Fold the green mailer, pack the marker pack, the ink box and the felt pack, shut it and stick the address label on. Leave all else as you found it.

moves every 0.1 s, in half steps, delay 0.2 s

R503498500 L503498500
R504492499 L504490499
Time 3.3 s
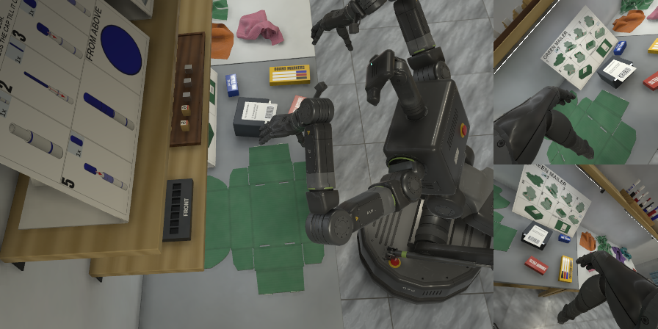C558 R529825559500600500407500537096t515488623i521606624m504606625r487607622l472604602e588814609 L487835477500600500593500463096t515512623i521394624m504394625r487393622l472396602e514829401

R507478499501500501500e486494500 L507476499501500501500e487498510
R511460497e482484498 L510458499e483488514
R511446497500500503500e485470496 L510446499500500503500e487474515
R507440499e490464493 L507440499e493466518
R503442500e494462491 L503442500e496464515
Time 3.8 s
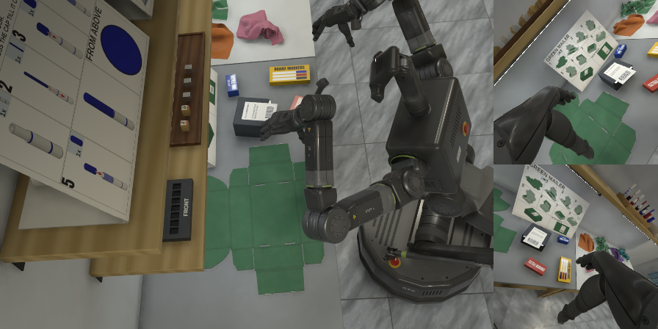C558 R530819558499600501407499537096t515488623i521606624m504606625r487607622l472604602e586812609 L488829477499600501593501463096t515512623i521394624m504394625r487393622l472396602e512828403

R500450500e499462493 L500450500500500500500e501464510
R500458500e504462496 L500458500e504464504
R500456500e506460494 L501456501e506464506
R501456501e507460493 L501454501e504464507
R501460501e506464494 L501458501e503468509
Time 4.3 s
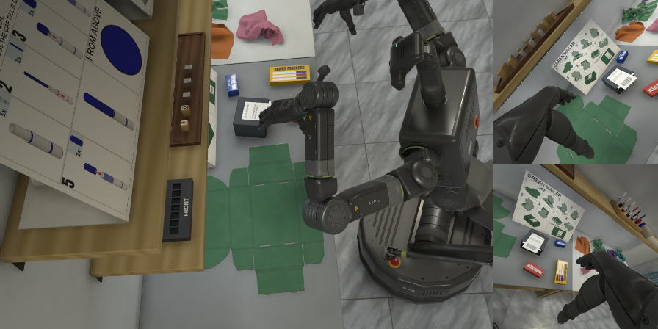C558 R531806558499600500407499537096t515488623i521606624m504606625r487607622l472604602e586802607 L489816476499600501593501463096t515512623i521394624m504394625r487393622l472396602e512818406

R499458501e506464494 L499460501e503468509
R499458501e504464493 L499460501e503470511
R499462501e503468494 L499462501499500499500e500474514
R497472503e503472497 L499470501e498480513
R496482504499500499500e501480499 L497482503e497490511
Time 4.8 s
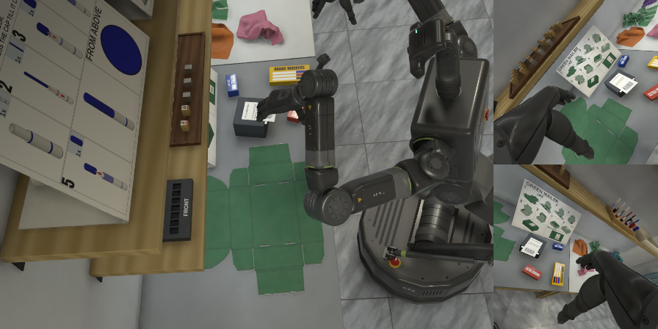C558 R530796558499600500407499537096t515488623i521606624m504606625r487607622l472604602e587792605 L488805477499600501593501463096t515512623i521394624m504394625r487393622l472396602e513810408

R497496503e499494501 L497496503e496504510
Re497504503
L501498501500500500500
hold
hold
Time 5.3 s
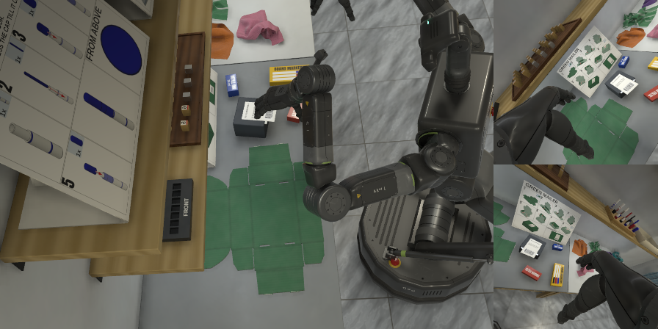C558 R529794559500600500407500537096t515488623i521606624m504606625r487607622l472604602e587789605 L487803477500600500593500463096t515512623i521394624m504394625r487393622l472396602e513808410

hold
B497505506
B492515519
B485528534
R503494483503500500500 B479539547
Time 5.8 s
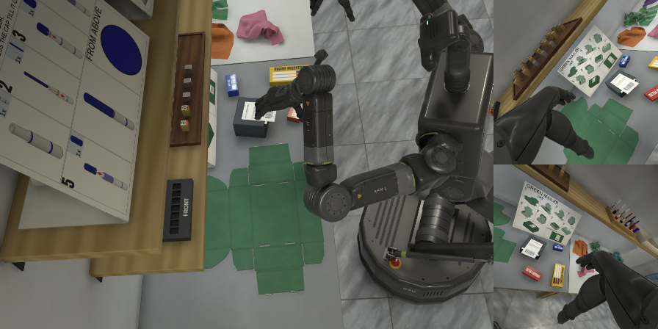C558 R528794557500600499407500536096t515488623i521606624m504606625r487607622l472604602e587789604 L488803475500600499593500464096t515512623i521394624m504394625r487393622l472396602e513808409

B473548558
B470552564
B469553566
R504498510 B470551564
B474546558
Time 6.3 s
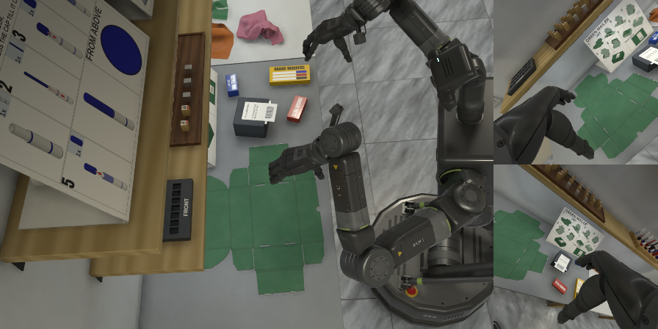C558 R521793510500600500401500517096t515488623i521606624m504606625r487607622l472604602e571788573 L497803422500600500599500483096t515512623i521394624m504394625r487393622l472396602e533808367

B479537546
B486526532
B493514517
hold
hold
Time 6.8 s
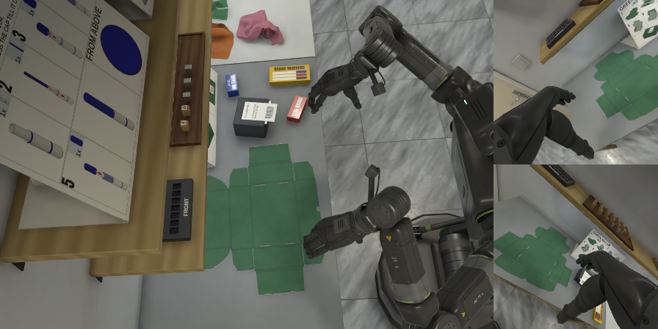C558 R523793470500600501400500500096t515488623i521606624m504606625r487607622l472604602e560789538 L515803378500600501600500500096t515512623i521394624m504394625r487393622l472396602e562808329

hold
hold
hold
hold
hold
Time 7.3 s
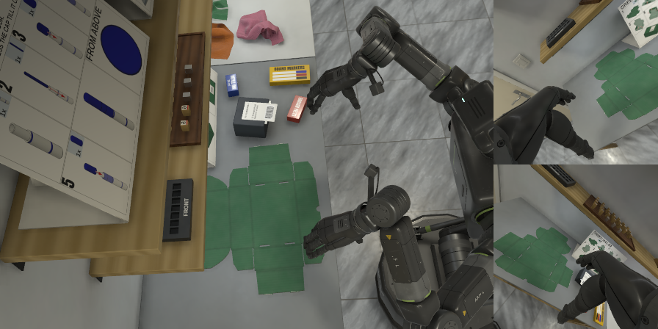C558 R523794471500600500400500500096t515488623i521606624m504606625r487607622l472604602e560789536 L514803379500600500600500500096t515512623i521394624m504394625r487393622l472396602e563808327

hold
hold
R501500499497500500500
R502502493493502498500
R499508487486502497500
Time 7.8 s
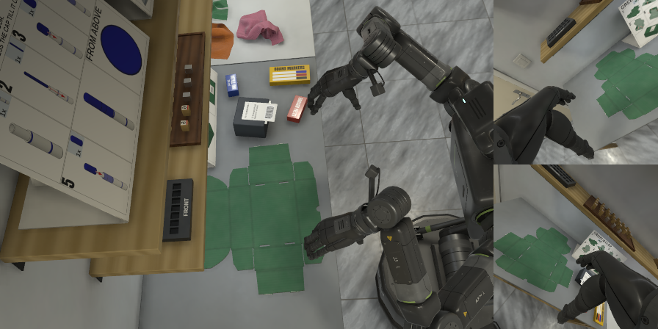C558 R523793471500600500400500500096t515488623i521606624m504606625r487607622l472604602e560789535 L514803379500600500600500501096t515512623i521394624m504394625r487393622l472396602e563808327

R496514479479504495500e497514508
R495520474470506492500e498518513
R495522466463510488500e498522516
R495526460455512482500e496528515
R496524453448516478500e495534518
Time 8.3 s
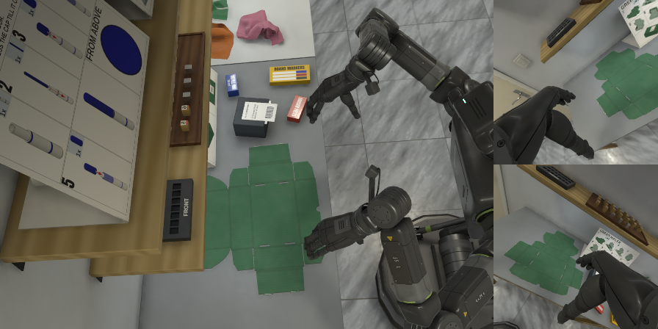C558 R522797465504598483400505503096t515488623i521606624m504606625r487607622l472604602e559791537 L515803379500600500600500501096t515512623i521394624m504394625r487393622l472396602e563808327

R499524450444518474500e497536520
R501520449438522468500e498542524
R501514449433526459500e500546525
R502508451426530449500e502550528
R501504458424532442500e504552527
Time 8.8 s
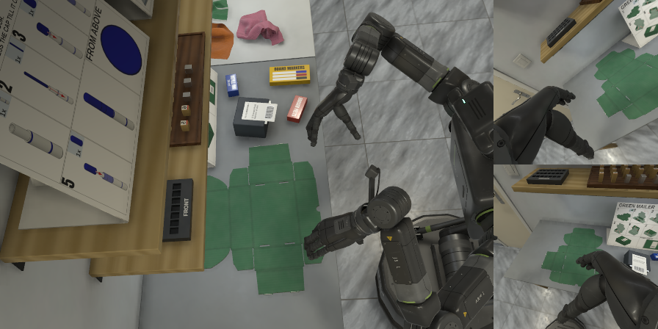C558 R521802451518576438405531510096t515488623i521606624m504606625r487607622l472604602e558799541 L515803379500600500600500500096t515512623i521394624m504394625r487393622l472396602e563808327

R496496465422536434500e509550530
R492490472420538424500e512550530
R485488484421540415500e514552528
R475486497419538408500e517554529
R466488511421538404500
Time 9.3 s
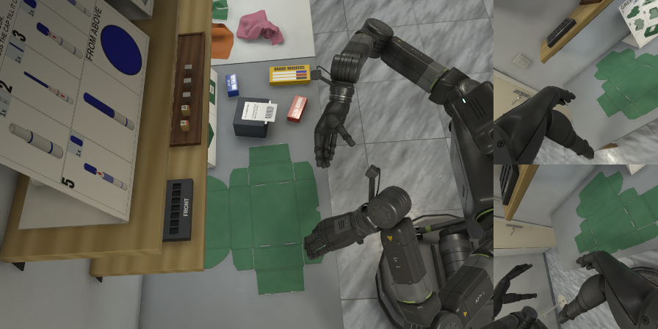C558 R520800439516508402441580497096t515488623i521606624m504606625r487607622l472604602e560811548 L515803379500600500600500500096t515512623i521394624m504394625r487393622l472396602e563808327

R457492525421536398500
R451500536420534394500
R446510547420532394500
R443522559420532394500
R441534568418530396500
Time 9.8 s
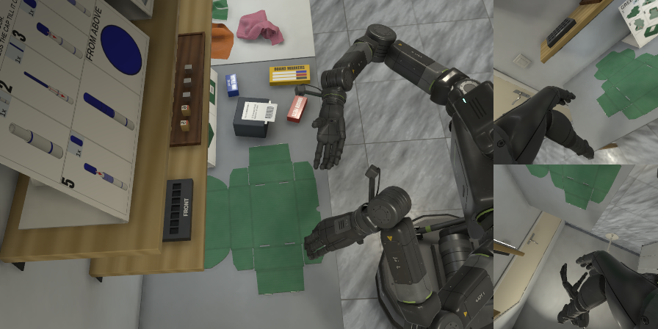C558 R507796445463450422510582443096t515488623i521606624m504606625r487607622l472604602e565825555 L515803379500600500600500501096t515512623i521394624m504394625r487393622l472396602e563808327

R442544573419528400500
R447556577419526405500 L503498500
R452564577421526413500
R459570579423526418500e531530517
R468572576428526428500e531518517
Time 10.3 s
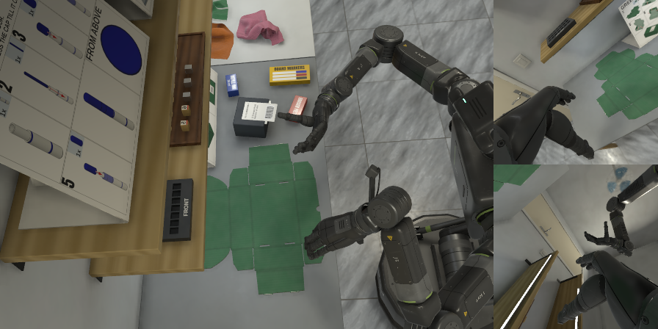C558 R490808465409472471530501405096t515488623i521606624m504606625r487607622l472604602e573833562 L515803379500600500600500501096t515512623i521394624m504394625r487393622l472396602e563808327

R476570573433526437500e529512516
R483572569436526442500e528514512
R489568563443526450500e524512510
R495562555450526460500e521510510
R498556549458524465500e518510507
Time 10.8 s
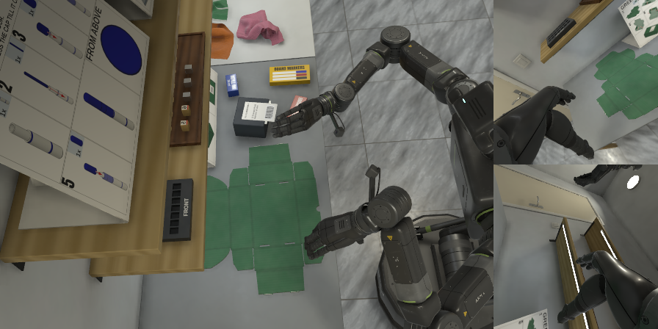C558 R482829484402520496490438422096t515488623i521606624m504606625r487607622l472604602e581839566 L515803379500600500600500500096t515512623i521394624m504394625r487393622l472396602e563808327

R502546542465520473500e517506506
R504538535471516478500e514502506
R504528524479512484500
R503516514487508490500
hold
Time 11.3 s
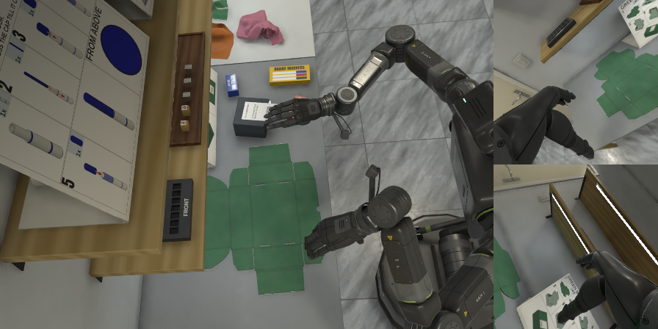C558 R482843496411545501461422451096t515488623i521606624m504606625r487607622l472604602e586841568 L515803379500600500600500501096t515512623i521394624m504394625r487393622l472396602e563808327

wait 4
R503496500
hold
R504496499
hold
hold
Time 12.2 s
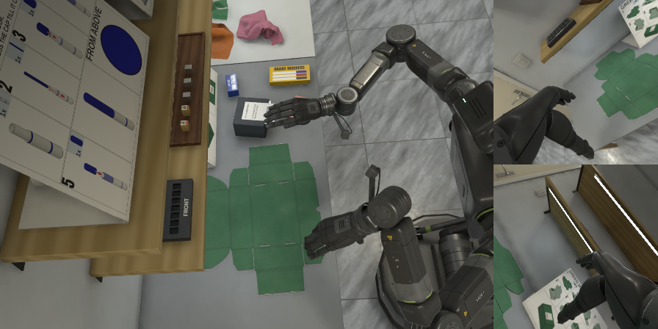C558 R483844497412548502457422455096t515488623i521606624m504606625r487607622l472604602e587841568 L515803379500600500600500501096t515512623i521394624m504394625r487393622l472396602e563808327

R499500496499506501500 L497504500501504501500m500501500r500501500
R488514481501528504500t500506501i500494501m500494500r500494500l500496502 L470534504511520509500t500494501i500506501m500506500r500506500l500504502e522528471
R478532463503550506500t500511501i500489501m500488500r500488500l500491504 L438568508521538516500t500489501i500511501m500512500r500512500l500509504e530562457
R471544447504566507500t500511501i500488501m500488500r500488500 L418592507525548520500t500488501i500512501m500512500r500512500e523596461
R467544446503572506500t500512500i500488500m500488500r500488500 L414596509525548523500t500487500i500512500m500512500r500512500
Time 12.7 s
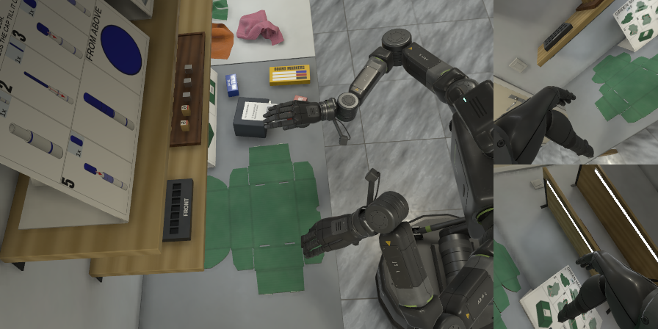C558 R481846496412546512453421460096t515492624i521601625m504603625r487603622l472602604e583843566 L511807381496600504600504492095t515508624i521399625m504398625r488397622l472398604e565810325

R465540453499566487500t500512500i500489500m500488500r500488500l501494503 L416598512522542526500t500488500i500511500m500512500r500512500l501505503
R461528463492558466500t500512500i500489500m500488500r500488500l501490503e409520366 L421596516518534530500t500488500i500511500m500512500r500512500l501510503
R458522474484544452500t500512500i500489500m500488500r500488500l501485502e425492386 L425600517515526536500t500488500i500511500m500512500r500512500l500515503
R455522482478530446500t500511500i500489500m500488500r500488500l500486501 L428604517512520538500t500489500i500511500m500512500r500512500l500515501
R452524496474512442500t500510500i500488500m500488500r500488500l500488500 L429610519509512541500t500490500i500512500m500512500r500512500l500512500
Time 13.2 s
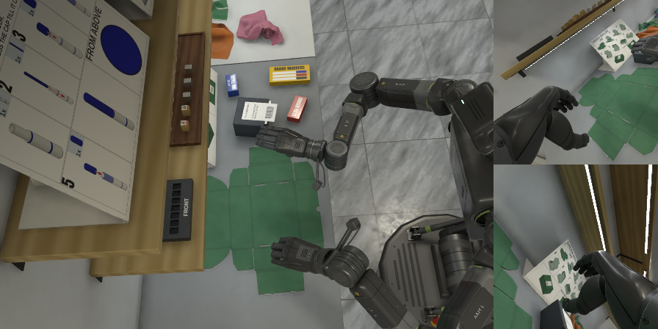C558 R472856486437556554430429493057t515510624i521582626m504583625r488583622l473588609e556858536 L488831384481595526587528460056t515489624i521418626m504418625r488417622l473412609e569832319

R450522506467496440500t500509500i500487500m500488500r500488500l500488500 L429608522505504543500t500491500i500513500m500512500r500512500l500511500
R447528520461478451500t500509500i500487500m500488500r500488500l500489500 L432608524504496538500t500491500i500513500m500512500r500512500l500511500
R446538530457466464500t500510500i500494500m500495500r500495500l500489500 L433608526501488533500t500490500i500507500m500505500r500505500l500511500
R444552540456456481500t500510500i500495500m500494500r500495500l500495500 L432608530497478517500t500491500i500505500m500506500r500505500l500505500
R443562544455450497500t501508498i500493498m500496499r500497500l500496500 L429606536493470501500t501492498i500507498m500504499l500504500
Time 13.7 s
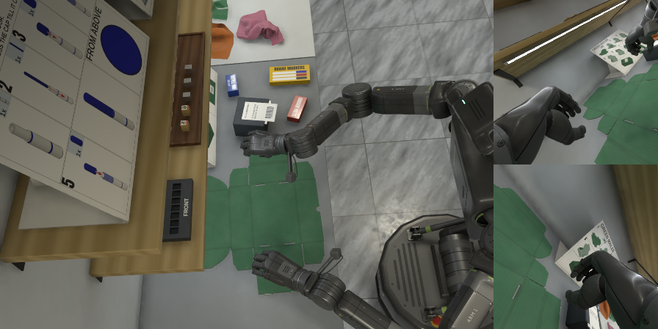C558 R461865486473590535405470505023t515526625i521563626m504564626r487564622l473568609e548854523 L469858389454582532571556458022t515474625i521437626m504437626r487436622l472432609e572851321

R444574549457450519500t500500499i500497500m500498500r500498500 L426596539490462481500t500499500i500502500m500502500r500502500
R448578547463454536500t500502500i500498500m500499500r500499500 L432584536489458469500t500496499i500503499m500501499r500501500
R468554536475472532500t501515496i499493498m500496499 L456548523492470474500t501485495i499507497m500504498
Rt500499501i500501500m500499500 L483518511t499500500i500499500m500501500
R500496503t499497501 Lt499504502m500499501
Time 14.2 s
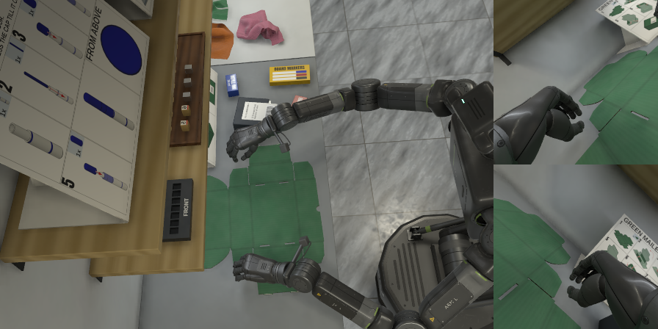C558 R446883494462592491411461477011t515534624i521558625m504560625r487561622l473562609e556861534 L452883396456589514585546475008t515465624i521443625m504441625r487439622l472438609e562866341

Rt499493502
R503498500501500501500 Lt500503501
hold
R501498501
hold
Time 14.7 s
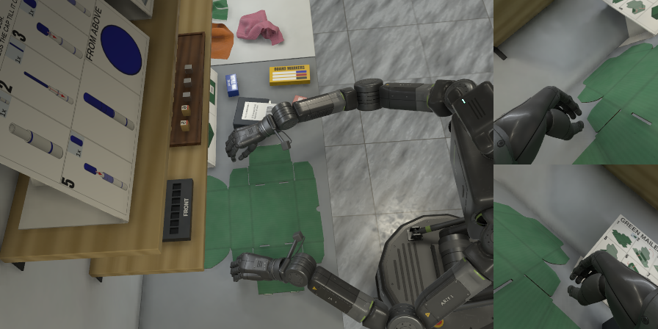C558 R446884495458590488413456477010t515534624i521559625m504559625r487560622l473562609e559863536 L451884397458590511587544477010t515466624i521441625m504441625r488440622l472438609e559866346

hold
L504494499
hold
hold
hold
hold
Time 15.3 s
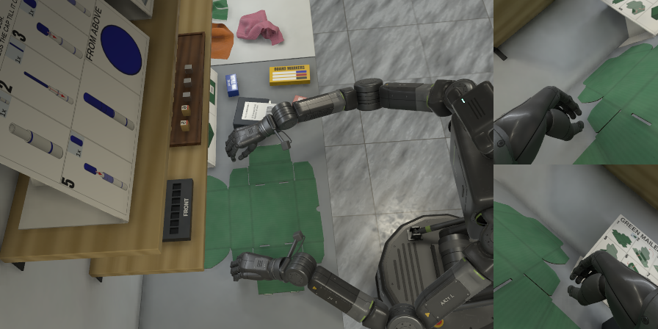C558 R445884495458590488413456477010t515534624i521559625m504559625r487560622l473562609e559863536 L451883397457590511587544477010t515466624i521441625m504441625r488440622l472438609e559866345

Le501516518
L503496500e504530530
Le505536537
Le504534538
hold
hold
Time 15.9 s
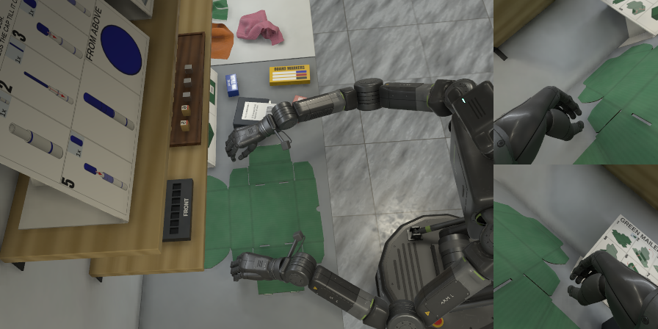C558 R445884495458590488413456477010t515534624i521559625m504559625r487560622l473562609e559863536 L451883397458590511587544477010t515466624i521441625m504441625r488440622l472438609e560871350

hold
hold
R506520497500496500500 L501522499500494500500
R507540496500492500500 L503544497500492500500
R506540497500492500500 L504544499500494500500
R506520497 L506520500
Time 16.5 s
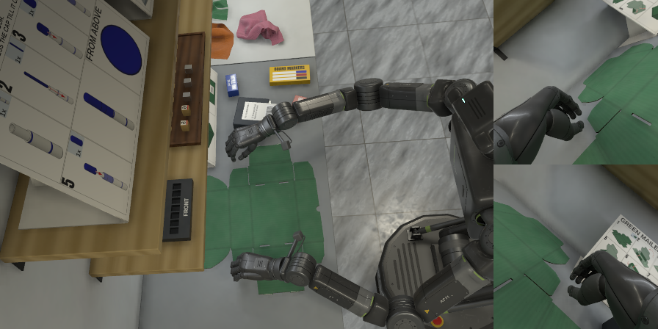C558 R446885495458590488414456476010t515534624i521559625m504559625r487560622l473562609e559863536 L451885396457590511587544478010t515466624i521441625m504441625r488440622l472438609e561874353

R519512490 L515512510
R530510482 L528510517t500505501
R548506478t501494502 L547508511t501507502
R564504480t502491503e536520529 L562506495t501510503
R571504481t502490503 L571504484t501511503
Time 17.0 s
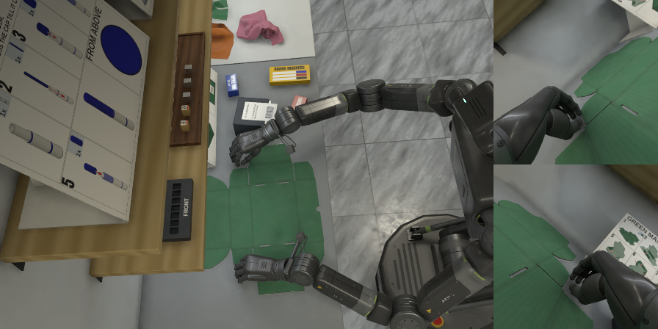C558 R449890493458590486415456473004t514540622i521559625m504559625r487560622l473562609e562866537 L454890398457590510587545481004t514459622i521441625m504441625r488440622l472438609e564878354

R570506483t502489503 L570506483t501513504
R570506483t501488503 L567506483t501514503
R567508483t501487503 L564508483t500514503
R564508483t501487503 L562508484t500515503
R561508483t501486503 L560508484t499515503
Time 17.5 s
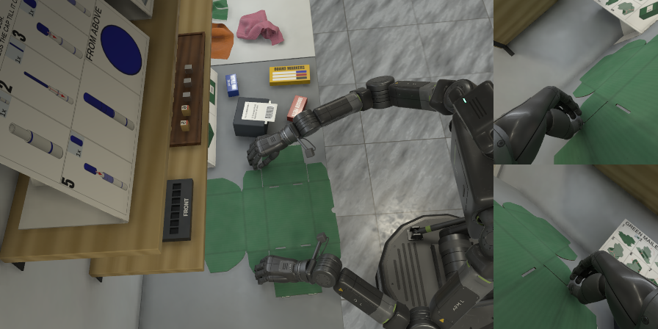C558 R465890489457589486415455473005t515539623i521559625m504559625r487560622l473562609e571871543 L469890395456589510587545481005t516461623i521441625m504441625r488440622l472438609e574884346

R558508485t501485503 L555510485t499516504
R554510487 L553510488t498516504
R550510488t501485503 L550510488t498517503
R545510489 L545510489t498518503
R541512488t502484503 L540512489t498518503
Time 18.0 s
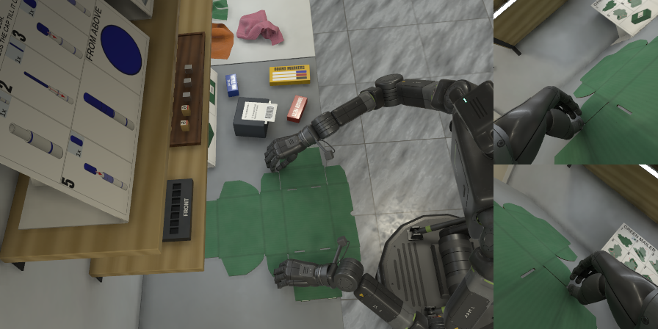C558 R479889485457589486415455473007t515537624i521559625m504559625r487560622l473562609e579875547 L483889392456589510587545481006t516462624i521441625m504441625r488440622l472438609e585886339

R534510489 L533510491t498518503
R517498495t502484503 L517498492t498519503
R501480501t502484503 L502482493
R491456503t501485503 L492458494t498517502
R492440500t500492501 L492442497t498509500
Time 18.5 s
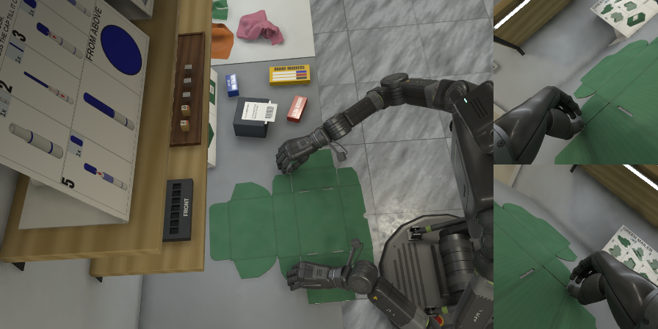C558 R487889483457589486415455473009t515536624i521559625m504559625r487560622l473562609e584876549 L491889390456589510587545481009t516464624i521441625m504441625r488440622l472438609e591886335

R496450499t499507499 L497450500t500493499
Rt498513498 L501478501t501486498
R503494500 Lt502487498
Rt499507498 Lt501492498
Rt500503499
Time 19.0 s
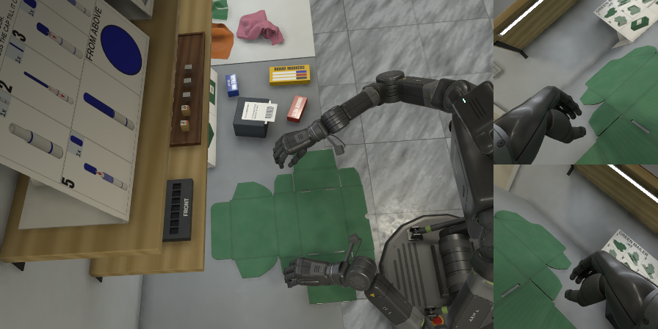C558 R485880483458590487414456473017t516527626i521559625m504559625r487560622l473562609e580872549 L489880389457590509588544481019t514474626i521441625m504441625r488440622l472438609e585883335

Lt500498500
hold
R501500501
hold
hold
hold
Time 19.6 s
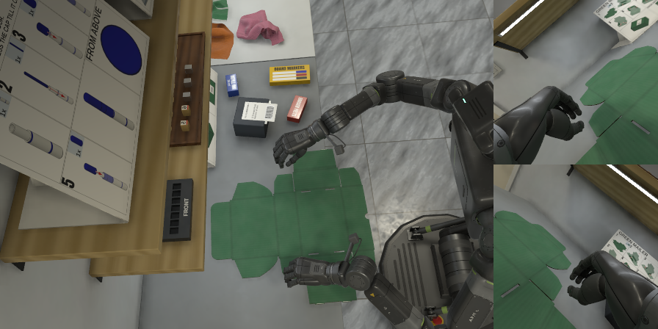C558 R485880484458590486414456473010t515534624i521559625m504559625r487560622l473562609e580872549 L489880389457590510588544481010t515466624i521441625m504441625r488440622l472438609e585883335

R500498494504484496500t500495500i500506500m500506500r500505500l500505500 L537494484520504483500t500495500i500504500m500505500r500505500l500506500
R499498490509466492500t500489500i500511500m500511500r500510500l500509500 L573490469539510465500
R499496487511456489500t500484500i500516500m500516500r500513500l500512500 L595486458552514455500t500495500i500505500m500505500r500506500l501506500
R500496486511454489500t500483500i500517500m500517500r500516500l500513500 L598488460553516454500t500495500i500505500m500505500r500506500l501505500
R499496487510454490500t500482500i500517500m500518500r500514500l500519500 L597488462553514454500t500496500i500505500m500504500
R497496489510456490500t500487500i500512500r500514500l501513500 L595490463553514454500t501489496i500506498m500504499e574478461
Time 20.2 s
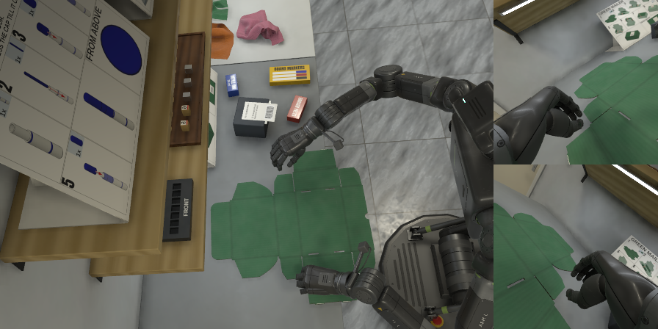C558 R485880482465592484419462455031t515524625i521570625m504570625r487570622l472571609e577867552 L501879385475592531594531484001t515461625i521445625m504445625r487445622l472444610e593879326

R497498489510456490500i500507500m500507500 L597494465554514456500t503473488i499514494m501507497e578494477
R499496487511456489500l500503499 L598500466557514458500t504469484i498517492m501508496e585512496
R500496486511456489500 L598516475561508468500t503479491i498512495m500506497e603540523
R500494486511456489500 L598532480565500478500t501490495i498507497m499503498
R500498486511454489500 L598548486570492485500t500500499i498503499m499500500
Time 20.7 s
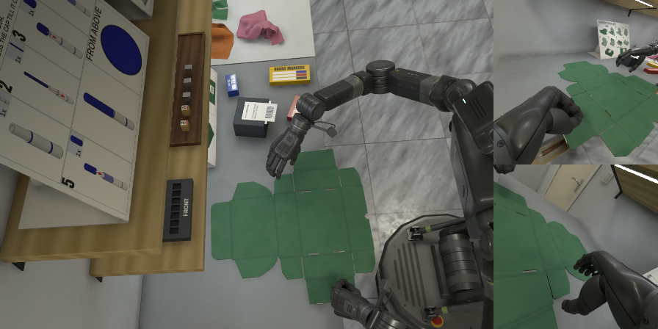C558 R485880479481597483440475424067t515506625i521588626m504588625r487588622l473587610e568859550 L527877378512570571598503480000t515453623i523448626m505450625r487449622l473447610e613875317

R500496486510454490500 L592556491569488488500t500501500i499502499
R497498486510456490500 L579578507567486491500i500502499
R497498486511456489500 L560596528564484494500
R497498486511456489500 L535602558554484495500
R499498484511456489500 L510592585538488496500
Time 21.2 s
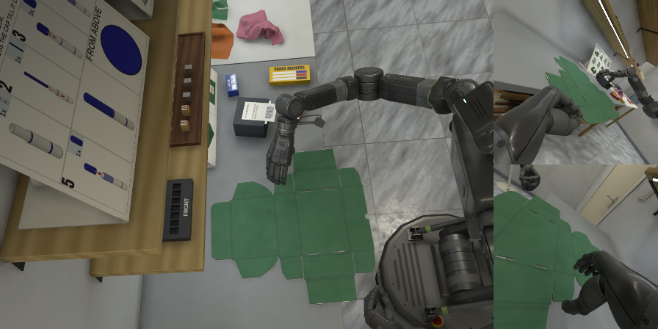C558 R485880475496599487473487405068t515506625i521588626m504588625r487588622l473590609e557855539 L549887376513518598599500487000t514456623i522447626m503449625r487449622l473447610e643891338

R500498486511456489500 L490556610521494499500m501501500
R499502484511458489500 L478520627e496520559
R499518484509466492500 L475496633e494508523
R502536484509474494500 L477494634499500499500m500501499e489506505
R502544487506486497500 L480490628t500498499e482506498
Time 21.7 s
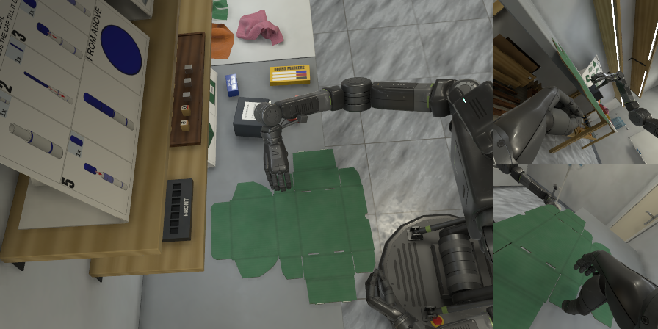C558 R485880472509600498510497401068t515506625i521588626m504588625r487588622l473590609e545846522 L550904399504487599600501496000t514456623i522447626m504450625r487449622l473447610e648901364

R502544490 L483486626e477510508
R502544493 L488482614e474510505
R503542494 L493480599e475508502
R503534497 L498484561e483504497
Rm499503502 Le494502497
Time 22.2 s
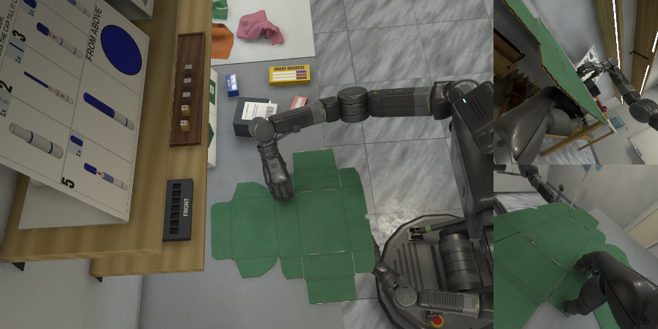C558 R485890468512599502522500403067t515506625i521588626m504587624r487588622l473590609e542847513 L545902431504487599600500496000t515456623i522447625m504450625r487449622l473447610e643904366

Rm499505502
Rt500503500m499506503
R501532504501500496500t500504500m499507503r500502500 L497500500
hold
Rm499508503 Li499503500
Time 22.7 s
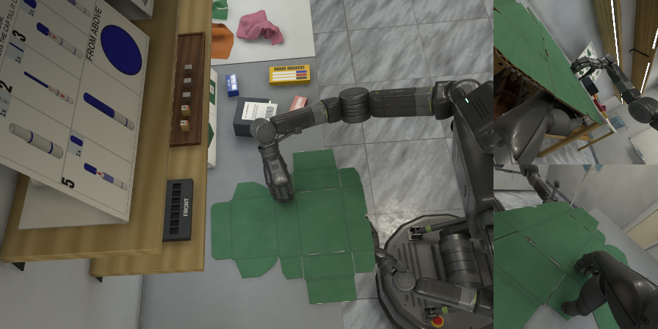C558 R485890468510599502522500403068t515503624i521588626m505584623r487588622l473590609e543847513 L545900438504488599600500496000t515456623i522447625m504450625r487449622l473447610e641904366

Rt500505501m498509504
Rm498510504r500499500 Li499503499
Rt500506501 L492502500
Rm498511503
Rm498512503
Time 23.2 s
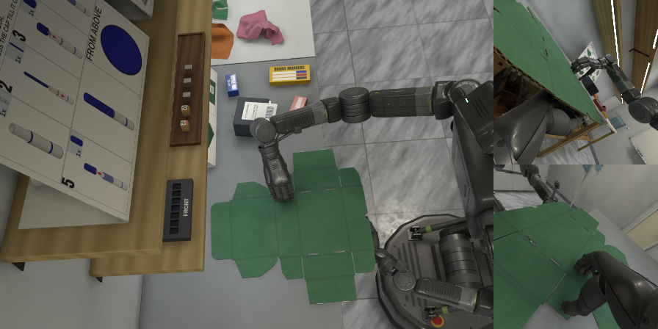C558 R485890468510600501523499403068t515504624i521588626m504585624r487589622l473590609e543847513 L545900439504488599600500496000t514457623i522448626m504450625r487449622l473447610e641904366

hold
Rt500506500m498513503
hold
Rm498514503 L494494503497500500500
L490468515492500500500
L485442525483502500500
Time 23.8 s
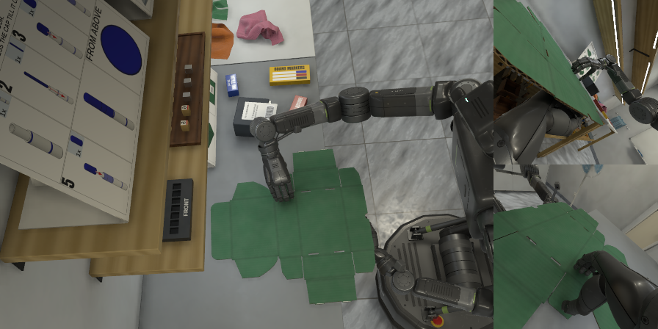C558 R485890468510600500523498403067t515505624i521588626m504586625r487588622l473590609e543847513 L545900439504488599600500496000t514457623i522447626m504450625r487449622l473447610e640904366

Rm498514502 L488420514475504502500
Rm498515502 L489410497467504504500t502484493i499510496m500504498e437488438
L485406484467502504500t504471485i498517492m501508496e442498475
Rm498515502 L475410477469500502500t507461477i497523488m501511494e435504499
Rm498516502 L465416473470500504500t507463476i498524487e418502499
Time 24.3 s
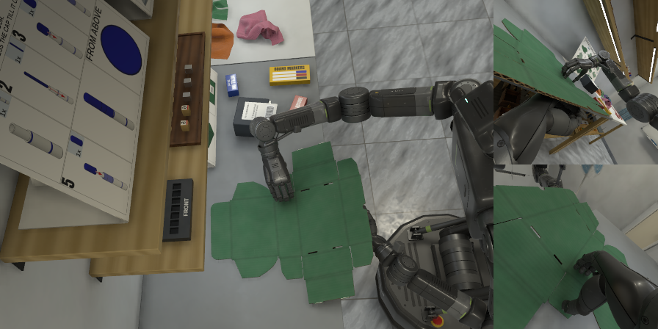C558 R485890468510599500523498403067t515506624i521588626m504587625r487588622l473590609e543847514 L543884441507507600600501493000t514454622i522448626m504450625r487449622l473447610e629902353

L458418474474498505500i499525487
L449422482477498505500t507472483i498521490m502510495
L442426489482500504500t506476485i499518491m502508495
Rm499516502 L435434493487500504500t504485491i499513494m502506497
Rt500503500 L434446495493500501500t503491495i501510497m502504499
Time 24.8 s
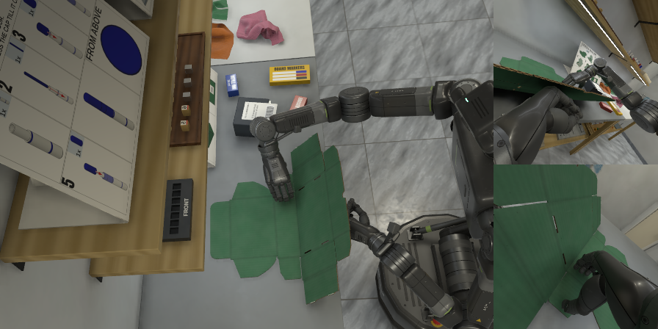C558 R485890468510600500522498403066t515506624i521588626m504587625r487588622l473590609e543847514 L534864436505530595600504494000t513449621i521448626m502450625r487449622l473447610e608902353

L453468498t503493496i502509498m502503499
Rt499503500 L485488493499502499500t501500498i499504499m501502499
Rt499502500m499516502 L522506459497510500500t499504500i499501500m501500500
Rm499517502 L546512421494520500500t499504500i499500500
Rt498502500 L555514396493522498500m500499500e565470403
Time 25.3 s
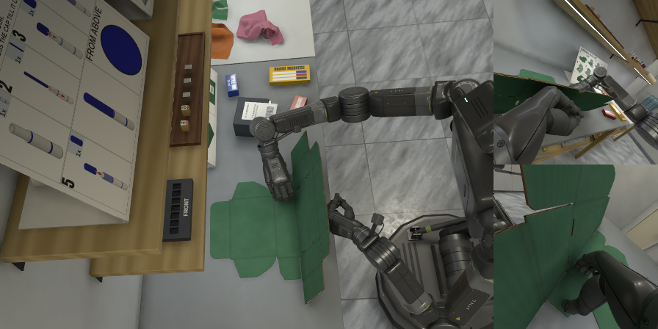C558 R485890468510600500522498403066t516507624i521588626m504588625r487588622l473590609e543847514 L524855434505534594600504493000t514453621i523449626m503451625r487449622l473447610e589896354

Rt498501500 L551512389492522497500e569468413
L540508383493516498500
L526504380492512500500m500499501
L522504379492510500500
Rt498500501 L520502374491510503500e549474461
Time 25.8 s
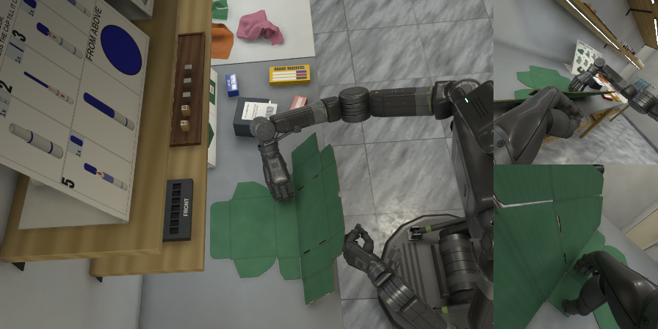C558 R485890468510599500522498402066t516507624i521588626m504588625r487588622l473590609e543847514 L537858408519540590597502478000t514455621i523448626m504451625r487449622l473447610e604890333

L519502376493508501500t500501500m499499500e543480472
L517504383493508501500
L511502425494506500500
Rt497500500 L505502470t500501500
hold
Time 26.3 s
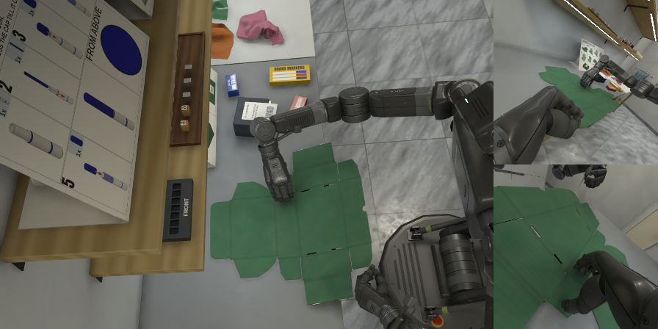C558 R485890468510599501522498402066t516507625i521588626m504587625r487588622l473590609e543847514 L542858378524546585596502472000t514455621i523448626m503451625r487449622l473447610e616883324

Rt498499500m499511502
Rt499503500i500498500m500502501
Rt500508500i500495500m500499500 Lm501500500
R501526501t500514499i500493500m500496500r500494500l500495500 L489498497
R497478500503502497500t501531496i500486499m500492500r500493500l500493500 L456490487499496501500
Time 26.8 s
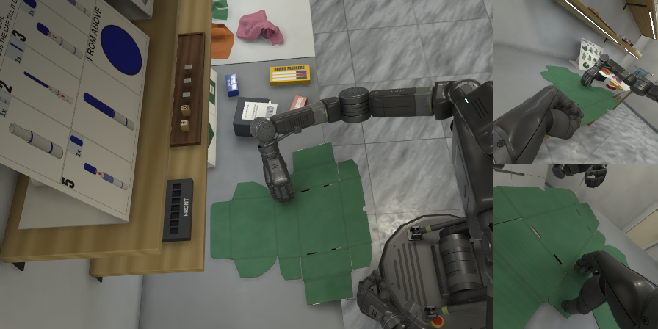C558 R485890468510599501522499402066t516505625i521587626m504586625r487588622l473590609e543848514 L543859376525547585596502471000t514456621i523448626m503450625r487449622l473447610e617882323

R494430497500508497500t503547489i499479497m500487499r500493500l500494500 L420480475496492504500
R506416486494526503500t504542484i499475494m500481497r500492500l500493499e509484544 L407476470497490506500i500501500
R527438476489542505500t503528487i499478494m500481497r500488500l500489499e530516577 L417476472497490506500
R546466472486554505500t497479509i501505503m500502502r500497500l500499500 L420484483497490506500
R549474467483562508500t496479511i501505503m500503503r500496500l500497500 L407494493494490506500t500499501
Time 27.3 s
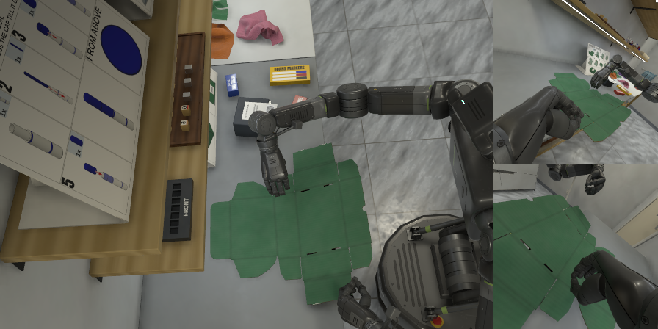C558 R484879465510600499511498401000t519552613i520560622m504569622r487578622l473580609e542844516 L527855371520548585597504475000t514456621i523448626m504450625r487449622l473447610e608878320

R550480463481568510500t497483509i501503503m500500503r500494500l500496500 L394508506494490506500
R550482463480564508500t499498502i500498501m500497501r500494500l500497500 L395516513494492506500m500501500
R534488475486542505500t500503500i500496500m500495500r500494500l500496500 L435514513
Rt500504500i500494500m500495500r500494500l500496500 L477506508
R504498499i500494500m500495500r500494500
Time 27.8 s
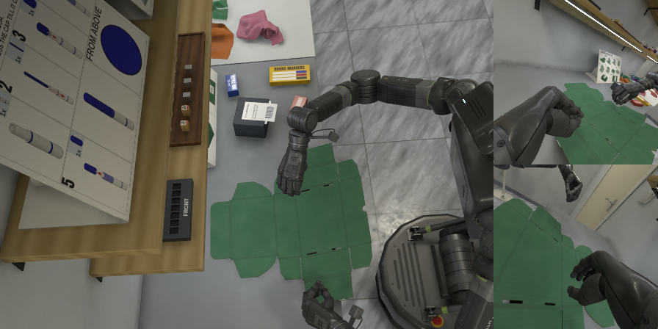C558 R496873456497599483461484410016t515534624i521563626m504566626r487568622l473573609e555854537 L503856370513552584598507481000t514455622i523448626m503450626r487449622l473447610e590873323

R503500500t500503500i500495500m500495500r500494500l500495500 L501500501500498500500
Rt500503500i500494500m500495500r500494500l500495500 L501500501
Rt500503500i500494500m500495500r500494500l500495500 Li499502499
Rt500503500i500494500m500495500r500494499l500494500
R501498501t500504500m500494499r500494499l500494500 L501498501
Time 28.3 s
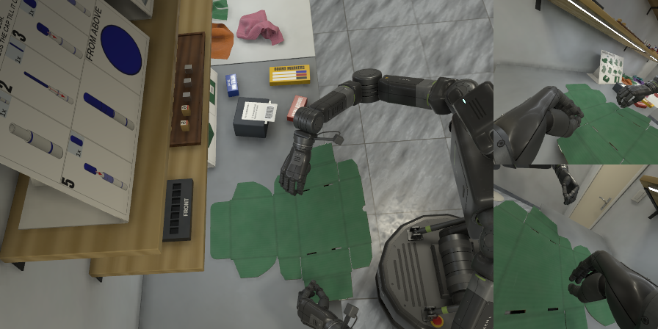C558 R496873455496598482458482411004t515538624i521556626m504559626r487560622l473566609e557855539 L502857371512553584598507482000t514455622i523448626m503450626r487449622l473447610e587873324

R506496497499506501500m500494500r500495500l500494500 L493498504
R514492492496516501500t502517493i499489496m500495498l500492500 L482502507497500500500
R526494481491534506500t503529486i498483492m500493496 L452512513496498501500
R536494468487552513500t502517493i499489495m500497498 L419522520494496503500i500502500
R540500458486564520500t502508497i498493497m500499499 L402534525493496504500
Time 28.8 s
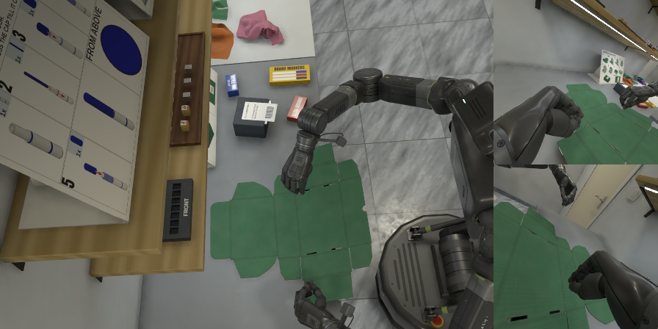C558 R498872454494598481451481415000t515544624i521551626m504550625r487551622l472555610e558856539 L499857371512554584598507482000t514455622i522448626m503450626r487449622l473447610e586873324

R537504452485566525500t501499500i498498499m500501501 L399544525490496504500
R533506448487566527500i499497499 L401550524490498504500
R532508450488564528500t500501499i500497499 L402552523490498504500
R532520455488562531500 L405554523490498504500
R533534462488558534500 L408552523490498504500
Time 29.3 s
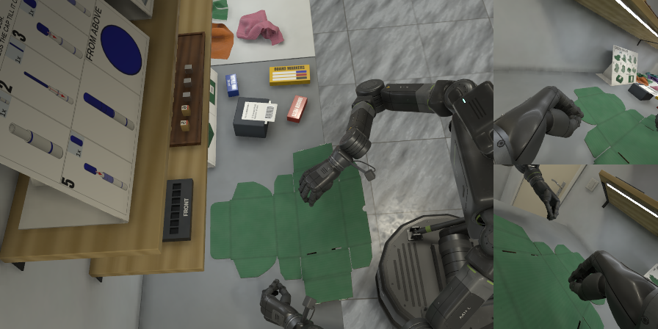C558 R505872443465592481421460454000t514543623i522552626m504551625r487551622l472553610e561867536 L474868377509559580598508483000t514455622i523448626m503450626r487449622l473447610e569870336

R533550476490546532500 L435536519491498503500
R528562492492530530500 L472514511
R523564500497516523500
R516560502500508514500 Li499502499
R507554502501504507500e523514506
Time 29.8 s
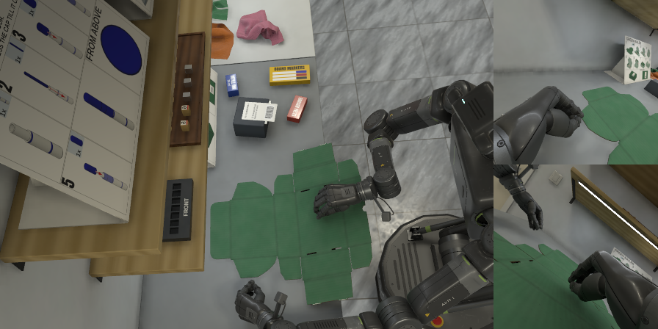C558 R511883436437577491423437490000t514543623i522552626m504551625r487551622l472553610e569887518 L458877380507563577598509483000t514455622i523448626m503450626r487449622l473447610e554861348

R501550501
R500534503t501504498i499495498m500499499
Rt503516492i498485494m501493496 L501500501
Rt503515493i498481492r500496500l500496500
Rt503510496i498484494m501493497
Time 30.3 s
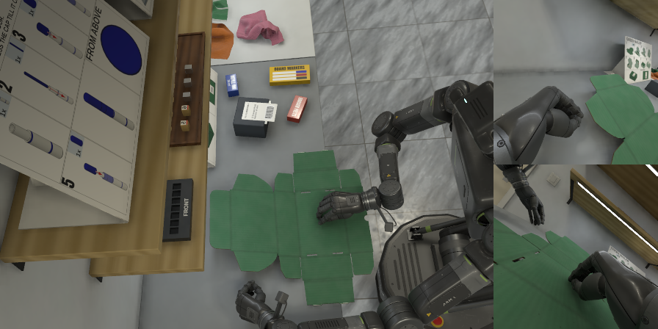C558 R513891436432573492428431492000t514550620i522554626m503554626r487551622l472553610e575891519 L459877380507564577598509484000t514455622i522448626m503450626r487449622l473447610e555861348

Rt503504499i501487495m501494498
Rt504499502i504489497m500496499r501497499
hold
L503496503
L503494503
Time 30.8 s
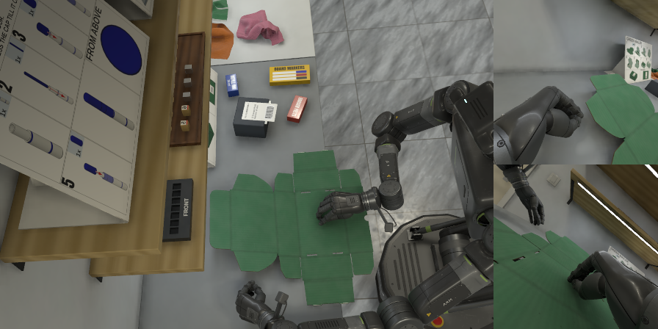C558 R513891436432573493428431492000t514551621i523553626m504554626r487550623l472549610e575891519 L459877380507564577598509484000t514455622i522448626m503450626r487449622l473447610e555861348

L503496503
hold
hold
hold
L481522521500502500500
L465542542
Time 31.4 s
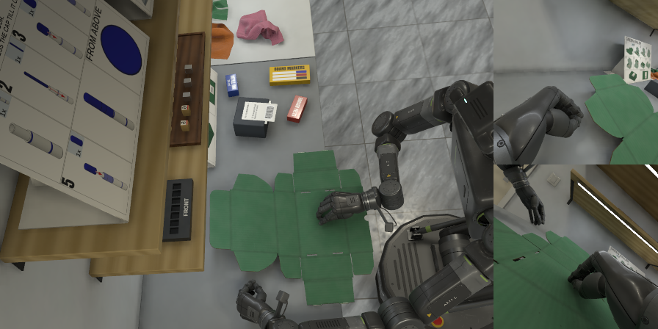C558 R513891436432573492428431492000t513551621i523553626m503555626r487550623l472549610e576891519 L459877381507564577598509484000t514455622i522448626m503450626r487449622l473447610e555862348

L468540567
L485518573501504499500
L516492565507516493500
L540468547514528489500
L560460533517536486500
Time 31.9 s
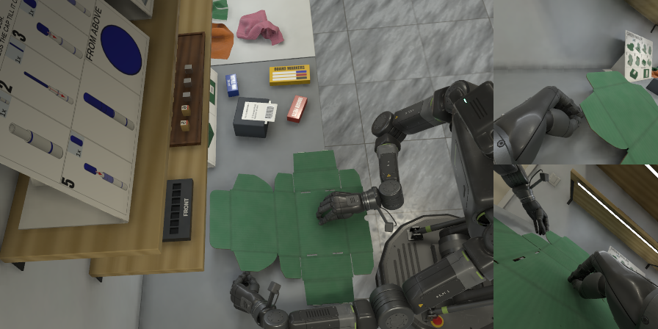C558 R513891436432573492428431492000t513551621i523553626m503555626r487550623l472549610e576891519 L454884392509563577598509482000t514455622i522448626m503450626r487449622l473447610e550860357

L567466532517542486500
L572474536510548487500t501493497i499506498m501503498
L571482545503552492500t503477489i498515494m501507496
L571492551499550496500t506464478i497523488m501512493
L571504553496542499500t507464477i496522488r500502500l500501500
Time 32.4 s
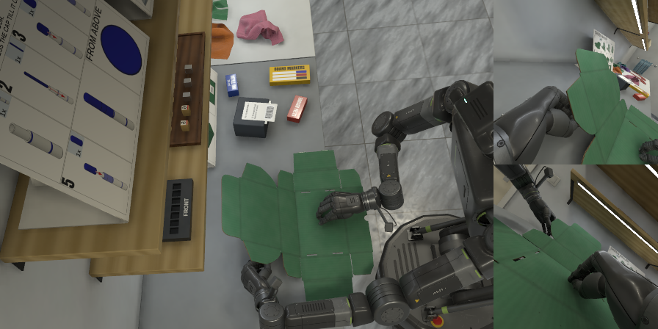C558 R513891436432573492428431492000t513551621i523553626m503555626r487550623l472549610e576891519 L469876401539551576588502453000t513455621i522448626m504450626r487449622l473447610e547857360

L570514543491528506500t505472484i496516492m500512494r500504500l500504500
L567522532487514510500t504478489i498512494m496511494e547578471
L565520521484494512500t506475486i498515492m495513492e564586451
L556510512484476512500t507478489i500514493m497513493
L552502508486466511500t507483492i500511495m500512494
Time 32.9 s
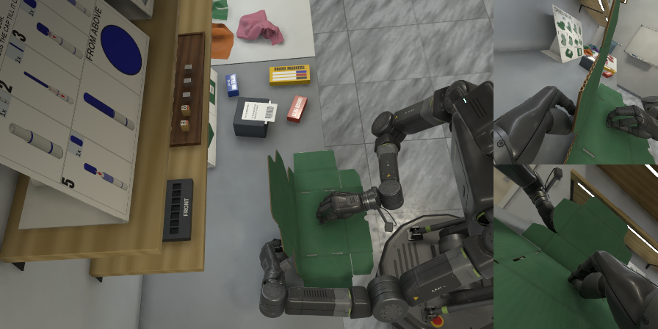C558 R513891436432573492428431492000t513551621i523553626m503555626r487550623l472549610e575891519 L487878411559556558570500429000t512449621i520451625m507445628r487453622l473450610e550864361

L547502508489468511500t506488495i500506497m503509496
L537504509490474510500t506493498i501504499m503508497
L527506507490480507500t505499500i501501500m502506497
L525510506490482504500t503505502i501499501m500505498r501498499l500496500
L521510507493486501500t502506501i501499501m500504498
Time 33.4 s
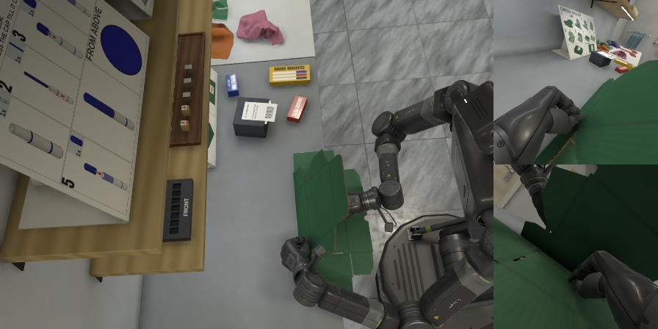C558 R513891436432573492428431492000t513551621i523553626m503555626r487550623l472549610e576891519 L498880414539569562584501446000t512449621i521452625m504445627r487452623l473451610e567879350

L513506504497492500500t502505501
L491502503504508496500t502505501i500499500
L466498497514528489500t502502500i500499500m500504498l500503500
L445492492520538483500r500502499
L438490488520534483500t501502501i501498501m500503499
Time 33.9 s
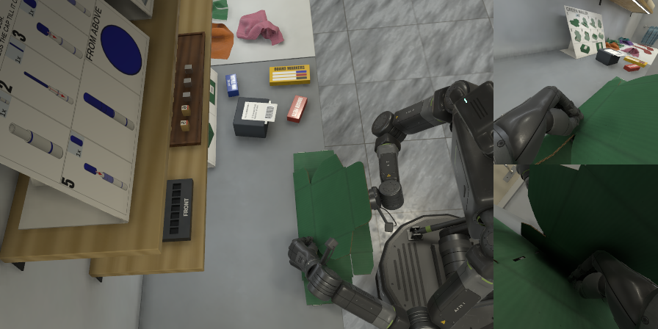C558 R513891436432573492428431492000t513551621i523553626m503555626r487550623l472549610e576891519 L501881414533572561588501452000t512452621i522451625m503447627r488447622l473447610e571881347

L441490488517528486500t502498500i501500500m501504498r500501500
L444488485516520488500i500501500
L442478478514508489500t503498500i499501500
L444474474511496489500l500497500
L465484481
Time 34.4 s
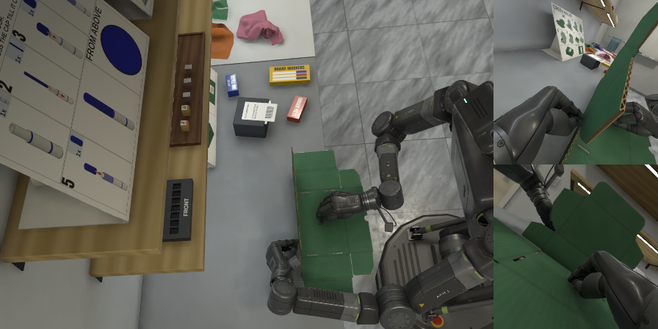C558 R513891436432573492428431492000t513551621i523553626m503555626r487550623l472549610e576891519 L488878411558556559572500430000t512452621i523452625m503447627r488450622l473451609e552866359

Lt503499501l500497500
Lt503502501i500499500m500503498r500499500l500499500
Lt502503501i500498500l500499500
L500498500t502504501i500498501m500502499
L500498500501500499500t502503501
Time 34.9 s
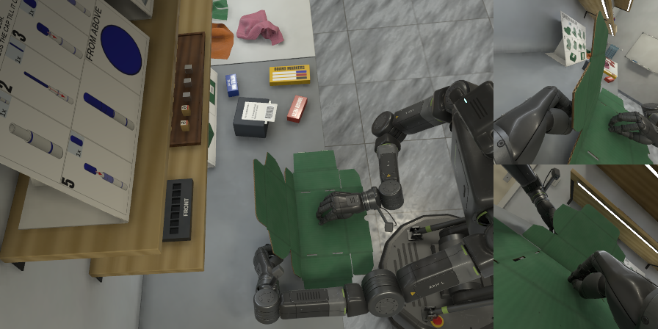C558 R513891436432573492428431492000t513551621i523553626m503555626r487550623l472549610e576891519 L481874408559550563573500431000t512452622i522452625m503447627r488450622l473448609e545854364

Lt502502501i501498501
Lt502501500
R497514503 L499500501497498503500
R497496503 L497504500493496507500m500503498l500504500
R496474504502496493500 L496510496486494511500t501502501l500501500
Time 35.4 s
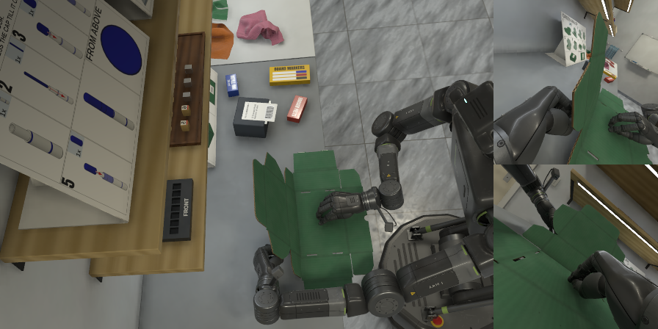C558 R513891436432573492428431492000t513551621i523553626m503555626r487550623l472549610e576891519 L481874408560550563573500431000t512452621i523451625m503447627r488449622l473447609e545853364

R491458511507482485500 L496510496484492512500t502500501i499500500l500499500
R490452518510468476500t502500500i498496498r500503500l500504500e457440553 L497508494484492515500t504485494i499508496m501507496r500502499
R491466523515456469500 L499510496486494514500i499509496m502507496l500499500
R491482525516450465500t503502500i498495498 L497512494484492515500t504484493i498509496m502508496r500502499
R491492525519446462500t503506498i499494497m501497498r500500499 L497512497484492515500t504484493
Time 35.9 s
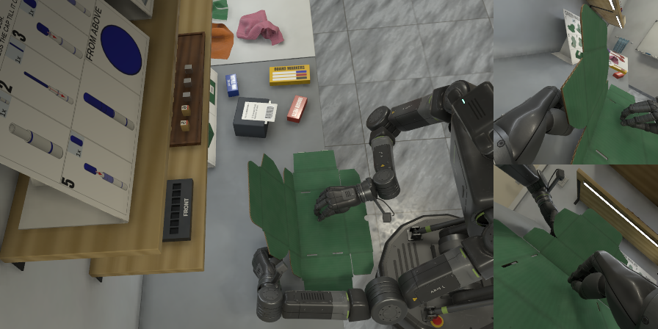C558 R511886438441580489423440480000t513547622i522551626m503553626r488548621l472550609e570885524 L479877407552561560576500435000t512451621i523452625m502447626r488450621l473447610e548858360

R493494524518446463500t504508497i499493497m501496498 L497512497484492515500t504484492i497507496m501509495
R493492524519446465500 L496512496486494514500t503487494i497506497m501508496
R494494523520446469500t502498500i500499499m500499499r500502501 L496512496486494514500t502495498i498502499m501506497r500499500
R494494520523444478500 L496512496486492514500t501501500i499499501m501504498r500499501
R495498518524440485500i501499500 L497512494484492515500t501505501i500498501m501503499r500498501
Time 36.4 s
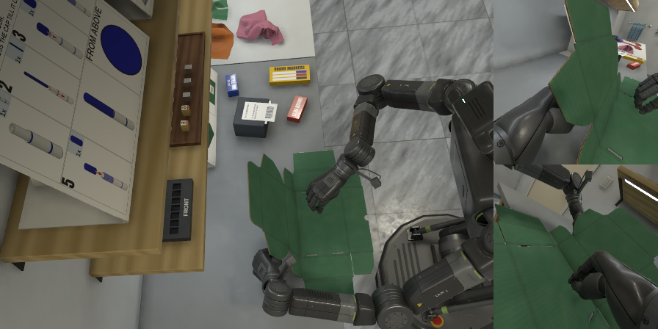C558 R510884444474595484427470438000t512547622i521550625m504553626r488549621l472553610e562864540 L477881405539575554580501440000t513448621i523454624m503447626r488451620l473447609e552863356

R495500518524438490500i501500500m500499500 L497510494484492515500t501505501i500498501
R498508516523442495500 L496510496483492514500t501505501
R501524513518456496500t501499500 L496512496484492512500t501503501i501498501
R503540509511472497500 L497514497486494514500t500503501
R501548504 L497512497484494515500
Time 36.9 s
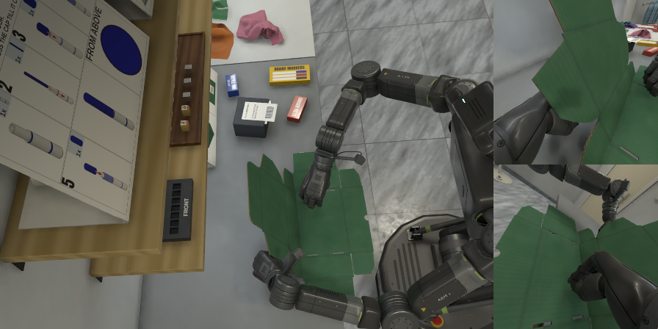C558 R509884448492600496461493408000t513545622i522550626m504553626r488551622l472553610e556850541 L475884404527585546583504444000t512451621i522452625m503447627r488450621l473447609e555866353

R501542501503496500500i500501500 L497508497487494513500t500503500
R503534503t501500500 L500506497491496508500i501497501
L499504499m500502499
Rt502511496i500498499m500499499r500499499
Rt505525488i499491495m500495497r500497498 Lt499502501i501497501
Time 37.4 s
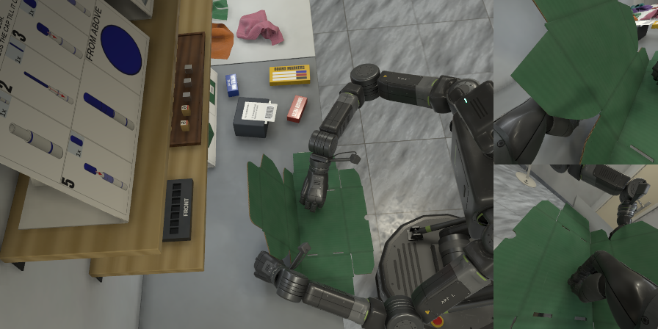C558 R509890449492600500477499403000t512543622i522547624m504550625r488551622l472553610e556852539 L474888402514592536585507449000t512452620i523452625m503448626r488449621l473447609e558868351

Rt505526488i498490495
Rt505525488i497491495m501494497
Ri497492495 Lt499502500
Rt508525487i501491494 L513504490501500501500
Rt509526486i501490494m502492497 L531512475504498501500
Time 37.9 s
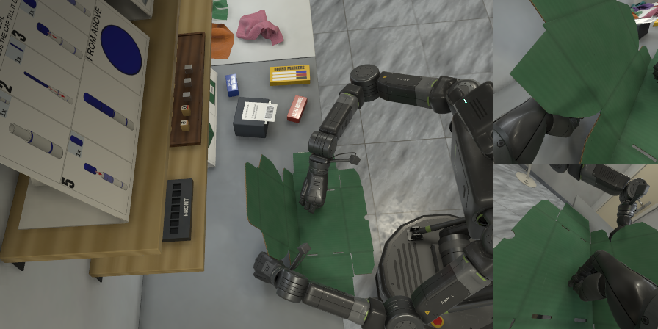C558 R509890449492600500477499403000t510548621i519543623m503551624r488548620l472553610e555852539 L474888402514592535586507449000t512453621i524450626m503448626r488449621l473447609e557868351

Rt508526486i500489493m502491496 L549506467510498507500
Rt509527486 L556490468515500510500
Rt508527485i499488493m501490496r500499500 L558478477515506516500e564528449
Rt508527484i499487493 L560470487512510524500
Rt507523487i500490495m500491497 L564470500507516533500i500501500
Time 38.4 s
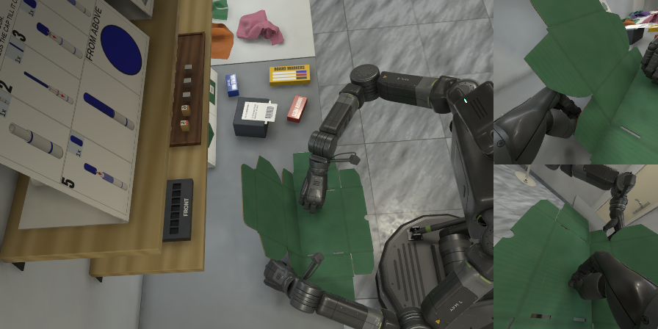C558 R509890449492600500477498403000t512550621i520544622m504553624r488548620l472553610e555852539 L481888397509591541585514450000t512453620i524449626m503448626r488449621l473447609e567874343

Rt505515491i500494498m500494498r500501501 L566472511501518538500
Rt504507496i502499501m500496500 L563480525495514544500t500499500i499502499m500502499
Rt503499499i503504502m500499501r500502501 L556488540492506549500t502483493i498510495m501507496r500502499
Rt501495501i502508503m500501502r500502501 L543498553489488544500t505469483i497518491m502511494r500504498
Rt501496501m499501503 L532504561490468532500t506465478i496519489m502513492r501505498e549554536
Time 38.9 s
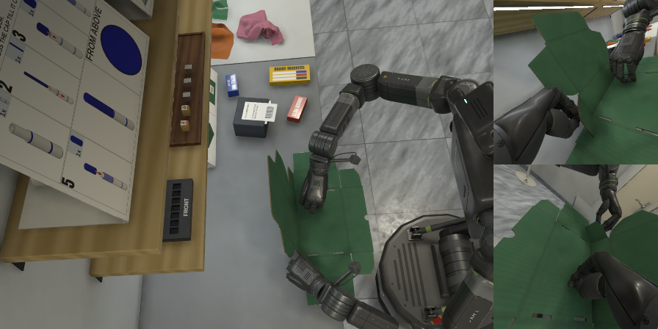C558 R509890449491600500477498403000t512550620i522542622m503553624r488548620l472553610e555852539 L496882397488589545571539442000t513453620i524450626m503448626r488449621l473447609e583881334

L515508561490454518500t506468479m502514492e531568575
Rt501497501i503508504m499501503 L503510558491446508500i500518490e515574611
Rt500497501m500502503 L489512555494442503500i501517491
Ri504508503 L475518549497442497500t506476485i501512494m498515492r499499500
Rt500497500m499502503 L468520542497450494500t505483490i502508497m498513494r499498501e481530616
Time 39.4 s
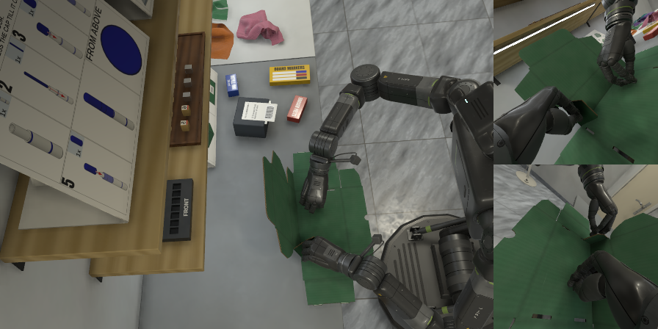C558 R509890449491600501478499403000t512547620i522542622m502552624r488550621l472553610e555852539 L502883409456585528573552456000t511447619i520455623m506444628r489455619l473447609e594895346

Rm499502503 L476514527499470496500t504491495i504504499m499510496r499497501e484510563
L493504504499496499500t503499499i503499501m502508497r500497502e492498500
Rt499497501i504508503m499503503 L515492475500530503500t500508502i500492503m502505498r500497501
L528484454501554504500t499507502r500498501
L521482447504562501500
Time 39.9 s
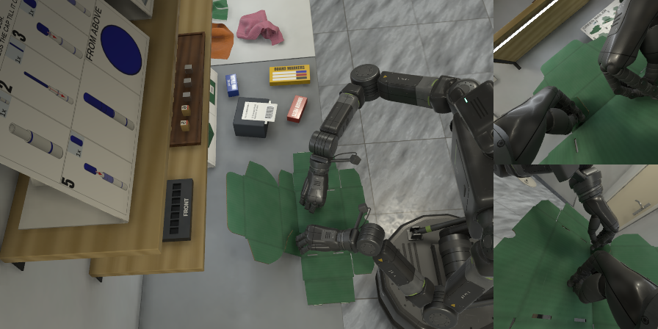C558 R509890449491600500478498402000t511546620i522542623m502552624r488550621l472553610e555852539 L498885417451586512584550481000t513447619i524456623m502445627r488452620l473447609e592902366

Rm499504503 L506484449507560496500i501497501
Rt499497500 L490488443510550482500e477420399
Ri504509503 L474490433513542468500m501504498e460430439
L495486432516526454500e470442457
L543480438518502444500i501497501e505452451
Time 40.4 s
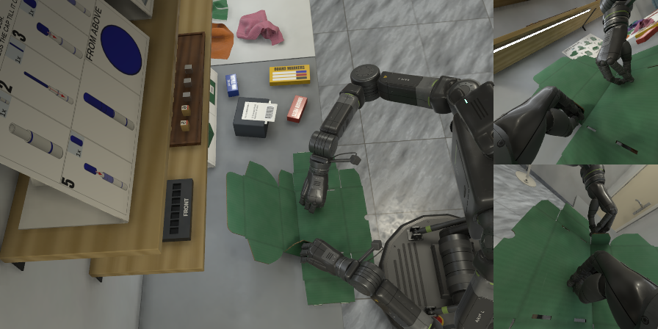C558 R509890449491600500478498403000t511546620i523542623m502551624r488550621l472553610e555852539 L502882405464586535568550447000t512451620i523453624m503445627r488450621l473447609e591886334

L586480445518484438500m500505498
Ri505509504m499505504 L597486448522478437500t499503501
L591492448532476441500
L580498450543476450500i501497501
L576506452553474457500m501504498
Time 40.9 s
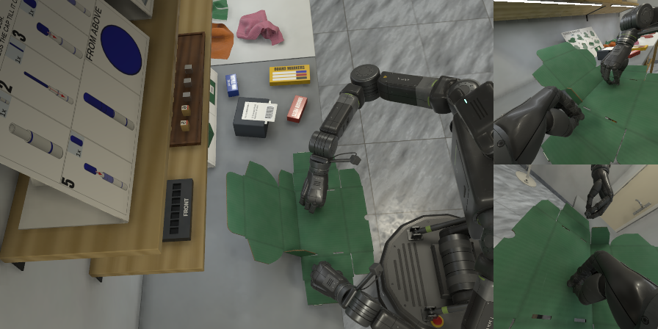C558 R509890449491600500478498403000t511545619i523542623m502551624r488550621l472553610e555852539 L515879390505585552585524452000t512451620i523453624m503446627r488450621l473447609e596874321

L573510452557474461500i501498501
L578522454561478466500e628544532
L587534457564484471500e629560561
L574536467553488480500t499502500
L538520482527494490500
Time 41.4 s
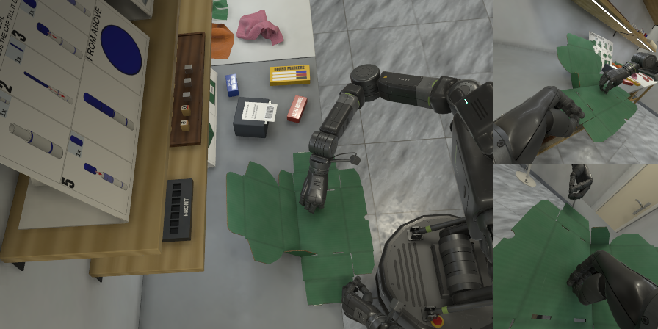C558 R509890449491600500478498403000t511545619i523543623m503551624r488550621l472553610e555852539 L535879379517549585597505478000t512452620i525449626m504447627r488450621l473447609e624877318

Rm498505503 Li499501500
hold
hold
hold
hold
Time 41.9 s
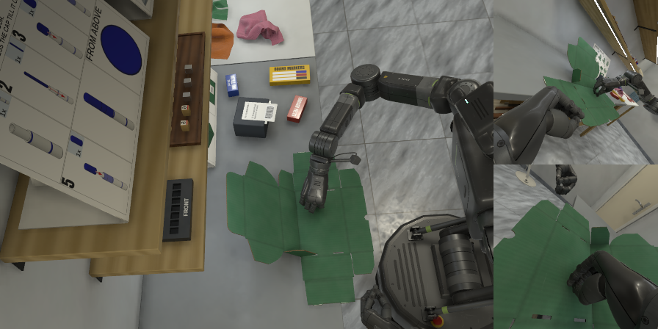C558 R509890449491600500478498403000t511545619i523543623m502551624r488550621l472553610e555852539 L545882375515526595599502484000t512453620i524450626m504447627r488450621l473447609e638883326

L497502503
hold
L496502501
Li499501500
hold
hold
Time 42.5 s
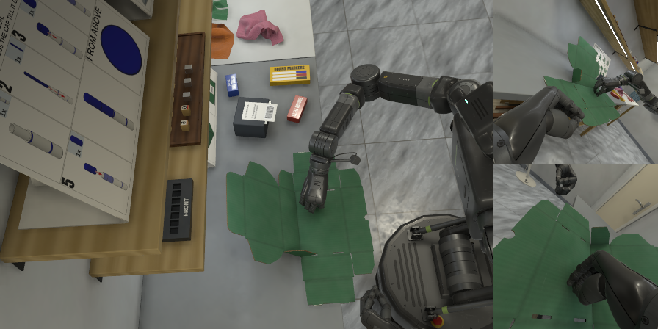C558 R509890449491600500477498403000t511545619i523543623m502551624r488550621l472553610e555852539 L545883374515526595599502484000t512453620i524450626m504447627r488450621l473447609e637883326

L528540503526494495500
L552580511551488489500
L546606539557484490500
L516600574545486495500
L493568610525492498500
L480530631510496499500
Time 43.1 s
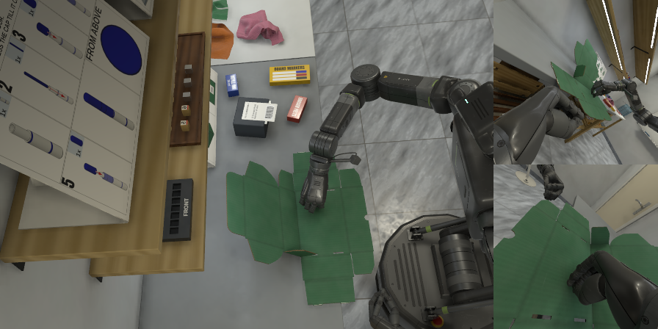C558 R509890449491600500477498403000t511545619i523543623m502551624r488550621l472553610e555852539 L552895377509500600600500491000t512454620i523451625m504448627r488450621l473447609e647892341

Ri503507503 L474502640
L472496641
L475490638e482520548
L477486631e478514524
Rm499504503 L484484619e480510514
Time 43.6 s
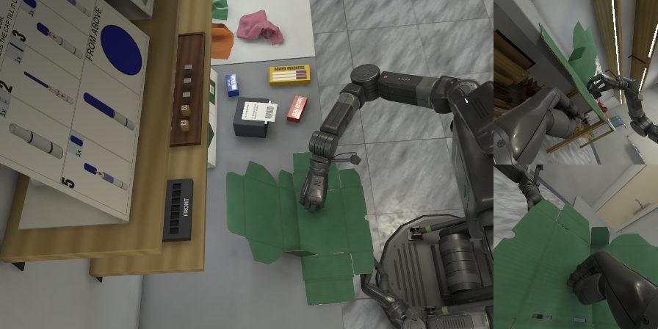C558 R509890449491600500477498403000t511545619i523543623m502552624r488550621l472553610e555852539 L548903408506487599600500494000t512454620i523451625m504448627r488450621l473447609e646901362

L491480603496500499500e486508522
L503476567473502501500e486500486
L509470530449504505500e478490435
L515460510438504510500e473488426
L515444510439502515500e468496461
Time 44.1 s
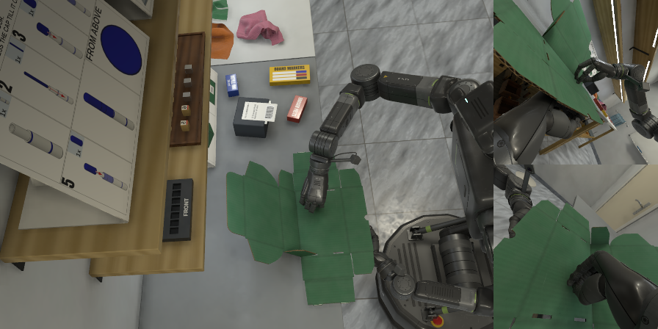C558 R509890449491600500478498403000t511545619i523544623m502552624r488550621l472553610e555852539 L545899436507493600600500493000t512454620i523451625m504448627r488450621l473447609e641904367

L501428510440502519500e445506489
L477422508443502522500e407516507
L455432505446506522500e367514509
L439446503447512520500e339502503
L426458499446516519500
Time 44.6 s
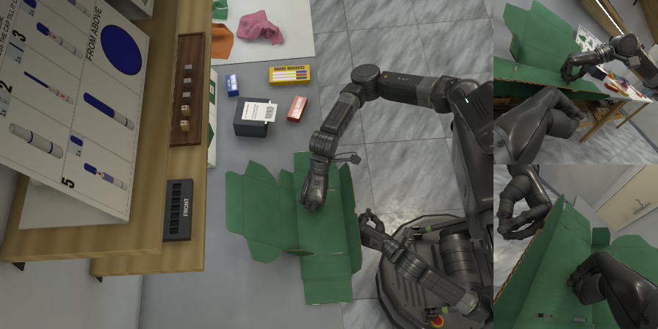C558 R509890449491600501477499403000t511544620i523543623m502551624r488550621l472553610e555852539 L547887439506542591599508489000t512454620i523451625m504448627r488450621l473447609e630904358

L421472496443518522500
L429486496449516519500
L446500496460514511500
L459510498470512507500m500502499
L465516498474510505500
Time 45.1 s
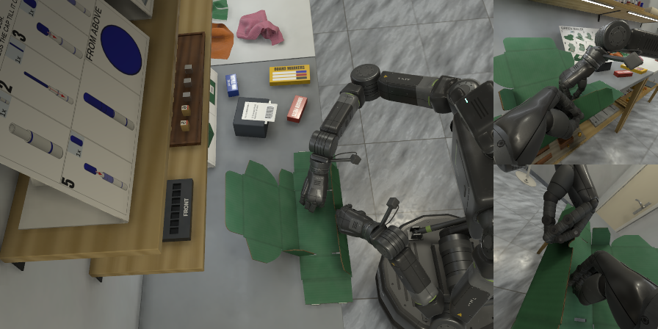C558 R509890449491600500477499403000t511544620i523543623m502551624r488550621l472553610e555852539 L532879438504578563595517473000t512454620i523451625m504448626r488451621l473448609e592899358

Ri502506503 L473516498482508504500
L484510498490504501500
L510502499511496495500
Rm500504503 L542496498540488486500
L572502500558482480500
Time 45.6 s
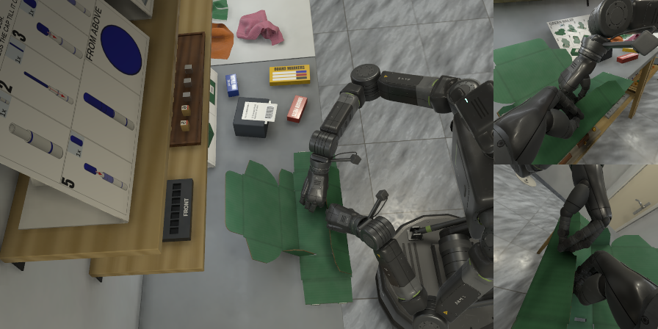C558 R509890449491600501477499403000t511544620i523543623m502552624r488550621l472553610e555852539 L525881437504588547592516464000t512454620i523451625m504448627r488453620l475450608e581894358

Rt500500501 L586518500563480475500
Rm499503503 L583540500561482474500
L578560497558484474500
L554554495544488479500
L524532496523494489500
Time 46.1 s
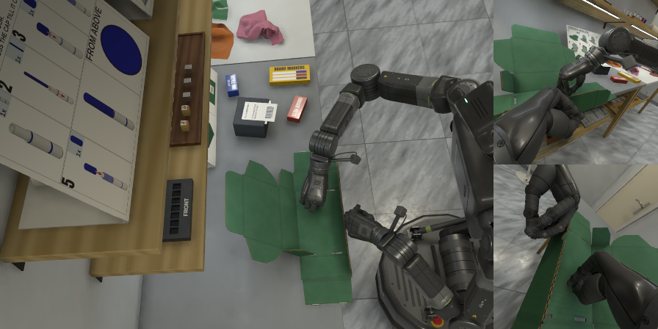C558 R509890449491600500478498403000t510544620i523543623m502552624r488550621l472553610e555852539 L542882439506560580598513484000t512454620i523451625m504448627r488450621l473447609e613904358

L501508499
hold
hold
hold
hold
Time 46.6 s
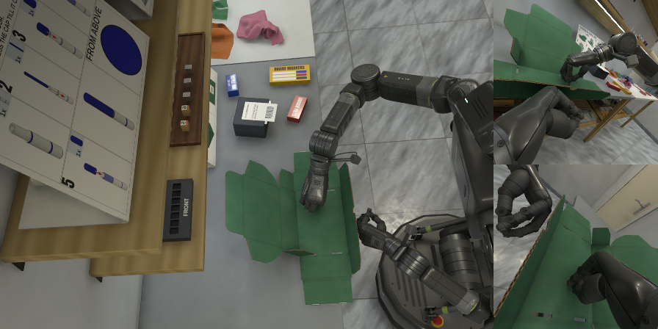C558 R509890449491600500478498403000t510544621i523543623m502552624r488550621l472553610e555852539 L549888438505542591599507491000t512454620i523451625m504448627r488450621l473447609e632903357

hold
L497500500t500501500
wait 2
L499500490e507498496
L504502441e521476447
Rm499504503 L510502390499502501500e534442389
L516496364491512506500e528412353
L520488369481524512500e513396356
L524482387471538519500e493396378
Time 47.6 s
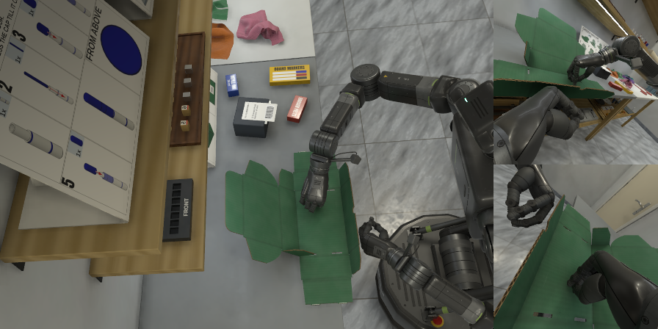C558 R509890449491600500478498403000t510544621i523543623m502552624r488550621l472553610e555852539 L550889427506542590599507490000t512455620i523451625m504448626r488450621l473447609e636898346

L524478407464546526500e479410406
Ri502506502 L495482441467542529500e453448443
Rt500499500 L462490467471534534500e431482472
L440490478474530539500e424498490
L438486476474530548500e428498495
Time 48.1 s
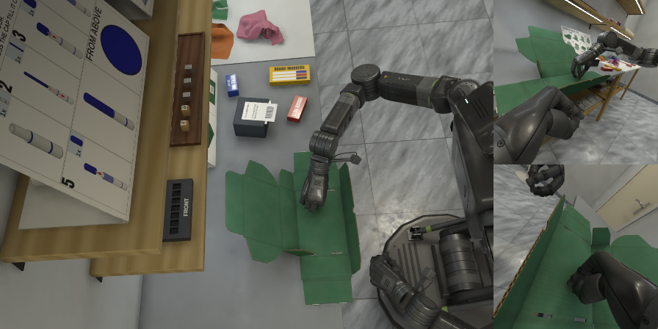C558 R509890449491600501477499403000t510544621i522543623m502552624r488550621l472553610e555852539 L555885400520565574590518459000t512455620i523451625m504448626r488450621l473447609e633876319

L438484482474534553500e429504502
L435486493477536556500
L431488506479538553500
L432490516484534546500
L435494527487528538500
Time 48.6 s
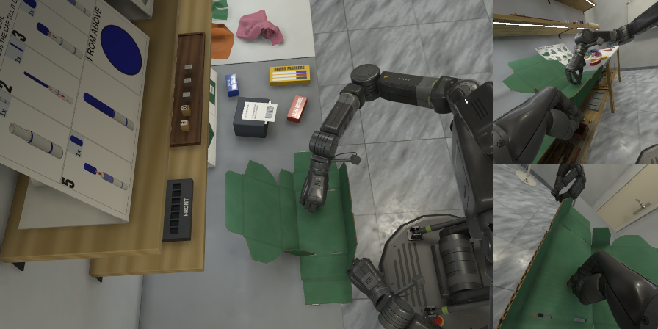C558 R509890449491600501477499403000t510543620i522542623m502551624r488550621l472553610e555852539 L540883395506585552561538431000t512455620i523451625m504448626r488450621l473447609e614877318

L440498539490524530500
L450502552491520520500
L462506562494518514500
L483510569496518510500
L503514569497518503500
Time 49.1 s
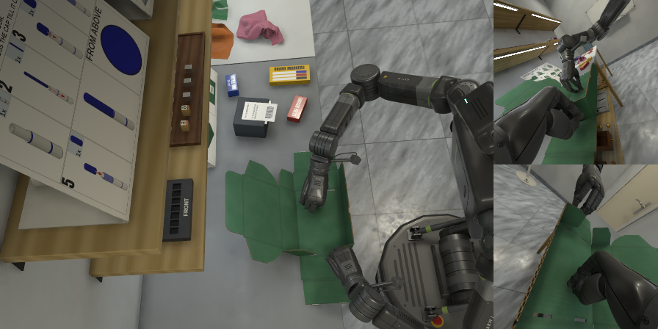C558 R509890449491600501478499403000t510543620i522542623m502551624r488550621l472553610e555852539 L524882401491590543529544415000t512455620i523451625m504449626r488450621l473447609e594880327

L526518561497516500500
L537518550499514499500i500499500
L531512532500508500500
L508504509
L481492477500494500500
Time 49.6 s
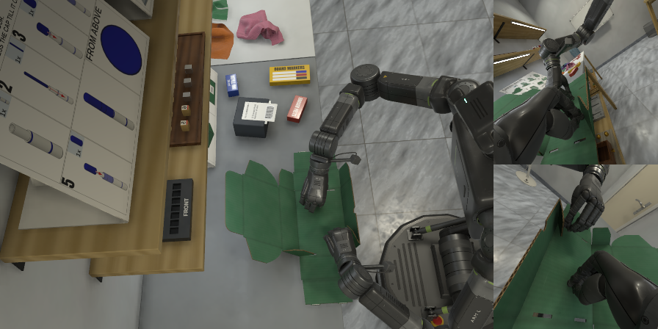C558 R509890449491600501478499403000t510543620i522542623m502551624r488550621l472553610e555852539 L525885416493591542515542411000t512455620i523452625m504448626r488450621l473447609e586884335

L461482451501486499500i501498501
L467478432503480500500
L490482423504478496500
L520488422504476487500
L536488431505478482500t499500500
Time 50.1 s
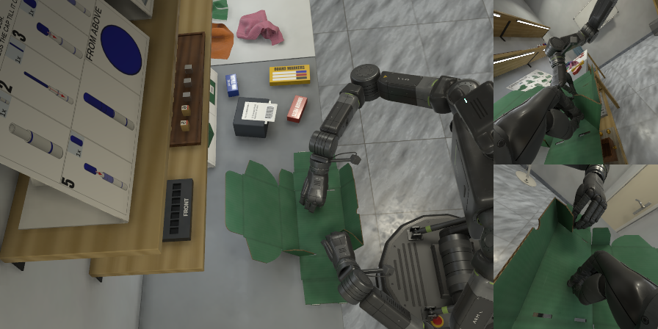C558 R509890449491600501478499403000t510543620i522542623m502551624r488550621l472553610e555852539 L522883410491590542520543412000t512455620i523452625m504448626r488450621l473447609e588882332

L533468448499492490500
L515444463491508503500
L503428472487518510500
L500430475487518510500i499501500
L499456484491512506500
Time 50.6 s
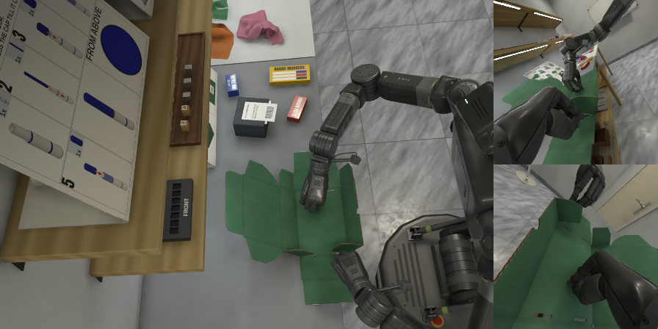C558 R509890449491600501477499403000t510543620i522542623m502551624r488550621l472553610e555852539 L528876394492591542532542415000t512455620i523451625m504448626r488450621l473447609e598875321

L497482494
L499498501
hold
hold
hold
hold
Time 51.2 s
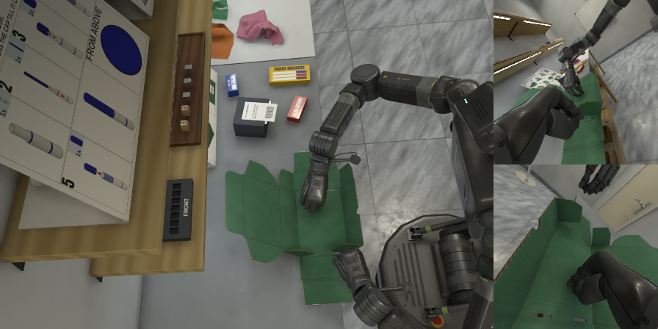C558 R509890449491600501478499403000t510543620i522542623m502551624r488550621l472553610e555852539 L529867390491593537522538410000t511455620i523451625m504448626r488450621l473447609e593870319

hold
Ri503507503 L499500504
hold
Lt500501500i499501499
hold
Rm499505503
Lt511527502i499492502m500490500r501491500l500492500
Lt512544503l500491500
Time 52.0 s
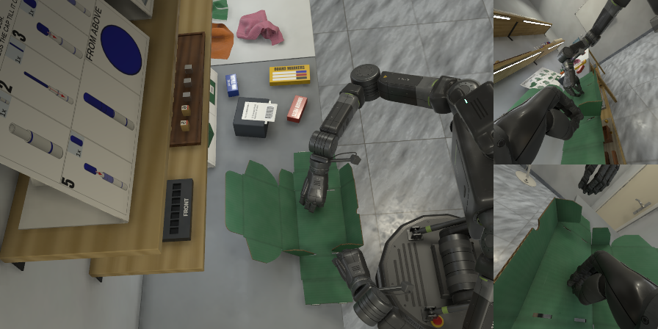C558 R509890449492600501477499403000t510543620i523543623m502551624r488550621l472553610e555852539 L529867391491593537522538410000t511455620i522451625m504448626r488450621l473447609e593870319

Lt513538504i499492502m500490500r501491499l500490500
Lt510529499i500492501m500490499r500490500l501488500
Lt503527496i500492501m500490499r499489500l500487500
Lt503524494i500492500m500490499r499487501l499489500
Ri502506502 Lt502521493i500492500m500494500
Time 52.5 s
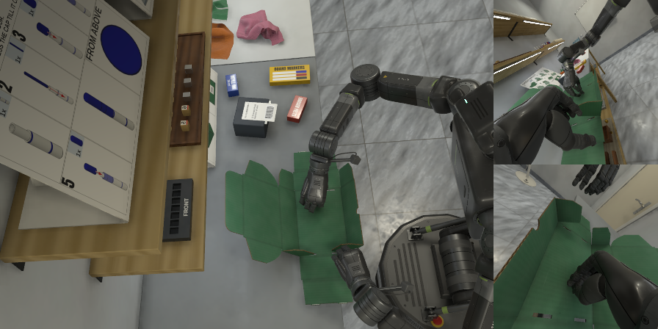C558 R509890449492600501477499403000t510543620i523543623m502551624r488550621l472553610e555852539 L529867391491593537522538410050t527502624i521440627m504434625r489436621l473433610e593870319

Lt506517491i500492499
Lt509511493i500492499
Lt513506494
Lt514501496i500497499
Lt516500496
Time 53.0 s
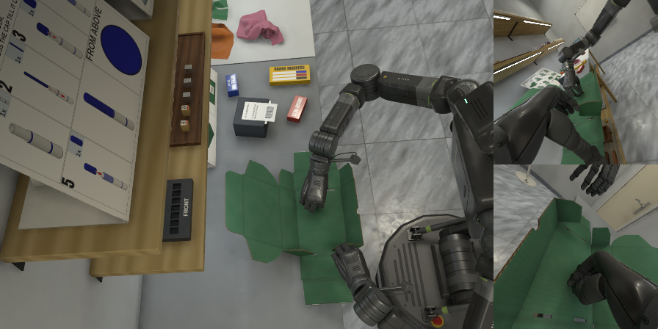C558 R509890449492600501477499403000t511543620i523544623m502551624r488550621l472553610e555852539 L529867391491593537522538410090t536532613i521428626m504427625r488426622l472424610e593870319

Lt515499496
L496498504499500501500t514500494
L488496517497506500500t518501490
L480494531494512500500t517500490
L475492538494516500500t515499491
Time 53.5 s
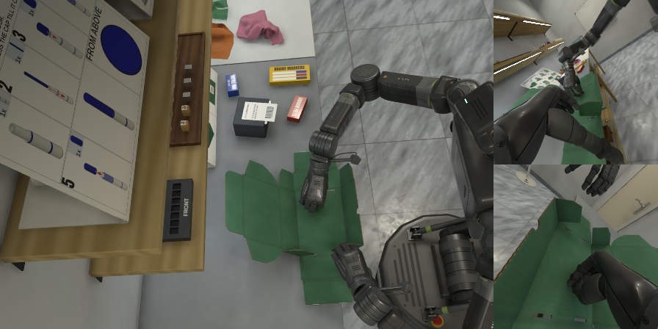C558 R509890449492600501477499403000t511543620i523544623m502551624r488550621l472553610e555852539 L528867391491593536522538410089t560530606i521426625m504427625r488426622l472424610e593870319

L475492541494516500500t516497488
L475492541496516499500t516497487
Ri501505502 L475490541496514499500t514497488
Rt500499499 L475490538494514500500t510497492
L475492538496516501500t511496490
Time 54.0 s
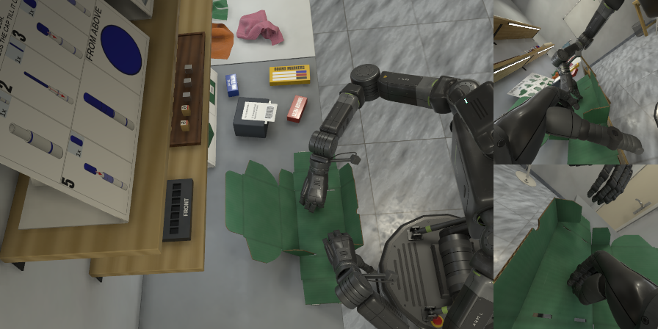C558 R509890449492600501477499403000t511543620i523544623m502551624r488550621l472553610e555852539 L523865400497594533510533406084t588526589i521426625m504427625r488426622l472424610e579869326

Rt500499500 L475492541496516501500t512495486
L475492541494514500500t511498483
L475492541494514500500t510499482
L477496536496514499500t509495484
L481518527497510500500t508495484
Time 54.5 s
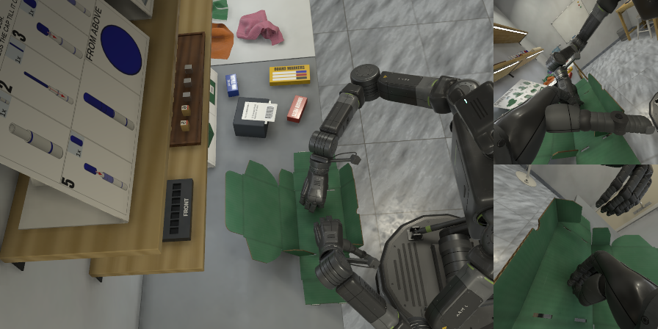C558 R509890449492600501477499403000t510543620i522544623m502551624r488550621l472553610e555852539 L517863410501596529497529404075t606517571i521426625m504427625r488426622l472424610e566867336

L487542515t507495483
Ri501504502 L490558510t506493482
L491558508t505492481
Rt501500500 L491558508t504494483
L491558508t502496490
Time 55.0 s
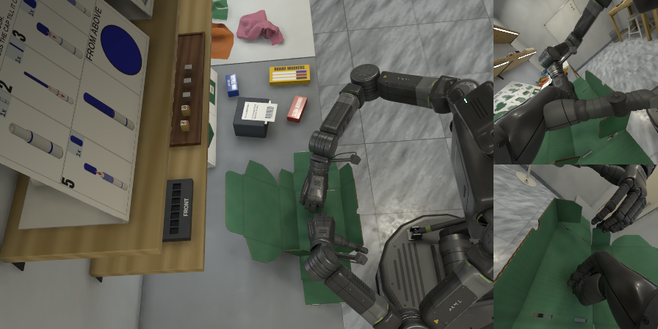C558 R509890449492600501477499403000t510543620i522543623m502551624r488550621l472553610e555852539 L513871415502596527492528404064t619505545i521426625m504427625r488426622l472424610e562868342

L494558506
L499558504
L500550500
L500544500
Rm499504503 L499538501
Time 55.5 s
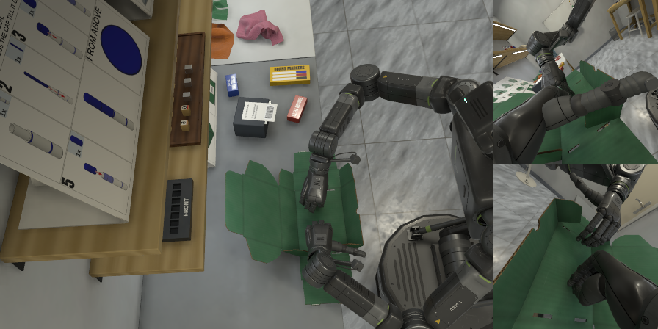C558 R509890449492600501477499403000t510543620i522543623m502551624r488550621l472553610e555852539 L512886416502596528492528404058t622499532i521426625m504427625r488426622l472424609e566874343

L499532501
L500520500
Lm500499501
Li500501500m501499502
Li500502500
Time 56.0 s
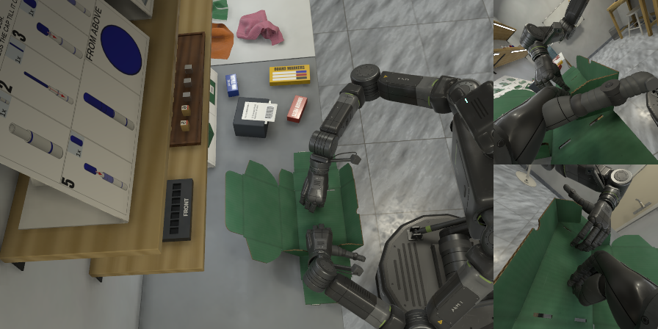C558 R509890449492600501477499403000t510543620i522543623m502551624r488550621l472553610e555852539 L512892416502596529492529405059t622500531i521425625m504426624r488426622l472424610e569877344

Ri502505502 Li500503500m501500503
R501520507m500504503 Li500504500
R501500507 Lm500500503
R502470525497514494500m500503502
R503436555487536493500e533472557 Li500501500
R500418583477554491500t503515495i498493497m500495498r500498499e557466581 Li499499499m498499502
R497428595475560488500t505530486i497484493m501490495r500496498 Li499497499
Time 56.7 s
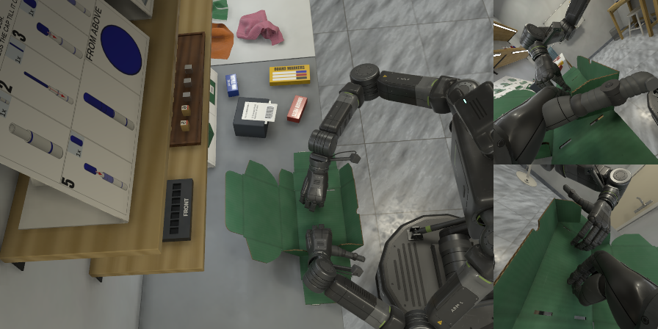C558 R510889451494600501475500403000t511543620i524548625m502554627r488550621l472553610e556851540 L512892416502595530491530405057t622500531i521428626m505426626r488426622l472424610e569877344

R487454602472558483500t507535479i496480490m502488493r501495498 Li500497500m497498501
R474484609471554478500t505524485i499485492m503490494r500498499 Li501499501
R460504614468552473500t505516490i503489495m503491495r500501500 Lm498496500
R450512610465550473500t503508496i504495498m503493497r499503501 Lm499496501
R429510588462544473500t503500500i506500500m503494498 Li500501500m501496502
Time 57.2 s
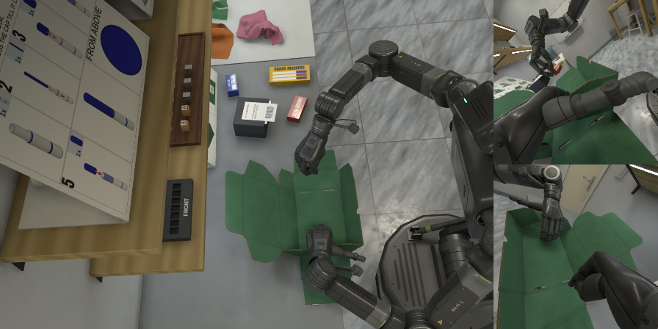C558 R507874474502598480432487428000t510552618i519544623m500555627r488546619l472553610e572845559 L512892416502596529491529405059t622500531i521425625m503426625r488426622l472424610e569877344

R400506558458538471500t502492503i506504502m503496499r500503502 Lm502497502
R381506521457530472500i501506502r500502501e437526450 Li498502499m504499502
R374510491459520475500t499493502 Li498503499m504500502
R380514469466512480500 Li498504499m503501503
R393518450472506485500t500497501i501502501
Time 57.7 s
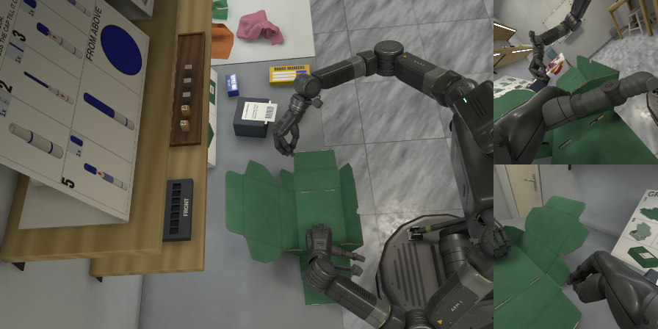C558 R487876491512583445408489462000t512548619i524547625m503554627r488550621l472553610e574849559 L512892416502596529492529405059t622500531i521425625m504425625r488426622l472424610e569877344

R415516432473502487500i501503501m500499499 Li500501501m499502503
R449516404466498485500 Li501498501m497502502
R486510394465492484500m500499499 Lm495502501
R524500418478478486500 Li501498500m495501499
R549488453492466491500i500502501
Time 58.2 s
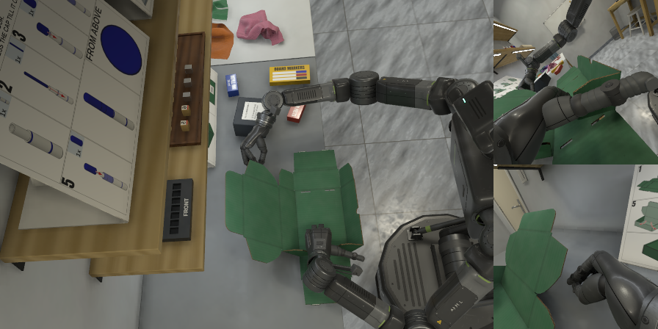C558 R463879478521561423405494470000t511545620i523546624m503553626r488550621l472553610e553855533 L512891416501596530492530405057t622500531i520428625m505426626r488426622l472424610e569877344

R560484470499460496500m500498499 Lm498501499
R564490468501458499500t500499501e489486486 Lm501501499
R561496468503460500500e492488489 Li501499500m504501500
R560502470506462500500i500497499l500496500 Lm506501501
R557510475508464503500i500499500l500500499 Lm505502502
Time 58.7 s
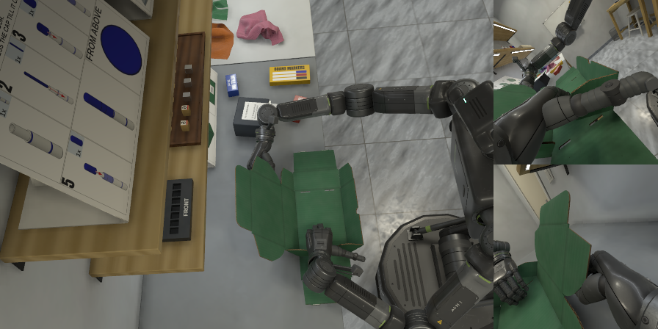C558 R473877465543550425414498449000t511545620i523548625m503553626r488550621l472553610e549855524 L512892416502596529491529405058t622500531i521426625m501426625r488426622l472424610e569877344

R544512485508470506500t502504500i499494498m501497499l500497500 Li499500501m505502502
R527508493507482504500t502505499i498495498m501497498 Li498501501m502502503
R510502499t502502501i498497499 Lm499502503
Rt502501501m501497498 Li499502500m495502503
Rt503501501 Li500501499m494501502
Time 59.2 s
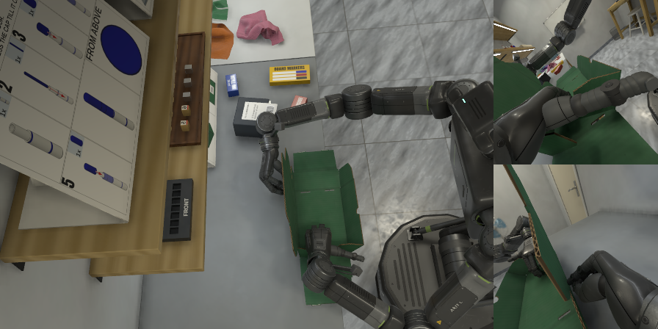C558 R487880460562555444433499425000t512547620i524546624m503553626r488550621l472550610e547854522 L512892416501596529492529405059t622500531i521426626m508426625r488426622l472424610e569877344

Li501500499m494500501
Rt503499501i499499500m500498499 L499518499503500497500m494499501
Rt502498501 L497518497513498496500m496497500
L499518499518494496500m500496500
L501518499520492497500m504495500
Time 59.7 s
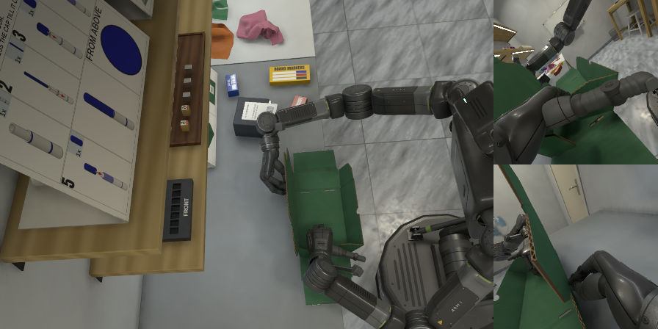C558 R487880460562556445434500425000t512547621i522547624m504554626r488550621l472549610e547854522 L513892416502595531491531405057t622500531i521427625m501427625r488426622l472424610e569877344

Ri500499500 L504514501517486497500m506496501
L508512503513480499500i499500501m506497502
L508510503507482499500m504502501
Rt501498500i501502501l501504500 Li498501501m499503500
Lm496506499
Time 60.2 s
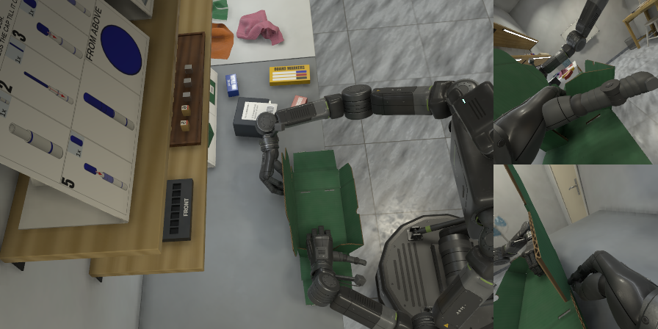C558 R487880460562556445434500425000t511547622i522547625m503554626r488550621l472549610e547854522 L512893416500588547500547412061t622500531i521426625m506422626r488425622l472424610e577883343

L503506503i500501500m495510498
Lm496512497
Li502501499m497513496
Rt501498501 Li503500498m499512497
Lm501511498
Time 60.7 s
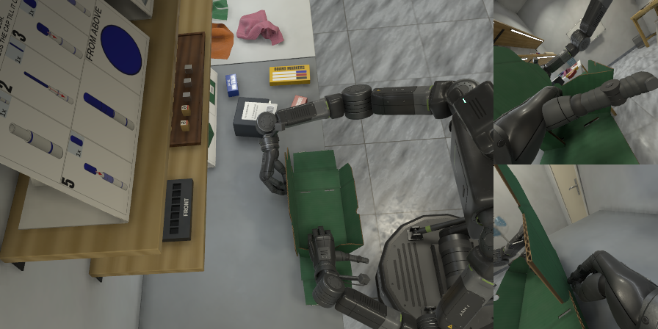C558 R487880460562556445434500425000t512547621i523548625m504554626r488550621l473553610e547854522 L513893417498587549503549413058t622500531i520427626m503426625r488425622l472424610e578884342

Li500499500m504509499
R497500506504502504500 Lm505507500
R487506518513510513500i500498499l499497500 L503510497i498499501m505506501
R477510531518518521500i500501500l499500500 Lm505504501
R473512535522520526500 Lm503503501
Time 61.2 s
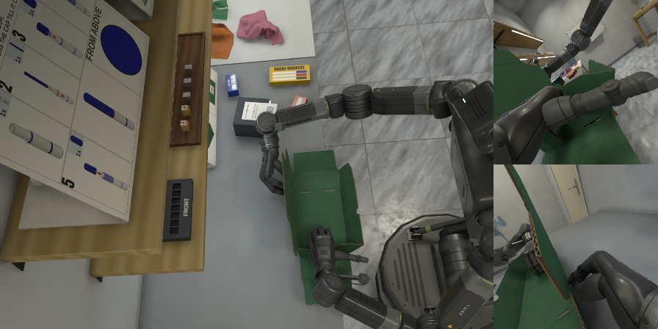C558 R487880460561557445433500425000t512546621i523548625m504554626r488550621l473553610e547854522 L512893417498587549503549413057t622500531i522426625m504428625r488426622l472424610e578884342

R473512535524522524500 Lm500502500
R471512534524522524500 Lm496501499
R488512534518518519500 Lm495500499
R519510534508512511500 Lm495500499
R546506533498510507500 Lm495501499
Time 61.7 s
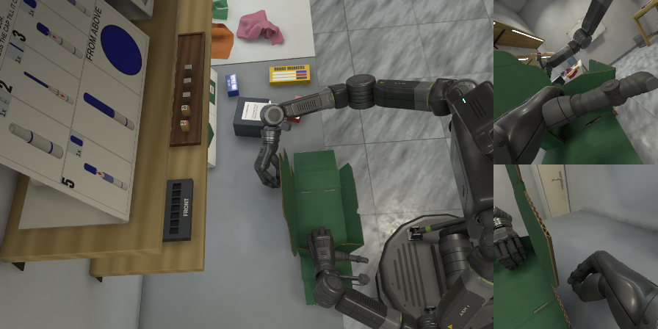C558 R479884468539577449422498437000t512547621i523549625m504554626r488550621l472553610e552853532 L513893417497587549504549413058t622500531i521426625m506427625r488426622l472424610e579884342

R559500529491512506500e568516576 Lm496502500
R566498519493520510500 Lm499503501
R571498510496528515500 Li500501501m503503503
R566498500504532521500 Lm506504503
R557498490512532521500t502502499i499495498m500497498l500498500e557468556 Lm506505503
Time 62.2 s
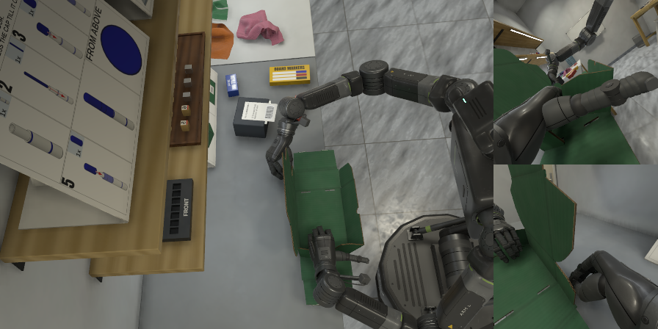C558 R488886476525580446415492448000t512547621i523549625m504554626r488550621l472553610e566856549 L513893417498587548503549413059t622500531i521426625m500425624r487426622l472424610e579884342

R546496481518528521500t504517493i498487495m501492496r500498499l501496500 Li500500499m505506501
R537496475521526522500t506526487i497482492m501490495r500497499 Lm503506499
R530496474527528522500t506525486i496489494m501489494l501501499 Lm499506497
R526496472531530520500t505524486r501498499 Li500499500m496504496
R520494464536534520500t508525486i500488493 Lm495504496
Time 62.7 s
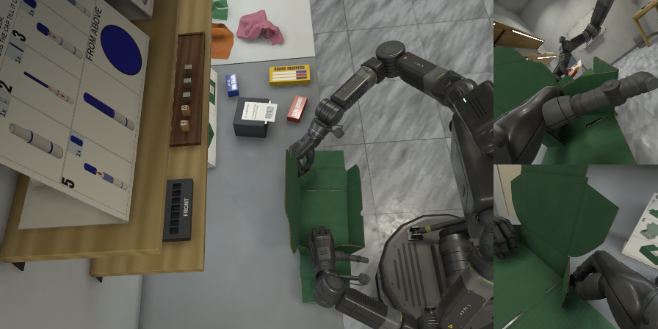C558 R500886474495588452407479470000t513551620i523542623m503554626r488549620l472550610e579851561 L513893417497587549503549413058t622500531i521427625m508426627r488426622l472424610e578884342

R516498454541538519500t510526485 Lm495506496
R508500442536532520500 Lm496506498
R497504436529522519500t507518490i501493497m503489495r500501500 Lm497505501
R483508439518510516500t505510495i503498500m502491496r499502501 Li500501501m500505503
R468512444513502513500t504503498i504502501m502493497r499503501e460518439 Li500502501m503506503
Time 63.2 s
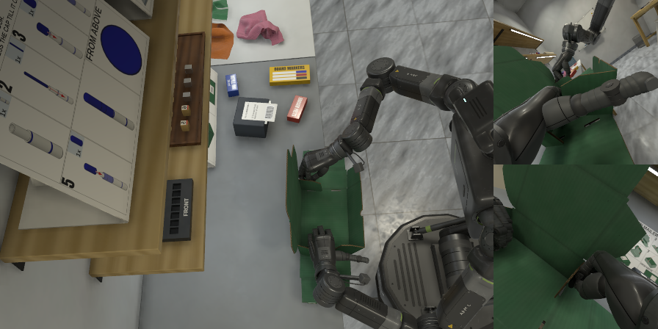C558 R504886466470594484406468488000t510552620i519541622m502556627r489547620l473552609e570862550 L513894417498587549503549413058t622500531i521425625m502427622r488426622l472424610e579884342

R474510461507498510500t503494502i504506503m501495499r499503502 Li500501500m505503503
R486504483504498504500i501505502m501497499 Lm505500503
R511494520497500494500 Lm506497502
R530486557492502483500 Li500499500m505496501
R532486558490502484500m500498499 Lm503495500
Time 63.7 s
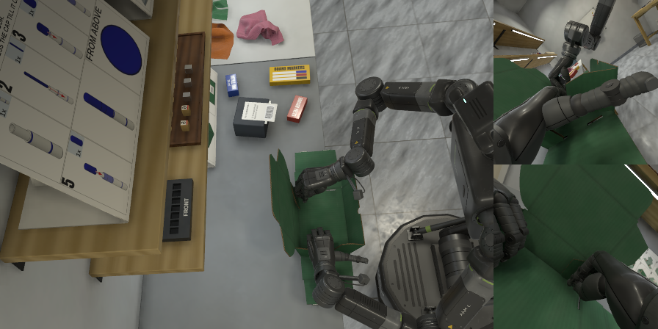C558 R499887455460591494409459488000t511548621i523544624m503554627r488550621l473552609e562866537 L512893416497587549504549413057t622500531i521427626m504429626r488426622l472424610e578884342

R519492531i501503501 Lm498497498
R506498506500500497500t500497501 Lm494499497
Ri502503501 Lm494502497
Lm497503499
Lm500502501
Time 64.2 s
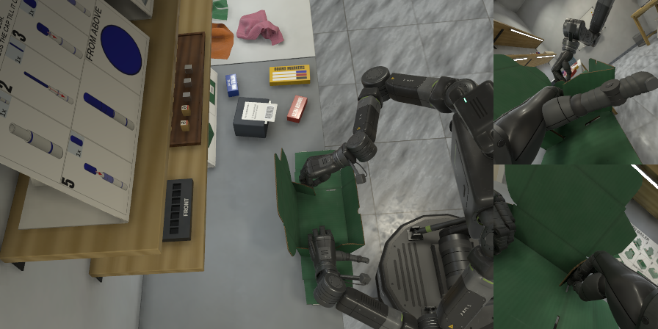C558 R504886464467594490406466491000t511548621i523545624m503554627r487551622l473552609e567864545 L513893417497588548503548412060t622500531i521426626m505423625r488426622l472424610e579884342

R501498501 Li501502499m502501502
R500498503
Li500503499m502501502
Lm502502502
Li499500501
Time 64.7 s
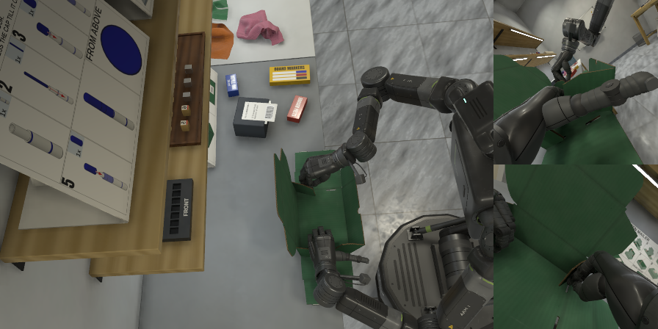C558 R504885464468594491406467491000t511548621i524546624m503554627r487551622l473552609e567863545 L513893417497588548503548412058t622500531i522427625m504425625r488426622l472424610e579884342

Ri501503501 Li500498501m502503502
Lm501503501
R500500508494496497500 Lm500503500
R495500535478482488500 Lm498503498
R489498558464468480500 Lm498503497
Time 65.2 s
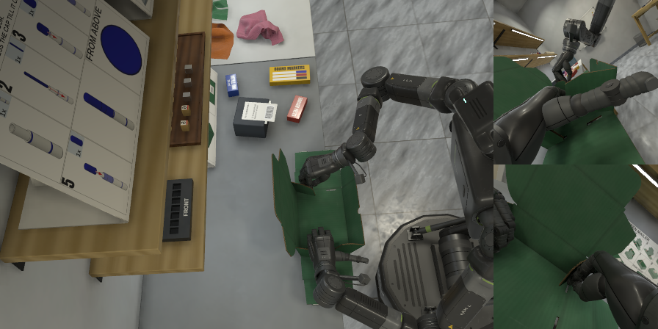C558 R504886464468594490406467491000t511548621i524546624m503554627r487551622l473552609e567863545 L512893416497587549504549413058t622500531i521427625m505426627r488426622l472424610e579884342

R485496556458464480500e565440582 Lm498503497
R484498541459464481500
R495490538473462490500i500503501
R515476550491456506500 Lm501501501
R532466556505452520500 Li499500500m503500503
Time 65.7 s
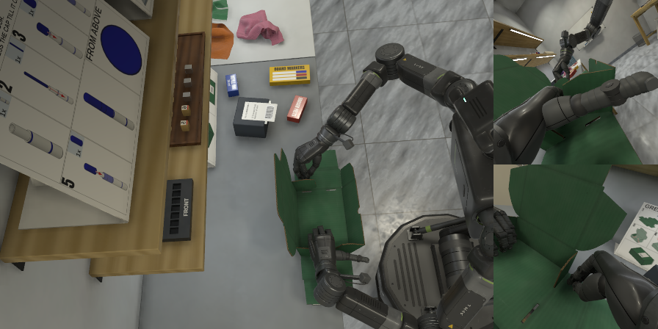C558 R502886473490590458407477473000t511548621i523546624m503554627r487551622l473552609e579853560 L513893417497588548503548412058t622500531i521426625m503427623r488426622l472424610e579884342

R542468554510448524500 Li499501500m504501503
R547474549510448524500 Lm504501503
R562486541508444526500 Lm503501503
R579496529505440528500 Lm501501502
R590504521502436528500i501503501 Lm498500501
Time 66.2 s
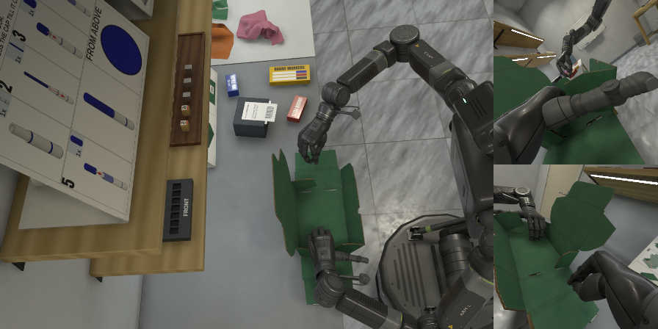C558 R511880486493591459431466437000t511548621i523546624m503554627r487551622l473552609e590843569 L512893417497587548504549413058t622500531i520427625m506426626r488426622l472424610e579884342

R594506520501436527500m500499499 Li501499500m495500499
R603512514500438523500 Lm494500497
R613516507500442517500 Lm494499497
R622520490501448510500 Lm497500497
R619522471500456503500 Lm501501499
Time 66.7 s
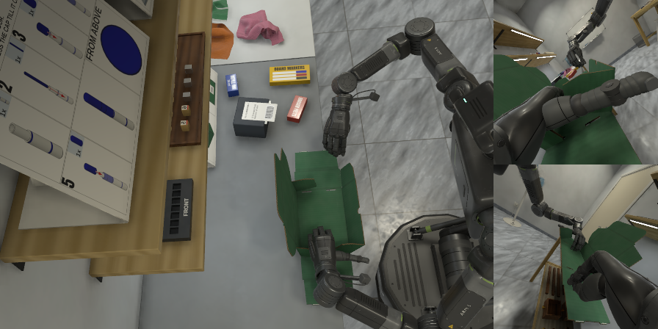C558 R534881492494590457481456412000t511548621i523546624m503554627r487551622l473552609e602840574 L513893417497587548503548413059t622500531i521426625m501426625r488426622l472424610e579884342

R587520432500470500500 Li499501500m503501501
R543514392500486497500e454548484 Lm503500502
R512508366 Li499502500m502500502
R501502363 Lm503500502
R485498389 Li500502500m504501503
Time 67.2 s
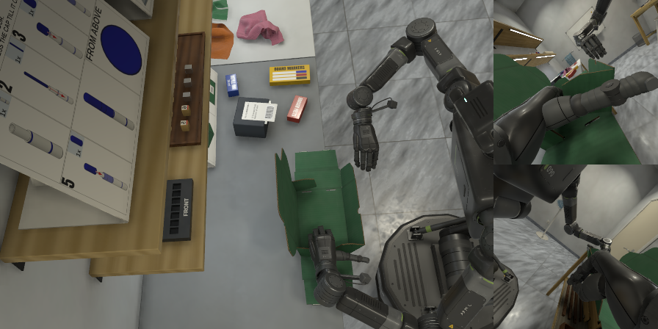C558 R555886476503590456506456410000t511548621i523546624m503554627r487551622l473552609e604841574 L513893417497588548503548412059t622500531i521426625m503426624r488426622l472424610e579884342

R467490426 Li501502500
R455488460 Li501500500m502502503
R456490481 Lm499503501
R462490492 Li500498500m497503500
R466492497 Lm496503498
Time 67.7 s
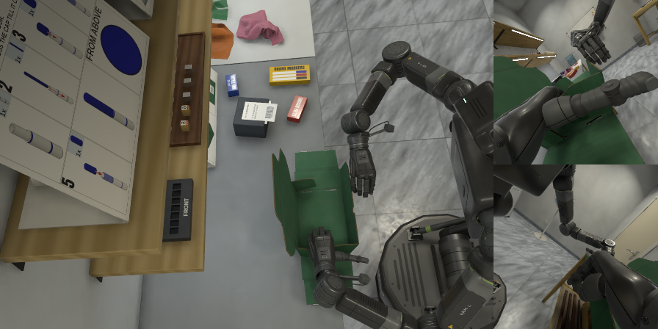C558 R548885456503590457506456410000t511548621i523546624m503554627r487551622l474552609e585855563 L512893416497587549504549413058t622500531i521428625m506426627r488426622l472424610e578884342

R477494500e486496494 Lm496502497
Lm497502497
Rm500498499 Lm499503497
Lm502503498
Li500501500m505503500
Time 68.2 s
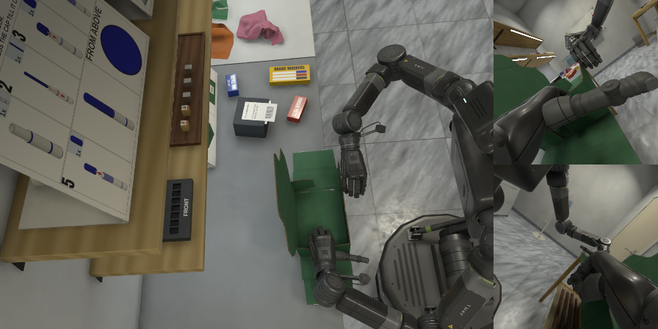C558 R542884455503590456506456410000t511548621i523546624m503554627r487551622l474552609e581855561 L513893417497588548503548413059t622500531i521426625m501426624r488426622l472424610e579884342

Li500502500m505502503
L501508499500500497500m505503503
L506510500503494497500m503503503
L508512500506486497500m501501503
L511514503507480499500i500499500m497499503
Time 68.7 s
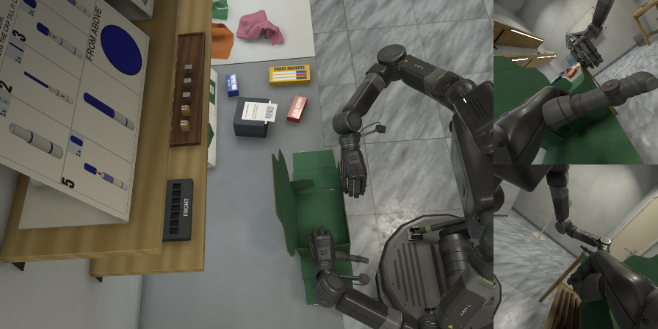C558 R542884455503590456506456410000t511548621i523547624m503554626r487551622l474552609e581855561 L512893417496587549504549413057t622500531i521427625m507428625r488426622l472424610e579884342

L511516503509480497500m494497502
L510516504508480500500m494496501
L507516504508480500500m494497499
L506512503506484500500m497500497
Lm500501497
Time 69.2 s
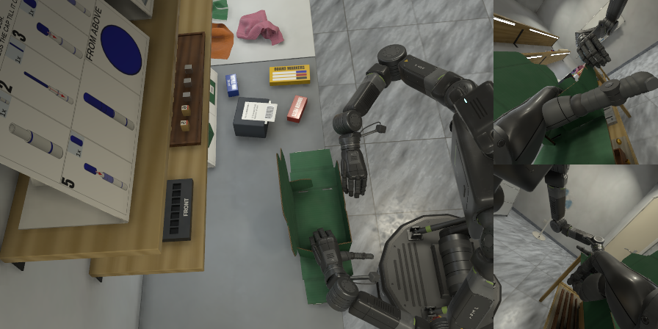C558 R543884455503590456505456410000t511548621i523547624m503554626r487551622l474552609e581855561 L514894417487583555517556419060t622500531i521426625m502423627r488426622l472424610e587889341

Rm501498499 Lm503503498
Lm504503500
Lm503502501
R503498511
R508500537499502493500 Lm501501502
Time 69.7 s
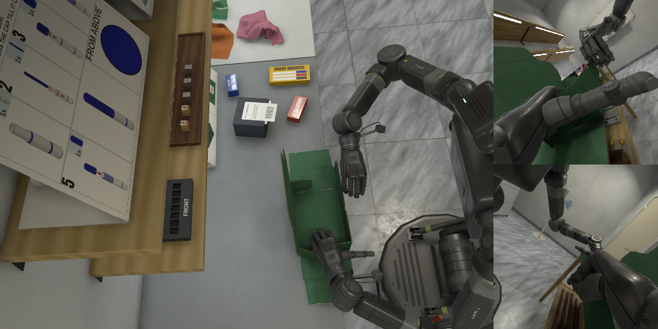C558 R542884455503590456505456410000t511548621i523547624m503554627r487551622l473552609e581855561 L514894417485582555522557421059t622500531i521426625m503426624r488426622l472424610e590890340

R509500561497512483500 Li499500499m501502502
R503498572498530472500m500498499 Lm501503502
R493496571498546463500
R488494568496552459500 Li501500501m500503500
R486494569496554456500 Lm500503499
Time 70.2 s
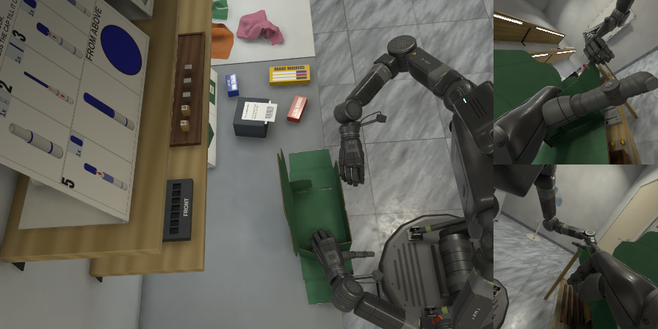C558 R543883467509588454487455411000t511548621i523547624m503554627r487551622l473552609e589852566 L514894417484582556522558421058t622500531i520426625m504426626r488426622l472424610e591890340

R488492568496554456500 Lm500503497
R479494556498546463500t500497500 Lm500503497
R460496525499524482500 Lm500503497
R442500501501502504500
R434500486507482527500e442534478 Lm499500501
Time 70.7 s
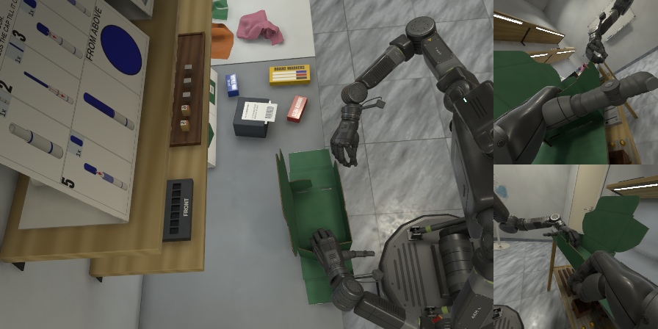C558 R539882483517582446438466429000t511547620i523546624m503554626r487551622l473552609e604840574 L514894417484582555522558421058t622500531i521426626m504428624r488426622l472424610e591890340

R435502482511470543500 Lm499497503
R438504476512466550500
R441508471511468545500 Lm500497504
R447508462509474535500 Lm501498503
R455508454508478526500 L503510503m502499502
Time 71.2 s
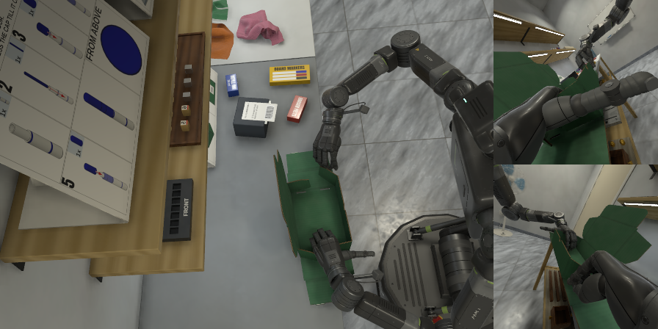C558 R523883479503588453463457417000t511547620i523546624m503553626r487550622l473552609e592848568 L514894417484582555522557421059t622500531i521426626m503426625r488426622l472424610e591890340

R468510442505480520500i501502501 Lm502502500
R487512438504480513500 Lm502505497
R507510435503482506500 Lm501505497
R525508440501484501500 Lm499505497
R543506447503486500500t500499501e485504487 Lm498505496
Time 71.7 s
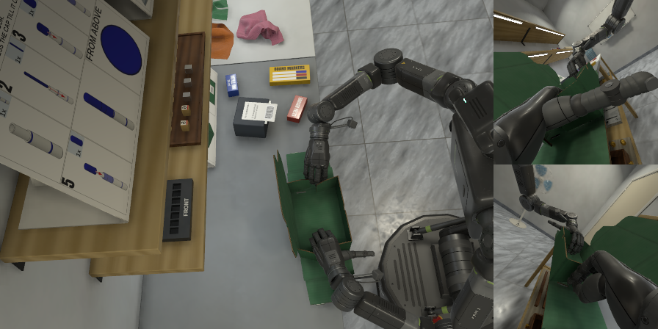C558 R514886467495590457489457411000t511546620i524548625m503553626r487550622l473552609e577856558 L514894417484582555522558421059t622500531i521426626m506425626r488426622l472424610e591890340

R546504461503488500500e494498497 Lm497506496
R529500481 Lm497504498
R503498503499500499500i500501500 Lm498501502
R471496528497508500500 Li499500499m500500503
R455492549497514500500 Lm502500503
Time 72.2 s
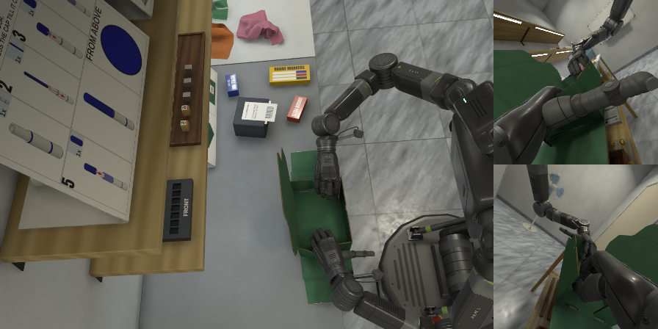C558 R522888457498591458497458409000t511546620i524547625m503554626r487550622l473552609e573858555 L514894417484582555522557421057t622500531i521426626m502429622r488426622l472424610e591890340

R461486569497520500500 Lm504499504
R485482576497522494500 Lm505498503
R514482578497524486500i499500500 Li501500501m505496504
R530486563496522482500 Lm503495502
R522492534496514487500 Lm499497501
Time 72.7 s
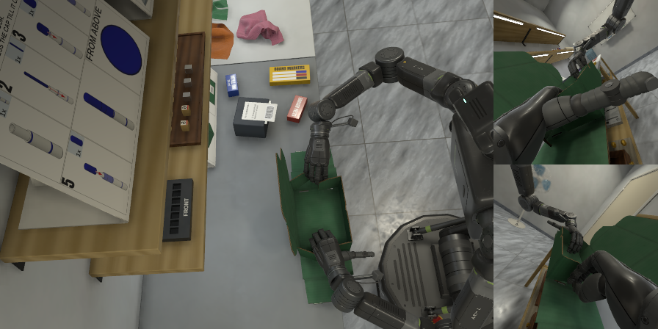C558 R514885469495590457485456411000t511547620i524548625m503554626r487550622l473552609e578856559 L514894417484581556522558422058t622500531i520426625m505427626r488426622l472424610e591890340

Ri500499500 Lm494500498
R501498499 Lm494503497
Rm501498499 Lm498503498
Li499500499
Lm503502500
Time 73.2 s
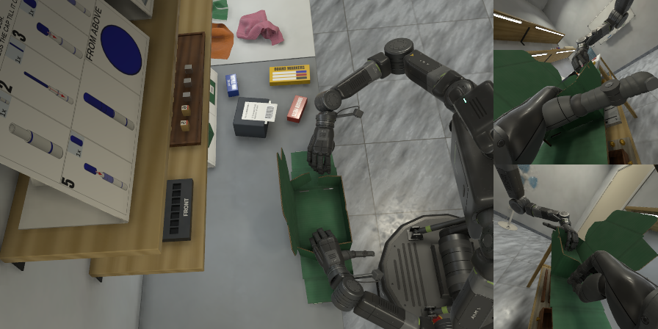C558 R518884478498589455472456415000t511546620i523548625m503554626r487550622l473552609e586852565 L514894417484582555522557421059t622500531i521426626m502425625r488426622l472424610e591890340

R490502513500490503500t500495502i500502501m500501500r500503500l499503501e490498496 Lm503504500
R474504534500476508500t500484503i500513503m500511501r500509500l498510502 Lm503505500
R463502545500466514500t500473502i501520502m499525502r500519501l498520501 Lm501506500
R460502545501462516500t501474501i501526501m500518500r500522500l499519500 Lm499506499
R470502518500470511500t501483500i500519498m500513498l501516499 Lm497506499
R486502480500484506500t502492500i498511498r500510499l501510499 Li501500501m496506498
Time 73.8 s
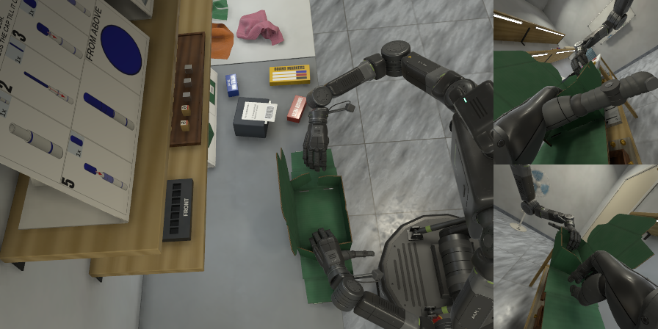C558 R514884483499589455487455412015t511532623i523558628m504565628r487560622l471563611e582854562 L514894417484582555522558421059t622500531i520426625m506426626r488426622l472424610e591890340

R499502450l501506499
R504500443t501500501i499502500
R503494463501500501500t501500501i499501500 Lm500504499
R501486496 Lm502503500
R498480527 Lm504502500
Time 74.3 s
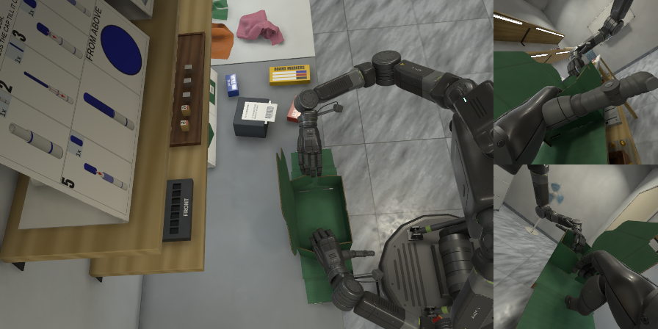C558 R510885479501589455501455411047t513515623i522577626m504578626r487578621l472580609e575857556 L514894418484582556522558421058t622500531i521426626m502427625r488426622l472424610e591890340

R498476549 Lm505502500
R501472533489516500500t501501501e529486527 Lm505501500
R503466489475540500500
R512466458463554499500t501500500 Lm500501500
R519468451455558502500 Lm496502501
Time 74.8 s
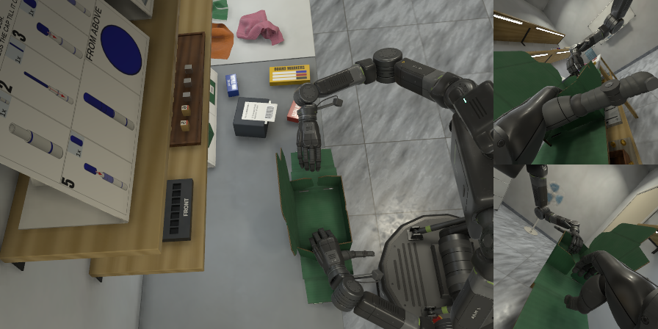C558 R510881484499588453499453412048t514515624i521577626m504578626r487578621l472581609e577854559 L514894417484582555522558421058t622500531i521426626m507426625r488426622l472424610e591890340

R530484465455550505500e584524527 Lm495502501
R541502479459538509500e587536515 Lm495503500
R545512492464530512500 Lm495504499
R551520501469526514500 Lm497504498
R556534512476524512500 Lm500504498
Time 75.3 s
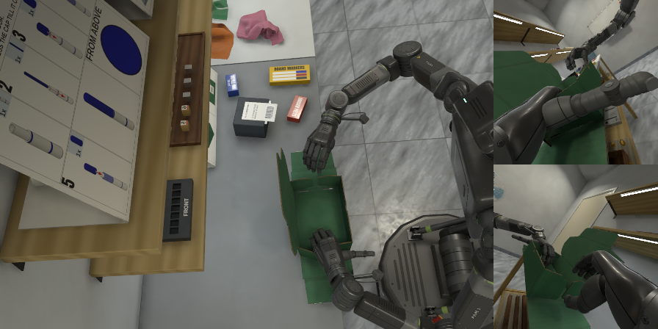C558 R514875475472567431468426441047t515516624i521577626m504578626r487578621l472581609e596859566 L514894417485582556522558421059t622500531i521426626m503425626r488426622l472424610e591890340

R558544522483522514500 Lm503504498
R558546528484520515500 Lm505504499
R560564539487520518500e637588411 Lm505504499
R561590555491522517500e642594373 Lm505503500
R549614567494522514500e611588353 Lm504502501
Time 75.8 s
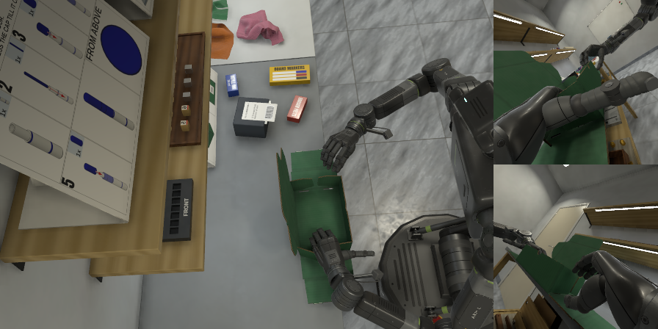C558 R527882478451548427468412464048t515515624i521577626m504578626r487578621l472581609e624877559 L514894417484582555522558421058t622500531i521426626m503427624r488426622l472424610e591890340

R532628570497516511500e560574358 Lm501501503
R506600550498510507500e508550405 Lm497500503
R483552520 Lm494499502
R475512500 Lm494498501
Lm494499499
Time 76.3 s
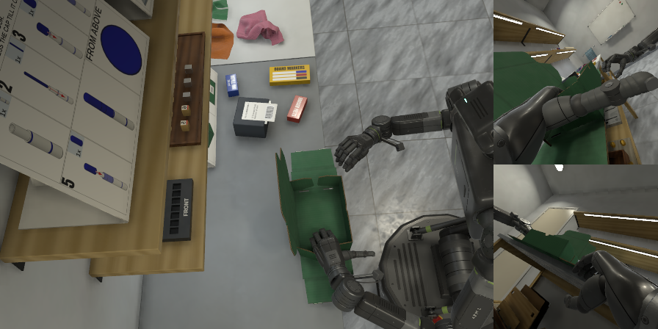C558 R537907493434537434474407474048t515515624i521577626m504578626r487578621l472581609e646896528 L514894417484582556522558421058t622500531i522426626m507427626r488426622l472424610e591890340

R496500499 Lm496501497
Lm500501497
Lm503502497
Lm504501500
hold
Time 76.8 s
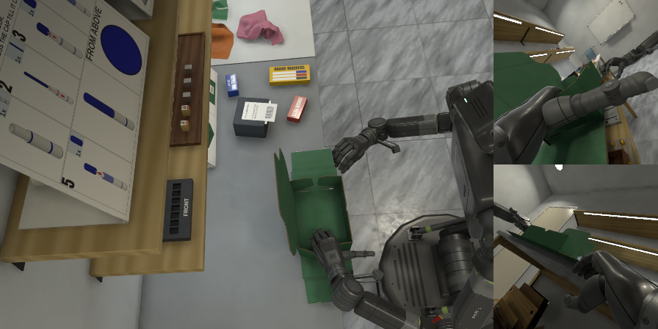C558 R534909493434537435474407474048t515515624i521577626m504578626r487578621l472581609e643898527 L514894417484582555522557421059t622500531i522426626m500426625r487426622l472424610e591890340

R499500499 Lm501500502
Li499500499
hold
Lm500500502
hold
Li500500501m501499502
Lm501499501
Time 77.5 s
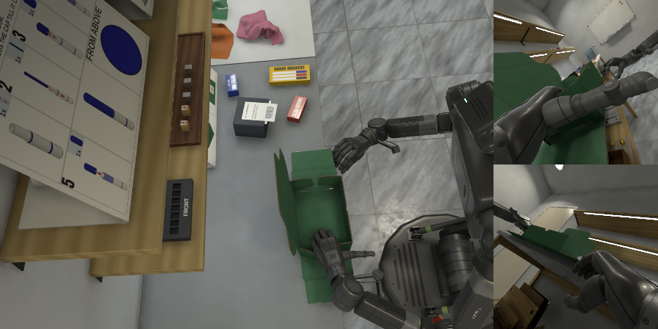C558 R533909493434537435474407473048t515515624i521577626m504578626r487578621l472581609e643898527 L514894417484582555522557421058t622500531i521426625m504426625r488426622l472424610e591890340

R496500499 Lm501499499
R483498497 Lm500500498
R473488495500498500500 Lm499501497
R479458498501494499500 Lm499501499
R489432503503490497500e485478551
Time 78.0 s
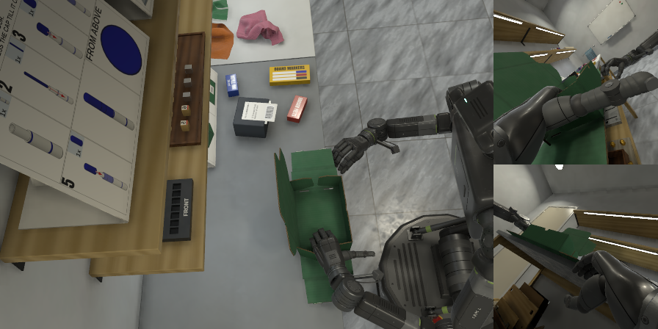C558 R532909493434537435474407474048t515515624i521577626m504578626r487578621l472581609e642898527 L514894417484582555522558421059t622500531i521426626m505425625r488426622l472424610e591890340

R483418505504482496500e468468573 Li501500499m500500501
R472418502506472494500e439464581 Lm500500502
R465420495507464496500e415462577 Lm501501503
R466422483507458496500e403460566 Li501502499m501504503
R466426471507456496500m501502500e390462551 Li500502500m502508501
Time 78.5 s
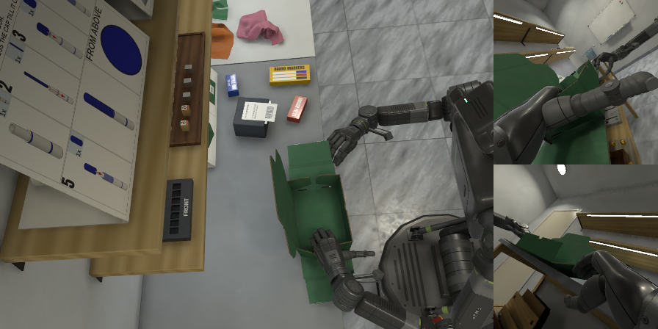C558 R527894493444541428475409468047t515515624i521577626m504577625r487578621l472581609e634893540 L514894417484582555522558421060t622500531i521425625m503424625r488426622l472424610e591890340

R465432458507454496500e379466531 Lm502511499
R463444447507454499500i500501500e374472508 Li499499501m502512496
R461454437507454499500 Lm501509496
R463470427509456497500i500503500m499500500 Lm500507496
R464480423513460499500i500503500 Lm499505496
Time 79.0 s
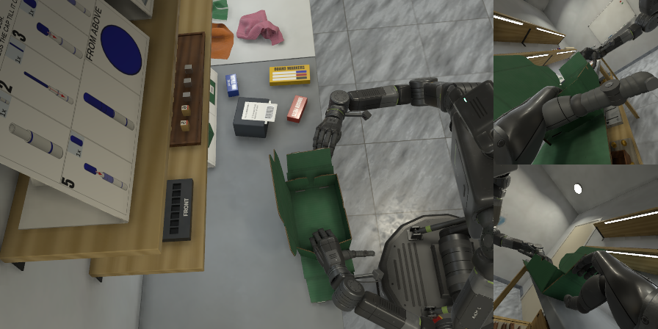C558 R520877485476547415488412455047t515515624i521575625m505578625r487578621l472581609e605884551 L514894417483581556522558422058t622500531i521427625m505425627r488426622l472424610e591890340

R464490423521468499500i500503500 Lm498505496
R468496433531480500500i500503500 Lm498504497
R482502450542492501500i500504500 Lm498502500
R495504469551500504500 Lm499499503
R502504479554502504500t500501500i500499500e469444522 Lm501499504
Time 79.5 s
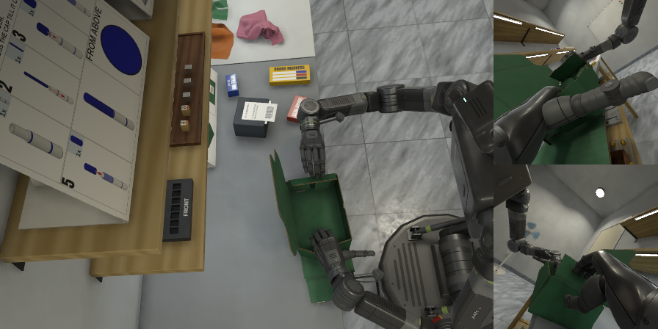C558 R512873467504560420503420440048t515515624i521578625m504578625r487578621l472581609e577879542 L514894418484582555522558421057t622500531i521426625m503429622r488426622l472424610e591890340

R502506479554500504500t500502500i500499500r500498500l500497500e464444515 Lm502498504
R502510482554500504500t500507499i500497500m500499500r500495500l500495500 Lm504496504
R502512482554500504500t500508499i500497500 Lm504494503
R502518482554500504500 Lm503494502
R502524482552500502500 Lm500498500
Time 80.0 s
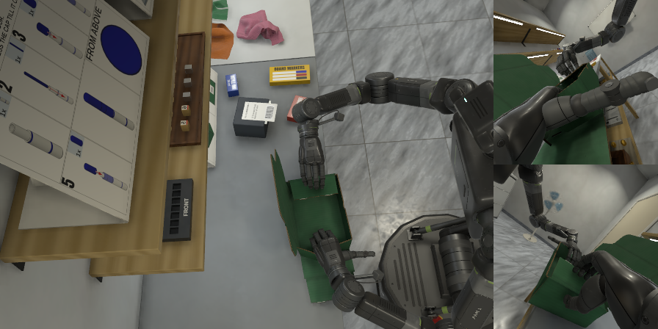C558 R511875463503589454505454411048t516515624i521578625m504577625r487576621l472578609e567865544 L514894417483581556522558422058t622500531i521426625m504427626r488426622l472424610e591890340

R503530483554500504500 Lm497502498
R504532485549500502500t500505500i500501500 Lm497504498
R503522489531500500500t500504500 Lm498504498
Rt501503500i500502500 Li500501500m499505498
Rm500501500 Lm499507497
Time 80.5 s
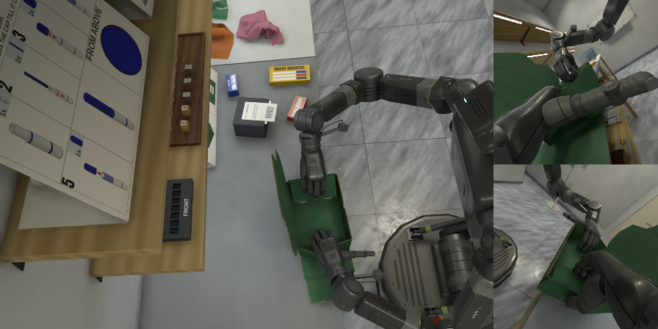C558 R511880462500600498505498400046t515516624i521576625m504577625r487573621l472576609e557855539 L514894417484582555522557421060t622500531i521426625m505423626r488426622l472424610e591890340

Rt501504500 Lm499508498
Rt501506500m500500501 Li500502500m500508499
R501506499t500512499i500496500m500498500r500499500
R500510503t501516498i500494500m500496500 Li500500499m502506501
R499512504500498500500t501517497i500494499m500495499r500498500l500499500 Li500499500
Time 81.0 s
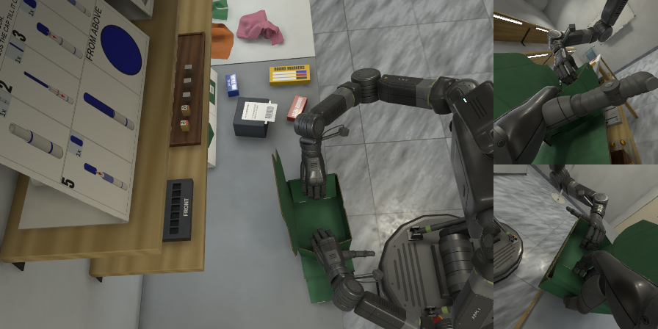C558 R511881461500600504505504400049t515514624i521578625m504578625r487573621l472576609e556854538 L514894417484582556522558421058t622500531i521427625m503427625r488426622l472424610e591890340

R497514506t501518497i500494499m500494499l500498500 Lm503504501
R497514506497496500500t500517497i500493499m500493499r500498500l500497500 Lm502503501
R496516507497496500500t500517497i499493499r500498500 Lm502501500
R496516507t500517497i499492499m500493499r500498500l500497500 Lm500501499
R494516508500498500500t500517497i499492499m500494499r500498500 Lm499500499
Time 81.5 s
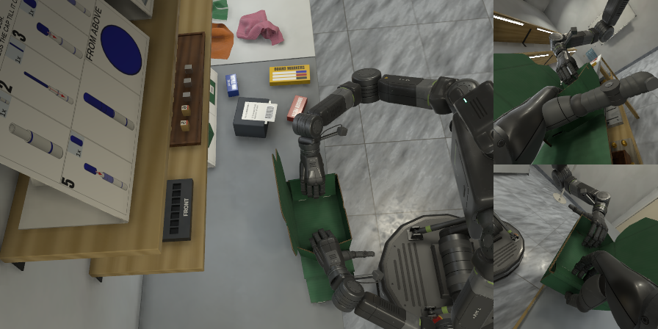C558 R510883463500600504507504400035t516523623i521571625m504573625r487571621l472573609e556855538 L514894417483581556522559422058t622500531i521426625m505427626r488426622l472424610e591890340

R494518508t499517496i500491498m500493498r500497500l500497500 Lm498501498
R493520510499498499500t499517495i500489497m500492498l500497500 Lm497501499
R491522511499498499500t500518495i500488497m500491498r500497499l500497500 Lm497502499
R491524514500498500500r500496499 Lm498502500
R491528514500498500500t501520494i499490498m500493499r500497500 Lm501502501
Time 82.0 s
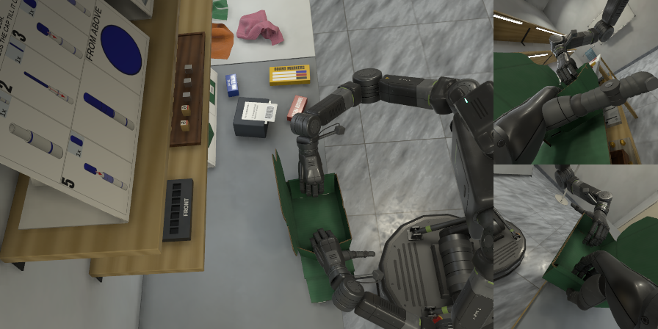C558 R509885465500600503510503401025t516529623i521569624m504570624r488569621l472569609e557855538 L514894417484582556522558421059t622500531i521426626m503426624r488426622l472424610e591890340

Lm503502502
Rt501521493i499488497 Lm505502502
Lm505503502
Rt501522492i499487497m500492498r500496499 Lm505504500
Lm502505499
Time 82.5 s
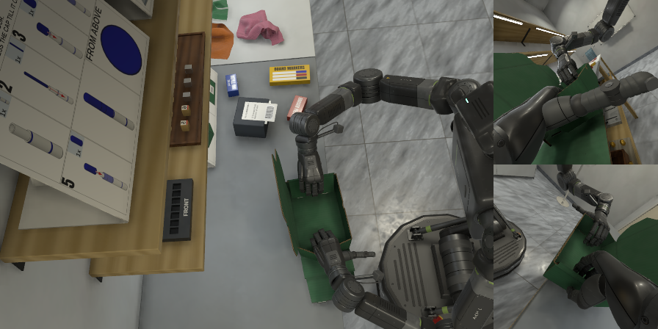C558 R509885466499600502512502401023t517532622i521569625m504570625r487569622l473568609e557856538 L514894417484581556522558421059t622500531i521426626m505425626r488426622l472424610e591890340

Rt501523491i499485497m500491498 Lm498506497
R494524508t501524490i499485496 Lm495506496
Rt501525490i499484496 Lm495506496
Rt502526489m500490497 Lm495505496
Ri499483495 Lm496503499
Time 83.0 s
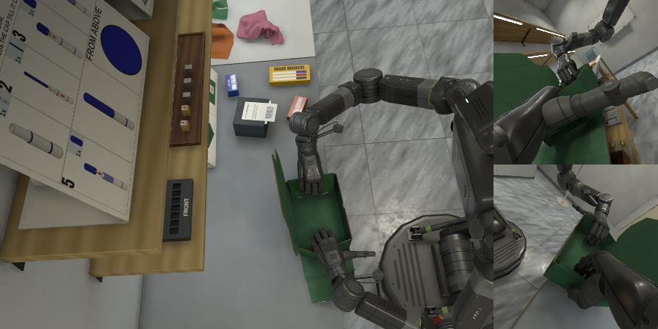C558 R509885466499600502512502401022t517533622i521569625m504570625r487569621l473568609e557856538 L514894417484581556522558422058t622500531i521426626m504427624r488426622l472424610e591890340

Rt502527488 Lm498501502
Rt502528488i499482495m500489497r500495499 Lm502499504
Rt502529487 Lm505498504
R494522508t502530486i499481494 Lm505497504
R494520508t503531485 Lm506495503
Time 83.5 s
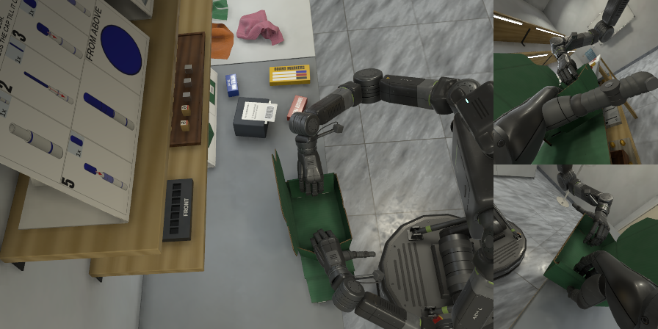C558 R509885466499600502512502401022t517533622i521569625m504570625r487569621l473568609e557856538 L514894417484581556522558421057t622500531i521426626m502428624r487426622l472424610e591890340

R494518508 Lm505497502
R494516508t503532484i499479493m501488496r501494499 Lm502499499
Rt503533483 Lm497503497
Lm494503497
R496516507 Lm495505496
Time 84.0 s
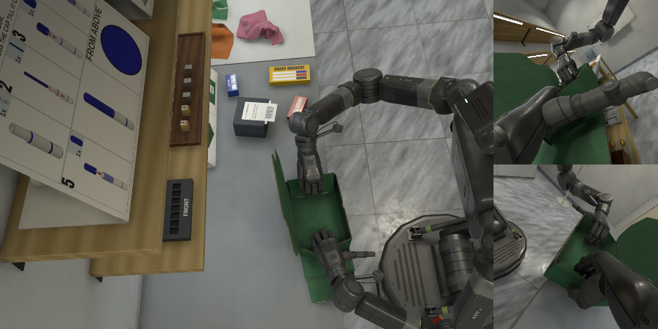C558 R508885466499600502512502401022t517533622i522569625m504570625r488569622l473568609e557856539 L514894417484582556522558421060t622500531i521426626m508423627r488426622l472424610e591890340

Lm495506496
Lm497506498
Li500500499m499504501
Lm503502503
Lm505502503
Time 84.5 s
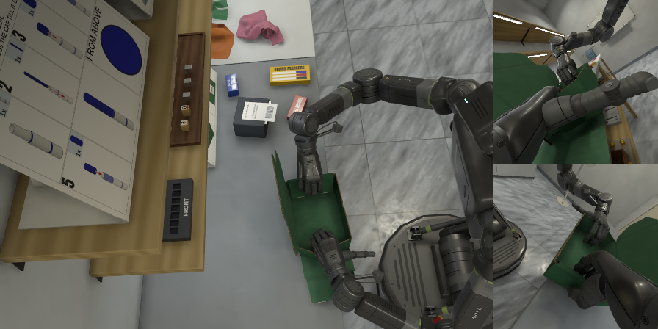C558 R508885466499600502512502401021t517534622i522569625m505570625r488569622l473568609e557856539 L514894417484582555522558421057t622500531i521426625m501429622r487426622l472424610e591890340

R497512506 Lm505501503
R497508506 Li500500501m505499503
Lm505498503
Lm502497502
Lm498498500
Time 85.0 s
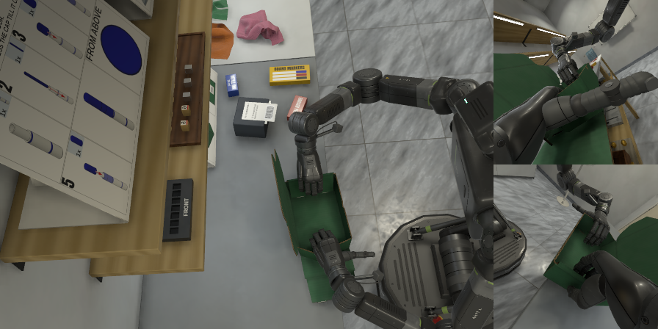C558 R508885466499600503512503401021t517533622i522569625m505570625r488569622l473568609e557856539 L514894417483581556522559422058t622500531i521426625m507427626r488426622l472424610e591890340

Lm494500498
Lm494502497
Lm495504496
Lm497505496
R499512504t503526488i499483495m500490497r500494498 Lm500505498
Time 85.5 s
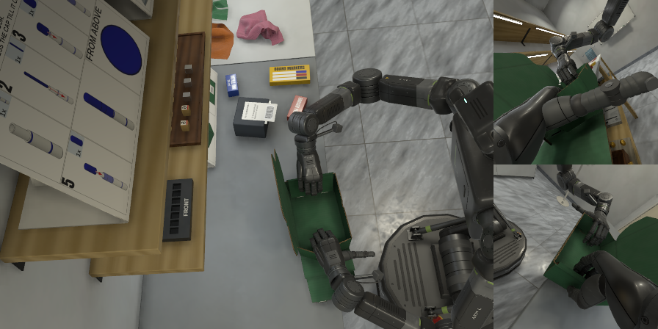C558 R508885466499600503512503401021t517533622i522569625m505570625r488569622l473568609e557856539 L514894417484582556522558421059t622500531i521426626m502425625r488426622l472424610e591890340

R499516504t502521492i499486497m500491498r500495499 Li500500499m503503501
R499520504t502518493i499488497m500492498r500496499 Lm505501503
R499524504t501515495i499490498m499493499r500497499 Lm505502503
R500526506t501513496i499491498m499494499 Lm505501503
Rt500513496m500494499 Li500500501m504501503
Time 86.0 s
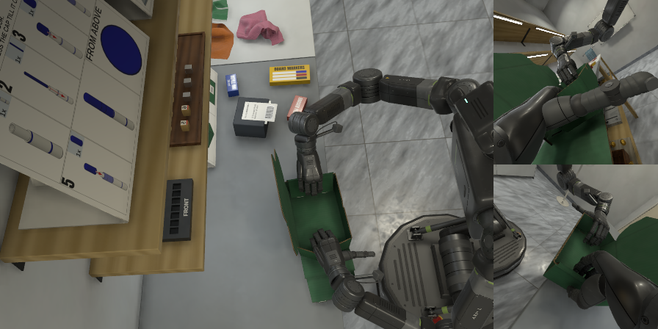C558 R508885466499600502512502401022t517532622i522569625m505570625r488569622l473568609e557856538 L514894417484582556522558421058t622500531i521426625m504428624r488426622l472424610e591890340

Rt500516495i499490498 Lm501499503
Rt501521493i499488497m500492498 Lm497500502
Rt502525490i499485496m500491497 Lm494500500
Rt502527489i499484496r500496499 Lm494500498
R497524506 Lm494500497
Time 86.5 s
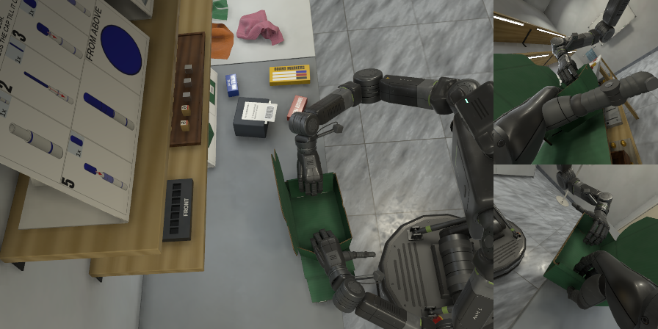C558 R508885466499600502511502401022t516532622i521569624m504570625r488569621l473568609e557856539 L514894417484581556522559422059t622500531i521426626m506426627r488426622l472424610e591890340

Lm497501497
Rt502525490i499485496 Lm501502497
Rt503529487i499483495m500490497 Lm503502500
Rt503532484i499480494m501489497 Li500500499m503501501
R497522506t504535482i499477493m501486496r500495499l500498500 Lm502500502
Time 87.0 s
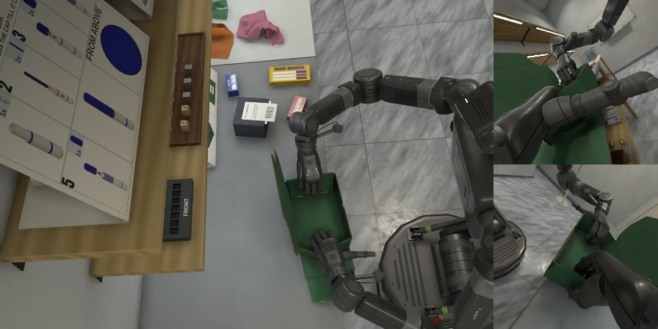C558 R508885466499600502512502401021t516533622i521569625m504570624r487568621l473568609e557856538 L514894417484582556522558421058t622500531i521426626m501426623r487426622l472424610e591890340

Rt504535482 Li500501499m503500502
Rl500498500 Lm503500503
Li500500501m503500503
Lm501502502
Lm499503500
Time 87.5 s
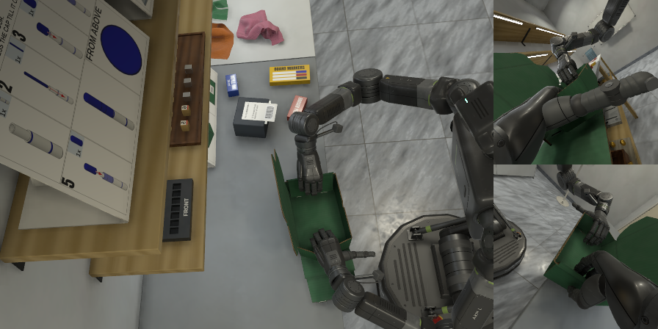C558 R508885466499600502512502401020t517534622i520568625m504569625r487568621l473566609e557856539 L514894417484581556522558422059t622500531i521427625m506425627r488426622l472424610e591890340

Lm497505498
R499520504 Lm496505496
R499518504 Lm496504496
R499516504 Lm498504496
R499514504 Lm500503498
Lm503502501
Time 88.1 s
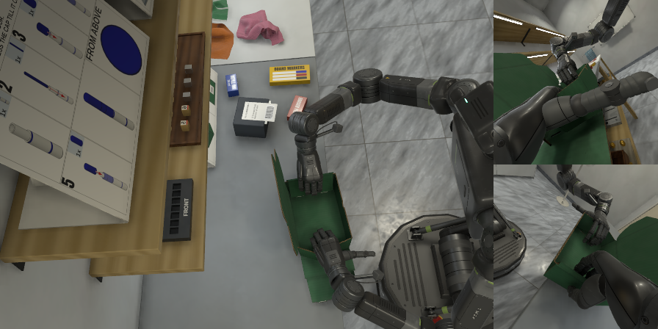C558 R508885466499600502512502401020t516534622i520568625m504569625r487568621l473566609e557856539 L514894417484581556522558421058t622500531i521426626m501427624r488426622l472424610e591890340

Lm505500503
Li500500499m505501503
Lm505501503
Lm503501503
Li500500501m500500503
Lm495501501
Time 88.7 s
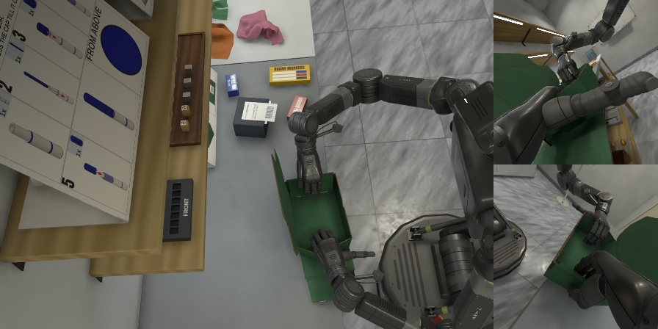C558 R508885466499600503512503401020t516534622i520568625m504569625r487568621l473566609e557856539 L514894417484581556522558422058t622500531i521426625m507426625r488426622l472424610e591890340

Lm494501499
R497512503 Lm494501497
R497508503 Lm495502497
Lm498503497
R499508504 Li500500499m502503497
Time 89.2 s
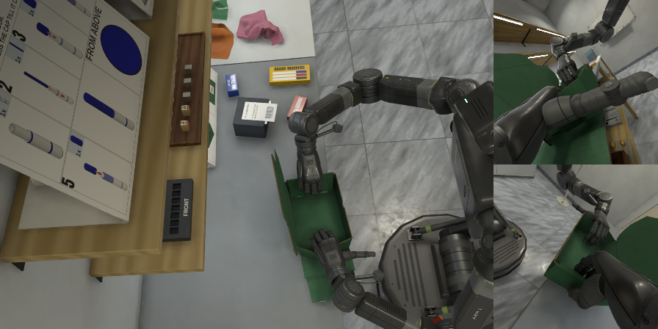C558 R508885466499600503512503401020t516534622i520568625m504569625r487568621l473566609e557856538 L514894417484581556522558422059t622500531i521426626m502425626r488426622l472424610e591890340

Lm505503499
Li499500499m505502501
Lm505502503
Lm504503503
Li500500501m502503503
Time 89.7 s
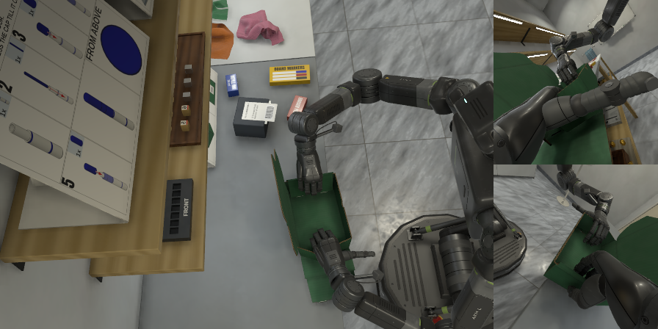C558 R508885466499600503512503401020t516534622i520568625m504569625r487568621l473566609e557856538 L514894417484582555522558421058t622500531i521426625m504427623r488426622l472424610e591890340

Lm499501503
R499510504t503528487i500482494m500489496r501496499 Lm496500503
R499514504t502521492i500486496m500491497r501497500 Lm494498501
R499520504t501513496i500491498m500493498r500498500 Lm494497500
R500524503t500510498i500493499m500494499r500499500 Lm495499497
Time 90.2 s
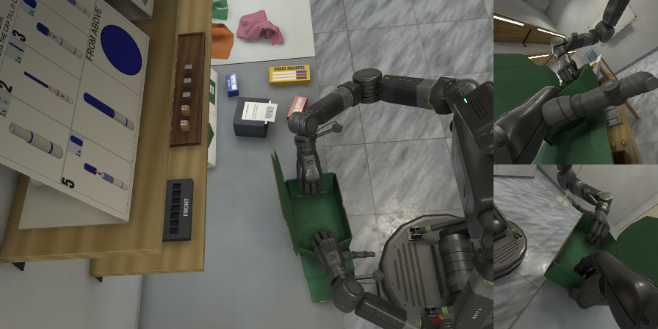C558 R508885466499600503512503401020t516533622i520568625m504569625r487568621l473566609e557856538 L514894417483581556522559422058t622500531i521426626m506427627r488426622l472424610e591890340

Rt500508498i500494499m500496499 Lm498500497
R499524504t500507499i500495499 Lm502501497
Rt500508498 Li501500500m504501500
Rt500512496i499493498m500495499r500498500 Li501500499
Rt501516495i499491498m500494499 Li501501499
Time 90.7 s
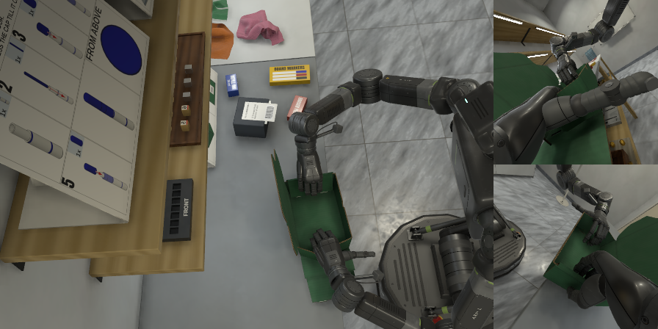C558 R508885466499600502511503401022t516531623i521568625m504568624r488568621l473566609e557856538 L514894417484582556522558421059t622500531i521426626m501425624r487426622l472424610e591890340

Rt501518494i499490498 Li501501499m501501501
Rt501521493i499489498m500493499r500497499 Lm501502501
Li499500501m501503502
hold
Rt502524490i500487496m500492498 Lm500504501
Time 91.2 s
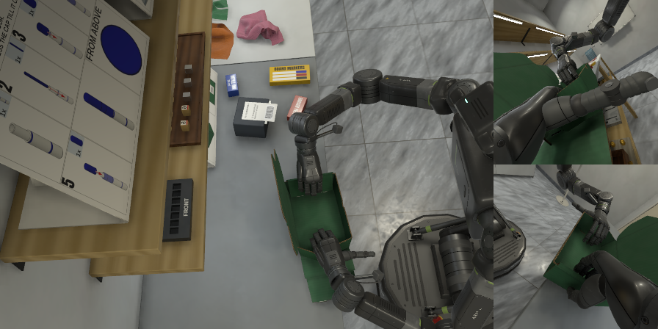C558 R508886466499600502511503401021t516531623i521567625m504567624r488567621l473566609e557856538 L514894417484582556522558421058t622500531i522427624m504425625r488426622l472424610e591890340

Rt504536482i500481493m500489496r500496499
R500518506t504537481i499480493m500488496 Lm500504499
R500518506t504537481i499479493m500487496r501495499l500498500 Lm500503498
Re501498504
Lm500502498
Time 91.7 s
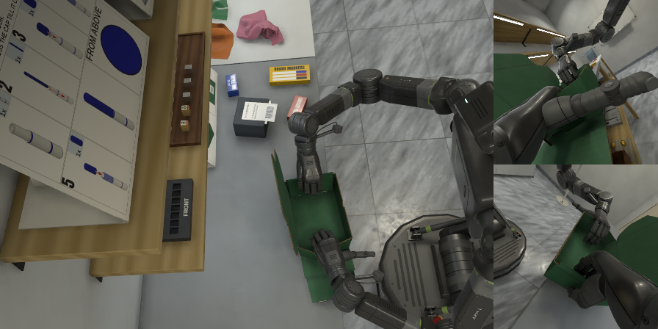C558 R508886466499600503511503401018t516533622i521566624m504567624r487566621l473566609e557856538 L514894417484581556522558422058t622500531i521427626m504427626r488426622l472424610e591890340

hold
Lm500502499
Lm500501501
R500516503 Li501499499m500501502
R500514503 Lm500500503
R500512503
R500510503 Lm501499503
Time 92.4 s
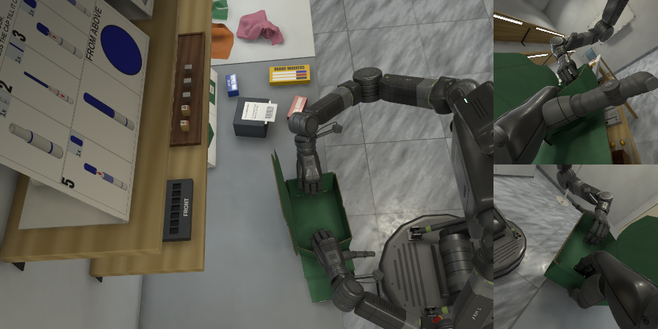C558 R508886466499600502511503401018t516533623i522565624m504567624r488566621l473564609e557855539 L514894417484582556522558421058t622500531i521426625m504427625r488426622l472424610e591890340

Li499501501
Lm500499501
Lm500500499
Lm499501497
Lm499502497
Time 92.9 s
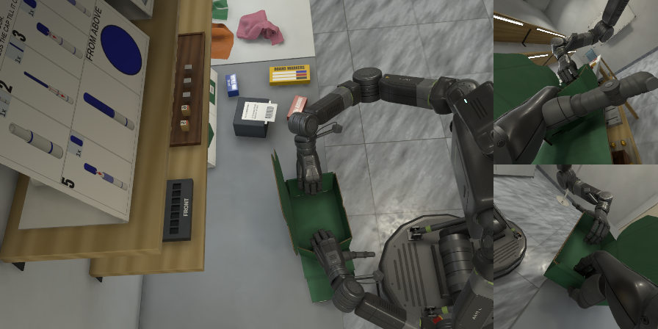C558 R508886466499600503511503401018t516533623i522565625m504567625r488566621l473564609e557855539 L514894417484581556522558422059t622500531i521426626m504425627r488426622l472424610e591890340

Lm499503496
Li501499499m499503498
R500508503 Lm500501501
R500504503 Lm501499503
Lm502499503
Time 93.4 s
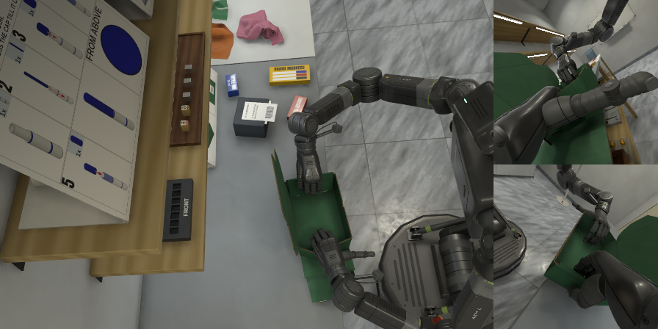C558 R508886466499600503511503401018t516533623i522565625m504567625r488566621l473564609e557855539 L514894417484582555522558421058t622500531i521426625m503428622r488426622l472424610e591890340

R500504503 Lm502499503
Li499501501m502500503
Lm501500503
Lm499500503
Lm498500502
Lm497500500
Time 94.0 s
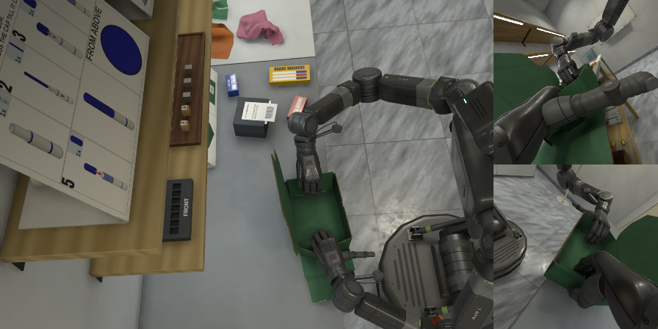C558 R508886466500600503511503401018t516533623i522565625m504567625r488566621l473564609e557855539 L514894417484581556522558422059t622500531i521426626m505426626r488426622l472424610e591890340

Rt506536481i499479492m501487495r500495499 Lm497502498
R500504503494500500500 Lm497502497
R500506506490500498500 Lm499503497
R500506506486502497500 Lm502504496
R501508504486502497500r500494498 Li501499499m504504498
R501508504484502498500 Lm505504500
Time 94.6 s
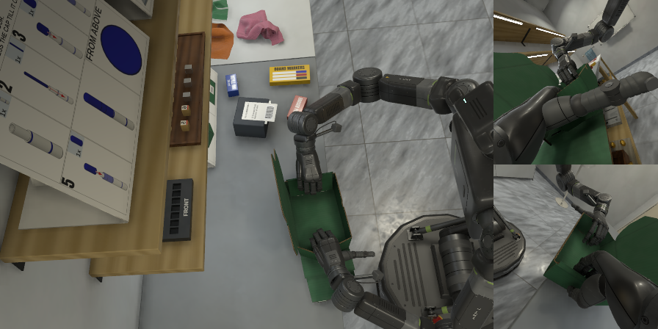C558 R508886467500600500512500401018t517533623i522565625m504566625r488566622l473564609e557856539 L514894417484581556522558421059t622500531i521426626m501425625r488426622l472424610e591890340

R501508504484500498500 Li501499499m505502503
R501510504483500497500t504535482i498478492r500493498l500498500 Lm503502503
R501510504486502497500 Li499500501m500502503
R501510501490502498500 Li499501501m496501503
Lm495499503
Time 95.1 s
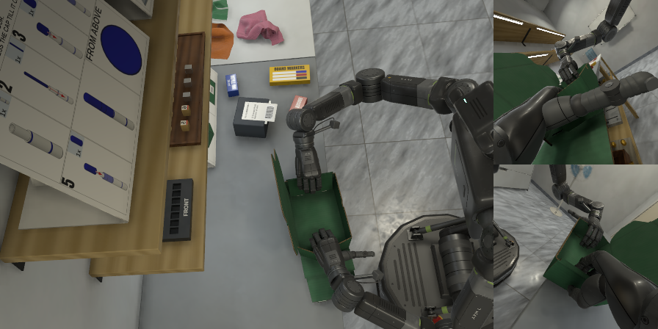C558 R508886467502599487512487402017t517535622i522566625m504567625r487566622l472565609e560859541 L514894417483581556522558422058t622500531i522425625m508428624r488426622l472424610e591890340

Lm494497503
Rt504533483i498477490m500486494r501492497l501497499 Lm494496501
Lm496498499
Lm500500497
Lm504501497
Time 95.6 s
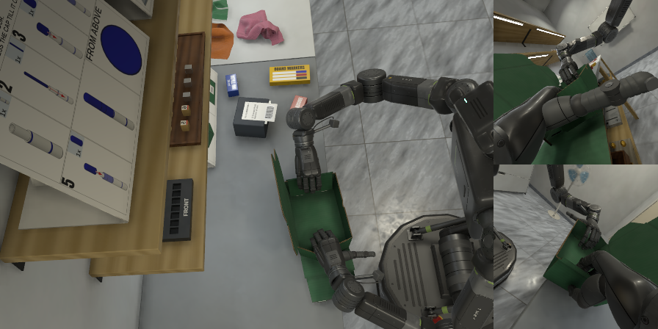C558 R508886467502599484512484402017t516535622i522566625m504567625r487567622l472565609e561860541 L514894417484581556521558422059t622500531i521426625m501424628r488426622l472424610e591890340

R501508501 Lm506504497
R501508504 Lm503502500
R500506506
R500506508 Li500500499m499500502
R500504511t504532484l502497499 Lm498501503
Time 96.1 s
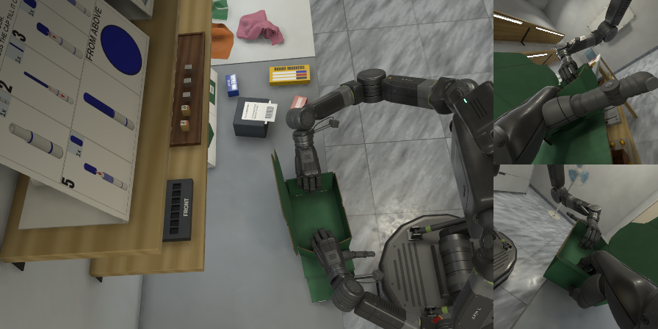C558 R508886467502599484512484402016t516535622i522566625m504567625r487567622l472565609e561859541 L514894417484582555522558421059t622500531i521426626m505426624r488426622l472424610e591890340

R500504511
R500504508 Lm498504502
Rt504532485l501498500 Li500500501m499507500
R500502506 Lm500509498
Lm501509496
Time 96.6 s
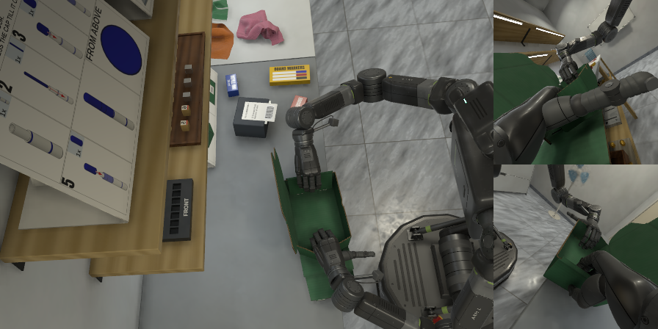C558 R508886468502599484512484402016t516535622i522566625m504567625r487567622l473565609e561859542 L514894417484581556521558421060t622500531i521426625m503424627r488426622l472424610e591890340

Lm502507496
Lm503507496
Lm503508496
hold
Lm500507498
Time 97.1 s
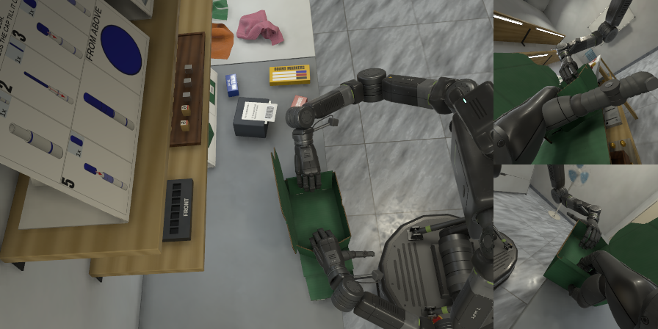C558 R508886468502599484512484402016t516536622i522566625m504567625r487567622l473565609e561859542 L514894417484581556522558422059t622500531i521426626m504426625r488426622l472424610e591890340

Rt503528487i498478491m501486494 Lm497506500
R496504501500502500500t501513495i499490497m501494498r500496499l500499500 Lm495505502
R486502497504500501500t500499500i501500500m499500500r500501500l500501500 Lm495505503
R485502496i501501500m499501500r500501500 Lm496503503
R490504496501500501500t500499500i500501500m500501500r500502500l500502500 Lm498501502
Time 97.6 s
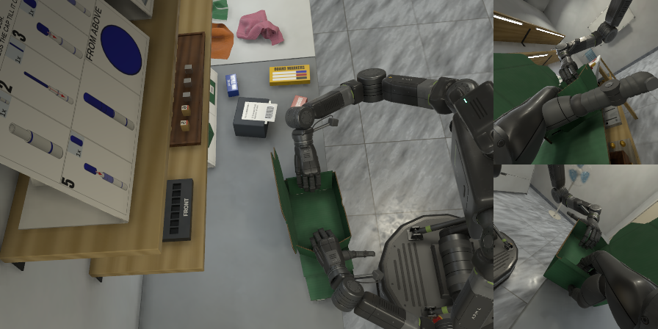C558 R507886468502599485512485402018t516535622i521567625m504568625r487567622l473565609e561859542 L514894417484581556521558422058t622500531i521426626m503428625r488426622l472424610e591890340

R497510500i500502500m500502500r500502500l500503500 Lm502500501
R500514500t500499500i500503500m500503500r500504500l500504500 Lm505499499
R500518500497500500500t499491501i500506500m500506500r500506500l500508500 Lm506499498
R500518500t499488502i499506500r500505499 Lm506500497
R501512501i499505500m501504500r500502500 Lm504502497
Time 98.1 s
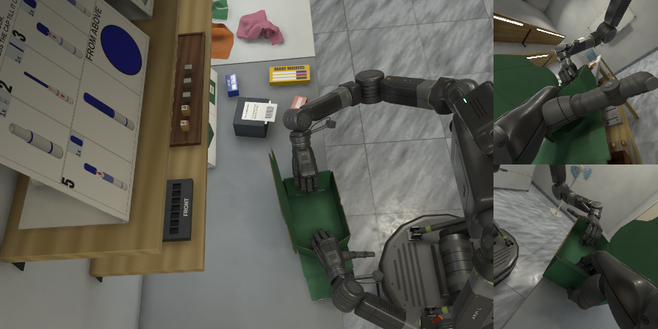C558 R505887468502599487513487402027t516530623i522572625m503572626r487572622l473570609e559859540 L514894417484581556521559422059t622500531i521426626m504425626r488426622l472424610e591890340

Rt499496501r500499500 Lm500504498
Ri500499500m501501499 Li500501499m497503500
Ri500497500m500499499 Lm496501502
Ri500496500m500498500r501498500 Lm495501503
Rt500502500i500498500m499497500l500497500 Lm495503503
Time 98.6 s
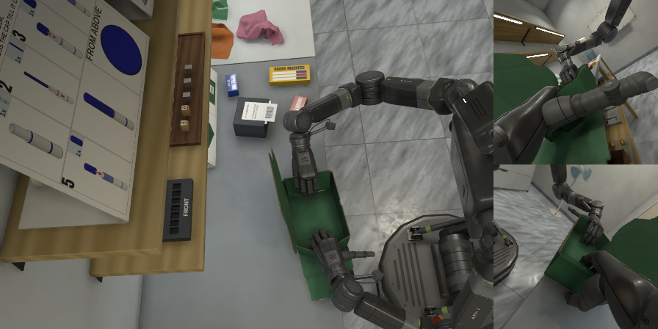C558 R505889468502599486513486402042t515521624i521577625m504577625r487575622l473575609e560860540 L514894417484582556522558421058t622500531i521426625m507426623r488426622l472424610e591890340

Rt501516500i500491501m499491502r500489501l498487501 Li500500501m495503503
Ri502491501m499489501l500485499 Lm497504502
Rt501512500i503491501m499490501l501485498 Lm500504500
R500500500i500489499m500487498l503485496 Lm504506498
Ri498487497m501486496r500499499l503485495 Lm506506497
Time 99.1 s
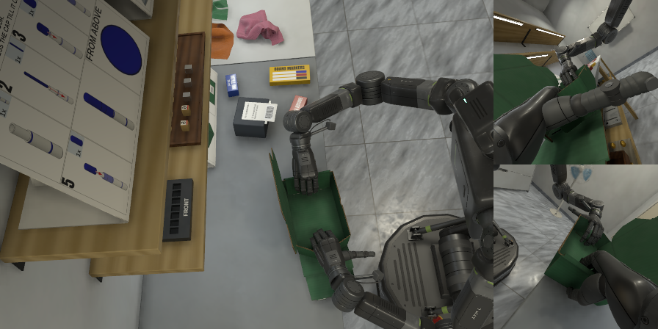C558 R505889468502599486513486402022t516531625i522568627m503567627r487567623l471564610e560860540 L514894417484581556521558422059t622500531i521427626m500425627r487426622l472424610e591890340

Rt501506499i497485496r500498499l504485495 Lm506505497
Ri498484494m501494498l505487494 Lm505505496
Ri498484493m501498499r500499500l507488494 Li500499500m502506496
Ri499483492m500501500l508488494 Li500499499m499506497
Ri499483492 Lm495505500
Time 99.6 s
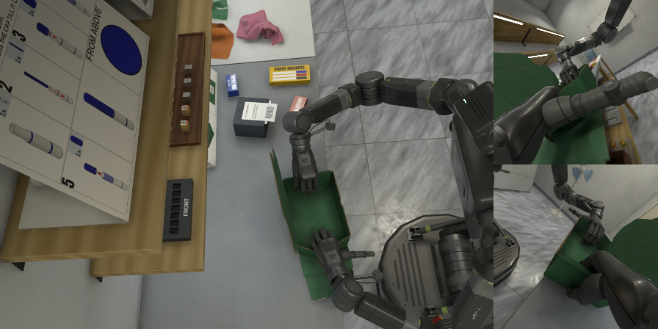C558 R506889467502599487514487402013t516528626i521556625m504557625r487563622l472555608e559860539 L514894417484581556522558422058t622500531i521426626m508426624r488426622l472424610e591890340

Ri500492497l502498500 Lm495504503
Ri499489496l500498500 Lm495505503
Ri500486495l499498500 Lm496505503
Ri499485494l500496499 Li500501501m497503503
Rt502526493i498487494m501487492r501489498l505490495 Lm500501502
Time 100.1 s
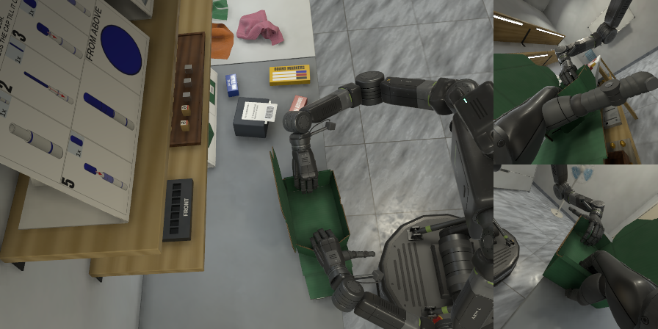C558 R505889467502599487514487402014t517527626i522554625m504558625r487563622l474554608e559860539 L514894417484581556521558422058t622500531i521426625m502427625r488426622l472424610e591890340

Rt503534489m501484491r502483493l506488494 Lm503501500
Rm501486491r502483492 Lm506501497
Rm501485489r502486491 Lm506499497
Rm501486489r502485490l504492495 Lm506500497
Ri499491495m501487490r501485490 Lm502502497
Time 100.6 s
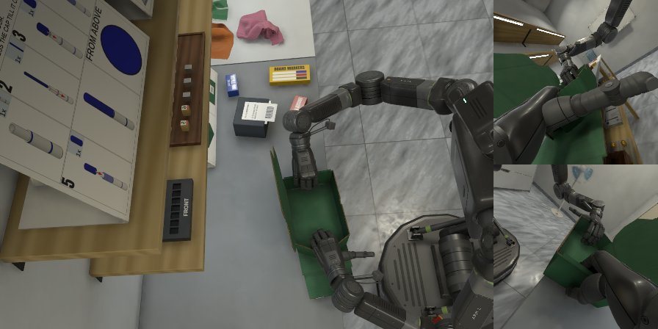C558 R505889468502599487514487402005t517530626i521549623m504549620r489550617l474550607e560860540 L514894417484581556522559422059t622500531i521426626m505425626r488426622l472424610e591890340

Ri499491495m500488491r500487491 Li500500499m498503498
Lm496502501
Lm496500503
Lm496502503
Lm496504503
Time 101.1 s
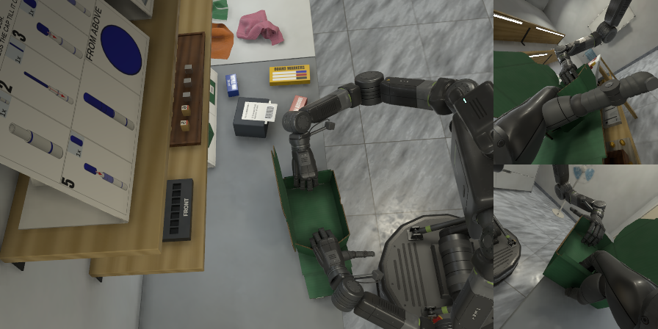C558 R505889468502599488515488402004t517528626i522548622m505548619r488547616l475548605e559860539 L514894417484582556522558421059t622500531i521426625m505426623r488426622l472424610e591890340

Li500500501
Lm499505502
Lm501505500
R500502500499504501500 Lm503506499
R500504497506504503500 Lm504506497
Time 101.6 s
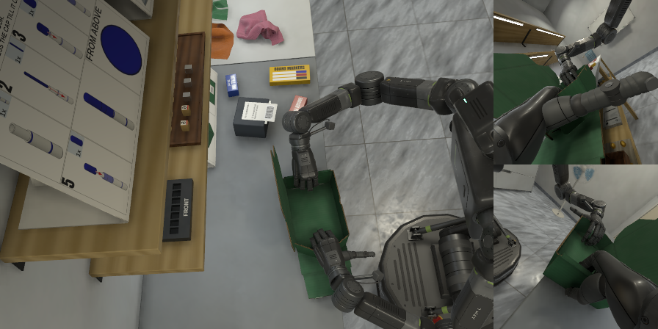C558 R505889468502599488515488402004t517528626i522548622m505547619r488547616l474548605e559860539 L514894417484581556521559422059t622500531i521426626m502426627r488426622l472424610e591890340

R500506494515504504500 Lm505505496
R500508494520504506500 Lm504504496
R500508494518504505500 Lm502504497
R500508497511504503500i498491495 Lm499503499
Li500500499m495502501
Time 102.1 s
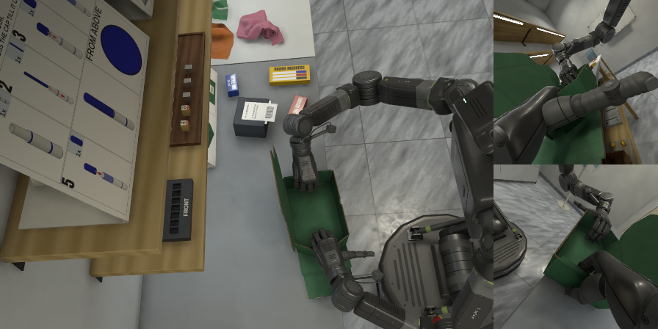C558 R505890468501600501515501401004t518528626i522547622m505547618r488546615l475545604e557858538 L514894417484581556522558422058t622500531i521426626m507427623r488426622l472424610e591890340

R500506500i498490494l502498499 Lm495501503
R500506500496504501500m500491493 Lm495503503
Rl501498499 Lm496504503
Li500500501m497503503
Rt502530491i496492495m500492494r502493495 Lm500502501
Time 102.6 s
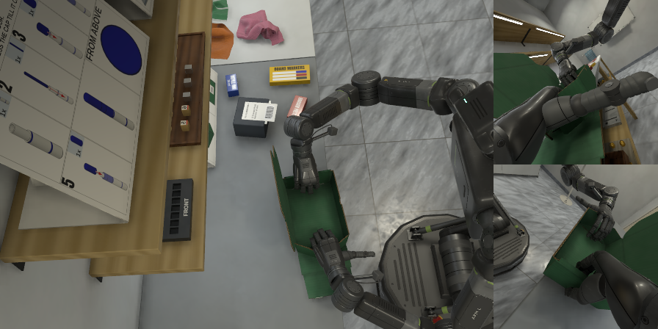C558 R505890467500600505514505401003t518528627i524546621m505546618r488545615l476544604e556857537 L514894417485581556521558422058t622500531i521426625m502426626r488426622l472424610e591890340

Rt501514497i498496498m500496497r501496497l501499500 Lm504502499
Rt500500499i500501500m500501500r500501500l500501500 Lm506502497
Rt500499500 Lm506502497
Rt500499500i500502500m500502500r500502501l499502500 Lm505503496
Rt500499500i501502500m500502500r500502500l499502500 Lm502504497
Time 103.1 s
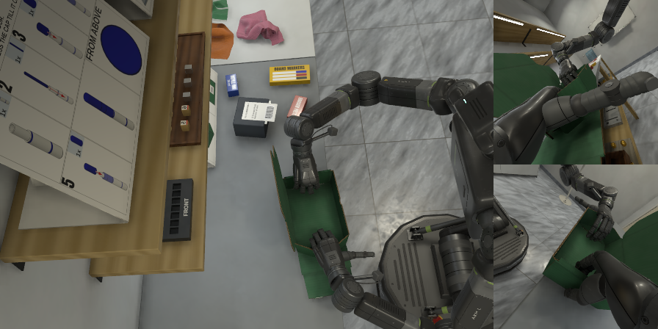C558 R505890467499600504514504401006t518525626i525546621m505546618r488545615l475545604e556857537 L514894417484581556522558422059t622500531i521426626m505425625r488426622l472424610e591890340

Rt499498499i501506501m500506502r499506501l499505501 Li500500499m498504499
Rt497496498i501516503m500515505r498517504l497518504 Lm495504502
Rt496496498i497523504m499518506r499518505l498520505 Lm495504503
Ri496523504m499515505r501516505l499514503 Lm495506503
Rt499501499i493521503m499507502r501508503l500509501 Lm495504503
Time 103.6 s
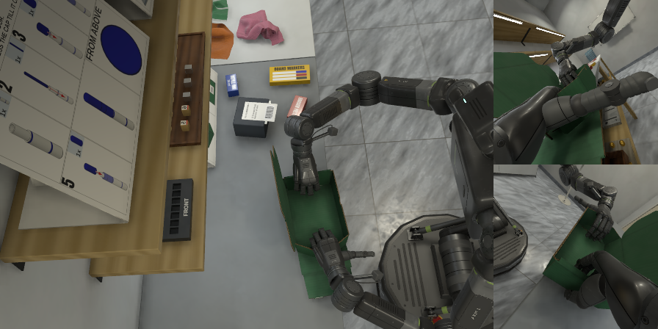C558 R505890467499600504513504401019t517523625i525555622m505558621r486558618l472557607e556857537 L514894417485581556522558422058t622500531i521426625m505427624r488426622l472424610e591890340

Rt500503500i494517502m499504502l500505500 Lm496502503
Ri495514501m499503501l500504500 Li500500501m500500501
R497508506m500502501 Lm504499499
R494506514i498509501 Lm506498497
R494506517i497507501m500502501 Lm506497497
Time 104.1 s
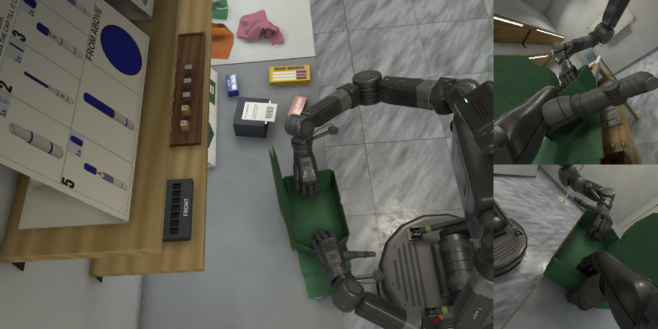C558 R506890468499600503513503401032t515524624i517573624m504569625r487569622l472571609e557857537 L514894417484581556521559422058t622500531i521426625m501427627r487426622l472424610e591890340

Ri498503501m500500501 Lm505500497
R498502507i499499501m500498501 Li500501499m502502498
R499496504i501497501r501498499 Li500502499m498502501
R499464504i501495501m500496500 Li500503499m496502502
R500422503i502493500 Li500504499m495502503
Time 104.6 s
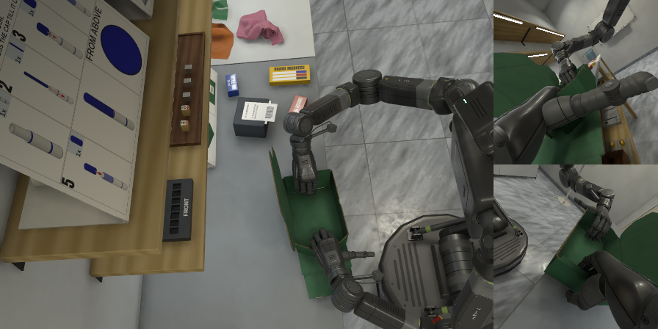C558 R505889469500600502513502401036t515524624i516579626m504572626r487571622l472571609e557857538 L514894417485582556522558421060t622500531i521425625m508425623r488426622l472424610e591890340

R500402514499500501500i502493499m500496499e489456508 Li500504500m495504503
R502414531494500500500i504495499e498460518 Lm495505503
R501444535m501496498 Li500500501m497506501
R500476520496500499500 Li500498501m500508499
Rm500501500 Li500497501m503508497
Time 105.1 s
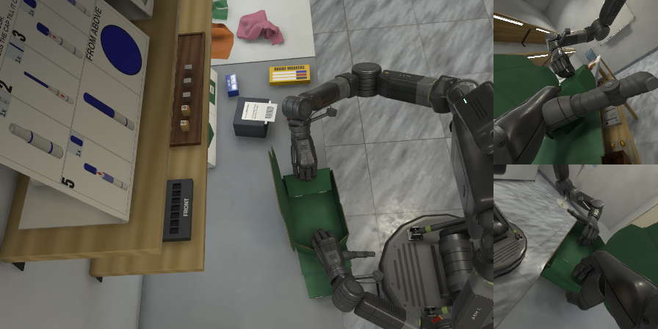C558 R505873472499600502513502401031t515524624i519570626m504569626r488569621l472571609e555849540 L514894417484581556521558422058t622500531i521429625m502425627r488426622l472424610e591890340

Rr499500500 Li500498500m506507496
Lm505505497
Lm505506496
hold
R500502500494500500500t500496500i499506500m500505500r500505500l500505500 Lm500506498
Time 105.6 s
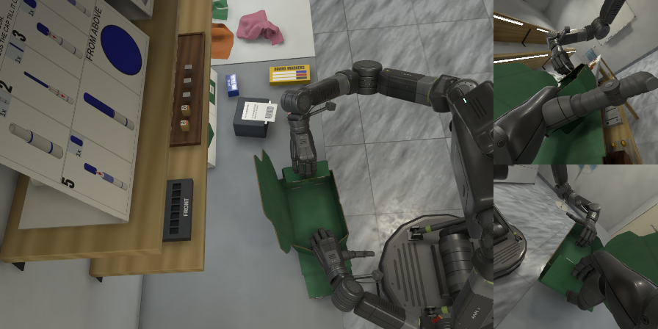C558 R504870475500600499513499401029t515524624i521568625m504568625r487569621l472571609e556848541 L514894417484581556522558422059t622500531i521426626m506426625r488426622l472424610e591890340

R497506508477500497500t500491500i499512500m500510500r500509500l500508500 Li500501500m496505500
R493508515460500494500t500492500i499513500l500508500 Lm495505502
R493512518453500492500i500510500 Li500501499m495504503
R493514515452500494500i500506500 Lm495505503
R497520511453498495500i500501500 Lm496502503
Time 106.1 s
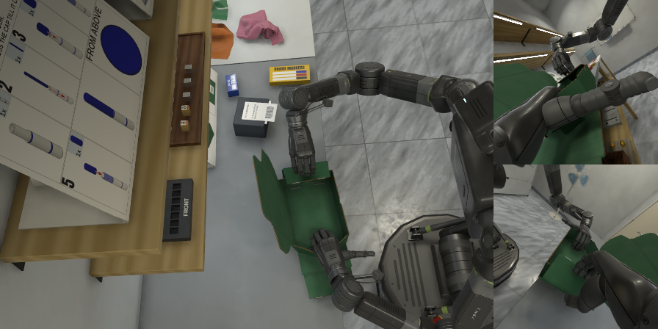C558 R504871476503598481513481403047t515517624i520580625m504577625r487577621l472579609e558852543 L514894417484581556521558422058t622500531i521426626m504427625r488426622l472424610e591890340

R500522503456500495500i500496500 Lm498501501
R502520484468500495500 Li500499501m502501499
R505516465483500497500i501496500m500499500 Lm505500497
R508508448506500500500m500498500e492502489 Lm506499497
R509504444525500503500m500497500e480482491 Lm506501497
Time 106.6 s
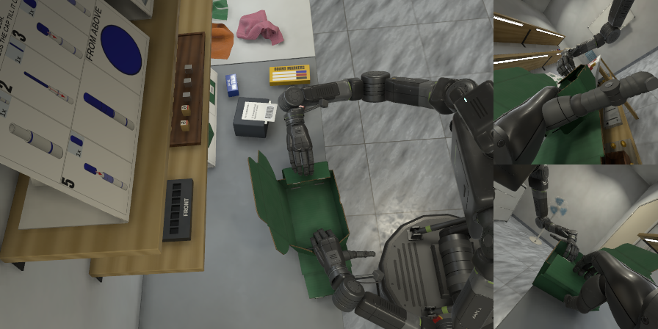C558 R503874475507585448512448416049t515516624i520579625m504580625r487578621l472580609e564863543 L514894417484581556521558422059t622500531i521426625m502426626r488426622l472424610e591890340

R508502456540500506500 Li500501500m504504498
R506508472545500506500 Lm500504500
R504516485548500506500t500502500 Li500502499m496505502
R503526489549500505500m500498501 Lm495506503
R503538492552500505500t500503500i500499500m500499501 Li500502499m495507502
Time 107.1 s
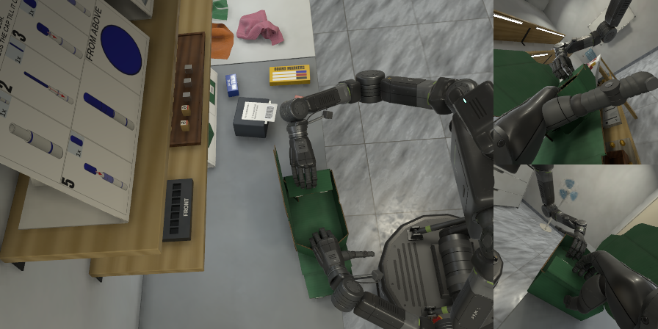C558 R504876466503596471513471405049t515515624i521578625m504579625r487578621l472580609e560859540 L514894417485581556522558422059t622500531i521426626m508426624r488426622l472424610e591890340

R503548494548500504500t500508499i499496500r500496500l500495500 Li500499500m495505502
R500554500t501513498i499494500m500498501 Lm496504501
R500558506520500497500m500499501 Lm498502499
Rt501513499i500496502 Li500499501m502501497
Ri500497502m500501502 Lm505498497
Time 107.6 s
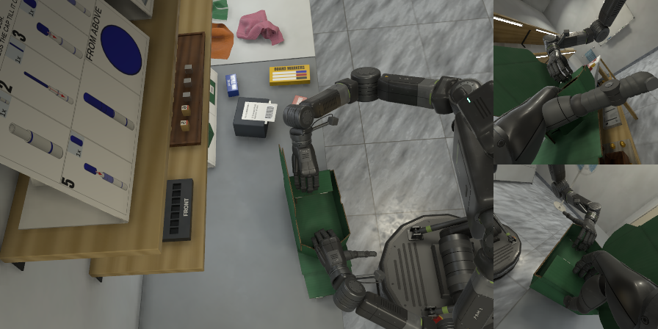C558 R505874464498600497513497401047t515514624i521576623m504576623r487575621l473576609e553851536 L515894417484581556521559422058t622500531i521427625m501427627r488426622l472424610e591890340

Rt501512499 Lm506498497
Rt501511499i500498502 Lm506500497
Rt500510499m500502502 Lm502501500
R498560510t501516498i500495502m500500502 Li500502499m498501502
R498566513513500499500t502531493i499487500m500496501 Lm496501502
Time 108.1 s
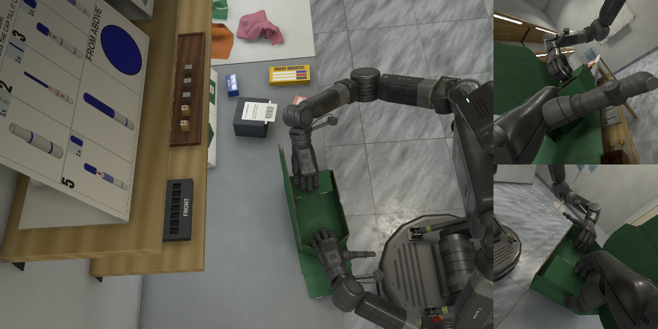C558 R505874464499600497514497401047t515514625i521576623m504576623r487574621l473575609e553851536 L515894417485582556522558421059t622500531i521426626m508425623r488426622l472424610e591890340

R498572516511500497500t504546484i499479497m500492499 Li499503499
R498578518511500497500t505548482i499478496m500491499 Lm496502501
R493504501500500500500t505547482i499475495m501488499r500498500l500499500 L496502501i499501500m496503501
Li500499501m497504502
L494504500i501498501m500505501
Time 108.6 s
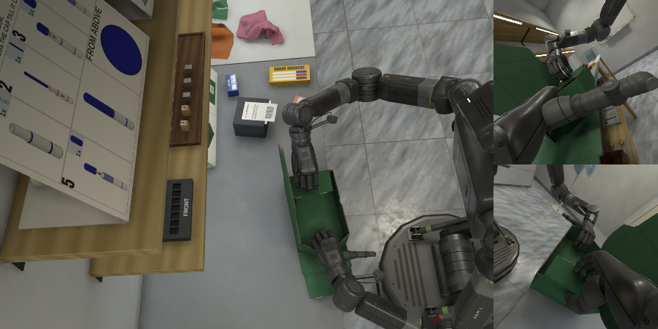C558 R505875465499600493514493401045t515519624i521579624m504579623r487574621l473575609e554852537 L515894417485582556522558421058t622500531i520428625m503425625r488426622l472424610e591890340

Rt504530487i500480495m500492499r500494500l500494500 Lm503503500
R507514493506498500500t503524491i500483497r500492500l500492500 Lm505502499
Rt502519493i500487497m500497500 Lm505501498
Rt502512496i500493498m500502501 Lm505499498
Rt501504499i500498500m500504502 Lm503497498
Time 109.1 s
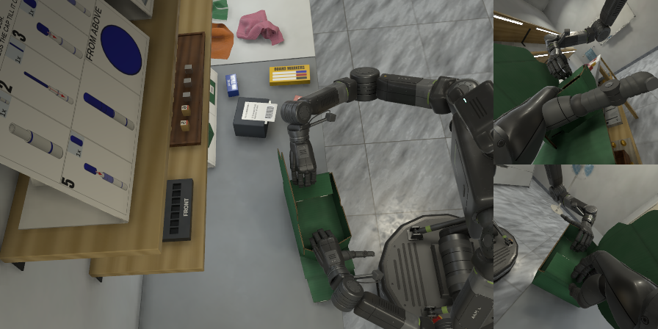C558 R503872465499600493513493401007t515539620i520561623m504561622r487566621l473568609e554851537 L514894417484581556522558421058t622500531i521426626m505428625r488426622l472424610e591890340

Rt501498502i500502502m500505502 Lm500497500
R503520497t500492503i500506503m500505502 Lm496498501
Rt500491503 Lm496500502
hold
Rt500497502i501505503m500497500r500497500l500497500
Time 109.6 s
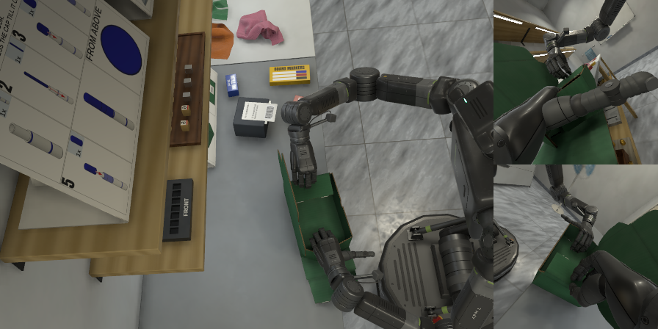C558 R504872465499600494514494401010t515538621i520557622m504567625r487564621l473567609e554851537 L514894417484582555522558421059t622500531i521426626m505424624r488426622l472424610e591890340

R501524501t500499501i501506503m500497500r500496500l500496500 Lm500501500
Ri501507503m500498500r500497500 L500504503500498497500m500502500
R503526503r500498500l500497500 L500504506500494497500m500503500
Rt500499500 L500502508499490499500m500504500
L498504510499488499500m500504500
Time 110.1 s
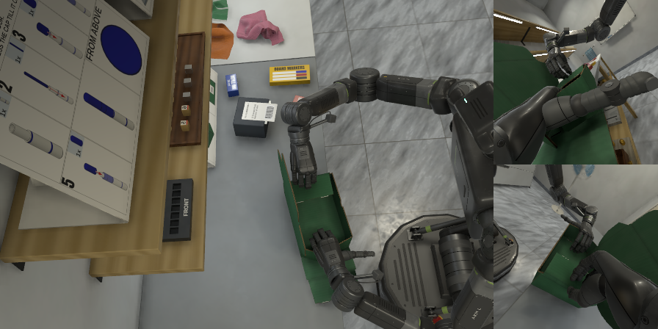C558 R504872464499600493514493401014t515532624i521556622m504566625r487561621l473563609e553851536 L514894417484582555523557421059t622500531i521426626m504425625r488426622l472424610e591890340

L497504511497486497500
L497504511497486497500m499501500
L498508510497488500500m499499500
L500512506m498496500
L501516504499498499500m499494501
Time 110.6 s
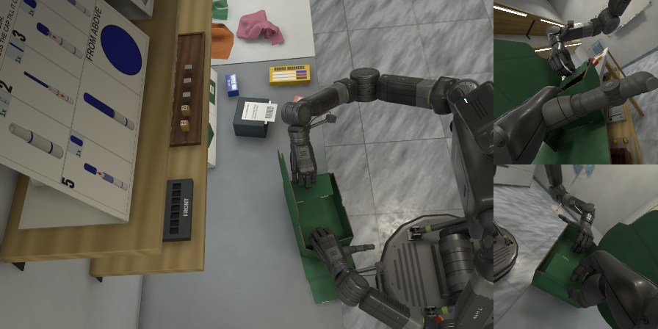C558 R504873464499600493514493401015t515531624i521555622m504566625r487560621l473561609e554851536 L513893419479583552532556424057t622500531i521426626m504429625r488426622l472424610e592891340

L501520504m500494501
Rt500499500 L504520504m501496501
L504518504i500501499m503500501
Li499502499m502504500
Li499503499m501507499
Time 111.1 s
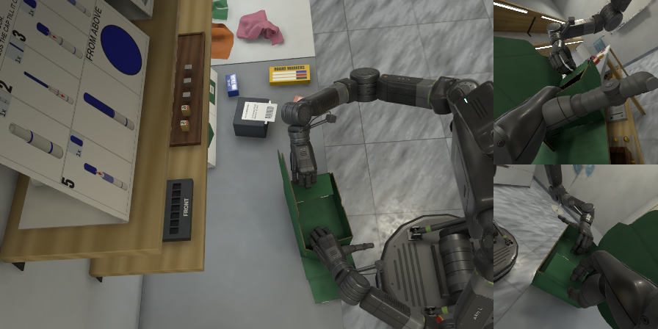C558 R504873464499600493514493401015t515531624i521555622m505566625r487560621l473561609e554851536 L513894419479583552533556424061t622500531i521425626m503421626r488426622l472424610e593891340

Li499503499m500510498
R501522504 Li500504500
R503508506497494494500t500497501i500511504m499502501r500503501l499504501 Li500503501
R503494511490490493500t500491501i500517504m499508501r500511501l499512501 Li501502502
R501494527480490491500t500487501i500520503m500511500r501514500l499513501
R495500541472494494500t500488500i500513500m500510500l500512500
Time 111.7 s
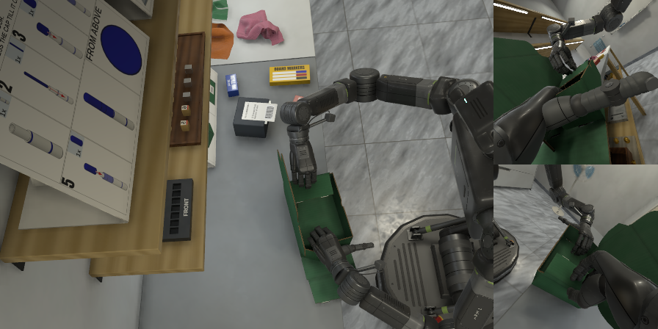C558 R504872465501600491516491402020t515529624i521560624m504567625r487562622l472564610e553851536 L513894419479583552533556424059t622500531i520427625m505424626r488426622l472424610e593891340

R495514544465498492500m500507500r500509500l501509499
R495520535459500492500t500497500m500504500
R498524524455500491500
R498524516456500492500e524540502
R500518506472500494500
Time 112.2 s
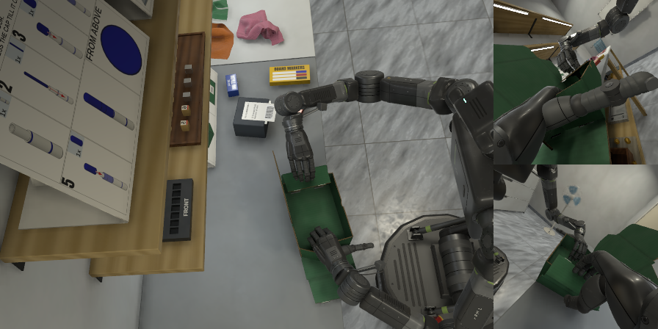C558 R503874472507594467518466408048t515515625i521577625m504580626r487577622l473580609e558858539 L513894419478582552533557424058t622500531i521427627m505425626r488426622l472424610e593891340

R500510503489500497500m501497499
Rm500495499
Rm500494499
R501504499i501498500m500494499
Rt500501500m500493500
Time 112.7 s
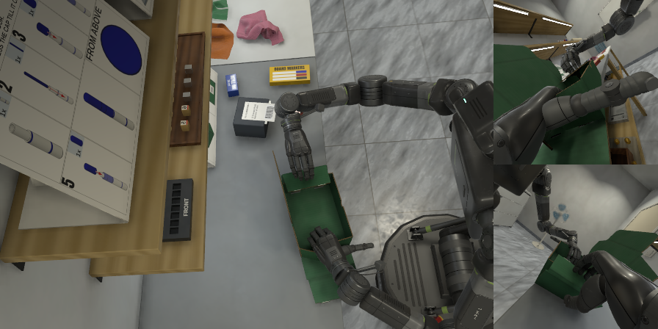C558 R503876473511584447516446417050t515515625i521579625m504582625r487578622l473581609e562863539 L513894419478582552533557425059t622500531i521427627m505425626r488426622l472424610e593891340

Ri501497501m500492500 L507520504500496500500
L510522504503494503500
Ri500498500m500492499 L510522504504492501500
Rm500492499 L510522504503492503500i499498499l494501500
Rm500492499 L510524507504492504500i499493498
Ri499498500m500491499 L510524507506492506500i499492498
Li500497499
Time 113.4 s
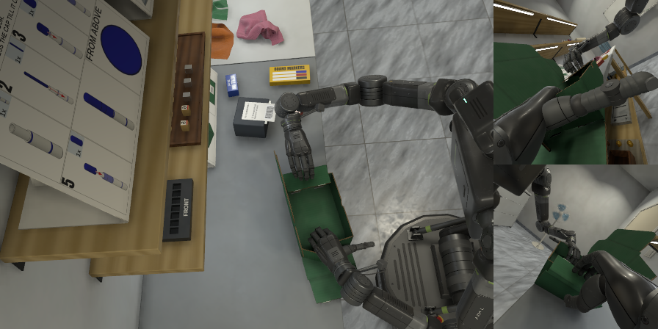C558 R503876473511584447516446417048t515516625i522577626m504580626r487578622l473581609e562863539 L513894419476581554536559428057t622500531i521428626m505427625r488426622l471424610e596892340

Li500503500
Ri500500499m500492498
hold
R501504499m500492498
R502502482501500499500i500501500
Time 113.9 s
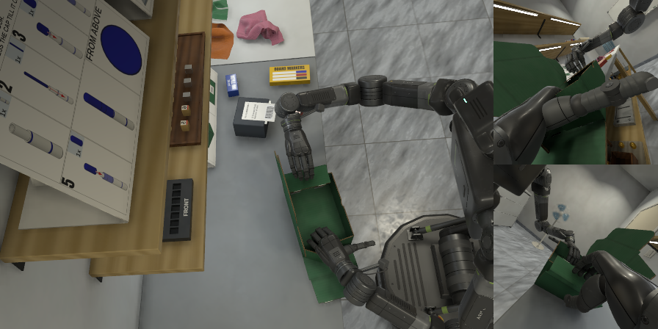C558 R503876473511584447516446417047t515516625i521576626m504578626r487578622l473581609e562863539 L513894419473579555537561430058t622500531i521425625m505428625r488426622l466425610e597893341

R505498462501498499500m500492499
R508498451513498502500
R508500453525498506500m500498500
R508502462538498508500m500501501
R506508475544500508500m500503501
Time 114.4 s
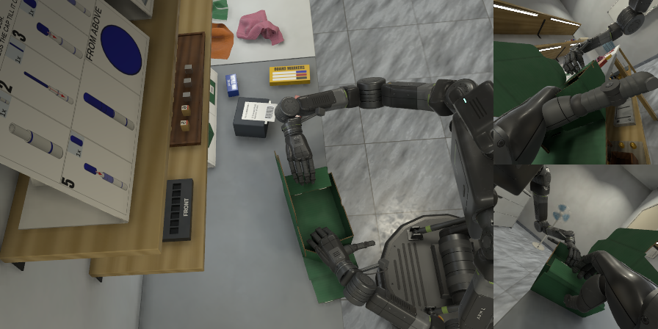C558 R504876467511585449517448416043t515516625i521577625m504571624r487578622l473581609e560864537 L513894419473579555537561430058t622500531i520425625m505428624r488426622l466425610e598893341

R503512483545500509500m500504501
R503518489547500511500t500501499m500504501
R503522489547500511500m500504501e476464487
R504524490545500509500m500503501
R503516494530500508500
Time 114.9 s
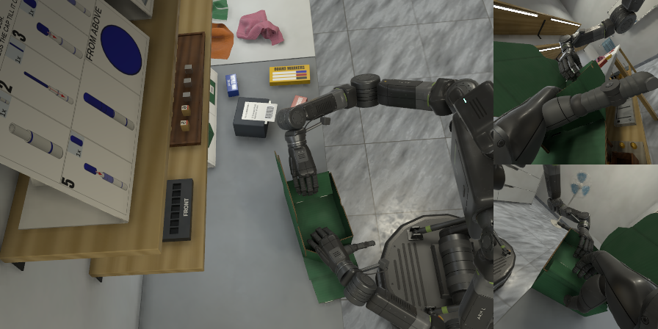C558 R504879462504598483520483404046t515515625i521577625m504575625r487578622l473581609e554856535 L513894419473579555537561430058t622500531i520425625m505428624r488426622l466425610e598893341

Rt500502500m501501500
hold
R500498500500500500500m500501500
hold
hold
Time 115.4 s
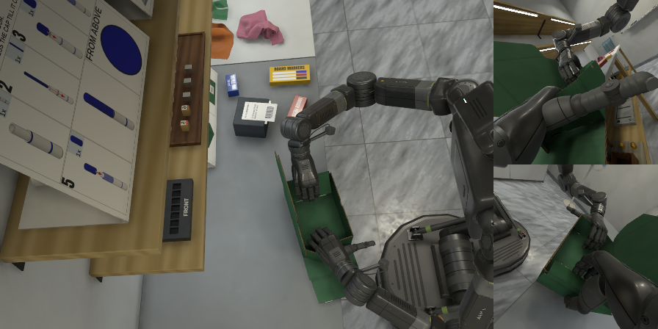C558 R505883462499600505520505402048t515515624i521577625m505578626r487578622l473581609e551852532 L513894419473579555537561430058t622500531i520425625m505428624r488426622l466425610e598893341

R500504503497500500500i500499501m500498500r500498500l500498500
R500510506496498499500t500501500i500496500m500494499r500494500l500495500
R500514508493498498500i500501500l500495500
R498512507i500502500m500498500r500494500l500495500
R497512508494500500500t501509500i500496500m500499500l500496500
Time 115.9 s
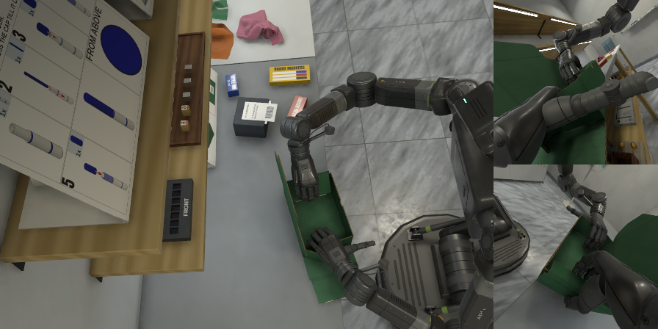C558 R504883462500600504521503402046t515515624i521576626m504576625r487576622l473578609e552853532 L513894419473579555537561430058t622500531i520425625m505428625r488426622l466425610e598893341

R497512508494500500500t500508500
R498512510493500498500m500499500r500498499l500498500
R500510508t500505499i500495499m500497499r500498499l500496500
R500508506496500499500t500506499i500494499m500496500
Rl500497500
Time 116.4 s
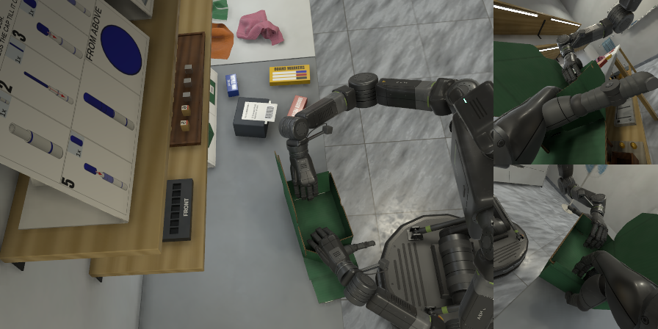C558 R504887464500600498522498402036t515523624i521573625m504574625r487570622l473572609e554855534 L513894419473579555537561430058t622500531i520425625m505428625r488426622l466425610e598893341

R500500500500500500500t500504499i500496500m500497500l500498500
Rt500506499i500495500m500497500l500497500
Rt500507499i500494499m500497499
Rt501509499i500494499m500497500l499498500
Rt501510498i500494499m500496500r500499500l499498500
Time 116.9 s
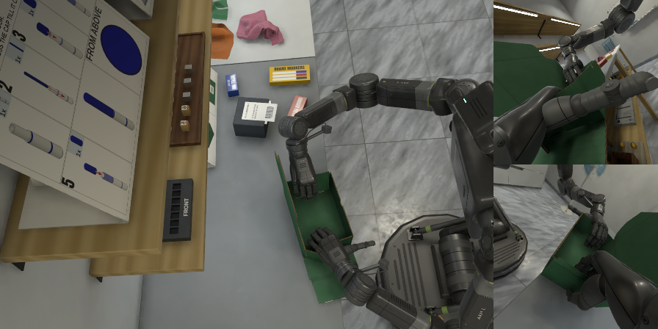C558 R504888464501600497521496402027t515527623i521568625m504569625r487569621l473568609e554856534 L513894419473579555537561430058t622500531i520425625m505428624r488426622l466425610e598893341

Rt500510501i500491500m500489499r500490500l502485496
Rt502525496i500482494m500483492r501483494l503485496
Rt502526494i500484493m500483491r501483493l504486495
Rt503535487i500489494m501484490r501484492l505487493
Rt504537483m501486489r502485490l505488493
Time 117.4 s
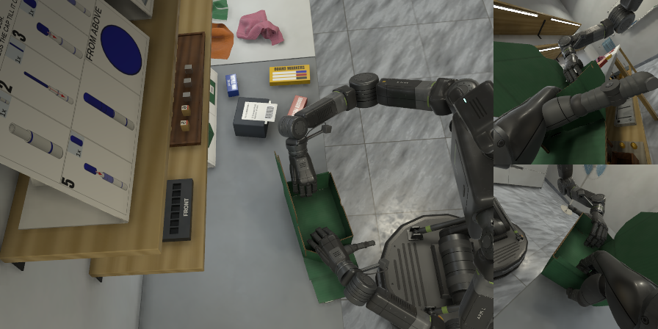C558 R503888465501600497521497402011t516531625i521557624m504557623r488560620l474555606e554856534 L513894420472579555537561430058t622500531i520425625m505429624r488426622l466425610e598893341

Rt504538483r502486490l506488492
Rm501488491r503487490
hold
hold
hold
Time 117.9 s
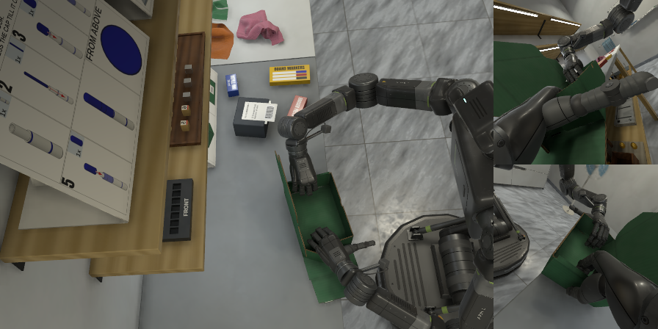C558 R504888465501600498523498403004t516531626i522550620m505549617r488548614l475547604e553855533 L513894420472579555537561430058t622500531i520425625m505428624r488426622l466425610e598893341

R503506497500506503500
R504512496507506504500
R504516496508506503500
R504522496506506503500
R504526499504504501500
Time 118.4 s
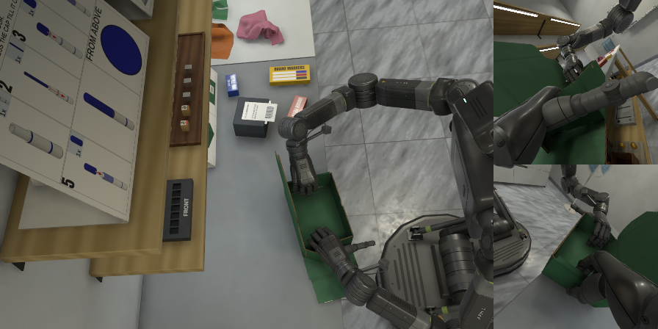C558 R504888465500600502523502403004t516531626i522550620m505549617r488548613l475547603e553855533 L513894420473579555537561430058t622500531i520425625m505428624r488426622l466425610e598893341

R504530499503504500500
R503530500
R503528500499506499500
hold
hold
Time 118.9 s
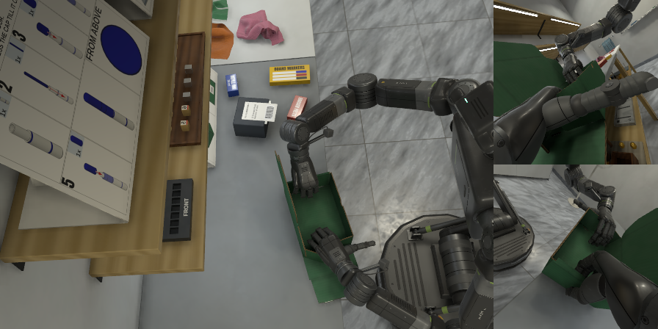C558 R504889464498600508524508403004t516529626i522548619m505547615r488546612l475544602e552854532 L513894419473579555537561430058t622500531i520425625m505428625r488426622l466425610e598893341

R503526506t500519495i499514506m499511508r499513509l501502502
R503526509494506497500t500521494i499510505m499513509r499514510l498515507
R501526510492506497500t501528491i499504502m499510507r499512508l498514507
R500516506492504497500t502528490i499497499m500502502r500503502
R500518503i499495499
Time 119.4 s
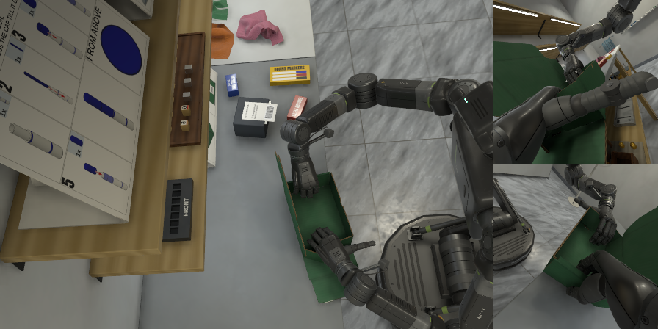C558 R504890465498600507523508403009t515532626i521556623m504555622r488555619l474549605e553855533 L513894419473579555537561430058t622500531i520425625m505428625r488426622l466425610e598893341

Rt503523492i500494499
Rt503523491i500496499r500499500
hold
R503518497
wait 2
R501506496t501512497i500498500
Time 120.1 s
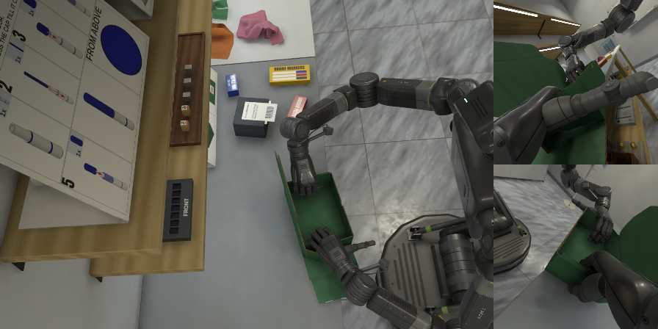C558 R504890466499600503521503402005t515537625i521557623m504558624r488558621l473559609e554856534 L513894420473579555537561430058t622500531i520425625m505428624r488426622l466425610e598893341

R501498496501498501500t500499500i500499500
R501492496498498510500i500501500m500501500r500501500l500501500
R501488496494500523500t500499500i500502500m500502500r500502500l500502500
R499490499492500532500t500500499i500502500m500503500r500503500l500503500
R494492500492500538500
R490496498492500538500
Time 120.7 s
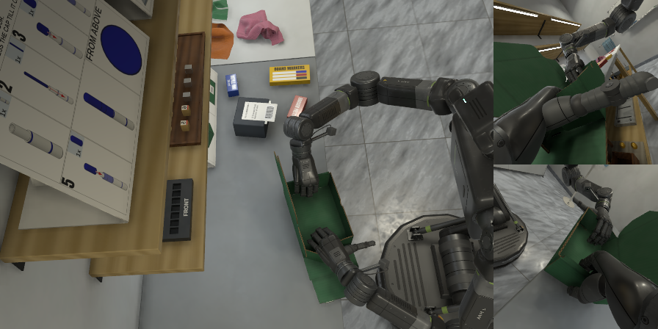C558 R503889466489599501521503402012t515533626i521559624m504560624r488559621l473560609e555856536 L513894419472579555537561430058t622500531i520425625m505428624r488426622l466425610e598893341

R489496497491500539500i500500499e531508532
R490498498491500539500
R494502500491500539500t500502499i500499499
R497504500491500537500t500502500
R500504500492500535500t500502500
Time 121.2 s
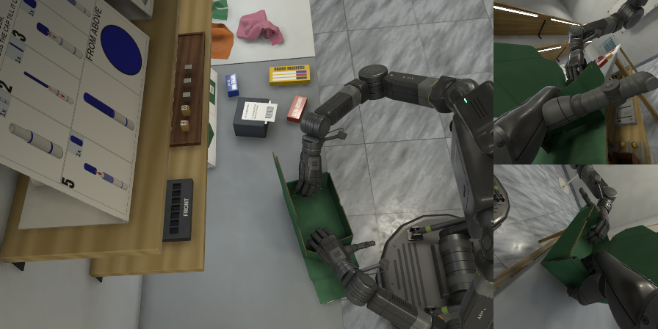C558 R500888465457590494520503402014t515533625i521561623m504561624r488561621l473562609e563858544 L513894419472579555537561430058t622500531i520425625m505428625r488426622l466425610e598893341

R501508501495500527500t500503499i500506502m500502501
R501510501495500518500t500508497i500503501m500501500
R501510501t501512496i500499500m500499500
R501510499t501512496m500496499r500499500
R501508499500500500500t502514495i500495499m500495498r500498500
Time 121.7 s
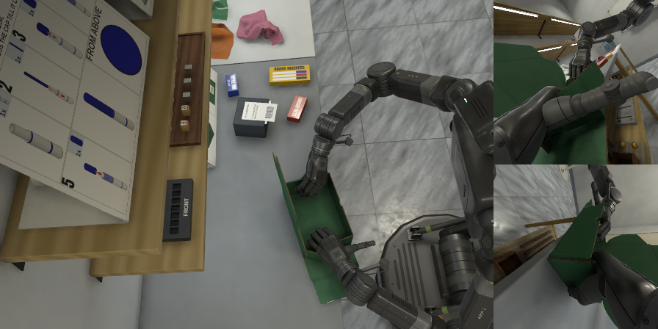C558 R499888465437577490519503402014t515535624i521565624m504563624r488561621l473562609e571863550 L513894419472579555537561430058t622500531i520425625m505428624r488426622l466425610e598893341

Rt503513496m500496499r500499500
Rt503512496r500499500
Rt503510497i499500500m500498500r500498500
Rt503508498i500501501m500499500r500499500
R503506494499496501500t503505499i500503501
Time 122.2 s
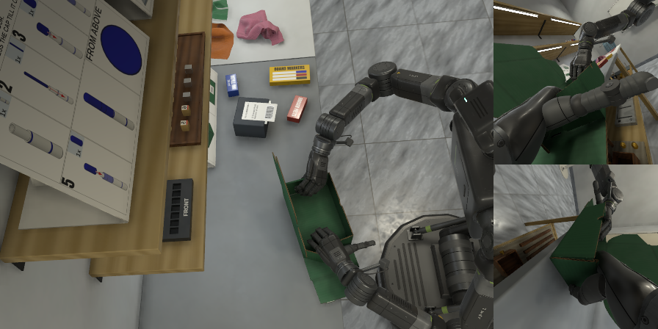C558 R499889465436576491518503402007t514538623i521560623m504560624r487560621l473562609e572863550 L513894419472579555537561430057t622500531i520425625m505429624r488426622l466425610e598893341

R504506496498494507500t503504500i500503501m501500500
R506506497497494511500t503503499i500503500m500502500
R504510499496496513500t502502499i500503500
R506512500497498511500t501502499
Rt500504499m500498499
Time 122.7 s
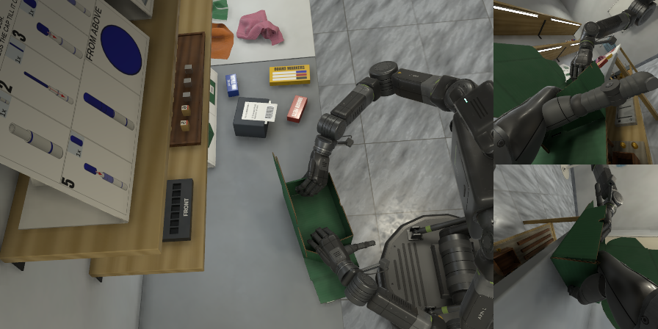C558 R499888465432573488521503402013t516535624i521564624m504562625r487560621l473562609e573863551 L513894419472579555537561430058t622500531i520425625m505428625r488426622l466425610e598893341

R504512501499498504500t501510498i500498500m500497499
Rt501516495i500495499m500495498
Rt502517494i500494498
Rt501515495i500496499r500498499
Rt501511496i500499500m500498499r500499500
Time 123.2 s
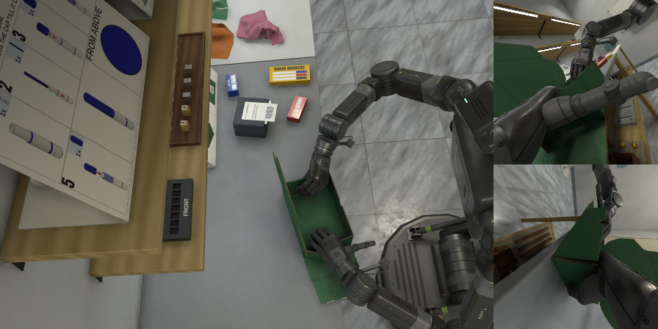C558 R499888465431571487521503402012t516535624i521563624m504561624r487560621l473562609e574864552 L513894419472579555537561430058t622500531i520425625m505428625r488426622l466425610e598893341

Rt501510497i500501501m500499500
R503512500t502518494i500497499m501497499r500499500
Rt503528488i500490497m501494498r500497499
Rt504533485i499488496m501493497
R504514499t504533484m500493497r501496499l500499500
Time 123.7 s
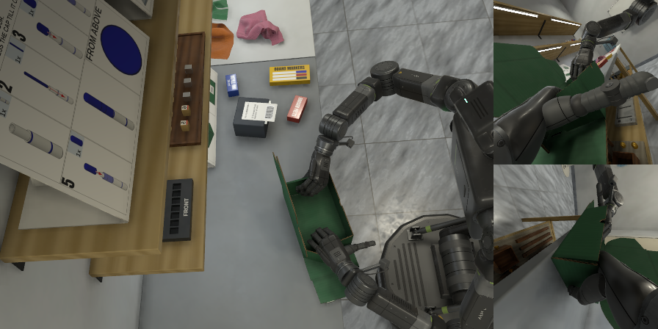C558 R499888465431571488520503402009t516536624i521560624m504560624r487559621l473562609e574864552 L513894419472579555537561430058t622500531i520425625m505428625r488426622l466425610e598893341

Rl500498500
R504516499m500494498
hold
Rr500497499
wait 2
Rt501517494i500496499m500497499r500498499
Rt501500500i500499500m500499500r501500500
Rt500499500i500501500m500501500r500501500l500501500
Rt500499500i500502500m500502500r500502500l500502500
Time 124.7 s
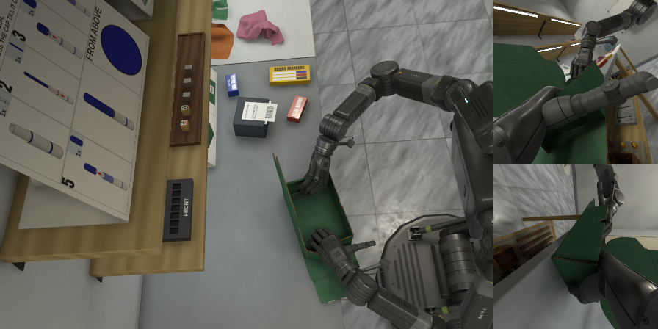C558 R499888465430571489519504402005t515537624i520557623m504557624r488557621l473560609e574864552 L513894419472579554537561430058t622500531i520425625m505428625r488426622l466425610e598893341

Rt500500499i500503500m500503500r500503500l500503500
Rt500500499i500503500m500503500r500504500l500504500
Rt500491499i500512501m500509501r500510500l500509500
Rt500489499i501516501m500510501r500510500l500509500
Rt500490500i501516502
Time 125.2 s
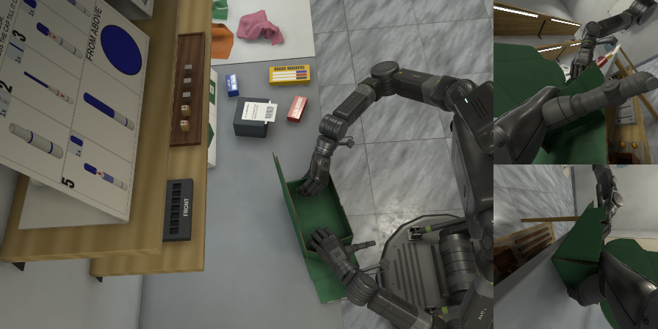C558 R499888465431571487521503402014t515532624i520561623m504561624r488561621l473564609e574864552 L513894419472579555537561430058t622500531i520425625m505428625r488426622l466425610e598893341

Rt500497500i501508501m500504500
Ri500499501m500502501
Ri500494500m500502501
R500508503501500496500i500493500
R497498503503500483500
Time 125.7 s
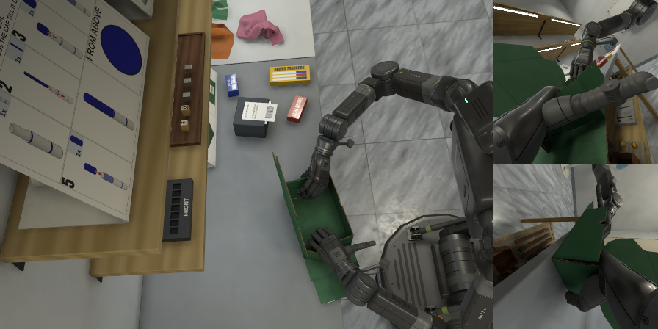C558 R499888465431571487521502402036t515523624i521576625m504571625r488570621l473572609e574864552 L513894419472579555537561430058t622500531i520425625m505428625r488426622l466425610e598893341

R496484501506500475500i500495500m500498500
R496474501508500468500
R499472501509500466500i500496500
R497474500508500465500i500496499
R499478499506500472500
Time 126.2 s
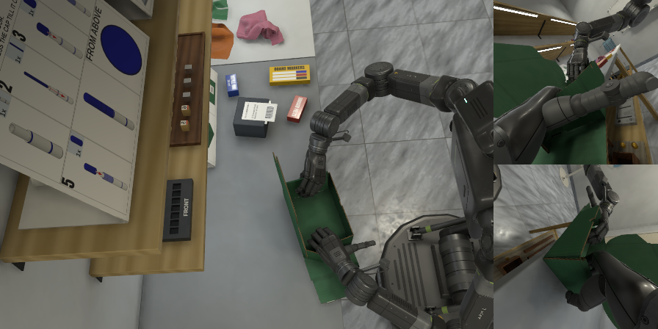C558 R499886465446584491522503402033t515523624i521571626m504570626r488570621l473572609e568861549 L513894419472579554537561430058t622500531i520425625m505428624r488426622l466425610e598893341

hold
hold
hold
R500508500497498506500t500501501i500499500m500499500l499499500
R500516500494498511500t500502500i500498500r500495501l499495500
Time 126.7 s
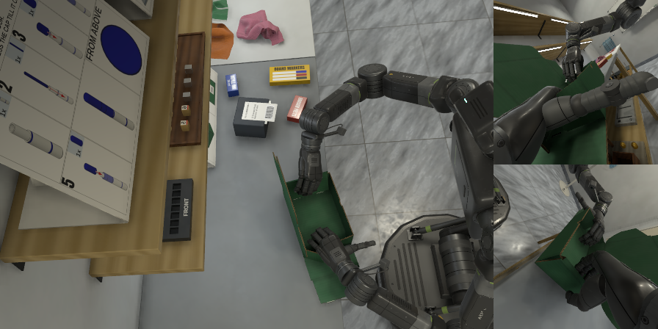C558 R500883465460591494522503403032t515523624i521570625m504570626r488570621l473572609e562857544 L513894419472579555537561430058t622500531i520425625m505428624r488426622l466425610e598893341

R500520497493498513500t501509498i500495499m500497499r500494501l500494500
R500520497493498513500t500501500i500499500m500499500r499500500l500501500
R499520496493496513500
R500518497493498513500i500502500m500501500r500504500
R500510497494498508500i500501500
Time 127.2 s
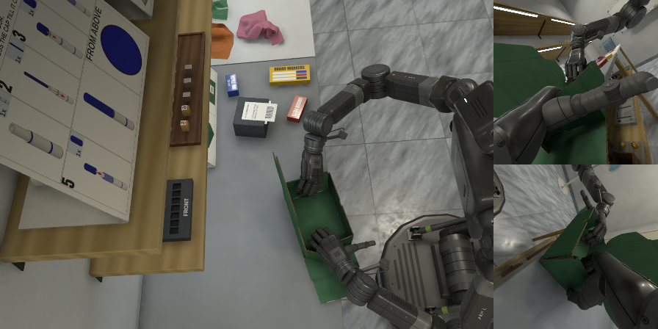C558 R499887464452587488524500403026t516527624i521568625m504568625r487567622l473569609e565860546 L513894419472579555537561430058t622500531i520425625m505428624r488426622l466425610e598893341

hold
hold
hold
Rt501516499m500490500r499490501l499489500
Rt504527495i500492500m500483492r500483494l501484497
Rt504529493m500483492r501483493l502484497
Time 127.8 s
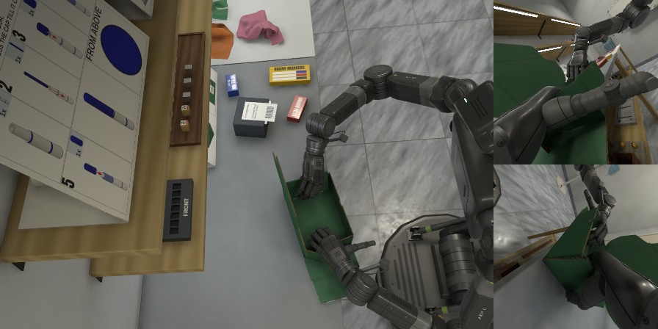C558 R499888463448584485525498403029t515525624i521570625m504569625r488569622l472571609e568862547 L513894419472579555537561430058t622500531i520425625m505428624r488426622l466425610e598893341

R501500496500500500500t505535487m501484491r502484492l505486495
R503500492t505537483m501485490r502485491l506487494
Rt505538482m501485490r502485491l506487493
Rm500486489r502487491l505488493
Rt505539481i501499501l505488493
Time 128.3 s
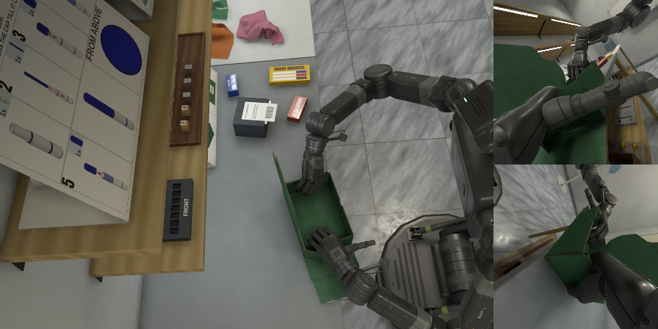C558 R499888464448584486525499403008t516535625i521562625m505553619r488553617l475552606e568862547 L513894420471579554537562430057t622500531i520425625m505429624r488426622l466425610e599893341

hold
hold
hold
R503500497493504504500t504531487m500491493r503493496l504493496
R503498500494506508500t501511497m500497498r501497498l502497499
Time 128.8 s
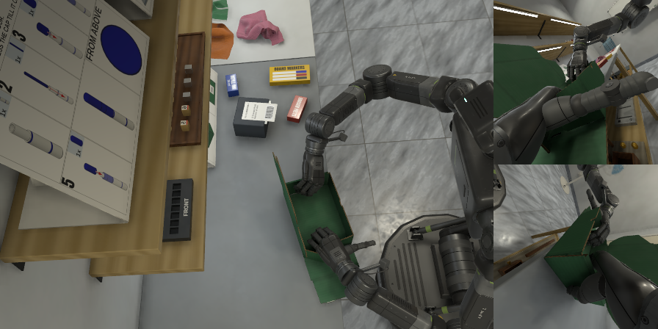C558 R499888464448585487526501403008t516533626i522561626m505551618r485550616l474549605e567861547 L513894420472579554537561430057t622500531i520425625m505429624r488426622l466425610e598893341

R503498503496506513500t500499500i500501500m500501500r500501500l500501500
R501498504497506514500t500499500i500502500m501501500r500501500
R501500504497506511500t500499500m500501500r500501500l500501500
R501502504497504511500l500500499
R501504504496502513500l500500499
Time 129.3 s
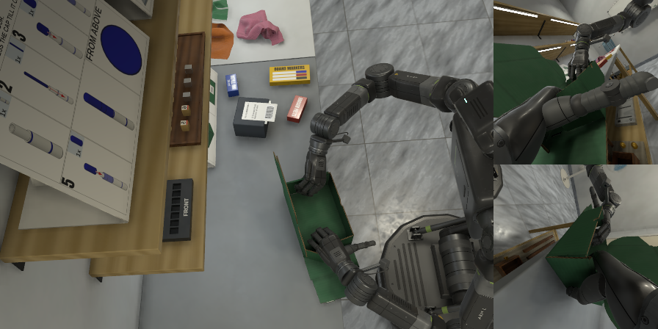C558 R499888464441580489523503403012t516531626i522562626m505553619r484552616l473551606e569862548 L513894419472579555537561430058t622500531i520425625m505428624r488426622l466425610e598893341

R501506504497502514500m501500500
R503510503496500515500
R503514503495500518500m501499499r501499499
R504518504495500518500
R503522506497500517500
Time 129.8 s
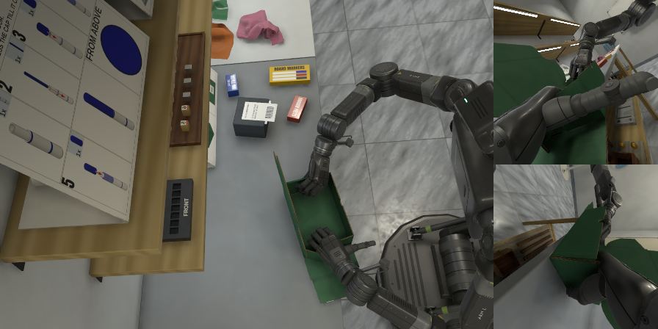C558 R499889464432572487521502402013t516530626i522562626m506555619r484553617l473552605e573864551 L513894419472579555537561430058t622500531i520425625m505428625r488426622l466425610e598893341

R503524506498500513500r501499499
R501526507497498511500m499498499
R501528507t499502499r500498499
hold
R501528507498498510500
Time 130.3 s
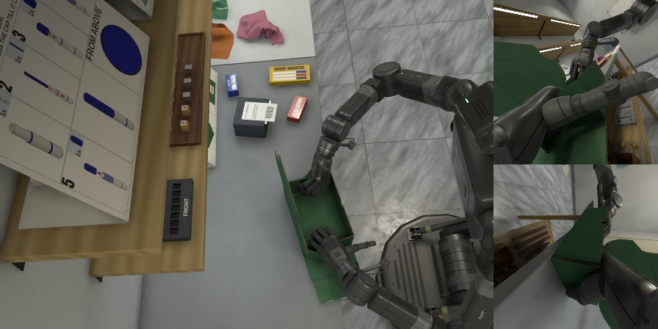C558 R500888464428568486520502402014t516529626i522563626m505554618r485553616l473551605e576865552 L513894419471579555537562430058t622500531i520425625m505427625r488426622l466425610e598893341

Rt499503499r500499500
R501526507t499510498i499495499m499510507r503508506l499508504
Rt500514497i499493498m499509506r504507505
Rt500506498i500497499m500503501r501502501l500502501
Rt500498500i501504501m501493495r498495496l500495497
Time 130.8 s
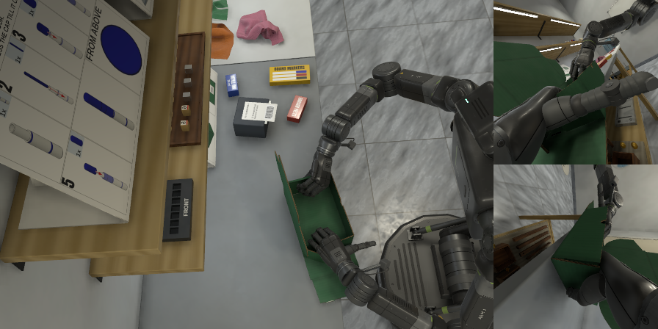C558 R500888464428568488520503402014t515531625i521560626m505559623r485557620l472556607e576865552 L513894419472579555537562430058t622500531i520425625m505427625r488426622l466425610e598893341

Rt500496500i501506501m501494495l500496498
Rt500496500i500506501m500498497r499499498l500498498
Rt500496500i500504500m500501499r499501499l500501499
Rt500496500i500504500m500503501r499504500l500503500
Rt500494500i500507500m500511504r499511503l498513503
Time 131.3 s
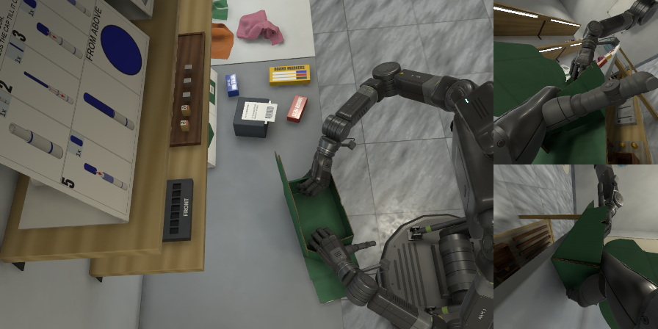C558 R500888464428568488519503402017t515528625i522564626m505556618r484554617l473553605e576865552 L514894419472579555537562430058t622500531i520425625m505427625r488426622l466425610e598893341

Rt500496499i499505499m499512505r500512504l499513503
Rt500498499m499509504r502510504l499511502
Rm499504503l501507501
Rt500501500r503503501l501505501
Ri500499500
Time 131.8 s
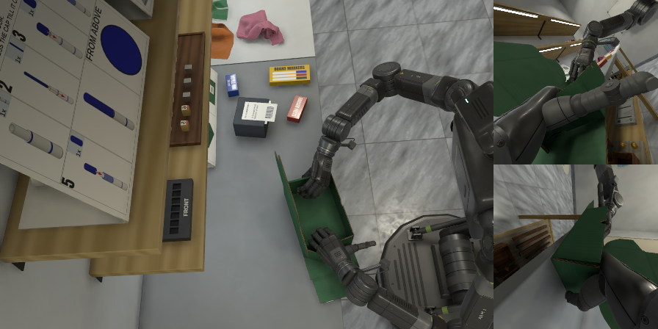C558 R500888464428568487520503402032t515523624i521570625m504568624r484568621l471568608e576865552 L514894419472579555537562430058t622500531i520425625m505427625r488426622l466425610e598893341

hold
Rr501501500
hold
hold
Rm500501500
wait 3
R501522507497498506500
R500516506499498499500
R497508506500498492500
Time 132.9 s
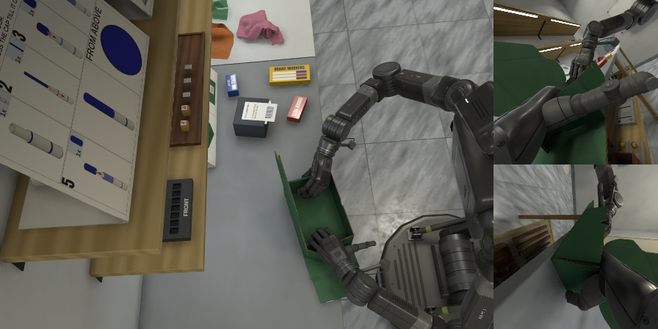C558 R500888464428568487520503402032t515523624i521570625m504570625r487571621l472572609e576865552 L514894419472579555537562430058t622500531i520425625m505427625r488426622l466425610e598893341

R496498504502498487500
R496490501502498484500
R494484500503498480500
R496486499503498483500i500499500
hold
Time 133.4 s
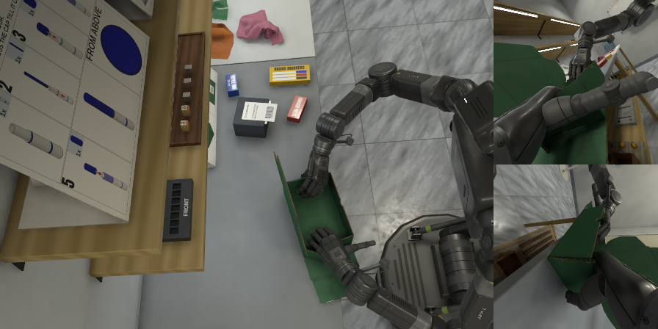C558 R500888465436576489520503402032t515523624i521571625m504570625r488571621l472572609e572863550 L513894420472579555537561430058t622500531i520425625m505428624r488426622l466425610e598893341

Ri500498500
hold
Ri500497500
hold
hold
R500502503
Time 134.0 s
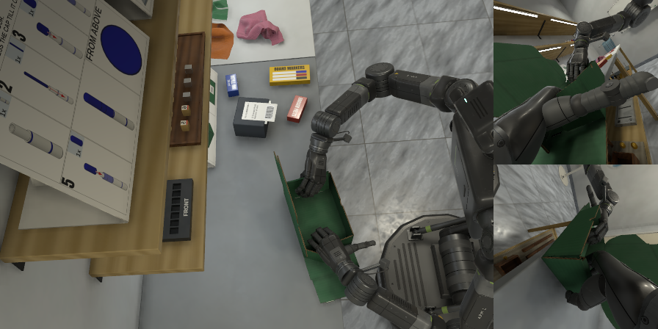C558 R499886465442581490521503402032t515523624i521571626m504570625r488571621l472572609e569862549 L513894420472579555537561430058t622500531i520425625m505428624r488426622l466425610e598893341

hold
Ri500497499
hold
hold
Ri499498500
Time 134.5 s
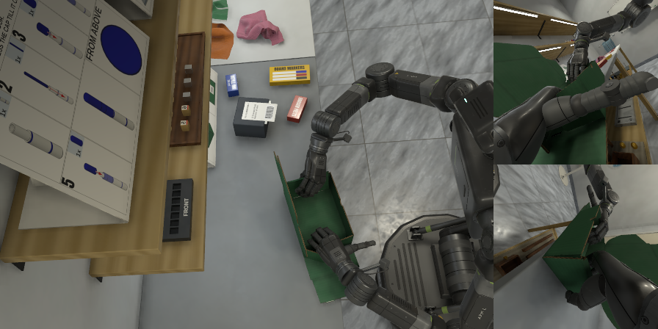C558 R499887465442581490521503402032t515523624i521570626m504570625r488571621l472572609e569862549 L513894420472579555537561430058t622500531i520425625m505428624r488426622l466425610e598893341

R496502499t500505500i499500500m500495500r500495500l500495500
R489504497
R483506497t500505500m500495500r500495500l500495500
R482508498i501497500m500500499r500496500l500497500
R484506498t501513496i500491498m500497499
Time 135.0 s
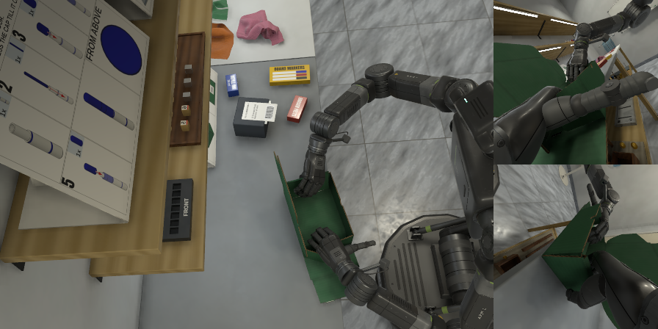C558 R498887465442581490521503402026t516528624i520570625m504567625r488566621l472568609e569862548 L513894420472579555537561430058t622500531i520425625m505428624r488426622l466425610e598893341

R490504498500500503500t502525490i500485496m500494497
R497504500498500507500t503529487i499483494m500492497
R504506499496500515500t502518492i500492497m500497498
R509508494495500521500t502515494i500494498m500497500r500497500l500496500e525510517
R509510494495500521500t501511496i500495499
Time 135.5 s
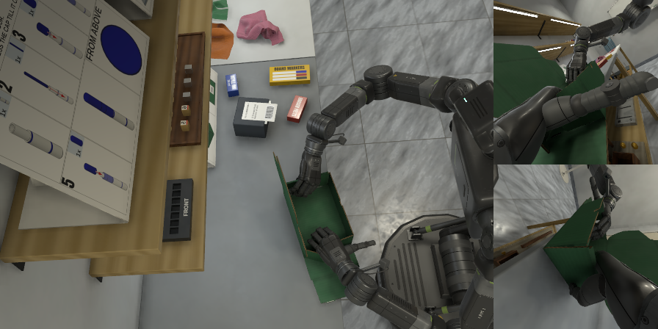C558 R495889465439579490520503402005t516540621i520559623m504560623r488563621l472566609e568863547 L513894420472579555537562430057t622500531i520425625m505429624r488426622l466425610e598893341

R509514494495498518500t500509497i500496500m500499501
Rt500505499i500500501m500501501
Rt499502499i500503501m500502501
Rt499500500i500505501m500503501
Rt499499501i500503501
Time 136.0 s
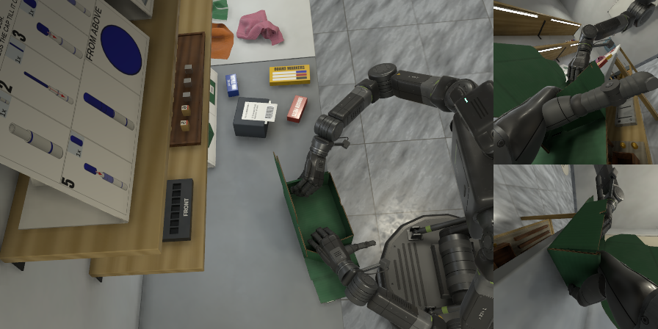C558 R495888465431571489519503402008t516537623i521559624m504560624r488560621l472562609e572864550 L513894420472579555537562430058t622500531i520425625m505428625r488426622l466425610e598893341

Rt499493502i500503501m500502501r500504500l500505500
Rt499493502
R503514500t499497501i500499501m500499501r500498500l500497500
Rt500501500i500496500m500496500
Ri500495500m500495500r500495500l500494500
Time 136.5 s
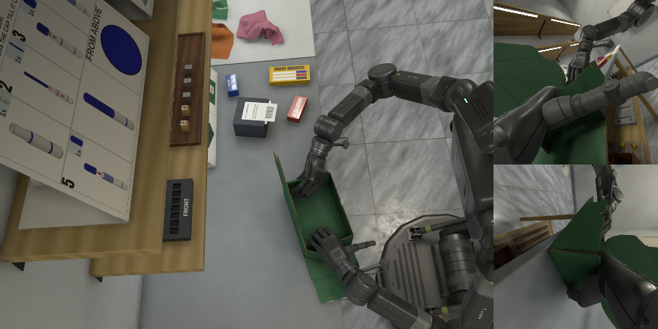C558 R495888464431571487520502402019t515529625i521564625m504563625r488563621l472566609e572864550 L513894419472579555537561430058t622500531i520425625m505428625r488426622l466425610e598893341

Ri500494500m500495500r500495500l500494500
Ri500495500m500495500r500495500l500494500
Ri500494500m500495500r500495500l500494500
Ri500494500m500494500r500499500
Rt500504499i500498499m500499499r500499500
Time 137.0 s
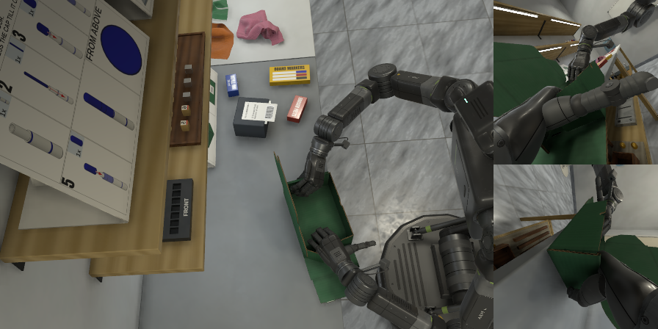C558 R495888464431571487520502402010t515531624i521556626m504556626r487556622l472555609e572864550 L513894419472579555537562430058t622500531i520425625m505428625r488426622l466425610e598893341

Rt501513496i500494497m500498498r500498499l501498499
Rt503524491i499489494m501495496r501497499l501498499
Rt504530487i499485492m501492495r501496498
Rt503528488m501492496r501496498
Rt503528488i498485493l501498499
hold
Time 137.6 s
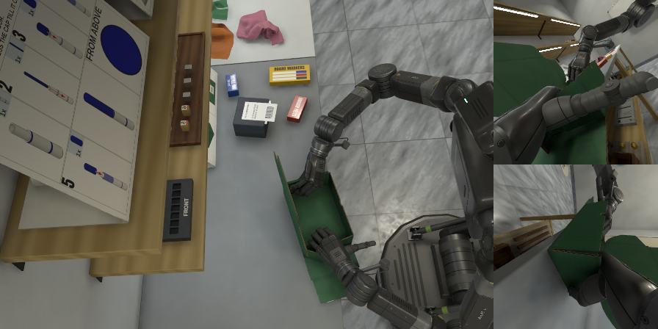C558 R495889464431571487520503402004t515534624i521553625m504554625r488554622l472553609e572864549 L513894419472579555537562430058t622500531i520425625m505428625r488426622l466425610e598893341

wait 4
R500512503t502516494i501491496m500496498r500498499l501499500
R497512503t500502500i500499500m500499500r500499500l501500500
R499514504t500499500i500501500m500501500r500501500l500501500
R499516504497500508500t500499500i500502500m500502500r500502500l500502500
R499520504497500511500t500499500i500502500m500502500r500503500l500502500
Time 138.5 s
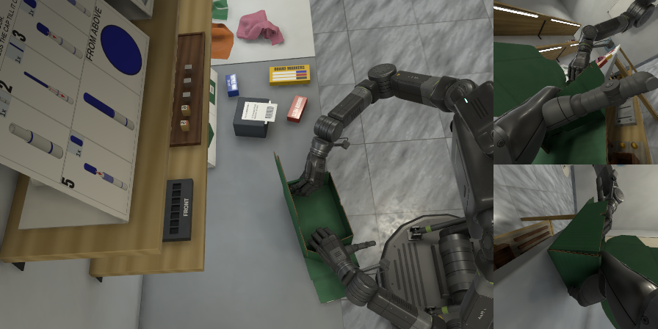C558 R495889464431571488520503402006t515533624i518554625m505554625r488554622l472553609e572864549 L513894419472579555537562430058t622500531i520425625m505428625r488426622l466425610e598893341

R501524504497498511500t500499500m500502500l500502500
R501528504497498511500
R501530504497498511500t500499499
hold
R503528506498498510500
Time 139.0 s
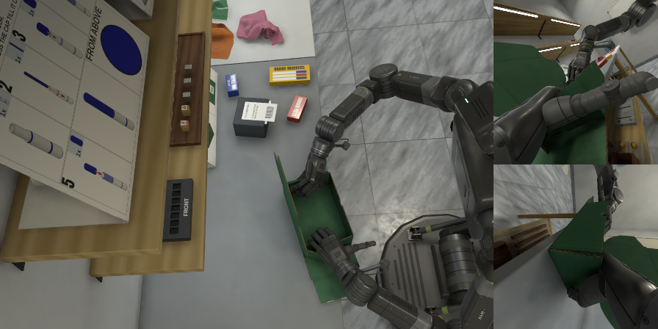C558 R495888464428568487520502402011t515531624i518556625m505557625r488557622l472556609e573865550 L513894419472579555537562430058t622500531i520425625m505428625r488426622l466425610e598893341

hold
hold
Rt500498501i501506500m500506500r500507500l501507500
Rt500493501i500512500m500511500r500510500l500513500
Rt500494501i502511500r500510500
Rm500506500r500506500l500509500
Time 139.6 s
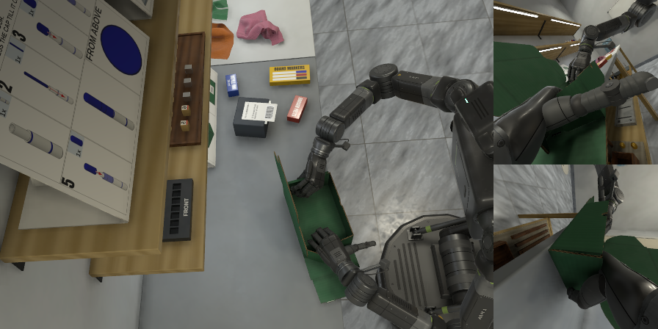C558 R495889464428568487520502402016t515529624i518559625m505560625r488561622l472560609e573865550 L513894419472579555537562430058t622500531i520425625m505428625r488426622l466425610e598893341

Rt500499500i502503500r500503500
hold
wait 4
Ri501500500
R500520506500498503500
R500512506500498497500
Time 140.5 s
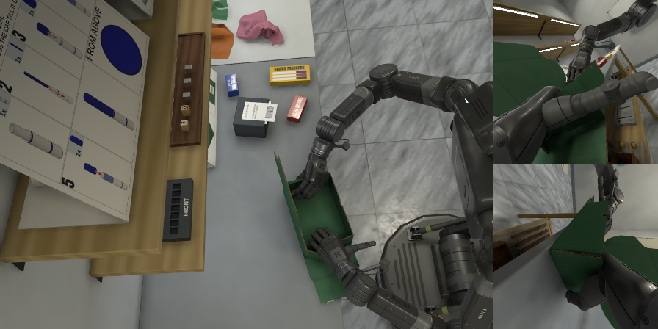C558 R495889464428568487520502402029t515525624i520569625m505569625r488569622l472571609e573865550 L513894419472579555537562430058t622500531i520425625m505428625r488426622l466425610e598893341

R496504504502498493500
R496496504502498490500
R496490501503498489500i500499500
R497488500500500489500i500499500
R499490499
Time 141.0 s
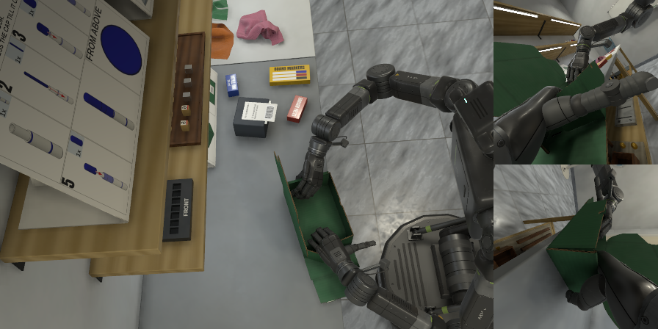C558 R495889465435575489521503402030t515524624i521569625m505569625r488569622l472571609e570864549 L513894420472579555537562430058t622500531i520425625m505428624r488426622l466425610e598894341

R500496500500500497500
hold
hold
R503478500506500477500
R507456502511500456500
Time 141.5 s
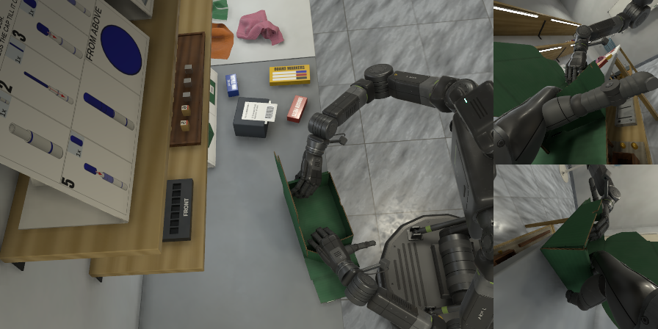C558 R495887464438578489521503402029t515524624i521568625m505569625r488569622l472571609e568862548 L513894420472579555537562431058t622500531i520425625m505428624r488426622l466425610e599894341

R508436500512502444500
R513438502514502442500
R516436502514504442500
R518440493511508448500
R519464454502528465500
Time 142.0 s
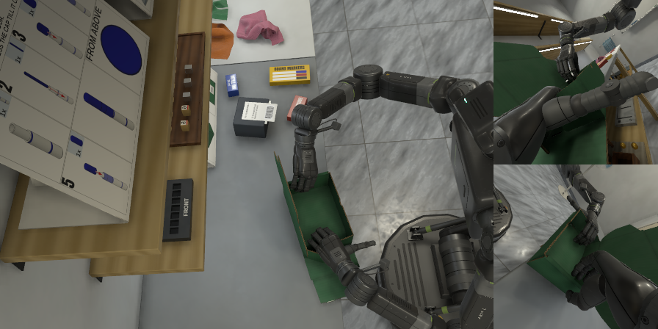C558 R498876465473596497521503402029t515524624i521568625m505569625r488569622l472571609e557853540 L513894420472579555537562431058t622500531i520425625m505428624r488426622l466425610e599894341

R518500415496544484500e486504474
R514556425494536497500e503530489
R508594462
R503598492499504501500
R500578500
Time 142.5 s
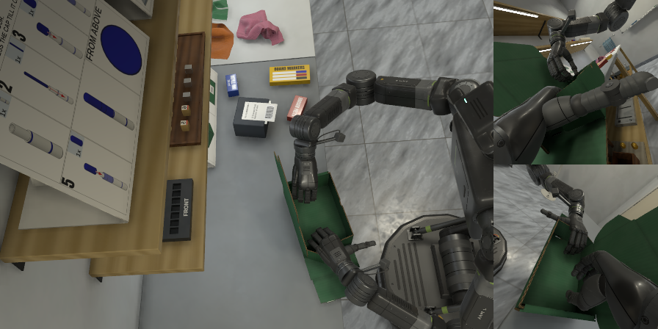C558 R503876452494600501498501400029t515524624i521568625m505569625r488569622l472571609e550849532 L513894419472579555537562431058t622500531i520425625m505428625r488426622l466425610e599894341

R500558500 L506522506
R503550500
R501538501t500501500i500502501
Rt501507499i500500501m500499500
Rt501514498i500497500m500497500
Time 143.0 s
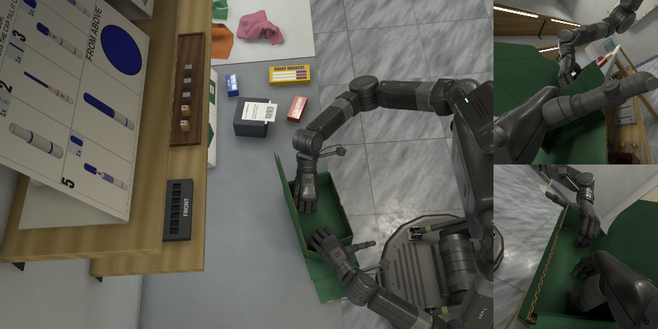C558 R504890451492600500497500400030t515523624i521567624m505569625r488569622l472571609e554857532 L513894419472579555537562431058t622500531i520425625m505428625r488426622l466425610e599893341

Rt502521495i500493499m500496499
R501538504
Rt502517496i500494499 L504506507t490510533i501497500m499499500r500496500l506495500
Rt499487503i500506502m499504501 L504478507t469515562
Ri501509504 L504434499493510498500t441511575
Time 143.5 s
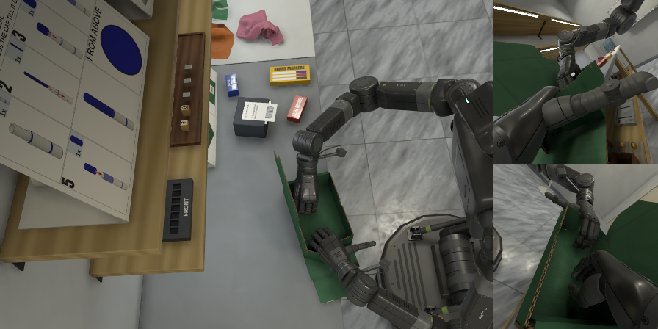C558 R504890450492600498498498400008t516541620i521562623m505565624r488569622l472571609e554858532 L514894419472579555537562430059t622500533i521425625m505427625r488426622l466425610e598894341

Rt499485504i501511504m499506502 L503398483482522495500t416496559
Rt499485504i501511504 L500424480483520494500t423486532
Rt499486503i501512503 Lt450487512
Rt499484503i501512503m500501500 Lt480487502i500500501
Rt499482503i501513503m501501500 Lt495487500
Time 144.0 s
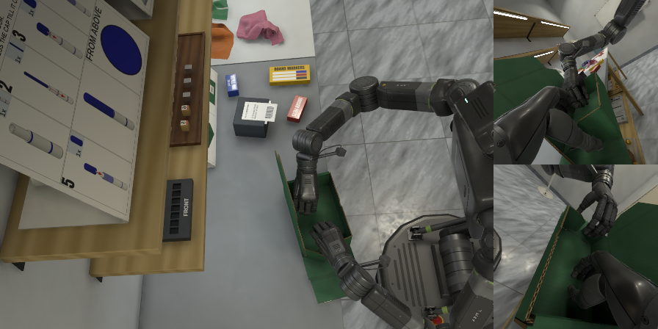C558 R503890450492600498497497400018t516533622i521564624m504569625r488569622l472571609e554858532 L515880417481585550531553421065t526505624i521423625m504427625r488422622l471420610e588885336

R499500501500500500500t499481503i501515503 Lt499487500
Rt499480503i501516503m500499500 Lt500488500
Rt499484502 Lt500497500i500502499m500497500
Rt499492501i500496499 Lt500498500
Rt499495501i499491499
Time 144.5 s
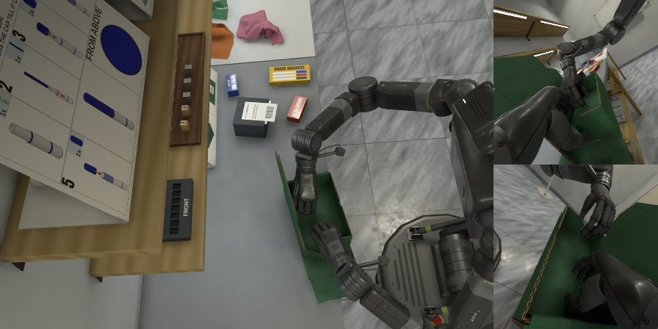C558 R503889450493600497497497400040t516519625i522578627m504570625r488569622l472571609e554858532 L514880417481585550531553421048t515487624i521423626m504427625r488422622l472420610e587885336

Rt499498501i499491499 Lt500497500i500498500m500498500
R503514506t500501500 L501490499497502500500
R505534511503500500500t500502500 L504470493493508498500
R507546513504500499500t500504499 L510456470489512497500
R505546511t501505499 L517456428487514496500
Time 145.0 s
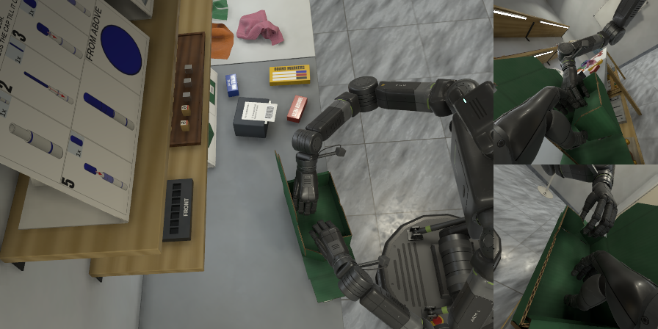C558 R503889450492600498497498400038t514516626i521569626m504569625r488569622l472571609e554858532 L515878416482585549530553420047t515485624i521423625m504423625r488422622l472420610e587885336

Rt502505500 L523474391487512496500
Rt503506500i501499500 L527504373
Rt503507500 L523540400
Rt504508500 L508576456
Rt504509499i501498500 L494580514
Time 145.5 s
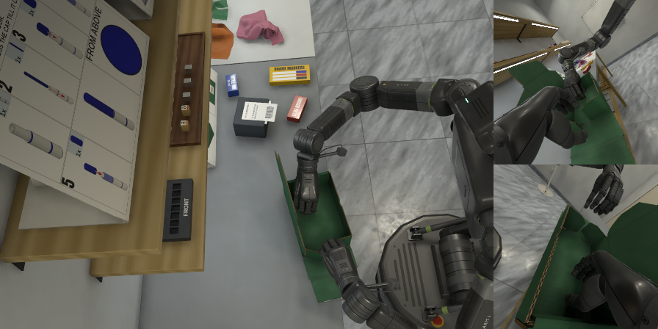C558 R503890451491600499497499400036t513519625i520570625m504569625r488569622l472571609e554858532 L521873394487589543524545414047t515484624i521422625m504422625r488422622l472420610e590875325

Rt505511499 L487550549
Rt505511499i501497500 L484516561
Rt505512499 L482504562
Rt505513499i501495500 L490496530
Rt506514498 L505478465
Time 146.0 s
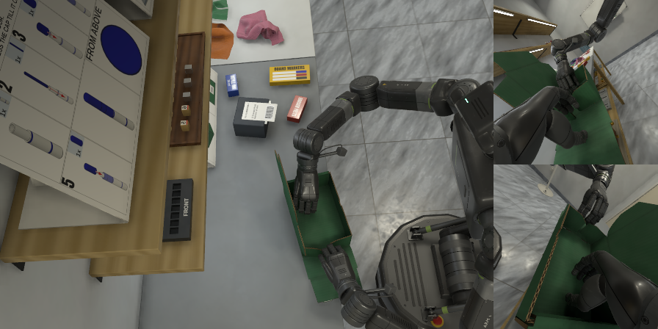C558 R503890451491600499497499400036t513520625i521571625m504569625r488569622l472571609e554858533 L520885400488589543524545414047t515484624i521422625m504422625r488422622l472420610e594880327

Rt506514498 L528470428507496504500e557474450
Rt506515498i500493499 L550482448520486514500e607476441
Rt506516498 L565498484529476522500e639486451
Rt506517497i500492499 L568508504534472523500e650508485
L568514507534472523500
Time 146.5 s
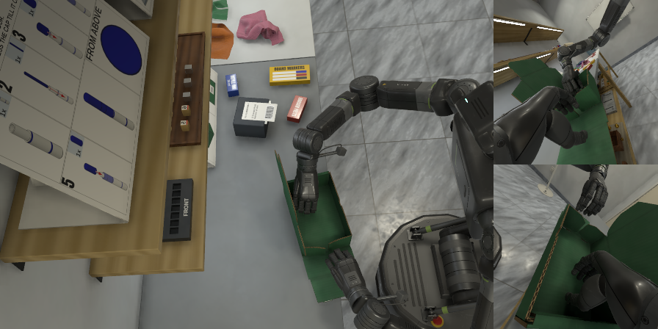C558 R503889451491600499497499400035t514520625i522572626m504569625r488569622l472571609e554858533 L524881393482586548525551418047t515484624i521422625m504422625r488422622l472420610e602877321

Rt507518497i500491499 L568528507535470525500
Rt507518497 L571548507535464525500
Rt507519496i500490498 L568572504534456523500
L558590499531452520500
Rt507517496i500490498 L541604496529452519500e608524691
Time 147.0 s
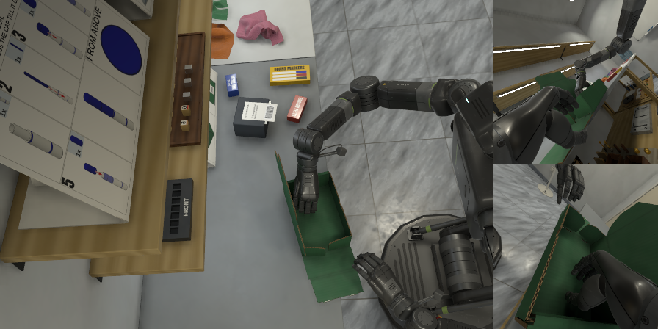C558 R503889451491600499497499400033t514523625i521571626m504569625r488569622l472571609e554858533 L543887394447559561530580448047t515484624i521422625m504422625r488422622l472420610e642887333

Ri501491499 L521616493528450515500e560510659
Rt501501500 L497600491523458509500e514512615
Rt496489503 L472556494513474504500e482518559
Rt495486503i501495501 L460516497
Rt494485503i501496501
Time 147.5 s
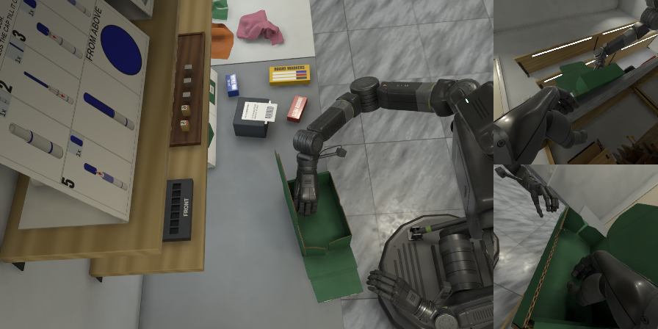C558 R503890450491600496497496400013t521539621i521566624m504569625r488569622l472571609e554859532 L549910391419538545532593481047t515484624i521422625m504422625r488422622l472420610e666894375

Rt494485503 L490500501
Rt495485503i501498501
Rt495484503
Rt495483503i501499501
Rt496482502
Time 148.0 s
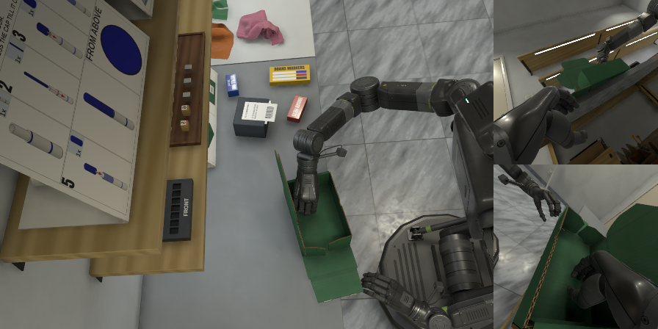C558 R503890450491600496497496400020t516532623i521566625m504569625r488569622l472571609e555859532 L544911391418537544532593482047t515484624i521422625m504422625r488422622l472420610e662897377

Rt496481502i502500500 L487500501
Rt496481502i502501500 L467498498
Rt497481502 L460482497500502497500
Ri502502501 L475450491499506496500
Rt497479502 L490424490497514497500
Ri501503501 L494414491496520496500e494478397
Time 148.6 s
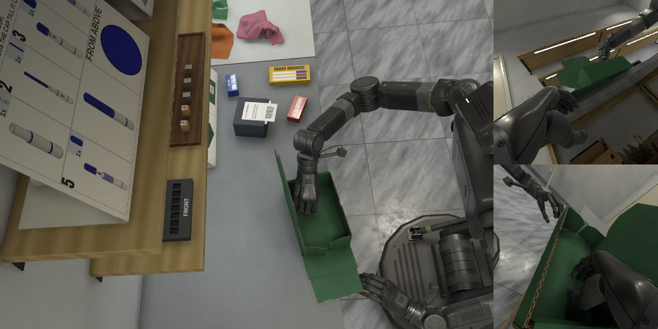C558 R503890450491600497497497400024t514529623i521566625m504569625r488569622l472571609e554859532 L540910390419538544533593482047t515484624i521422625m504422625r488422622l472420610e658899375

Rt498478502 L490414498496526493500e475474377
Rt498478502i501504501 L482414507496534493500e450470368
Rt499478502 L471418517494540494500m500498501e418468370
Rt499477502i501505501 L460424528494544494500m500497501e390466381
Rt500477502i501506501 L451434536494546494500e370470403
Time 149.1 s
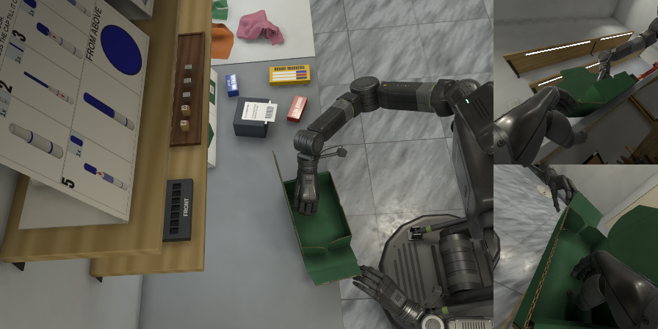C558 R504890450491600498497497400025t514527623i521566625m504569625r488569622l472571609e554859532 L538890389430543558533590473046t515484624i521422625m504424625r488422622l472420610e653893349

L444444543494548494500m500499500e354474430
Rt500476502i501507502 L441458551493548496500i500498501m500501500e351478458
Rt501475502 L440470559492544497500e352482485
Ri501508502 L440482564487538496500i499497501
Rt501475502i501509502 L440492564479530493500
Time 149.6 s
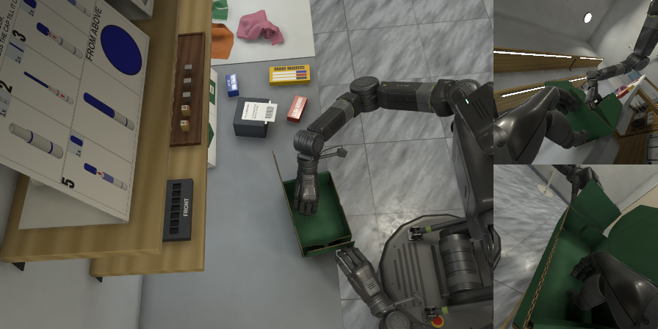C558 R503890450491600499497498400025t514527623i521566625m504569625r488569622l472571609e554858532 L528874399461549578522587457047t515484624i521424625m504421626r488422622l472420610e620886327

Rt501474502 L450498557469520491500
Rt502474502i501510502 L468502542458508488500
Ri501510502 L485506528449500488500
Rt502473502i501511502 L493506518446498488500i500501500
Rt503473501 L493508518446500488500m500498500
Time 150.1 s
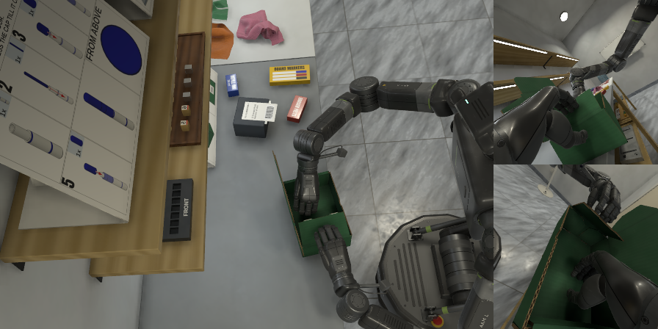C558 R503890450491600499497498400025t514527624i521566625m504569625r488569622l472571609e554858532 L517873413484567572515574435047t515484624i520421626m504424625r488422622l472420610e590878326

Rt503472501 L493508518448500487500
Rt504472501i500510501 L493512518446500488500
L494516517445498486500
Ri500510501 L494522514446498488500m500499501
Rt504473500 L494528514446500488500
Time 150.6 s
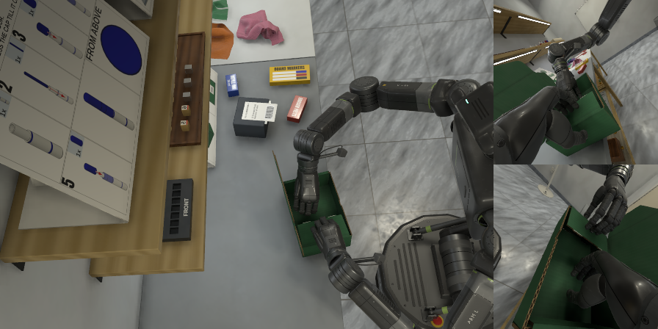C558 R504889450491600499497498400027t514526625i522569626m504569625r488569622l472571609e554858532 L516876415492594534521535409047t515484624i520422626m504422625r488422622l472420610e574862325

L494526511456500489500
Rt505474500i500507501 L496516507475500494500i501500499
Ri500506501 L497506503492500497500m500501500
Rt505479501
Ri500505501 Lm500502500
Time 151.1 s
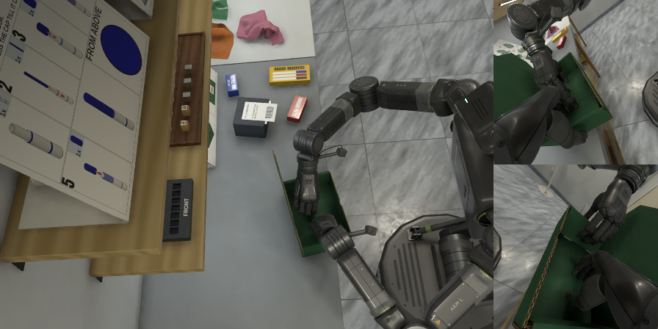C558 R503890450491600498497498400033t514522624i521571626m504569625r488569622l472571609e554858532 L515881416500600497523497403048t515484624i521422626m504421626r488422622l472420610e561855334

Rt505482501 L497502500499500501500t500498500i500502500m500501500r500502500l500501500
Rt505483501i500504501 L493506498498500510500t500495500i500505501r500505500l500504500
Rt505484501 L486510494498502521500t500495500i500501501
Rt505485501 L482514493500504528500t500495500i500499500r500505500l501504500
Rt505487501i500503500 L480516491500504528500t500496500r500505500l501504500
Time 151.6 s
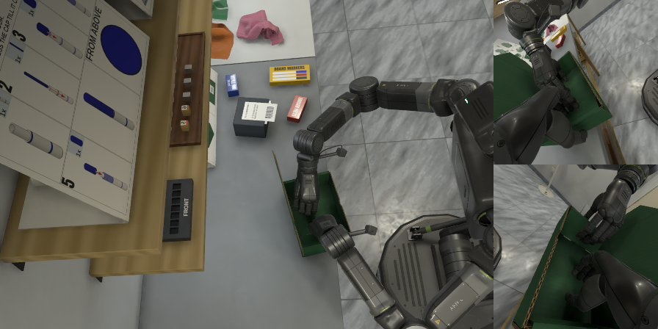C558 R504890450491600498498498400034t514521624i521571626m504569625r488569622l472571609e554858532 L515882416498600496523497403046t515483624i521423625m504421626r488424622l472422610e561855334

Rt506488501 L480516491497502531500t500496500l500504500
Rt506489501 L480516491495502532500t500494498i499506499m500503499r499500500l500500499
Rt506489502i500501501 L485516493494500534500t500495499r500499500l500499500e523504481
Rt506490502i500500501 L485516493494500534500t500496499i499507500m500503500r500500499l500499500
Rt506491502i500499501 L486516494492500535500r500501500l500501500
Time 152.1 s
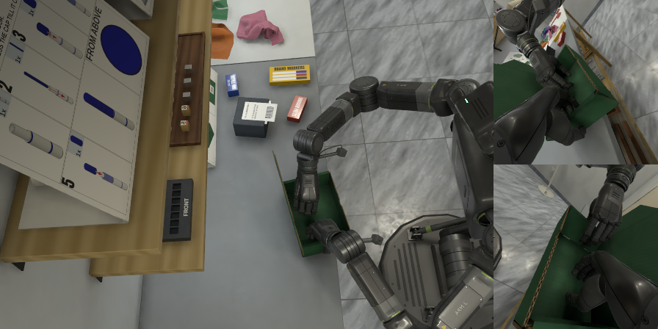C558 R503890450491600499497499400034t515521624i521572625m504569625r488569622l472571609e554858532 L510885414472596495521501402039t515475624i522421625m504422625r488429622l472427609e566858330

L486516494492500532500t500498500i500505500m500502500r500501500l500502500
Rt506492502i499498501 L490512496494500523500t500497500i500505500m500502500l500502500
Rt506493502 L493506498t500496499i500505499m500503499r500501500l500502500
Ri499497500 Lt500495499i500506499m500503499l500502500
Rt506494501 Lt500494499i500507499m500503500r500502500l500502500
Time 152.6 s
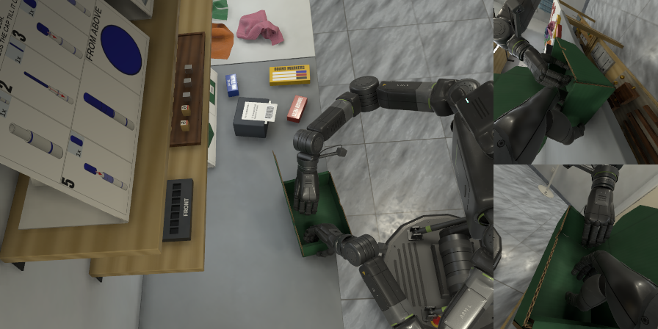C558 R503889450491600499498498400034t515522624i521572626m504569625r488569622l472571609e554858532 L506888412447584490520501402029t516471623i521427625m504426625r488429622l472428609e571860326

Rt506494501i500496499 Li500507499
Rt507495501 Lt500491501i500509501m500509502r499510501l500511500
Ri500495499 Lt503476495i500518495m500517493r500517494l502516497
Rt507496501i500494499 Lt502474494m500517493r501517493l503515496
Rt507497501 Lt503466487i500515494r502517493l505514495
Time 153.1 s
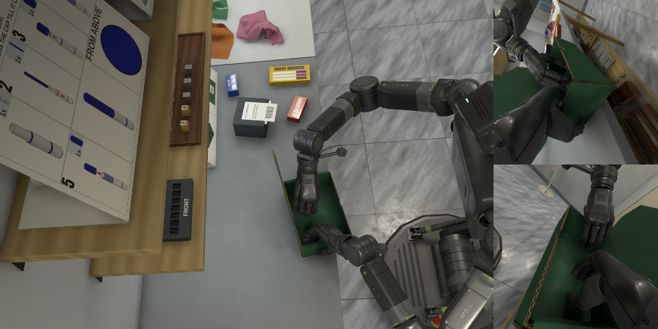C558 R504889450491600499498499400033t515522625i521572626m504569625r488569622l472571609e554858532 L506887412446584490520501402023t515468625i521429626m504431626r487435623l472436609e571860326

Ri499493499 Lt503463484i500511496m501510496r502516492l505513494
Rt507498501 Li500507498m501506498r502516491l505513493
Ri499492499 Li500506498m500503499r503515491l505513493
Rt507499500i500493499 Li500506498
Li500506497m500503498
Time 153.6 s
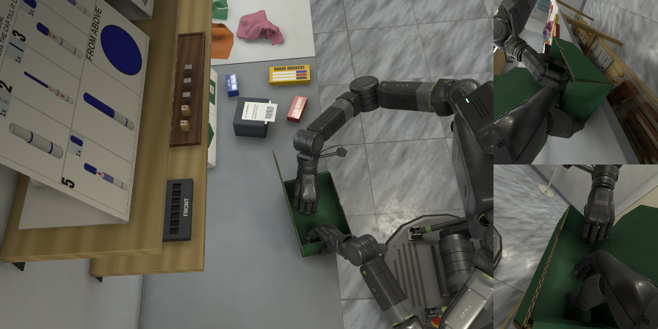C558 R503889451491600499497499400032t515522625i521570626m504569625r488569622l472571609e554858532 L506888411447584489520499402008t516465625i522442622m504442622r486445618l474447606e571860326

Rt506499500 Li499508496m500506496
Rt506500501 Li499509496m501508495
Rt506501501 Li499508497m501508496r501510494
Lt503465484i499509496m501508496l506511494
Rt506502501 Lm500507496
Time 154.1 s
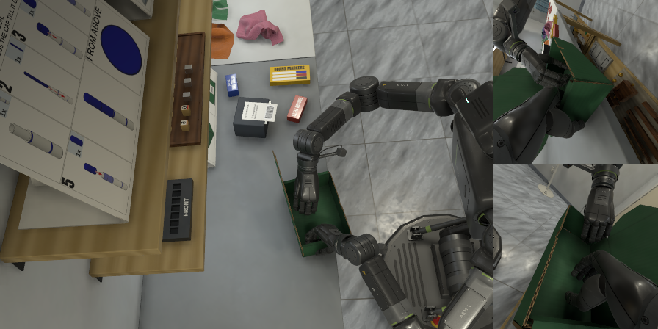C558 R503890451491600499497499400032t515522624i521569625m504569625r488569622l472571609e554858532 L506887411447584488519498402004t516465625i522446620m504446619r489447617l474449606e571859327

Lt502467486i499508496m500506496r500508495l502505497
L499504501501496504500t501485495i499503498m500503498r500504498l502504498
Rt506502500 L500504497498494507500t499500500i499500500m501500500r499500500l499500500
L501506496497494511500t500501500i499500500
L503508494496496513500l500501499
Ri500493499 L504510496494496517500t500499500r501501499
Rt505502501 L504514496495498521500
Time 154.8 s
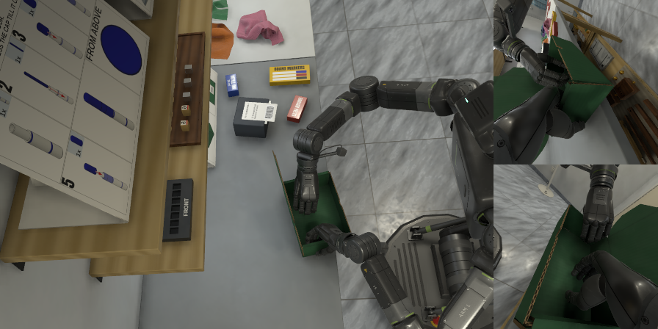C558 R503889451491600499497499400030t515524624i521569626m504569625r488569622l472571609e554858532 L506888411444582486521497402006t516467626i523446620m505445620r489446617l473447607e571860327

L504518496497498523500r501502499l502502499
Rt505503500 L504518496495500521500t500498499m499502499
L504522496495498518500r500503499l503503499
L507526496496500515500i500502499
L506530494r499504498l502504499
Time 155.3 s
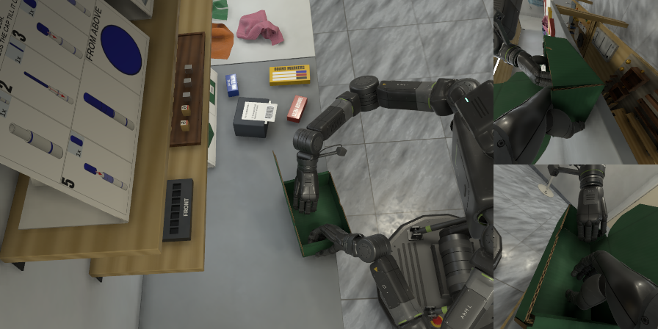C558 R503890451491600499497499400028t516525624i521567625m504569625r488569622l472571609e554858532 L506888411431570482523498403007t516467626i523445621m505445620r491445617l473446606e574864326

R504544507t505502501i501496499 L506528494m500503498
Lt500497499i500502499l501503498
Ri500496499 Lt501496500
Rt504500501i500498499 Lt500494499i500499501m500497502r500500501l501501499
Lt500490498i498489505m500491506r498492504l499490503
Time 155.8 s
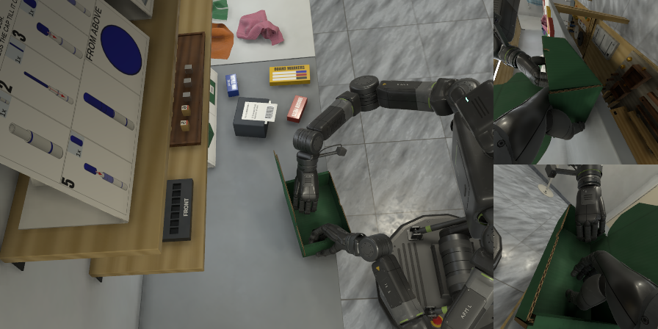C558 R503890452491600499497499400026t516526624i522566625m504569625r488569622l472571609e554858532 L507889411430569481524497403007t516468625i523446620m504446619r489447617l474448606e575865327

Rt504498501i499500500 Lt500486496i498491504m500492505r498492504
Ri500502501 L503524494t501483494i498496502m500496502r499495503
Ri500503501 L501518496500502508500t502475490i499506498m500503499r500500501
Rt504497502 L503510497500504506500t503470486i499510497m500505498r500502499
Rt504496502i500505502 L500502500501504504500r500503499
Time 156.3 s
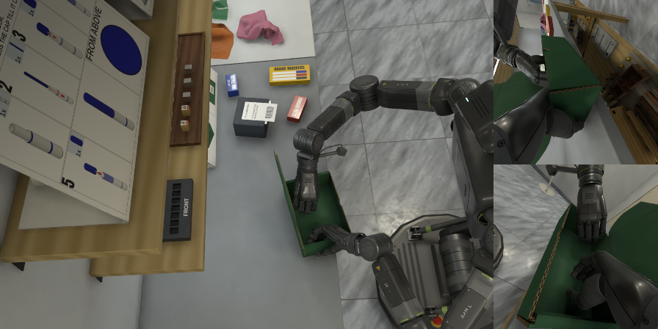C558 R503890452491600501497500400024t515528624i521564624m504569625r488569622l472571609e554858532 L507889411431569479525496403012t515464625i521437624m504438624r488439621l473439609e575865327

Ri500506502 L497496503504506504500t504472487i500507498m500504499
Ri500507502 L494494503504510504500
Rt504495502i500508502 L490496501503514506500
Ri500509502 L484496501503518506500
Ri500510502 L479498501504520504500t502472487
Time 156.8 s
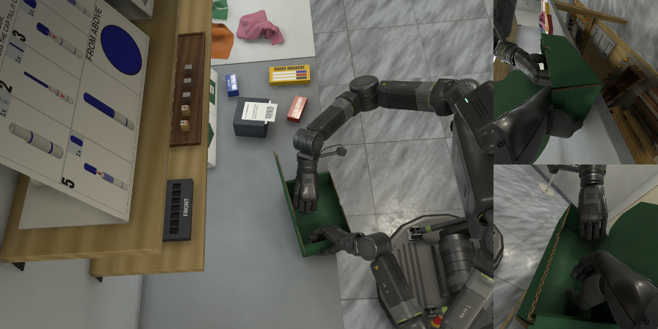C558 R503890452491600501497500400024t515527624i521564624m504569625r488569622l472571609e554858532 L507889410433571479525495403005t515461624i521442623m504441624r488441621l473438609e574864327

Rt504494501i500510502 L473498501503522503500r500501500
Ri500510502 L473500501503522503500m500502499
Rt504494501i501510502 L475500502504522501500r500501500
Rt503494501 L480498503506520503500r500502500
Ri502510501 L489498503t500472487
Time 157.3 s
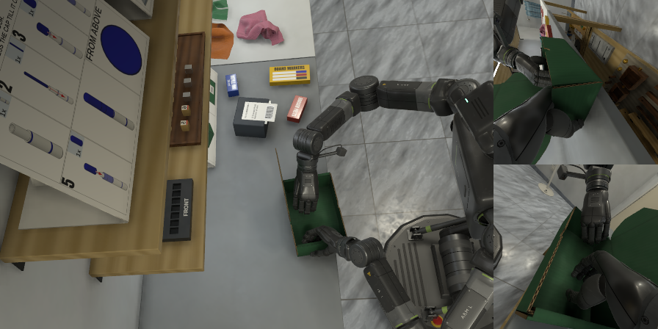C558 R503890451491600500497500400027t516526624i520566625m504569625r488569622l472571609e554858532 L502888410430571487513495401004t517462624i521442623m504442624r488442621l473438609e573860325

hold
Rt503494502i502511502 Lr500500499
Lr500499500
Lt498474489i499506498r500501500
Rt503493502 Lt498488496i500503499m500501500r500501500
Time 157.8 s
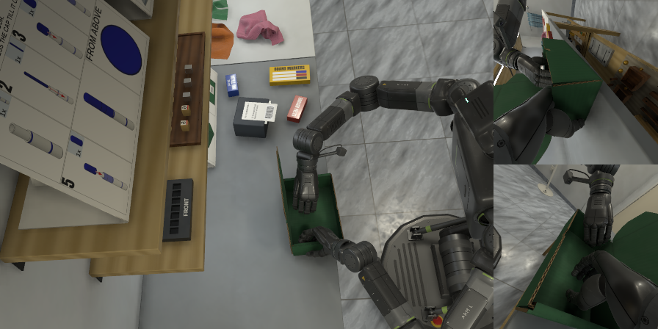C558 R503890451491600499497499400028t515526624i521569625m504569625r488569622l472571609e554858532 L500888410430571492506495400005t518462624i521442623m504442623r488443621l473438609e572858324

Lt500501500i500499500m500499500r500501500
Ri502510501 Lr500499500l500499500
Rt503492501 Lt499500499i500498500m500498500r500497500l500498500
Lt499500499i500497500m500497500r500496500l500497500
Ri502508502 Lt499502499i500496500m500496500r500495500l500495500
Rt502491502 Lt497512499i500488501m500489501r500490500l500490500
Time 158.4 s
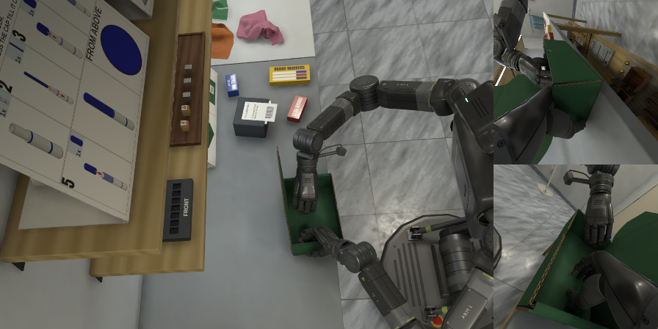C558 R503890452491600499497499400028t515526624i521570625m504569625r488569622l472571609e554858533 L499888411429570494505497400010t519466625i521441623m504441623r488442621l473437609e573858324

Lt496519499i500482502m500484502r500485501l500487500
Lt497520500i500479502m500481502r500486501l500486500
Lt499518500i500480501m500481501r500485501l500485501
Lt500516500i500481500m500481500r500484500l500486499
Lt500514500i500485500m500485500r500482500l500488497
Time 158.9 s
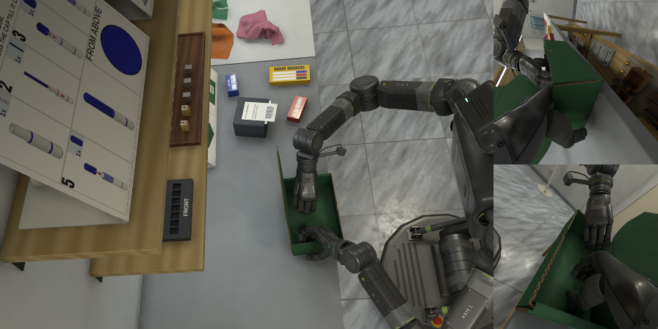C558 R503889451491600499497498400028t515526624i521569626m504569625r488569622l472571609e554858533 L499888411429570495504497400046t515483624i521422625m504424625r488426622l473422609e573858324

Rt502491501i502508501 Li500492500m500492500l500492497
Li500499500m500498500
Li500503500r500498499
hold
Ri501508502
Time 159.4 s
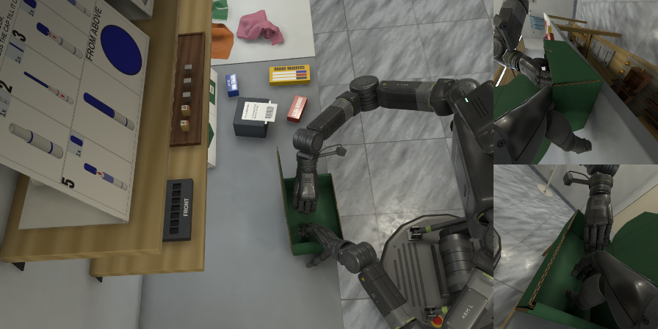C558 R503890451491600499497498400029t515525624i521569625m504569625r488569622l472571609e554858533 L499888411429570495504497400085t515502624i521401626m504404626r488404622l472405607e573858324

hold
L500488497502496484500
L506468497502490462500
L508444500504488446500
Rt502493502 L511434500505494442500
Ri502510502 L517428500509496441500
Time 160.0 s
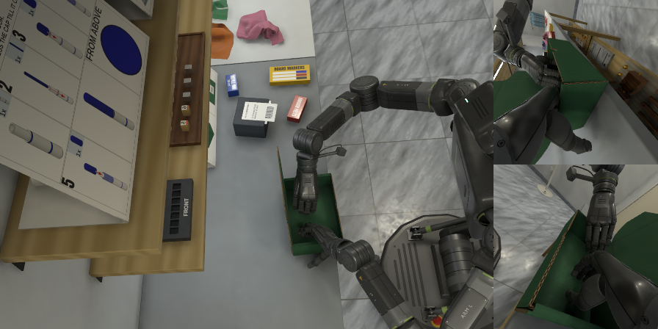C558 R503890451491600498497498400029t515524624i521568625m504569625r488569622l472571609e554858533 L500885410438578493508497400084t515503624i521404626m504404626r488403621l472403606e570855325

L524428499512496441500
L530442479518482447500
L530460448525464457500e536484457
L525478425530450462500e566492436
Ri501509501 L517482420530446465500e574494436
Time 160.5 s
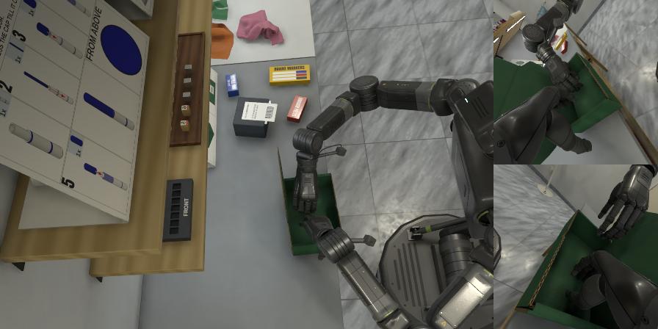C558 R503889451491600498497498400029t515525624i521569626m504569625r488569622l472571609e554858533 L507869409482598498514501401084t515502624i521404626m504404626r488403621l472403606e562845329

Rt501492501 L503484419530446465500e569492447
Ri501510501 L487486423530448465500
L466486430532448464500
L447486440532448464500
L429490455533450462500
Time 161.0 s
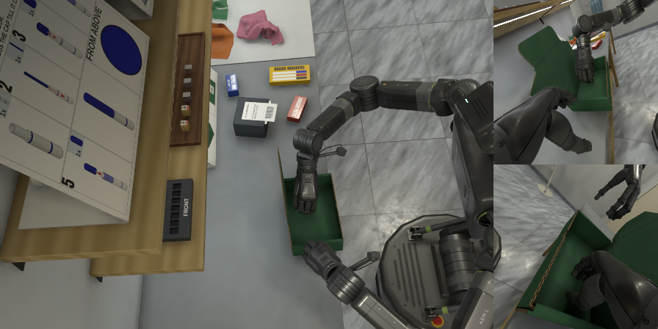C558 R503890451491600499497499400029t515525624i521569625m504569625r488569622l472571609e554858533 L512864391509597523558514420084t515503624i521404626m504404626r488403621l472403606e578843314

L414492472536452462500
Rt502493502 L402494494539454465500
L392492513542456465500
Ri502510502 L384494532544458465500e433514557
Rt502493502 L381496546544462465500
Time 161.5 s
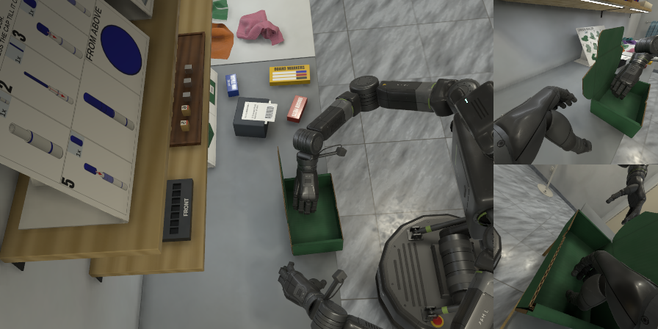C558 R503890451491600499497499400029t515525624i521569625m504569625r488569622l472571609e554858533 L494861381520579558590509457084t515503624i521404626m504404626r488403621l472403606e576846317

L412498555531472475500
L460500556514486489500
L491498554
Rt501492501 L501500552
L501500541
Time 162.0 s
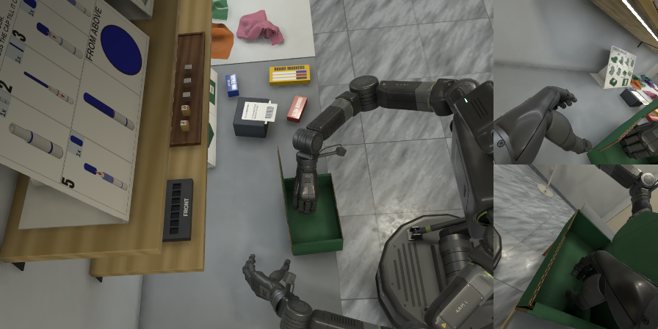C558 R503889451491600499497499400028t516526624i521569625m504569625r488569622l472571609e554858533 L472858393517552584598495483084t515502624i521404626m504404626r488403621l472403606e561849330

hold
hold
hold
hold
L521498502500500503500t500499500r500502500l500501500
L544496505499500504500t500495500i500504500m500504500r500506500l500504502
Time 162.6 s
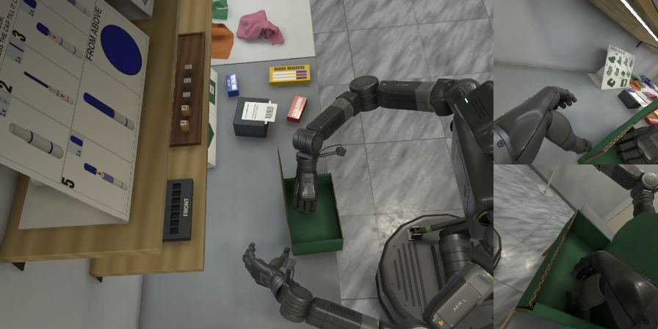C558 R503890451491600499497498400029t515525624i521569625m504569625r488569622l472571609e554858533 L472858400517552584598495483084t515502624i521404626m504404626r488403621l472403606e560849332

Rt500493501 L552498508t500495500l500502501
Ri501510501 L547498511t500495500m500505500r500506500l500504502e530498468
L539500518t501496500i500504500m500505500r500506500e523496475
L535498522t501496500m500505500r500506500l500504501e520496480
Rt501493502i501510502 L532500525t501497500i500504500m500505500r500505500l500505501e517498486
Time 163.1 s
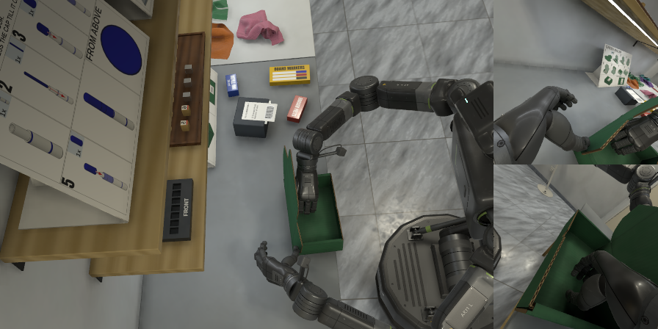C558 R503890451491600499497498400029t515525624i521568625m504569625r488569622l472571609e554858533 L481858401515553583599497484072t514495624i521408626m504408626r488410621l472406608e567850325

L529500527500498500500t501497500i500504500m500505500r500505500l500506500
L524502530500490500500t502498500i500504500m500505500r500505500l500506500
L521502533500484500500t502498501i500504500m500505500r500505500l500505500
Rt501494502 L515502536499480499500t503498501i500504500m500505500r500505500l500506500
L511502537500480500500t503498501i500504500m500505500r500505500l500506500
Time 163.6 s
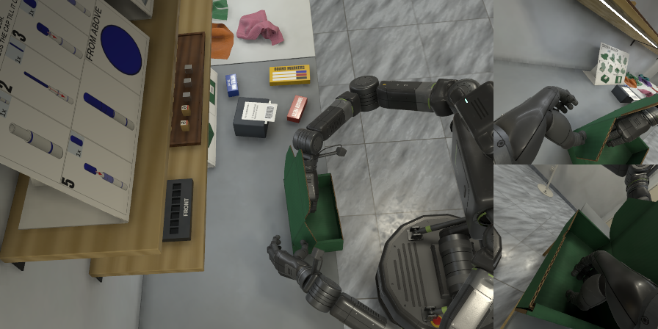C558 R503890451491600499497499400029t515525624i521569625m504569625r488569622l472571609e554858533 L488858405513553584599498486054t512484624i521414626m504416626r488418621l472416609e571849321

L507502535500482500500t502497500i500504500m500505500r500505500l500505500
L504500530500484500500t502497500i500505500m500506500r500505500l500506500
L500500525500486500500t502496500i500505500m500506500r500505500l500506500e491496506
Ri502510502 L497500525500488500500t502497500i500505500m500506500r500504500l500505500e490498507
L494500525500492500500t502502500i500506500m500506500r500504500l500505500
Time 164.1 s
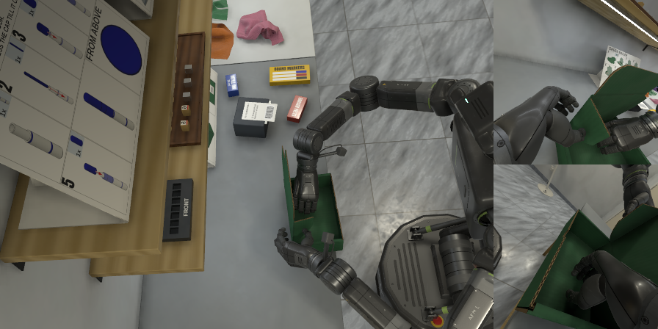C558 R503889451491600499497499400028t515526625i521569625m504569625r488569622l472571609e554858533 L491858413500554584600498502042t513479624i521420626m504424626r488426621l472424609e572847320

Rt501492501 L490500524i500506500m500506500r500504500l500505500
L488500522i500506500m500506500r500504500l500505500
L487500518i500506500m500506500r500504500l500505500
L488500517i500506500m500506500r500504500l501505500
L488502514i500506499m500506499r500504500l501505500
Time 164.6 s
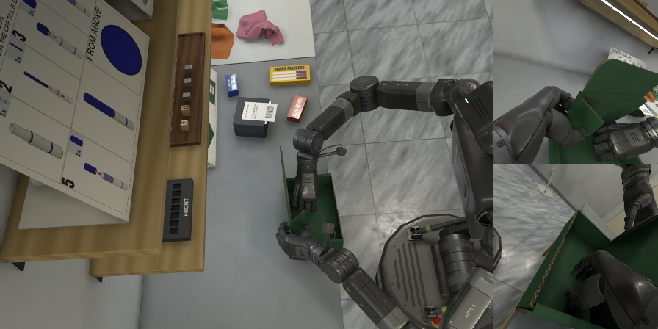C558 R503889451491600499497499400029t515525624i521569626m504569625r488569622l472571609e554858533 L490858418495554584600498507033t513480624i521429626m504434626r488433621l472433609e569847322

L489502511i500506499m500506499r500504500l500505500
L490502510i500505500m500506500r500504500l500505500
L490500510m500505500r500504500l500505500
Ri502511501 L491500508i500504500m500499500r500504500l500505500
Li500505500r500504500l500505500
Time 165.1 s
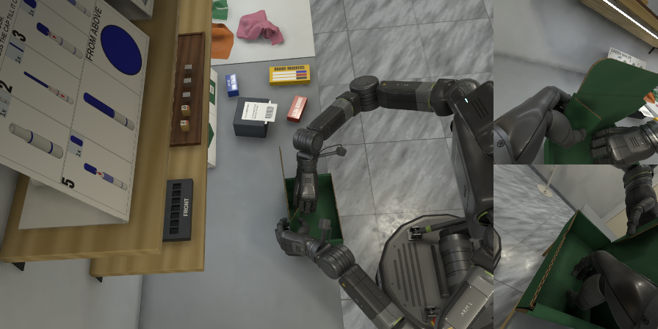C558 R503889451491600499497498400029t515525624i521568626m504569625r488569622l472571609e554858533 L488858420495554584600498507025t514480624i521438625m504442625r488439621l472441609e567848325

L496502504i500505500r500504500
L494502503i500505500r500504500l501500500
Li500506500r500505500
Lt501492499i500502499m500501499l500501500
Lt502483497i500505497m500503498r500501499l500501500
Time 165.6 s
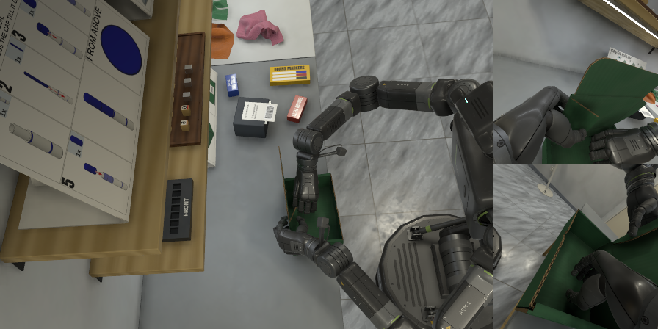C558 R503890451491600499496499400029t515525624i521569625m504569625r488569622l472571609e554858533 L487858421495554584600498507023t514481624i521445626m504442625r488445621l472446609e566848326

Lt502476495i499508496m500505498r500503499
Lt502479495i499509496r500504498l500501500
Lt501486496i499512495m500505499r501505498
Ri502509502 Lt501487496i499513495m500505499r501505498
Lt501486496i499513495l500502499
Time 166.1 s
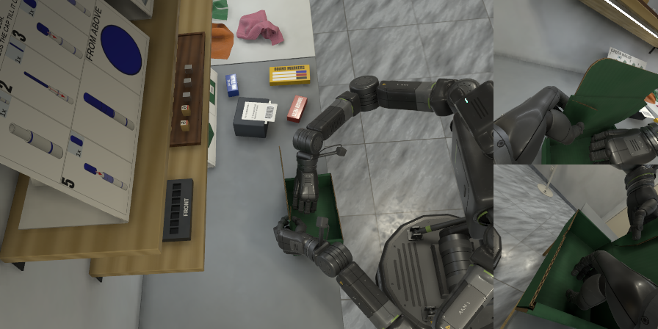C558 R503890451491600499496499400029t515526624i521569625m504569625r488569622l472571609e554858533 L487858422495554584600498507006t515468623i521448624m504446623r487448621l473447609e565848326

Rt501491501 Lt501484495i499514495m500504499r501505498
Lt501487496i499510496r501504498l500501500
Ri501510502 L501500496t500495499i498503499m500501500r500501500l500499500
L502500490t499500500i498498500m500499500r500499500
Rt500493502 L505500482t500501500i500498500m500498500r500498500l500498500
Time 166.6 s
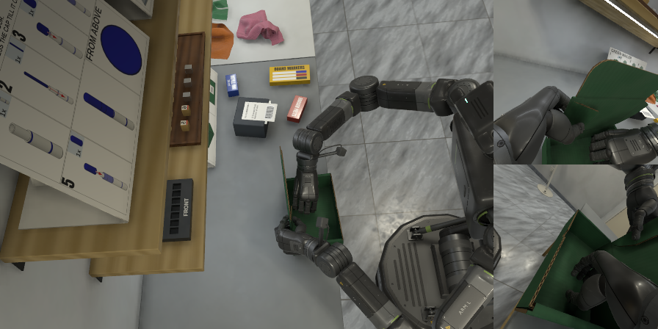C558 R503890451491600499497498400029t515525624i521568625m504569625r488569622l472571609e554858533 L486858421495554584600498507005t515470623i523451625m504449624r488449621l472449609e566848326

L505500473t500501499i500498499m500497499r500498499l500497500
L503500469t500501499i500498499m500497499r500498500l500496500
L502500467t500504500i500493500m500492500r500495500l500493500
L502500465t500508500i500482500m500485501r499482500l500488500
L502500462t500508501i500481500m500487502r500480500l500486500
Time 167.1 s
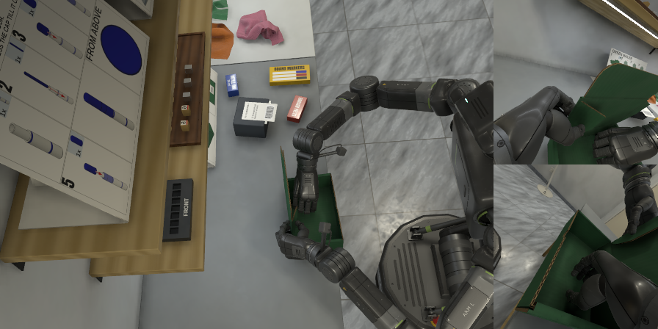C558 R503890451491600498497498400029t515525624i521569626m504569625r488569622l472571609e554858533 L488858417495553584600498507013t515474623i521446625m504445623r488445621l473445609e569847323

L502502459t500507500i500489500r500489500l500489500
L501502458t500501501i500498501r500499500
Rt501493501 L501500455t500497500i500502500r500503500
Ri502510501 L501500449t500495500i500502500e529486478
L502500442t500495500e531484475
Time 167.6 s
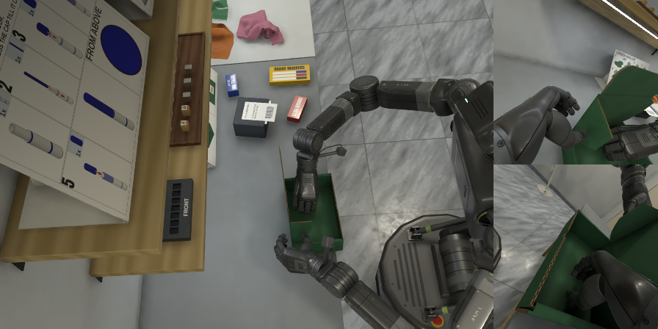C558 R503890451491600499497498400029t515525624i521569626m504569625r488569622l472571609e554858533 L489858407495554584600498507039t515483624i521428625m504430625r487428622l473428609e575846318

L502500439
Rt501493502 L501500458
L499500484t500499500
Ri502510502
hold
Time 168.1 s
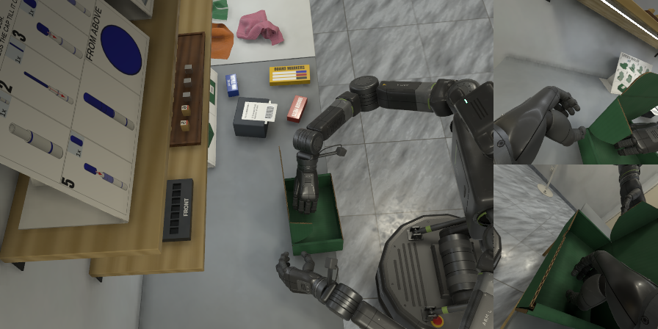C558 R503890451491600499497499400029t515525624i521569625m504569625r488569622l472571609e554858533 L490857393495553584600498508032t515477624i521430625m504430625r487429622l473428609e582843312

hold
hold
R506510503t501489501i501512501m500503500r500503500l500503500 Lt500497500i500502500m500503500r500503500l500503500
R507474499501500496500t501482501i501519501m500509500r500509500l500509500 Lt500495500i500504500m500505500r500505500l500505500
R509426497500508497500t501475499i502526499m500514500r500513500l501511500 Lt500495500i500504500m500505500r500505500l500505500
R511382500499516501500t500485499i500516498m500517500r500515500l501514500 Lt500495500i500504500m500505500r500505500l500505500
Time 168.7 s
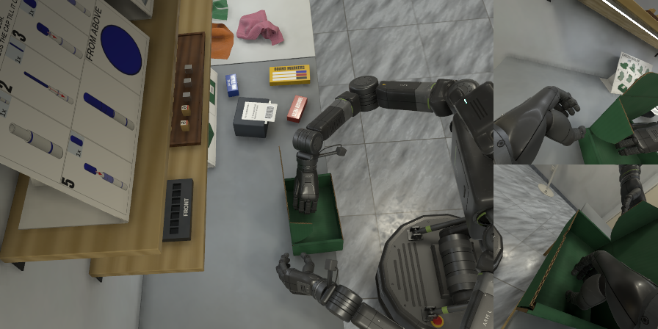C558 R503889452493600500497500400038t515520625i522574626m504570625r488571622l472573609e554858532 L489858393495554584600498507029t515475624i521431625m504432625r487431622l473430609e582843312

R517368509497524500500t499489499i499508499m500517500r500517500l501514498e488436517 Lt500496500i500504500m500505500r500505500l500505500
R518382521496530496500m500513500r500514500l500510497 Lt500496500i500504500m500505500r500505500l500505500
R513414548489540486500l500507497 Lt500496500i500504500m500505500r500505500l500505500
R512452572483548477500l499505498 L507502504497502500500t500496500i500505500m500505500r500505500l500505500
R511478589478550471500 L544502519476506501500t500496500i500505500m500505500r500505500l500505500
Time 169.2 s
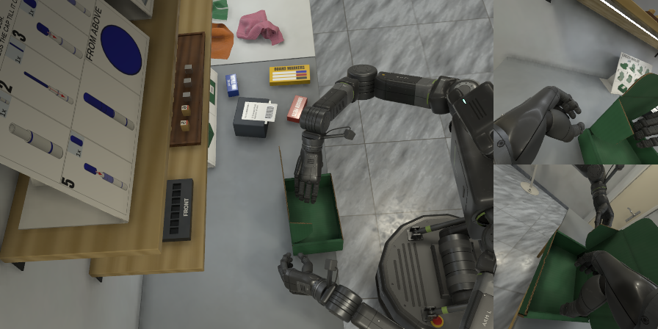C558 R506862453495600499478498402082t515498624i522596625m504594625r488595622l473592608e551846536 L490857393495554584600498507014t515468624i521437625m504440625r487439622l473438609e582843312

R513482594476552473500 L582504535453510504500t500496500i500505500m500505500r500505500l500505500
R514482595476554473500 L602506554441510505500t500495500i500505500m500505500r500506500l500505500
R514482592476552473500 L597512565439508506500t500495500i500505500m500504500l500504500
R511484592476554473500 L587516578438512510500t500495500i500505500
R506482589476550473500 L574520585442518515500t500498499i500501499
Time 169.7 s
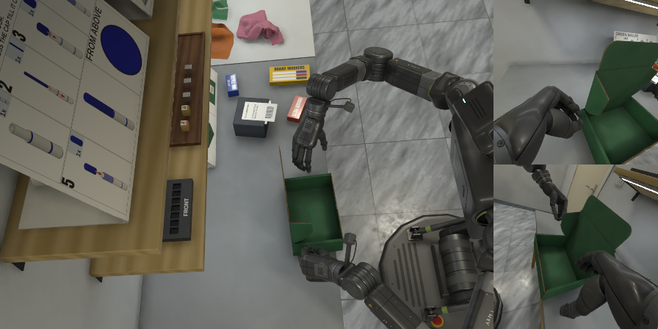C558 R510856475513597478436491424084t515497624i522596625m504596625r488596622l472597606e565846553 L505860400498577564600502502000t515462624i521445626m504448626r487447622l473446609e583839310

R479460573473536481500 L557522596445522515500t501491497i499505498m500503499e396492576
R445436556470522490500 L537524604446522513500t501484494i499509497m501505498
R415432538468516492500e465492478 L498524607455510508500t502484494i499509497
R402448525465516490500e448498464 L463528608465498504500t501494498i500505498m500501499
R397486503466514485500e438510451 L438526605467498507500t500499500i500503499m500500499
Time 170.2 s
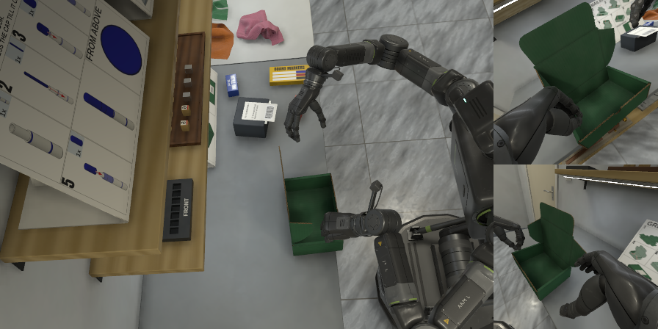C558 R504845492517585450414489451084t515497624i522596625m504596625r488596622l472597606e577844563 L519866421493598521598510484000t515456623i521447626m504451625r487449622l473447609e562836326

R396522479468512481500e432520438 L435530594466506508500i500502499
R400552460473510478500 L455546560477508505500
R409566455478508477500 L483566520491504503500t500498499m500501500
R414576455479508478500 L500574497
R421576456479508478500 L503570494e509536497
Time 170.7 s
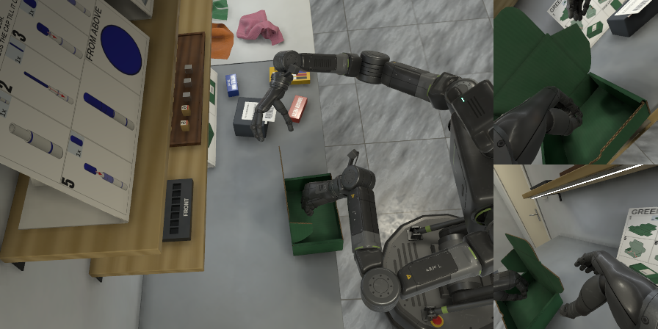C558 R480845491522566429408490463084t515497624i521596625m504596625r488596622l472597606e562846550 L506874442489599496597510480000t515457624i521447626m504450625r487449622l473447609e542834359

R455552457489506486500 L501556499e506526500
R489522452 L503544500
R511504451 L504536499
R512500452 L503530497
R506502469 L501532496t502491497i500507498m500503499
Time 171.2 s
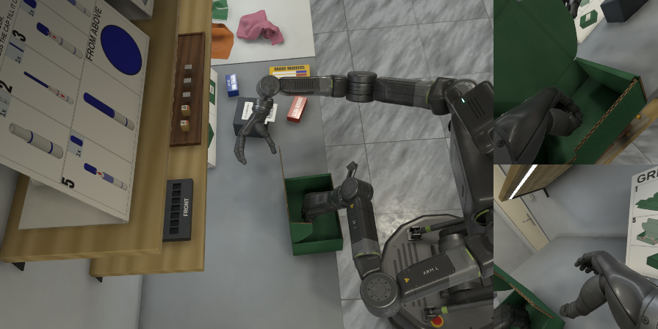C558 R466858478527553419405500468084t515497624i521596625m504596625r488596622l472597606e551850534 L506890442488599497597511479000t514457623i521447625m504450625r487449622l473447609e543843359

R500502486 Lt503484494i499511496m500505498
Lt504482492i499513495m500506497
hold
hold
hold
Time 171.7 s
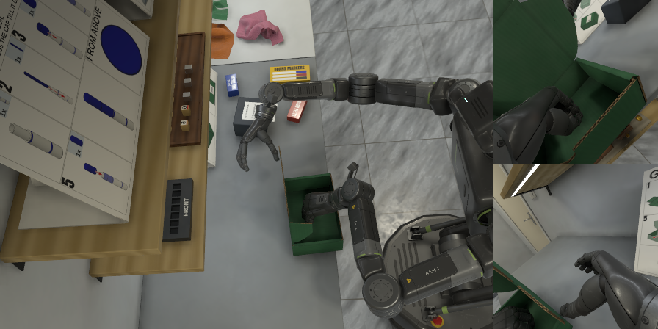C558 R467859473527553420405500468084t515497624i521596625m504596625r488596622l472597606e552852533 L506890442487599498597512480000t514455623i522449625m503451625r487449622l473447609e544844359

hold
R499494499
hold
hold
hold
R523498503499500499500t500506500i500494500m500495500r500496500l500496502
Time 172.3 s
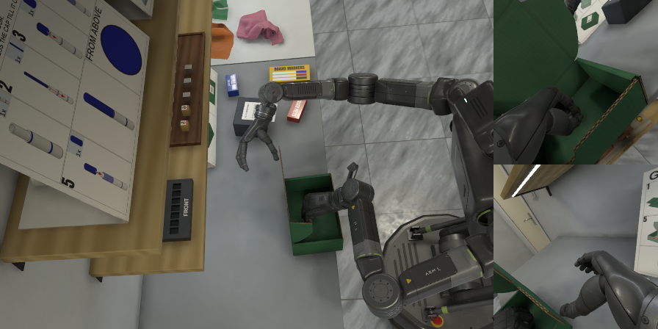C558 R467858473527553420405500468084t515497624i521596625m504596625r488596622l472597606e551851533 L505890442487599498597513480000t514454623i522449625m503451625r487449622l473447609e544844358

R545500503
R554500504500502497500t500505500i500494500m500495500r500496500l500496502
R548500498t500505500i500494500m500495500r500496500l500496501
R543498492t501505500i500494500m500495500r500496500l500496501e529508533
R538498485t501504500i500494500m500495500r500495500l500495501e524504527
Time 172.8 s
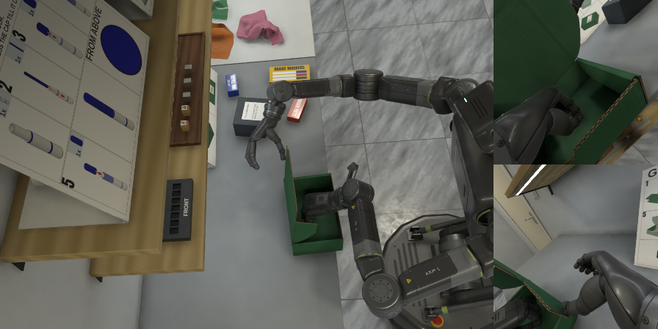C558 R475858474527553419405501469070t514505624i521589625m504590625r488592622l472592608e557855539 L505890442487599498597513480000t514454623i522449625m503451625r487449622l473447609e544844358

R534498481t501504500i500494500m500495500r500495500l500498500
R533500479500502500500t501503500i500495500m500495500r500495500l499501499
R529500475500510500500t502502500i500495500m500495500r500495500l499503498
R526500472500516500500t503502501i500495500m500495500r500495500l499503498
R520500469500520500500t503502501i500495500m500495500r500495500l499503498
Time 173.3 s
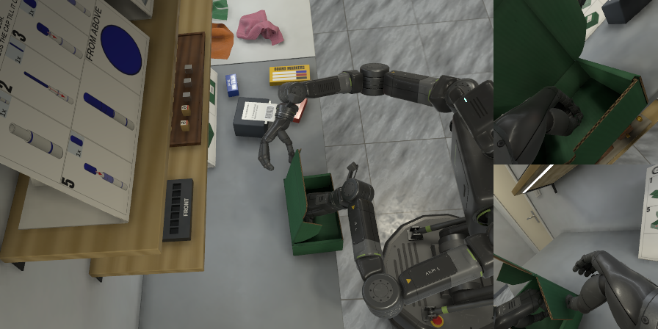C558 R484858471525553419405501470049t512517624i521580625m504582625r488584622l473582611e563856545 L505890442487599498597512480000t514455623i522449625m503451625r487449622l473447609e544844358

R516500471500520500500t503502501i500495500m500495500r500495500l499508498
R512500469500518500500t502503500i500495500m500495500r500495500
R508500470500516500500t502503500i500495500m500495500r500495500
R505500473500514500500t502503500i500496500m500495500r500495500
R502498476500512500500t502503500i500496500m500495500r500495500
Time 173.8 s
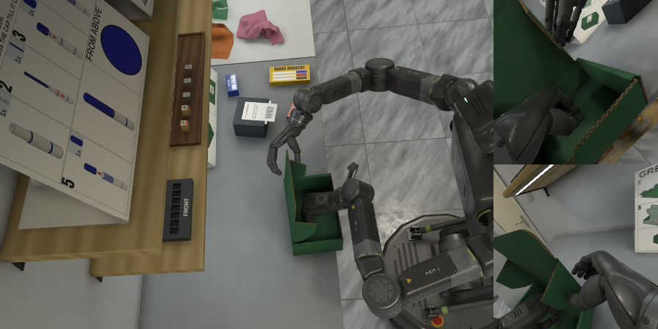C558 R488858464513553416401501485036t513522624i521572625m504574625r488577622l472589609e568857550 L505890442487599498597513480000t514454623i522449625m503451625r487449622l473447609e544844358

R498498477t501499500i500496500m500495500r500495500
R495498477t501497500i500496500m500495500r500495500
R493500479500502500500i500495500m500495500r500495500
R492500480i500495500m500495500r500495500
R493500482t502498501i500495500m500494500r500495500
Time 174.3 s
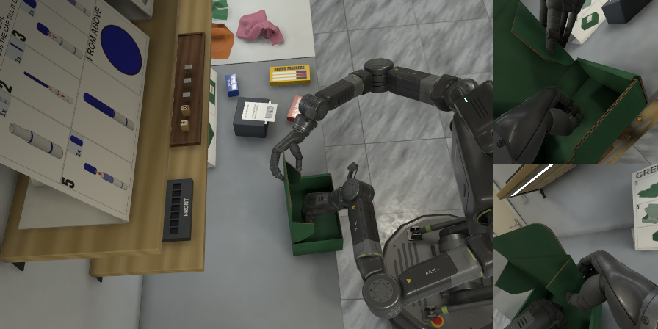C558 R488858459507553416400501492029t513522624i521566625m504567626r488569622l472590609e567857550 L505890442487599498597513480000t514454623i522449625m503451625r487449622l473447609e544844358

R492500483i500501500m500494500r500495500
R490500487t502501500i500499500m500499500r500493500
R492500489t502511498i499496499m500500499r500494500
R492500491t502518496i499491497m500497498
R493500493t503521495i499490497m500495498r500496498l500499500
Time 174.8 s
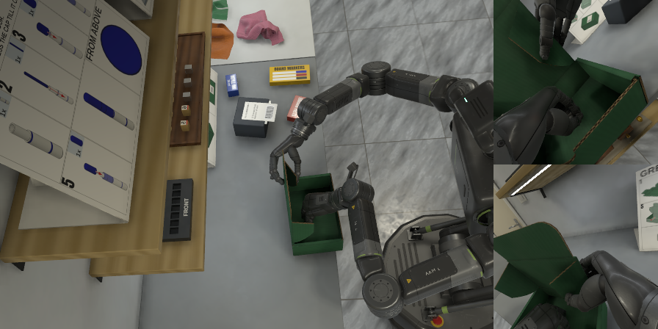C558 R486858456507553416400501492027t514520624i521562625m504561626r488560622l472590609e565857547 L505890442487599498597513480000t514454623i522449625m503451625r487449622l473447609e544844358

R494498494t502516496i500492497r500495498
Rt501508498i500492498m500496499
R497498497t499502500i500494499l500499500
hold
Rt500505499i500494499m500498500r500498499l501498500
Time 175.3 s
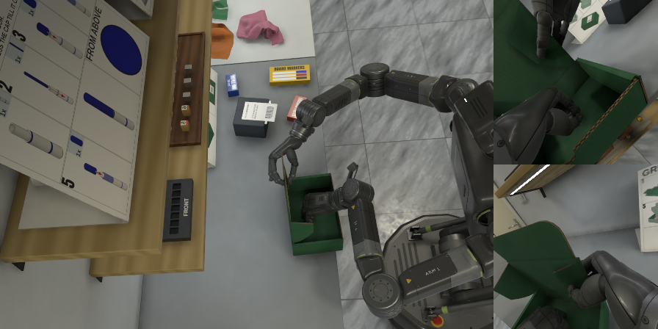C558 R485858454507553416400501493006t516535622i521555624m504556624r488556621l472589609e564857546 L505890442487599498597513480000t514454623i522449625m503451625r487449622l473447609e544844358

Rt500508498i500494498m501497500
Rt501511497i500493497l500499500
Rt501513496i499493497m500497499l500499500
hold
Rt501514496i499491497m500495498l500499500
Rl500499500
R500500500t501507498i500495498m500497499r500499500
R500500506t500500499i500500499m500501500r500499500l500501500
R501500513t500499500i500501500r500501500l500502500
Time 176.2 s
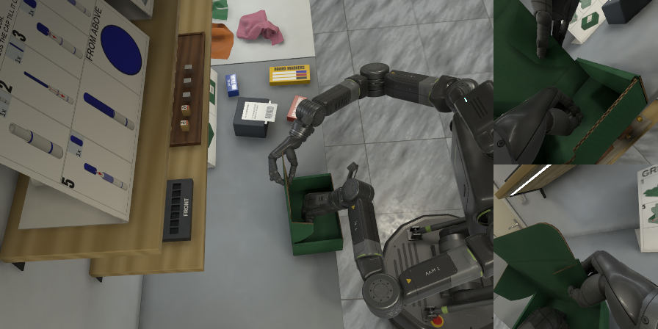C558 R485858455506553416400500493004t515534623i520553624m504554624r487555620l472585609e563857546 L505890442487599498597513480000t514454623i522449625m503451625r487449622l473447609e544844358

R501500521t500499500i500502500m500502500r500502500e511492517
R501500530t500498500i500502500m500502500r500503500l501501500
R500500534t500498499i500502499m500503499r500503500l500504500
R499500537t500492500i500513500m500511499r500512500l501505499
R498500538t501490501i501515501m500514500r500510500l501502500
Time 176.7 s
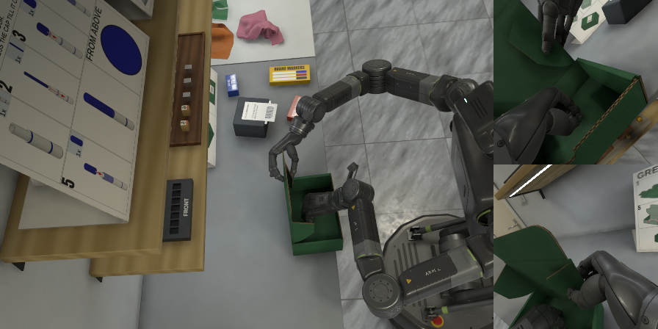C558 R486858459507553415400500493013t514529623i520557625m504557625r487558621l472587609e565856548 L505890442487599498597513480000t514454623i522449625m503451625r487449622l473447609e544844358

R497500540t501490501i501512501m500510501r500509501l501500500
R495502541t501495501i501504501
R495500544t500501500i500499500l500498501
R495500547t500504500r500501500l500497501
R494500556t500505500l500496500
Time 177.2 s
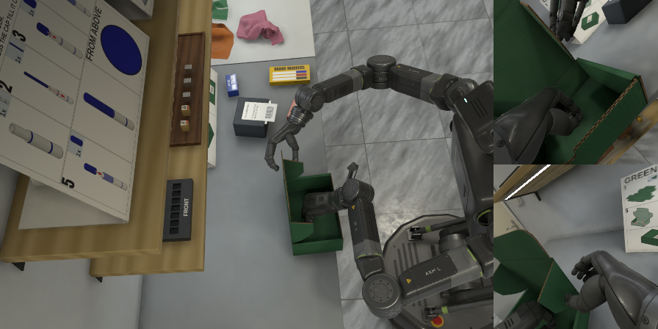C558 R485858469507553416400501493038t515518624i521571626m504570625r487569622l473591609e569856552 L505890442487599498597513480000t514454623i522449625m503451625r487449622l473447609e544844358

R495500564l499499500
R495500555l500495500
R498500530l500494500
R498500507l500497499
Rl500498498
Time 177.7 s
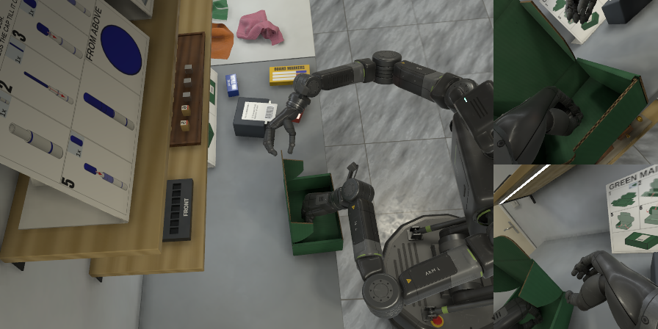C558 R484858483507553415400501493032t515523624i521570625m504570625r487570622l473581611e574855556 L505890442487599498597513480000t514454623i522449625m503451625r487449622l473447609e544844358

Rl499500498
Rl499499498
Rl499498499
R499502499l500497500
R497502497l500496500
hold
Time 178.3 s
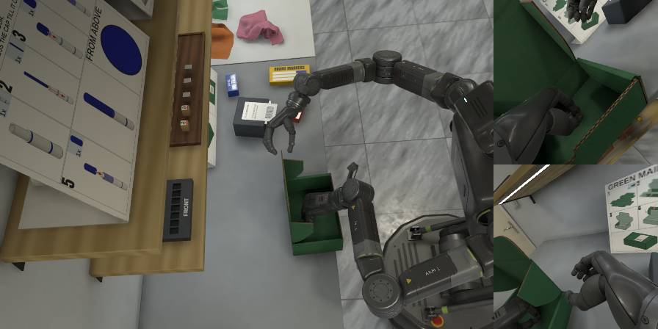C558 R484858483507553416400501493032t515523624i521570625m504570625r487570622l472576609e574855556 L505890442487599498597513480000t514454623i522449625m503451625r487449622l473447609e544844358

hold
hold
R545502515493484521500 L506508497
R590502532487468541500 L503488497499498499500
R618502547492462552500 L489482497501488518500
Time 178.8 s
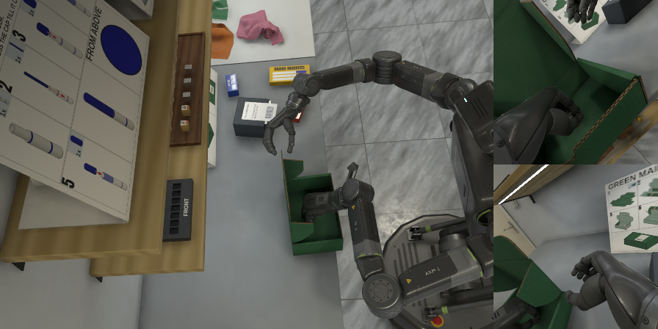C558 R484858483507553415400499492032t515523624i521570625m504570625r487570622l472572609e574855556 L505890442487599498597512480000t514454622i522449625m503451625r487449622l473447609e544844358

R627492544502460554500 L472480497506478541500t503484493e498506516
R630492539516456551500 L462488495508472554500e498518524
R624492533529456544500e569468536 L456492495509470555500e498524533
R610494527540458539500e556446538 L453496495508476543500e498522530
R601494524548460535500 L448496495505484531500e498514524
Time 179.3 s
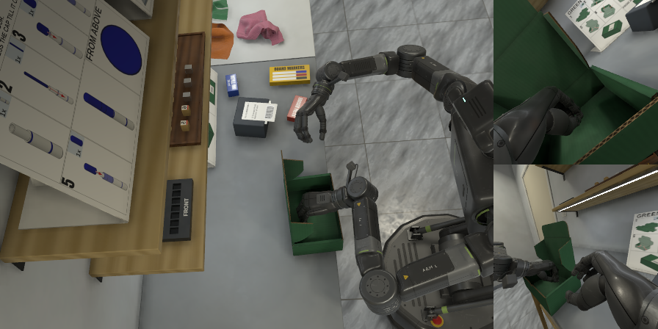C558 R514858494512559420418461459032t515523624i521570625m504570625r487570622l472572609e596860565 L498886441462592497592538495000t514454622i522449625m503451625r487449622l473447609e543845361

R592494517552462530500 L445498495t503487495i498509496m501503498e498504513
R585494510553464529500 L446498494t501496498i499504498m501501499e497498508
R574492501553464529500 L448498492t501502500i499501500m500499500e497494506
R567490497553464529500 L458496494e497492503
R557488492552464528500 L499476499499506487500e497478491
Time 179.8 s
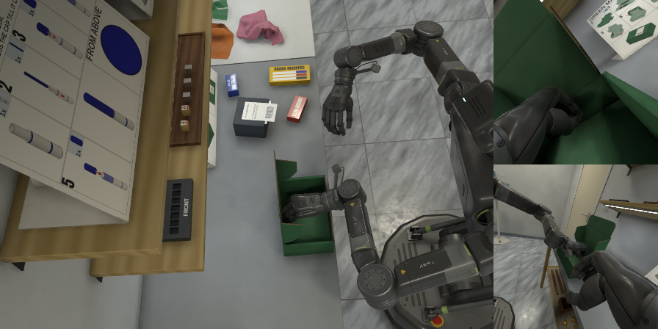C558 R536858500511589456448467421032t515523624i521570625m504570625r487570622l472572609e608844574 L484886440446584495584554505000t514455623i522448625m504450625r487449622l473447609e543848366

R548490489549466525500 L544452502496514476500m500501500e498462477
R531492492532478516500 L559434501493522462500e496444470
L555430499491526453500e496436473
R503498497501498501500 L547424499491528448500e496432482
L544428502492526452500e497440491
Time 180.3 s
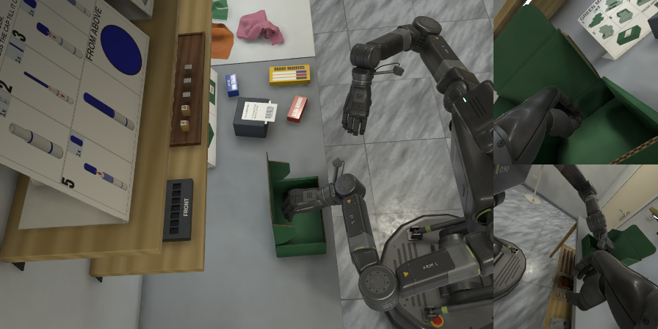C558 R547857500498600493475493404032t515523624i521570625m504570625r487570622l472572609e605839574 L489877440463593497593537495000t514457623i521448626m503450625r487449622l473447609e542841362

L528452500495518469500
hold
hold
L501498499
hold
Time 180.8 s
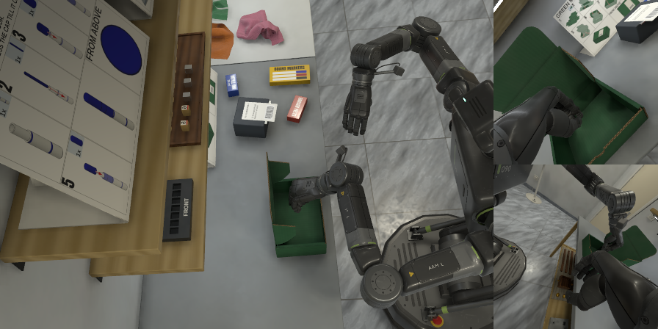C558 R547857500498600493475493403032t515523624i521570625m504570625r487570622l472572609e604840574 L497865441488599496597510479000t514457623i521448626m503450625r487449622l473447609e542829359

Lt501498500
hold
R506498497 L504498496
R506496497 L507498496501500499500i500502499
Lm501501499
L503498497
hold
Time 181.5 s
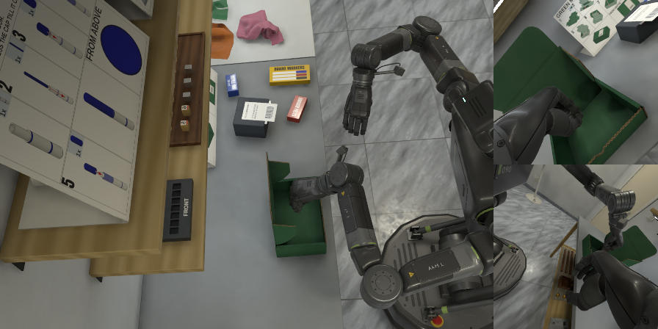C558 R547857500498600493475493403032t515523624i521570625m504570625r487570622l472572609e605839574 L498865441489599496597510479000t514457623i521448626m503450625r487449622l473447609e542829359

hold
L538476525485498487500
L574456548471498473500m500501500
L593446555472512463500
L586452539485530462500e497450545
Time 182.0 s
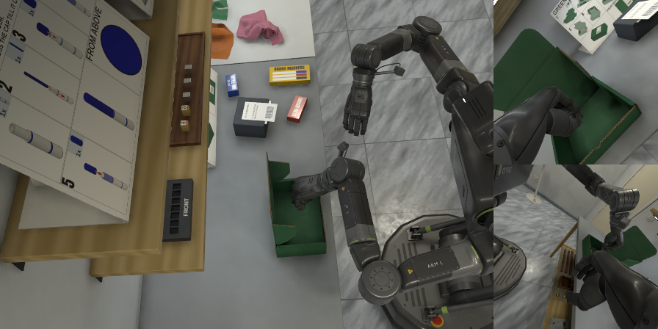C558 R547857499498600493475493403032t515523624i521570625m504570625r487570622l472572609e605839574 L502863443495599491598503479000t514457623i522448626m504450625r487449622l473447609e541828362

L570462518499548470500e504460496
L557472504510556485500e506486466
R501498496 L547488499516560502500e506520449
L537500501520558517500e508544445
L531510503521550533500e511548445
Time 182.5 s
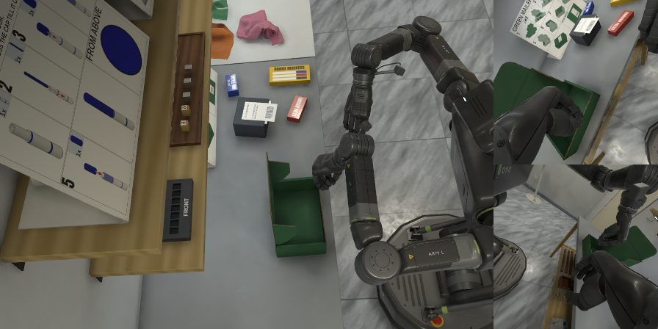C558 R548857500498600493475493403032t515523624i521570625m504570625r487570622l472572609e605839574 L521854450511598482584481449000t514457623i522448626m504450625r487449622l473447609e540817370

L528514503519542537500
L521510502512526527500
hold
L501498499501502501500
L501498499
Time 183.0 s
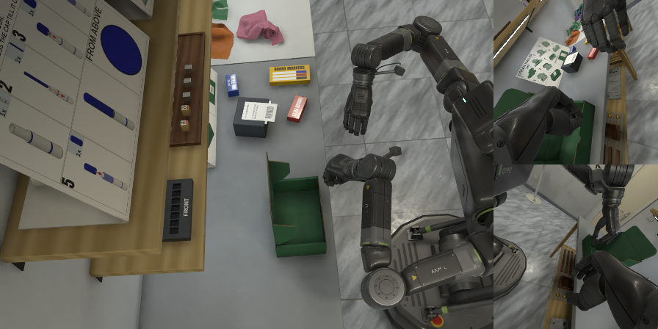C558 R548857500498600493475493403032t515523624i521570625m504570625r487570622l472572609e605839574 L526856452483599496562507422000t514457623i522448626m504450625r487449622l473447609e542827357

hold
R503498497 B500498500
B501492500
B503484500
B505475500
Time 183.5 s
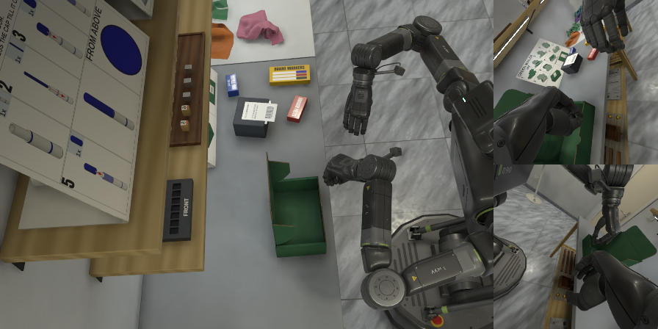C558 R548857500498600493475493403032t515523624i521570625m504570625r487570622l472572609e605839574 L526856452484599496561507421000t514457623i522448626m504450625r487449622l473447609e542827357

B507467500
B508459500
B509453501
B510447501
B511443501
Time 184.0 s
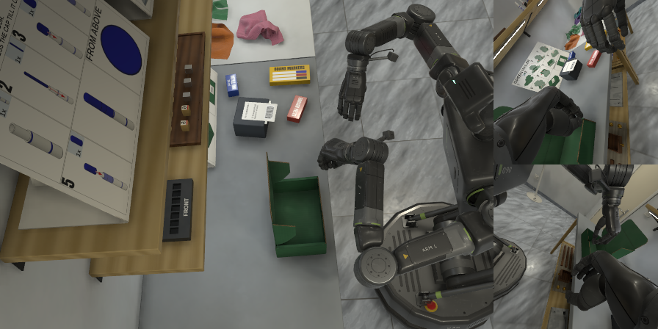C558 R544857516498600493475493403032t515523624i521570625m504570625r487570622l472572609e602839589 L522856468484599496562507422000t514457623i522448626m504450625r487449622l473447609e539827371

B511439500
B512437500
B512435500
B513435501
B512437501
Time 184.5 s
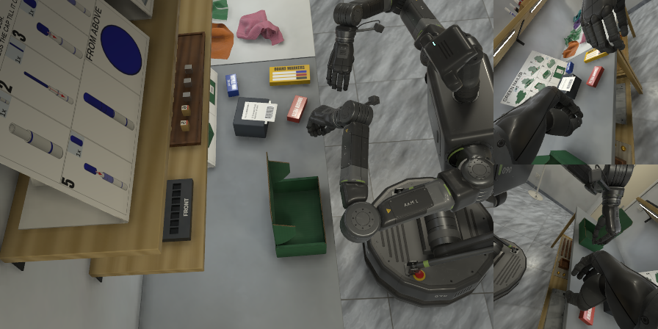C558 R538857548498600493475493403032t515523624i521570625m504570625r487570622l472572609e596839619 L516856500484599496562507422000t514457623i522448626m504450625r487449622l473447609e534827402

B512439501
B511442501
B510447500
B508453500
B507459500
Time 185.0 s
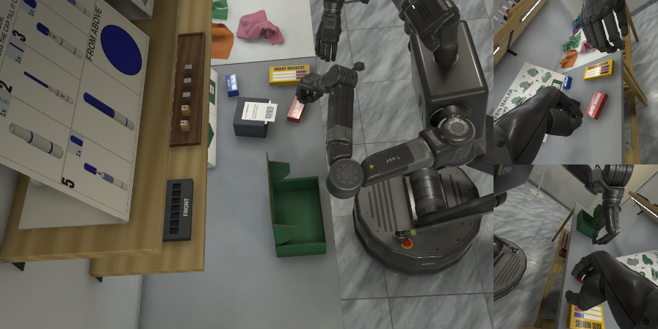C558 R531857581498600493476493403032t515523624i521570625m504570625r487570622l472572609e589839653 L510856533484599496562507422000t514457623i522448626m504450625r487449622l473447609e527827435

B506467501
B505475500
B504483500
B502492500
hold
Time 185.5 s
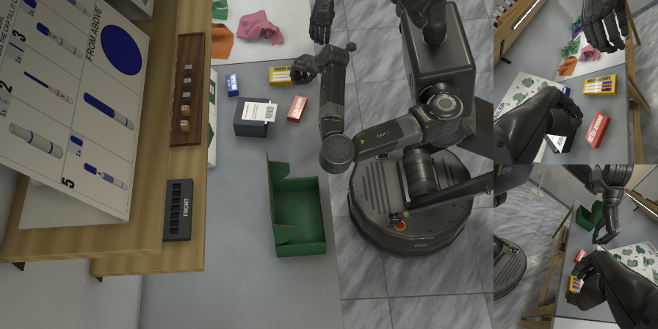C558 R528857599498600493476493403032t515523624i521570625m504570625r487570622l472572609e584839673 L506856551484599496562507422000t514457623i522448626m504450625r487449622l473447609e524827455

hold
L488520534497522500500t500501500i499500500m500499500r500498500l499498501
L472546572494544497500t500517503i501484503m499488502r499483504l495484503
L465564593492554497500t500541502i503460502m499459503r499459503l496464500
L466562589494552500500t500551499i500455499m500449500r499456501l498457494
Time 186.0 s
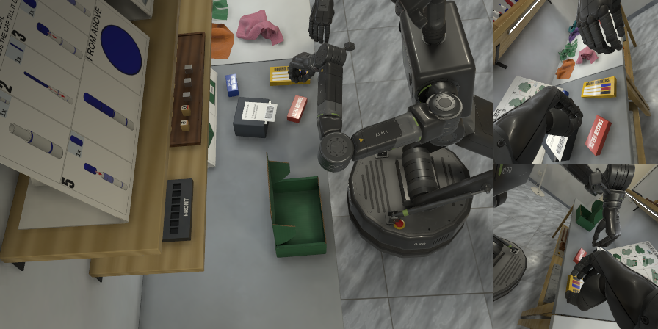C558 R528856600498600493476493403032t515523624i521570625m504570625r487570622l472572609e584839675 L504858556484599496555506416000t514458624i521447626m504449626r487448622l472446610e523828458

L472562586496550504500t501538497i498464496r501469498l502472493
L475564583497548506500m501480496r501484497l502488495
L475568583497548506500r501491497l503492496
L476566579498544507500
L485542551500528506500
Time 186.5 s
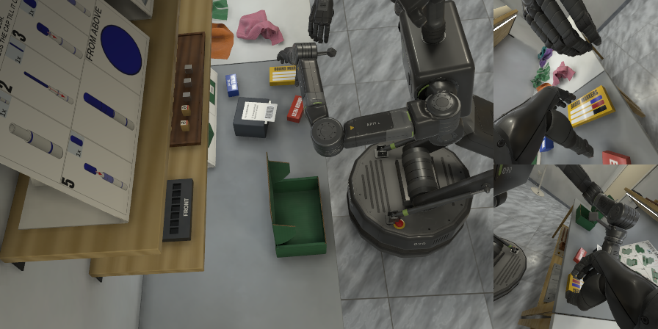C558 R527857600498600493476493403032t515523624i521570625m504570625r487570622l472572609e584839675 L496875578482598498514501401096t515511623i521396625m504395626r487398623l470401605e519837477

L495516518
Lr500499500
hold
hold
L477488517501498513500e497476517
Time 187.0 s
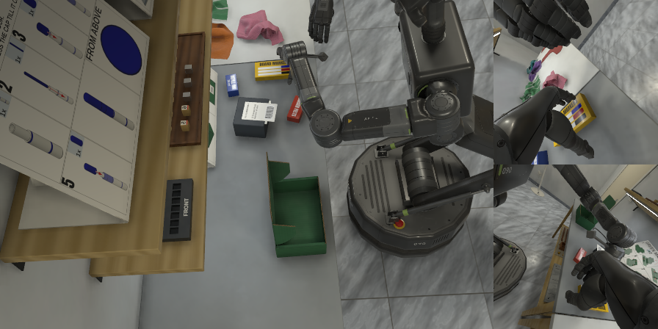C558 R527857600498600493476493403032t515523624i521570625m504570625r487570622l472572609e584839675 L493882587479598500497500400096t515512623i521396625m504394625r487394622l472396602e520841488

L454482533501496527500e495454532
L443490539501496535500e499462540
L446508530500496534500e502486537
L463510516500498523500
hold
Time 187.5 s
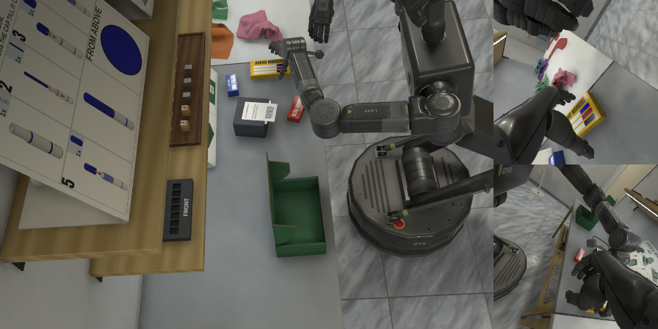C558 R527857600498600493476493403032t515523624i521570625m504570625r487570622l472572609e584839675 L484881593462593500500500400096t515512623i521396625m504394625r487393622l472396602e519835493

hold
hold
hold
L486498508
L471498517
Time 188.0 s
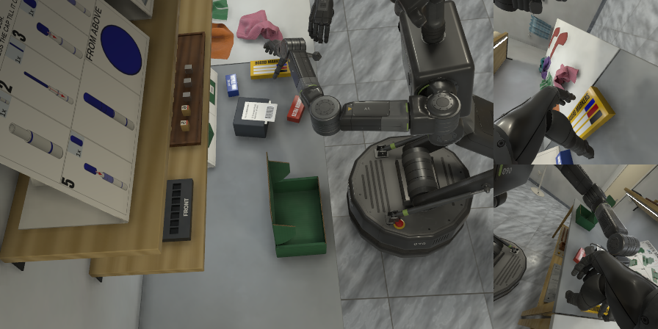C558 R527857600498600493476493403032t515523624i521570625m504570625r487570622l472572609e584839675 L480882595456590500500500400096t515512623i521396625m504394625r487393622l472396602e520835495

L474498514
hold
L500496497501500501500
hold
hold
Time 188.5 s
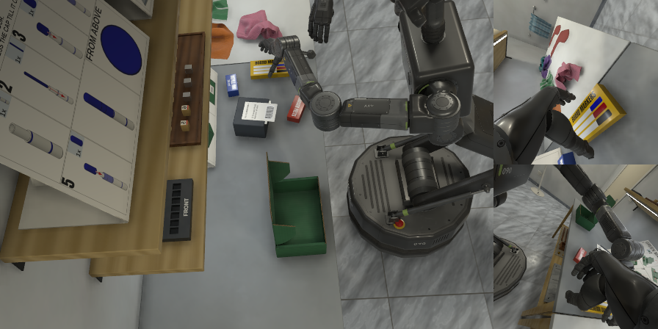C558 R527857600498600493476493403032t515523624i521570625m504570625r487570622l472572609e584839675 L475882597456590500500500400096t515512623i521396625m504394625r487393622l472396602e521836500

L501510496t500491501i500505500m500505500r500505500l500503502
L501524496500498500500
L503530494m500506500r500504500
L503528497t500495500m500505500r500504500l500503502
L503516497t500494500m500505500r500504500l500504502
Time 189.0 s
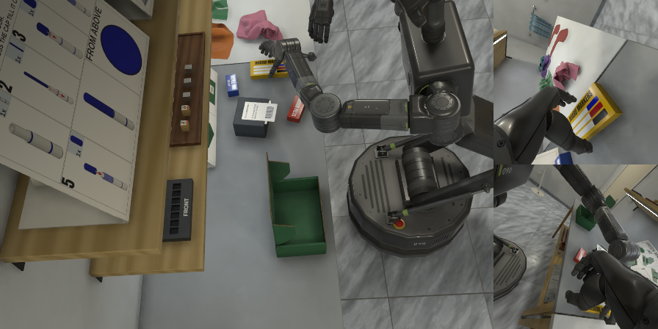C558 R527857600498600493476493403032t515523624i521570625m504570625r487570622l472572609e584839675 L476885597456590500501500400088t515504624i520404627m504398625r487398622l472399604e521837499

Lt500494500i501492498m500505500r500504500
Lt500494500m500505500r500505500l500502501
Lt500494500m500505500r500505500l500502501
L501498499t500494500m500505500r500505500l500503501
Lt500499500m500501500r500501500
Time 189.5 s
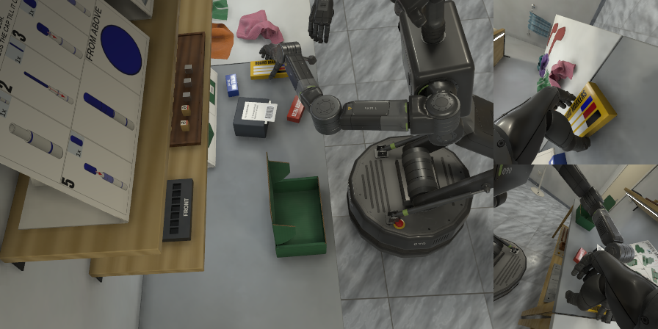C558 R527857600498600493476493403032t515523624i521570625m504570625r487570622l472572609e584839675 L476889597456590500501500400079t515496624i521398625m504406625r487405622l472403606e521840499

Lt500492500i500504501m500502500
Lt500483499i499508502m500505500
Lt501477498i499511502m500507500
Lt500481499m500509500
Lt500480498i500508501m500514499r500503500l500502501
L501496499m500515499l500503501
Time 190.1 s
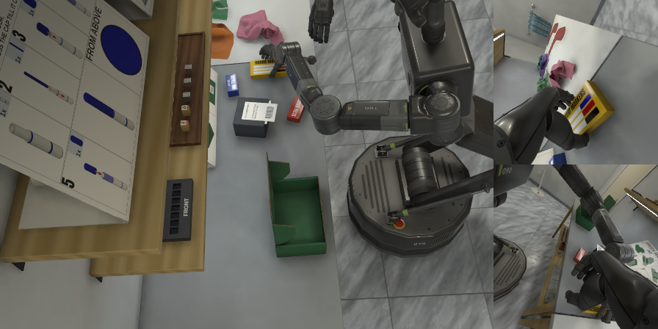C558 R527857600498600493476493403032t515523624i521570625m504570625r487570622l472572609e584839675 L476889597456590500501500400071t516490624i521403627m504405625r487407622l472406607e521840499

L501486499t500480497i500507501r500503500
L503472497
L503450497
L504436490500498500500e494462491
L519430451496492501500e489450455
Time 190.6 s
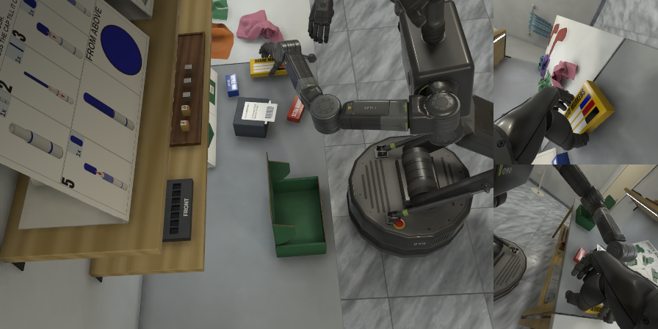C558 R527857600498600493476493403032t515523624i521570625m504570625r487570622l472572609e584839675 L476886597456590500501500400069t516489624i520405627m504406625r488410622l472409608e521838499

L538434404491484503500e487448412
L547438373491478503500e492450391
L550442368491474503500
L549448369491474503500
L549454369492472500500
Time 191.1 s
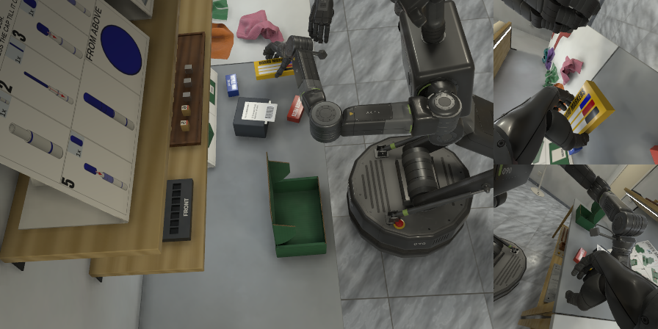C558 R527857600498600493476493403032t515523624i521570625m504570625r487570622l472572609e584839675 L483870578455589491512496401069t516489624i520405627m504406625r488410622l472409608e518827484

L547462365493470498500e524462399
L546470363494470497500
L546480361494468497500t499480497m501514499
L547486359496468493500
L547490359497468491500
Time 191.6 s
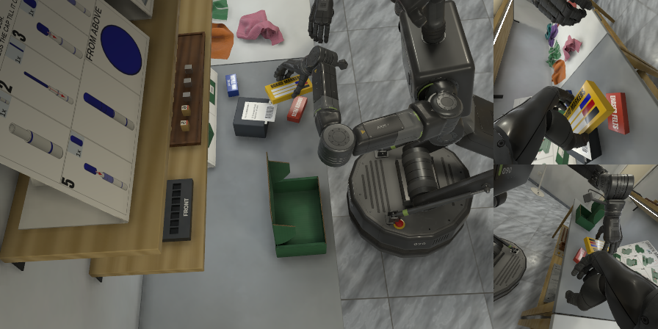C558 R527857600498600493476493403032t515523624i521570625m504570625r487570622l472572609e584839675 L494860544459588476536491407069t516489624i520405627m504406625r488410622l472409608e523818457

L544494359497468491500e567494399
L544496359499468493500e581496394
L544494359499468493500e592498400
L542492356500468494500
L539492356500468494500
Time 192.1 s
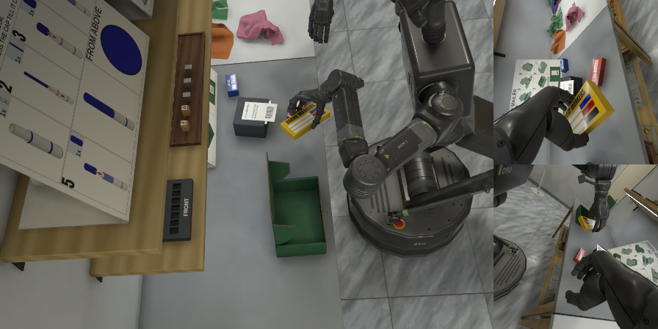C558 R527857600498600493476493403032t515523624i521570625m504570625r487570622l472572609e584839675 L506858508471589465559488420069t515489624i521405627m504406625r488410622l472409608e539817430

L535492355500468497500
L528492353499466499500
L512496352500462503500
L492502357501458504500
L464514362501454510500
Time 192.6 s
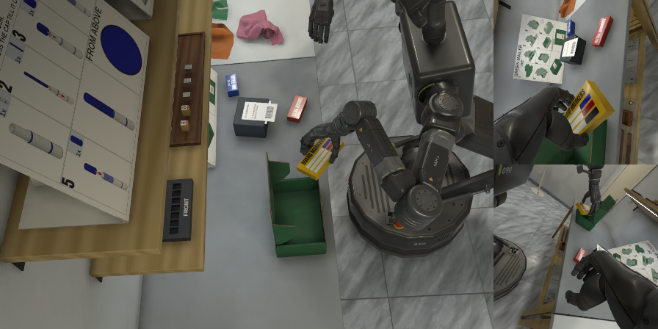C558 R527857600498600493476493403032t515523624i521570625m504570625r487570622l472572609e584839675 L515857472484590459579487440069t515489624i521405627m504406625r488410622l472409608e570821408

L438528376501450513500
L411542397501448516500
L401546421503454517500
L430534454501470513500e463502508
L472514483500488506500
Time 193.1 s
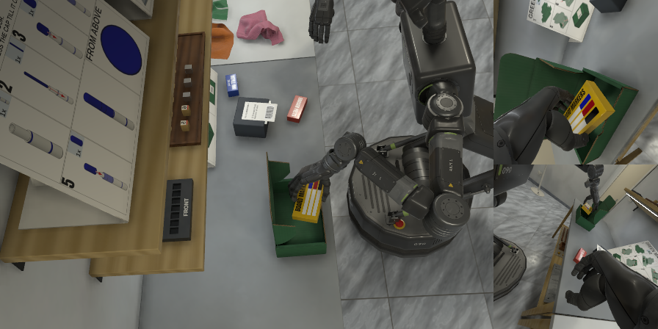C558 R528857600498600493476493403032t515523624i521570625m504570625r487570622l472572609e584839675 L501863441493590457597496477069t515489624i521405627m504406625r487410622l472409608e587825403

hold
hold
hold
L500498503
hold
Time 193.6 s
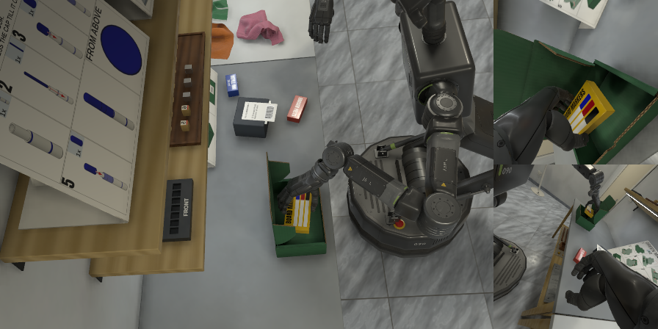C558 R527857600498600493476493403032t515523624i521570625m504570625r487570622l472572609e584839675 L495867436494590457599500486069t515489624i521405627m504406625r487410622l472409608e583826404

L499498504
L497498506
hold
hold
hold
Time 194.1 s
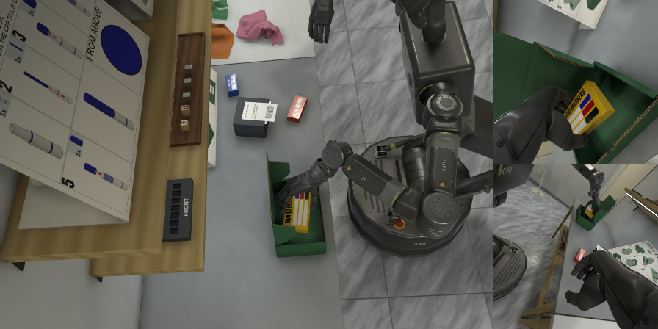C558 R527857600498600493476493403032t515523624i521570625m504570625r487570622l472572609e584839675 L495867437494590457599500486069t515489624i521405627m504406625r487410622l472409608e582826404

L500522500
L499548501
L499564501
L500564503
L501562501
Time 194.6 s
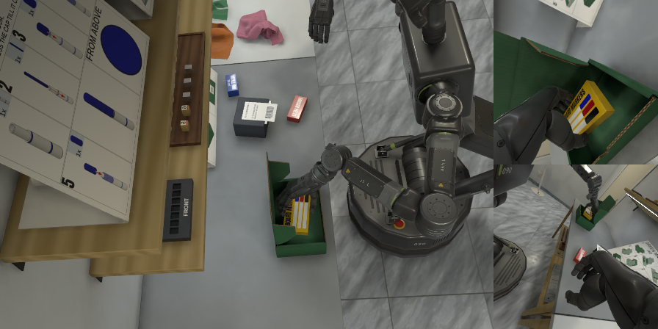C558 R527857600498600493476493403032t515523624i521570625m504570625r487570622l472572609e584839675 L494873437494590457599500486069t515489624i521405627m504406625r487410622l472409608e582827404

L503556500t499480498i501505501
L501544501
L501530501
L500514500
L501504499
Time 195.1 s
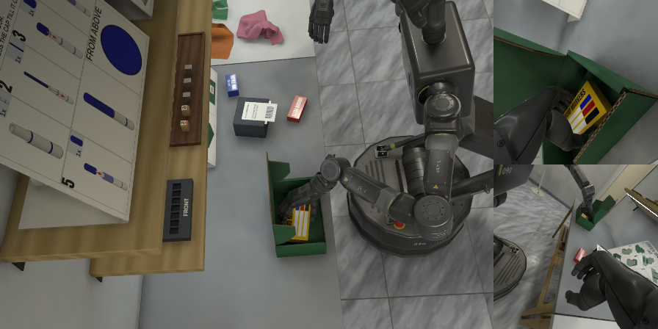C558 R527857600498600493476493403032t515523624i521570625m504570625r487570622l472572609e584839675 L494887438494590457599500486070t515490624i521405627m504406625r487410622l472409608e581830404

hold
L501502499
hold
Rt500494500i500507500m500506500r500507500l500507500 Lt500489499i500503500m500507500
Rt500488500i500512500m500512500r500512500l500511500 Lt500499500i501500500m500500501
Rt500484500i500516500m500516500r500515500l500516500 Lt500501500i500499500m500499500r500499500l500499500
Rt500487500i500512500m500512500r500512500l501510500 Lt500501500i500498500m500499500r500498500l500498500
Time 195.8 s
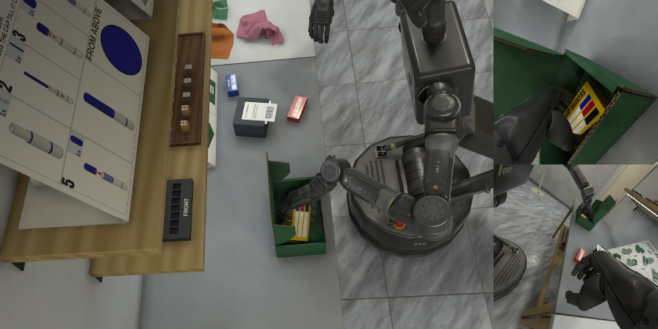C558 R528857600498600493476493403034t515522624i521571625m504572625r487572622l472574609e584839675 L494888438493590457599501486070t514490624i521405627m504406625r487410622l472409608e580830404

Rl501504500 Lt500501500i500498500m500498500r500497500l500498500
Rl500502499 Lt500502500i500498500m500498500r500496500l500497499
Lt501512500i500495499m500493500r500493500l500492496
Rr500501500 Lt501514500i500494498m500495500r500494500l500493497
Lt501510500i500494498m500498500l500496498
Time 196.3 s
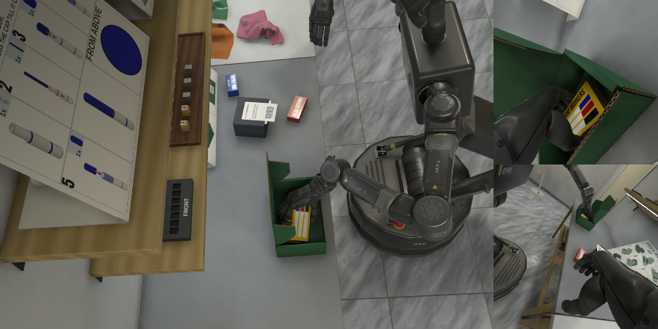C558 R527857600498600493476493403068t515506624i521588625m504588625r487588622l473589609e584839675 L494889438494590457599500486077t514493624i521400626m504403625r487407622l472406608e580830404

Li500497499m500503500
hold
Lt500499500
hold
Li500501500l500501500
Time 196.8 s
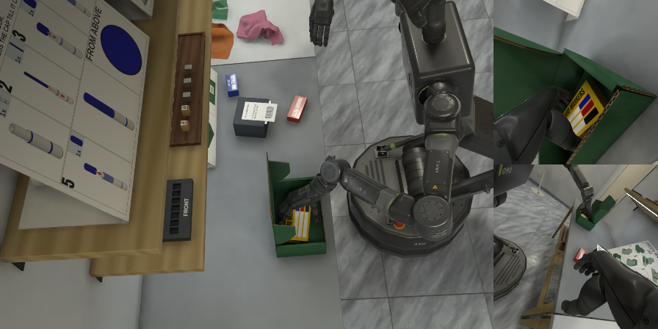C558 R527857600498600493476493403068t515505624i521588625m504588625r487589622l473587610e584839675 L494889438494590457599500486093t515506624i521394624m504401625r487401622l472400605e580830404

Li500502501
Li500503501
L500488500i500504501l500501501
L500468500i500504501
R476502493504508501500 L500444500i500503500
R431508481511524503500 L503422500l500499500
R390514467518538505500 L501410501
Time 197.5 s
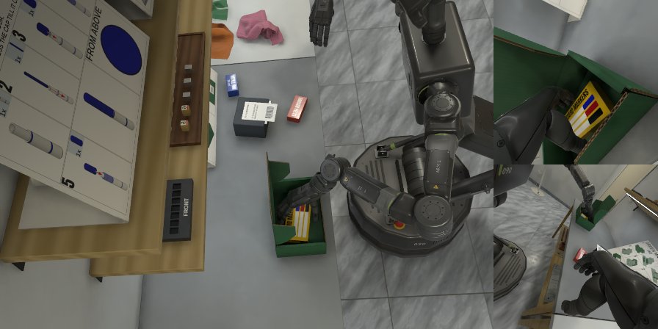C558 R527857600498600493475493403068t515505624i521588625m504588625r487589622l473587610e584839675 L494885438494590457599500486090t515505624i521400626m504401625r487401622l472402606e581830404

R373516461520544506500 L500402500e500476500
R372518463518546507500 L511414509504510496500
R372520466517548512500 L535440530514534489500
R375522468515548513500 L560470550523554483500
R375520468514548514500 L568480562526562481500
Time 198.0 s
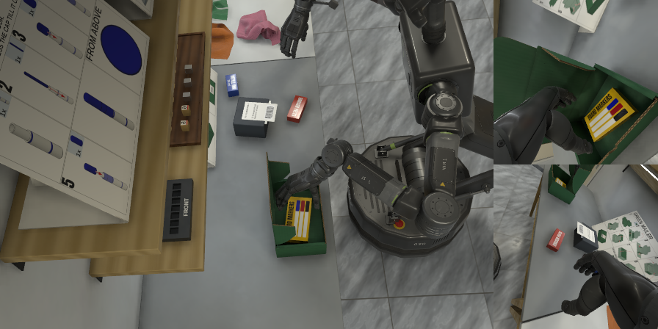C558 R499861592495599509445505417068t515505624i521588625m504588625r487589622l473587610e558850662 L496864439493591459598499481089t515505624i521401625m504401625r487401622l473402606e582825404

R373520467515548516500 L571482570526566481500
R373524467517548517500 L570482577524566482500
R372530466518550516500 L574482582524566485500
R376534467518550516500 L572484580524566488500
R380540469520550517500 L574484579526566489500
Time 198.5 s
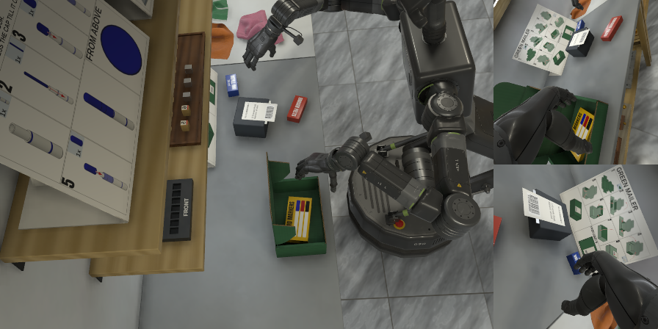C558 R467867584492596525415506447068t515505624i521588625m504588625r487589622l473587610e537852642 L512859457492598483573494432089t515505624i521401625m504401625r487401622l473402606e593825402

R384548470521550519500 L574486576526564489500
R403548475518542516500 L563488565524554490500
R445528486510526510500 L538494539514532495500
R483508500 L514498514
hold
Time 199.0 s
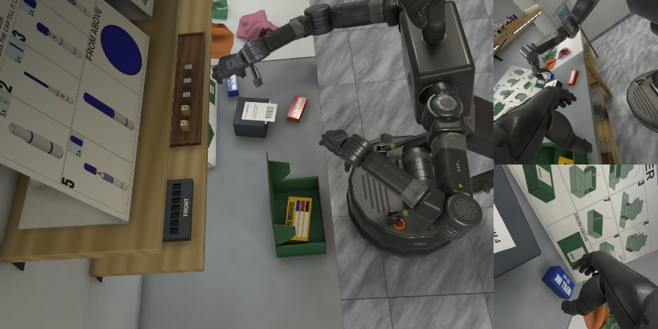C558 R439878577495590543401502486068t515505624i521588625m504588625r487589622l473587610e523850614 L529856475497600506529507404089t515505624i521401625m504401625r487401622l473402606e594825402

hold
hold
hold
hold
R500498506
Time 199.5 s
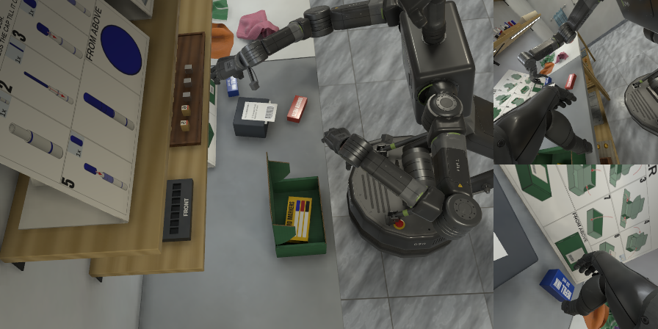C558 R438878577495590543401500488068t515505624i521588625m504588625r487589622l473587610e522850611 L530856476498600507527507404089t515505624i521401625m504401625r487401622l473402606e594825402

L504498501
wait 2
L501498501
hold
R504506504t500506500i500495500m500495500r500495500l499499500
R507524507l499499500
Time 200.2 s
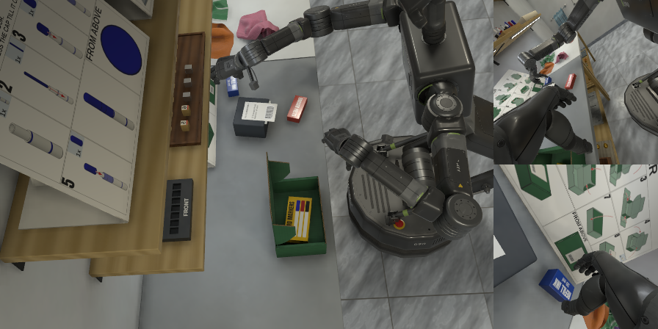C558 R438878578495590543401500488068t515505624i521588625m504588625r487589622l473587610e522850611 L530856475498600507527507404089t515505624i521401625m504401625r487401622l473402606e594825402

R510540510i500495500m500495500r500495500l499500499
R507546507t500505500i500495500m500495500r500495500l500502499
R504538504i500495500m500495500r500495500l500503498e504512504
R501520501t500504500i500495500m500495500r500495500l499503498
Rt500504500i500495500m500495500r500495500l499508498
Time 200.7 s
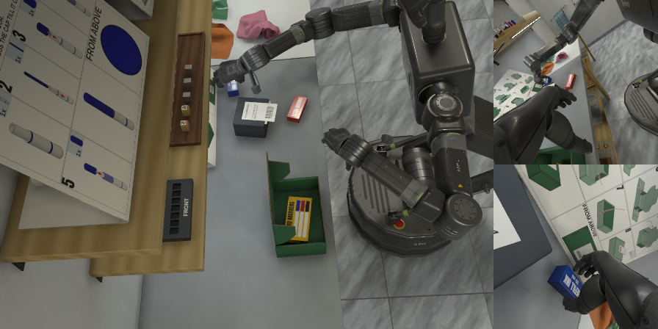C558 R439886579495590543401500488054t515512624i521581625m504581625r487582622l473583611e524854613 L530856475498600507527507404089t515505624i521401625m504401625r487401622l473402606e594825402

Rt500504500i500495500m500495500r500495500
Rt500504500i500495500m500495500r500495500
Rt500504500i500495500m500495500r500495500
Rt500504500i500495500m500495500r500495500
Rt499500500i500495500m500495500r500495500
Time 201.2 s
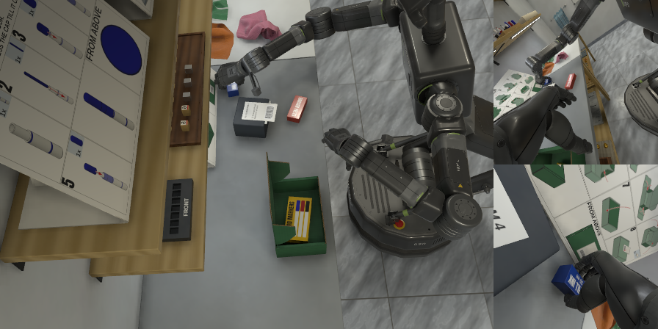C558 R439888579495590543401500488040t515518624i521573625m504573625r487574622l473590609e524854613 L530856475498600507527507404089t515505624i521401625m504401625r487401622l473402606e594825402

Rt500503500i500498500m500499500r500495500
Rt500513498i500496499m500499499
Rt501522496i500493498m500498499r500497499l500499500
Rt502523494i500491497m500496498r500496499
Rt501522494i500488497m500493498
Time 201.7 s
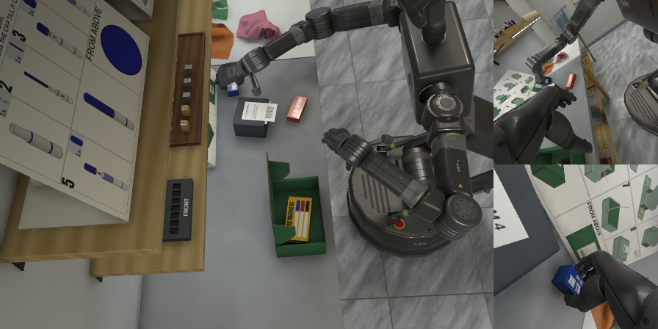C558 R439888579495590543401500488036t515519625i521570626m504570625r487569622l473590609e524854613 L530856475498600507527507404089t515505624i521401625m504401625r487401622l473402606e594825402

Rt501521495i500487497l500498500
R501492501
R501480501t500521495
R501464501l500499500
R501446501
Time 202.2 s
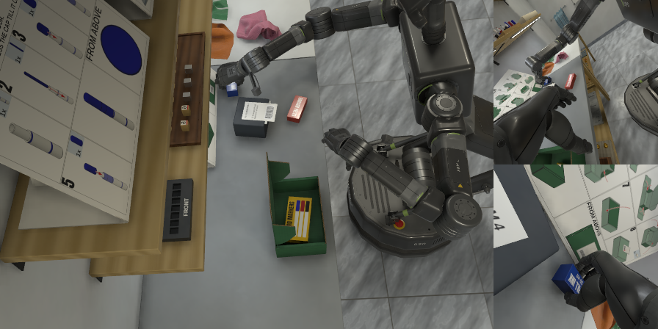C558 R439887579495590543401500488034t517521624i521570625m504570625r487569622l473587609e524854613 L530856475498600507527507404089t515505624i521401625m504401625r487401622l473402606e594825402

R518434505500492500500
R558434511499474501500t499521495l500499500
R590440518499460501500
R604444521499456499500
R606444520500456497500e541492591
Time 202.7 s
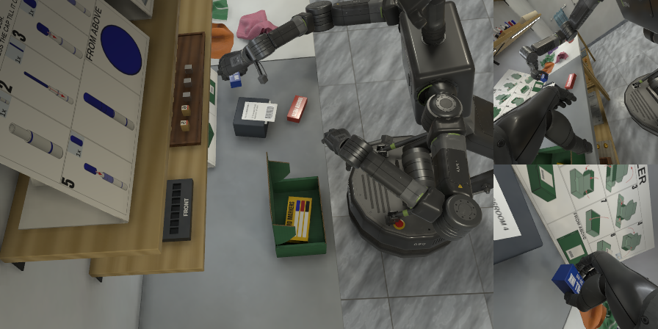C558 R445874580489590542403499477034t517521624i521570625m504570625r487569622l472586609e525851619 L530856475498600507527507404089t515505624i521401625m504401625r487401622l473402606e594825402

R603444517500456497500r501496499l500499500
R603444517501456499500
R603444517501456499500
R586454514501464499500
R549474508t498522494l500499500
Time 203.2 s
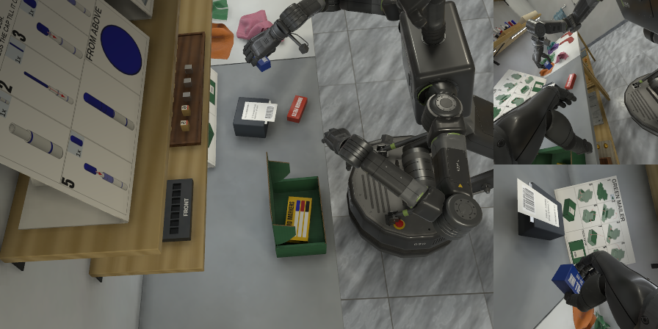C558 R470860584474590536419500442034t516521624i521570625m504570625r488569622l472584609e535850641 L530856475498600507527507404089t515505624i521401625m504401625r487401622l473402606e594825402

R516492502499494499500
hold
hold
hold
R503486503t499522495l500499500e503492497 L504488501e503490500
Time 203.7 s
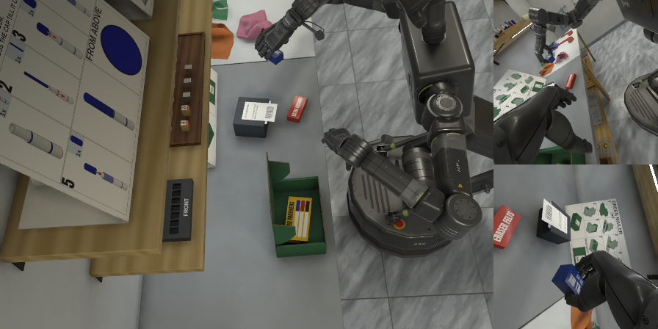C558 R479856585470590532427500432034t516521624i521570625m504570625r488569622l472583609e540848648 L530856475498600507527507404089t515505624i521401625m504401625r487401622l473402606e594825402

R504468501e506480492 L504470501e503476500
R504450501e509466489 L504454501e503462500
R504444501501500501500e509460486 L504444501e500458503
R503440503e509456486 L501440501e499458501
R501448501e510458487 L501446501e499460501
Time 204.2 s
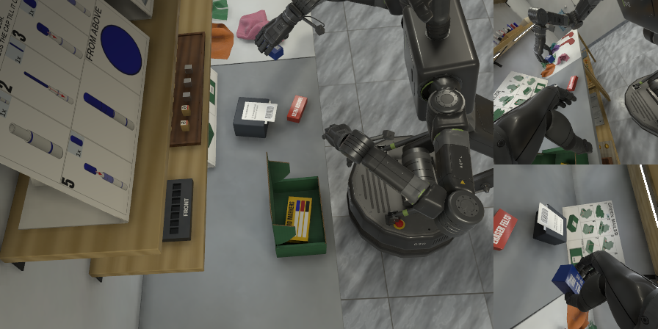C558 R479849585470590532427500432035t515520624i521570625m504570625r488569622l472582609e541844647 L530850476498600507527507404089t515505624i521401625m504401625r487401622l473402606e594821402

R500454500e510458490 L501454501e500464503
R500458500e511462492 L499458501e499468501
R500462500e511464492 L499460501e497470503
R500476503499500499500e514474492 L499472501e500474503
R500490503e509490494 Le500492503
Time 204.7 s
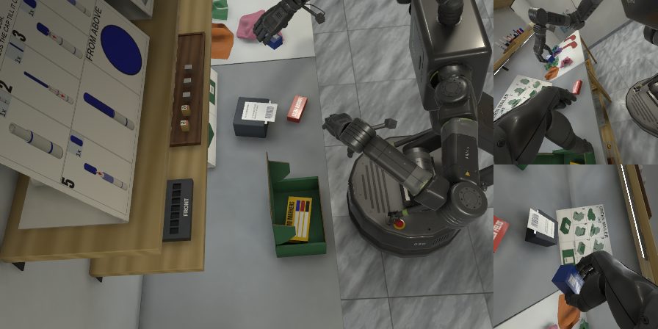C558 R479836585469589533427500432035t515520624i521570625m504570625r488569622l472582609e544833644 L530837475498600507527507404089t515505624i521401625m504401625r487401622l473402606e594811403

R500498503
hold
hold
hold
hold
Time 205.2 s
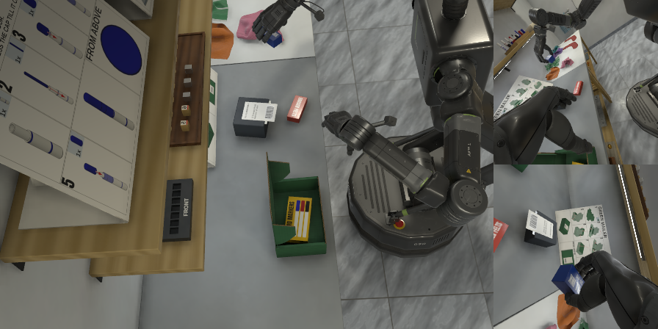C558 R479835585470590532427500432035t515520624i521570625m504570625r488569622l472582609e545830643 L530835475498600507527507404089t515505624i521401625m504401625r487401622l473402606e593809403

B500502500
B499508500
Rt500522494m501495499l500499500 B497517500
B496527501
B494536501
B493544501
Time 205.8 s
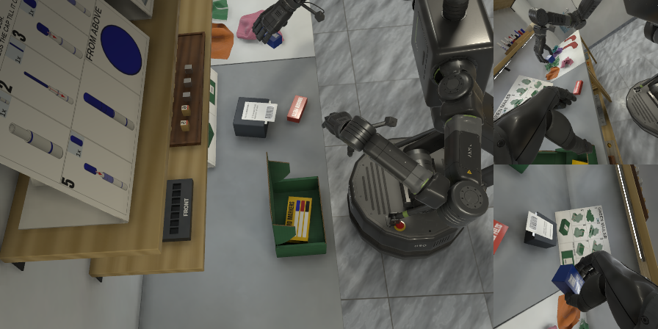C558 R479835583470590532427500432035t515520624i521570625m504570625r488569622l472582609e546830640 L530835473498600506527506404089t515505624i521401625m504401625r487401622l473402606e594809400

B492550501
B492555502
B491560502
B490562502
B490565502
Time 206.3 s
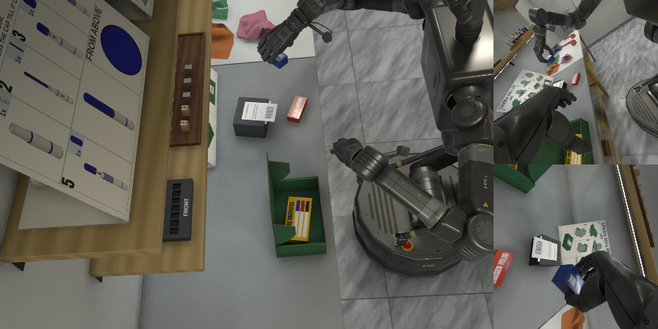C558 R483835558470590532427500431035t516520624i521570625m504570625r488569622l472581609e549830615 L535835448498600506528507404089t515505624i521401625m504401625r487401622l473402606e599809376

B490565502
B490564501
L501498504 B490563501
B491559501
B492555502
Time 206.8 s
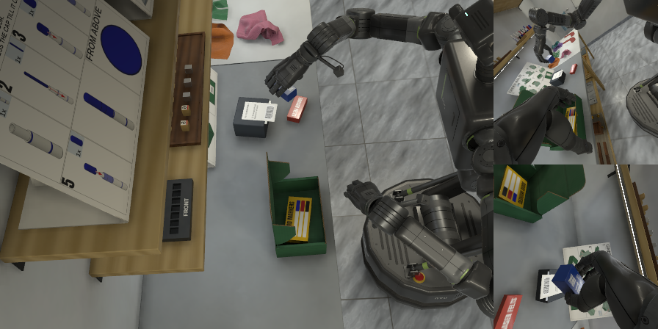C558 R489835522470590532428500431035t516520624i521570625m504570625r488569622l472581609e555830581 L541835413498600507528507404089t515505624i521401625m504401625r487401622l473402606e605809342

B492550502
B493543501
B495534501
B496526501
B497517500
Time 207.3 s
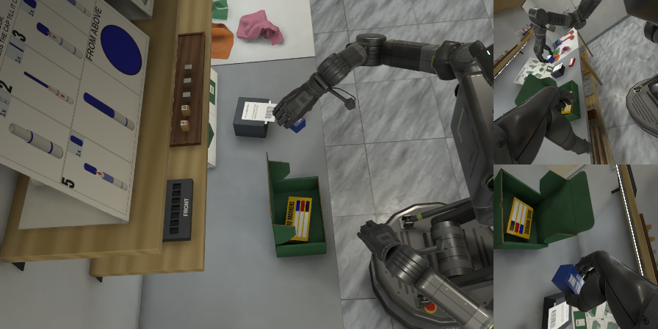C558 R493834493469590532428500431035t516520624i521570625m504570625r488569622l472581609e559830553 L547835385498600507529507405089t515505624i521401625m504401625r487401622l473402606e611809314

B499509500
hold
hold
hold
hold
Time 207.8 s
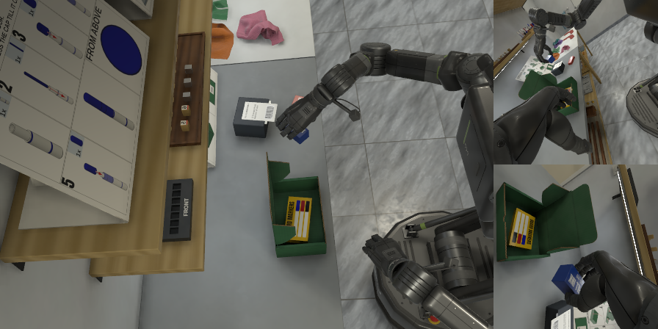C558 R495835485469590532428500431035t516520624i521570625m504570625r488569622l472581609e561830545 L548835377498600507529507405089t515505624i521401625m504401625r487401622l473402606e612809306

hold
hold
hold
hold
R533524462500482500500
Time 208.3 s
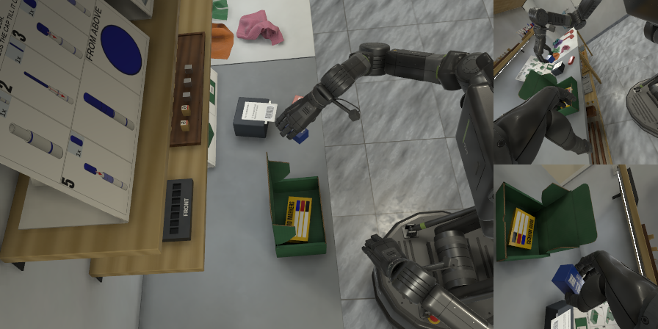C558 R495835485469590532428500431035t516520624i521570625m504570625r488569622l472581609e560830544 L548835377498600507529507405089t515505624i521401625m504401625r487401622l473402606e613809306

R563548419499464499500
R571566389499454499500
R553568388499452499500t501522495r500495498l500499500
R517578389499450499500
R477582399499452499500
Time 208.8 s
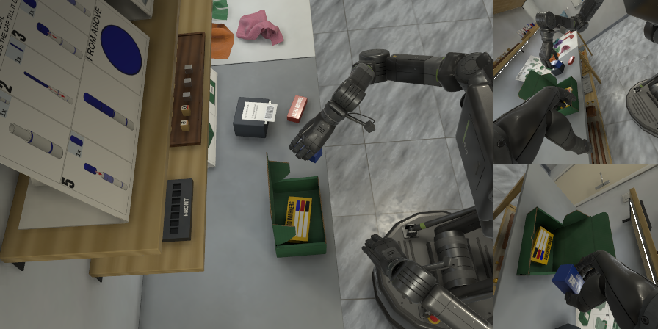C558 R505844469463590523446500416035t516520624i521570625m504570625r488569622l472581609e561836542 L548835377498600507529507405089t515505624i521401625m504401625r487401622l473402606e613809306

R435582427499458501500
R413582456500464503500i499488497r500497499l500499500
R434578483500476503500
R473570498
R497564503
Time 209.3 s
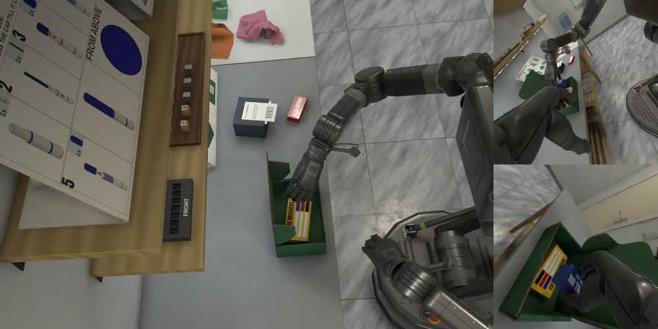C558 R494866448458590509481501402034t516520624i521570625m504570625r487569621l472580609e558844530 L548835377498600507529507405089t515505624i521401625m504401625r487401622l473402606e613809306

R501560504
R500548503l500499500
R500532503
R500516503
hold
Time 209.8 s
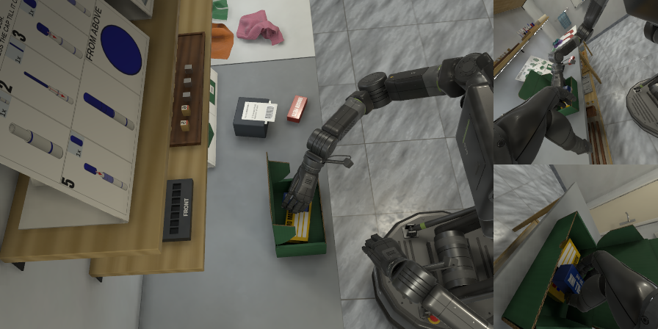C558 R492880448457590508483500401034t516520624i521570625m504570625r487569621l472580609e562849528 L548835377498600507529507405089t515505624i521401625m504401625r487401622l473402606e613809306

Rt499522494l500498500
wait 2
Rt500511498i500494499m500497499r500498500
Rt501500500i500499500m500499500r500499500l500501500
Rt500499500i500501500m500501500r500501500l500502500
Rt500499500i500502500m500502500r500502500l500503500
Rt500499500i500502500m500502500r500503500l500504500
R501500501t500498500i500502500m500503500r500503500l500504500
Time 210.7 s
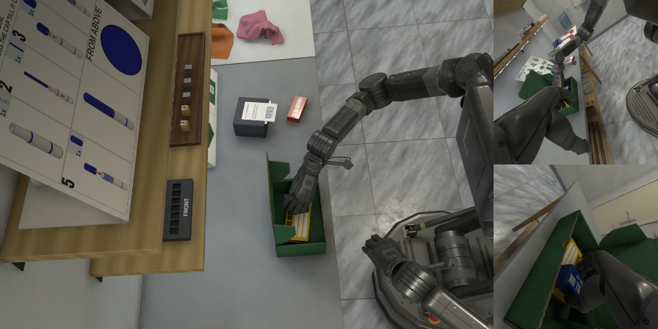C558 R492882448457590508483500401037t516519624i521571626m504570625r487570622l472578609e562850528 L548835377498600507529507405089t515505624i521401625m504401625r487401622l473402606e613809306

Rt500492500i500509500m500509500r500510500l500508500
Rt499488500i500514500m500514500r500514500l501509499
Rt499486500i500515500m500515500r500516500l501510498
Rt499491500m500510500l501505499
Rt500496500
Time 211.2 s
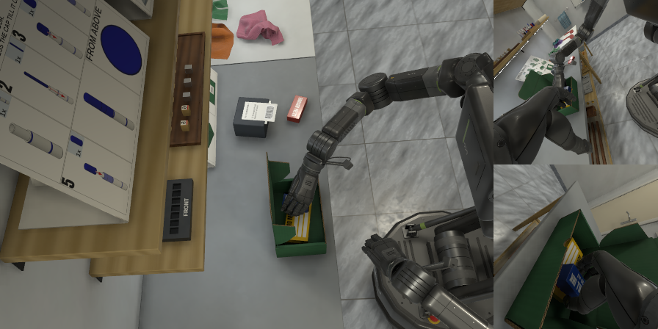C558 R492882448457590508483500401055t516511624i521581626m504581626r487581622l472588609e562850528 L548835377498600507529507405089t515505624i521401625m504401625r487401622l473402606e613809306

Rl500499500
Ri500501500
hold
Rl500499501
Rl500498501
Rl500499500
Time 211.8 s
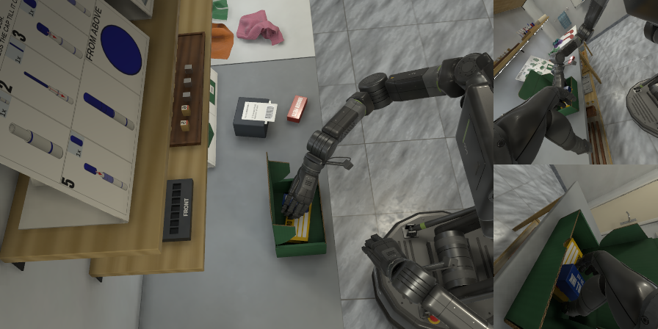C558 R492882448457590508483500401073t515503624i521591626m504590626r487591622l473592608e562850528 L548835377498600507529507405089t515505624i521401625m504401625r487401622l473402606e613809306

Rl500501500
R501490501
R501476501l500500501
R500456503l499500500
R500438503l500501500
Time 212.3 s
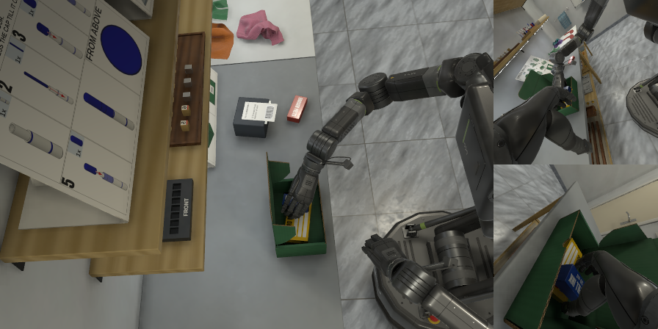C558 R492881448457590508483500401073t515503624i521591626m504590626r487591622l473593608e562850528 L548835377498600507529507405089t515505624i521401625m504401625r487401622l473402606e613809306

R501426501l500502499
R501420501
R522436520500512503500
R560472553500532506500
R584502586501548507500l500499501
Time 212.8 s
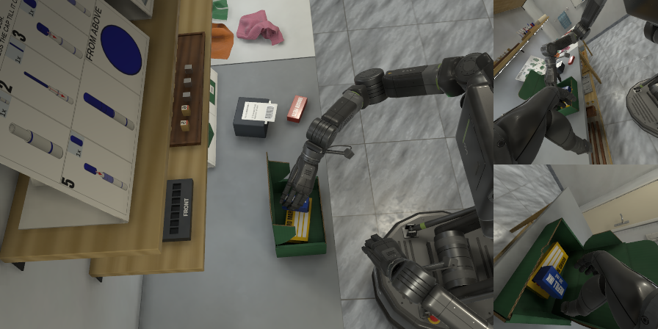C558 R492867448457590508483500401073t515503624i521591626m504590626r487591622l473593608e558844529 L548835377498600507529507405089t515505624i521401625m504401625r487401622l473402606e613809306

R582512604501556507500
R561514614501562504500l500500501
R538516622500566500500
R514516626499566499500
R495516630499564499500
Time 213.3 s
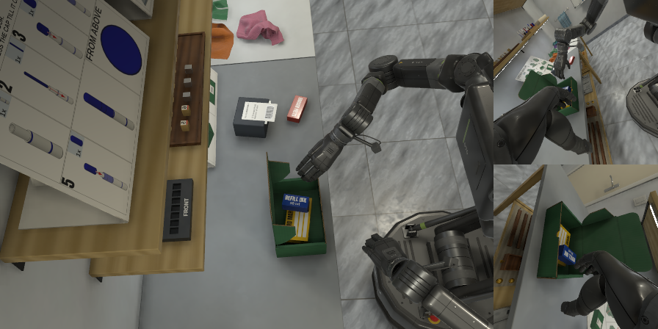C558 R509865472460587527441498419073t515503624i521591626m504590626r487591622l472592608e571848544 L548835377498600507529507405089t515505624i521401625m504401625r487401622l473402606e613809306

R487516633499564499500
R484516636499566499500
R481516636499568499500
R477520634499568499500e521490522
R473528630497566500500
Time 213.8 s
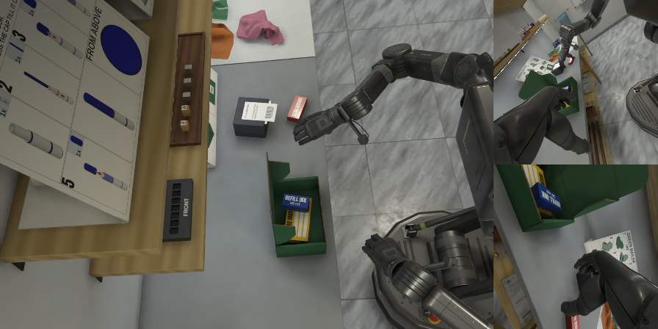C558 R509869505481589542407498463073t515503624i521591626m504590626r487591622l473591608e583847555 L548835377498600507529507405089t515505624i521401625m504401625r487401622l473402606e613809306

R467534630497566500500
R460540625499564499500
R454544620499562496500
R462538593499548496500
R479522548499526499500
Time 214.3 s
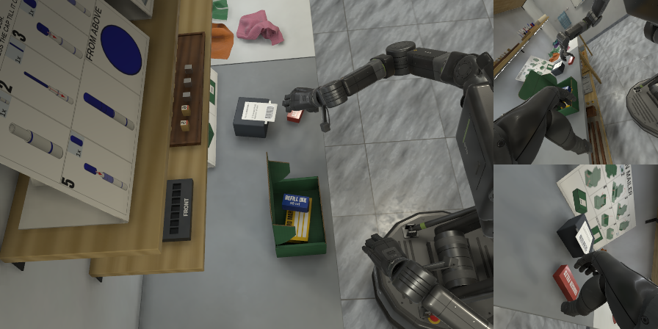C558 R501878538508590543402499520073t515503624i521591626m504590626r487591622l473591608e586847557 L548835377498600507529507405089t515505624i521401625m504401625r487401622l473402606e613809306

hold
R501498499501500501500
R501498499
R500502500t500503500i500498500m500497500r500498500l500497501
R499512501t500505500i500496500m500495500r500495500l500495501
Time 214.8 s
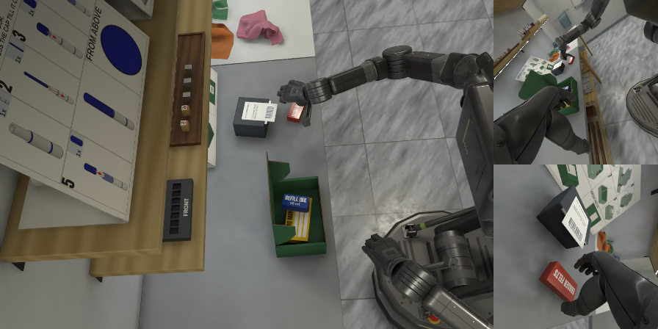C558 R498882547516590540407500536073t515503624i521591626m504590626r487591622l473591608e583848554 L548835377498600507529507405089t515505624i521401625m504401625r487401622l473402606e613809306

R500526503500498500500t500505500m500495500l500496500
R503534503t500505500i500496500m500495500r500495500l499499499
R501532501t500504500i500496500m500495500r500495500l499502499
R501520501t500504500i500496500m500495500r500495500l499503498
Rt500504500i500496500m500495500r500495500l499508498
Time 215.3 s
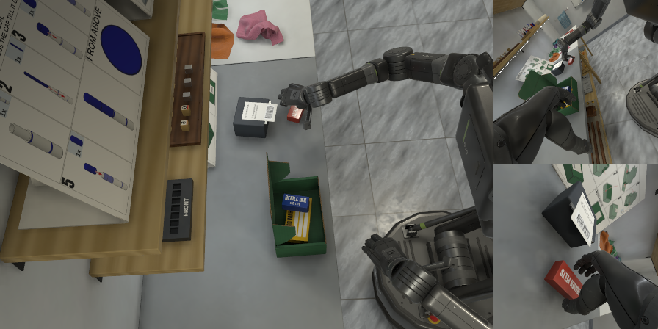C558 R498887547516590541406500535061t515509624i521586626m504584626r487585622l473583611e584849554 L548835377498600507529507405089t515505624i521401625m504401625r487401622l473402606e613809306

Rt500504500i500496500m500495500r500495500
Rt500504500i500495500m500494500r500495500
Rt500504500i500495500m500494500r500495500
Rt500504500i500495500m500494500r500495500
R500498500t500504500i500494500m500494500r500495500
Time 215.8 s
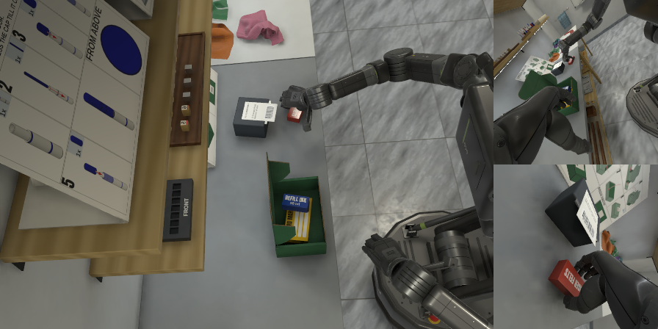C558 R498889547516590541406500535048t515515624i521579626m504576626r487577622l472590609e584850554 L548835377498600507529507405089t515505624i521401625m504401625r487401622l473402606e613809306

Rt500499500i500494500m500499500r500494500
Ri500494500m500500499r500494500
Rt500502500i500499500m500498499r500495500
Rt500512499i500497499m500495499
Rt501521497i500493498m500494499l500499500
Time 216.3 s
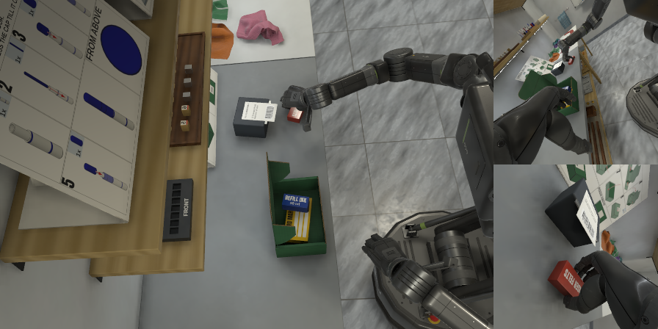C558 R498889547516590541406500535044t515514625i521572626m504572625r487569622l472591609e584850554 L548835377498600507529507405089t515505624i521401625m504401625r487401622l473402606e613809306

Rt501525495i500490497m500493498r501496499
R500496500t501523495l500499500
R500488500i500488498m500491498l500498501
R501474501
R501454501t500522495e493480513
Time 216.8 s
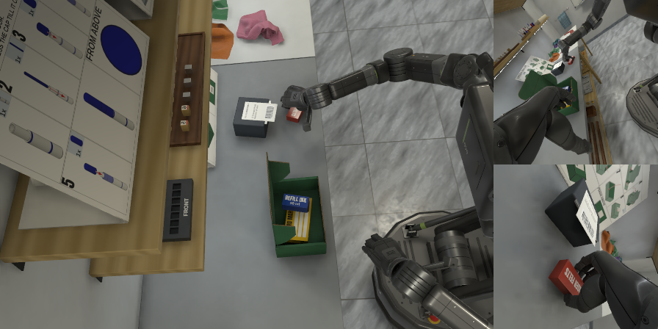C558 R498889547516590541406500535039t516518624i521572625m504571626r487568622l472589609e584850554 L548835377498600507529507405089t515505624i521401625m504401625r487401622l473402606e613809306

R503440492500496500500l500501500
R508438448497478497500
R517446400496458496500
R523456372494446494500
R525460365494442494500
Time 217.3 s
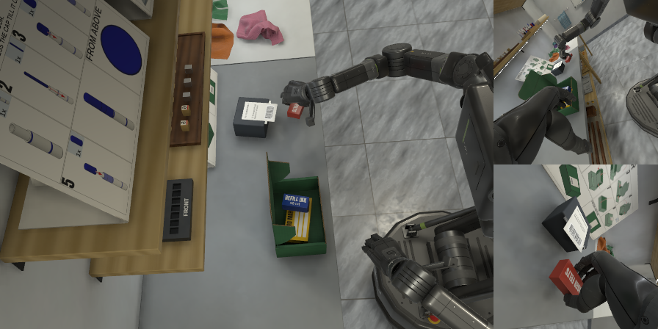C558 R499877541512590541403501526039t516518624i521572626m504571626r488567622l472588610e583847556 L548835377498600507529507405089t515505624i521401625m504401625r487401622l473402606e613809306

R526466363493442496500
R527470367493444496500
R530474367493446496500e472504471
R530476365493444496500e467504466
R526478363492444497500e461506457
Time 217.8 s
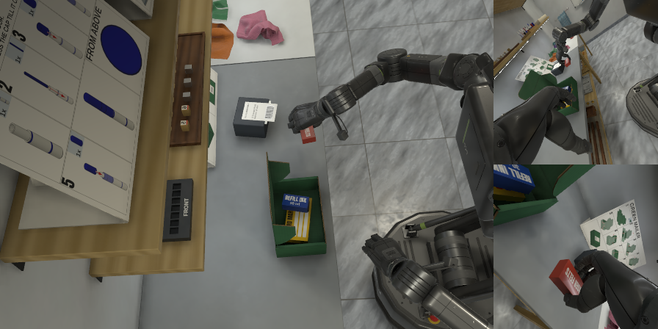C558 R505868507496592539403505477039t516518624i521572626m504571626r488567622l472588610e579848551 L548835377498600507529507405089t515505624i521401625m504401625r487401622l473402606e613809306

R523480363494444497500
R516480364494444497500
R508480364496444499500
R493484367496444501500t499522495m501490496
R481488368497442503500
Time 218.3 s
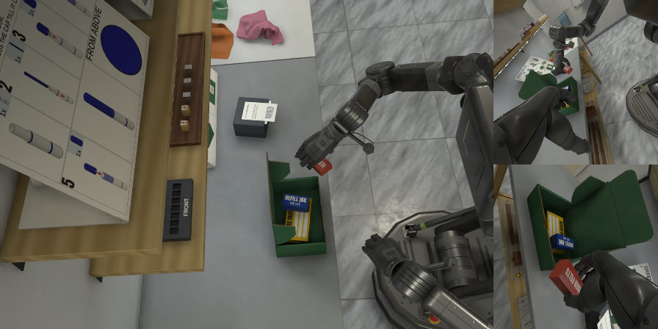C558 R510863472481594529425506434039t516518624i521572626m504571626r488567622l472588610e568849540 L548835377498600507529507405089t515505624i521401625m504401625r487401622l473402606e613809306

R464500371497442506500
R449510379497446511500
R438522387497448517500
R432526399498452518500
R453520437498470513500
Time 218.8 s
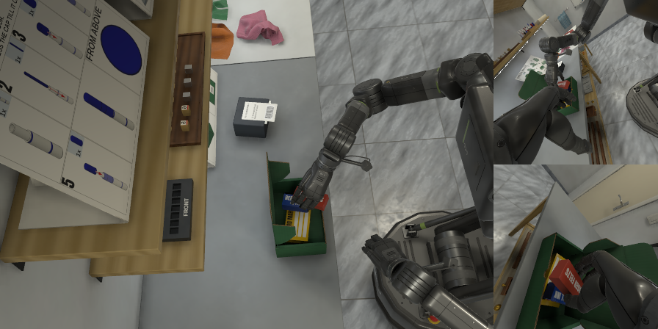C558 R501863439465593515465502406039t516517624i521571626m505571626r488567622l472588610e557847520 L548835377498600507529507405089t515505624i521401625m504401625r487401622l473402606e613809306

R479508476
hold
hold
hold
R500526503
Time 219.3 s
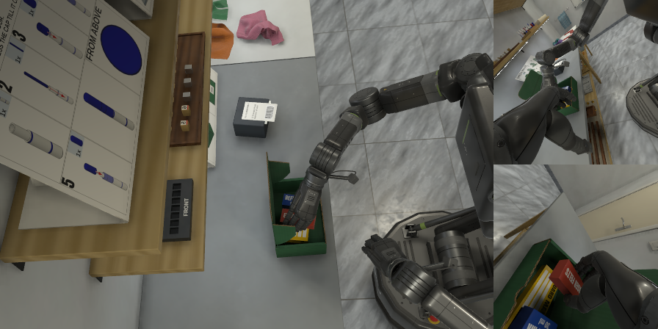C558 R493866427457590508483500402039t516517624i521571626m505571626r488567622l472588610e553846511 L548835377498600507529507405089t515505624i521401625m504401625r487401622l473402606e613809306

R501554501
R503568503
R503560503
R503548503
R501534501
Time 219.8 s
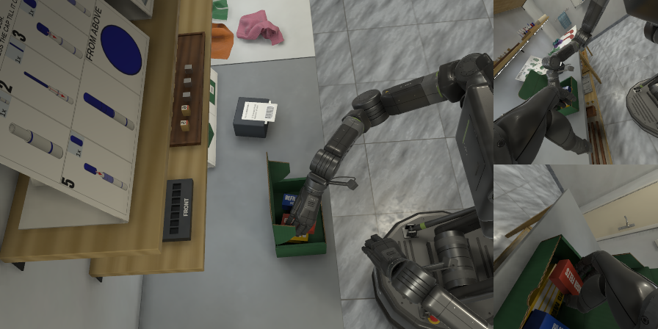C558 R493877427457590508482500402039t516517624i521571626m505571626r488567622l472588610e556849511 L548835377498600507529507405089t515505624i521401625m504401625r487401622l473402606e613809306

R501516501
R501504501500498500500
Rm500491497r500499500
hold
hold
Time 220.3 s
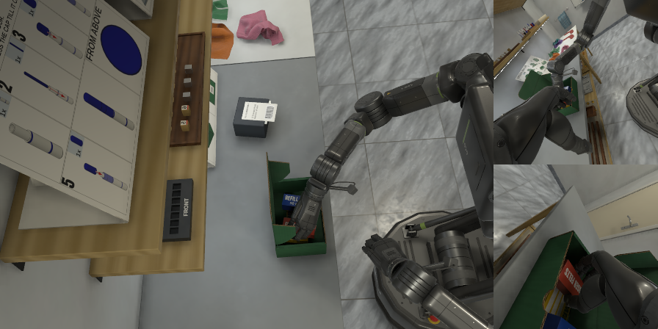C558 R493882427457590508483500402039t516517624i521571626m505571626r488566621l472588610e558852511 L548835377498600507529507405089t515505624i521401625m504401625r487401622l473402606e613809306

Rt499511499i500494499m500495499
Rt500499500i500499500m501500500r501500500l500501500
Ri500501500m500501500r500501500
Rt500499500i500502500m500502500r500502500l500502499
Rt500499500i500502500m500502500r500504500l500502499
Rt500498500i500503500m500503500r500504500l500503499
Rt499493500i500510500m500510500r500516501l500506498
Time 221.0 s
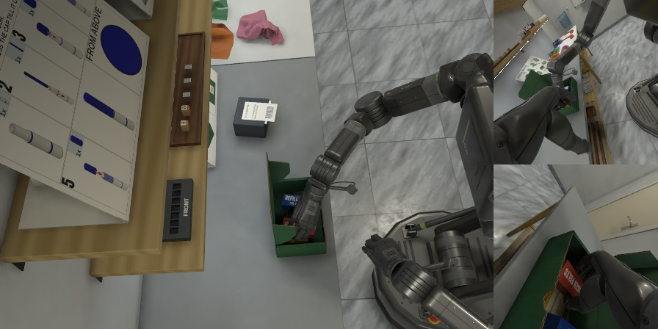C558 R493883427457590507483500401043t516514625i521573626m504572626r488566621l472589609e558852511 L548835377498600507529507405089t515505624i521401625m504401625r487401622l473402606e613809306

Ri500510500m500510500r500516501l500507497
Rt499497499m500507499r500514500
Ri500502499r500505500l500501499
Rt500502500r500501500
Rr500499500l499500500
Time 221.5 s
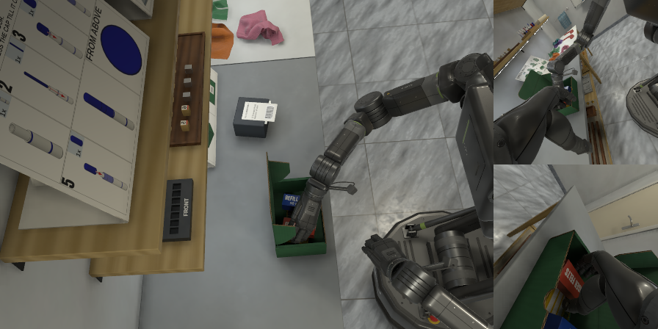C558 R493883427457590508483500401060t515508625i521584626m505583626r488584622l472595607e558852511 L548835377498600507529507405089t515505624i521401625m504401625r487401622l473402606e613809306

Rl499500500
Rr500499500l500499500
Rl500499500
Rl500499500
R501490501l499503499
R501476501l499499500
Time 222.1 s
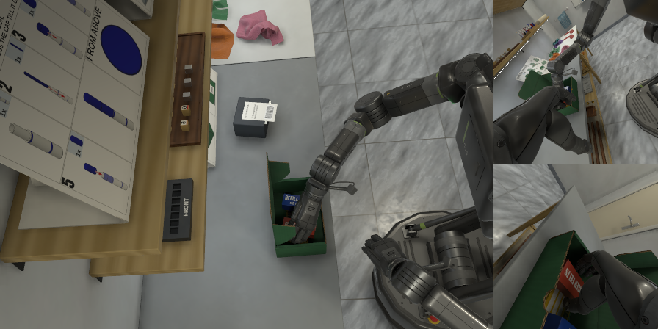C558 R493883427457590508483500401059t515510624i521584625m505584625r488585622l473589609e558852511 L548835377498600507529507405089t515505624i521401625m504401625r487401622l473402606e613809306

R501456501l499501500
R501438501l499500500
R501426501
R500418503l499502499
R503434503
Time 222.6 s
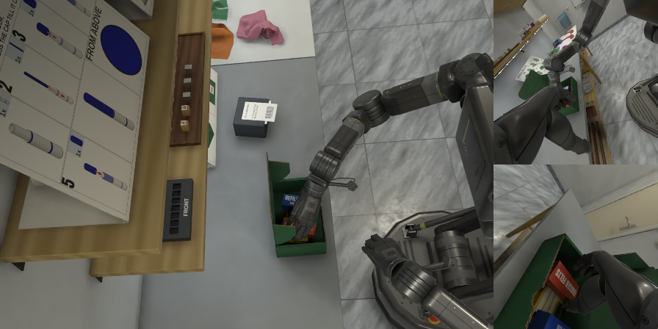C558 R493876427457590508483500401059t515510624i521584625m505584625r488584622l473587610e556850511 L548835377498600507529507405089t515505624i521401625m504401625r487401622l473402606e613809306

R501464501l500500499
Rl501498500
R501498501
hold
hold
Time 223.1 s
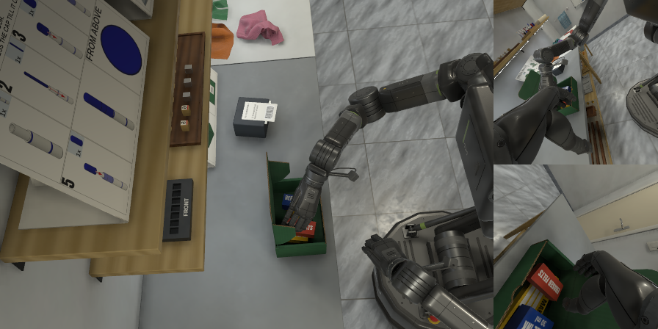C558 R493863427457590508483500401059t515510624i521584625m505584625r488584622l472587609e552844510 L548835377498600507529507405089t515505624i521401625m504401625r487401622l473402606e613809306

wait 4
R504444518486526503500t500505500i500494500m499495500r500494500l500495500 L463526522511506500500t500494500i500506500m500506500r500505500l500505502
R504392535473552504500t500511500i500488500m499489500r500489500l500489500 L426556541524512502500t500489500i500511500m500511500r500511500l500511503
R498364547465566504500t500511500i500488500m500488500r500488500l500489500 L407578554532516505500t500488500i500512500m500512500r500511500l500512503
R494368548463566502500t500511500i500490500m500489500r500490500l500490500 L407580554535512508500t500489500i500512500m500512500r500511500l499512501
R489370549463566502500t500503500i500496500m500495500l500495500 L412584552537508512500t500489500i500512500m500512500r500512500l499506499
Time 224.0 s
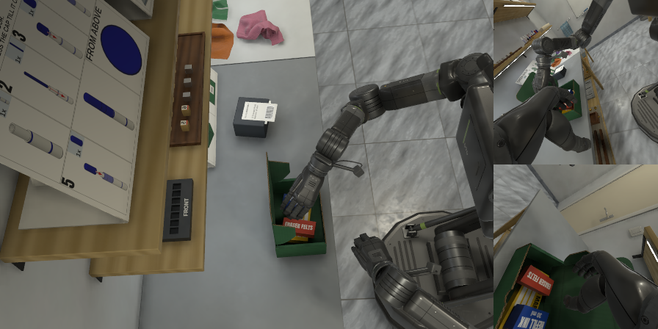C558 R493850431457590507462488408044t515517625i521575625m504576625r488576622l473578609e552844513 L539842382498598517524517404073t515497624i521409625m504409625r487409622l473413610e606814308

R482378548465564501500t500503500i500497500m500497500r500497500l500497500 L417584550539506515500t500489500i500512500m500512500r500512500
R468396548462564498500t500502499i500499500 L421588551542504520500t500490500i500505500m500505500r500507500
R451418547460566497500t500509498i500496499m500497499l500499500e479454490 L426590550542502520500t500497500i500505500m500505500r500505500l500503500e468596565
R436454549462566492500t500502500i499500500m500499500e482456495 L448576547528500515500t500497500m500504500r500503500l500504500e475572555
R433482546466560491500t500507499i500497500m500498500e486460503 L474552542m500501500
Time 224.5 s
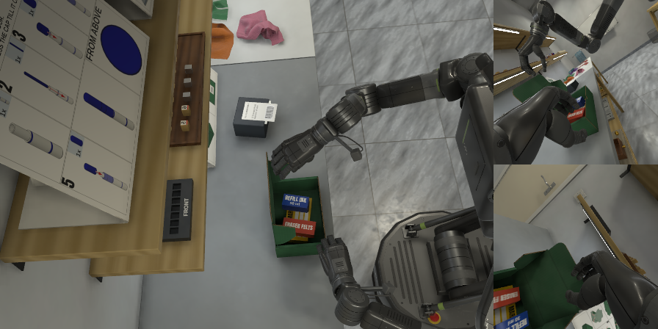C558 R488821443460591500420465451028t515525624i521568625m504568625r488569622l473571609e549838510 L516864396490586550513551415042t515481625i521425626m504424625r487424622l473421609e592836319

R453514529477538494500t500497501i500501501m500501501e496488504 L491534531t501491498i500505499m500502499
R476532512e504508507 L498528518t500499500i500501500m500501500
R490548501i500502500 L501524507m500501500
R494544500 L503520503t499503501
R499530501 L501514501t500501500i500499500
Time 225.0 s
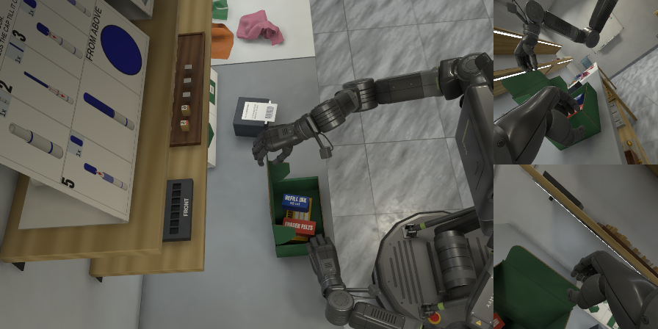C558 R476822450463593495408463489026t515527624i521567626m504567626r488569622l472570609e547832511 L511876404486581557511559420033t515477624i521430625m504428625r488427622l473425609e588847328

L501512501
R500500503 Lm500503500
hold
hold
Rt500505500i500496500m500494500r500495500l500495500 Li499502500m500504500
Lm500505501
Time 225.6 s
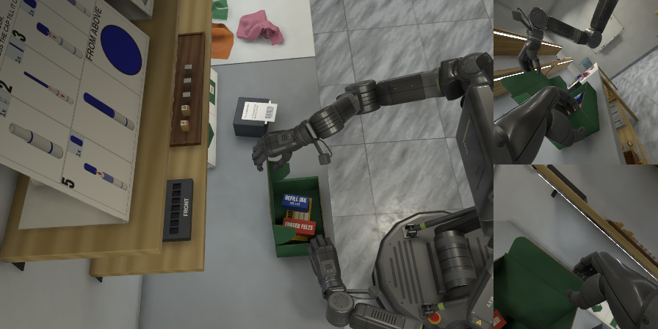C558 R475827449463593495408463488027t515526624i521568625m504567626r488569622l472570609e548836512 L511877404485580558510560420037t515478624i521427625m504425625r488427622l473425609e588849329

Rt500505500i500496500m500494500r500495500l500495500
Rt500504500i500496500m500494500r500495500l500495500 Li500502500m499506500
Rt500504500i500496500m500494500r500495500l500495500 Li500502500
Rt500504500i500495500m500494499r500495500l500494500
Rt500504500i500495500m500494499r500495500l500494500 Li500502500m500506500
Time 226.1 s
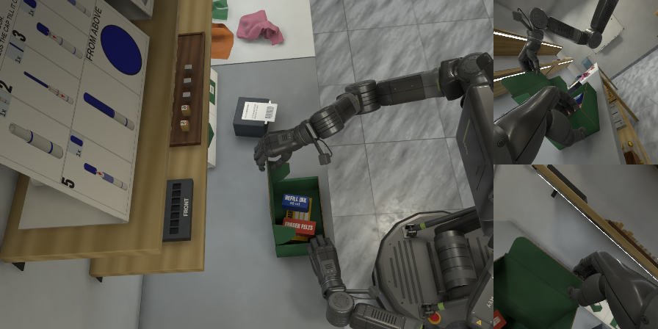C558 R475827449463593495408463488014t515532624i521562625m504559626r488561622l472563609e548836512 L511877404485580558510560421037t515478624i521427626m504426625r488427622l473425609e588849329

Rt500505500i500495500m500494500r500495500l500494500
Rt499505500i500495500m500496500r500494500l500494500 Lm500506500
Rt499503500i500495500m501500500r500495500
Rt500500499i500495500m500500499 Lm500507499
Rt501509497i500497498m500496498r500495500
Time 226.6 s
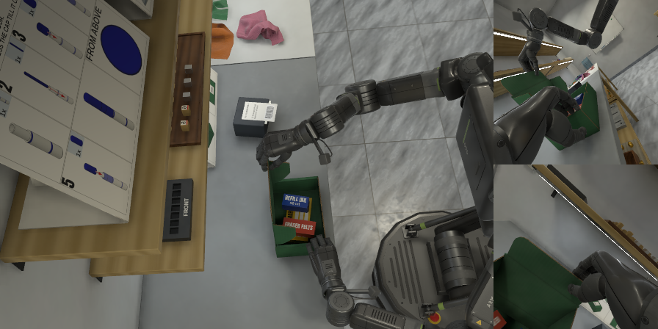C558 R475827450463593495408463488002t515537625i521555626m504552626r488553622l472554610e548836512 L511876404485580558510560421036t515478624i521428626m504427626r488427622l473425609e588849329

Rt502518494i499494497m500494498l501498499 Li501502499
Rt502524490i499492495m501493497r500496498
Rt502523491r501495497
Ri500491496
Rm500493497
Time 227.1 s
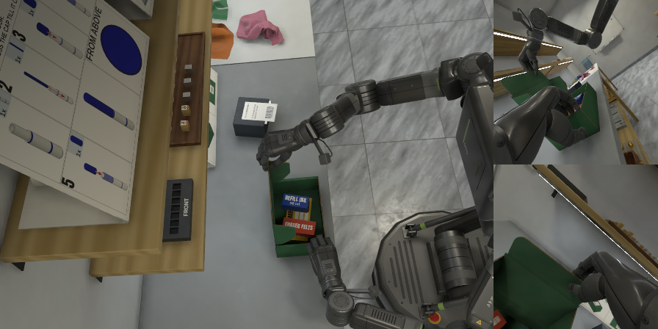C558 R475827450463593495408463488000t516539624i521553625m504551625r487550622l472553609e548836512 L511876404485580558510560421036t515478624i521429625m504427625r488427622l473425609e588849329

Ri499491497 Lm500507499
Li499501500
hold
R511502503498502513500
R531508506495502535500 Lm501508499
R545518506492502552500
R545526506491502559500
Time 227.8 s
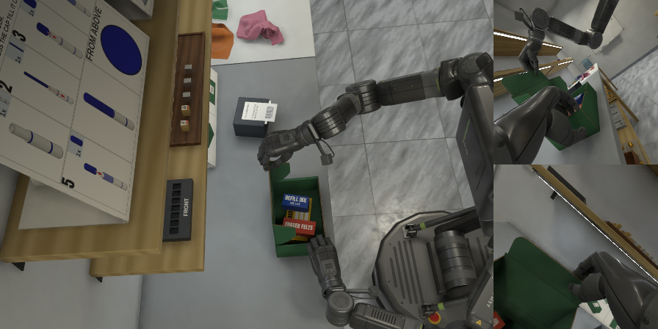C558 R476827450458591495410458488000t516539624i521553625m504551626r487550622l472553609e549837513 L511876404485580558510560421036t515478624i521428625m504427625r488427622l473425609e588849329

R537534506491502559500e570580543
R530542505492502558500e576576535 Li500501501
R521552505492502558500e580576522
R514558506491502556500r501495498e582576510 Lm500509499
R508564506491502556500e571560504
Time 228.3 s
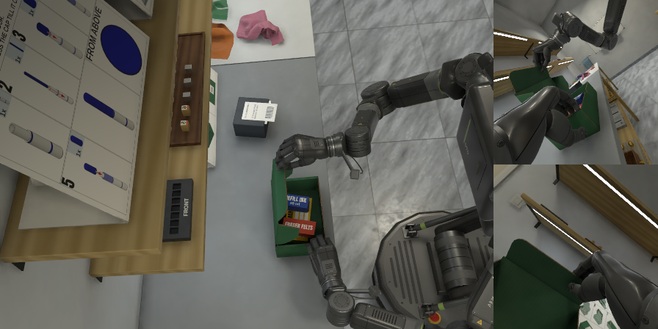C558 R485830450419557490443418493000t515540624i521553625m504552626r487551623l472555610e564855523 L511876404485580558510560421036t515478624i521428626m504427626r488427622l473425609e588849329

R501560504491502556500e551542498
R496562504492500555500e528526489 Li501501499
R487568504492500555500l499500500e506514475
R486560503494498548500 Lm500509498
R490536501495498527500
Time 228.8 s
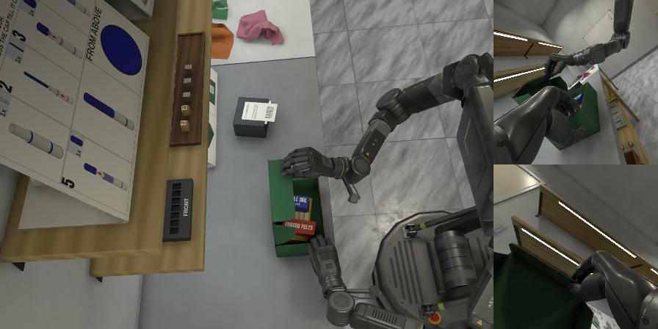C558 R487840450401510488490401499000t515539624i521552625m504552626r487552623l473552609e578867524 L511876404485580558510560421035t515478624i521428626m504428626r488427622l473425609e588849329

R493522501
Li499500500m501508498
hold
Rt502518493i500494497m500492496r501495498l501499500 Li500499500
Rt501507498i500498499m500497499r500498499l501500500 Li500499500
Rt500499500i500501500m501500500r500501500l500501500
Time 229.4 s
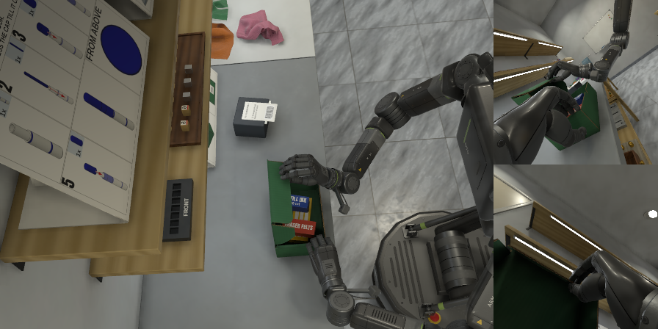C558 R486844450401491488509400501000t515539624i521552625m504554626r487553623l472552609e576867520 L511876404485580558510560421035t515478624i521429625m504428625r488427622l473425609e588849329

Rt500499500m501501500r500501500l499502500
Rt500498500i500501500m500501500r501501500l499503500
R497506503t500498499i500501499m500501499r501501499l499503500
Rt500495500i500504500m500504499r500504499l500506500
Rt500490500i500511500m500512499r500512498l500511500
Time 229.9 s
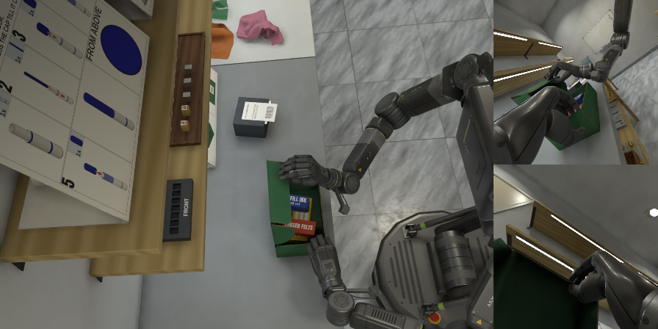C558 R485845450401492488508400501004t515537625i521555625m504557627r487556624l472553609e576867520 L511876404485580558510560421036t515478624i521428625m504428625r488427622l473425609e588849329

Rt500486500i500517499m500517498r500517498l500515500
Rt500484500i499522498m500521497r500521497l500518500
Rt500483500i499525497m500518498r501520497l499517501
Rt500482500i500519499m500514500r501515500l500523498
Rt500486500i501508501m500508501r500509501l501519496
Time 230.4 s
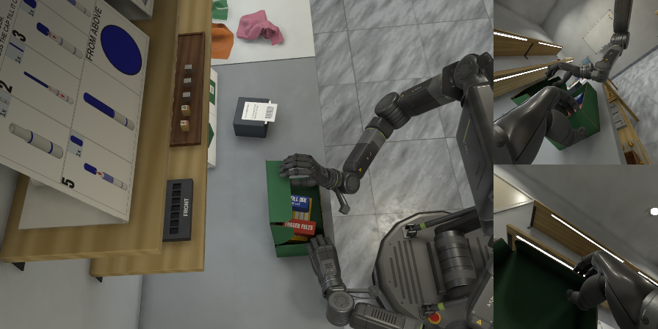C558 R485846450401493488507400501038t515523624i521575624m504576625r487575621l472572609e576868520 L510876404485580558510560421036t515478624i521428625m504428625r488427622l473425609e588849329

Rt500492500i501500502
Ri500497502l501500500
Rr500499501l500498501
Rl499498501
Ri500497500
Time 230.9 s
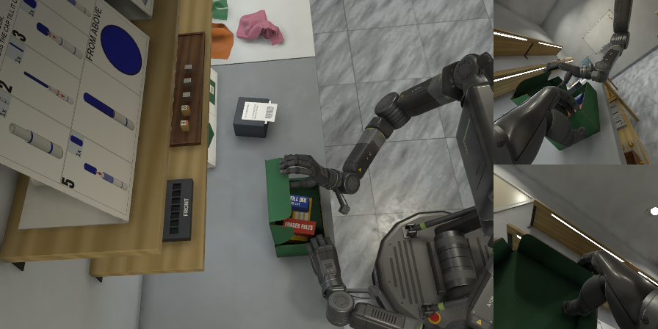C558 R485846450401493488507400501072t515504625i521591625m504590625r487591622l473593608e576868520 L510876404485580558510560421036t515478624i521428625m504428625r488427622l473425609e588849329

R501498501
R510478502502500487500i500497500 Lm500507499
R521456505503500472500
R527442505505500456500
R528440503506500449500i500501500
R525442500506500446500
R523448500506500446500
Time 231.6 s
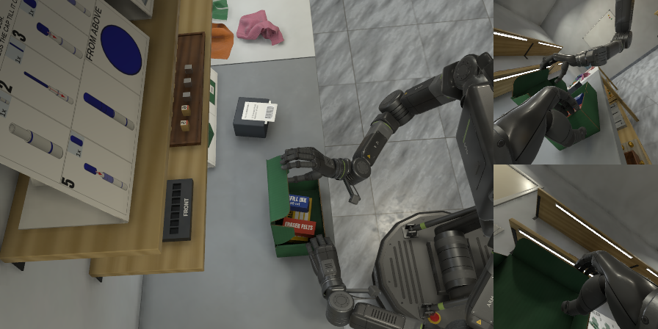C558 R489838451402515488485401499071t515504625i521588625m504590625r487590622l472592608e580869523 L511876404485580558510560421036t515478624i521428625m504428625r488427622l473425609e588849329

R517454500508500445500 Lm500508499
R513458499508498442500 Li500501500
R492464486508500439500e410440451 Li500501501
R462470467505504436500e396416428
R441470457505508434500e388384425
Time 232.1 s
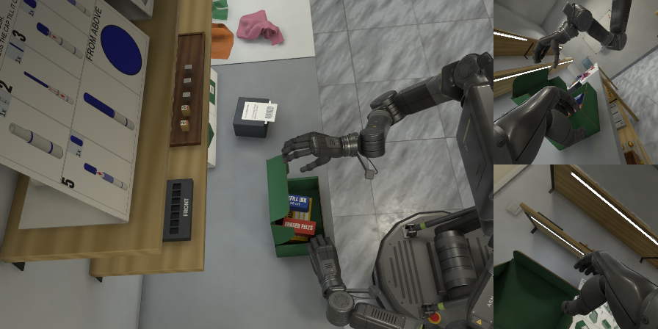C558 R494827451420560490441420494071t515504625i521590625m504590625r487590622l472592608e572864520 L511876404485580558510560421036t515478624i521428625m504428625r488427622l473425609e588849329

R437470455507508435500e398360438
R431476464505508442500e423372441
R427490473503508455500e454408439 Li500501499
R424514485500504472500e478450454
R428536492500502489500
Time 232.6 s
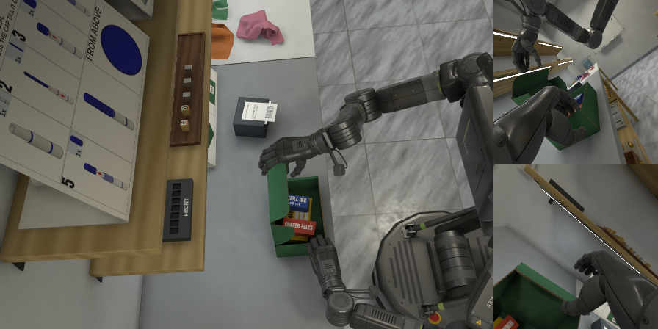C558 R481822441461592498408461495071t515504625i521590625m504590625r487590622l472592608e548837504 L511876404485580558510560421036t515478624i521428626m504428625r488427622l473425609e588849329

R449534502
R476518504
hold
hold
hold
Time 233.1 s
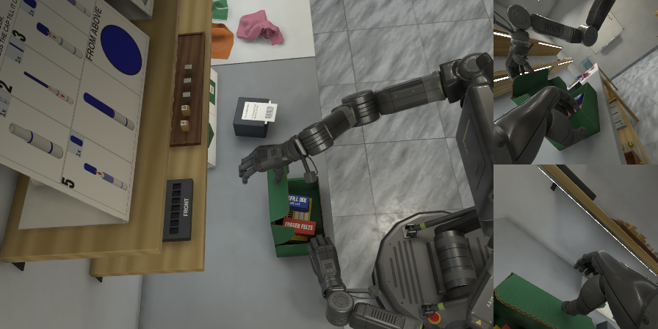C558 R469827439470595499405470497071t515504625i521590625m504590625r487590622l472592608e545830497 L511876404485580558510560421036t515478624i521428625m504428625r488427622l473425609e588849329

hold
R499500501
R499502501
hold
hold
hold
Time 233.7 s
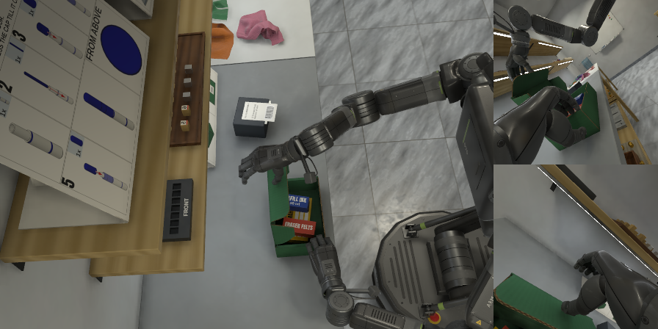C558 R469828439469595499405469497071t515504625i521590625m504590625r487590622l472592608e545830497 L511876404485580558510560421036t515478624i521428625m504428625r488427622l473425609e588849329

R506512503499500499500 Li501501500
R517524503500500497500
R532526505500500494500
R545520503500500492500 Li500501500
R551522504500500492500
R551524504500500492500e505514520 Li499501500
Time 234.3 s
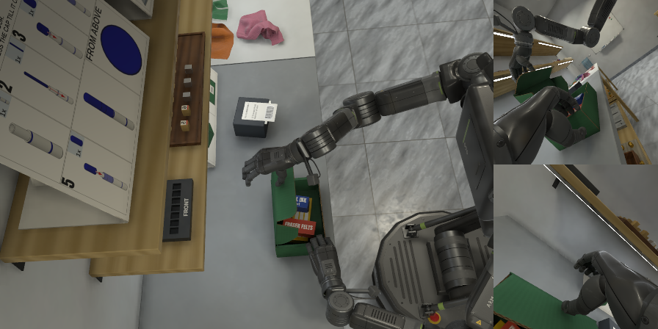C558 R472831439471596499404471497070t515505625i521590625m504590625r487590622l472592608e546833498 L511876404485580558510560421036t515478624i522428625m504428625r488427622l473425609e588849329

R548528504500500492500e502504528
R547530505500500492500t501497499e501498533
R545532503502500490500e502498531
R544536502502500490500e501498530
R541536502500500492500t500497500e501498527
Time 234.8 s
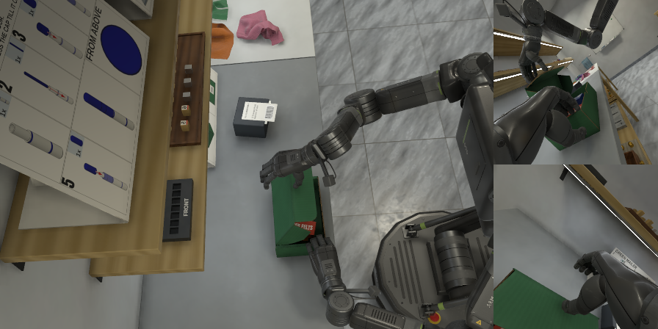C558 R485837440478597499403478497069t515506625i521590625m504590625r487590622l472592608e547836503 L511876404485580558510560421036t515478624i521428625m504428625r488427622l473425609e588849329

R540540503499500490500e507508521
R537540503500500489500
R535544505500500489500
R534544503502500490500
R534544503500500492500
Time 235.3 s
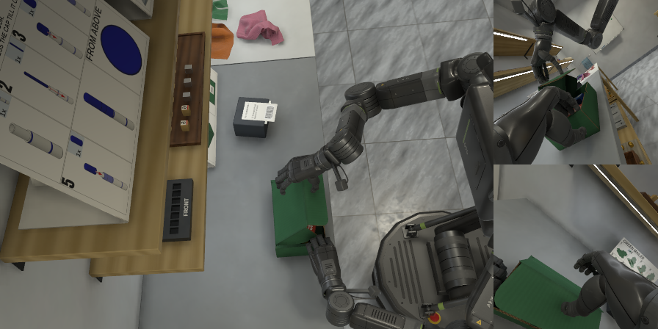C558 R496847440486599499401486497072t515503624i521590625m504590625r487590622l472592608e549837509 L511876404485580558510560421036t515478624i521428625m504428625r488427622l473425609e588849329

R533544502500500492500t500500501
R531540503500500492500
R521528502t500501500
hold
Rt500505500i500496500m500498500r500496500l500495501
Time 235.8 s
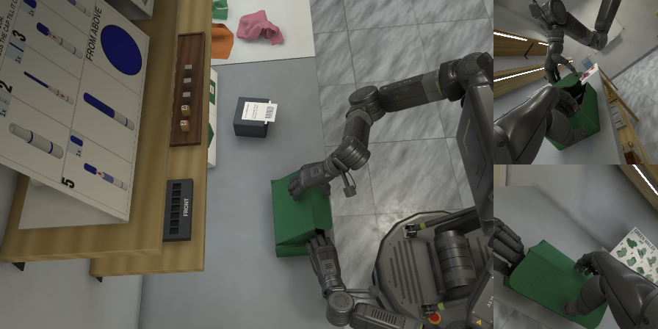C558 R504858440494600500400494497073t515502625i521590625m504590625r487590622l472592608e552844510 L511876404485580558510560421036t515478624i521428625m504428625r488427622l473425609e588849329

Rt500506500i500495500m500497500r500494500l500494501
Rt500507500i500494500m500496500r500494500l500494501
R501500501500500506500i500494500m500495500r500496500l500497500
R504500501500500514500t500506500i500494500m500494500r500496500l500497500 Lm501508499
R504502501498500521500t500506500i500494500m500495500r500496500l500497500
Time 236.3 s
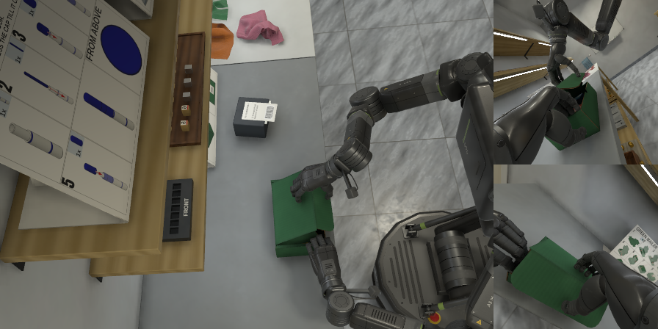C558 R505859440495600500400495497069t515505624i521588625m504590625r487585622l473586609e553845510 L511876404485580558510560421036t515478624i521428625m504428625r488427622l473425609e588849329

R501504501498500521500t501507500i500494500m500495500r500496500l500497500
R497506500498500521500t501507500i500495500m500496500r500496500l500497500
R496504501500500520500t501507500i500495500m500496500l500497500 Lm500508499
R496504501500500520500t501508500i500495500r500497499l500497500
R493506501498500521500m500497500l500497500
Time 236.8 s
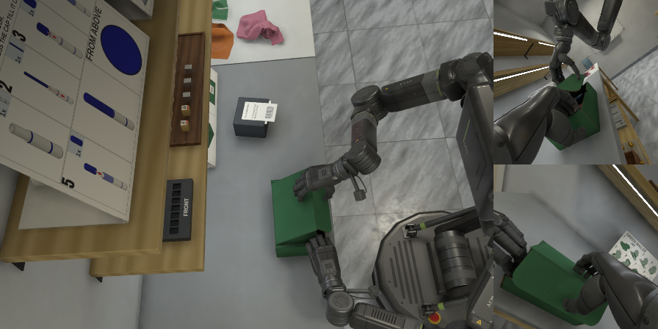C558 R505860440479598499402479497059t515509624i521582625m504583625r487580622l473581609e555848513 L510876404485580558510560421036t515478624i521428625m504428625r488427622l473425609e588849329

R493506501498500521500t500507500i500495500m500497500l500497500
R493506501498500521500t501508500m500497500e507504516 Li501501500
R493504501500500517500i500496500m500497500l500498500
R494504503498500513500t501508500i500496500m500497500l500497500
R499508501500500511500t501508499i500496500m500497500l500497500
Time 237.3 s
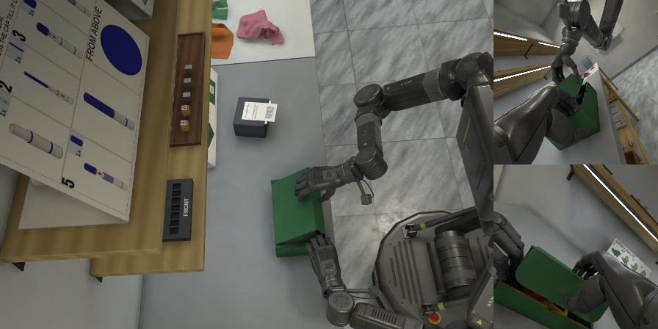C558 R504861440462592499408462497050t515513624i521578625m504579625r488577621l473577609e557850516 L511876404485580558510560421036t515478624i521428625m504428625r488427622l473425609e588849329

R506518503498500516500l500497500
R510526502498500518500 L501502496i499501499
R513530502500500520500i500496499m500498499 L502484490m500509498
R510530502501500518500 L508464465
R510530502500500517500 L517450431i500499501m500503499
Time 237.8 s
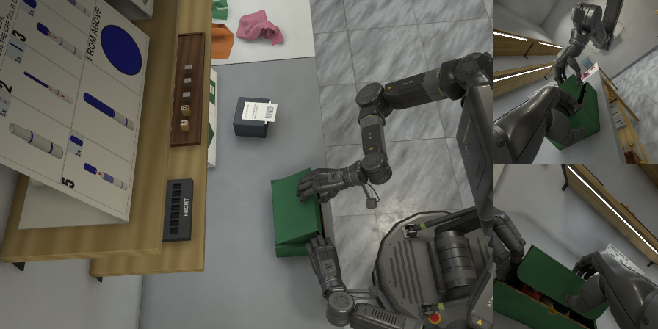C558 R504863440450587498414450497045t515517624i521576625m504577625r488577621l473573609e560852519 L511876404485580558510560420036t515478624i522428625m504428626r488427622l473425609e588848329

R508524503500500511500 L521458430m500494501
L515478458500500500500m500493501
R501504501 L506492492m500494501
hold
hold
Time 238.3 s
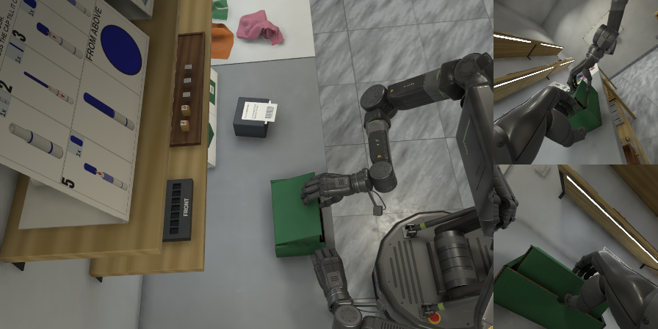C558 R506868440440580498420440497044t515517624i521576625m504576625r488577621l473573609e564856520 L514868391485581557511559420034t515478624i521428626m504431625r488427622l473425609e593843322

R501500501499502482500t500503500i500497500
R504496501499502465500t500501500i500499500m500499500e483486488
R507492502501500455500t500499500i500501500m500501500r500501500l500501500
R507494502503498455500t500498500m500501500l500502500
R510500502502500456500i500501500
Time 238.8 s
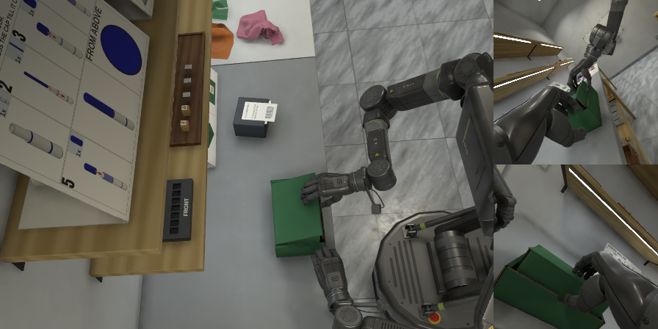C558 R506869440449586498414449498044t515517624i521576625m504577625r488577621l473573609e563855519 L514868392486581557511559420035t515478624i521428626m504428625r488427622l473425609e593843323

R513506502502500459500
R513512502500500469500
R508518503500500480500
R507522502500500486500m500497500
R506522503500500489500e500502500
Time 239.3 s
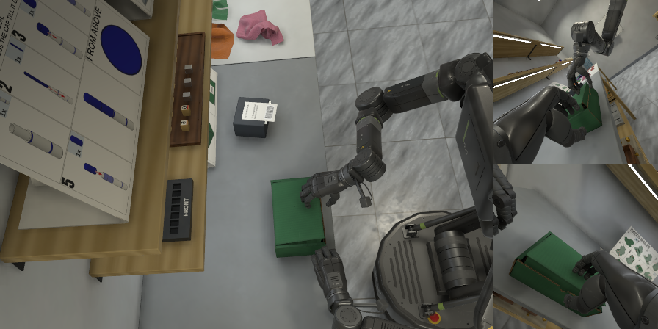C558 R510870440482598499402482497048t515516624i521577625m504580625r487578621l473575609e559853515 L513868392486581557511559420035t515478624i521428626m504428625r488427622l473425609e593843323

R504512501e499498501
R503500503m500498499
R504478501
R506454503
R507438502m500500501r500501500l500504500
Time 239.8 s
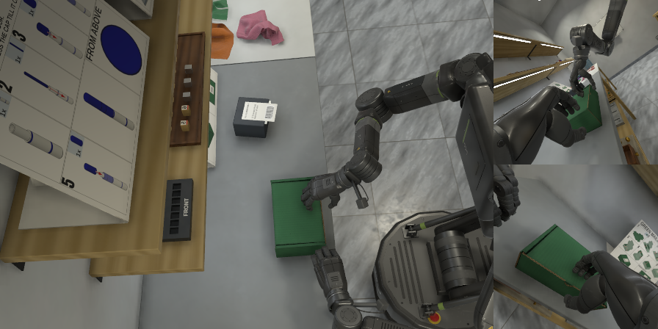C558 R511874440490599500401490496047t515516624i521577625m504578625r487578621l473575609e559853515 L513868392486581557511559420035t515478624i521428626m504428625r488427622l473425609e593843322

R507440502m500501501l500506500
R504460501i500501500
Rm500501500
hold
hold
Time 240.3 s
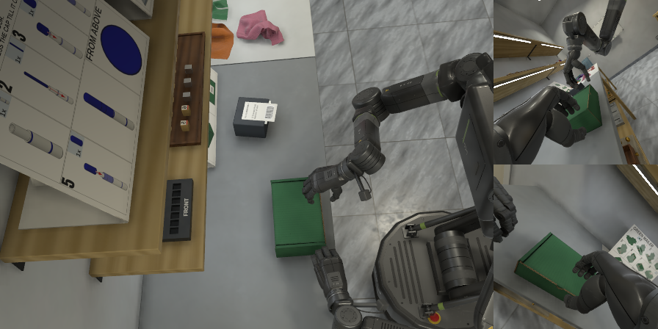C558 R512862440490599500401490496047t515516624i521577625m504577625r487578621l473580609e556849512 L513868392486581557511559420035t515478624i521428626m504428625r488427622l473425609e593843322

hold
hold
R504496501
hold
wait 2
R480474539494492511500 L537460486486494497500e529454461
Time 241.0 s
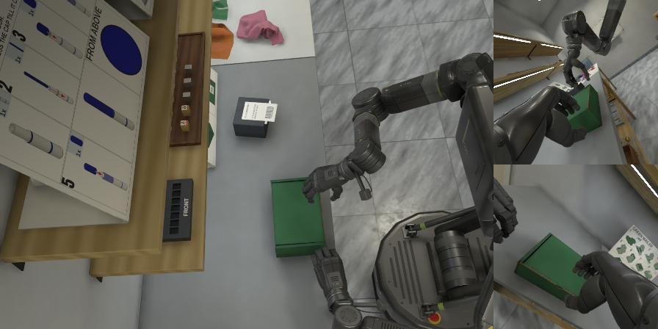C558 R512862440490599500401490496048t515516624i521578625m504578625r487579621l473580609e556849512 L513868392486581557511559420035t515478624i521428626m504428625r488427622l473425609e593843323

R456450576490484521500 L573422474473490493500e560412430
R446434600487482527500 L592396466466488491500e570388426
R448434598487482527500 L594400470466492488500e562396446
R446434597490484527500 L588398470465492487500
R443434594491486528500 L584398472463492485500
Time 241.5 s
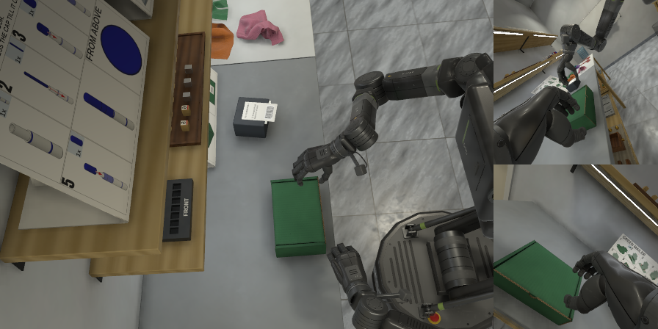C558 R504852453477597492404476488048t515516624i521578625m504578625r487579621l473580609e558846527 L527854386487590541519543412035t515478624i521428626m504428625r488427622l473425609e602829312

R446432594491488528500e547466586 L581394474459492484500
R448434595490488530500e551466581 L577400478459494484500
R451434595490488530500e551468573 L550434488472496488500
R453440590491490528500e546474559 L520472497
R468458559494494520500 L501494501497500497500
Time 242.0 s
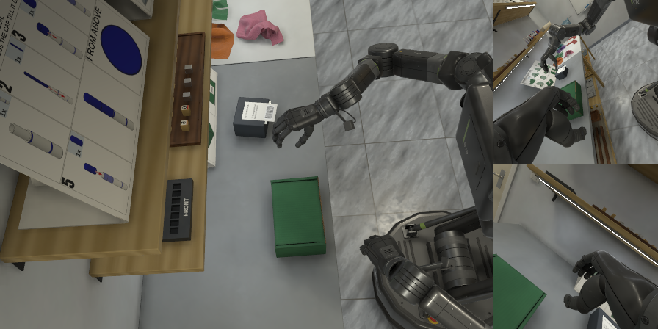C558 R489836476456588480414453480048t515516624i521578625m504578625r487579621l473580609e569838550 L547830378496600509528510404035t515478624i521428626m504428625r488427622l473425609e611810306

R486482522
hold
hold
hold
hold
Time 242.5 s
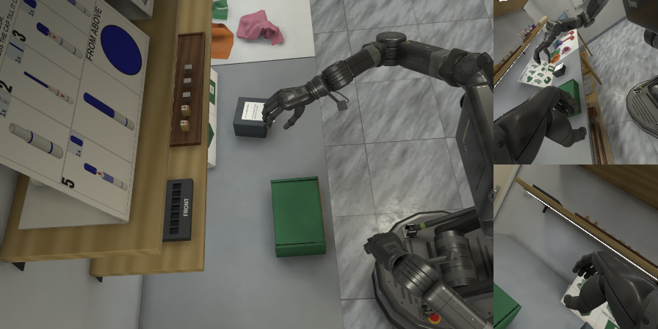C558 R483829486448582476421443478048t515516624i521578625m504578625r487579621l473580609e576835558 L548828378498600506529507404035t515478624i521428626m504428625r488427622l473425609e609810306

hold
L501496501
R503500500
hold
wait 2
B500503497
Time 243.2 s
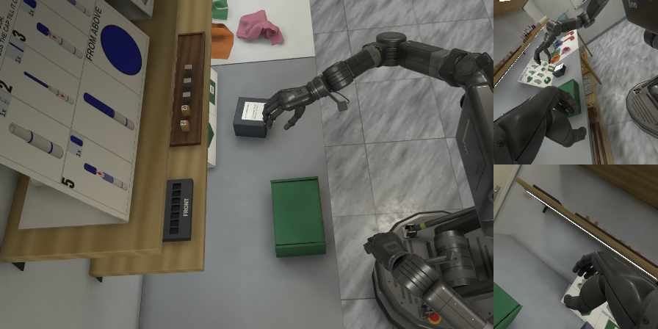C558 R483829486448582476421443478048t515516624i521578625m504578625r487579621l473580609e576835558 L548828378498600506529507404035t515478624i521428626m504428625r488427622l473425609e609810306

B500511488
B500522474
B501534460
R500496489 B501544449
B502552440
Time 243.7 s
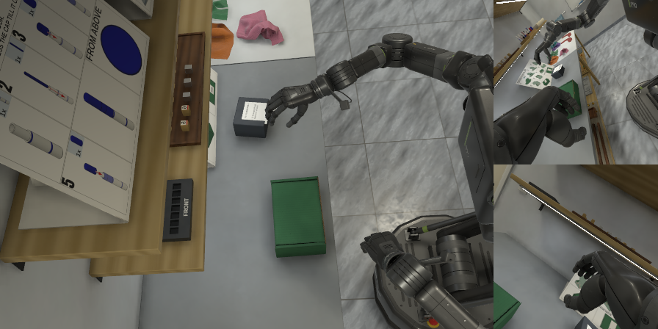C558 R486829489446582478420443483048t515516624i521578625m504578625r487579621l473580609e580835555 L545828377498600506523506403035t515478624i521428626m504428625r488427622l473425609e604810303

B502558433
B503560430
B503562427
B503560429
B503556434
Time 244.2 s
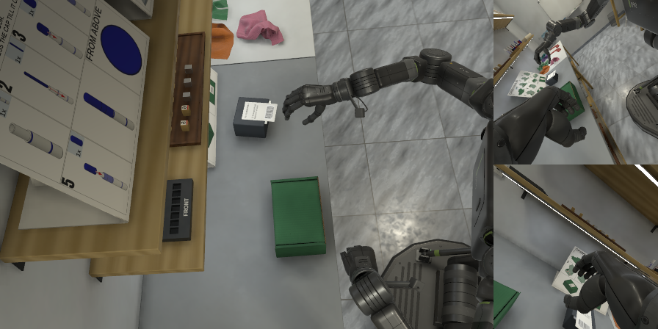C558 R499829491443582492418443502048t515516624i521578625m504578625r487579621l473580609e605835536 L530828369500600507500507400035t515478624i521428626m504428625r488427622l473425609e572810285

B503550442
B501541452
B500531463
B500520477
B500509490
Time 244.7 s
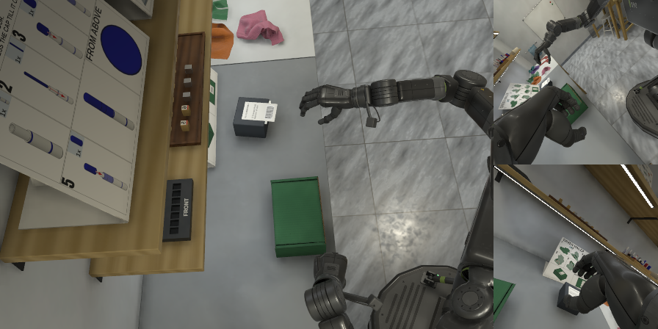C558 R509829491442582503420443518048t515516624i521578625m504578625r487579621l473580609e625835511 L515828365501600507480507402035t515478624i521428626m504428625r488427622l473425609e535810274

hold
hold
hold
hold
hold
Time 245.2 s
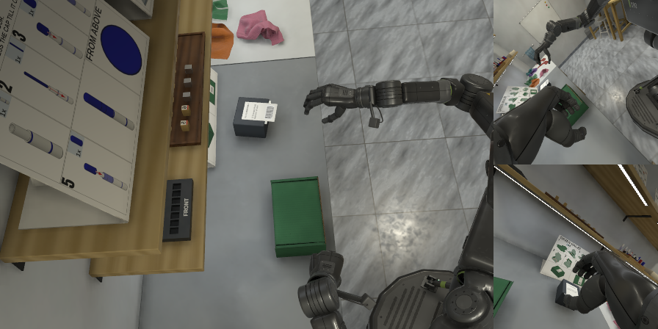C558 R512829493442582506421443522048t515516624i521578625m504578625r487579621l473580609e628835507 L513828366501600506476506403035t515478624i521428626m504428625r488427622l473425609e528810274

hold
hold
hold
R501502501 L501502501
R500514500e496526496 L500512500e497520503
R500530500e490550496 L500528500e493540504
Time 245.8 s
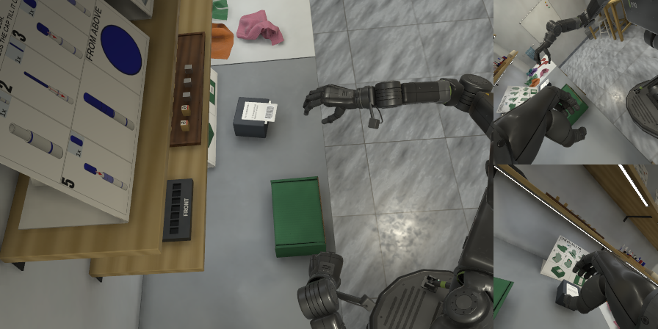C558 R512829492442582506421443522048t515516624i521578625m504578625r487579621l473580609e628835506 L513828366501600506476507403035t515478624i521428626m504428625r488427622l473425609e529810273

R500548500499500499500e487570496 L501544501499500499500e491558506
R500554503e490572496 L500552503e494558503
R500556503e492570497 L500554503e497554500
R501552501e492566500 L500550500e496550499
R501550501e490564501 L501548499e496550499
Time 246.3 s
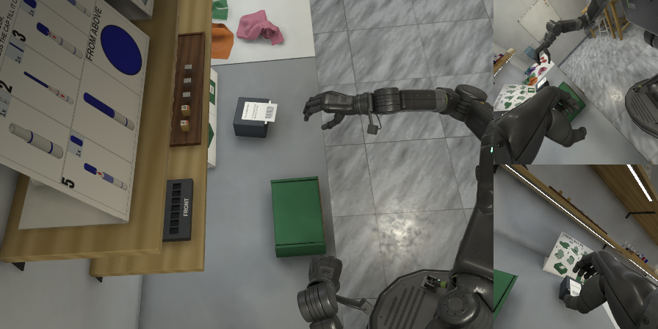C558 R511838492443582505421443522048t515516624i521578625m504578625r487579621l473580609e626847505 L512837366502600506476506403035t515478624i521428626m504428625r488427622l473425609e527820274

R500548500e489562503 L500546500e496548499
R500542500500500500500e487558504 L501542501e494544500
R503544500e487560504 L501544501e496544499
R503544500e487562504 L503546500e497544497
R501540499e486560505 L501542499e497538497
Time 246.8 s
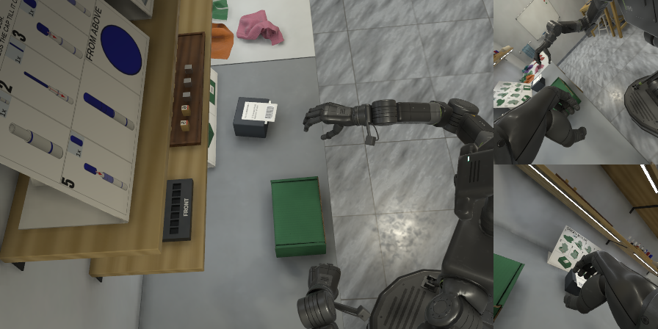C558 R511851492443582505421443522048t515516624i521578625m504578625r487579621l473580609e624864506 L512850366502600506476506403035t515478624i521428626m504428625r488427622l473425609e526832274

R503538500e486558505 L504540499e500532494
R504536499e484560507 L504538499e502528493
R504526499e479556510 L504528499e501526496
R504512499501500501500e479544507 L504514499e501516496
R504498499e487520501 L504500499501500501500e503504497
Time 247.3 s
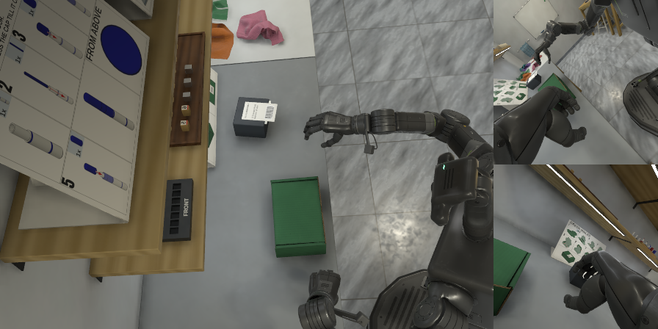C558 R511862492443582505420444522048t515516624i521578625m504578625r487579621l473580609e621879507 L512861366502600506476506403035t515478624i521428626m504428625r488427622l473425609e526841272

R504492499
hold
hold
hold
R478510541498478507500t500502500i500499500m500499500r500499500l499499500
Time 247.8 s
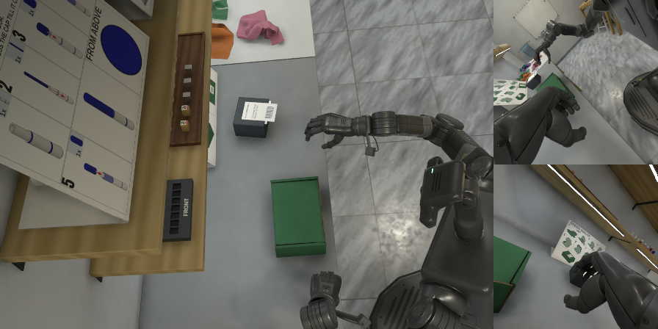C558 R512863492442582506421443522048t515516624i521578625m504578625r487579621l473580609e618884508 L513863366501600506476507403035t515478624i521428626m504428625r488427622l473425609e527842272

R459516581498460516500t500505500i500495500m500495500r500495500l499496500
R450518607500462525500l500496500
R449516605500472531500t500504500i500496500m500496500l500496500
R449520597504484535500t500503500i500499500m501500500e475520488
R449522591505494540500t499500500m500499500e448550467
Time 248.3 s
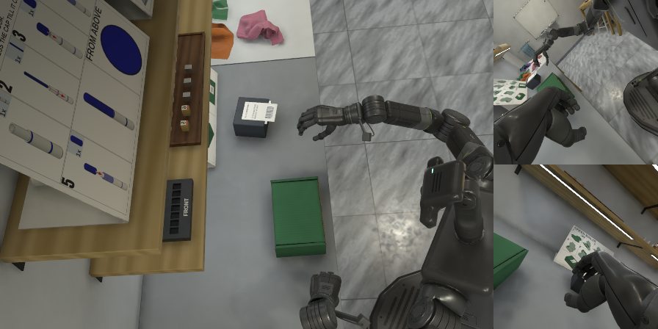C558 R505866504436577493423437506040t515519624i521574625m504574625r487575621l472577609e623881510 L513863366501600507476507403035t515478624i521428626m504428625r488427622l473425609e527843272

R448528587508500543500t500502500i500499500e415582435
R448530590509504547500t500508499i500496500m500497500e380584408
R458530566508504537500t500503500i500499500m500500501e388558416
R477518531505504520500t500498500m500501500
Rm500501500
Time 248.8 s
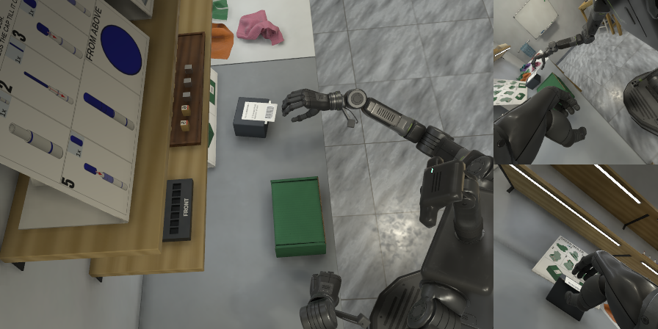C558 R490871527415552491448414498034t515523624i521572625m504572625r487574621l472575609e607894499 L513863366501600506476507403035t515478624i521428626m504428625r488427622l473425609e527843272

R504496501501502501500
hold
hold
R487502501t500502500i500498500m500497500r500498500l500497500
R476506504t500505500i500496500m500495500r500496500l500495500
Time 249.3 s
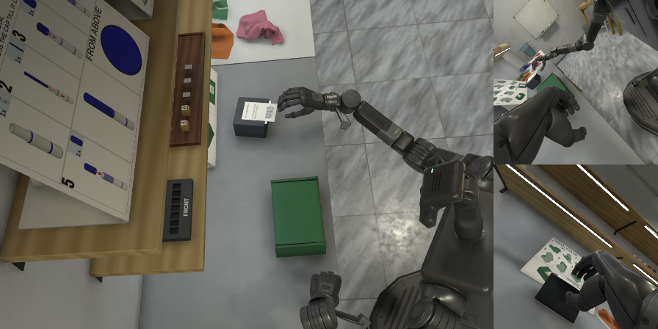C558 R487873531410544493457410497036t515522624i521572625m504573625r487574621l472575609e599897493 L513863366501600506476507403035t515478624i521428626m504428625r488427622l473425609e527843272

R469506505m500495500l500495500
R469504508t500504500i500496500m500495500r500496500l500495500
R470502507t500503500i500496500m500495500r500496500l500495500
R472502505t500503500m500495500r500496500l500495500
R483500503t500503500i500496500m500495500r500496500l500495500
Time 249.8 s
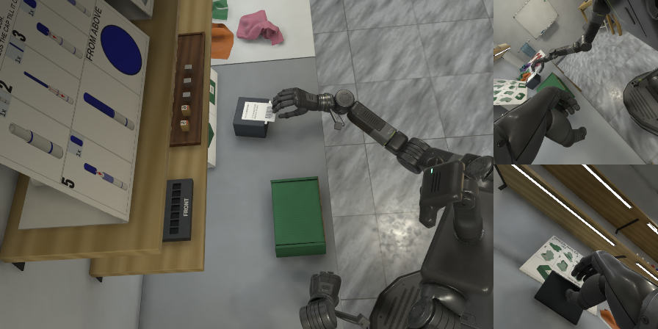C558 R481875532410544493456410497026t515526624i521568625m504567625r487570621l472569609e593894492 L512863366501600506476507403035t515478624i521428626m504428625r488427622l473425609e527843272

R493498501t500504500i500496500m500495500r500496500l500495500
Rt500504500i500496500m500495500r500496500l500495500
Rt500504500i500496500m500495500r500496500l500495500
Rt500504500i500496500m500495500r500496500l500494500
Rt500504500i500496500m500500499r500496500l500494500
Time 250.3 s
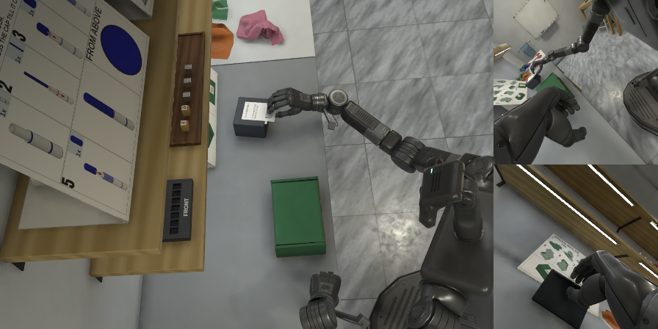C558 R477875533410544493456410497014t515531624i521562625m504559625r488563621l472561609e588892492 L513863366501600506476507403035t515478624i521428626m504428625r488427622l473425609e527843272

R503500500t500504500i500496500m500501499r500496500l500495500
Rt500504500i500496500r500496500
Rt499504500i500501500r500496500
Rt499504500i500501500r500496500
Rt500504500r500498500
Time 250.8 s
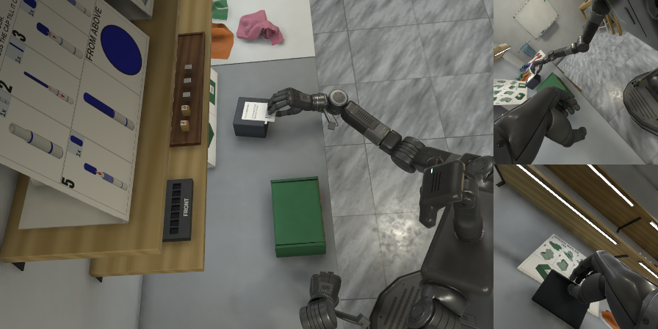C558 R477875533410544493456410497006t516537624i521557626m504559625r487557621l472553609e588892492 L513863366501600506476507403035t515478624i521428626m504428625r488427622l473425609e527843272

R503498500t500501499i500497499r500499500l500501500
R513492499t501505498i500495499m500498500r500498499
R524484496t501507497i500494498m500498499
R538470493t501507497m500498499
R545460492t501508497i500494498m500498499
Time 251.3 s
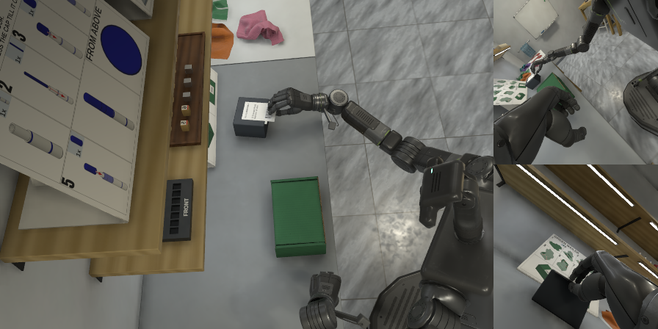C558 R478875533410544494456410497002t515541624i521557625m504558625r487555622l472554609e589892492 L512863366502600506476507403035t515478624i521428626m504428625r488427622l473425609e527843272

R551448492i500493498
R552442491t501506498
R554438489t501507498i499494498m500499500
R554438489t500498502i499497500m500497501r500497501l500499500e553490529
R554440489i500496500
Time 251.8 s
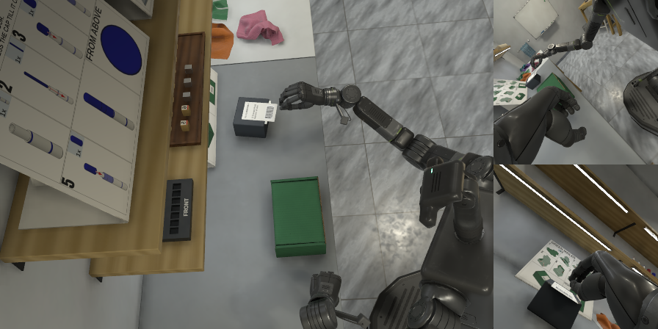C558 R488865531410544494456410497000t515546622i522554625m504556624r487553621l472554609e600895496 L513863366501600506476507403035t515478624i521428626m504428625r488427622l473425609e527843272

R554442484500500500500m500496501
R549452450500504497500t501502500i500497499m500500499
R536468428499506496500t501504499i499497499m500500499
R518484447499504499500t501505499
Rm500499500
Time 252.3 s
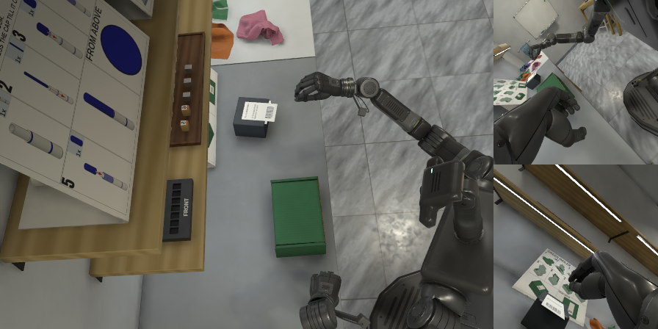C558 R501851526411545495455411498000t515542624i522553626m504552625r487551622l472553609e614892503 L513863366502600506476507403035t515478624i521428626m504428625r488427622l473425609e527843272

hold
hold
hold
R486524511t501503499m500499500r500501500
R467550526501498501500t501496500i500502500m500505501r500506500l499505500
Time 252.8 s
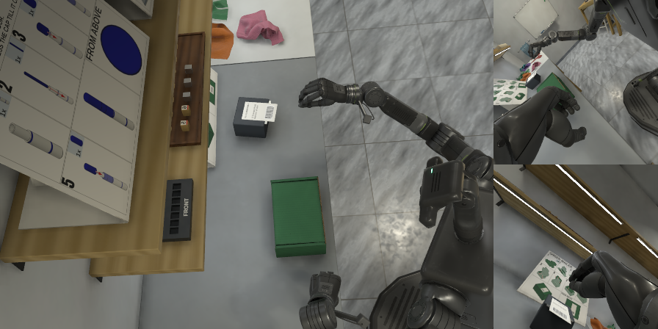C558 R503850520411545496455411499000t515544624i521554626m504553625r487550622l472553609e619892504 L512863366502600506476507403035t515478624i521428626m504428625r488427622l473425609e527843272

R456568535t500487500i500510500m500510500r500514501l499511500
R457564536500498503500t500483500i500514500m500514500r501511500l500511500
R458566535501498501500t500486500i500511499r501509499l500509500
R459560532501498501500m500506500r500507499l501508500
R454552525501498501500i500502500
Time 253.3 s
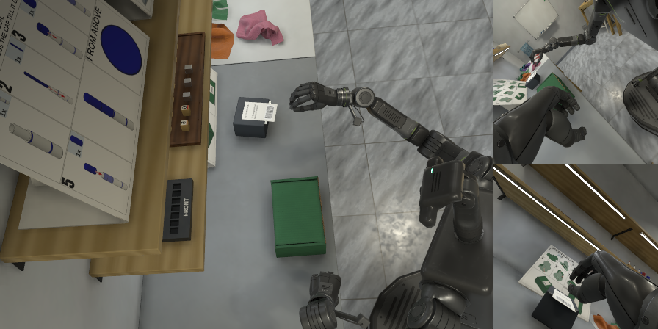C558 R495862526411545495455411498014t515534624i521562626m504562625r487562622l472562609e610896498 L512863366502600506476507403035t515478624i521428626m504428625r488427622l473425609e527843272

R452540519
R456524512
R462510509
R467502507
R474500505
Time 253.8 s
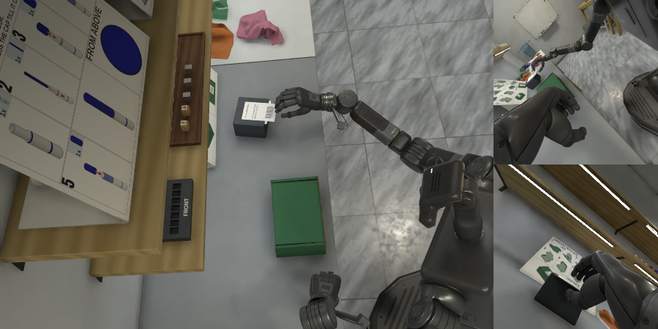C558 R484874532410544494456410497027t515526624i521568626m504568625r487569621l473570609e596896493 L512863366501600506476507403035t515478624i521428626m504428625r488427622l473425609e527843272

R484498504
R496498501
hold
hold
hold
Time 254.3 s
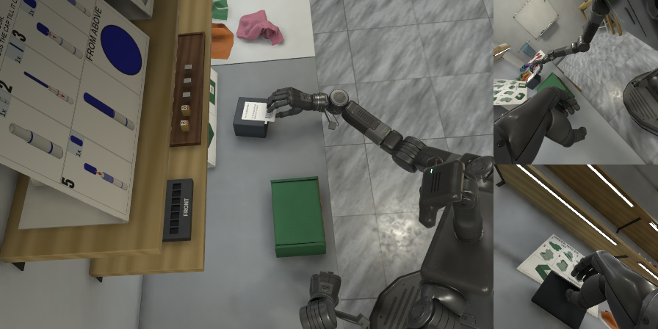C558 R478874533410544494456410497027t515526624i521568626m504568625r487569621l473570609e589892492 L512863366501600506476507403035t515478624i521428626m504428625r488427622l473425609e527843272

hold
hold
R503496500
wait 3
R500496500t500506500i500494500m500495500r500495500l500495500
R500494500
R500494500i500494500m500495500r500495500l500495500
Rt500504500i500494500m500495500r500495500l500495500
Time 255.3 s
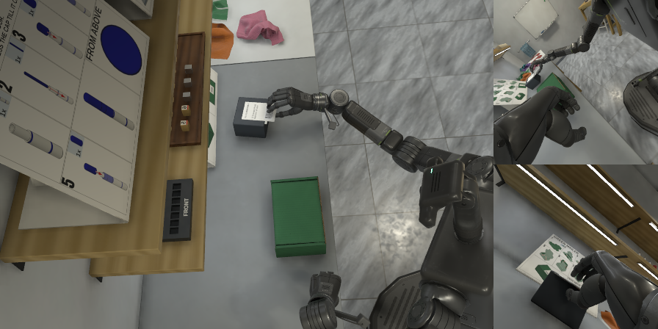C558 R478874533410544494456410497022t515529624i521565626m504565625r487566622l473568609e590892492 L513863366501600506476507403035t515478624i521428626m504428625r488427622l473425609e527843272

Rt500504500i500494500m500495500r500495500l500495500
Rt500504500i500493499m500495500r500495500l500494500
Rt500504500i500493499m500495500r500495500l500494500
Rt500504500i500494500m500495500r500495500l500494500
Rt500504500m500495500r500495500l500494500
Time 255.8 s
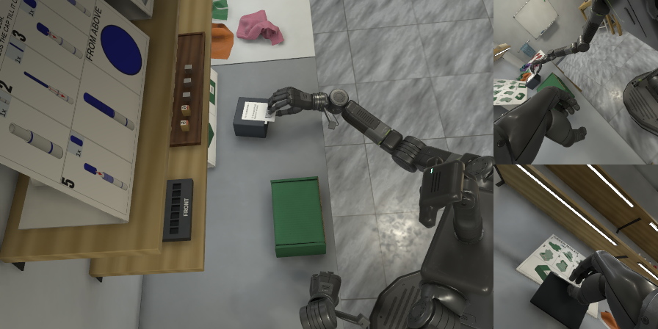C558 R477874533410544494456410497006t515535624i521555625m504558625r487558622l473559610e589892493 L513863366501600506476507403035t515478624i521428626m504428625r488427622l473425609e527843272

Rt500501500i500499500m500497500r500495500
Rt501510496i499494497m500499499r500494500l500495500
Rt502521491i499488494m500497497
Rt503527487i499484492m501494496
Rr501495498
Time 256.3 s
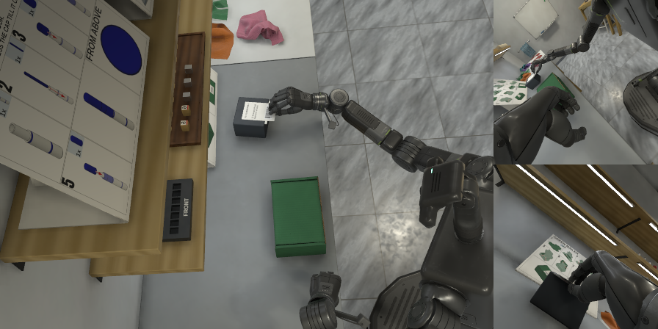C558 R478874533410544494456410497000t515538624i521553626m504553625r487551622l473551610e589892493 L513863366501600506476507403035t515478624i521428626m504428625r488427622l473425609e527843272

Rt502524489i496484493r501494497
R501496496t501525488m500496498
R500488497i491485493
R499480499m500497499
R496474499i492485492
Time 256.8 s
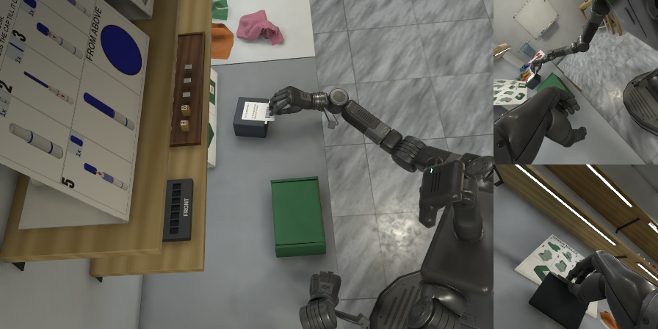C558 R477873533410543494457410497000t517540624i527550625m505551623r487549621l473550610e589892493 L512863366501600506476507403035t515478624i521428626m504428625r488427622l473425609e527843272

R494470500
R494466500
R496464501t505523490i498485493
R501462501t507522490m500492496r500500501
R514456497
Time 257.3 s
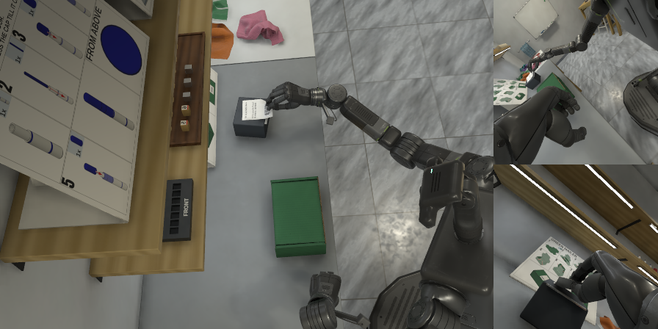C558 R476867533410544494456410497000t513542622i520550625m505554625r488545619l473550610e588889494 L512863366501600506476507403035t515478624i521428626m504428625r488427622l473425609e527843272

R533450493i503486494e531496523
R550452491e548502526
R561458491
R565466490i494485492
R567472488
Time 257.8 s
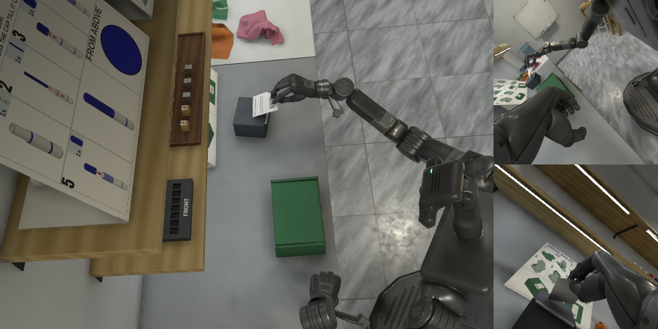C558 R482856532410544494456410497000t515542623i526549625m504554625r488545621l473550610e593887499 L513863366501600507476507403035t515478624i521428626m504428625r488427622l473425609e527843272

R571478487
R571486487
R564488466499502499500t507522490m500491495
R549482424499506496500
R540476389
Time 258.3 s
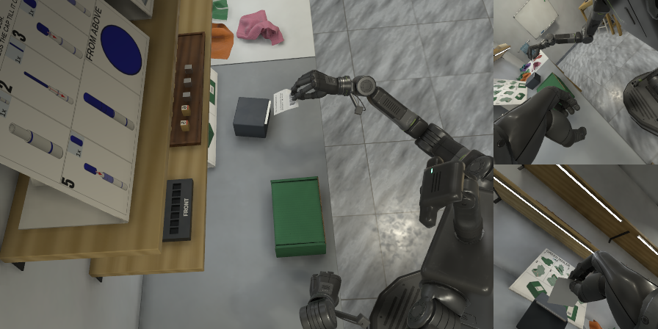C558 R499851529410544495456410497000t514542623i524550625m504554625r488545620l473550610e609890503 L513863366502600506476507403035t515478624i521428626m504428625r488427622l473425609e527843272

R537472377500500500500
R537474377500494503500
R537474380499492504500t508522490i495484492
R530478407500494503500
R516488451
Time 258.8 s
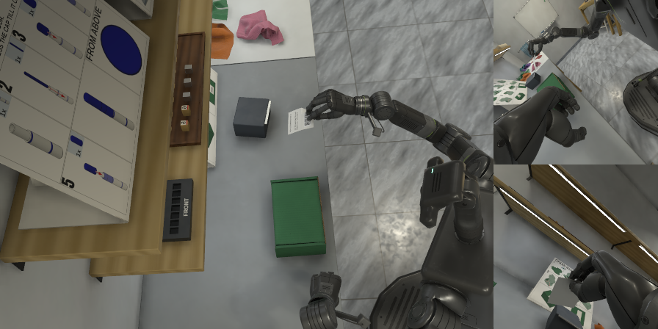C558 R509845502411545496455411497000t515542623i524550625m503554625r488545620l473550610e624892503 L513863366502600506476507403035t515478624i521428626m504428625r488427622l473425609e527843272

hold
hold
hold
Ri496483491m501491495 B500501500
B496506496
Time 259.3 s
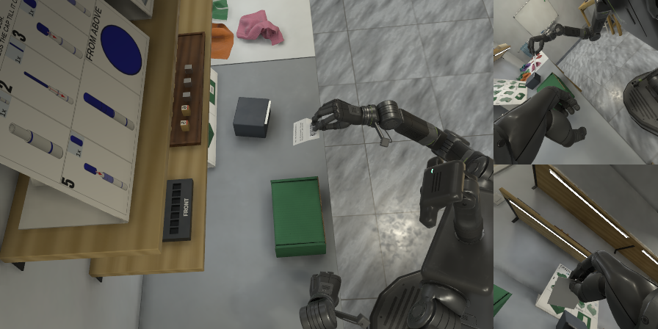C558 R512844492410544494456410497000t515542623i523550625m503554625r488545620l473550610e623896500 L513863366502600506476507403035t515478624i521428626m504428625r488427622l473425609e527843272

B489515488
Rt509522490i498484492 B482526479
B475536472
B470544467
Ri496482491 B466550462
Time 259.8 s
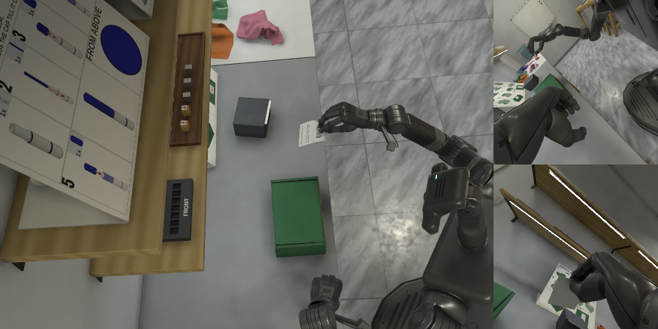C558 R518844488410544498456410499000t515542623i522550625m504553625r488545620l473550610e628896493 L513863362502600506472506404035t515478624i521428626m504428625r488427622l473425609e524843268

B465553460
B464553459
B467549462
B470545466
B474539470
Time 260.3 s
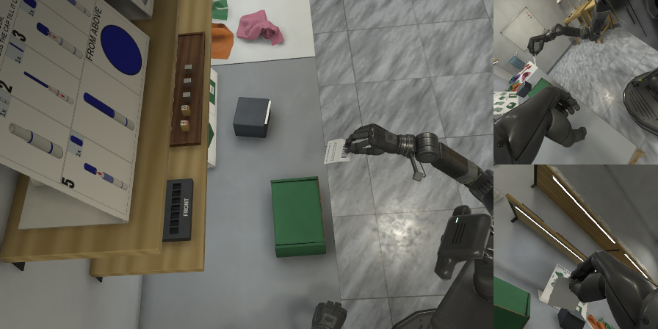C558 R536843468411544511456410505000t515542623i522550625m504553625r488545620l473550610e645896459 L513863343503600506458507409035t515478624i521428626m504428625r488427622l473425609e511843250

B480529477
B487519485
hold
hold
hold
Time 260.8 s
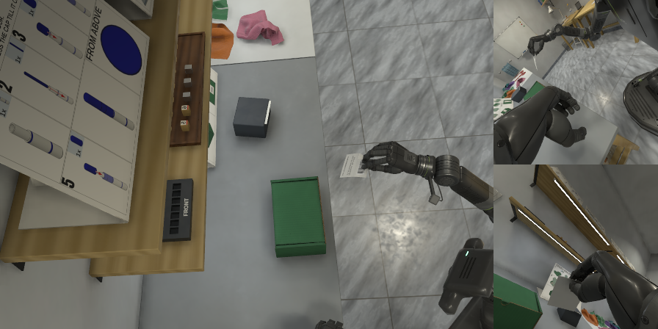C558 R546843455412544518457410508000t515542623i522550625m504553625r488545620l473550610e655896433 L512863332503600506451507413035t515478624i521428626m504428625r488427622l473425609e500843239

hold
hold
hold
hold
Rt509521490m501491495
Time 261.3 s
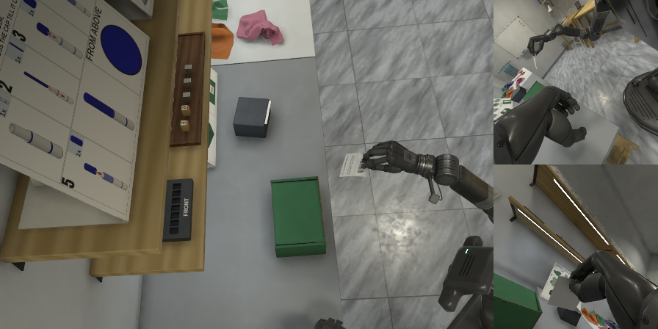C558 R545843456412544518457410509000t515542623i522550625m504553625r488545620l473550610e654896433 L512863333503600506451507413035t515478624i521428626m504428625r488427622l473425609e500843239

hold
hold
R452504488493478501500 Lm500499500
R404512479486456505500e434476530
R377518474483452511500e394498511
R376520464483462517500e372528480
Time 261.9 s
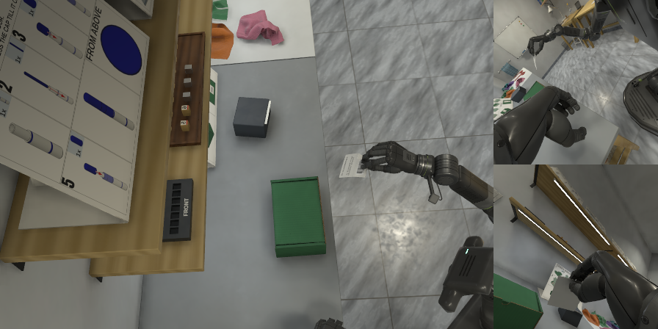C558 R542844454411544513456410508000t515542623i522550625m504553625r488545620l473550610e653895434 L512863333503600506451507413036t515478624i521428626m504428625r488427622l473425609e500843239

R379522456483470522500
R387524456481476524500 L503498500
R424518471488486517500 L497498514500496500500e468572550
R465510487496494507500 L491498531497492500500e449604583
R493506501 L489496544497490500500e452584591
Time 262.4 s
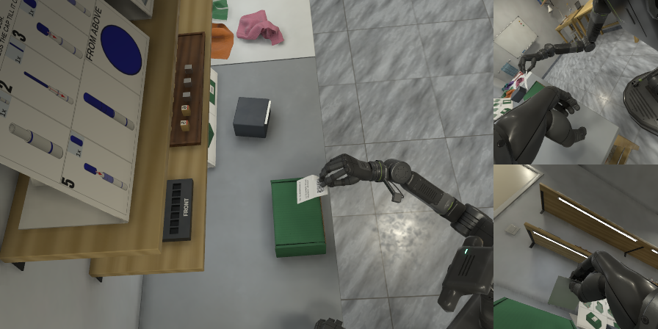C558 R512849445407530477467406509000t515542623i522550625m504553625r488545620l473550610e623900429 L512863333503600506451507413036t515478624i521428626m504427625r488427622l473425609e500844239

R497506503 L492496547497492500500
R497506500 L491496545499492501500
R494506497 L490498541499490501500
R489510500 L482498562499486501500
R482516501 L470496599497478500500
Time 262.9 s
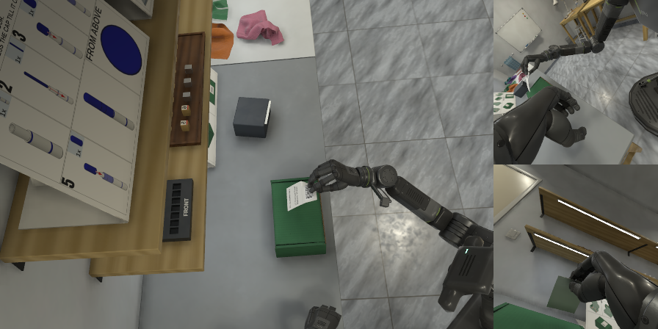C558 R506852443407527474470405510000t515542623i522550625m504553625r488545620l473550610e616901425 L509863343503600504457505410036t515478624i521428626m504427625r488427622l473425609e490860258

R476524501 L460498631497470500500
R475526500t510521491 L457498642500466500500
R483528497e487506490 L458498641501466501500
R497530497e502510493 L458498641503466503500
R508534500e510514490 L458498641503464503500
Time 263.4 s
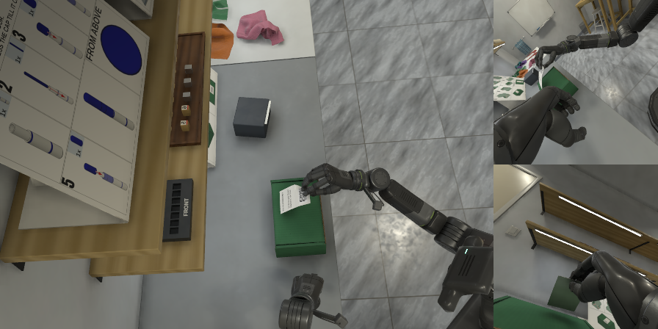C558 R500857443407527474470405510000t515542623i522550625m504553625r488545620l473550610e612902421 L500863368503600502476503403036t515478624i521428626m504427625r487427622l473425609e483863284

R516532502 L460498642501462504500
R517534500 L460498639501462504500
R518534499 L461500641501462504500
R516526499 L467500613501470504500
L485500559503484503500
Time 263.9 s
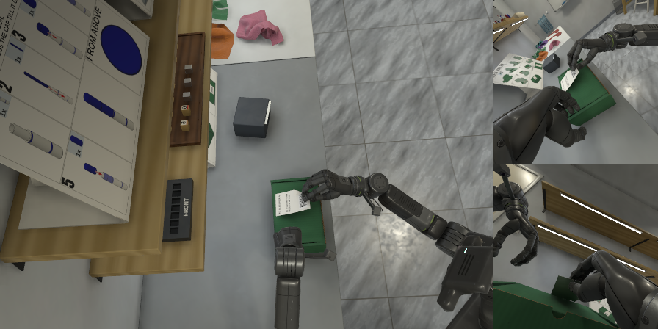C558 R501866443407527474470405510000t516542623i522551625m504553625r488545620l473550610e614905419 L489863404501600502507502400036t515478624i521428626m504427625r487427622l473425609e484859314

R503500497 L494498514
hold
hold
hold
hold
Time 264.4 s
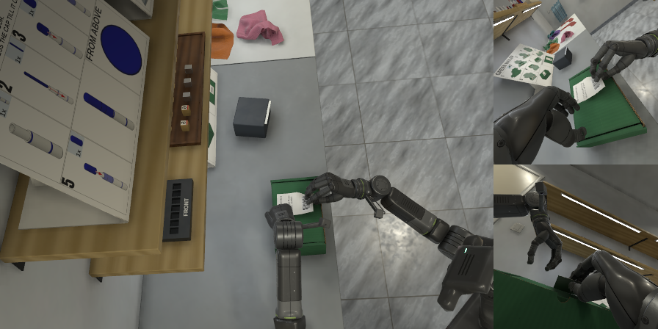C558 R503869443407527474470405510000t516542623i522551625m504553625r488546621l473550610e615907417 L485863419500600503520503402036t515478624i521428626m504427625r487427622l473425609e488856326

R501498499 L500498497
hold
L500498497
hold
Rr500498499
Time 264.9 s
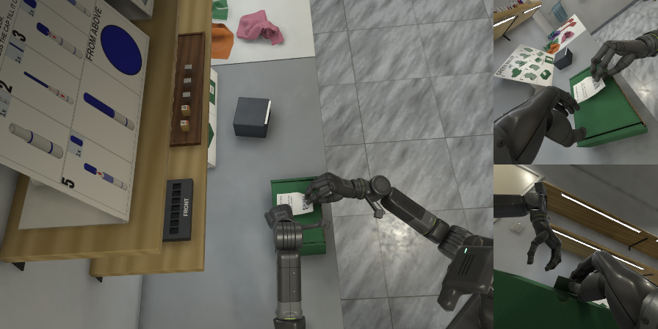C558 R503870443407527474470405510000t516542623i522551625m504553625r488546621l473550610e615907417 L485863418499600503520504402036t515478624i521428626m504427625r488427622l473425609e488856326

hold
L501498504
R503498497500496500500 L501502535
R504498496500492500500 L500508569
L500512589
R503498500 L500514589
L499518574
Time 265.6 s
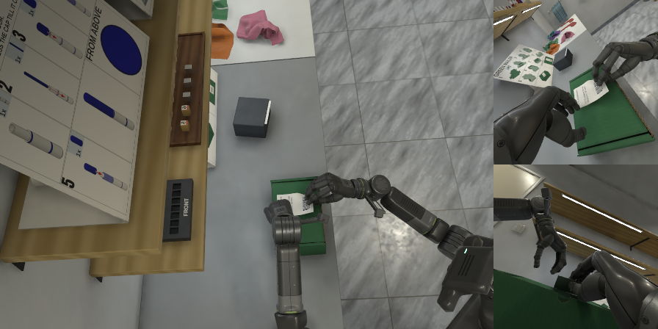C558 R503870442408527472470405509000t516542623i522551625m504553624r487545621l473550610e615907417 L484864425500600503520503402036t515478624i521428626m504427625r487427622l473425609e490855331

L499524557
L500526531
L501524510
L501526499
L500524497
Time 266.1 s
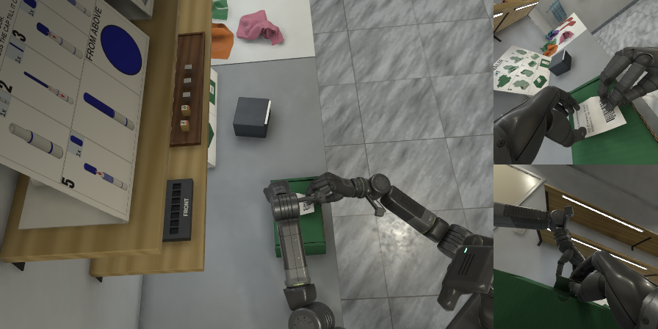C558 R504870443408527471470405509000t516542623i522551625m504553624r487545621l473550610e615907417 L484870441500600503520503402036t515478624i521428626m504427625r487427622l473425609e499851345

Rt509520491r501498498 L500524497
Lt500501501
hold
hold
hold
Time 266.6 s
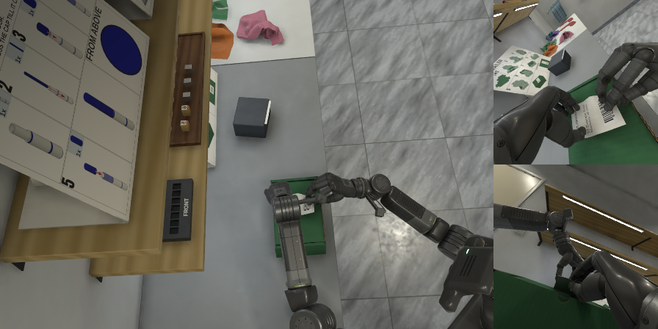C558 R504869442408527471470405509000t516541623i522550625m504553624r488545620l473550610e615907417 L484872442499600504520504402035t515478624i521428626m504427625r488427622l473425609e499853345

Lt500502501
R497500500
hold
Lt501502501
Lt501503501
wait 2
R499498501t504510496i498490496m500496498
R499496501t499500500i500499500m500499500r500500501
R497492500t500499500i500501500m500501500r500501500l500501500
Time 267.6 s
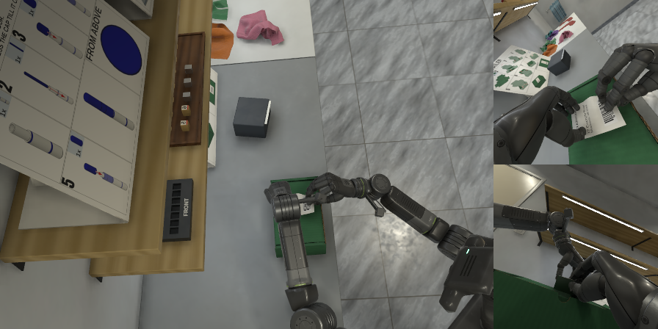C558 R504870442408527471470405509000t516542623i522551625m504553624r488545620l473550610e614907417 L484872442500600503520503402036t515478624i521428626m504427625r487427622l473425609e499852345

R497490500t500499500i500502500m500502500r500502500l500502500 Lt501504501
R500490500t500498500i500502500m500503500r500503500l500503500e504494510
R504492499t500497500i500503500m500503500r500504500l500504500e511494511 Lt502504501
R510494499t500492500i500508500m500506500r500508500l500507500e513498510
R514496500t500492500r500509500l500510500
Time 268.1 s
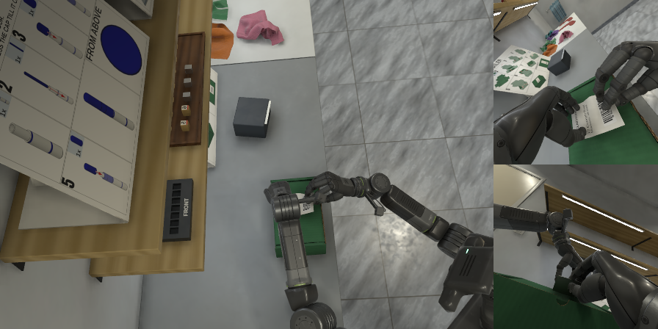C558 R503868443408527471469405509001t516539624i522553625m504555625r488547620l473552610e615906418 L484872442500600503520503402036t515479624i521428626m504427625r488427622l473425609e499852345

R520496500t500494500i499506500r500511502
R525494500m500502501r499508502l500506500
R531496500 Lt499503501
R535496502t502502499r500502500
R541496505t501503499 Lt496504501
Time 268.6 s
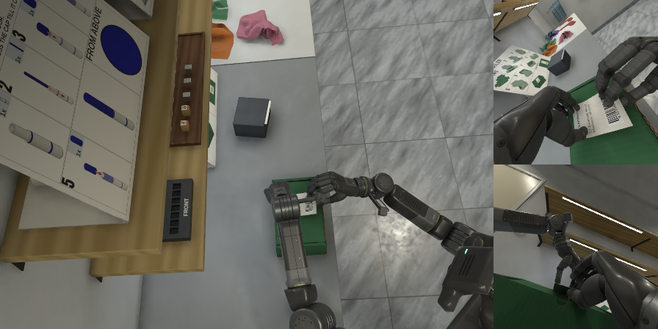C558 R506868442408527471470405509020t514527625i521561625m504561625r487561621l473563610e618906419 L484872442500600503520503402036t519479624i521428626m504427625r487427622l473425609e499852345

R545496506t501504499 Lt494504501
R535496505t501505500 Lt493504501
Rt500503500 Lt493504501
hold
Lt494504500
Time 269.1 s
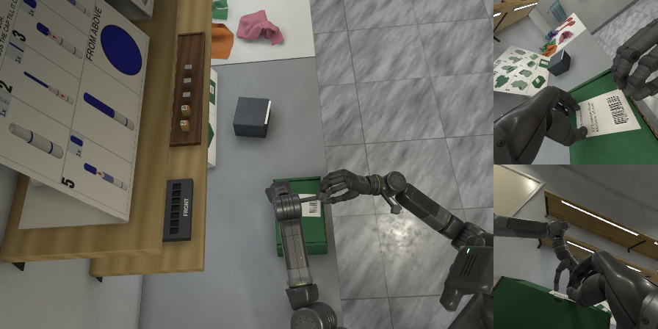C558 R515867443408527472470405509017t515530624i521562625m504562626r488562621l473564610e625908419 L485872443499600503520503402036t517479625i521428626m504427625r488427622l473425609e499853345

Lt493504500
hold
Lt492504500
R497498497
hold
Lt492504500
Lt491504500
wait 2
R517488509 L492504494t490504500
R541476519501500496500 L497486494
R575466511506498475500e595456566 L524472499
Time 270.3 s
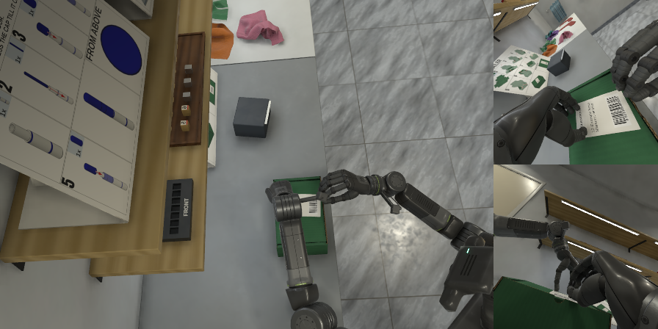C558 R515867443408527471470405509015t515532624i521562625m504562626r488562621l473564610e625908420 L485872443500600503520503402036t516479624i521428626m504427625r487427622l473425609e499853345

R602464490511496453500e643414598 L559466501503504503500t500501500
R618464478515496444500e658380600 L571482498t506497500
R621472475515496441500e639370577 L557506495t507497500e501512499
R616474476515498441500 L527524496e499514496
R615474475518500441500 L509528497t503499500
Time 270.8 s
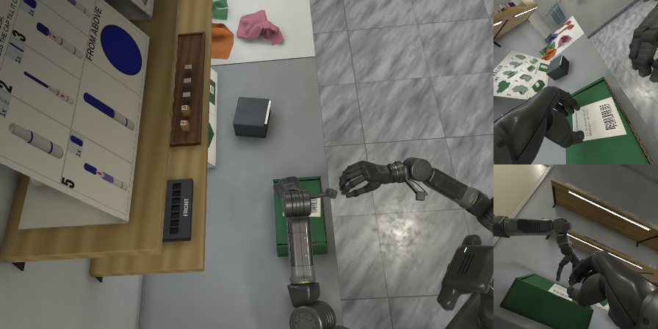C558 R534862444419551472446416502015t515532624i521562625m504562626r488562621l473564610e650893436 L493867443498600504519504402039t509482625i521428626m504427625r488427622l473425609e500852346

R614476473518502444500 L500526497
R615476472516504445500 L500520497t501499500
R618476469516508445500 L500516497
R615480469516510445500 L499512499
R615482469518512447500 L499498499
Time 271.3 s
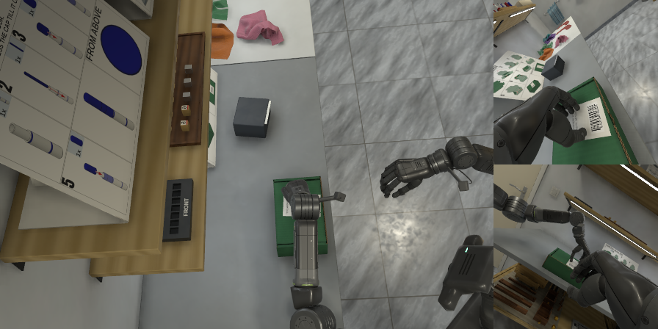C558 R562858438450585482415448494015t515532624i521562625m504562626r488562621l473564610e677862443 L497872443499600504519504402037t515480624i521428626m504427625r487427622l473425609e499855344

R607484469516512451500 L501482499
R571486478512508466500 L517470497t501500500
R530492488 L537466495
L547486494
R500498497 L544506494
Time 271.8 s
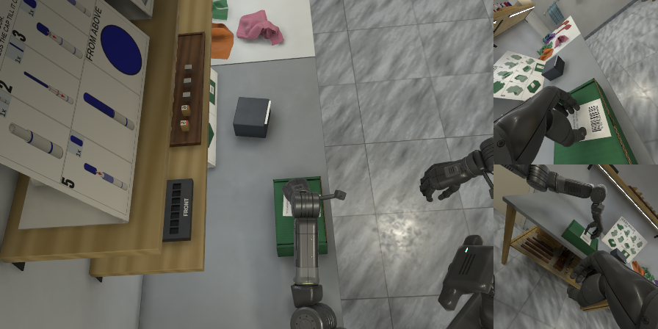C558 R593854432491600500400491500015t515532624i521562625m504562626r488562621l473564610e687846440 L498870443499600503519503402036t515479624i521428626m504427625r487427622l473425609e500853345

L528522495
L510526496
L500526497
L500520497
L500512497
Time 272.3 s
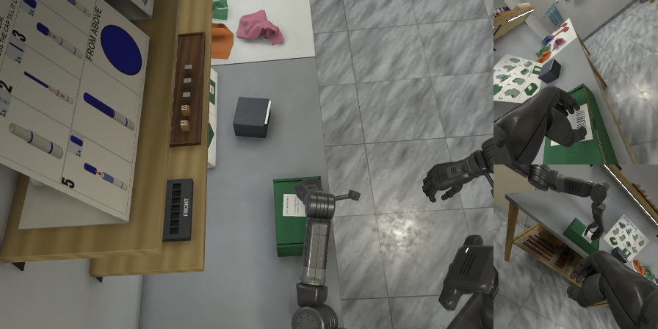C558 R593854431493600500400493499015t515532624i521562625m504562626r488562621l473564610e687847440 L506871442498600503519504402036t515479624i521428626m504427625r487427622l473425609e500856345

L500510497
L499494499
L501472496
L507440476
L516418451
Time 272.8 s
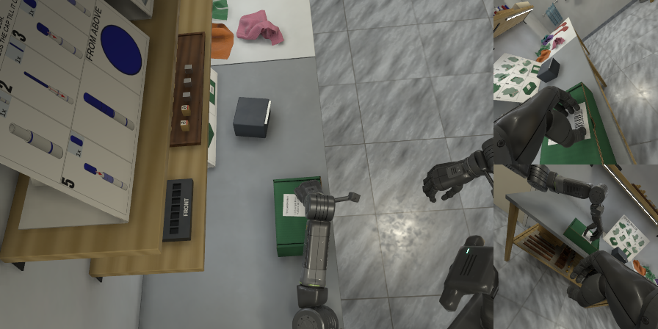C558 R593854431493600500400493499015t515532624i521562625m504562626r488562621l473564610e687847440 L506873442499600503519503402036t515478624i521428626m504427625r487427622l473425609e500857345

L522430420e469480463
L528452397e461496446
L529466383499500499500
L529470380
L530468382
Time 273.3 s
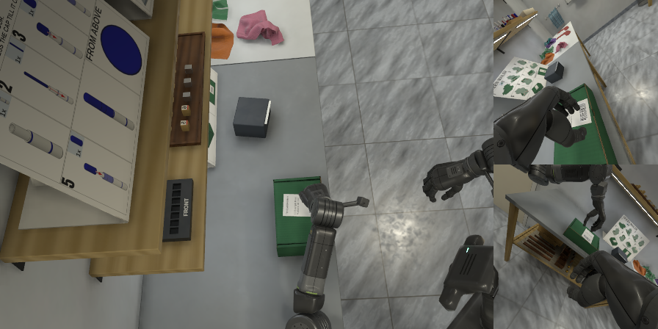C558 R593853431493600500400493499015t515532624i521562625m504562626r488562621l473564610e687846440 L511858428498600504519505402036t515479624i521428626m504427625r488427622l473425609e495852339

L529470389e471490444
L519480425e478484460
L508490468
hold
hold
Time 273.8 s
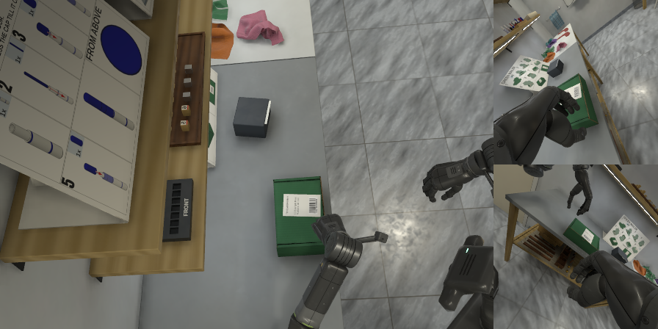C558 R593853431493600500400493499015t515532624i521562625m504562626r488562621l473564610e687847440 L517851402498600505519505402036t515479624i521428626m504427625r488427622l473425609e487852325

hold
hold
hold
R501498496 L499498496
hold
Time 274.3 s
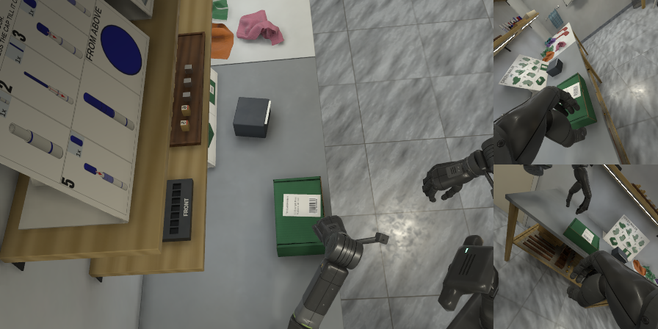C558 R593854431493600500400493499015t515532624i521562625m504562626r488562621l473564610e687847440 L518851401499600503519503402036t515479624i521428626m504427625r487427622l473425609e487851325

R501496496
hold
hold
hold
hold
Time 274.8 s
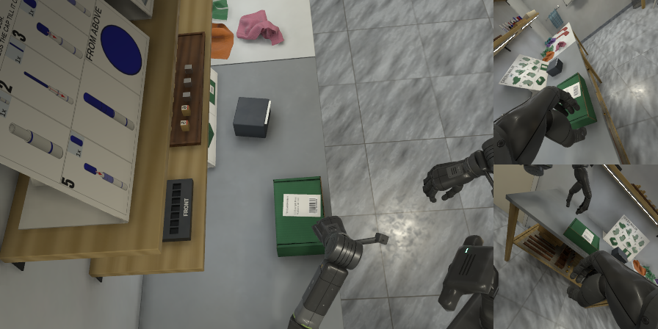C558 R593853431493600500400493499015t515532624i521562625m504562626r488562621l473564610e687847440 L518851401499600503519503402036t515479624i521428626m504427625r488427622l473425609e487851324

hold
hold
hold
hold
hold
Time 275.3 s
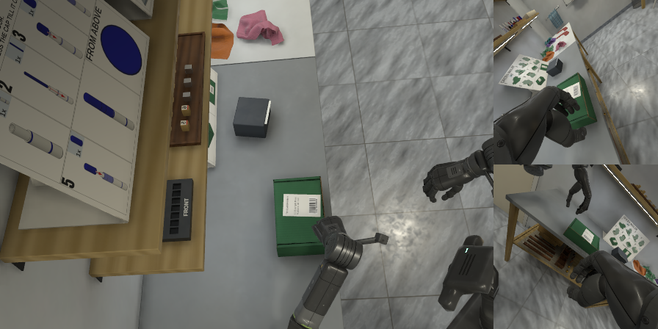C558 R593853431493600500400493499015t515532624i521562625m504562626r488562621l473564610e687847440 L518851401499600503519503402036t515479624i521428626m504427625r488427622l473425609e487851324

hold
hold
hold
hold
hold
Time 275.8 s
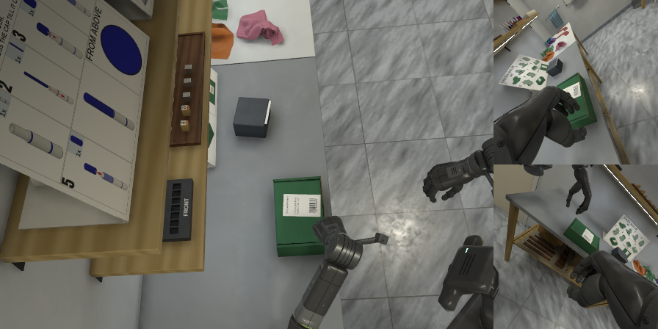C558 R593853431493600500400493499015t515532624i521562625m504562626r488562621l473564610e687847440 L518851401499600503519503402036t515479624i521428626m504427625r488427622l473425609e487851324

done
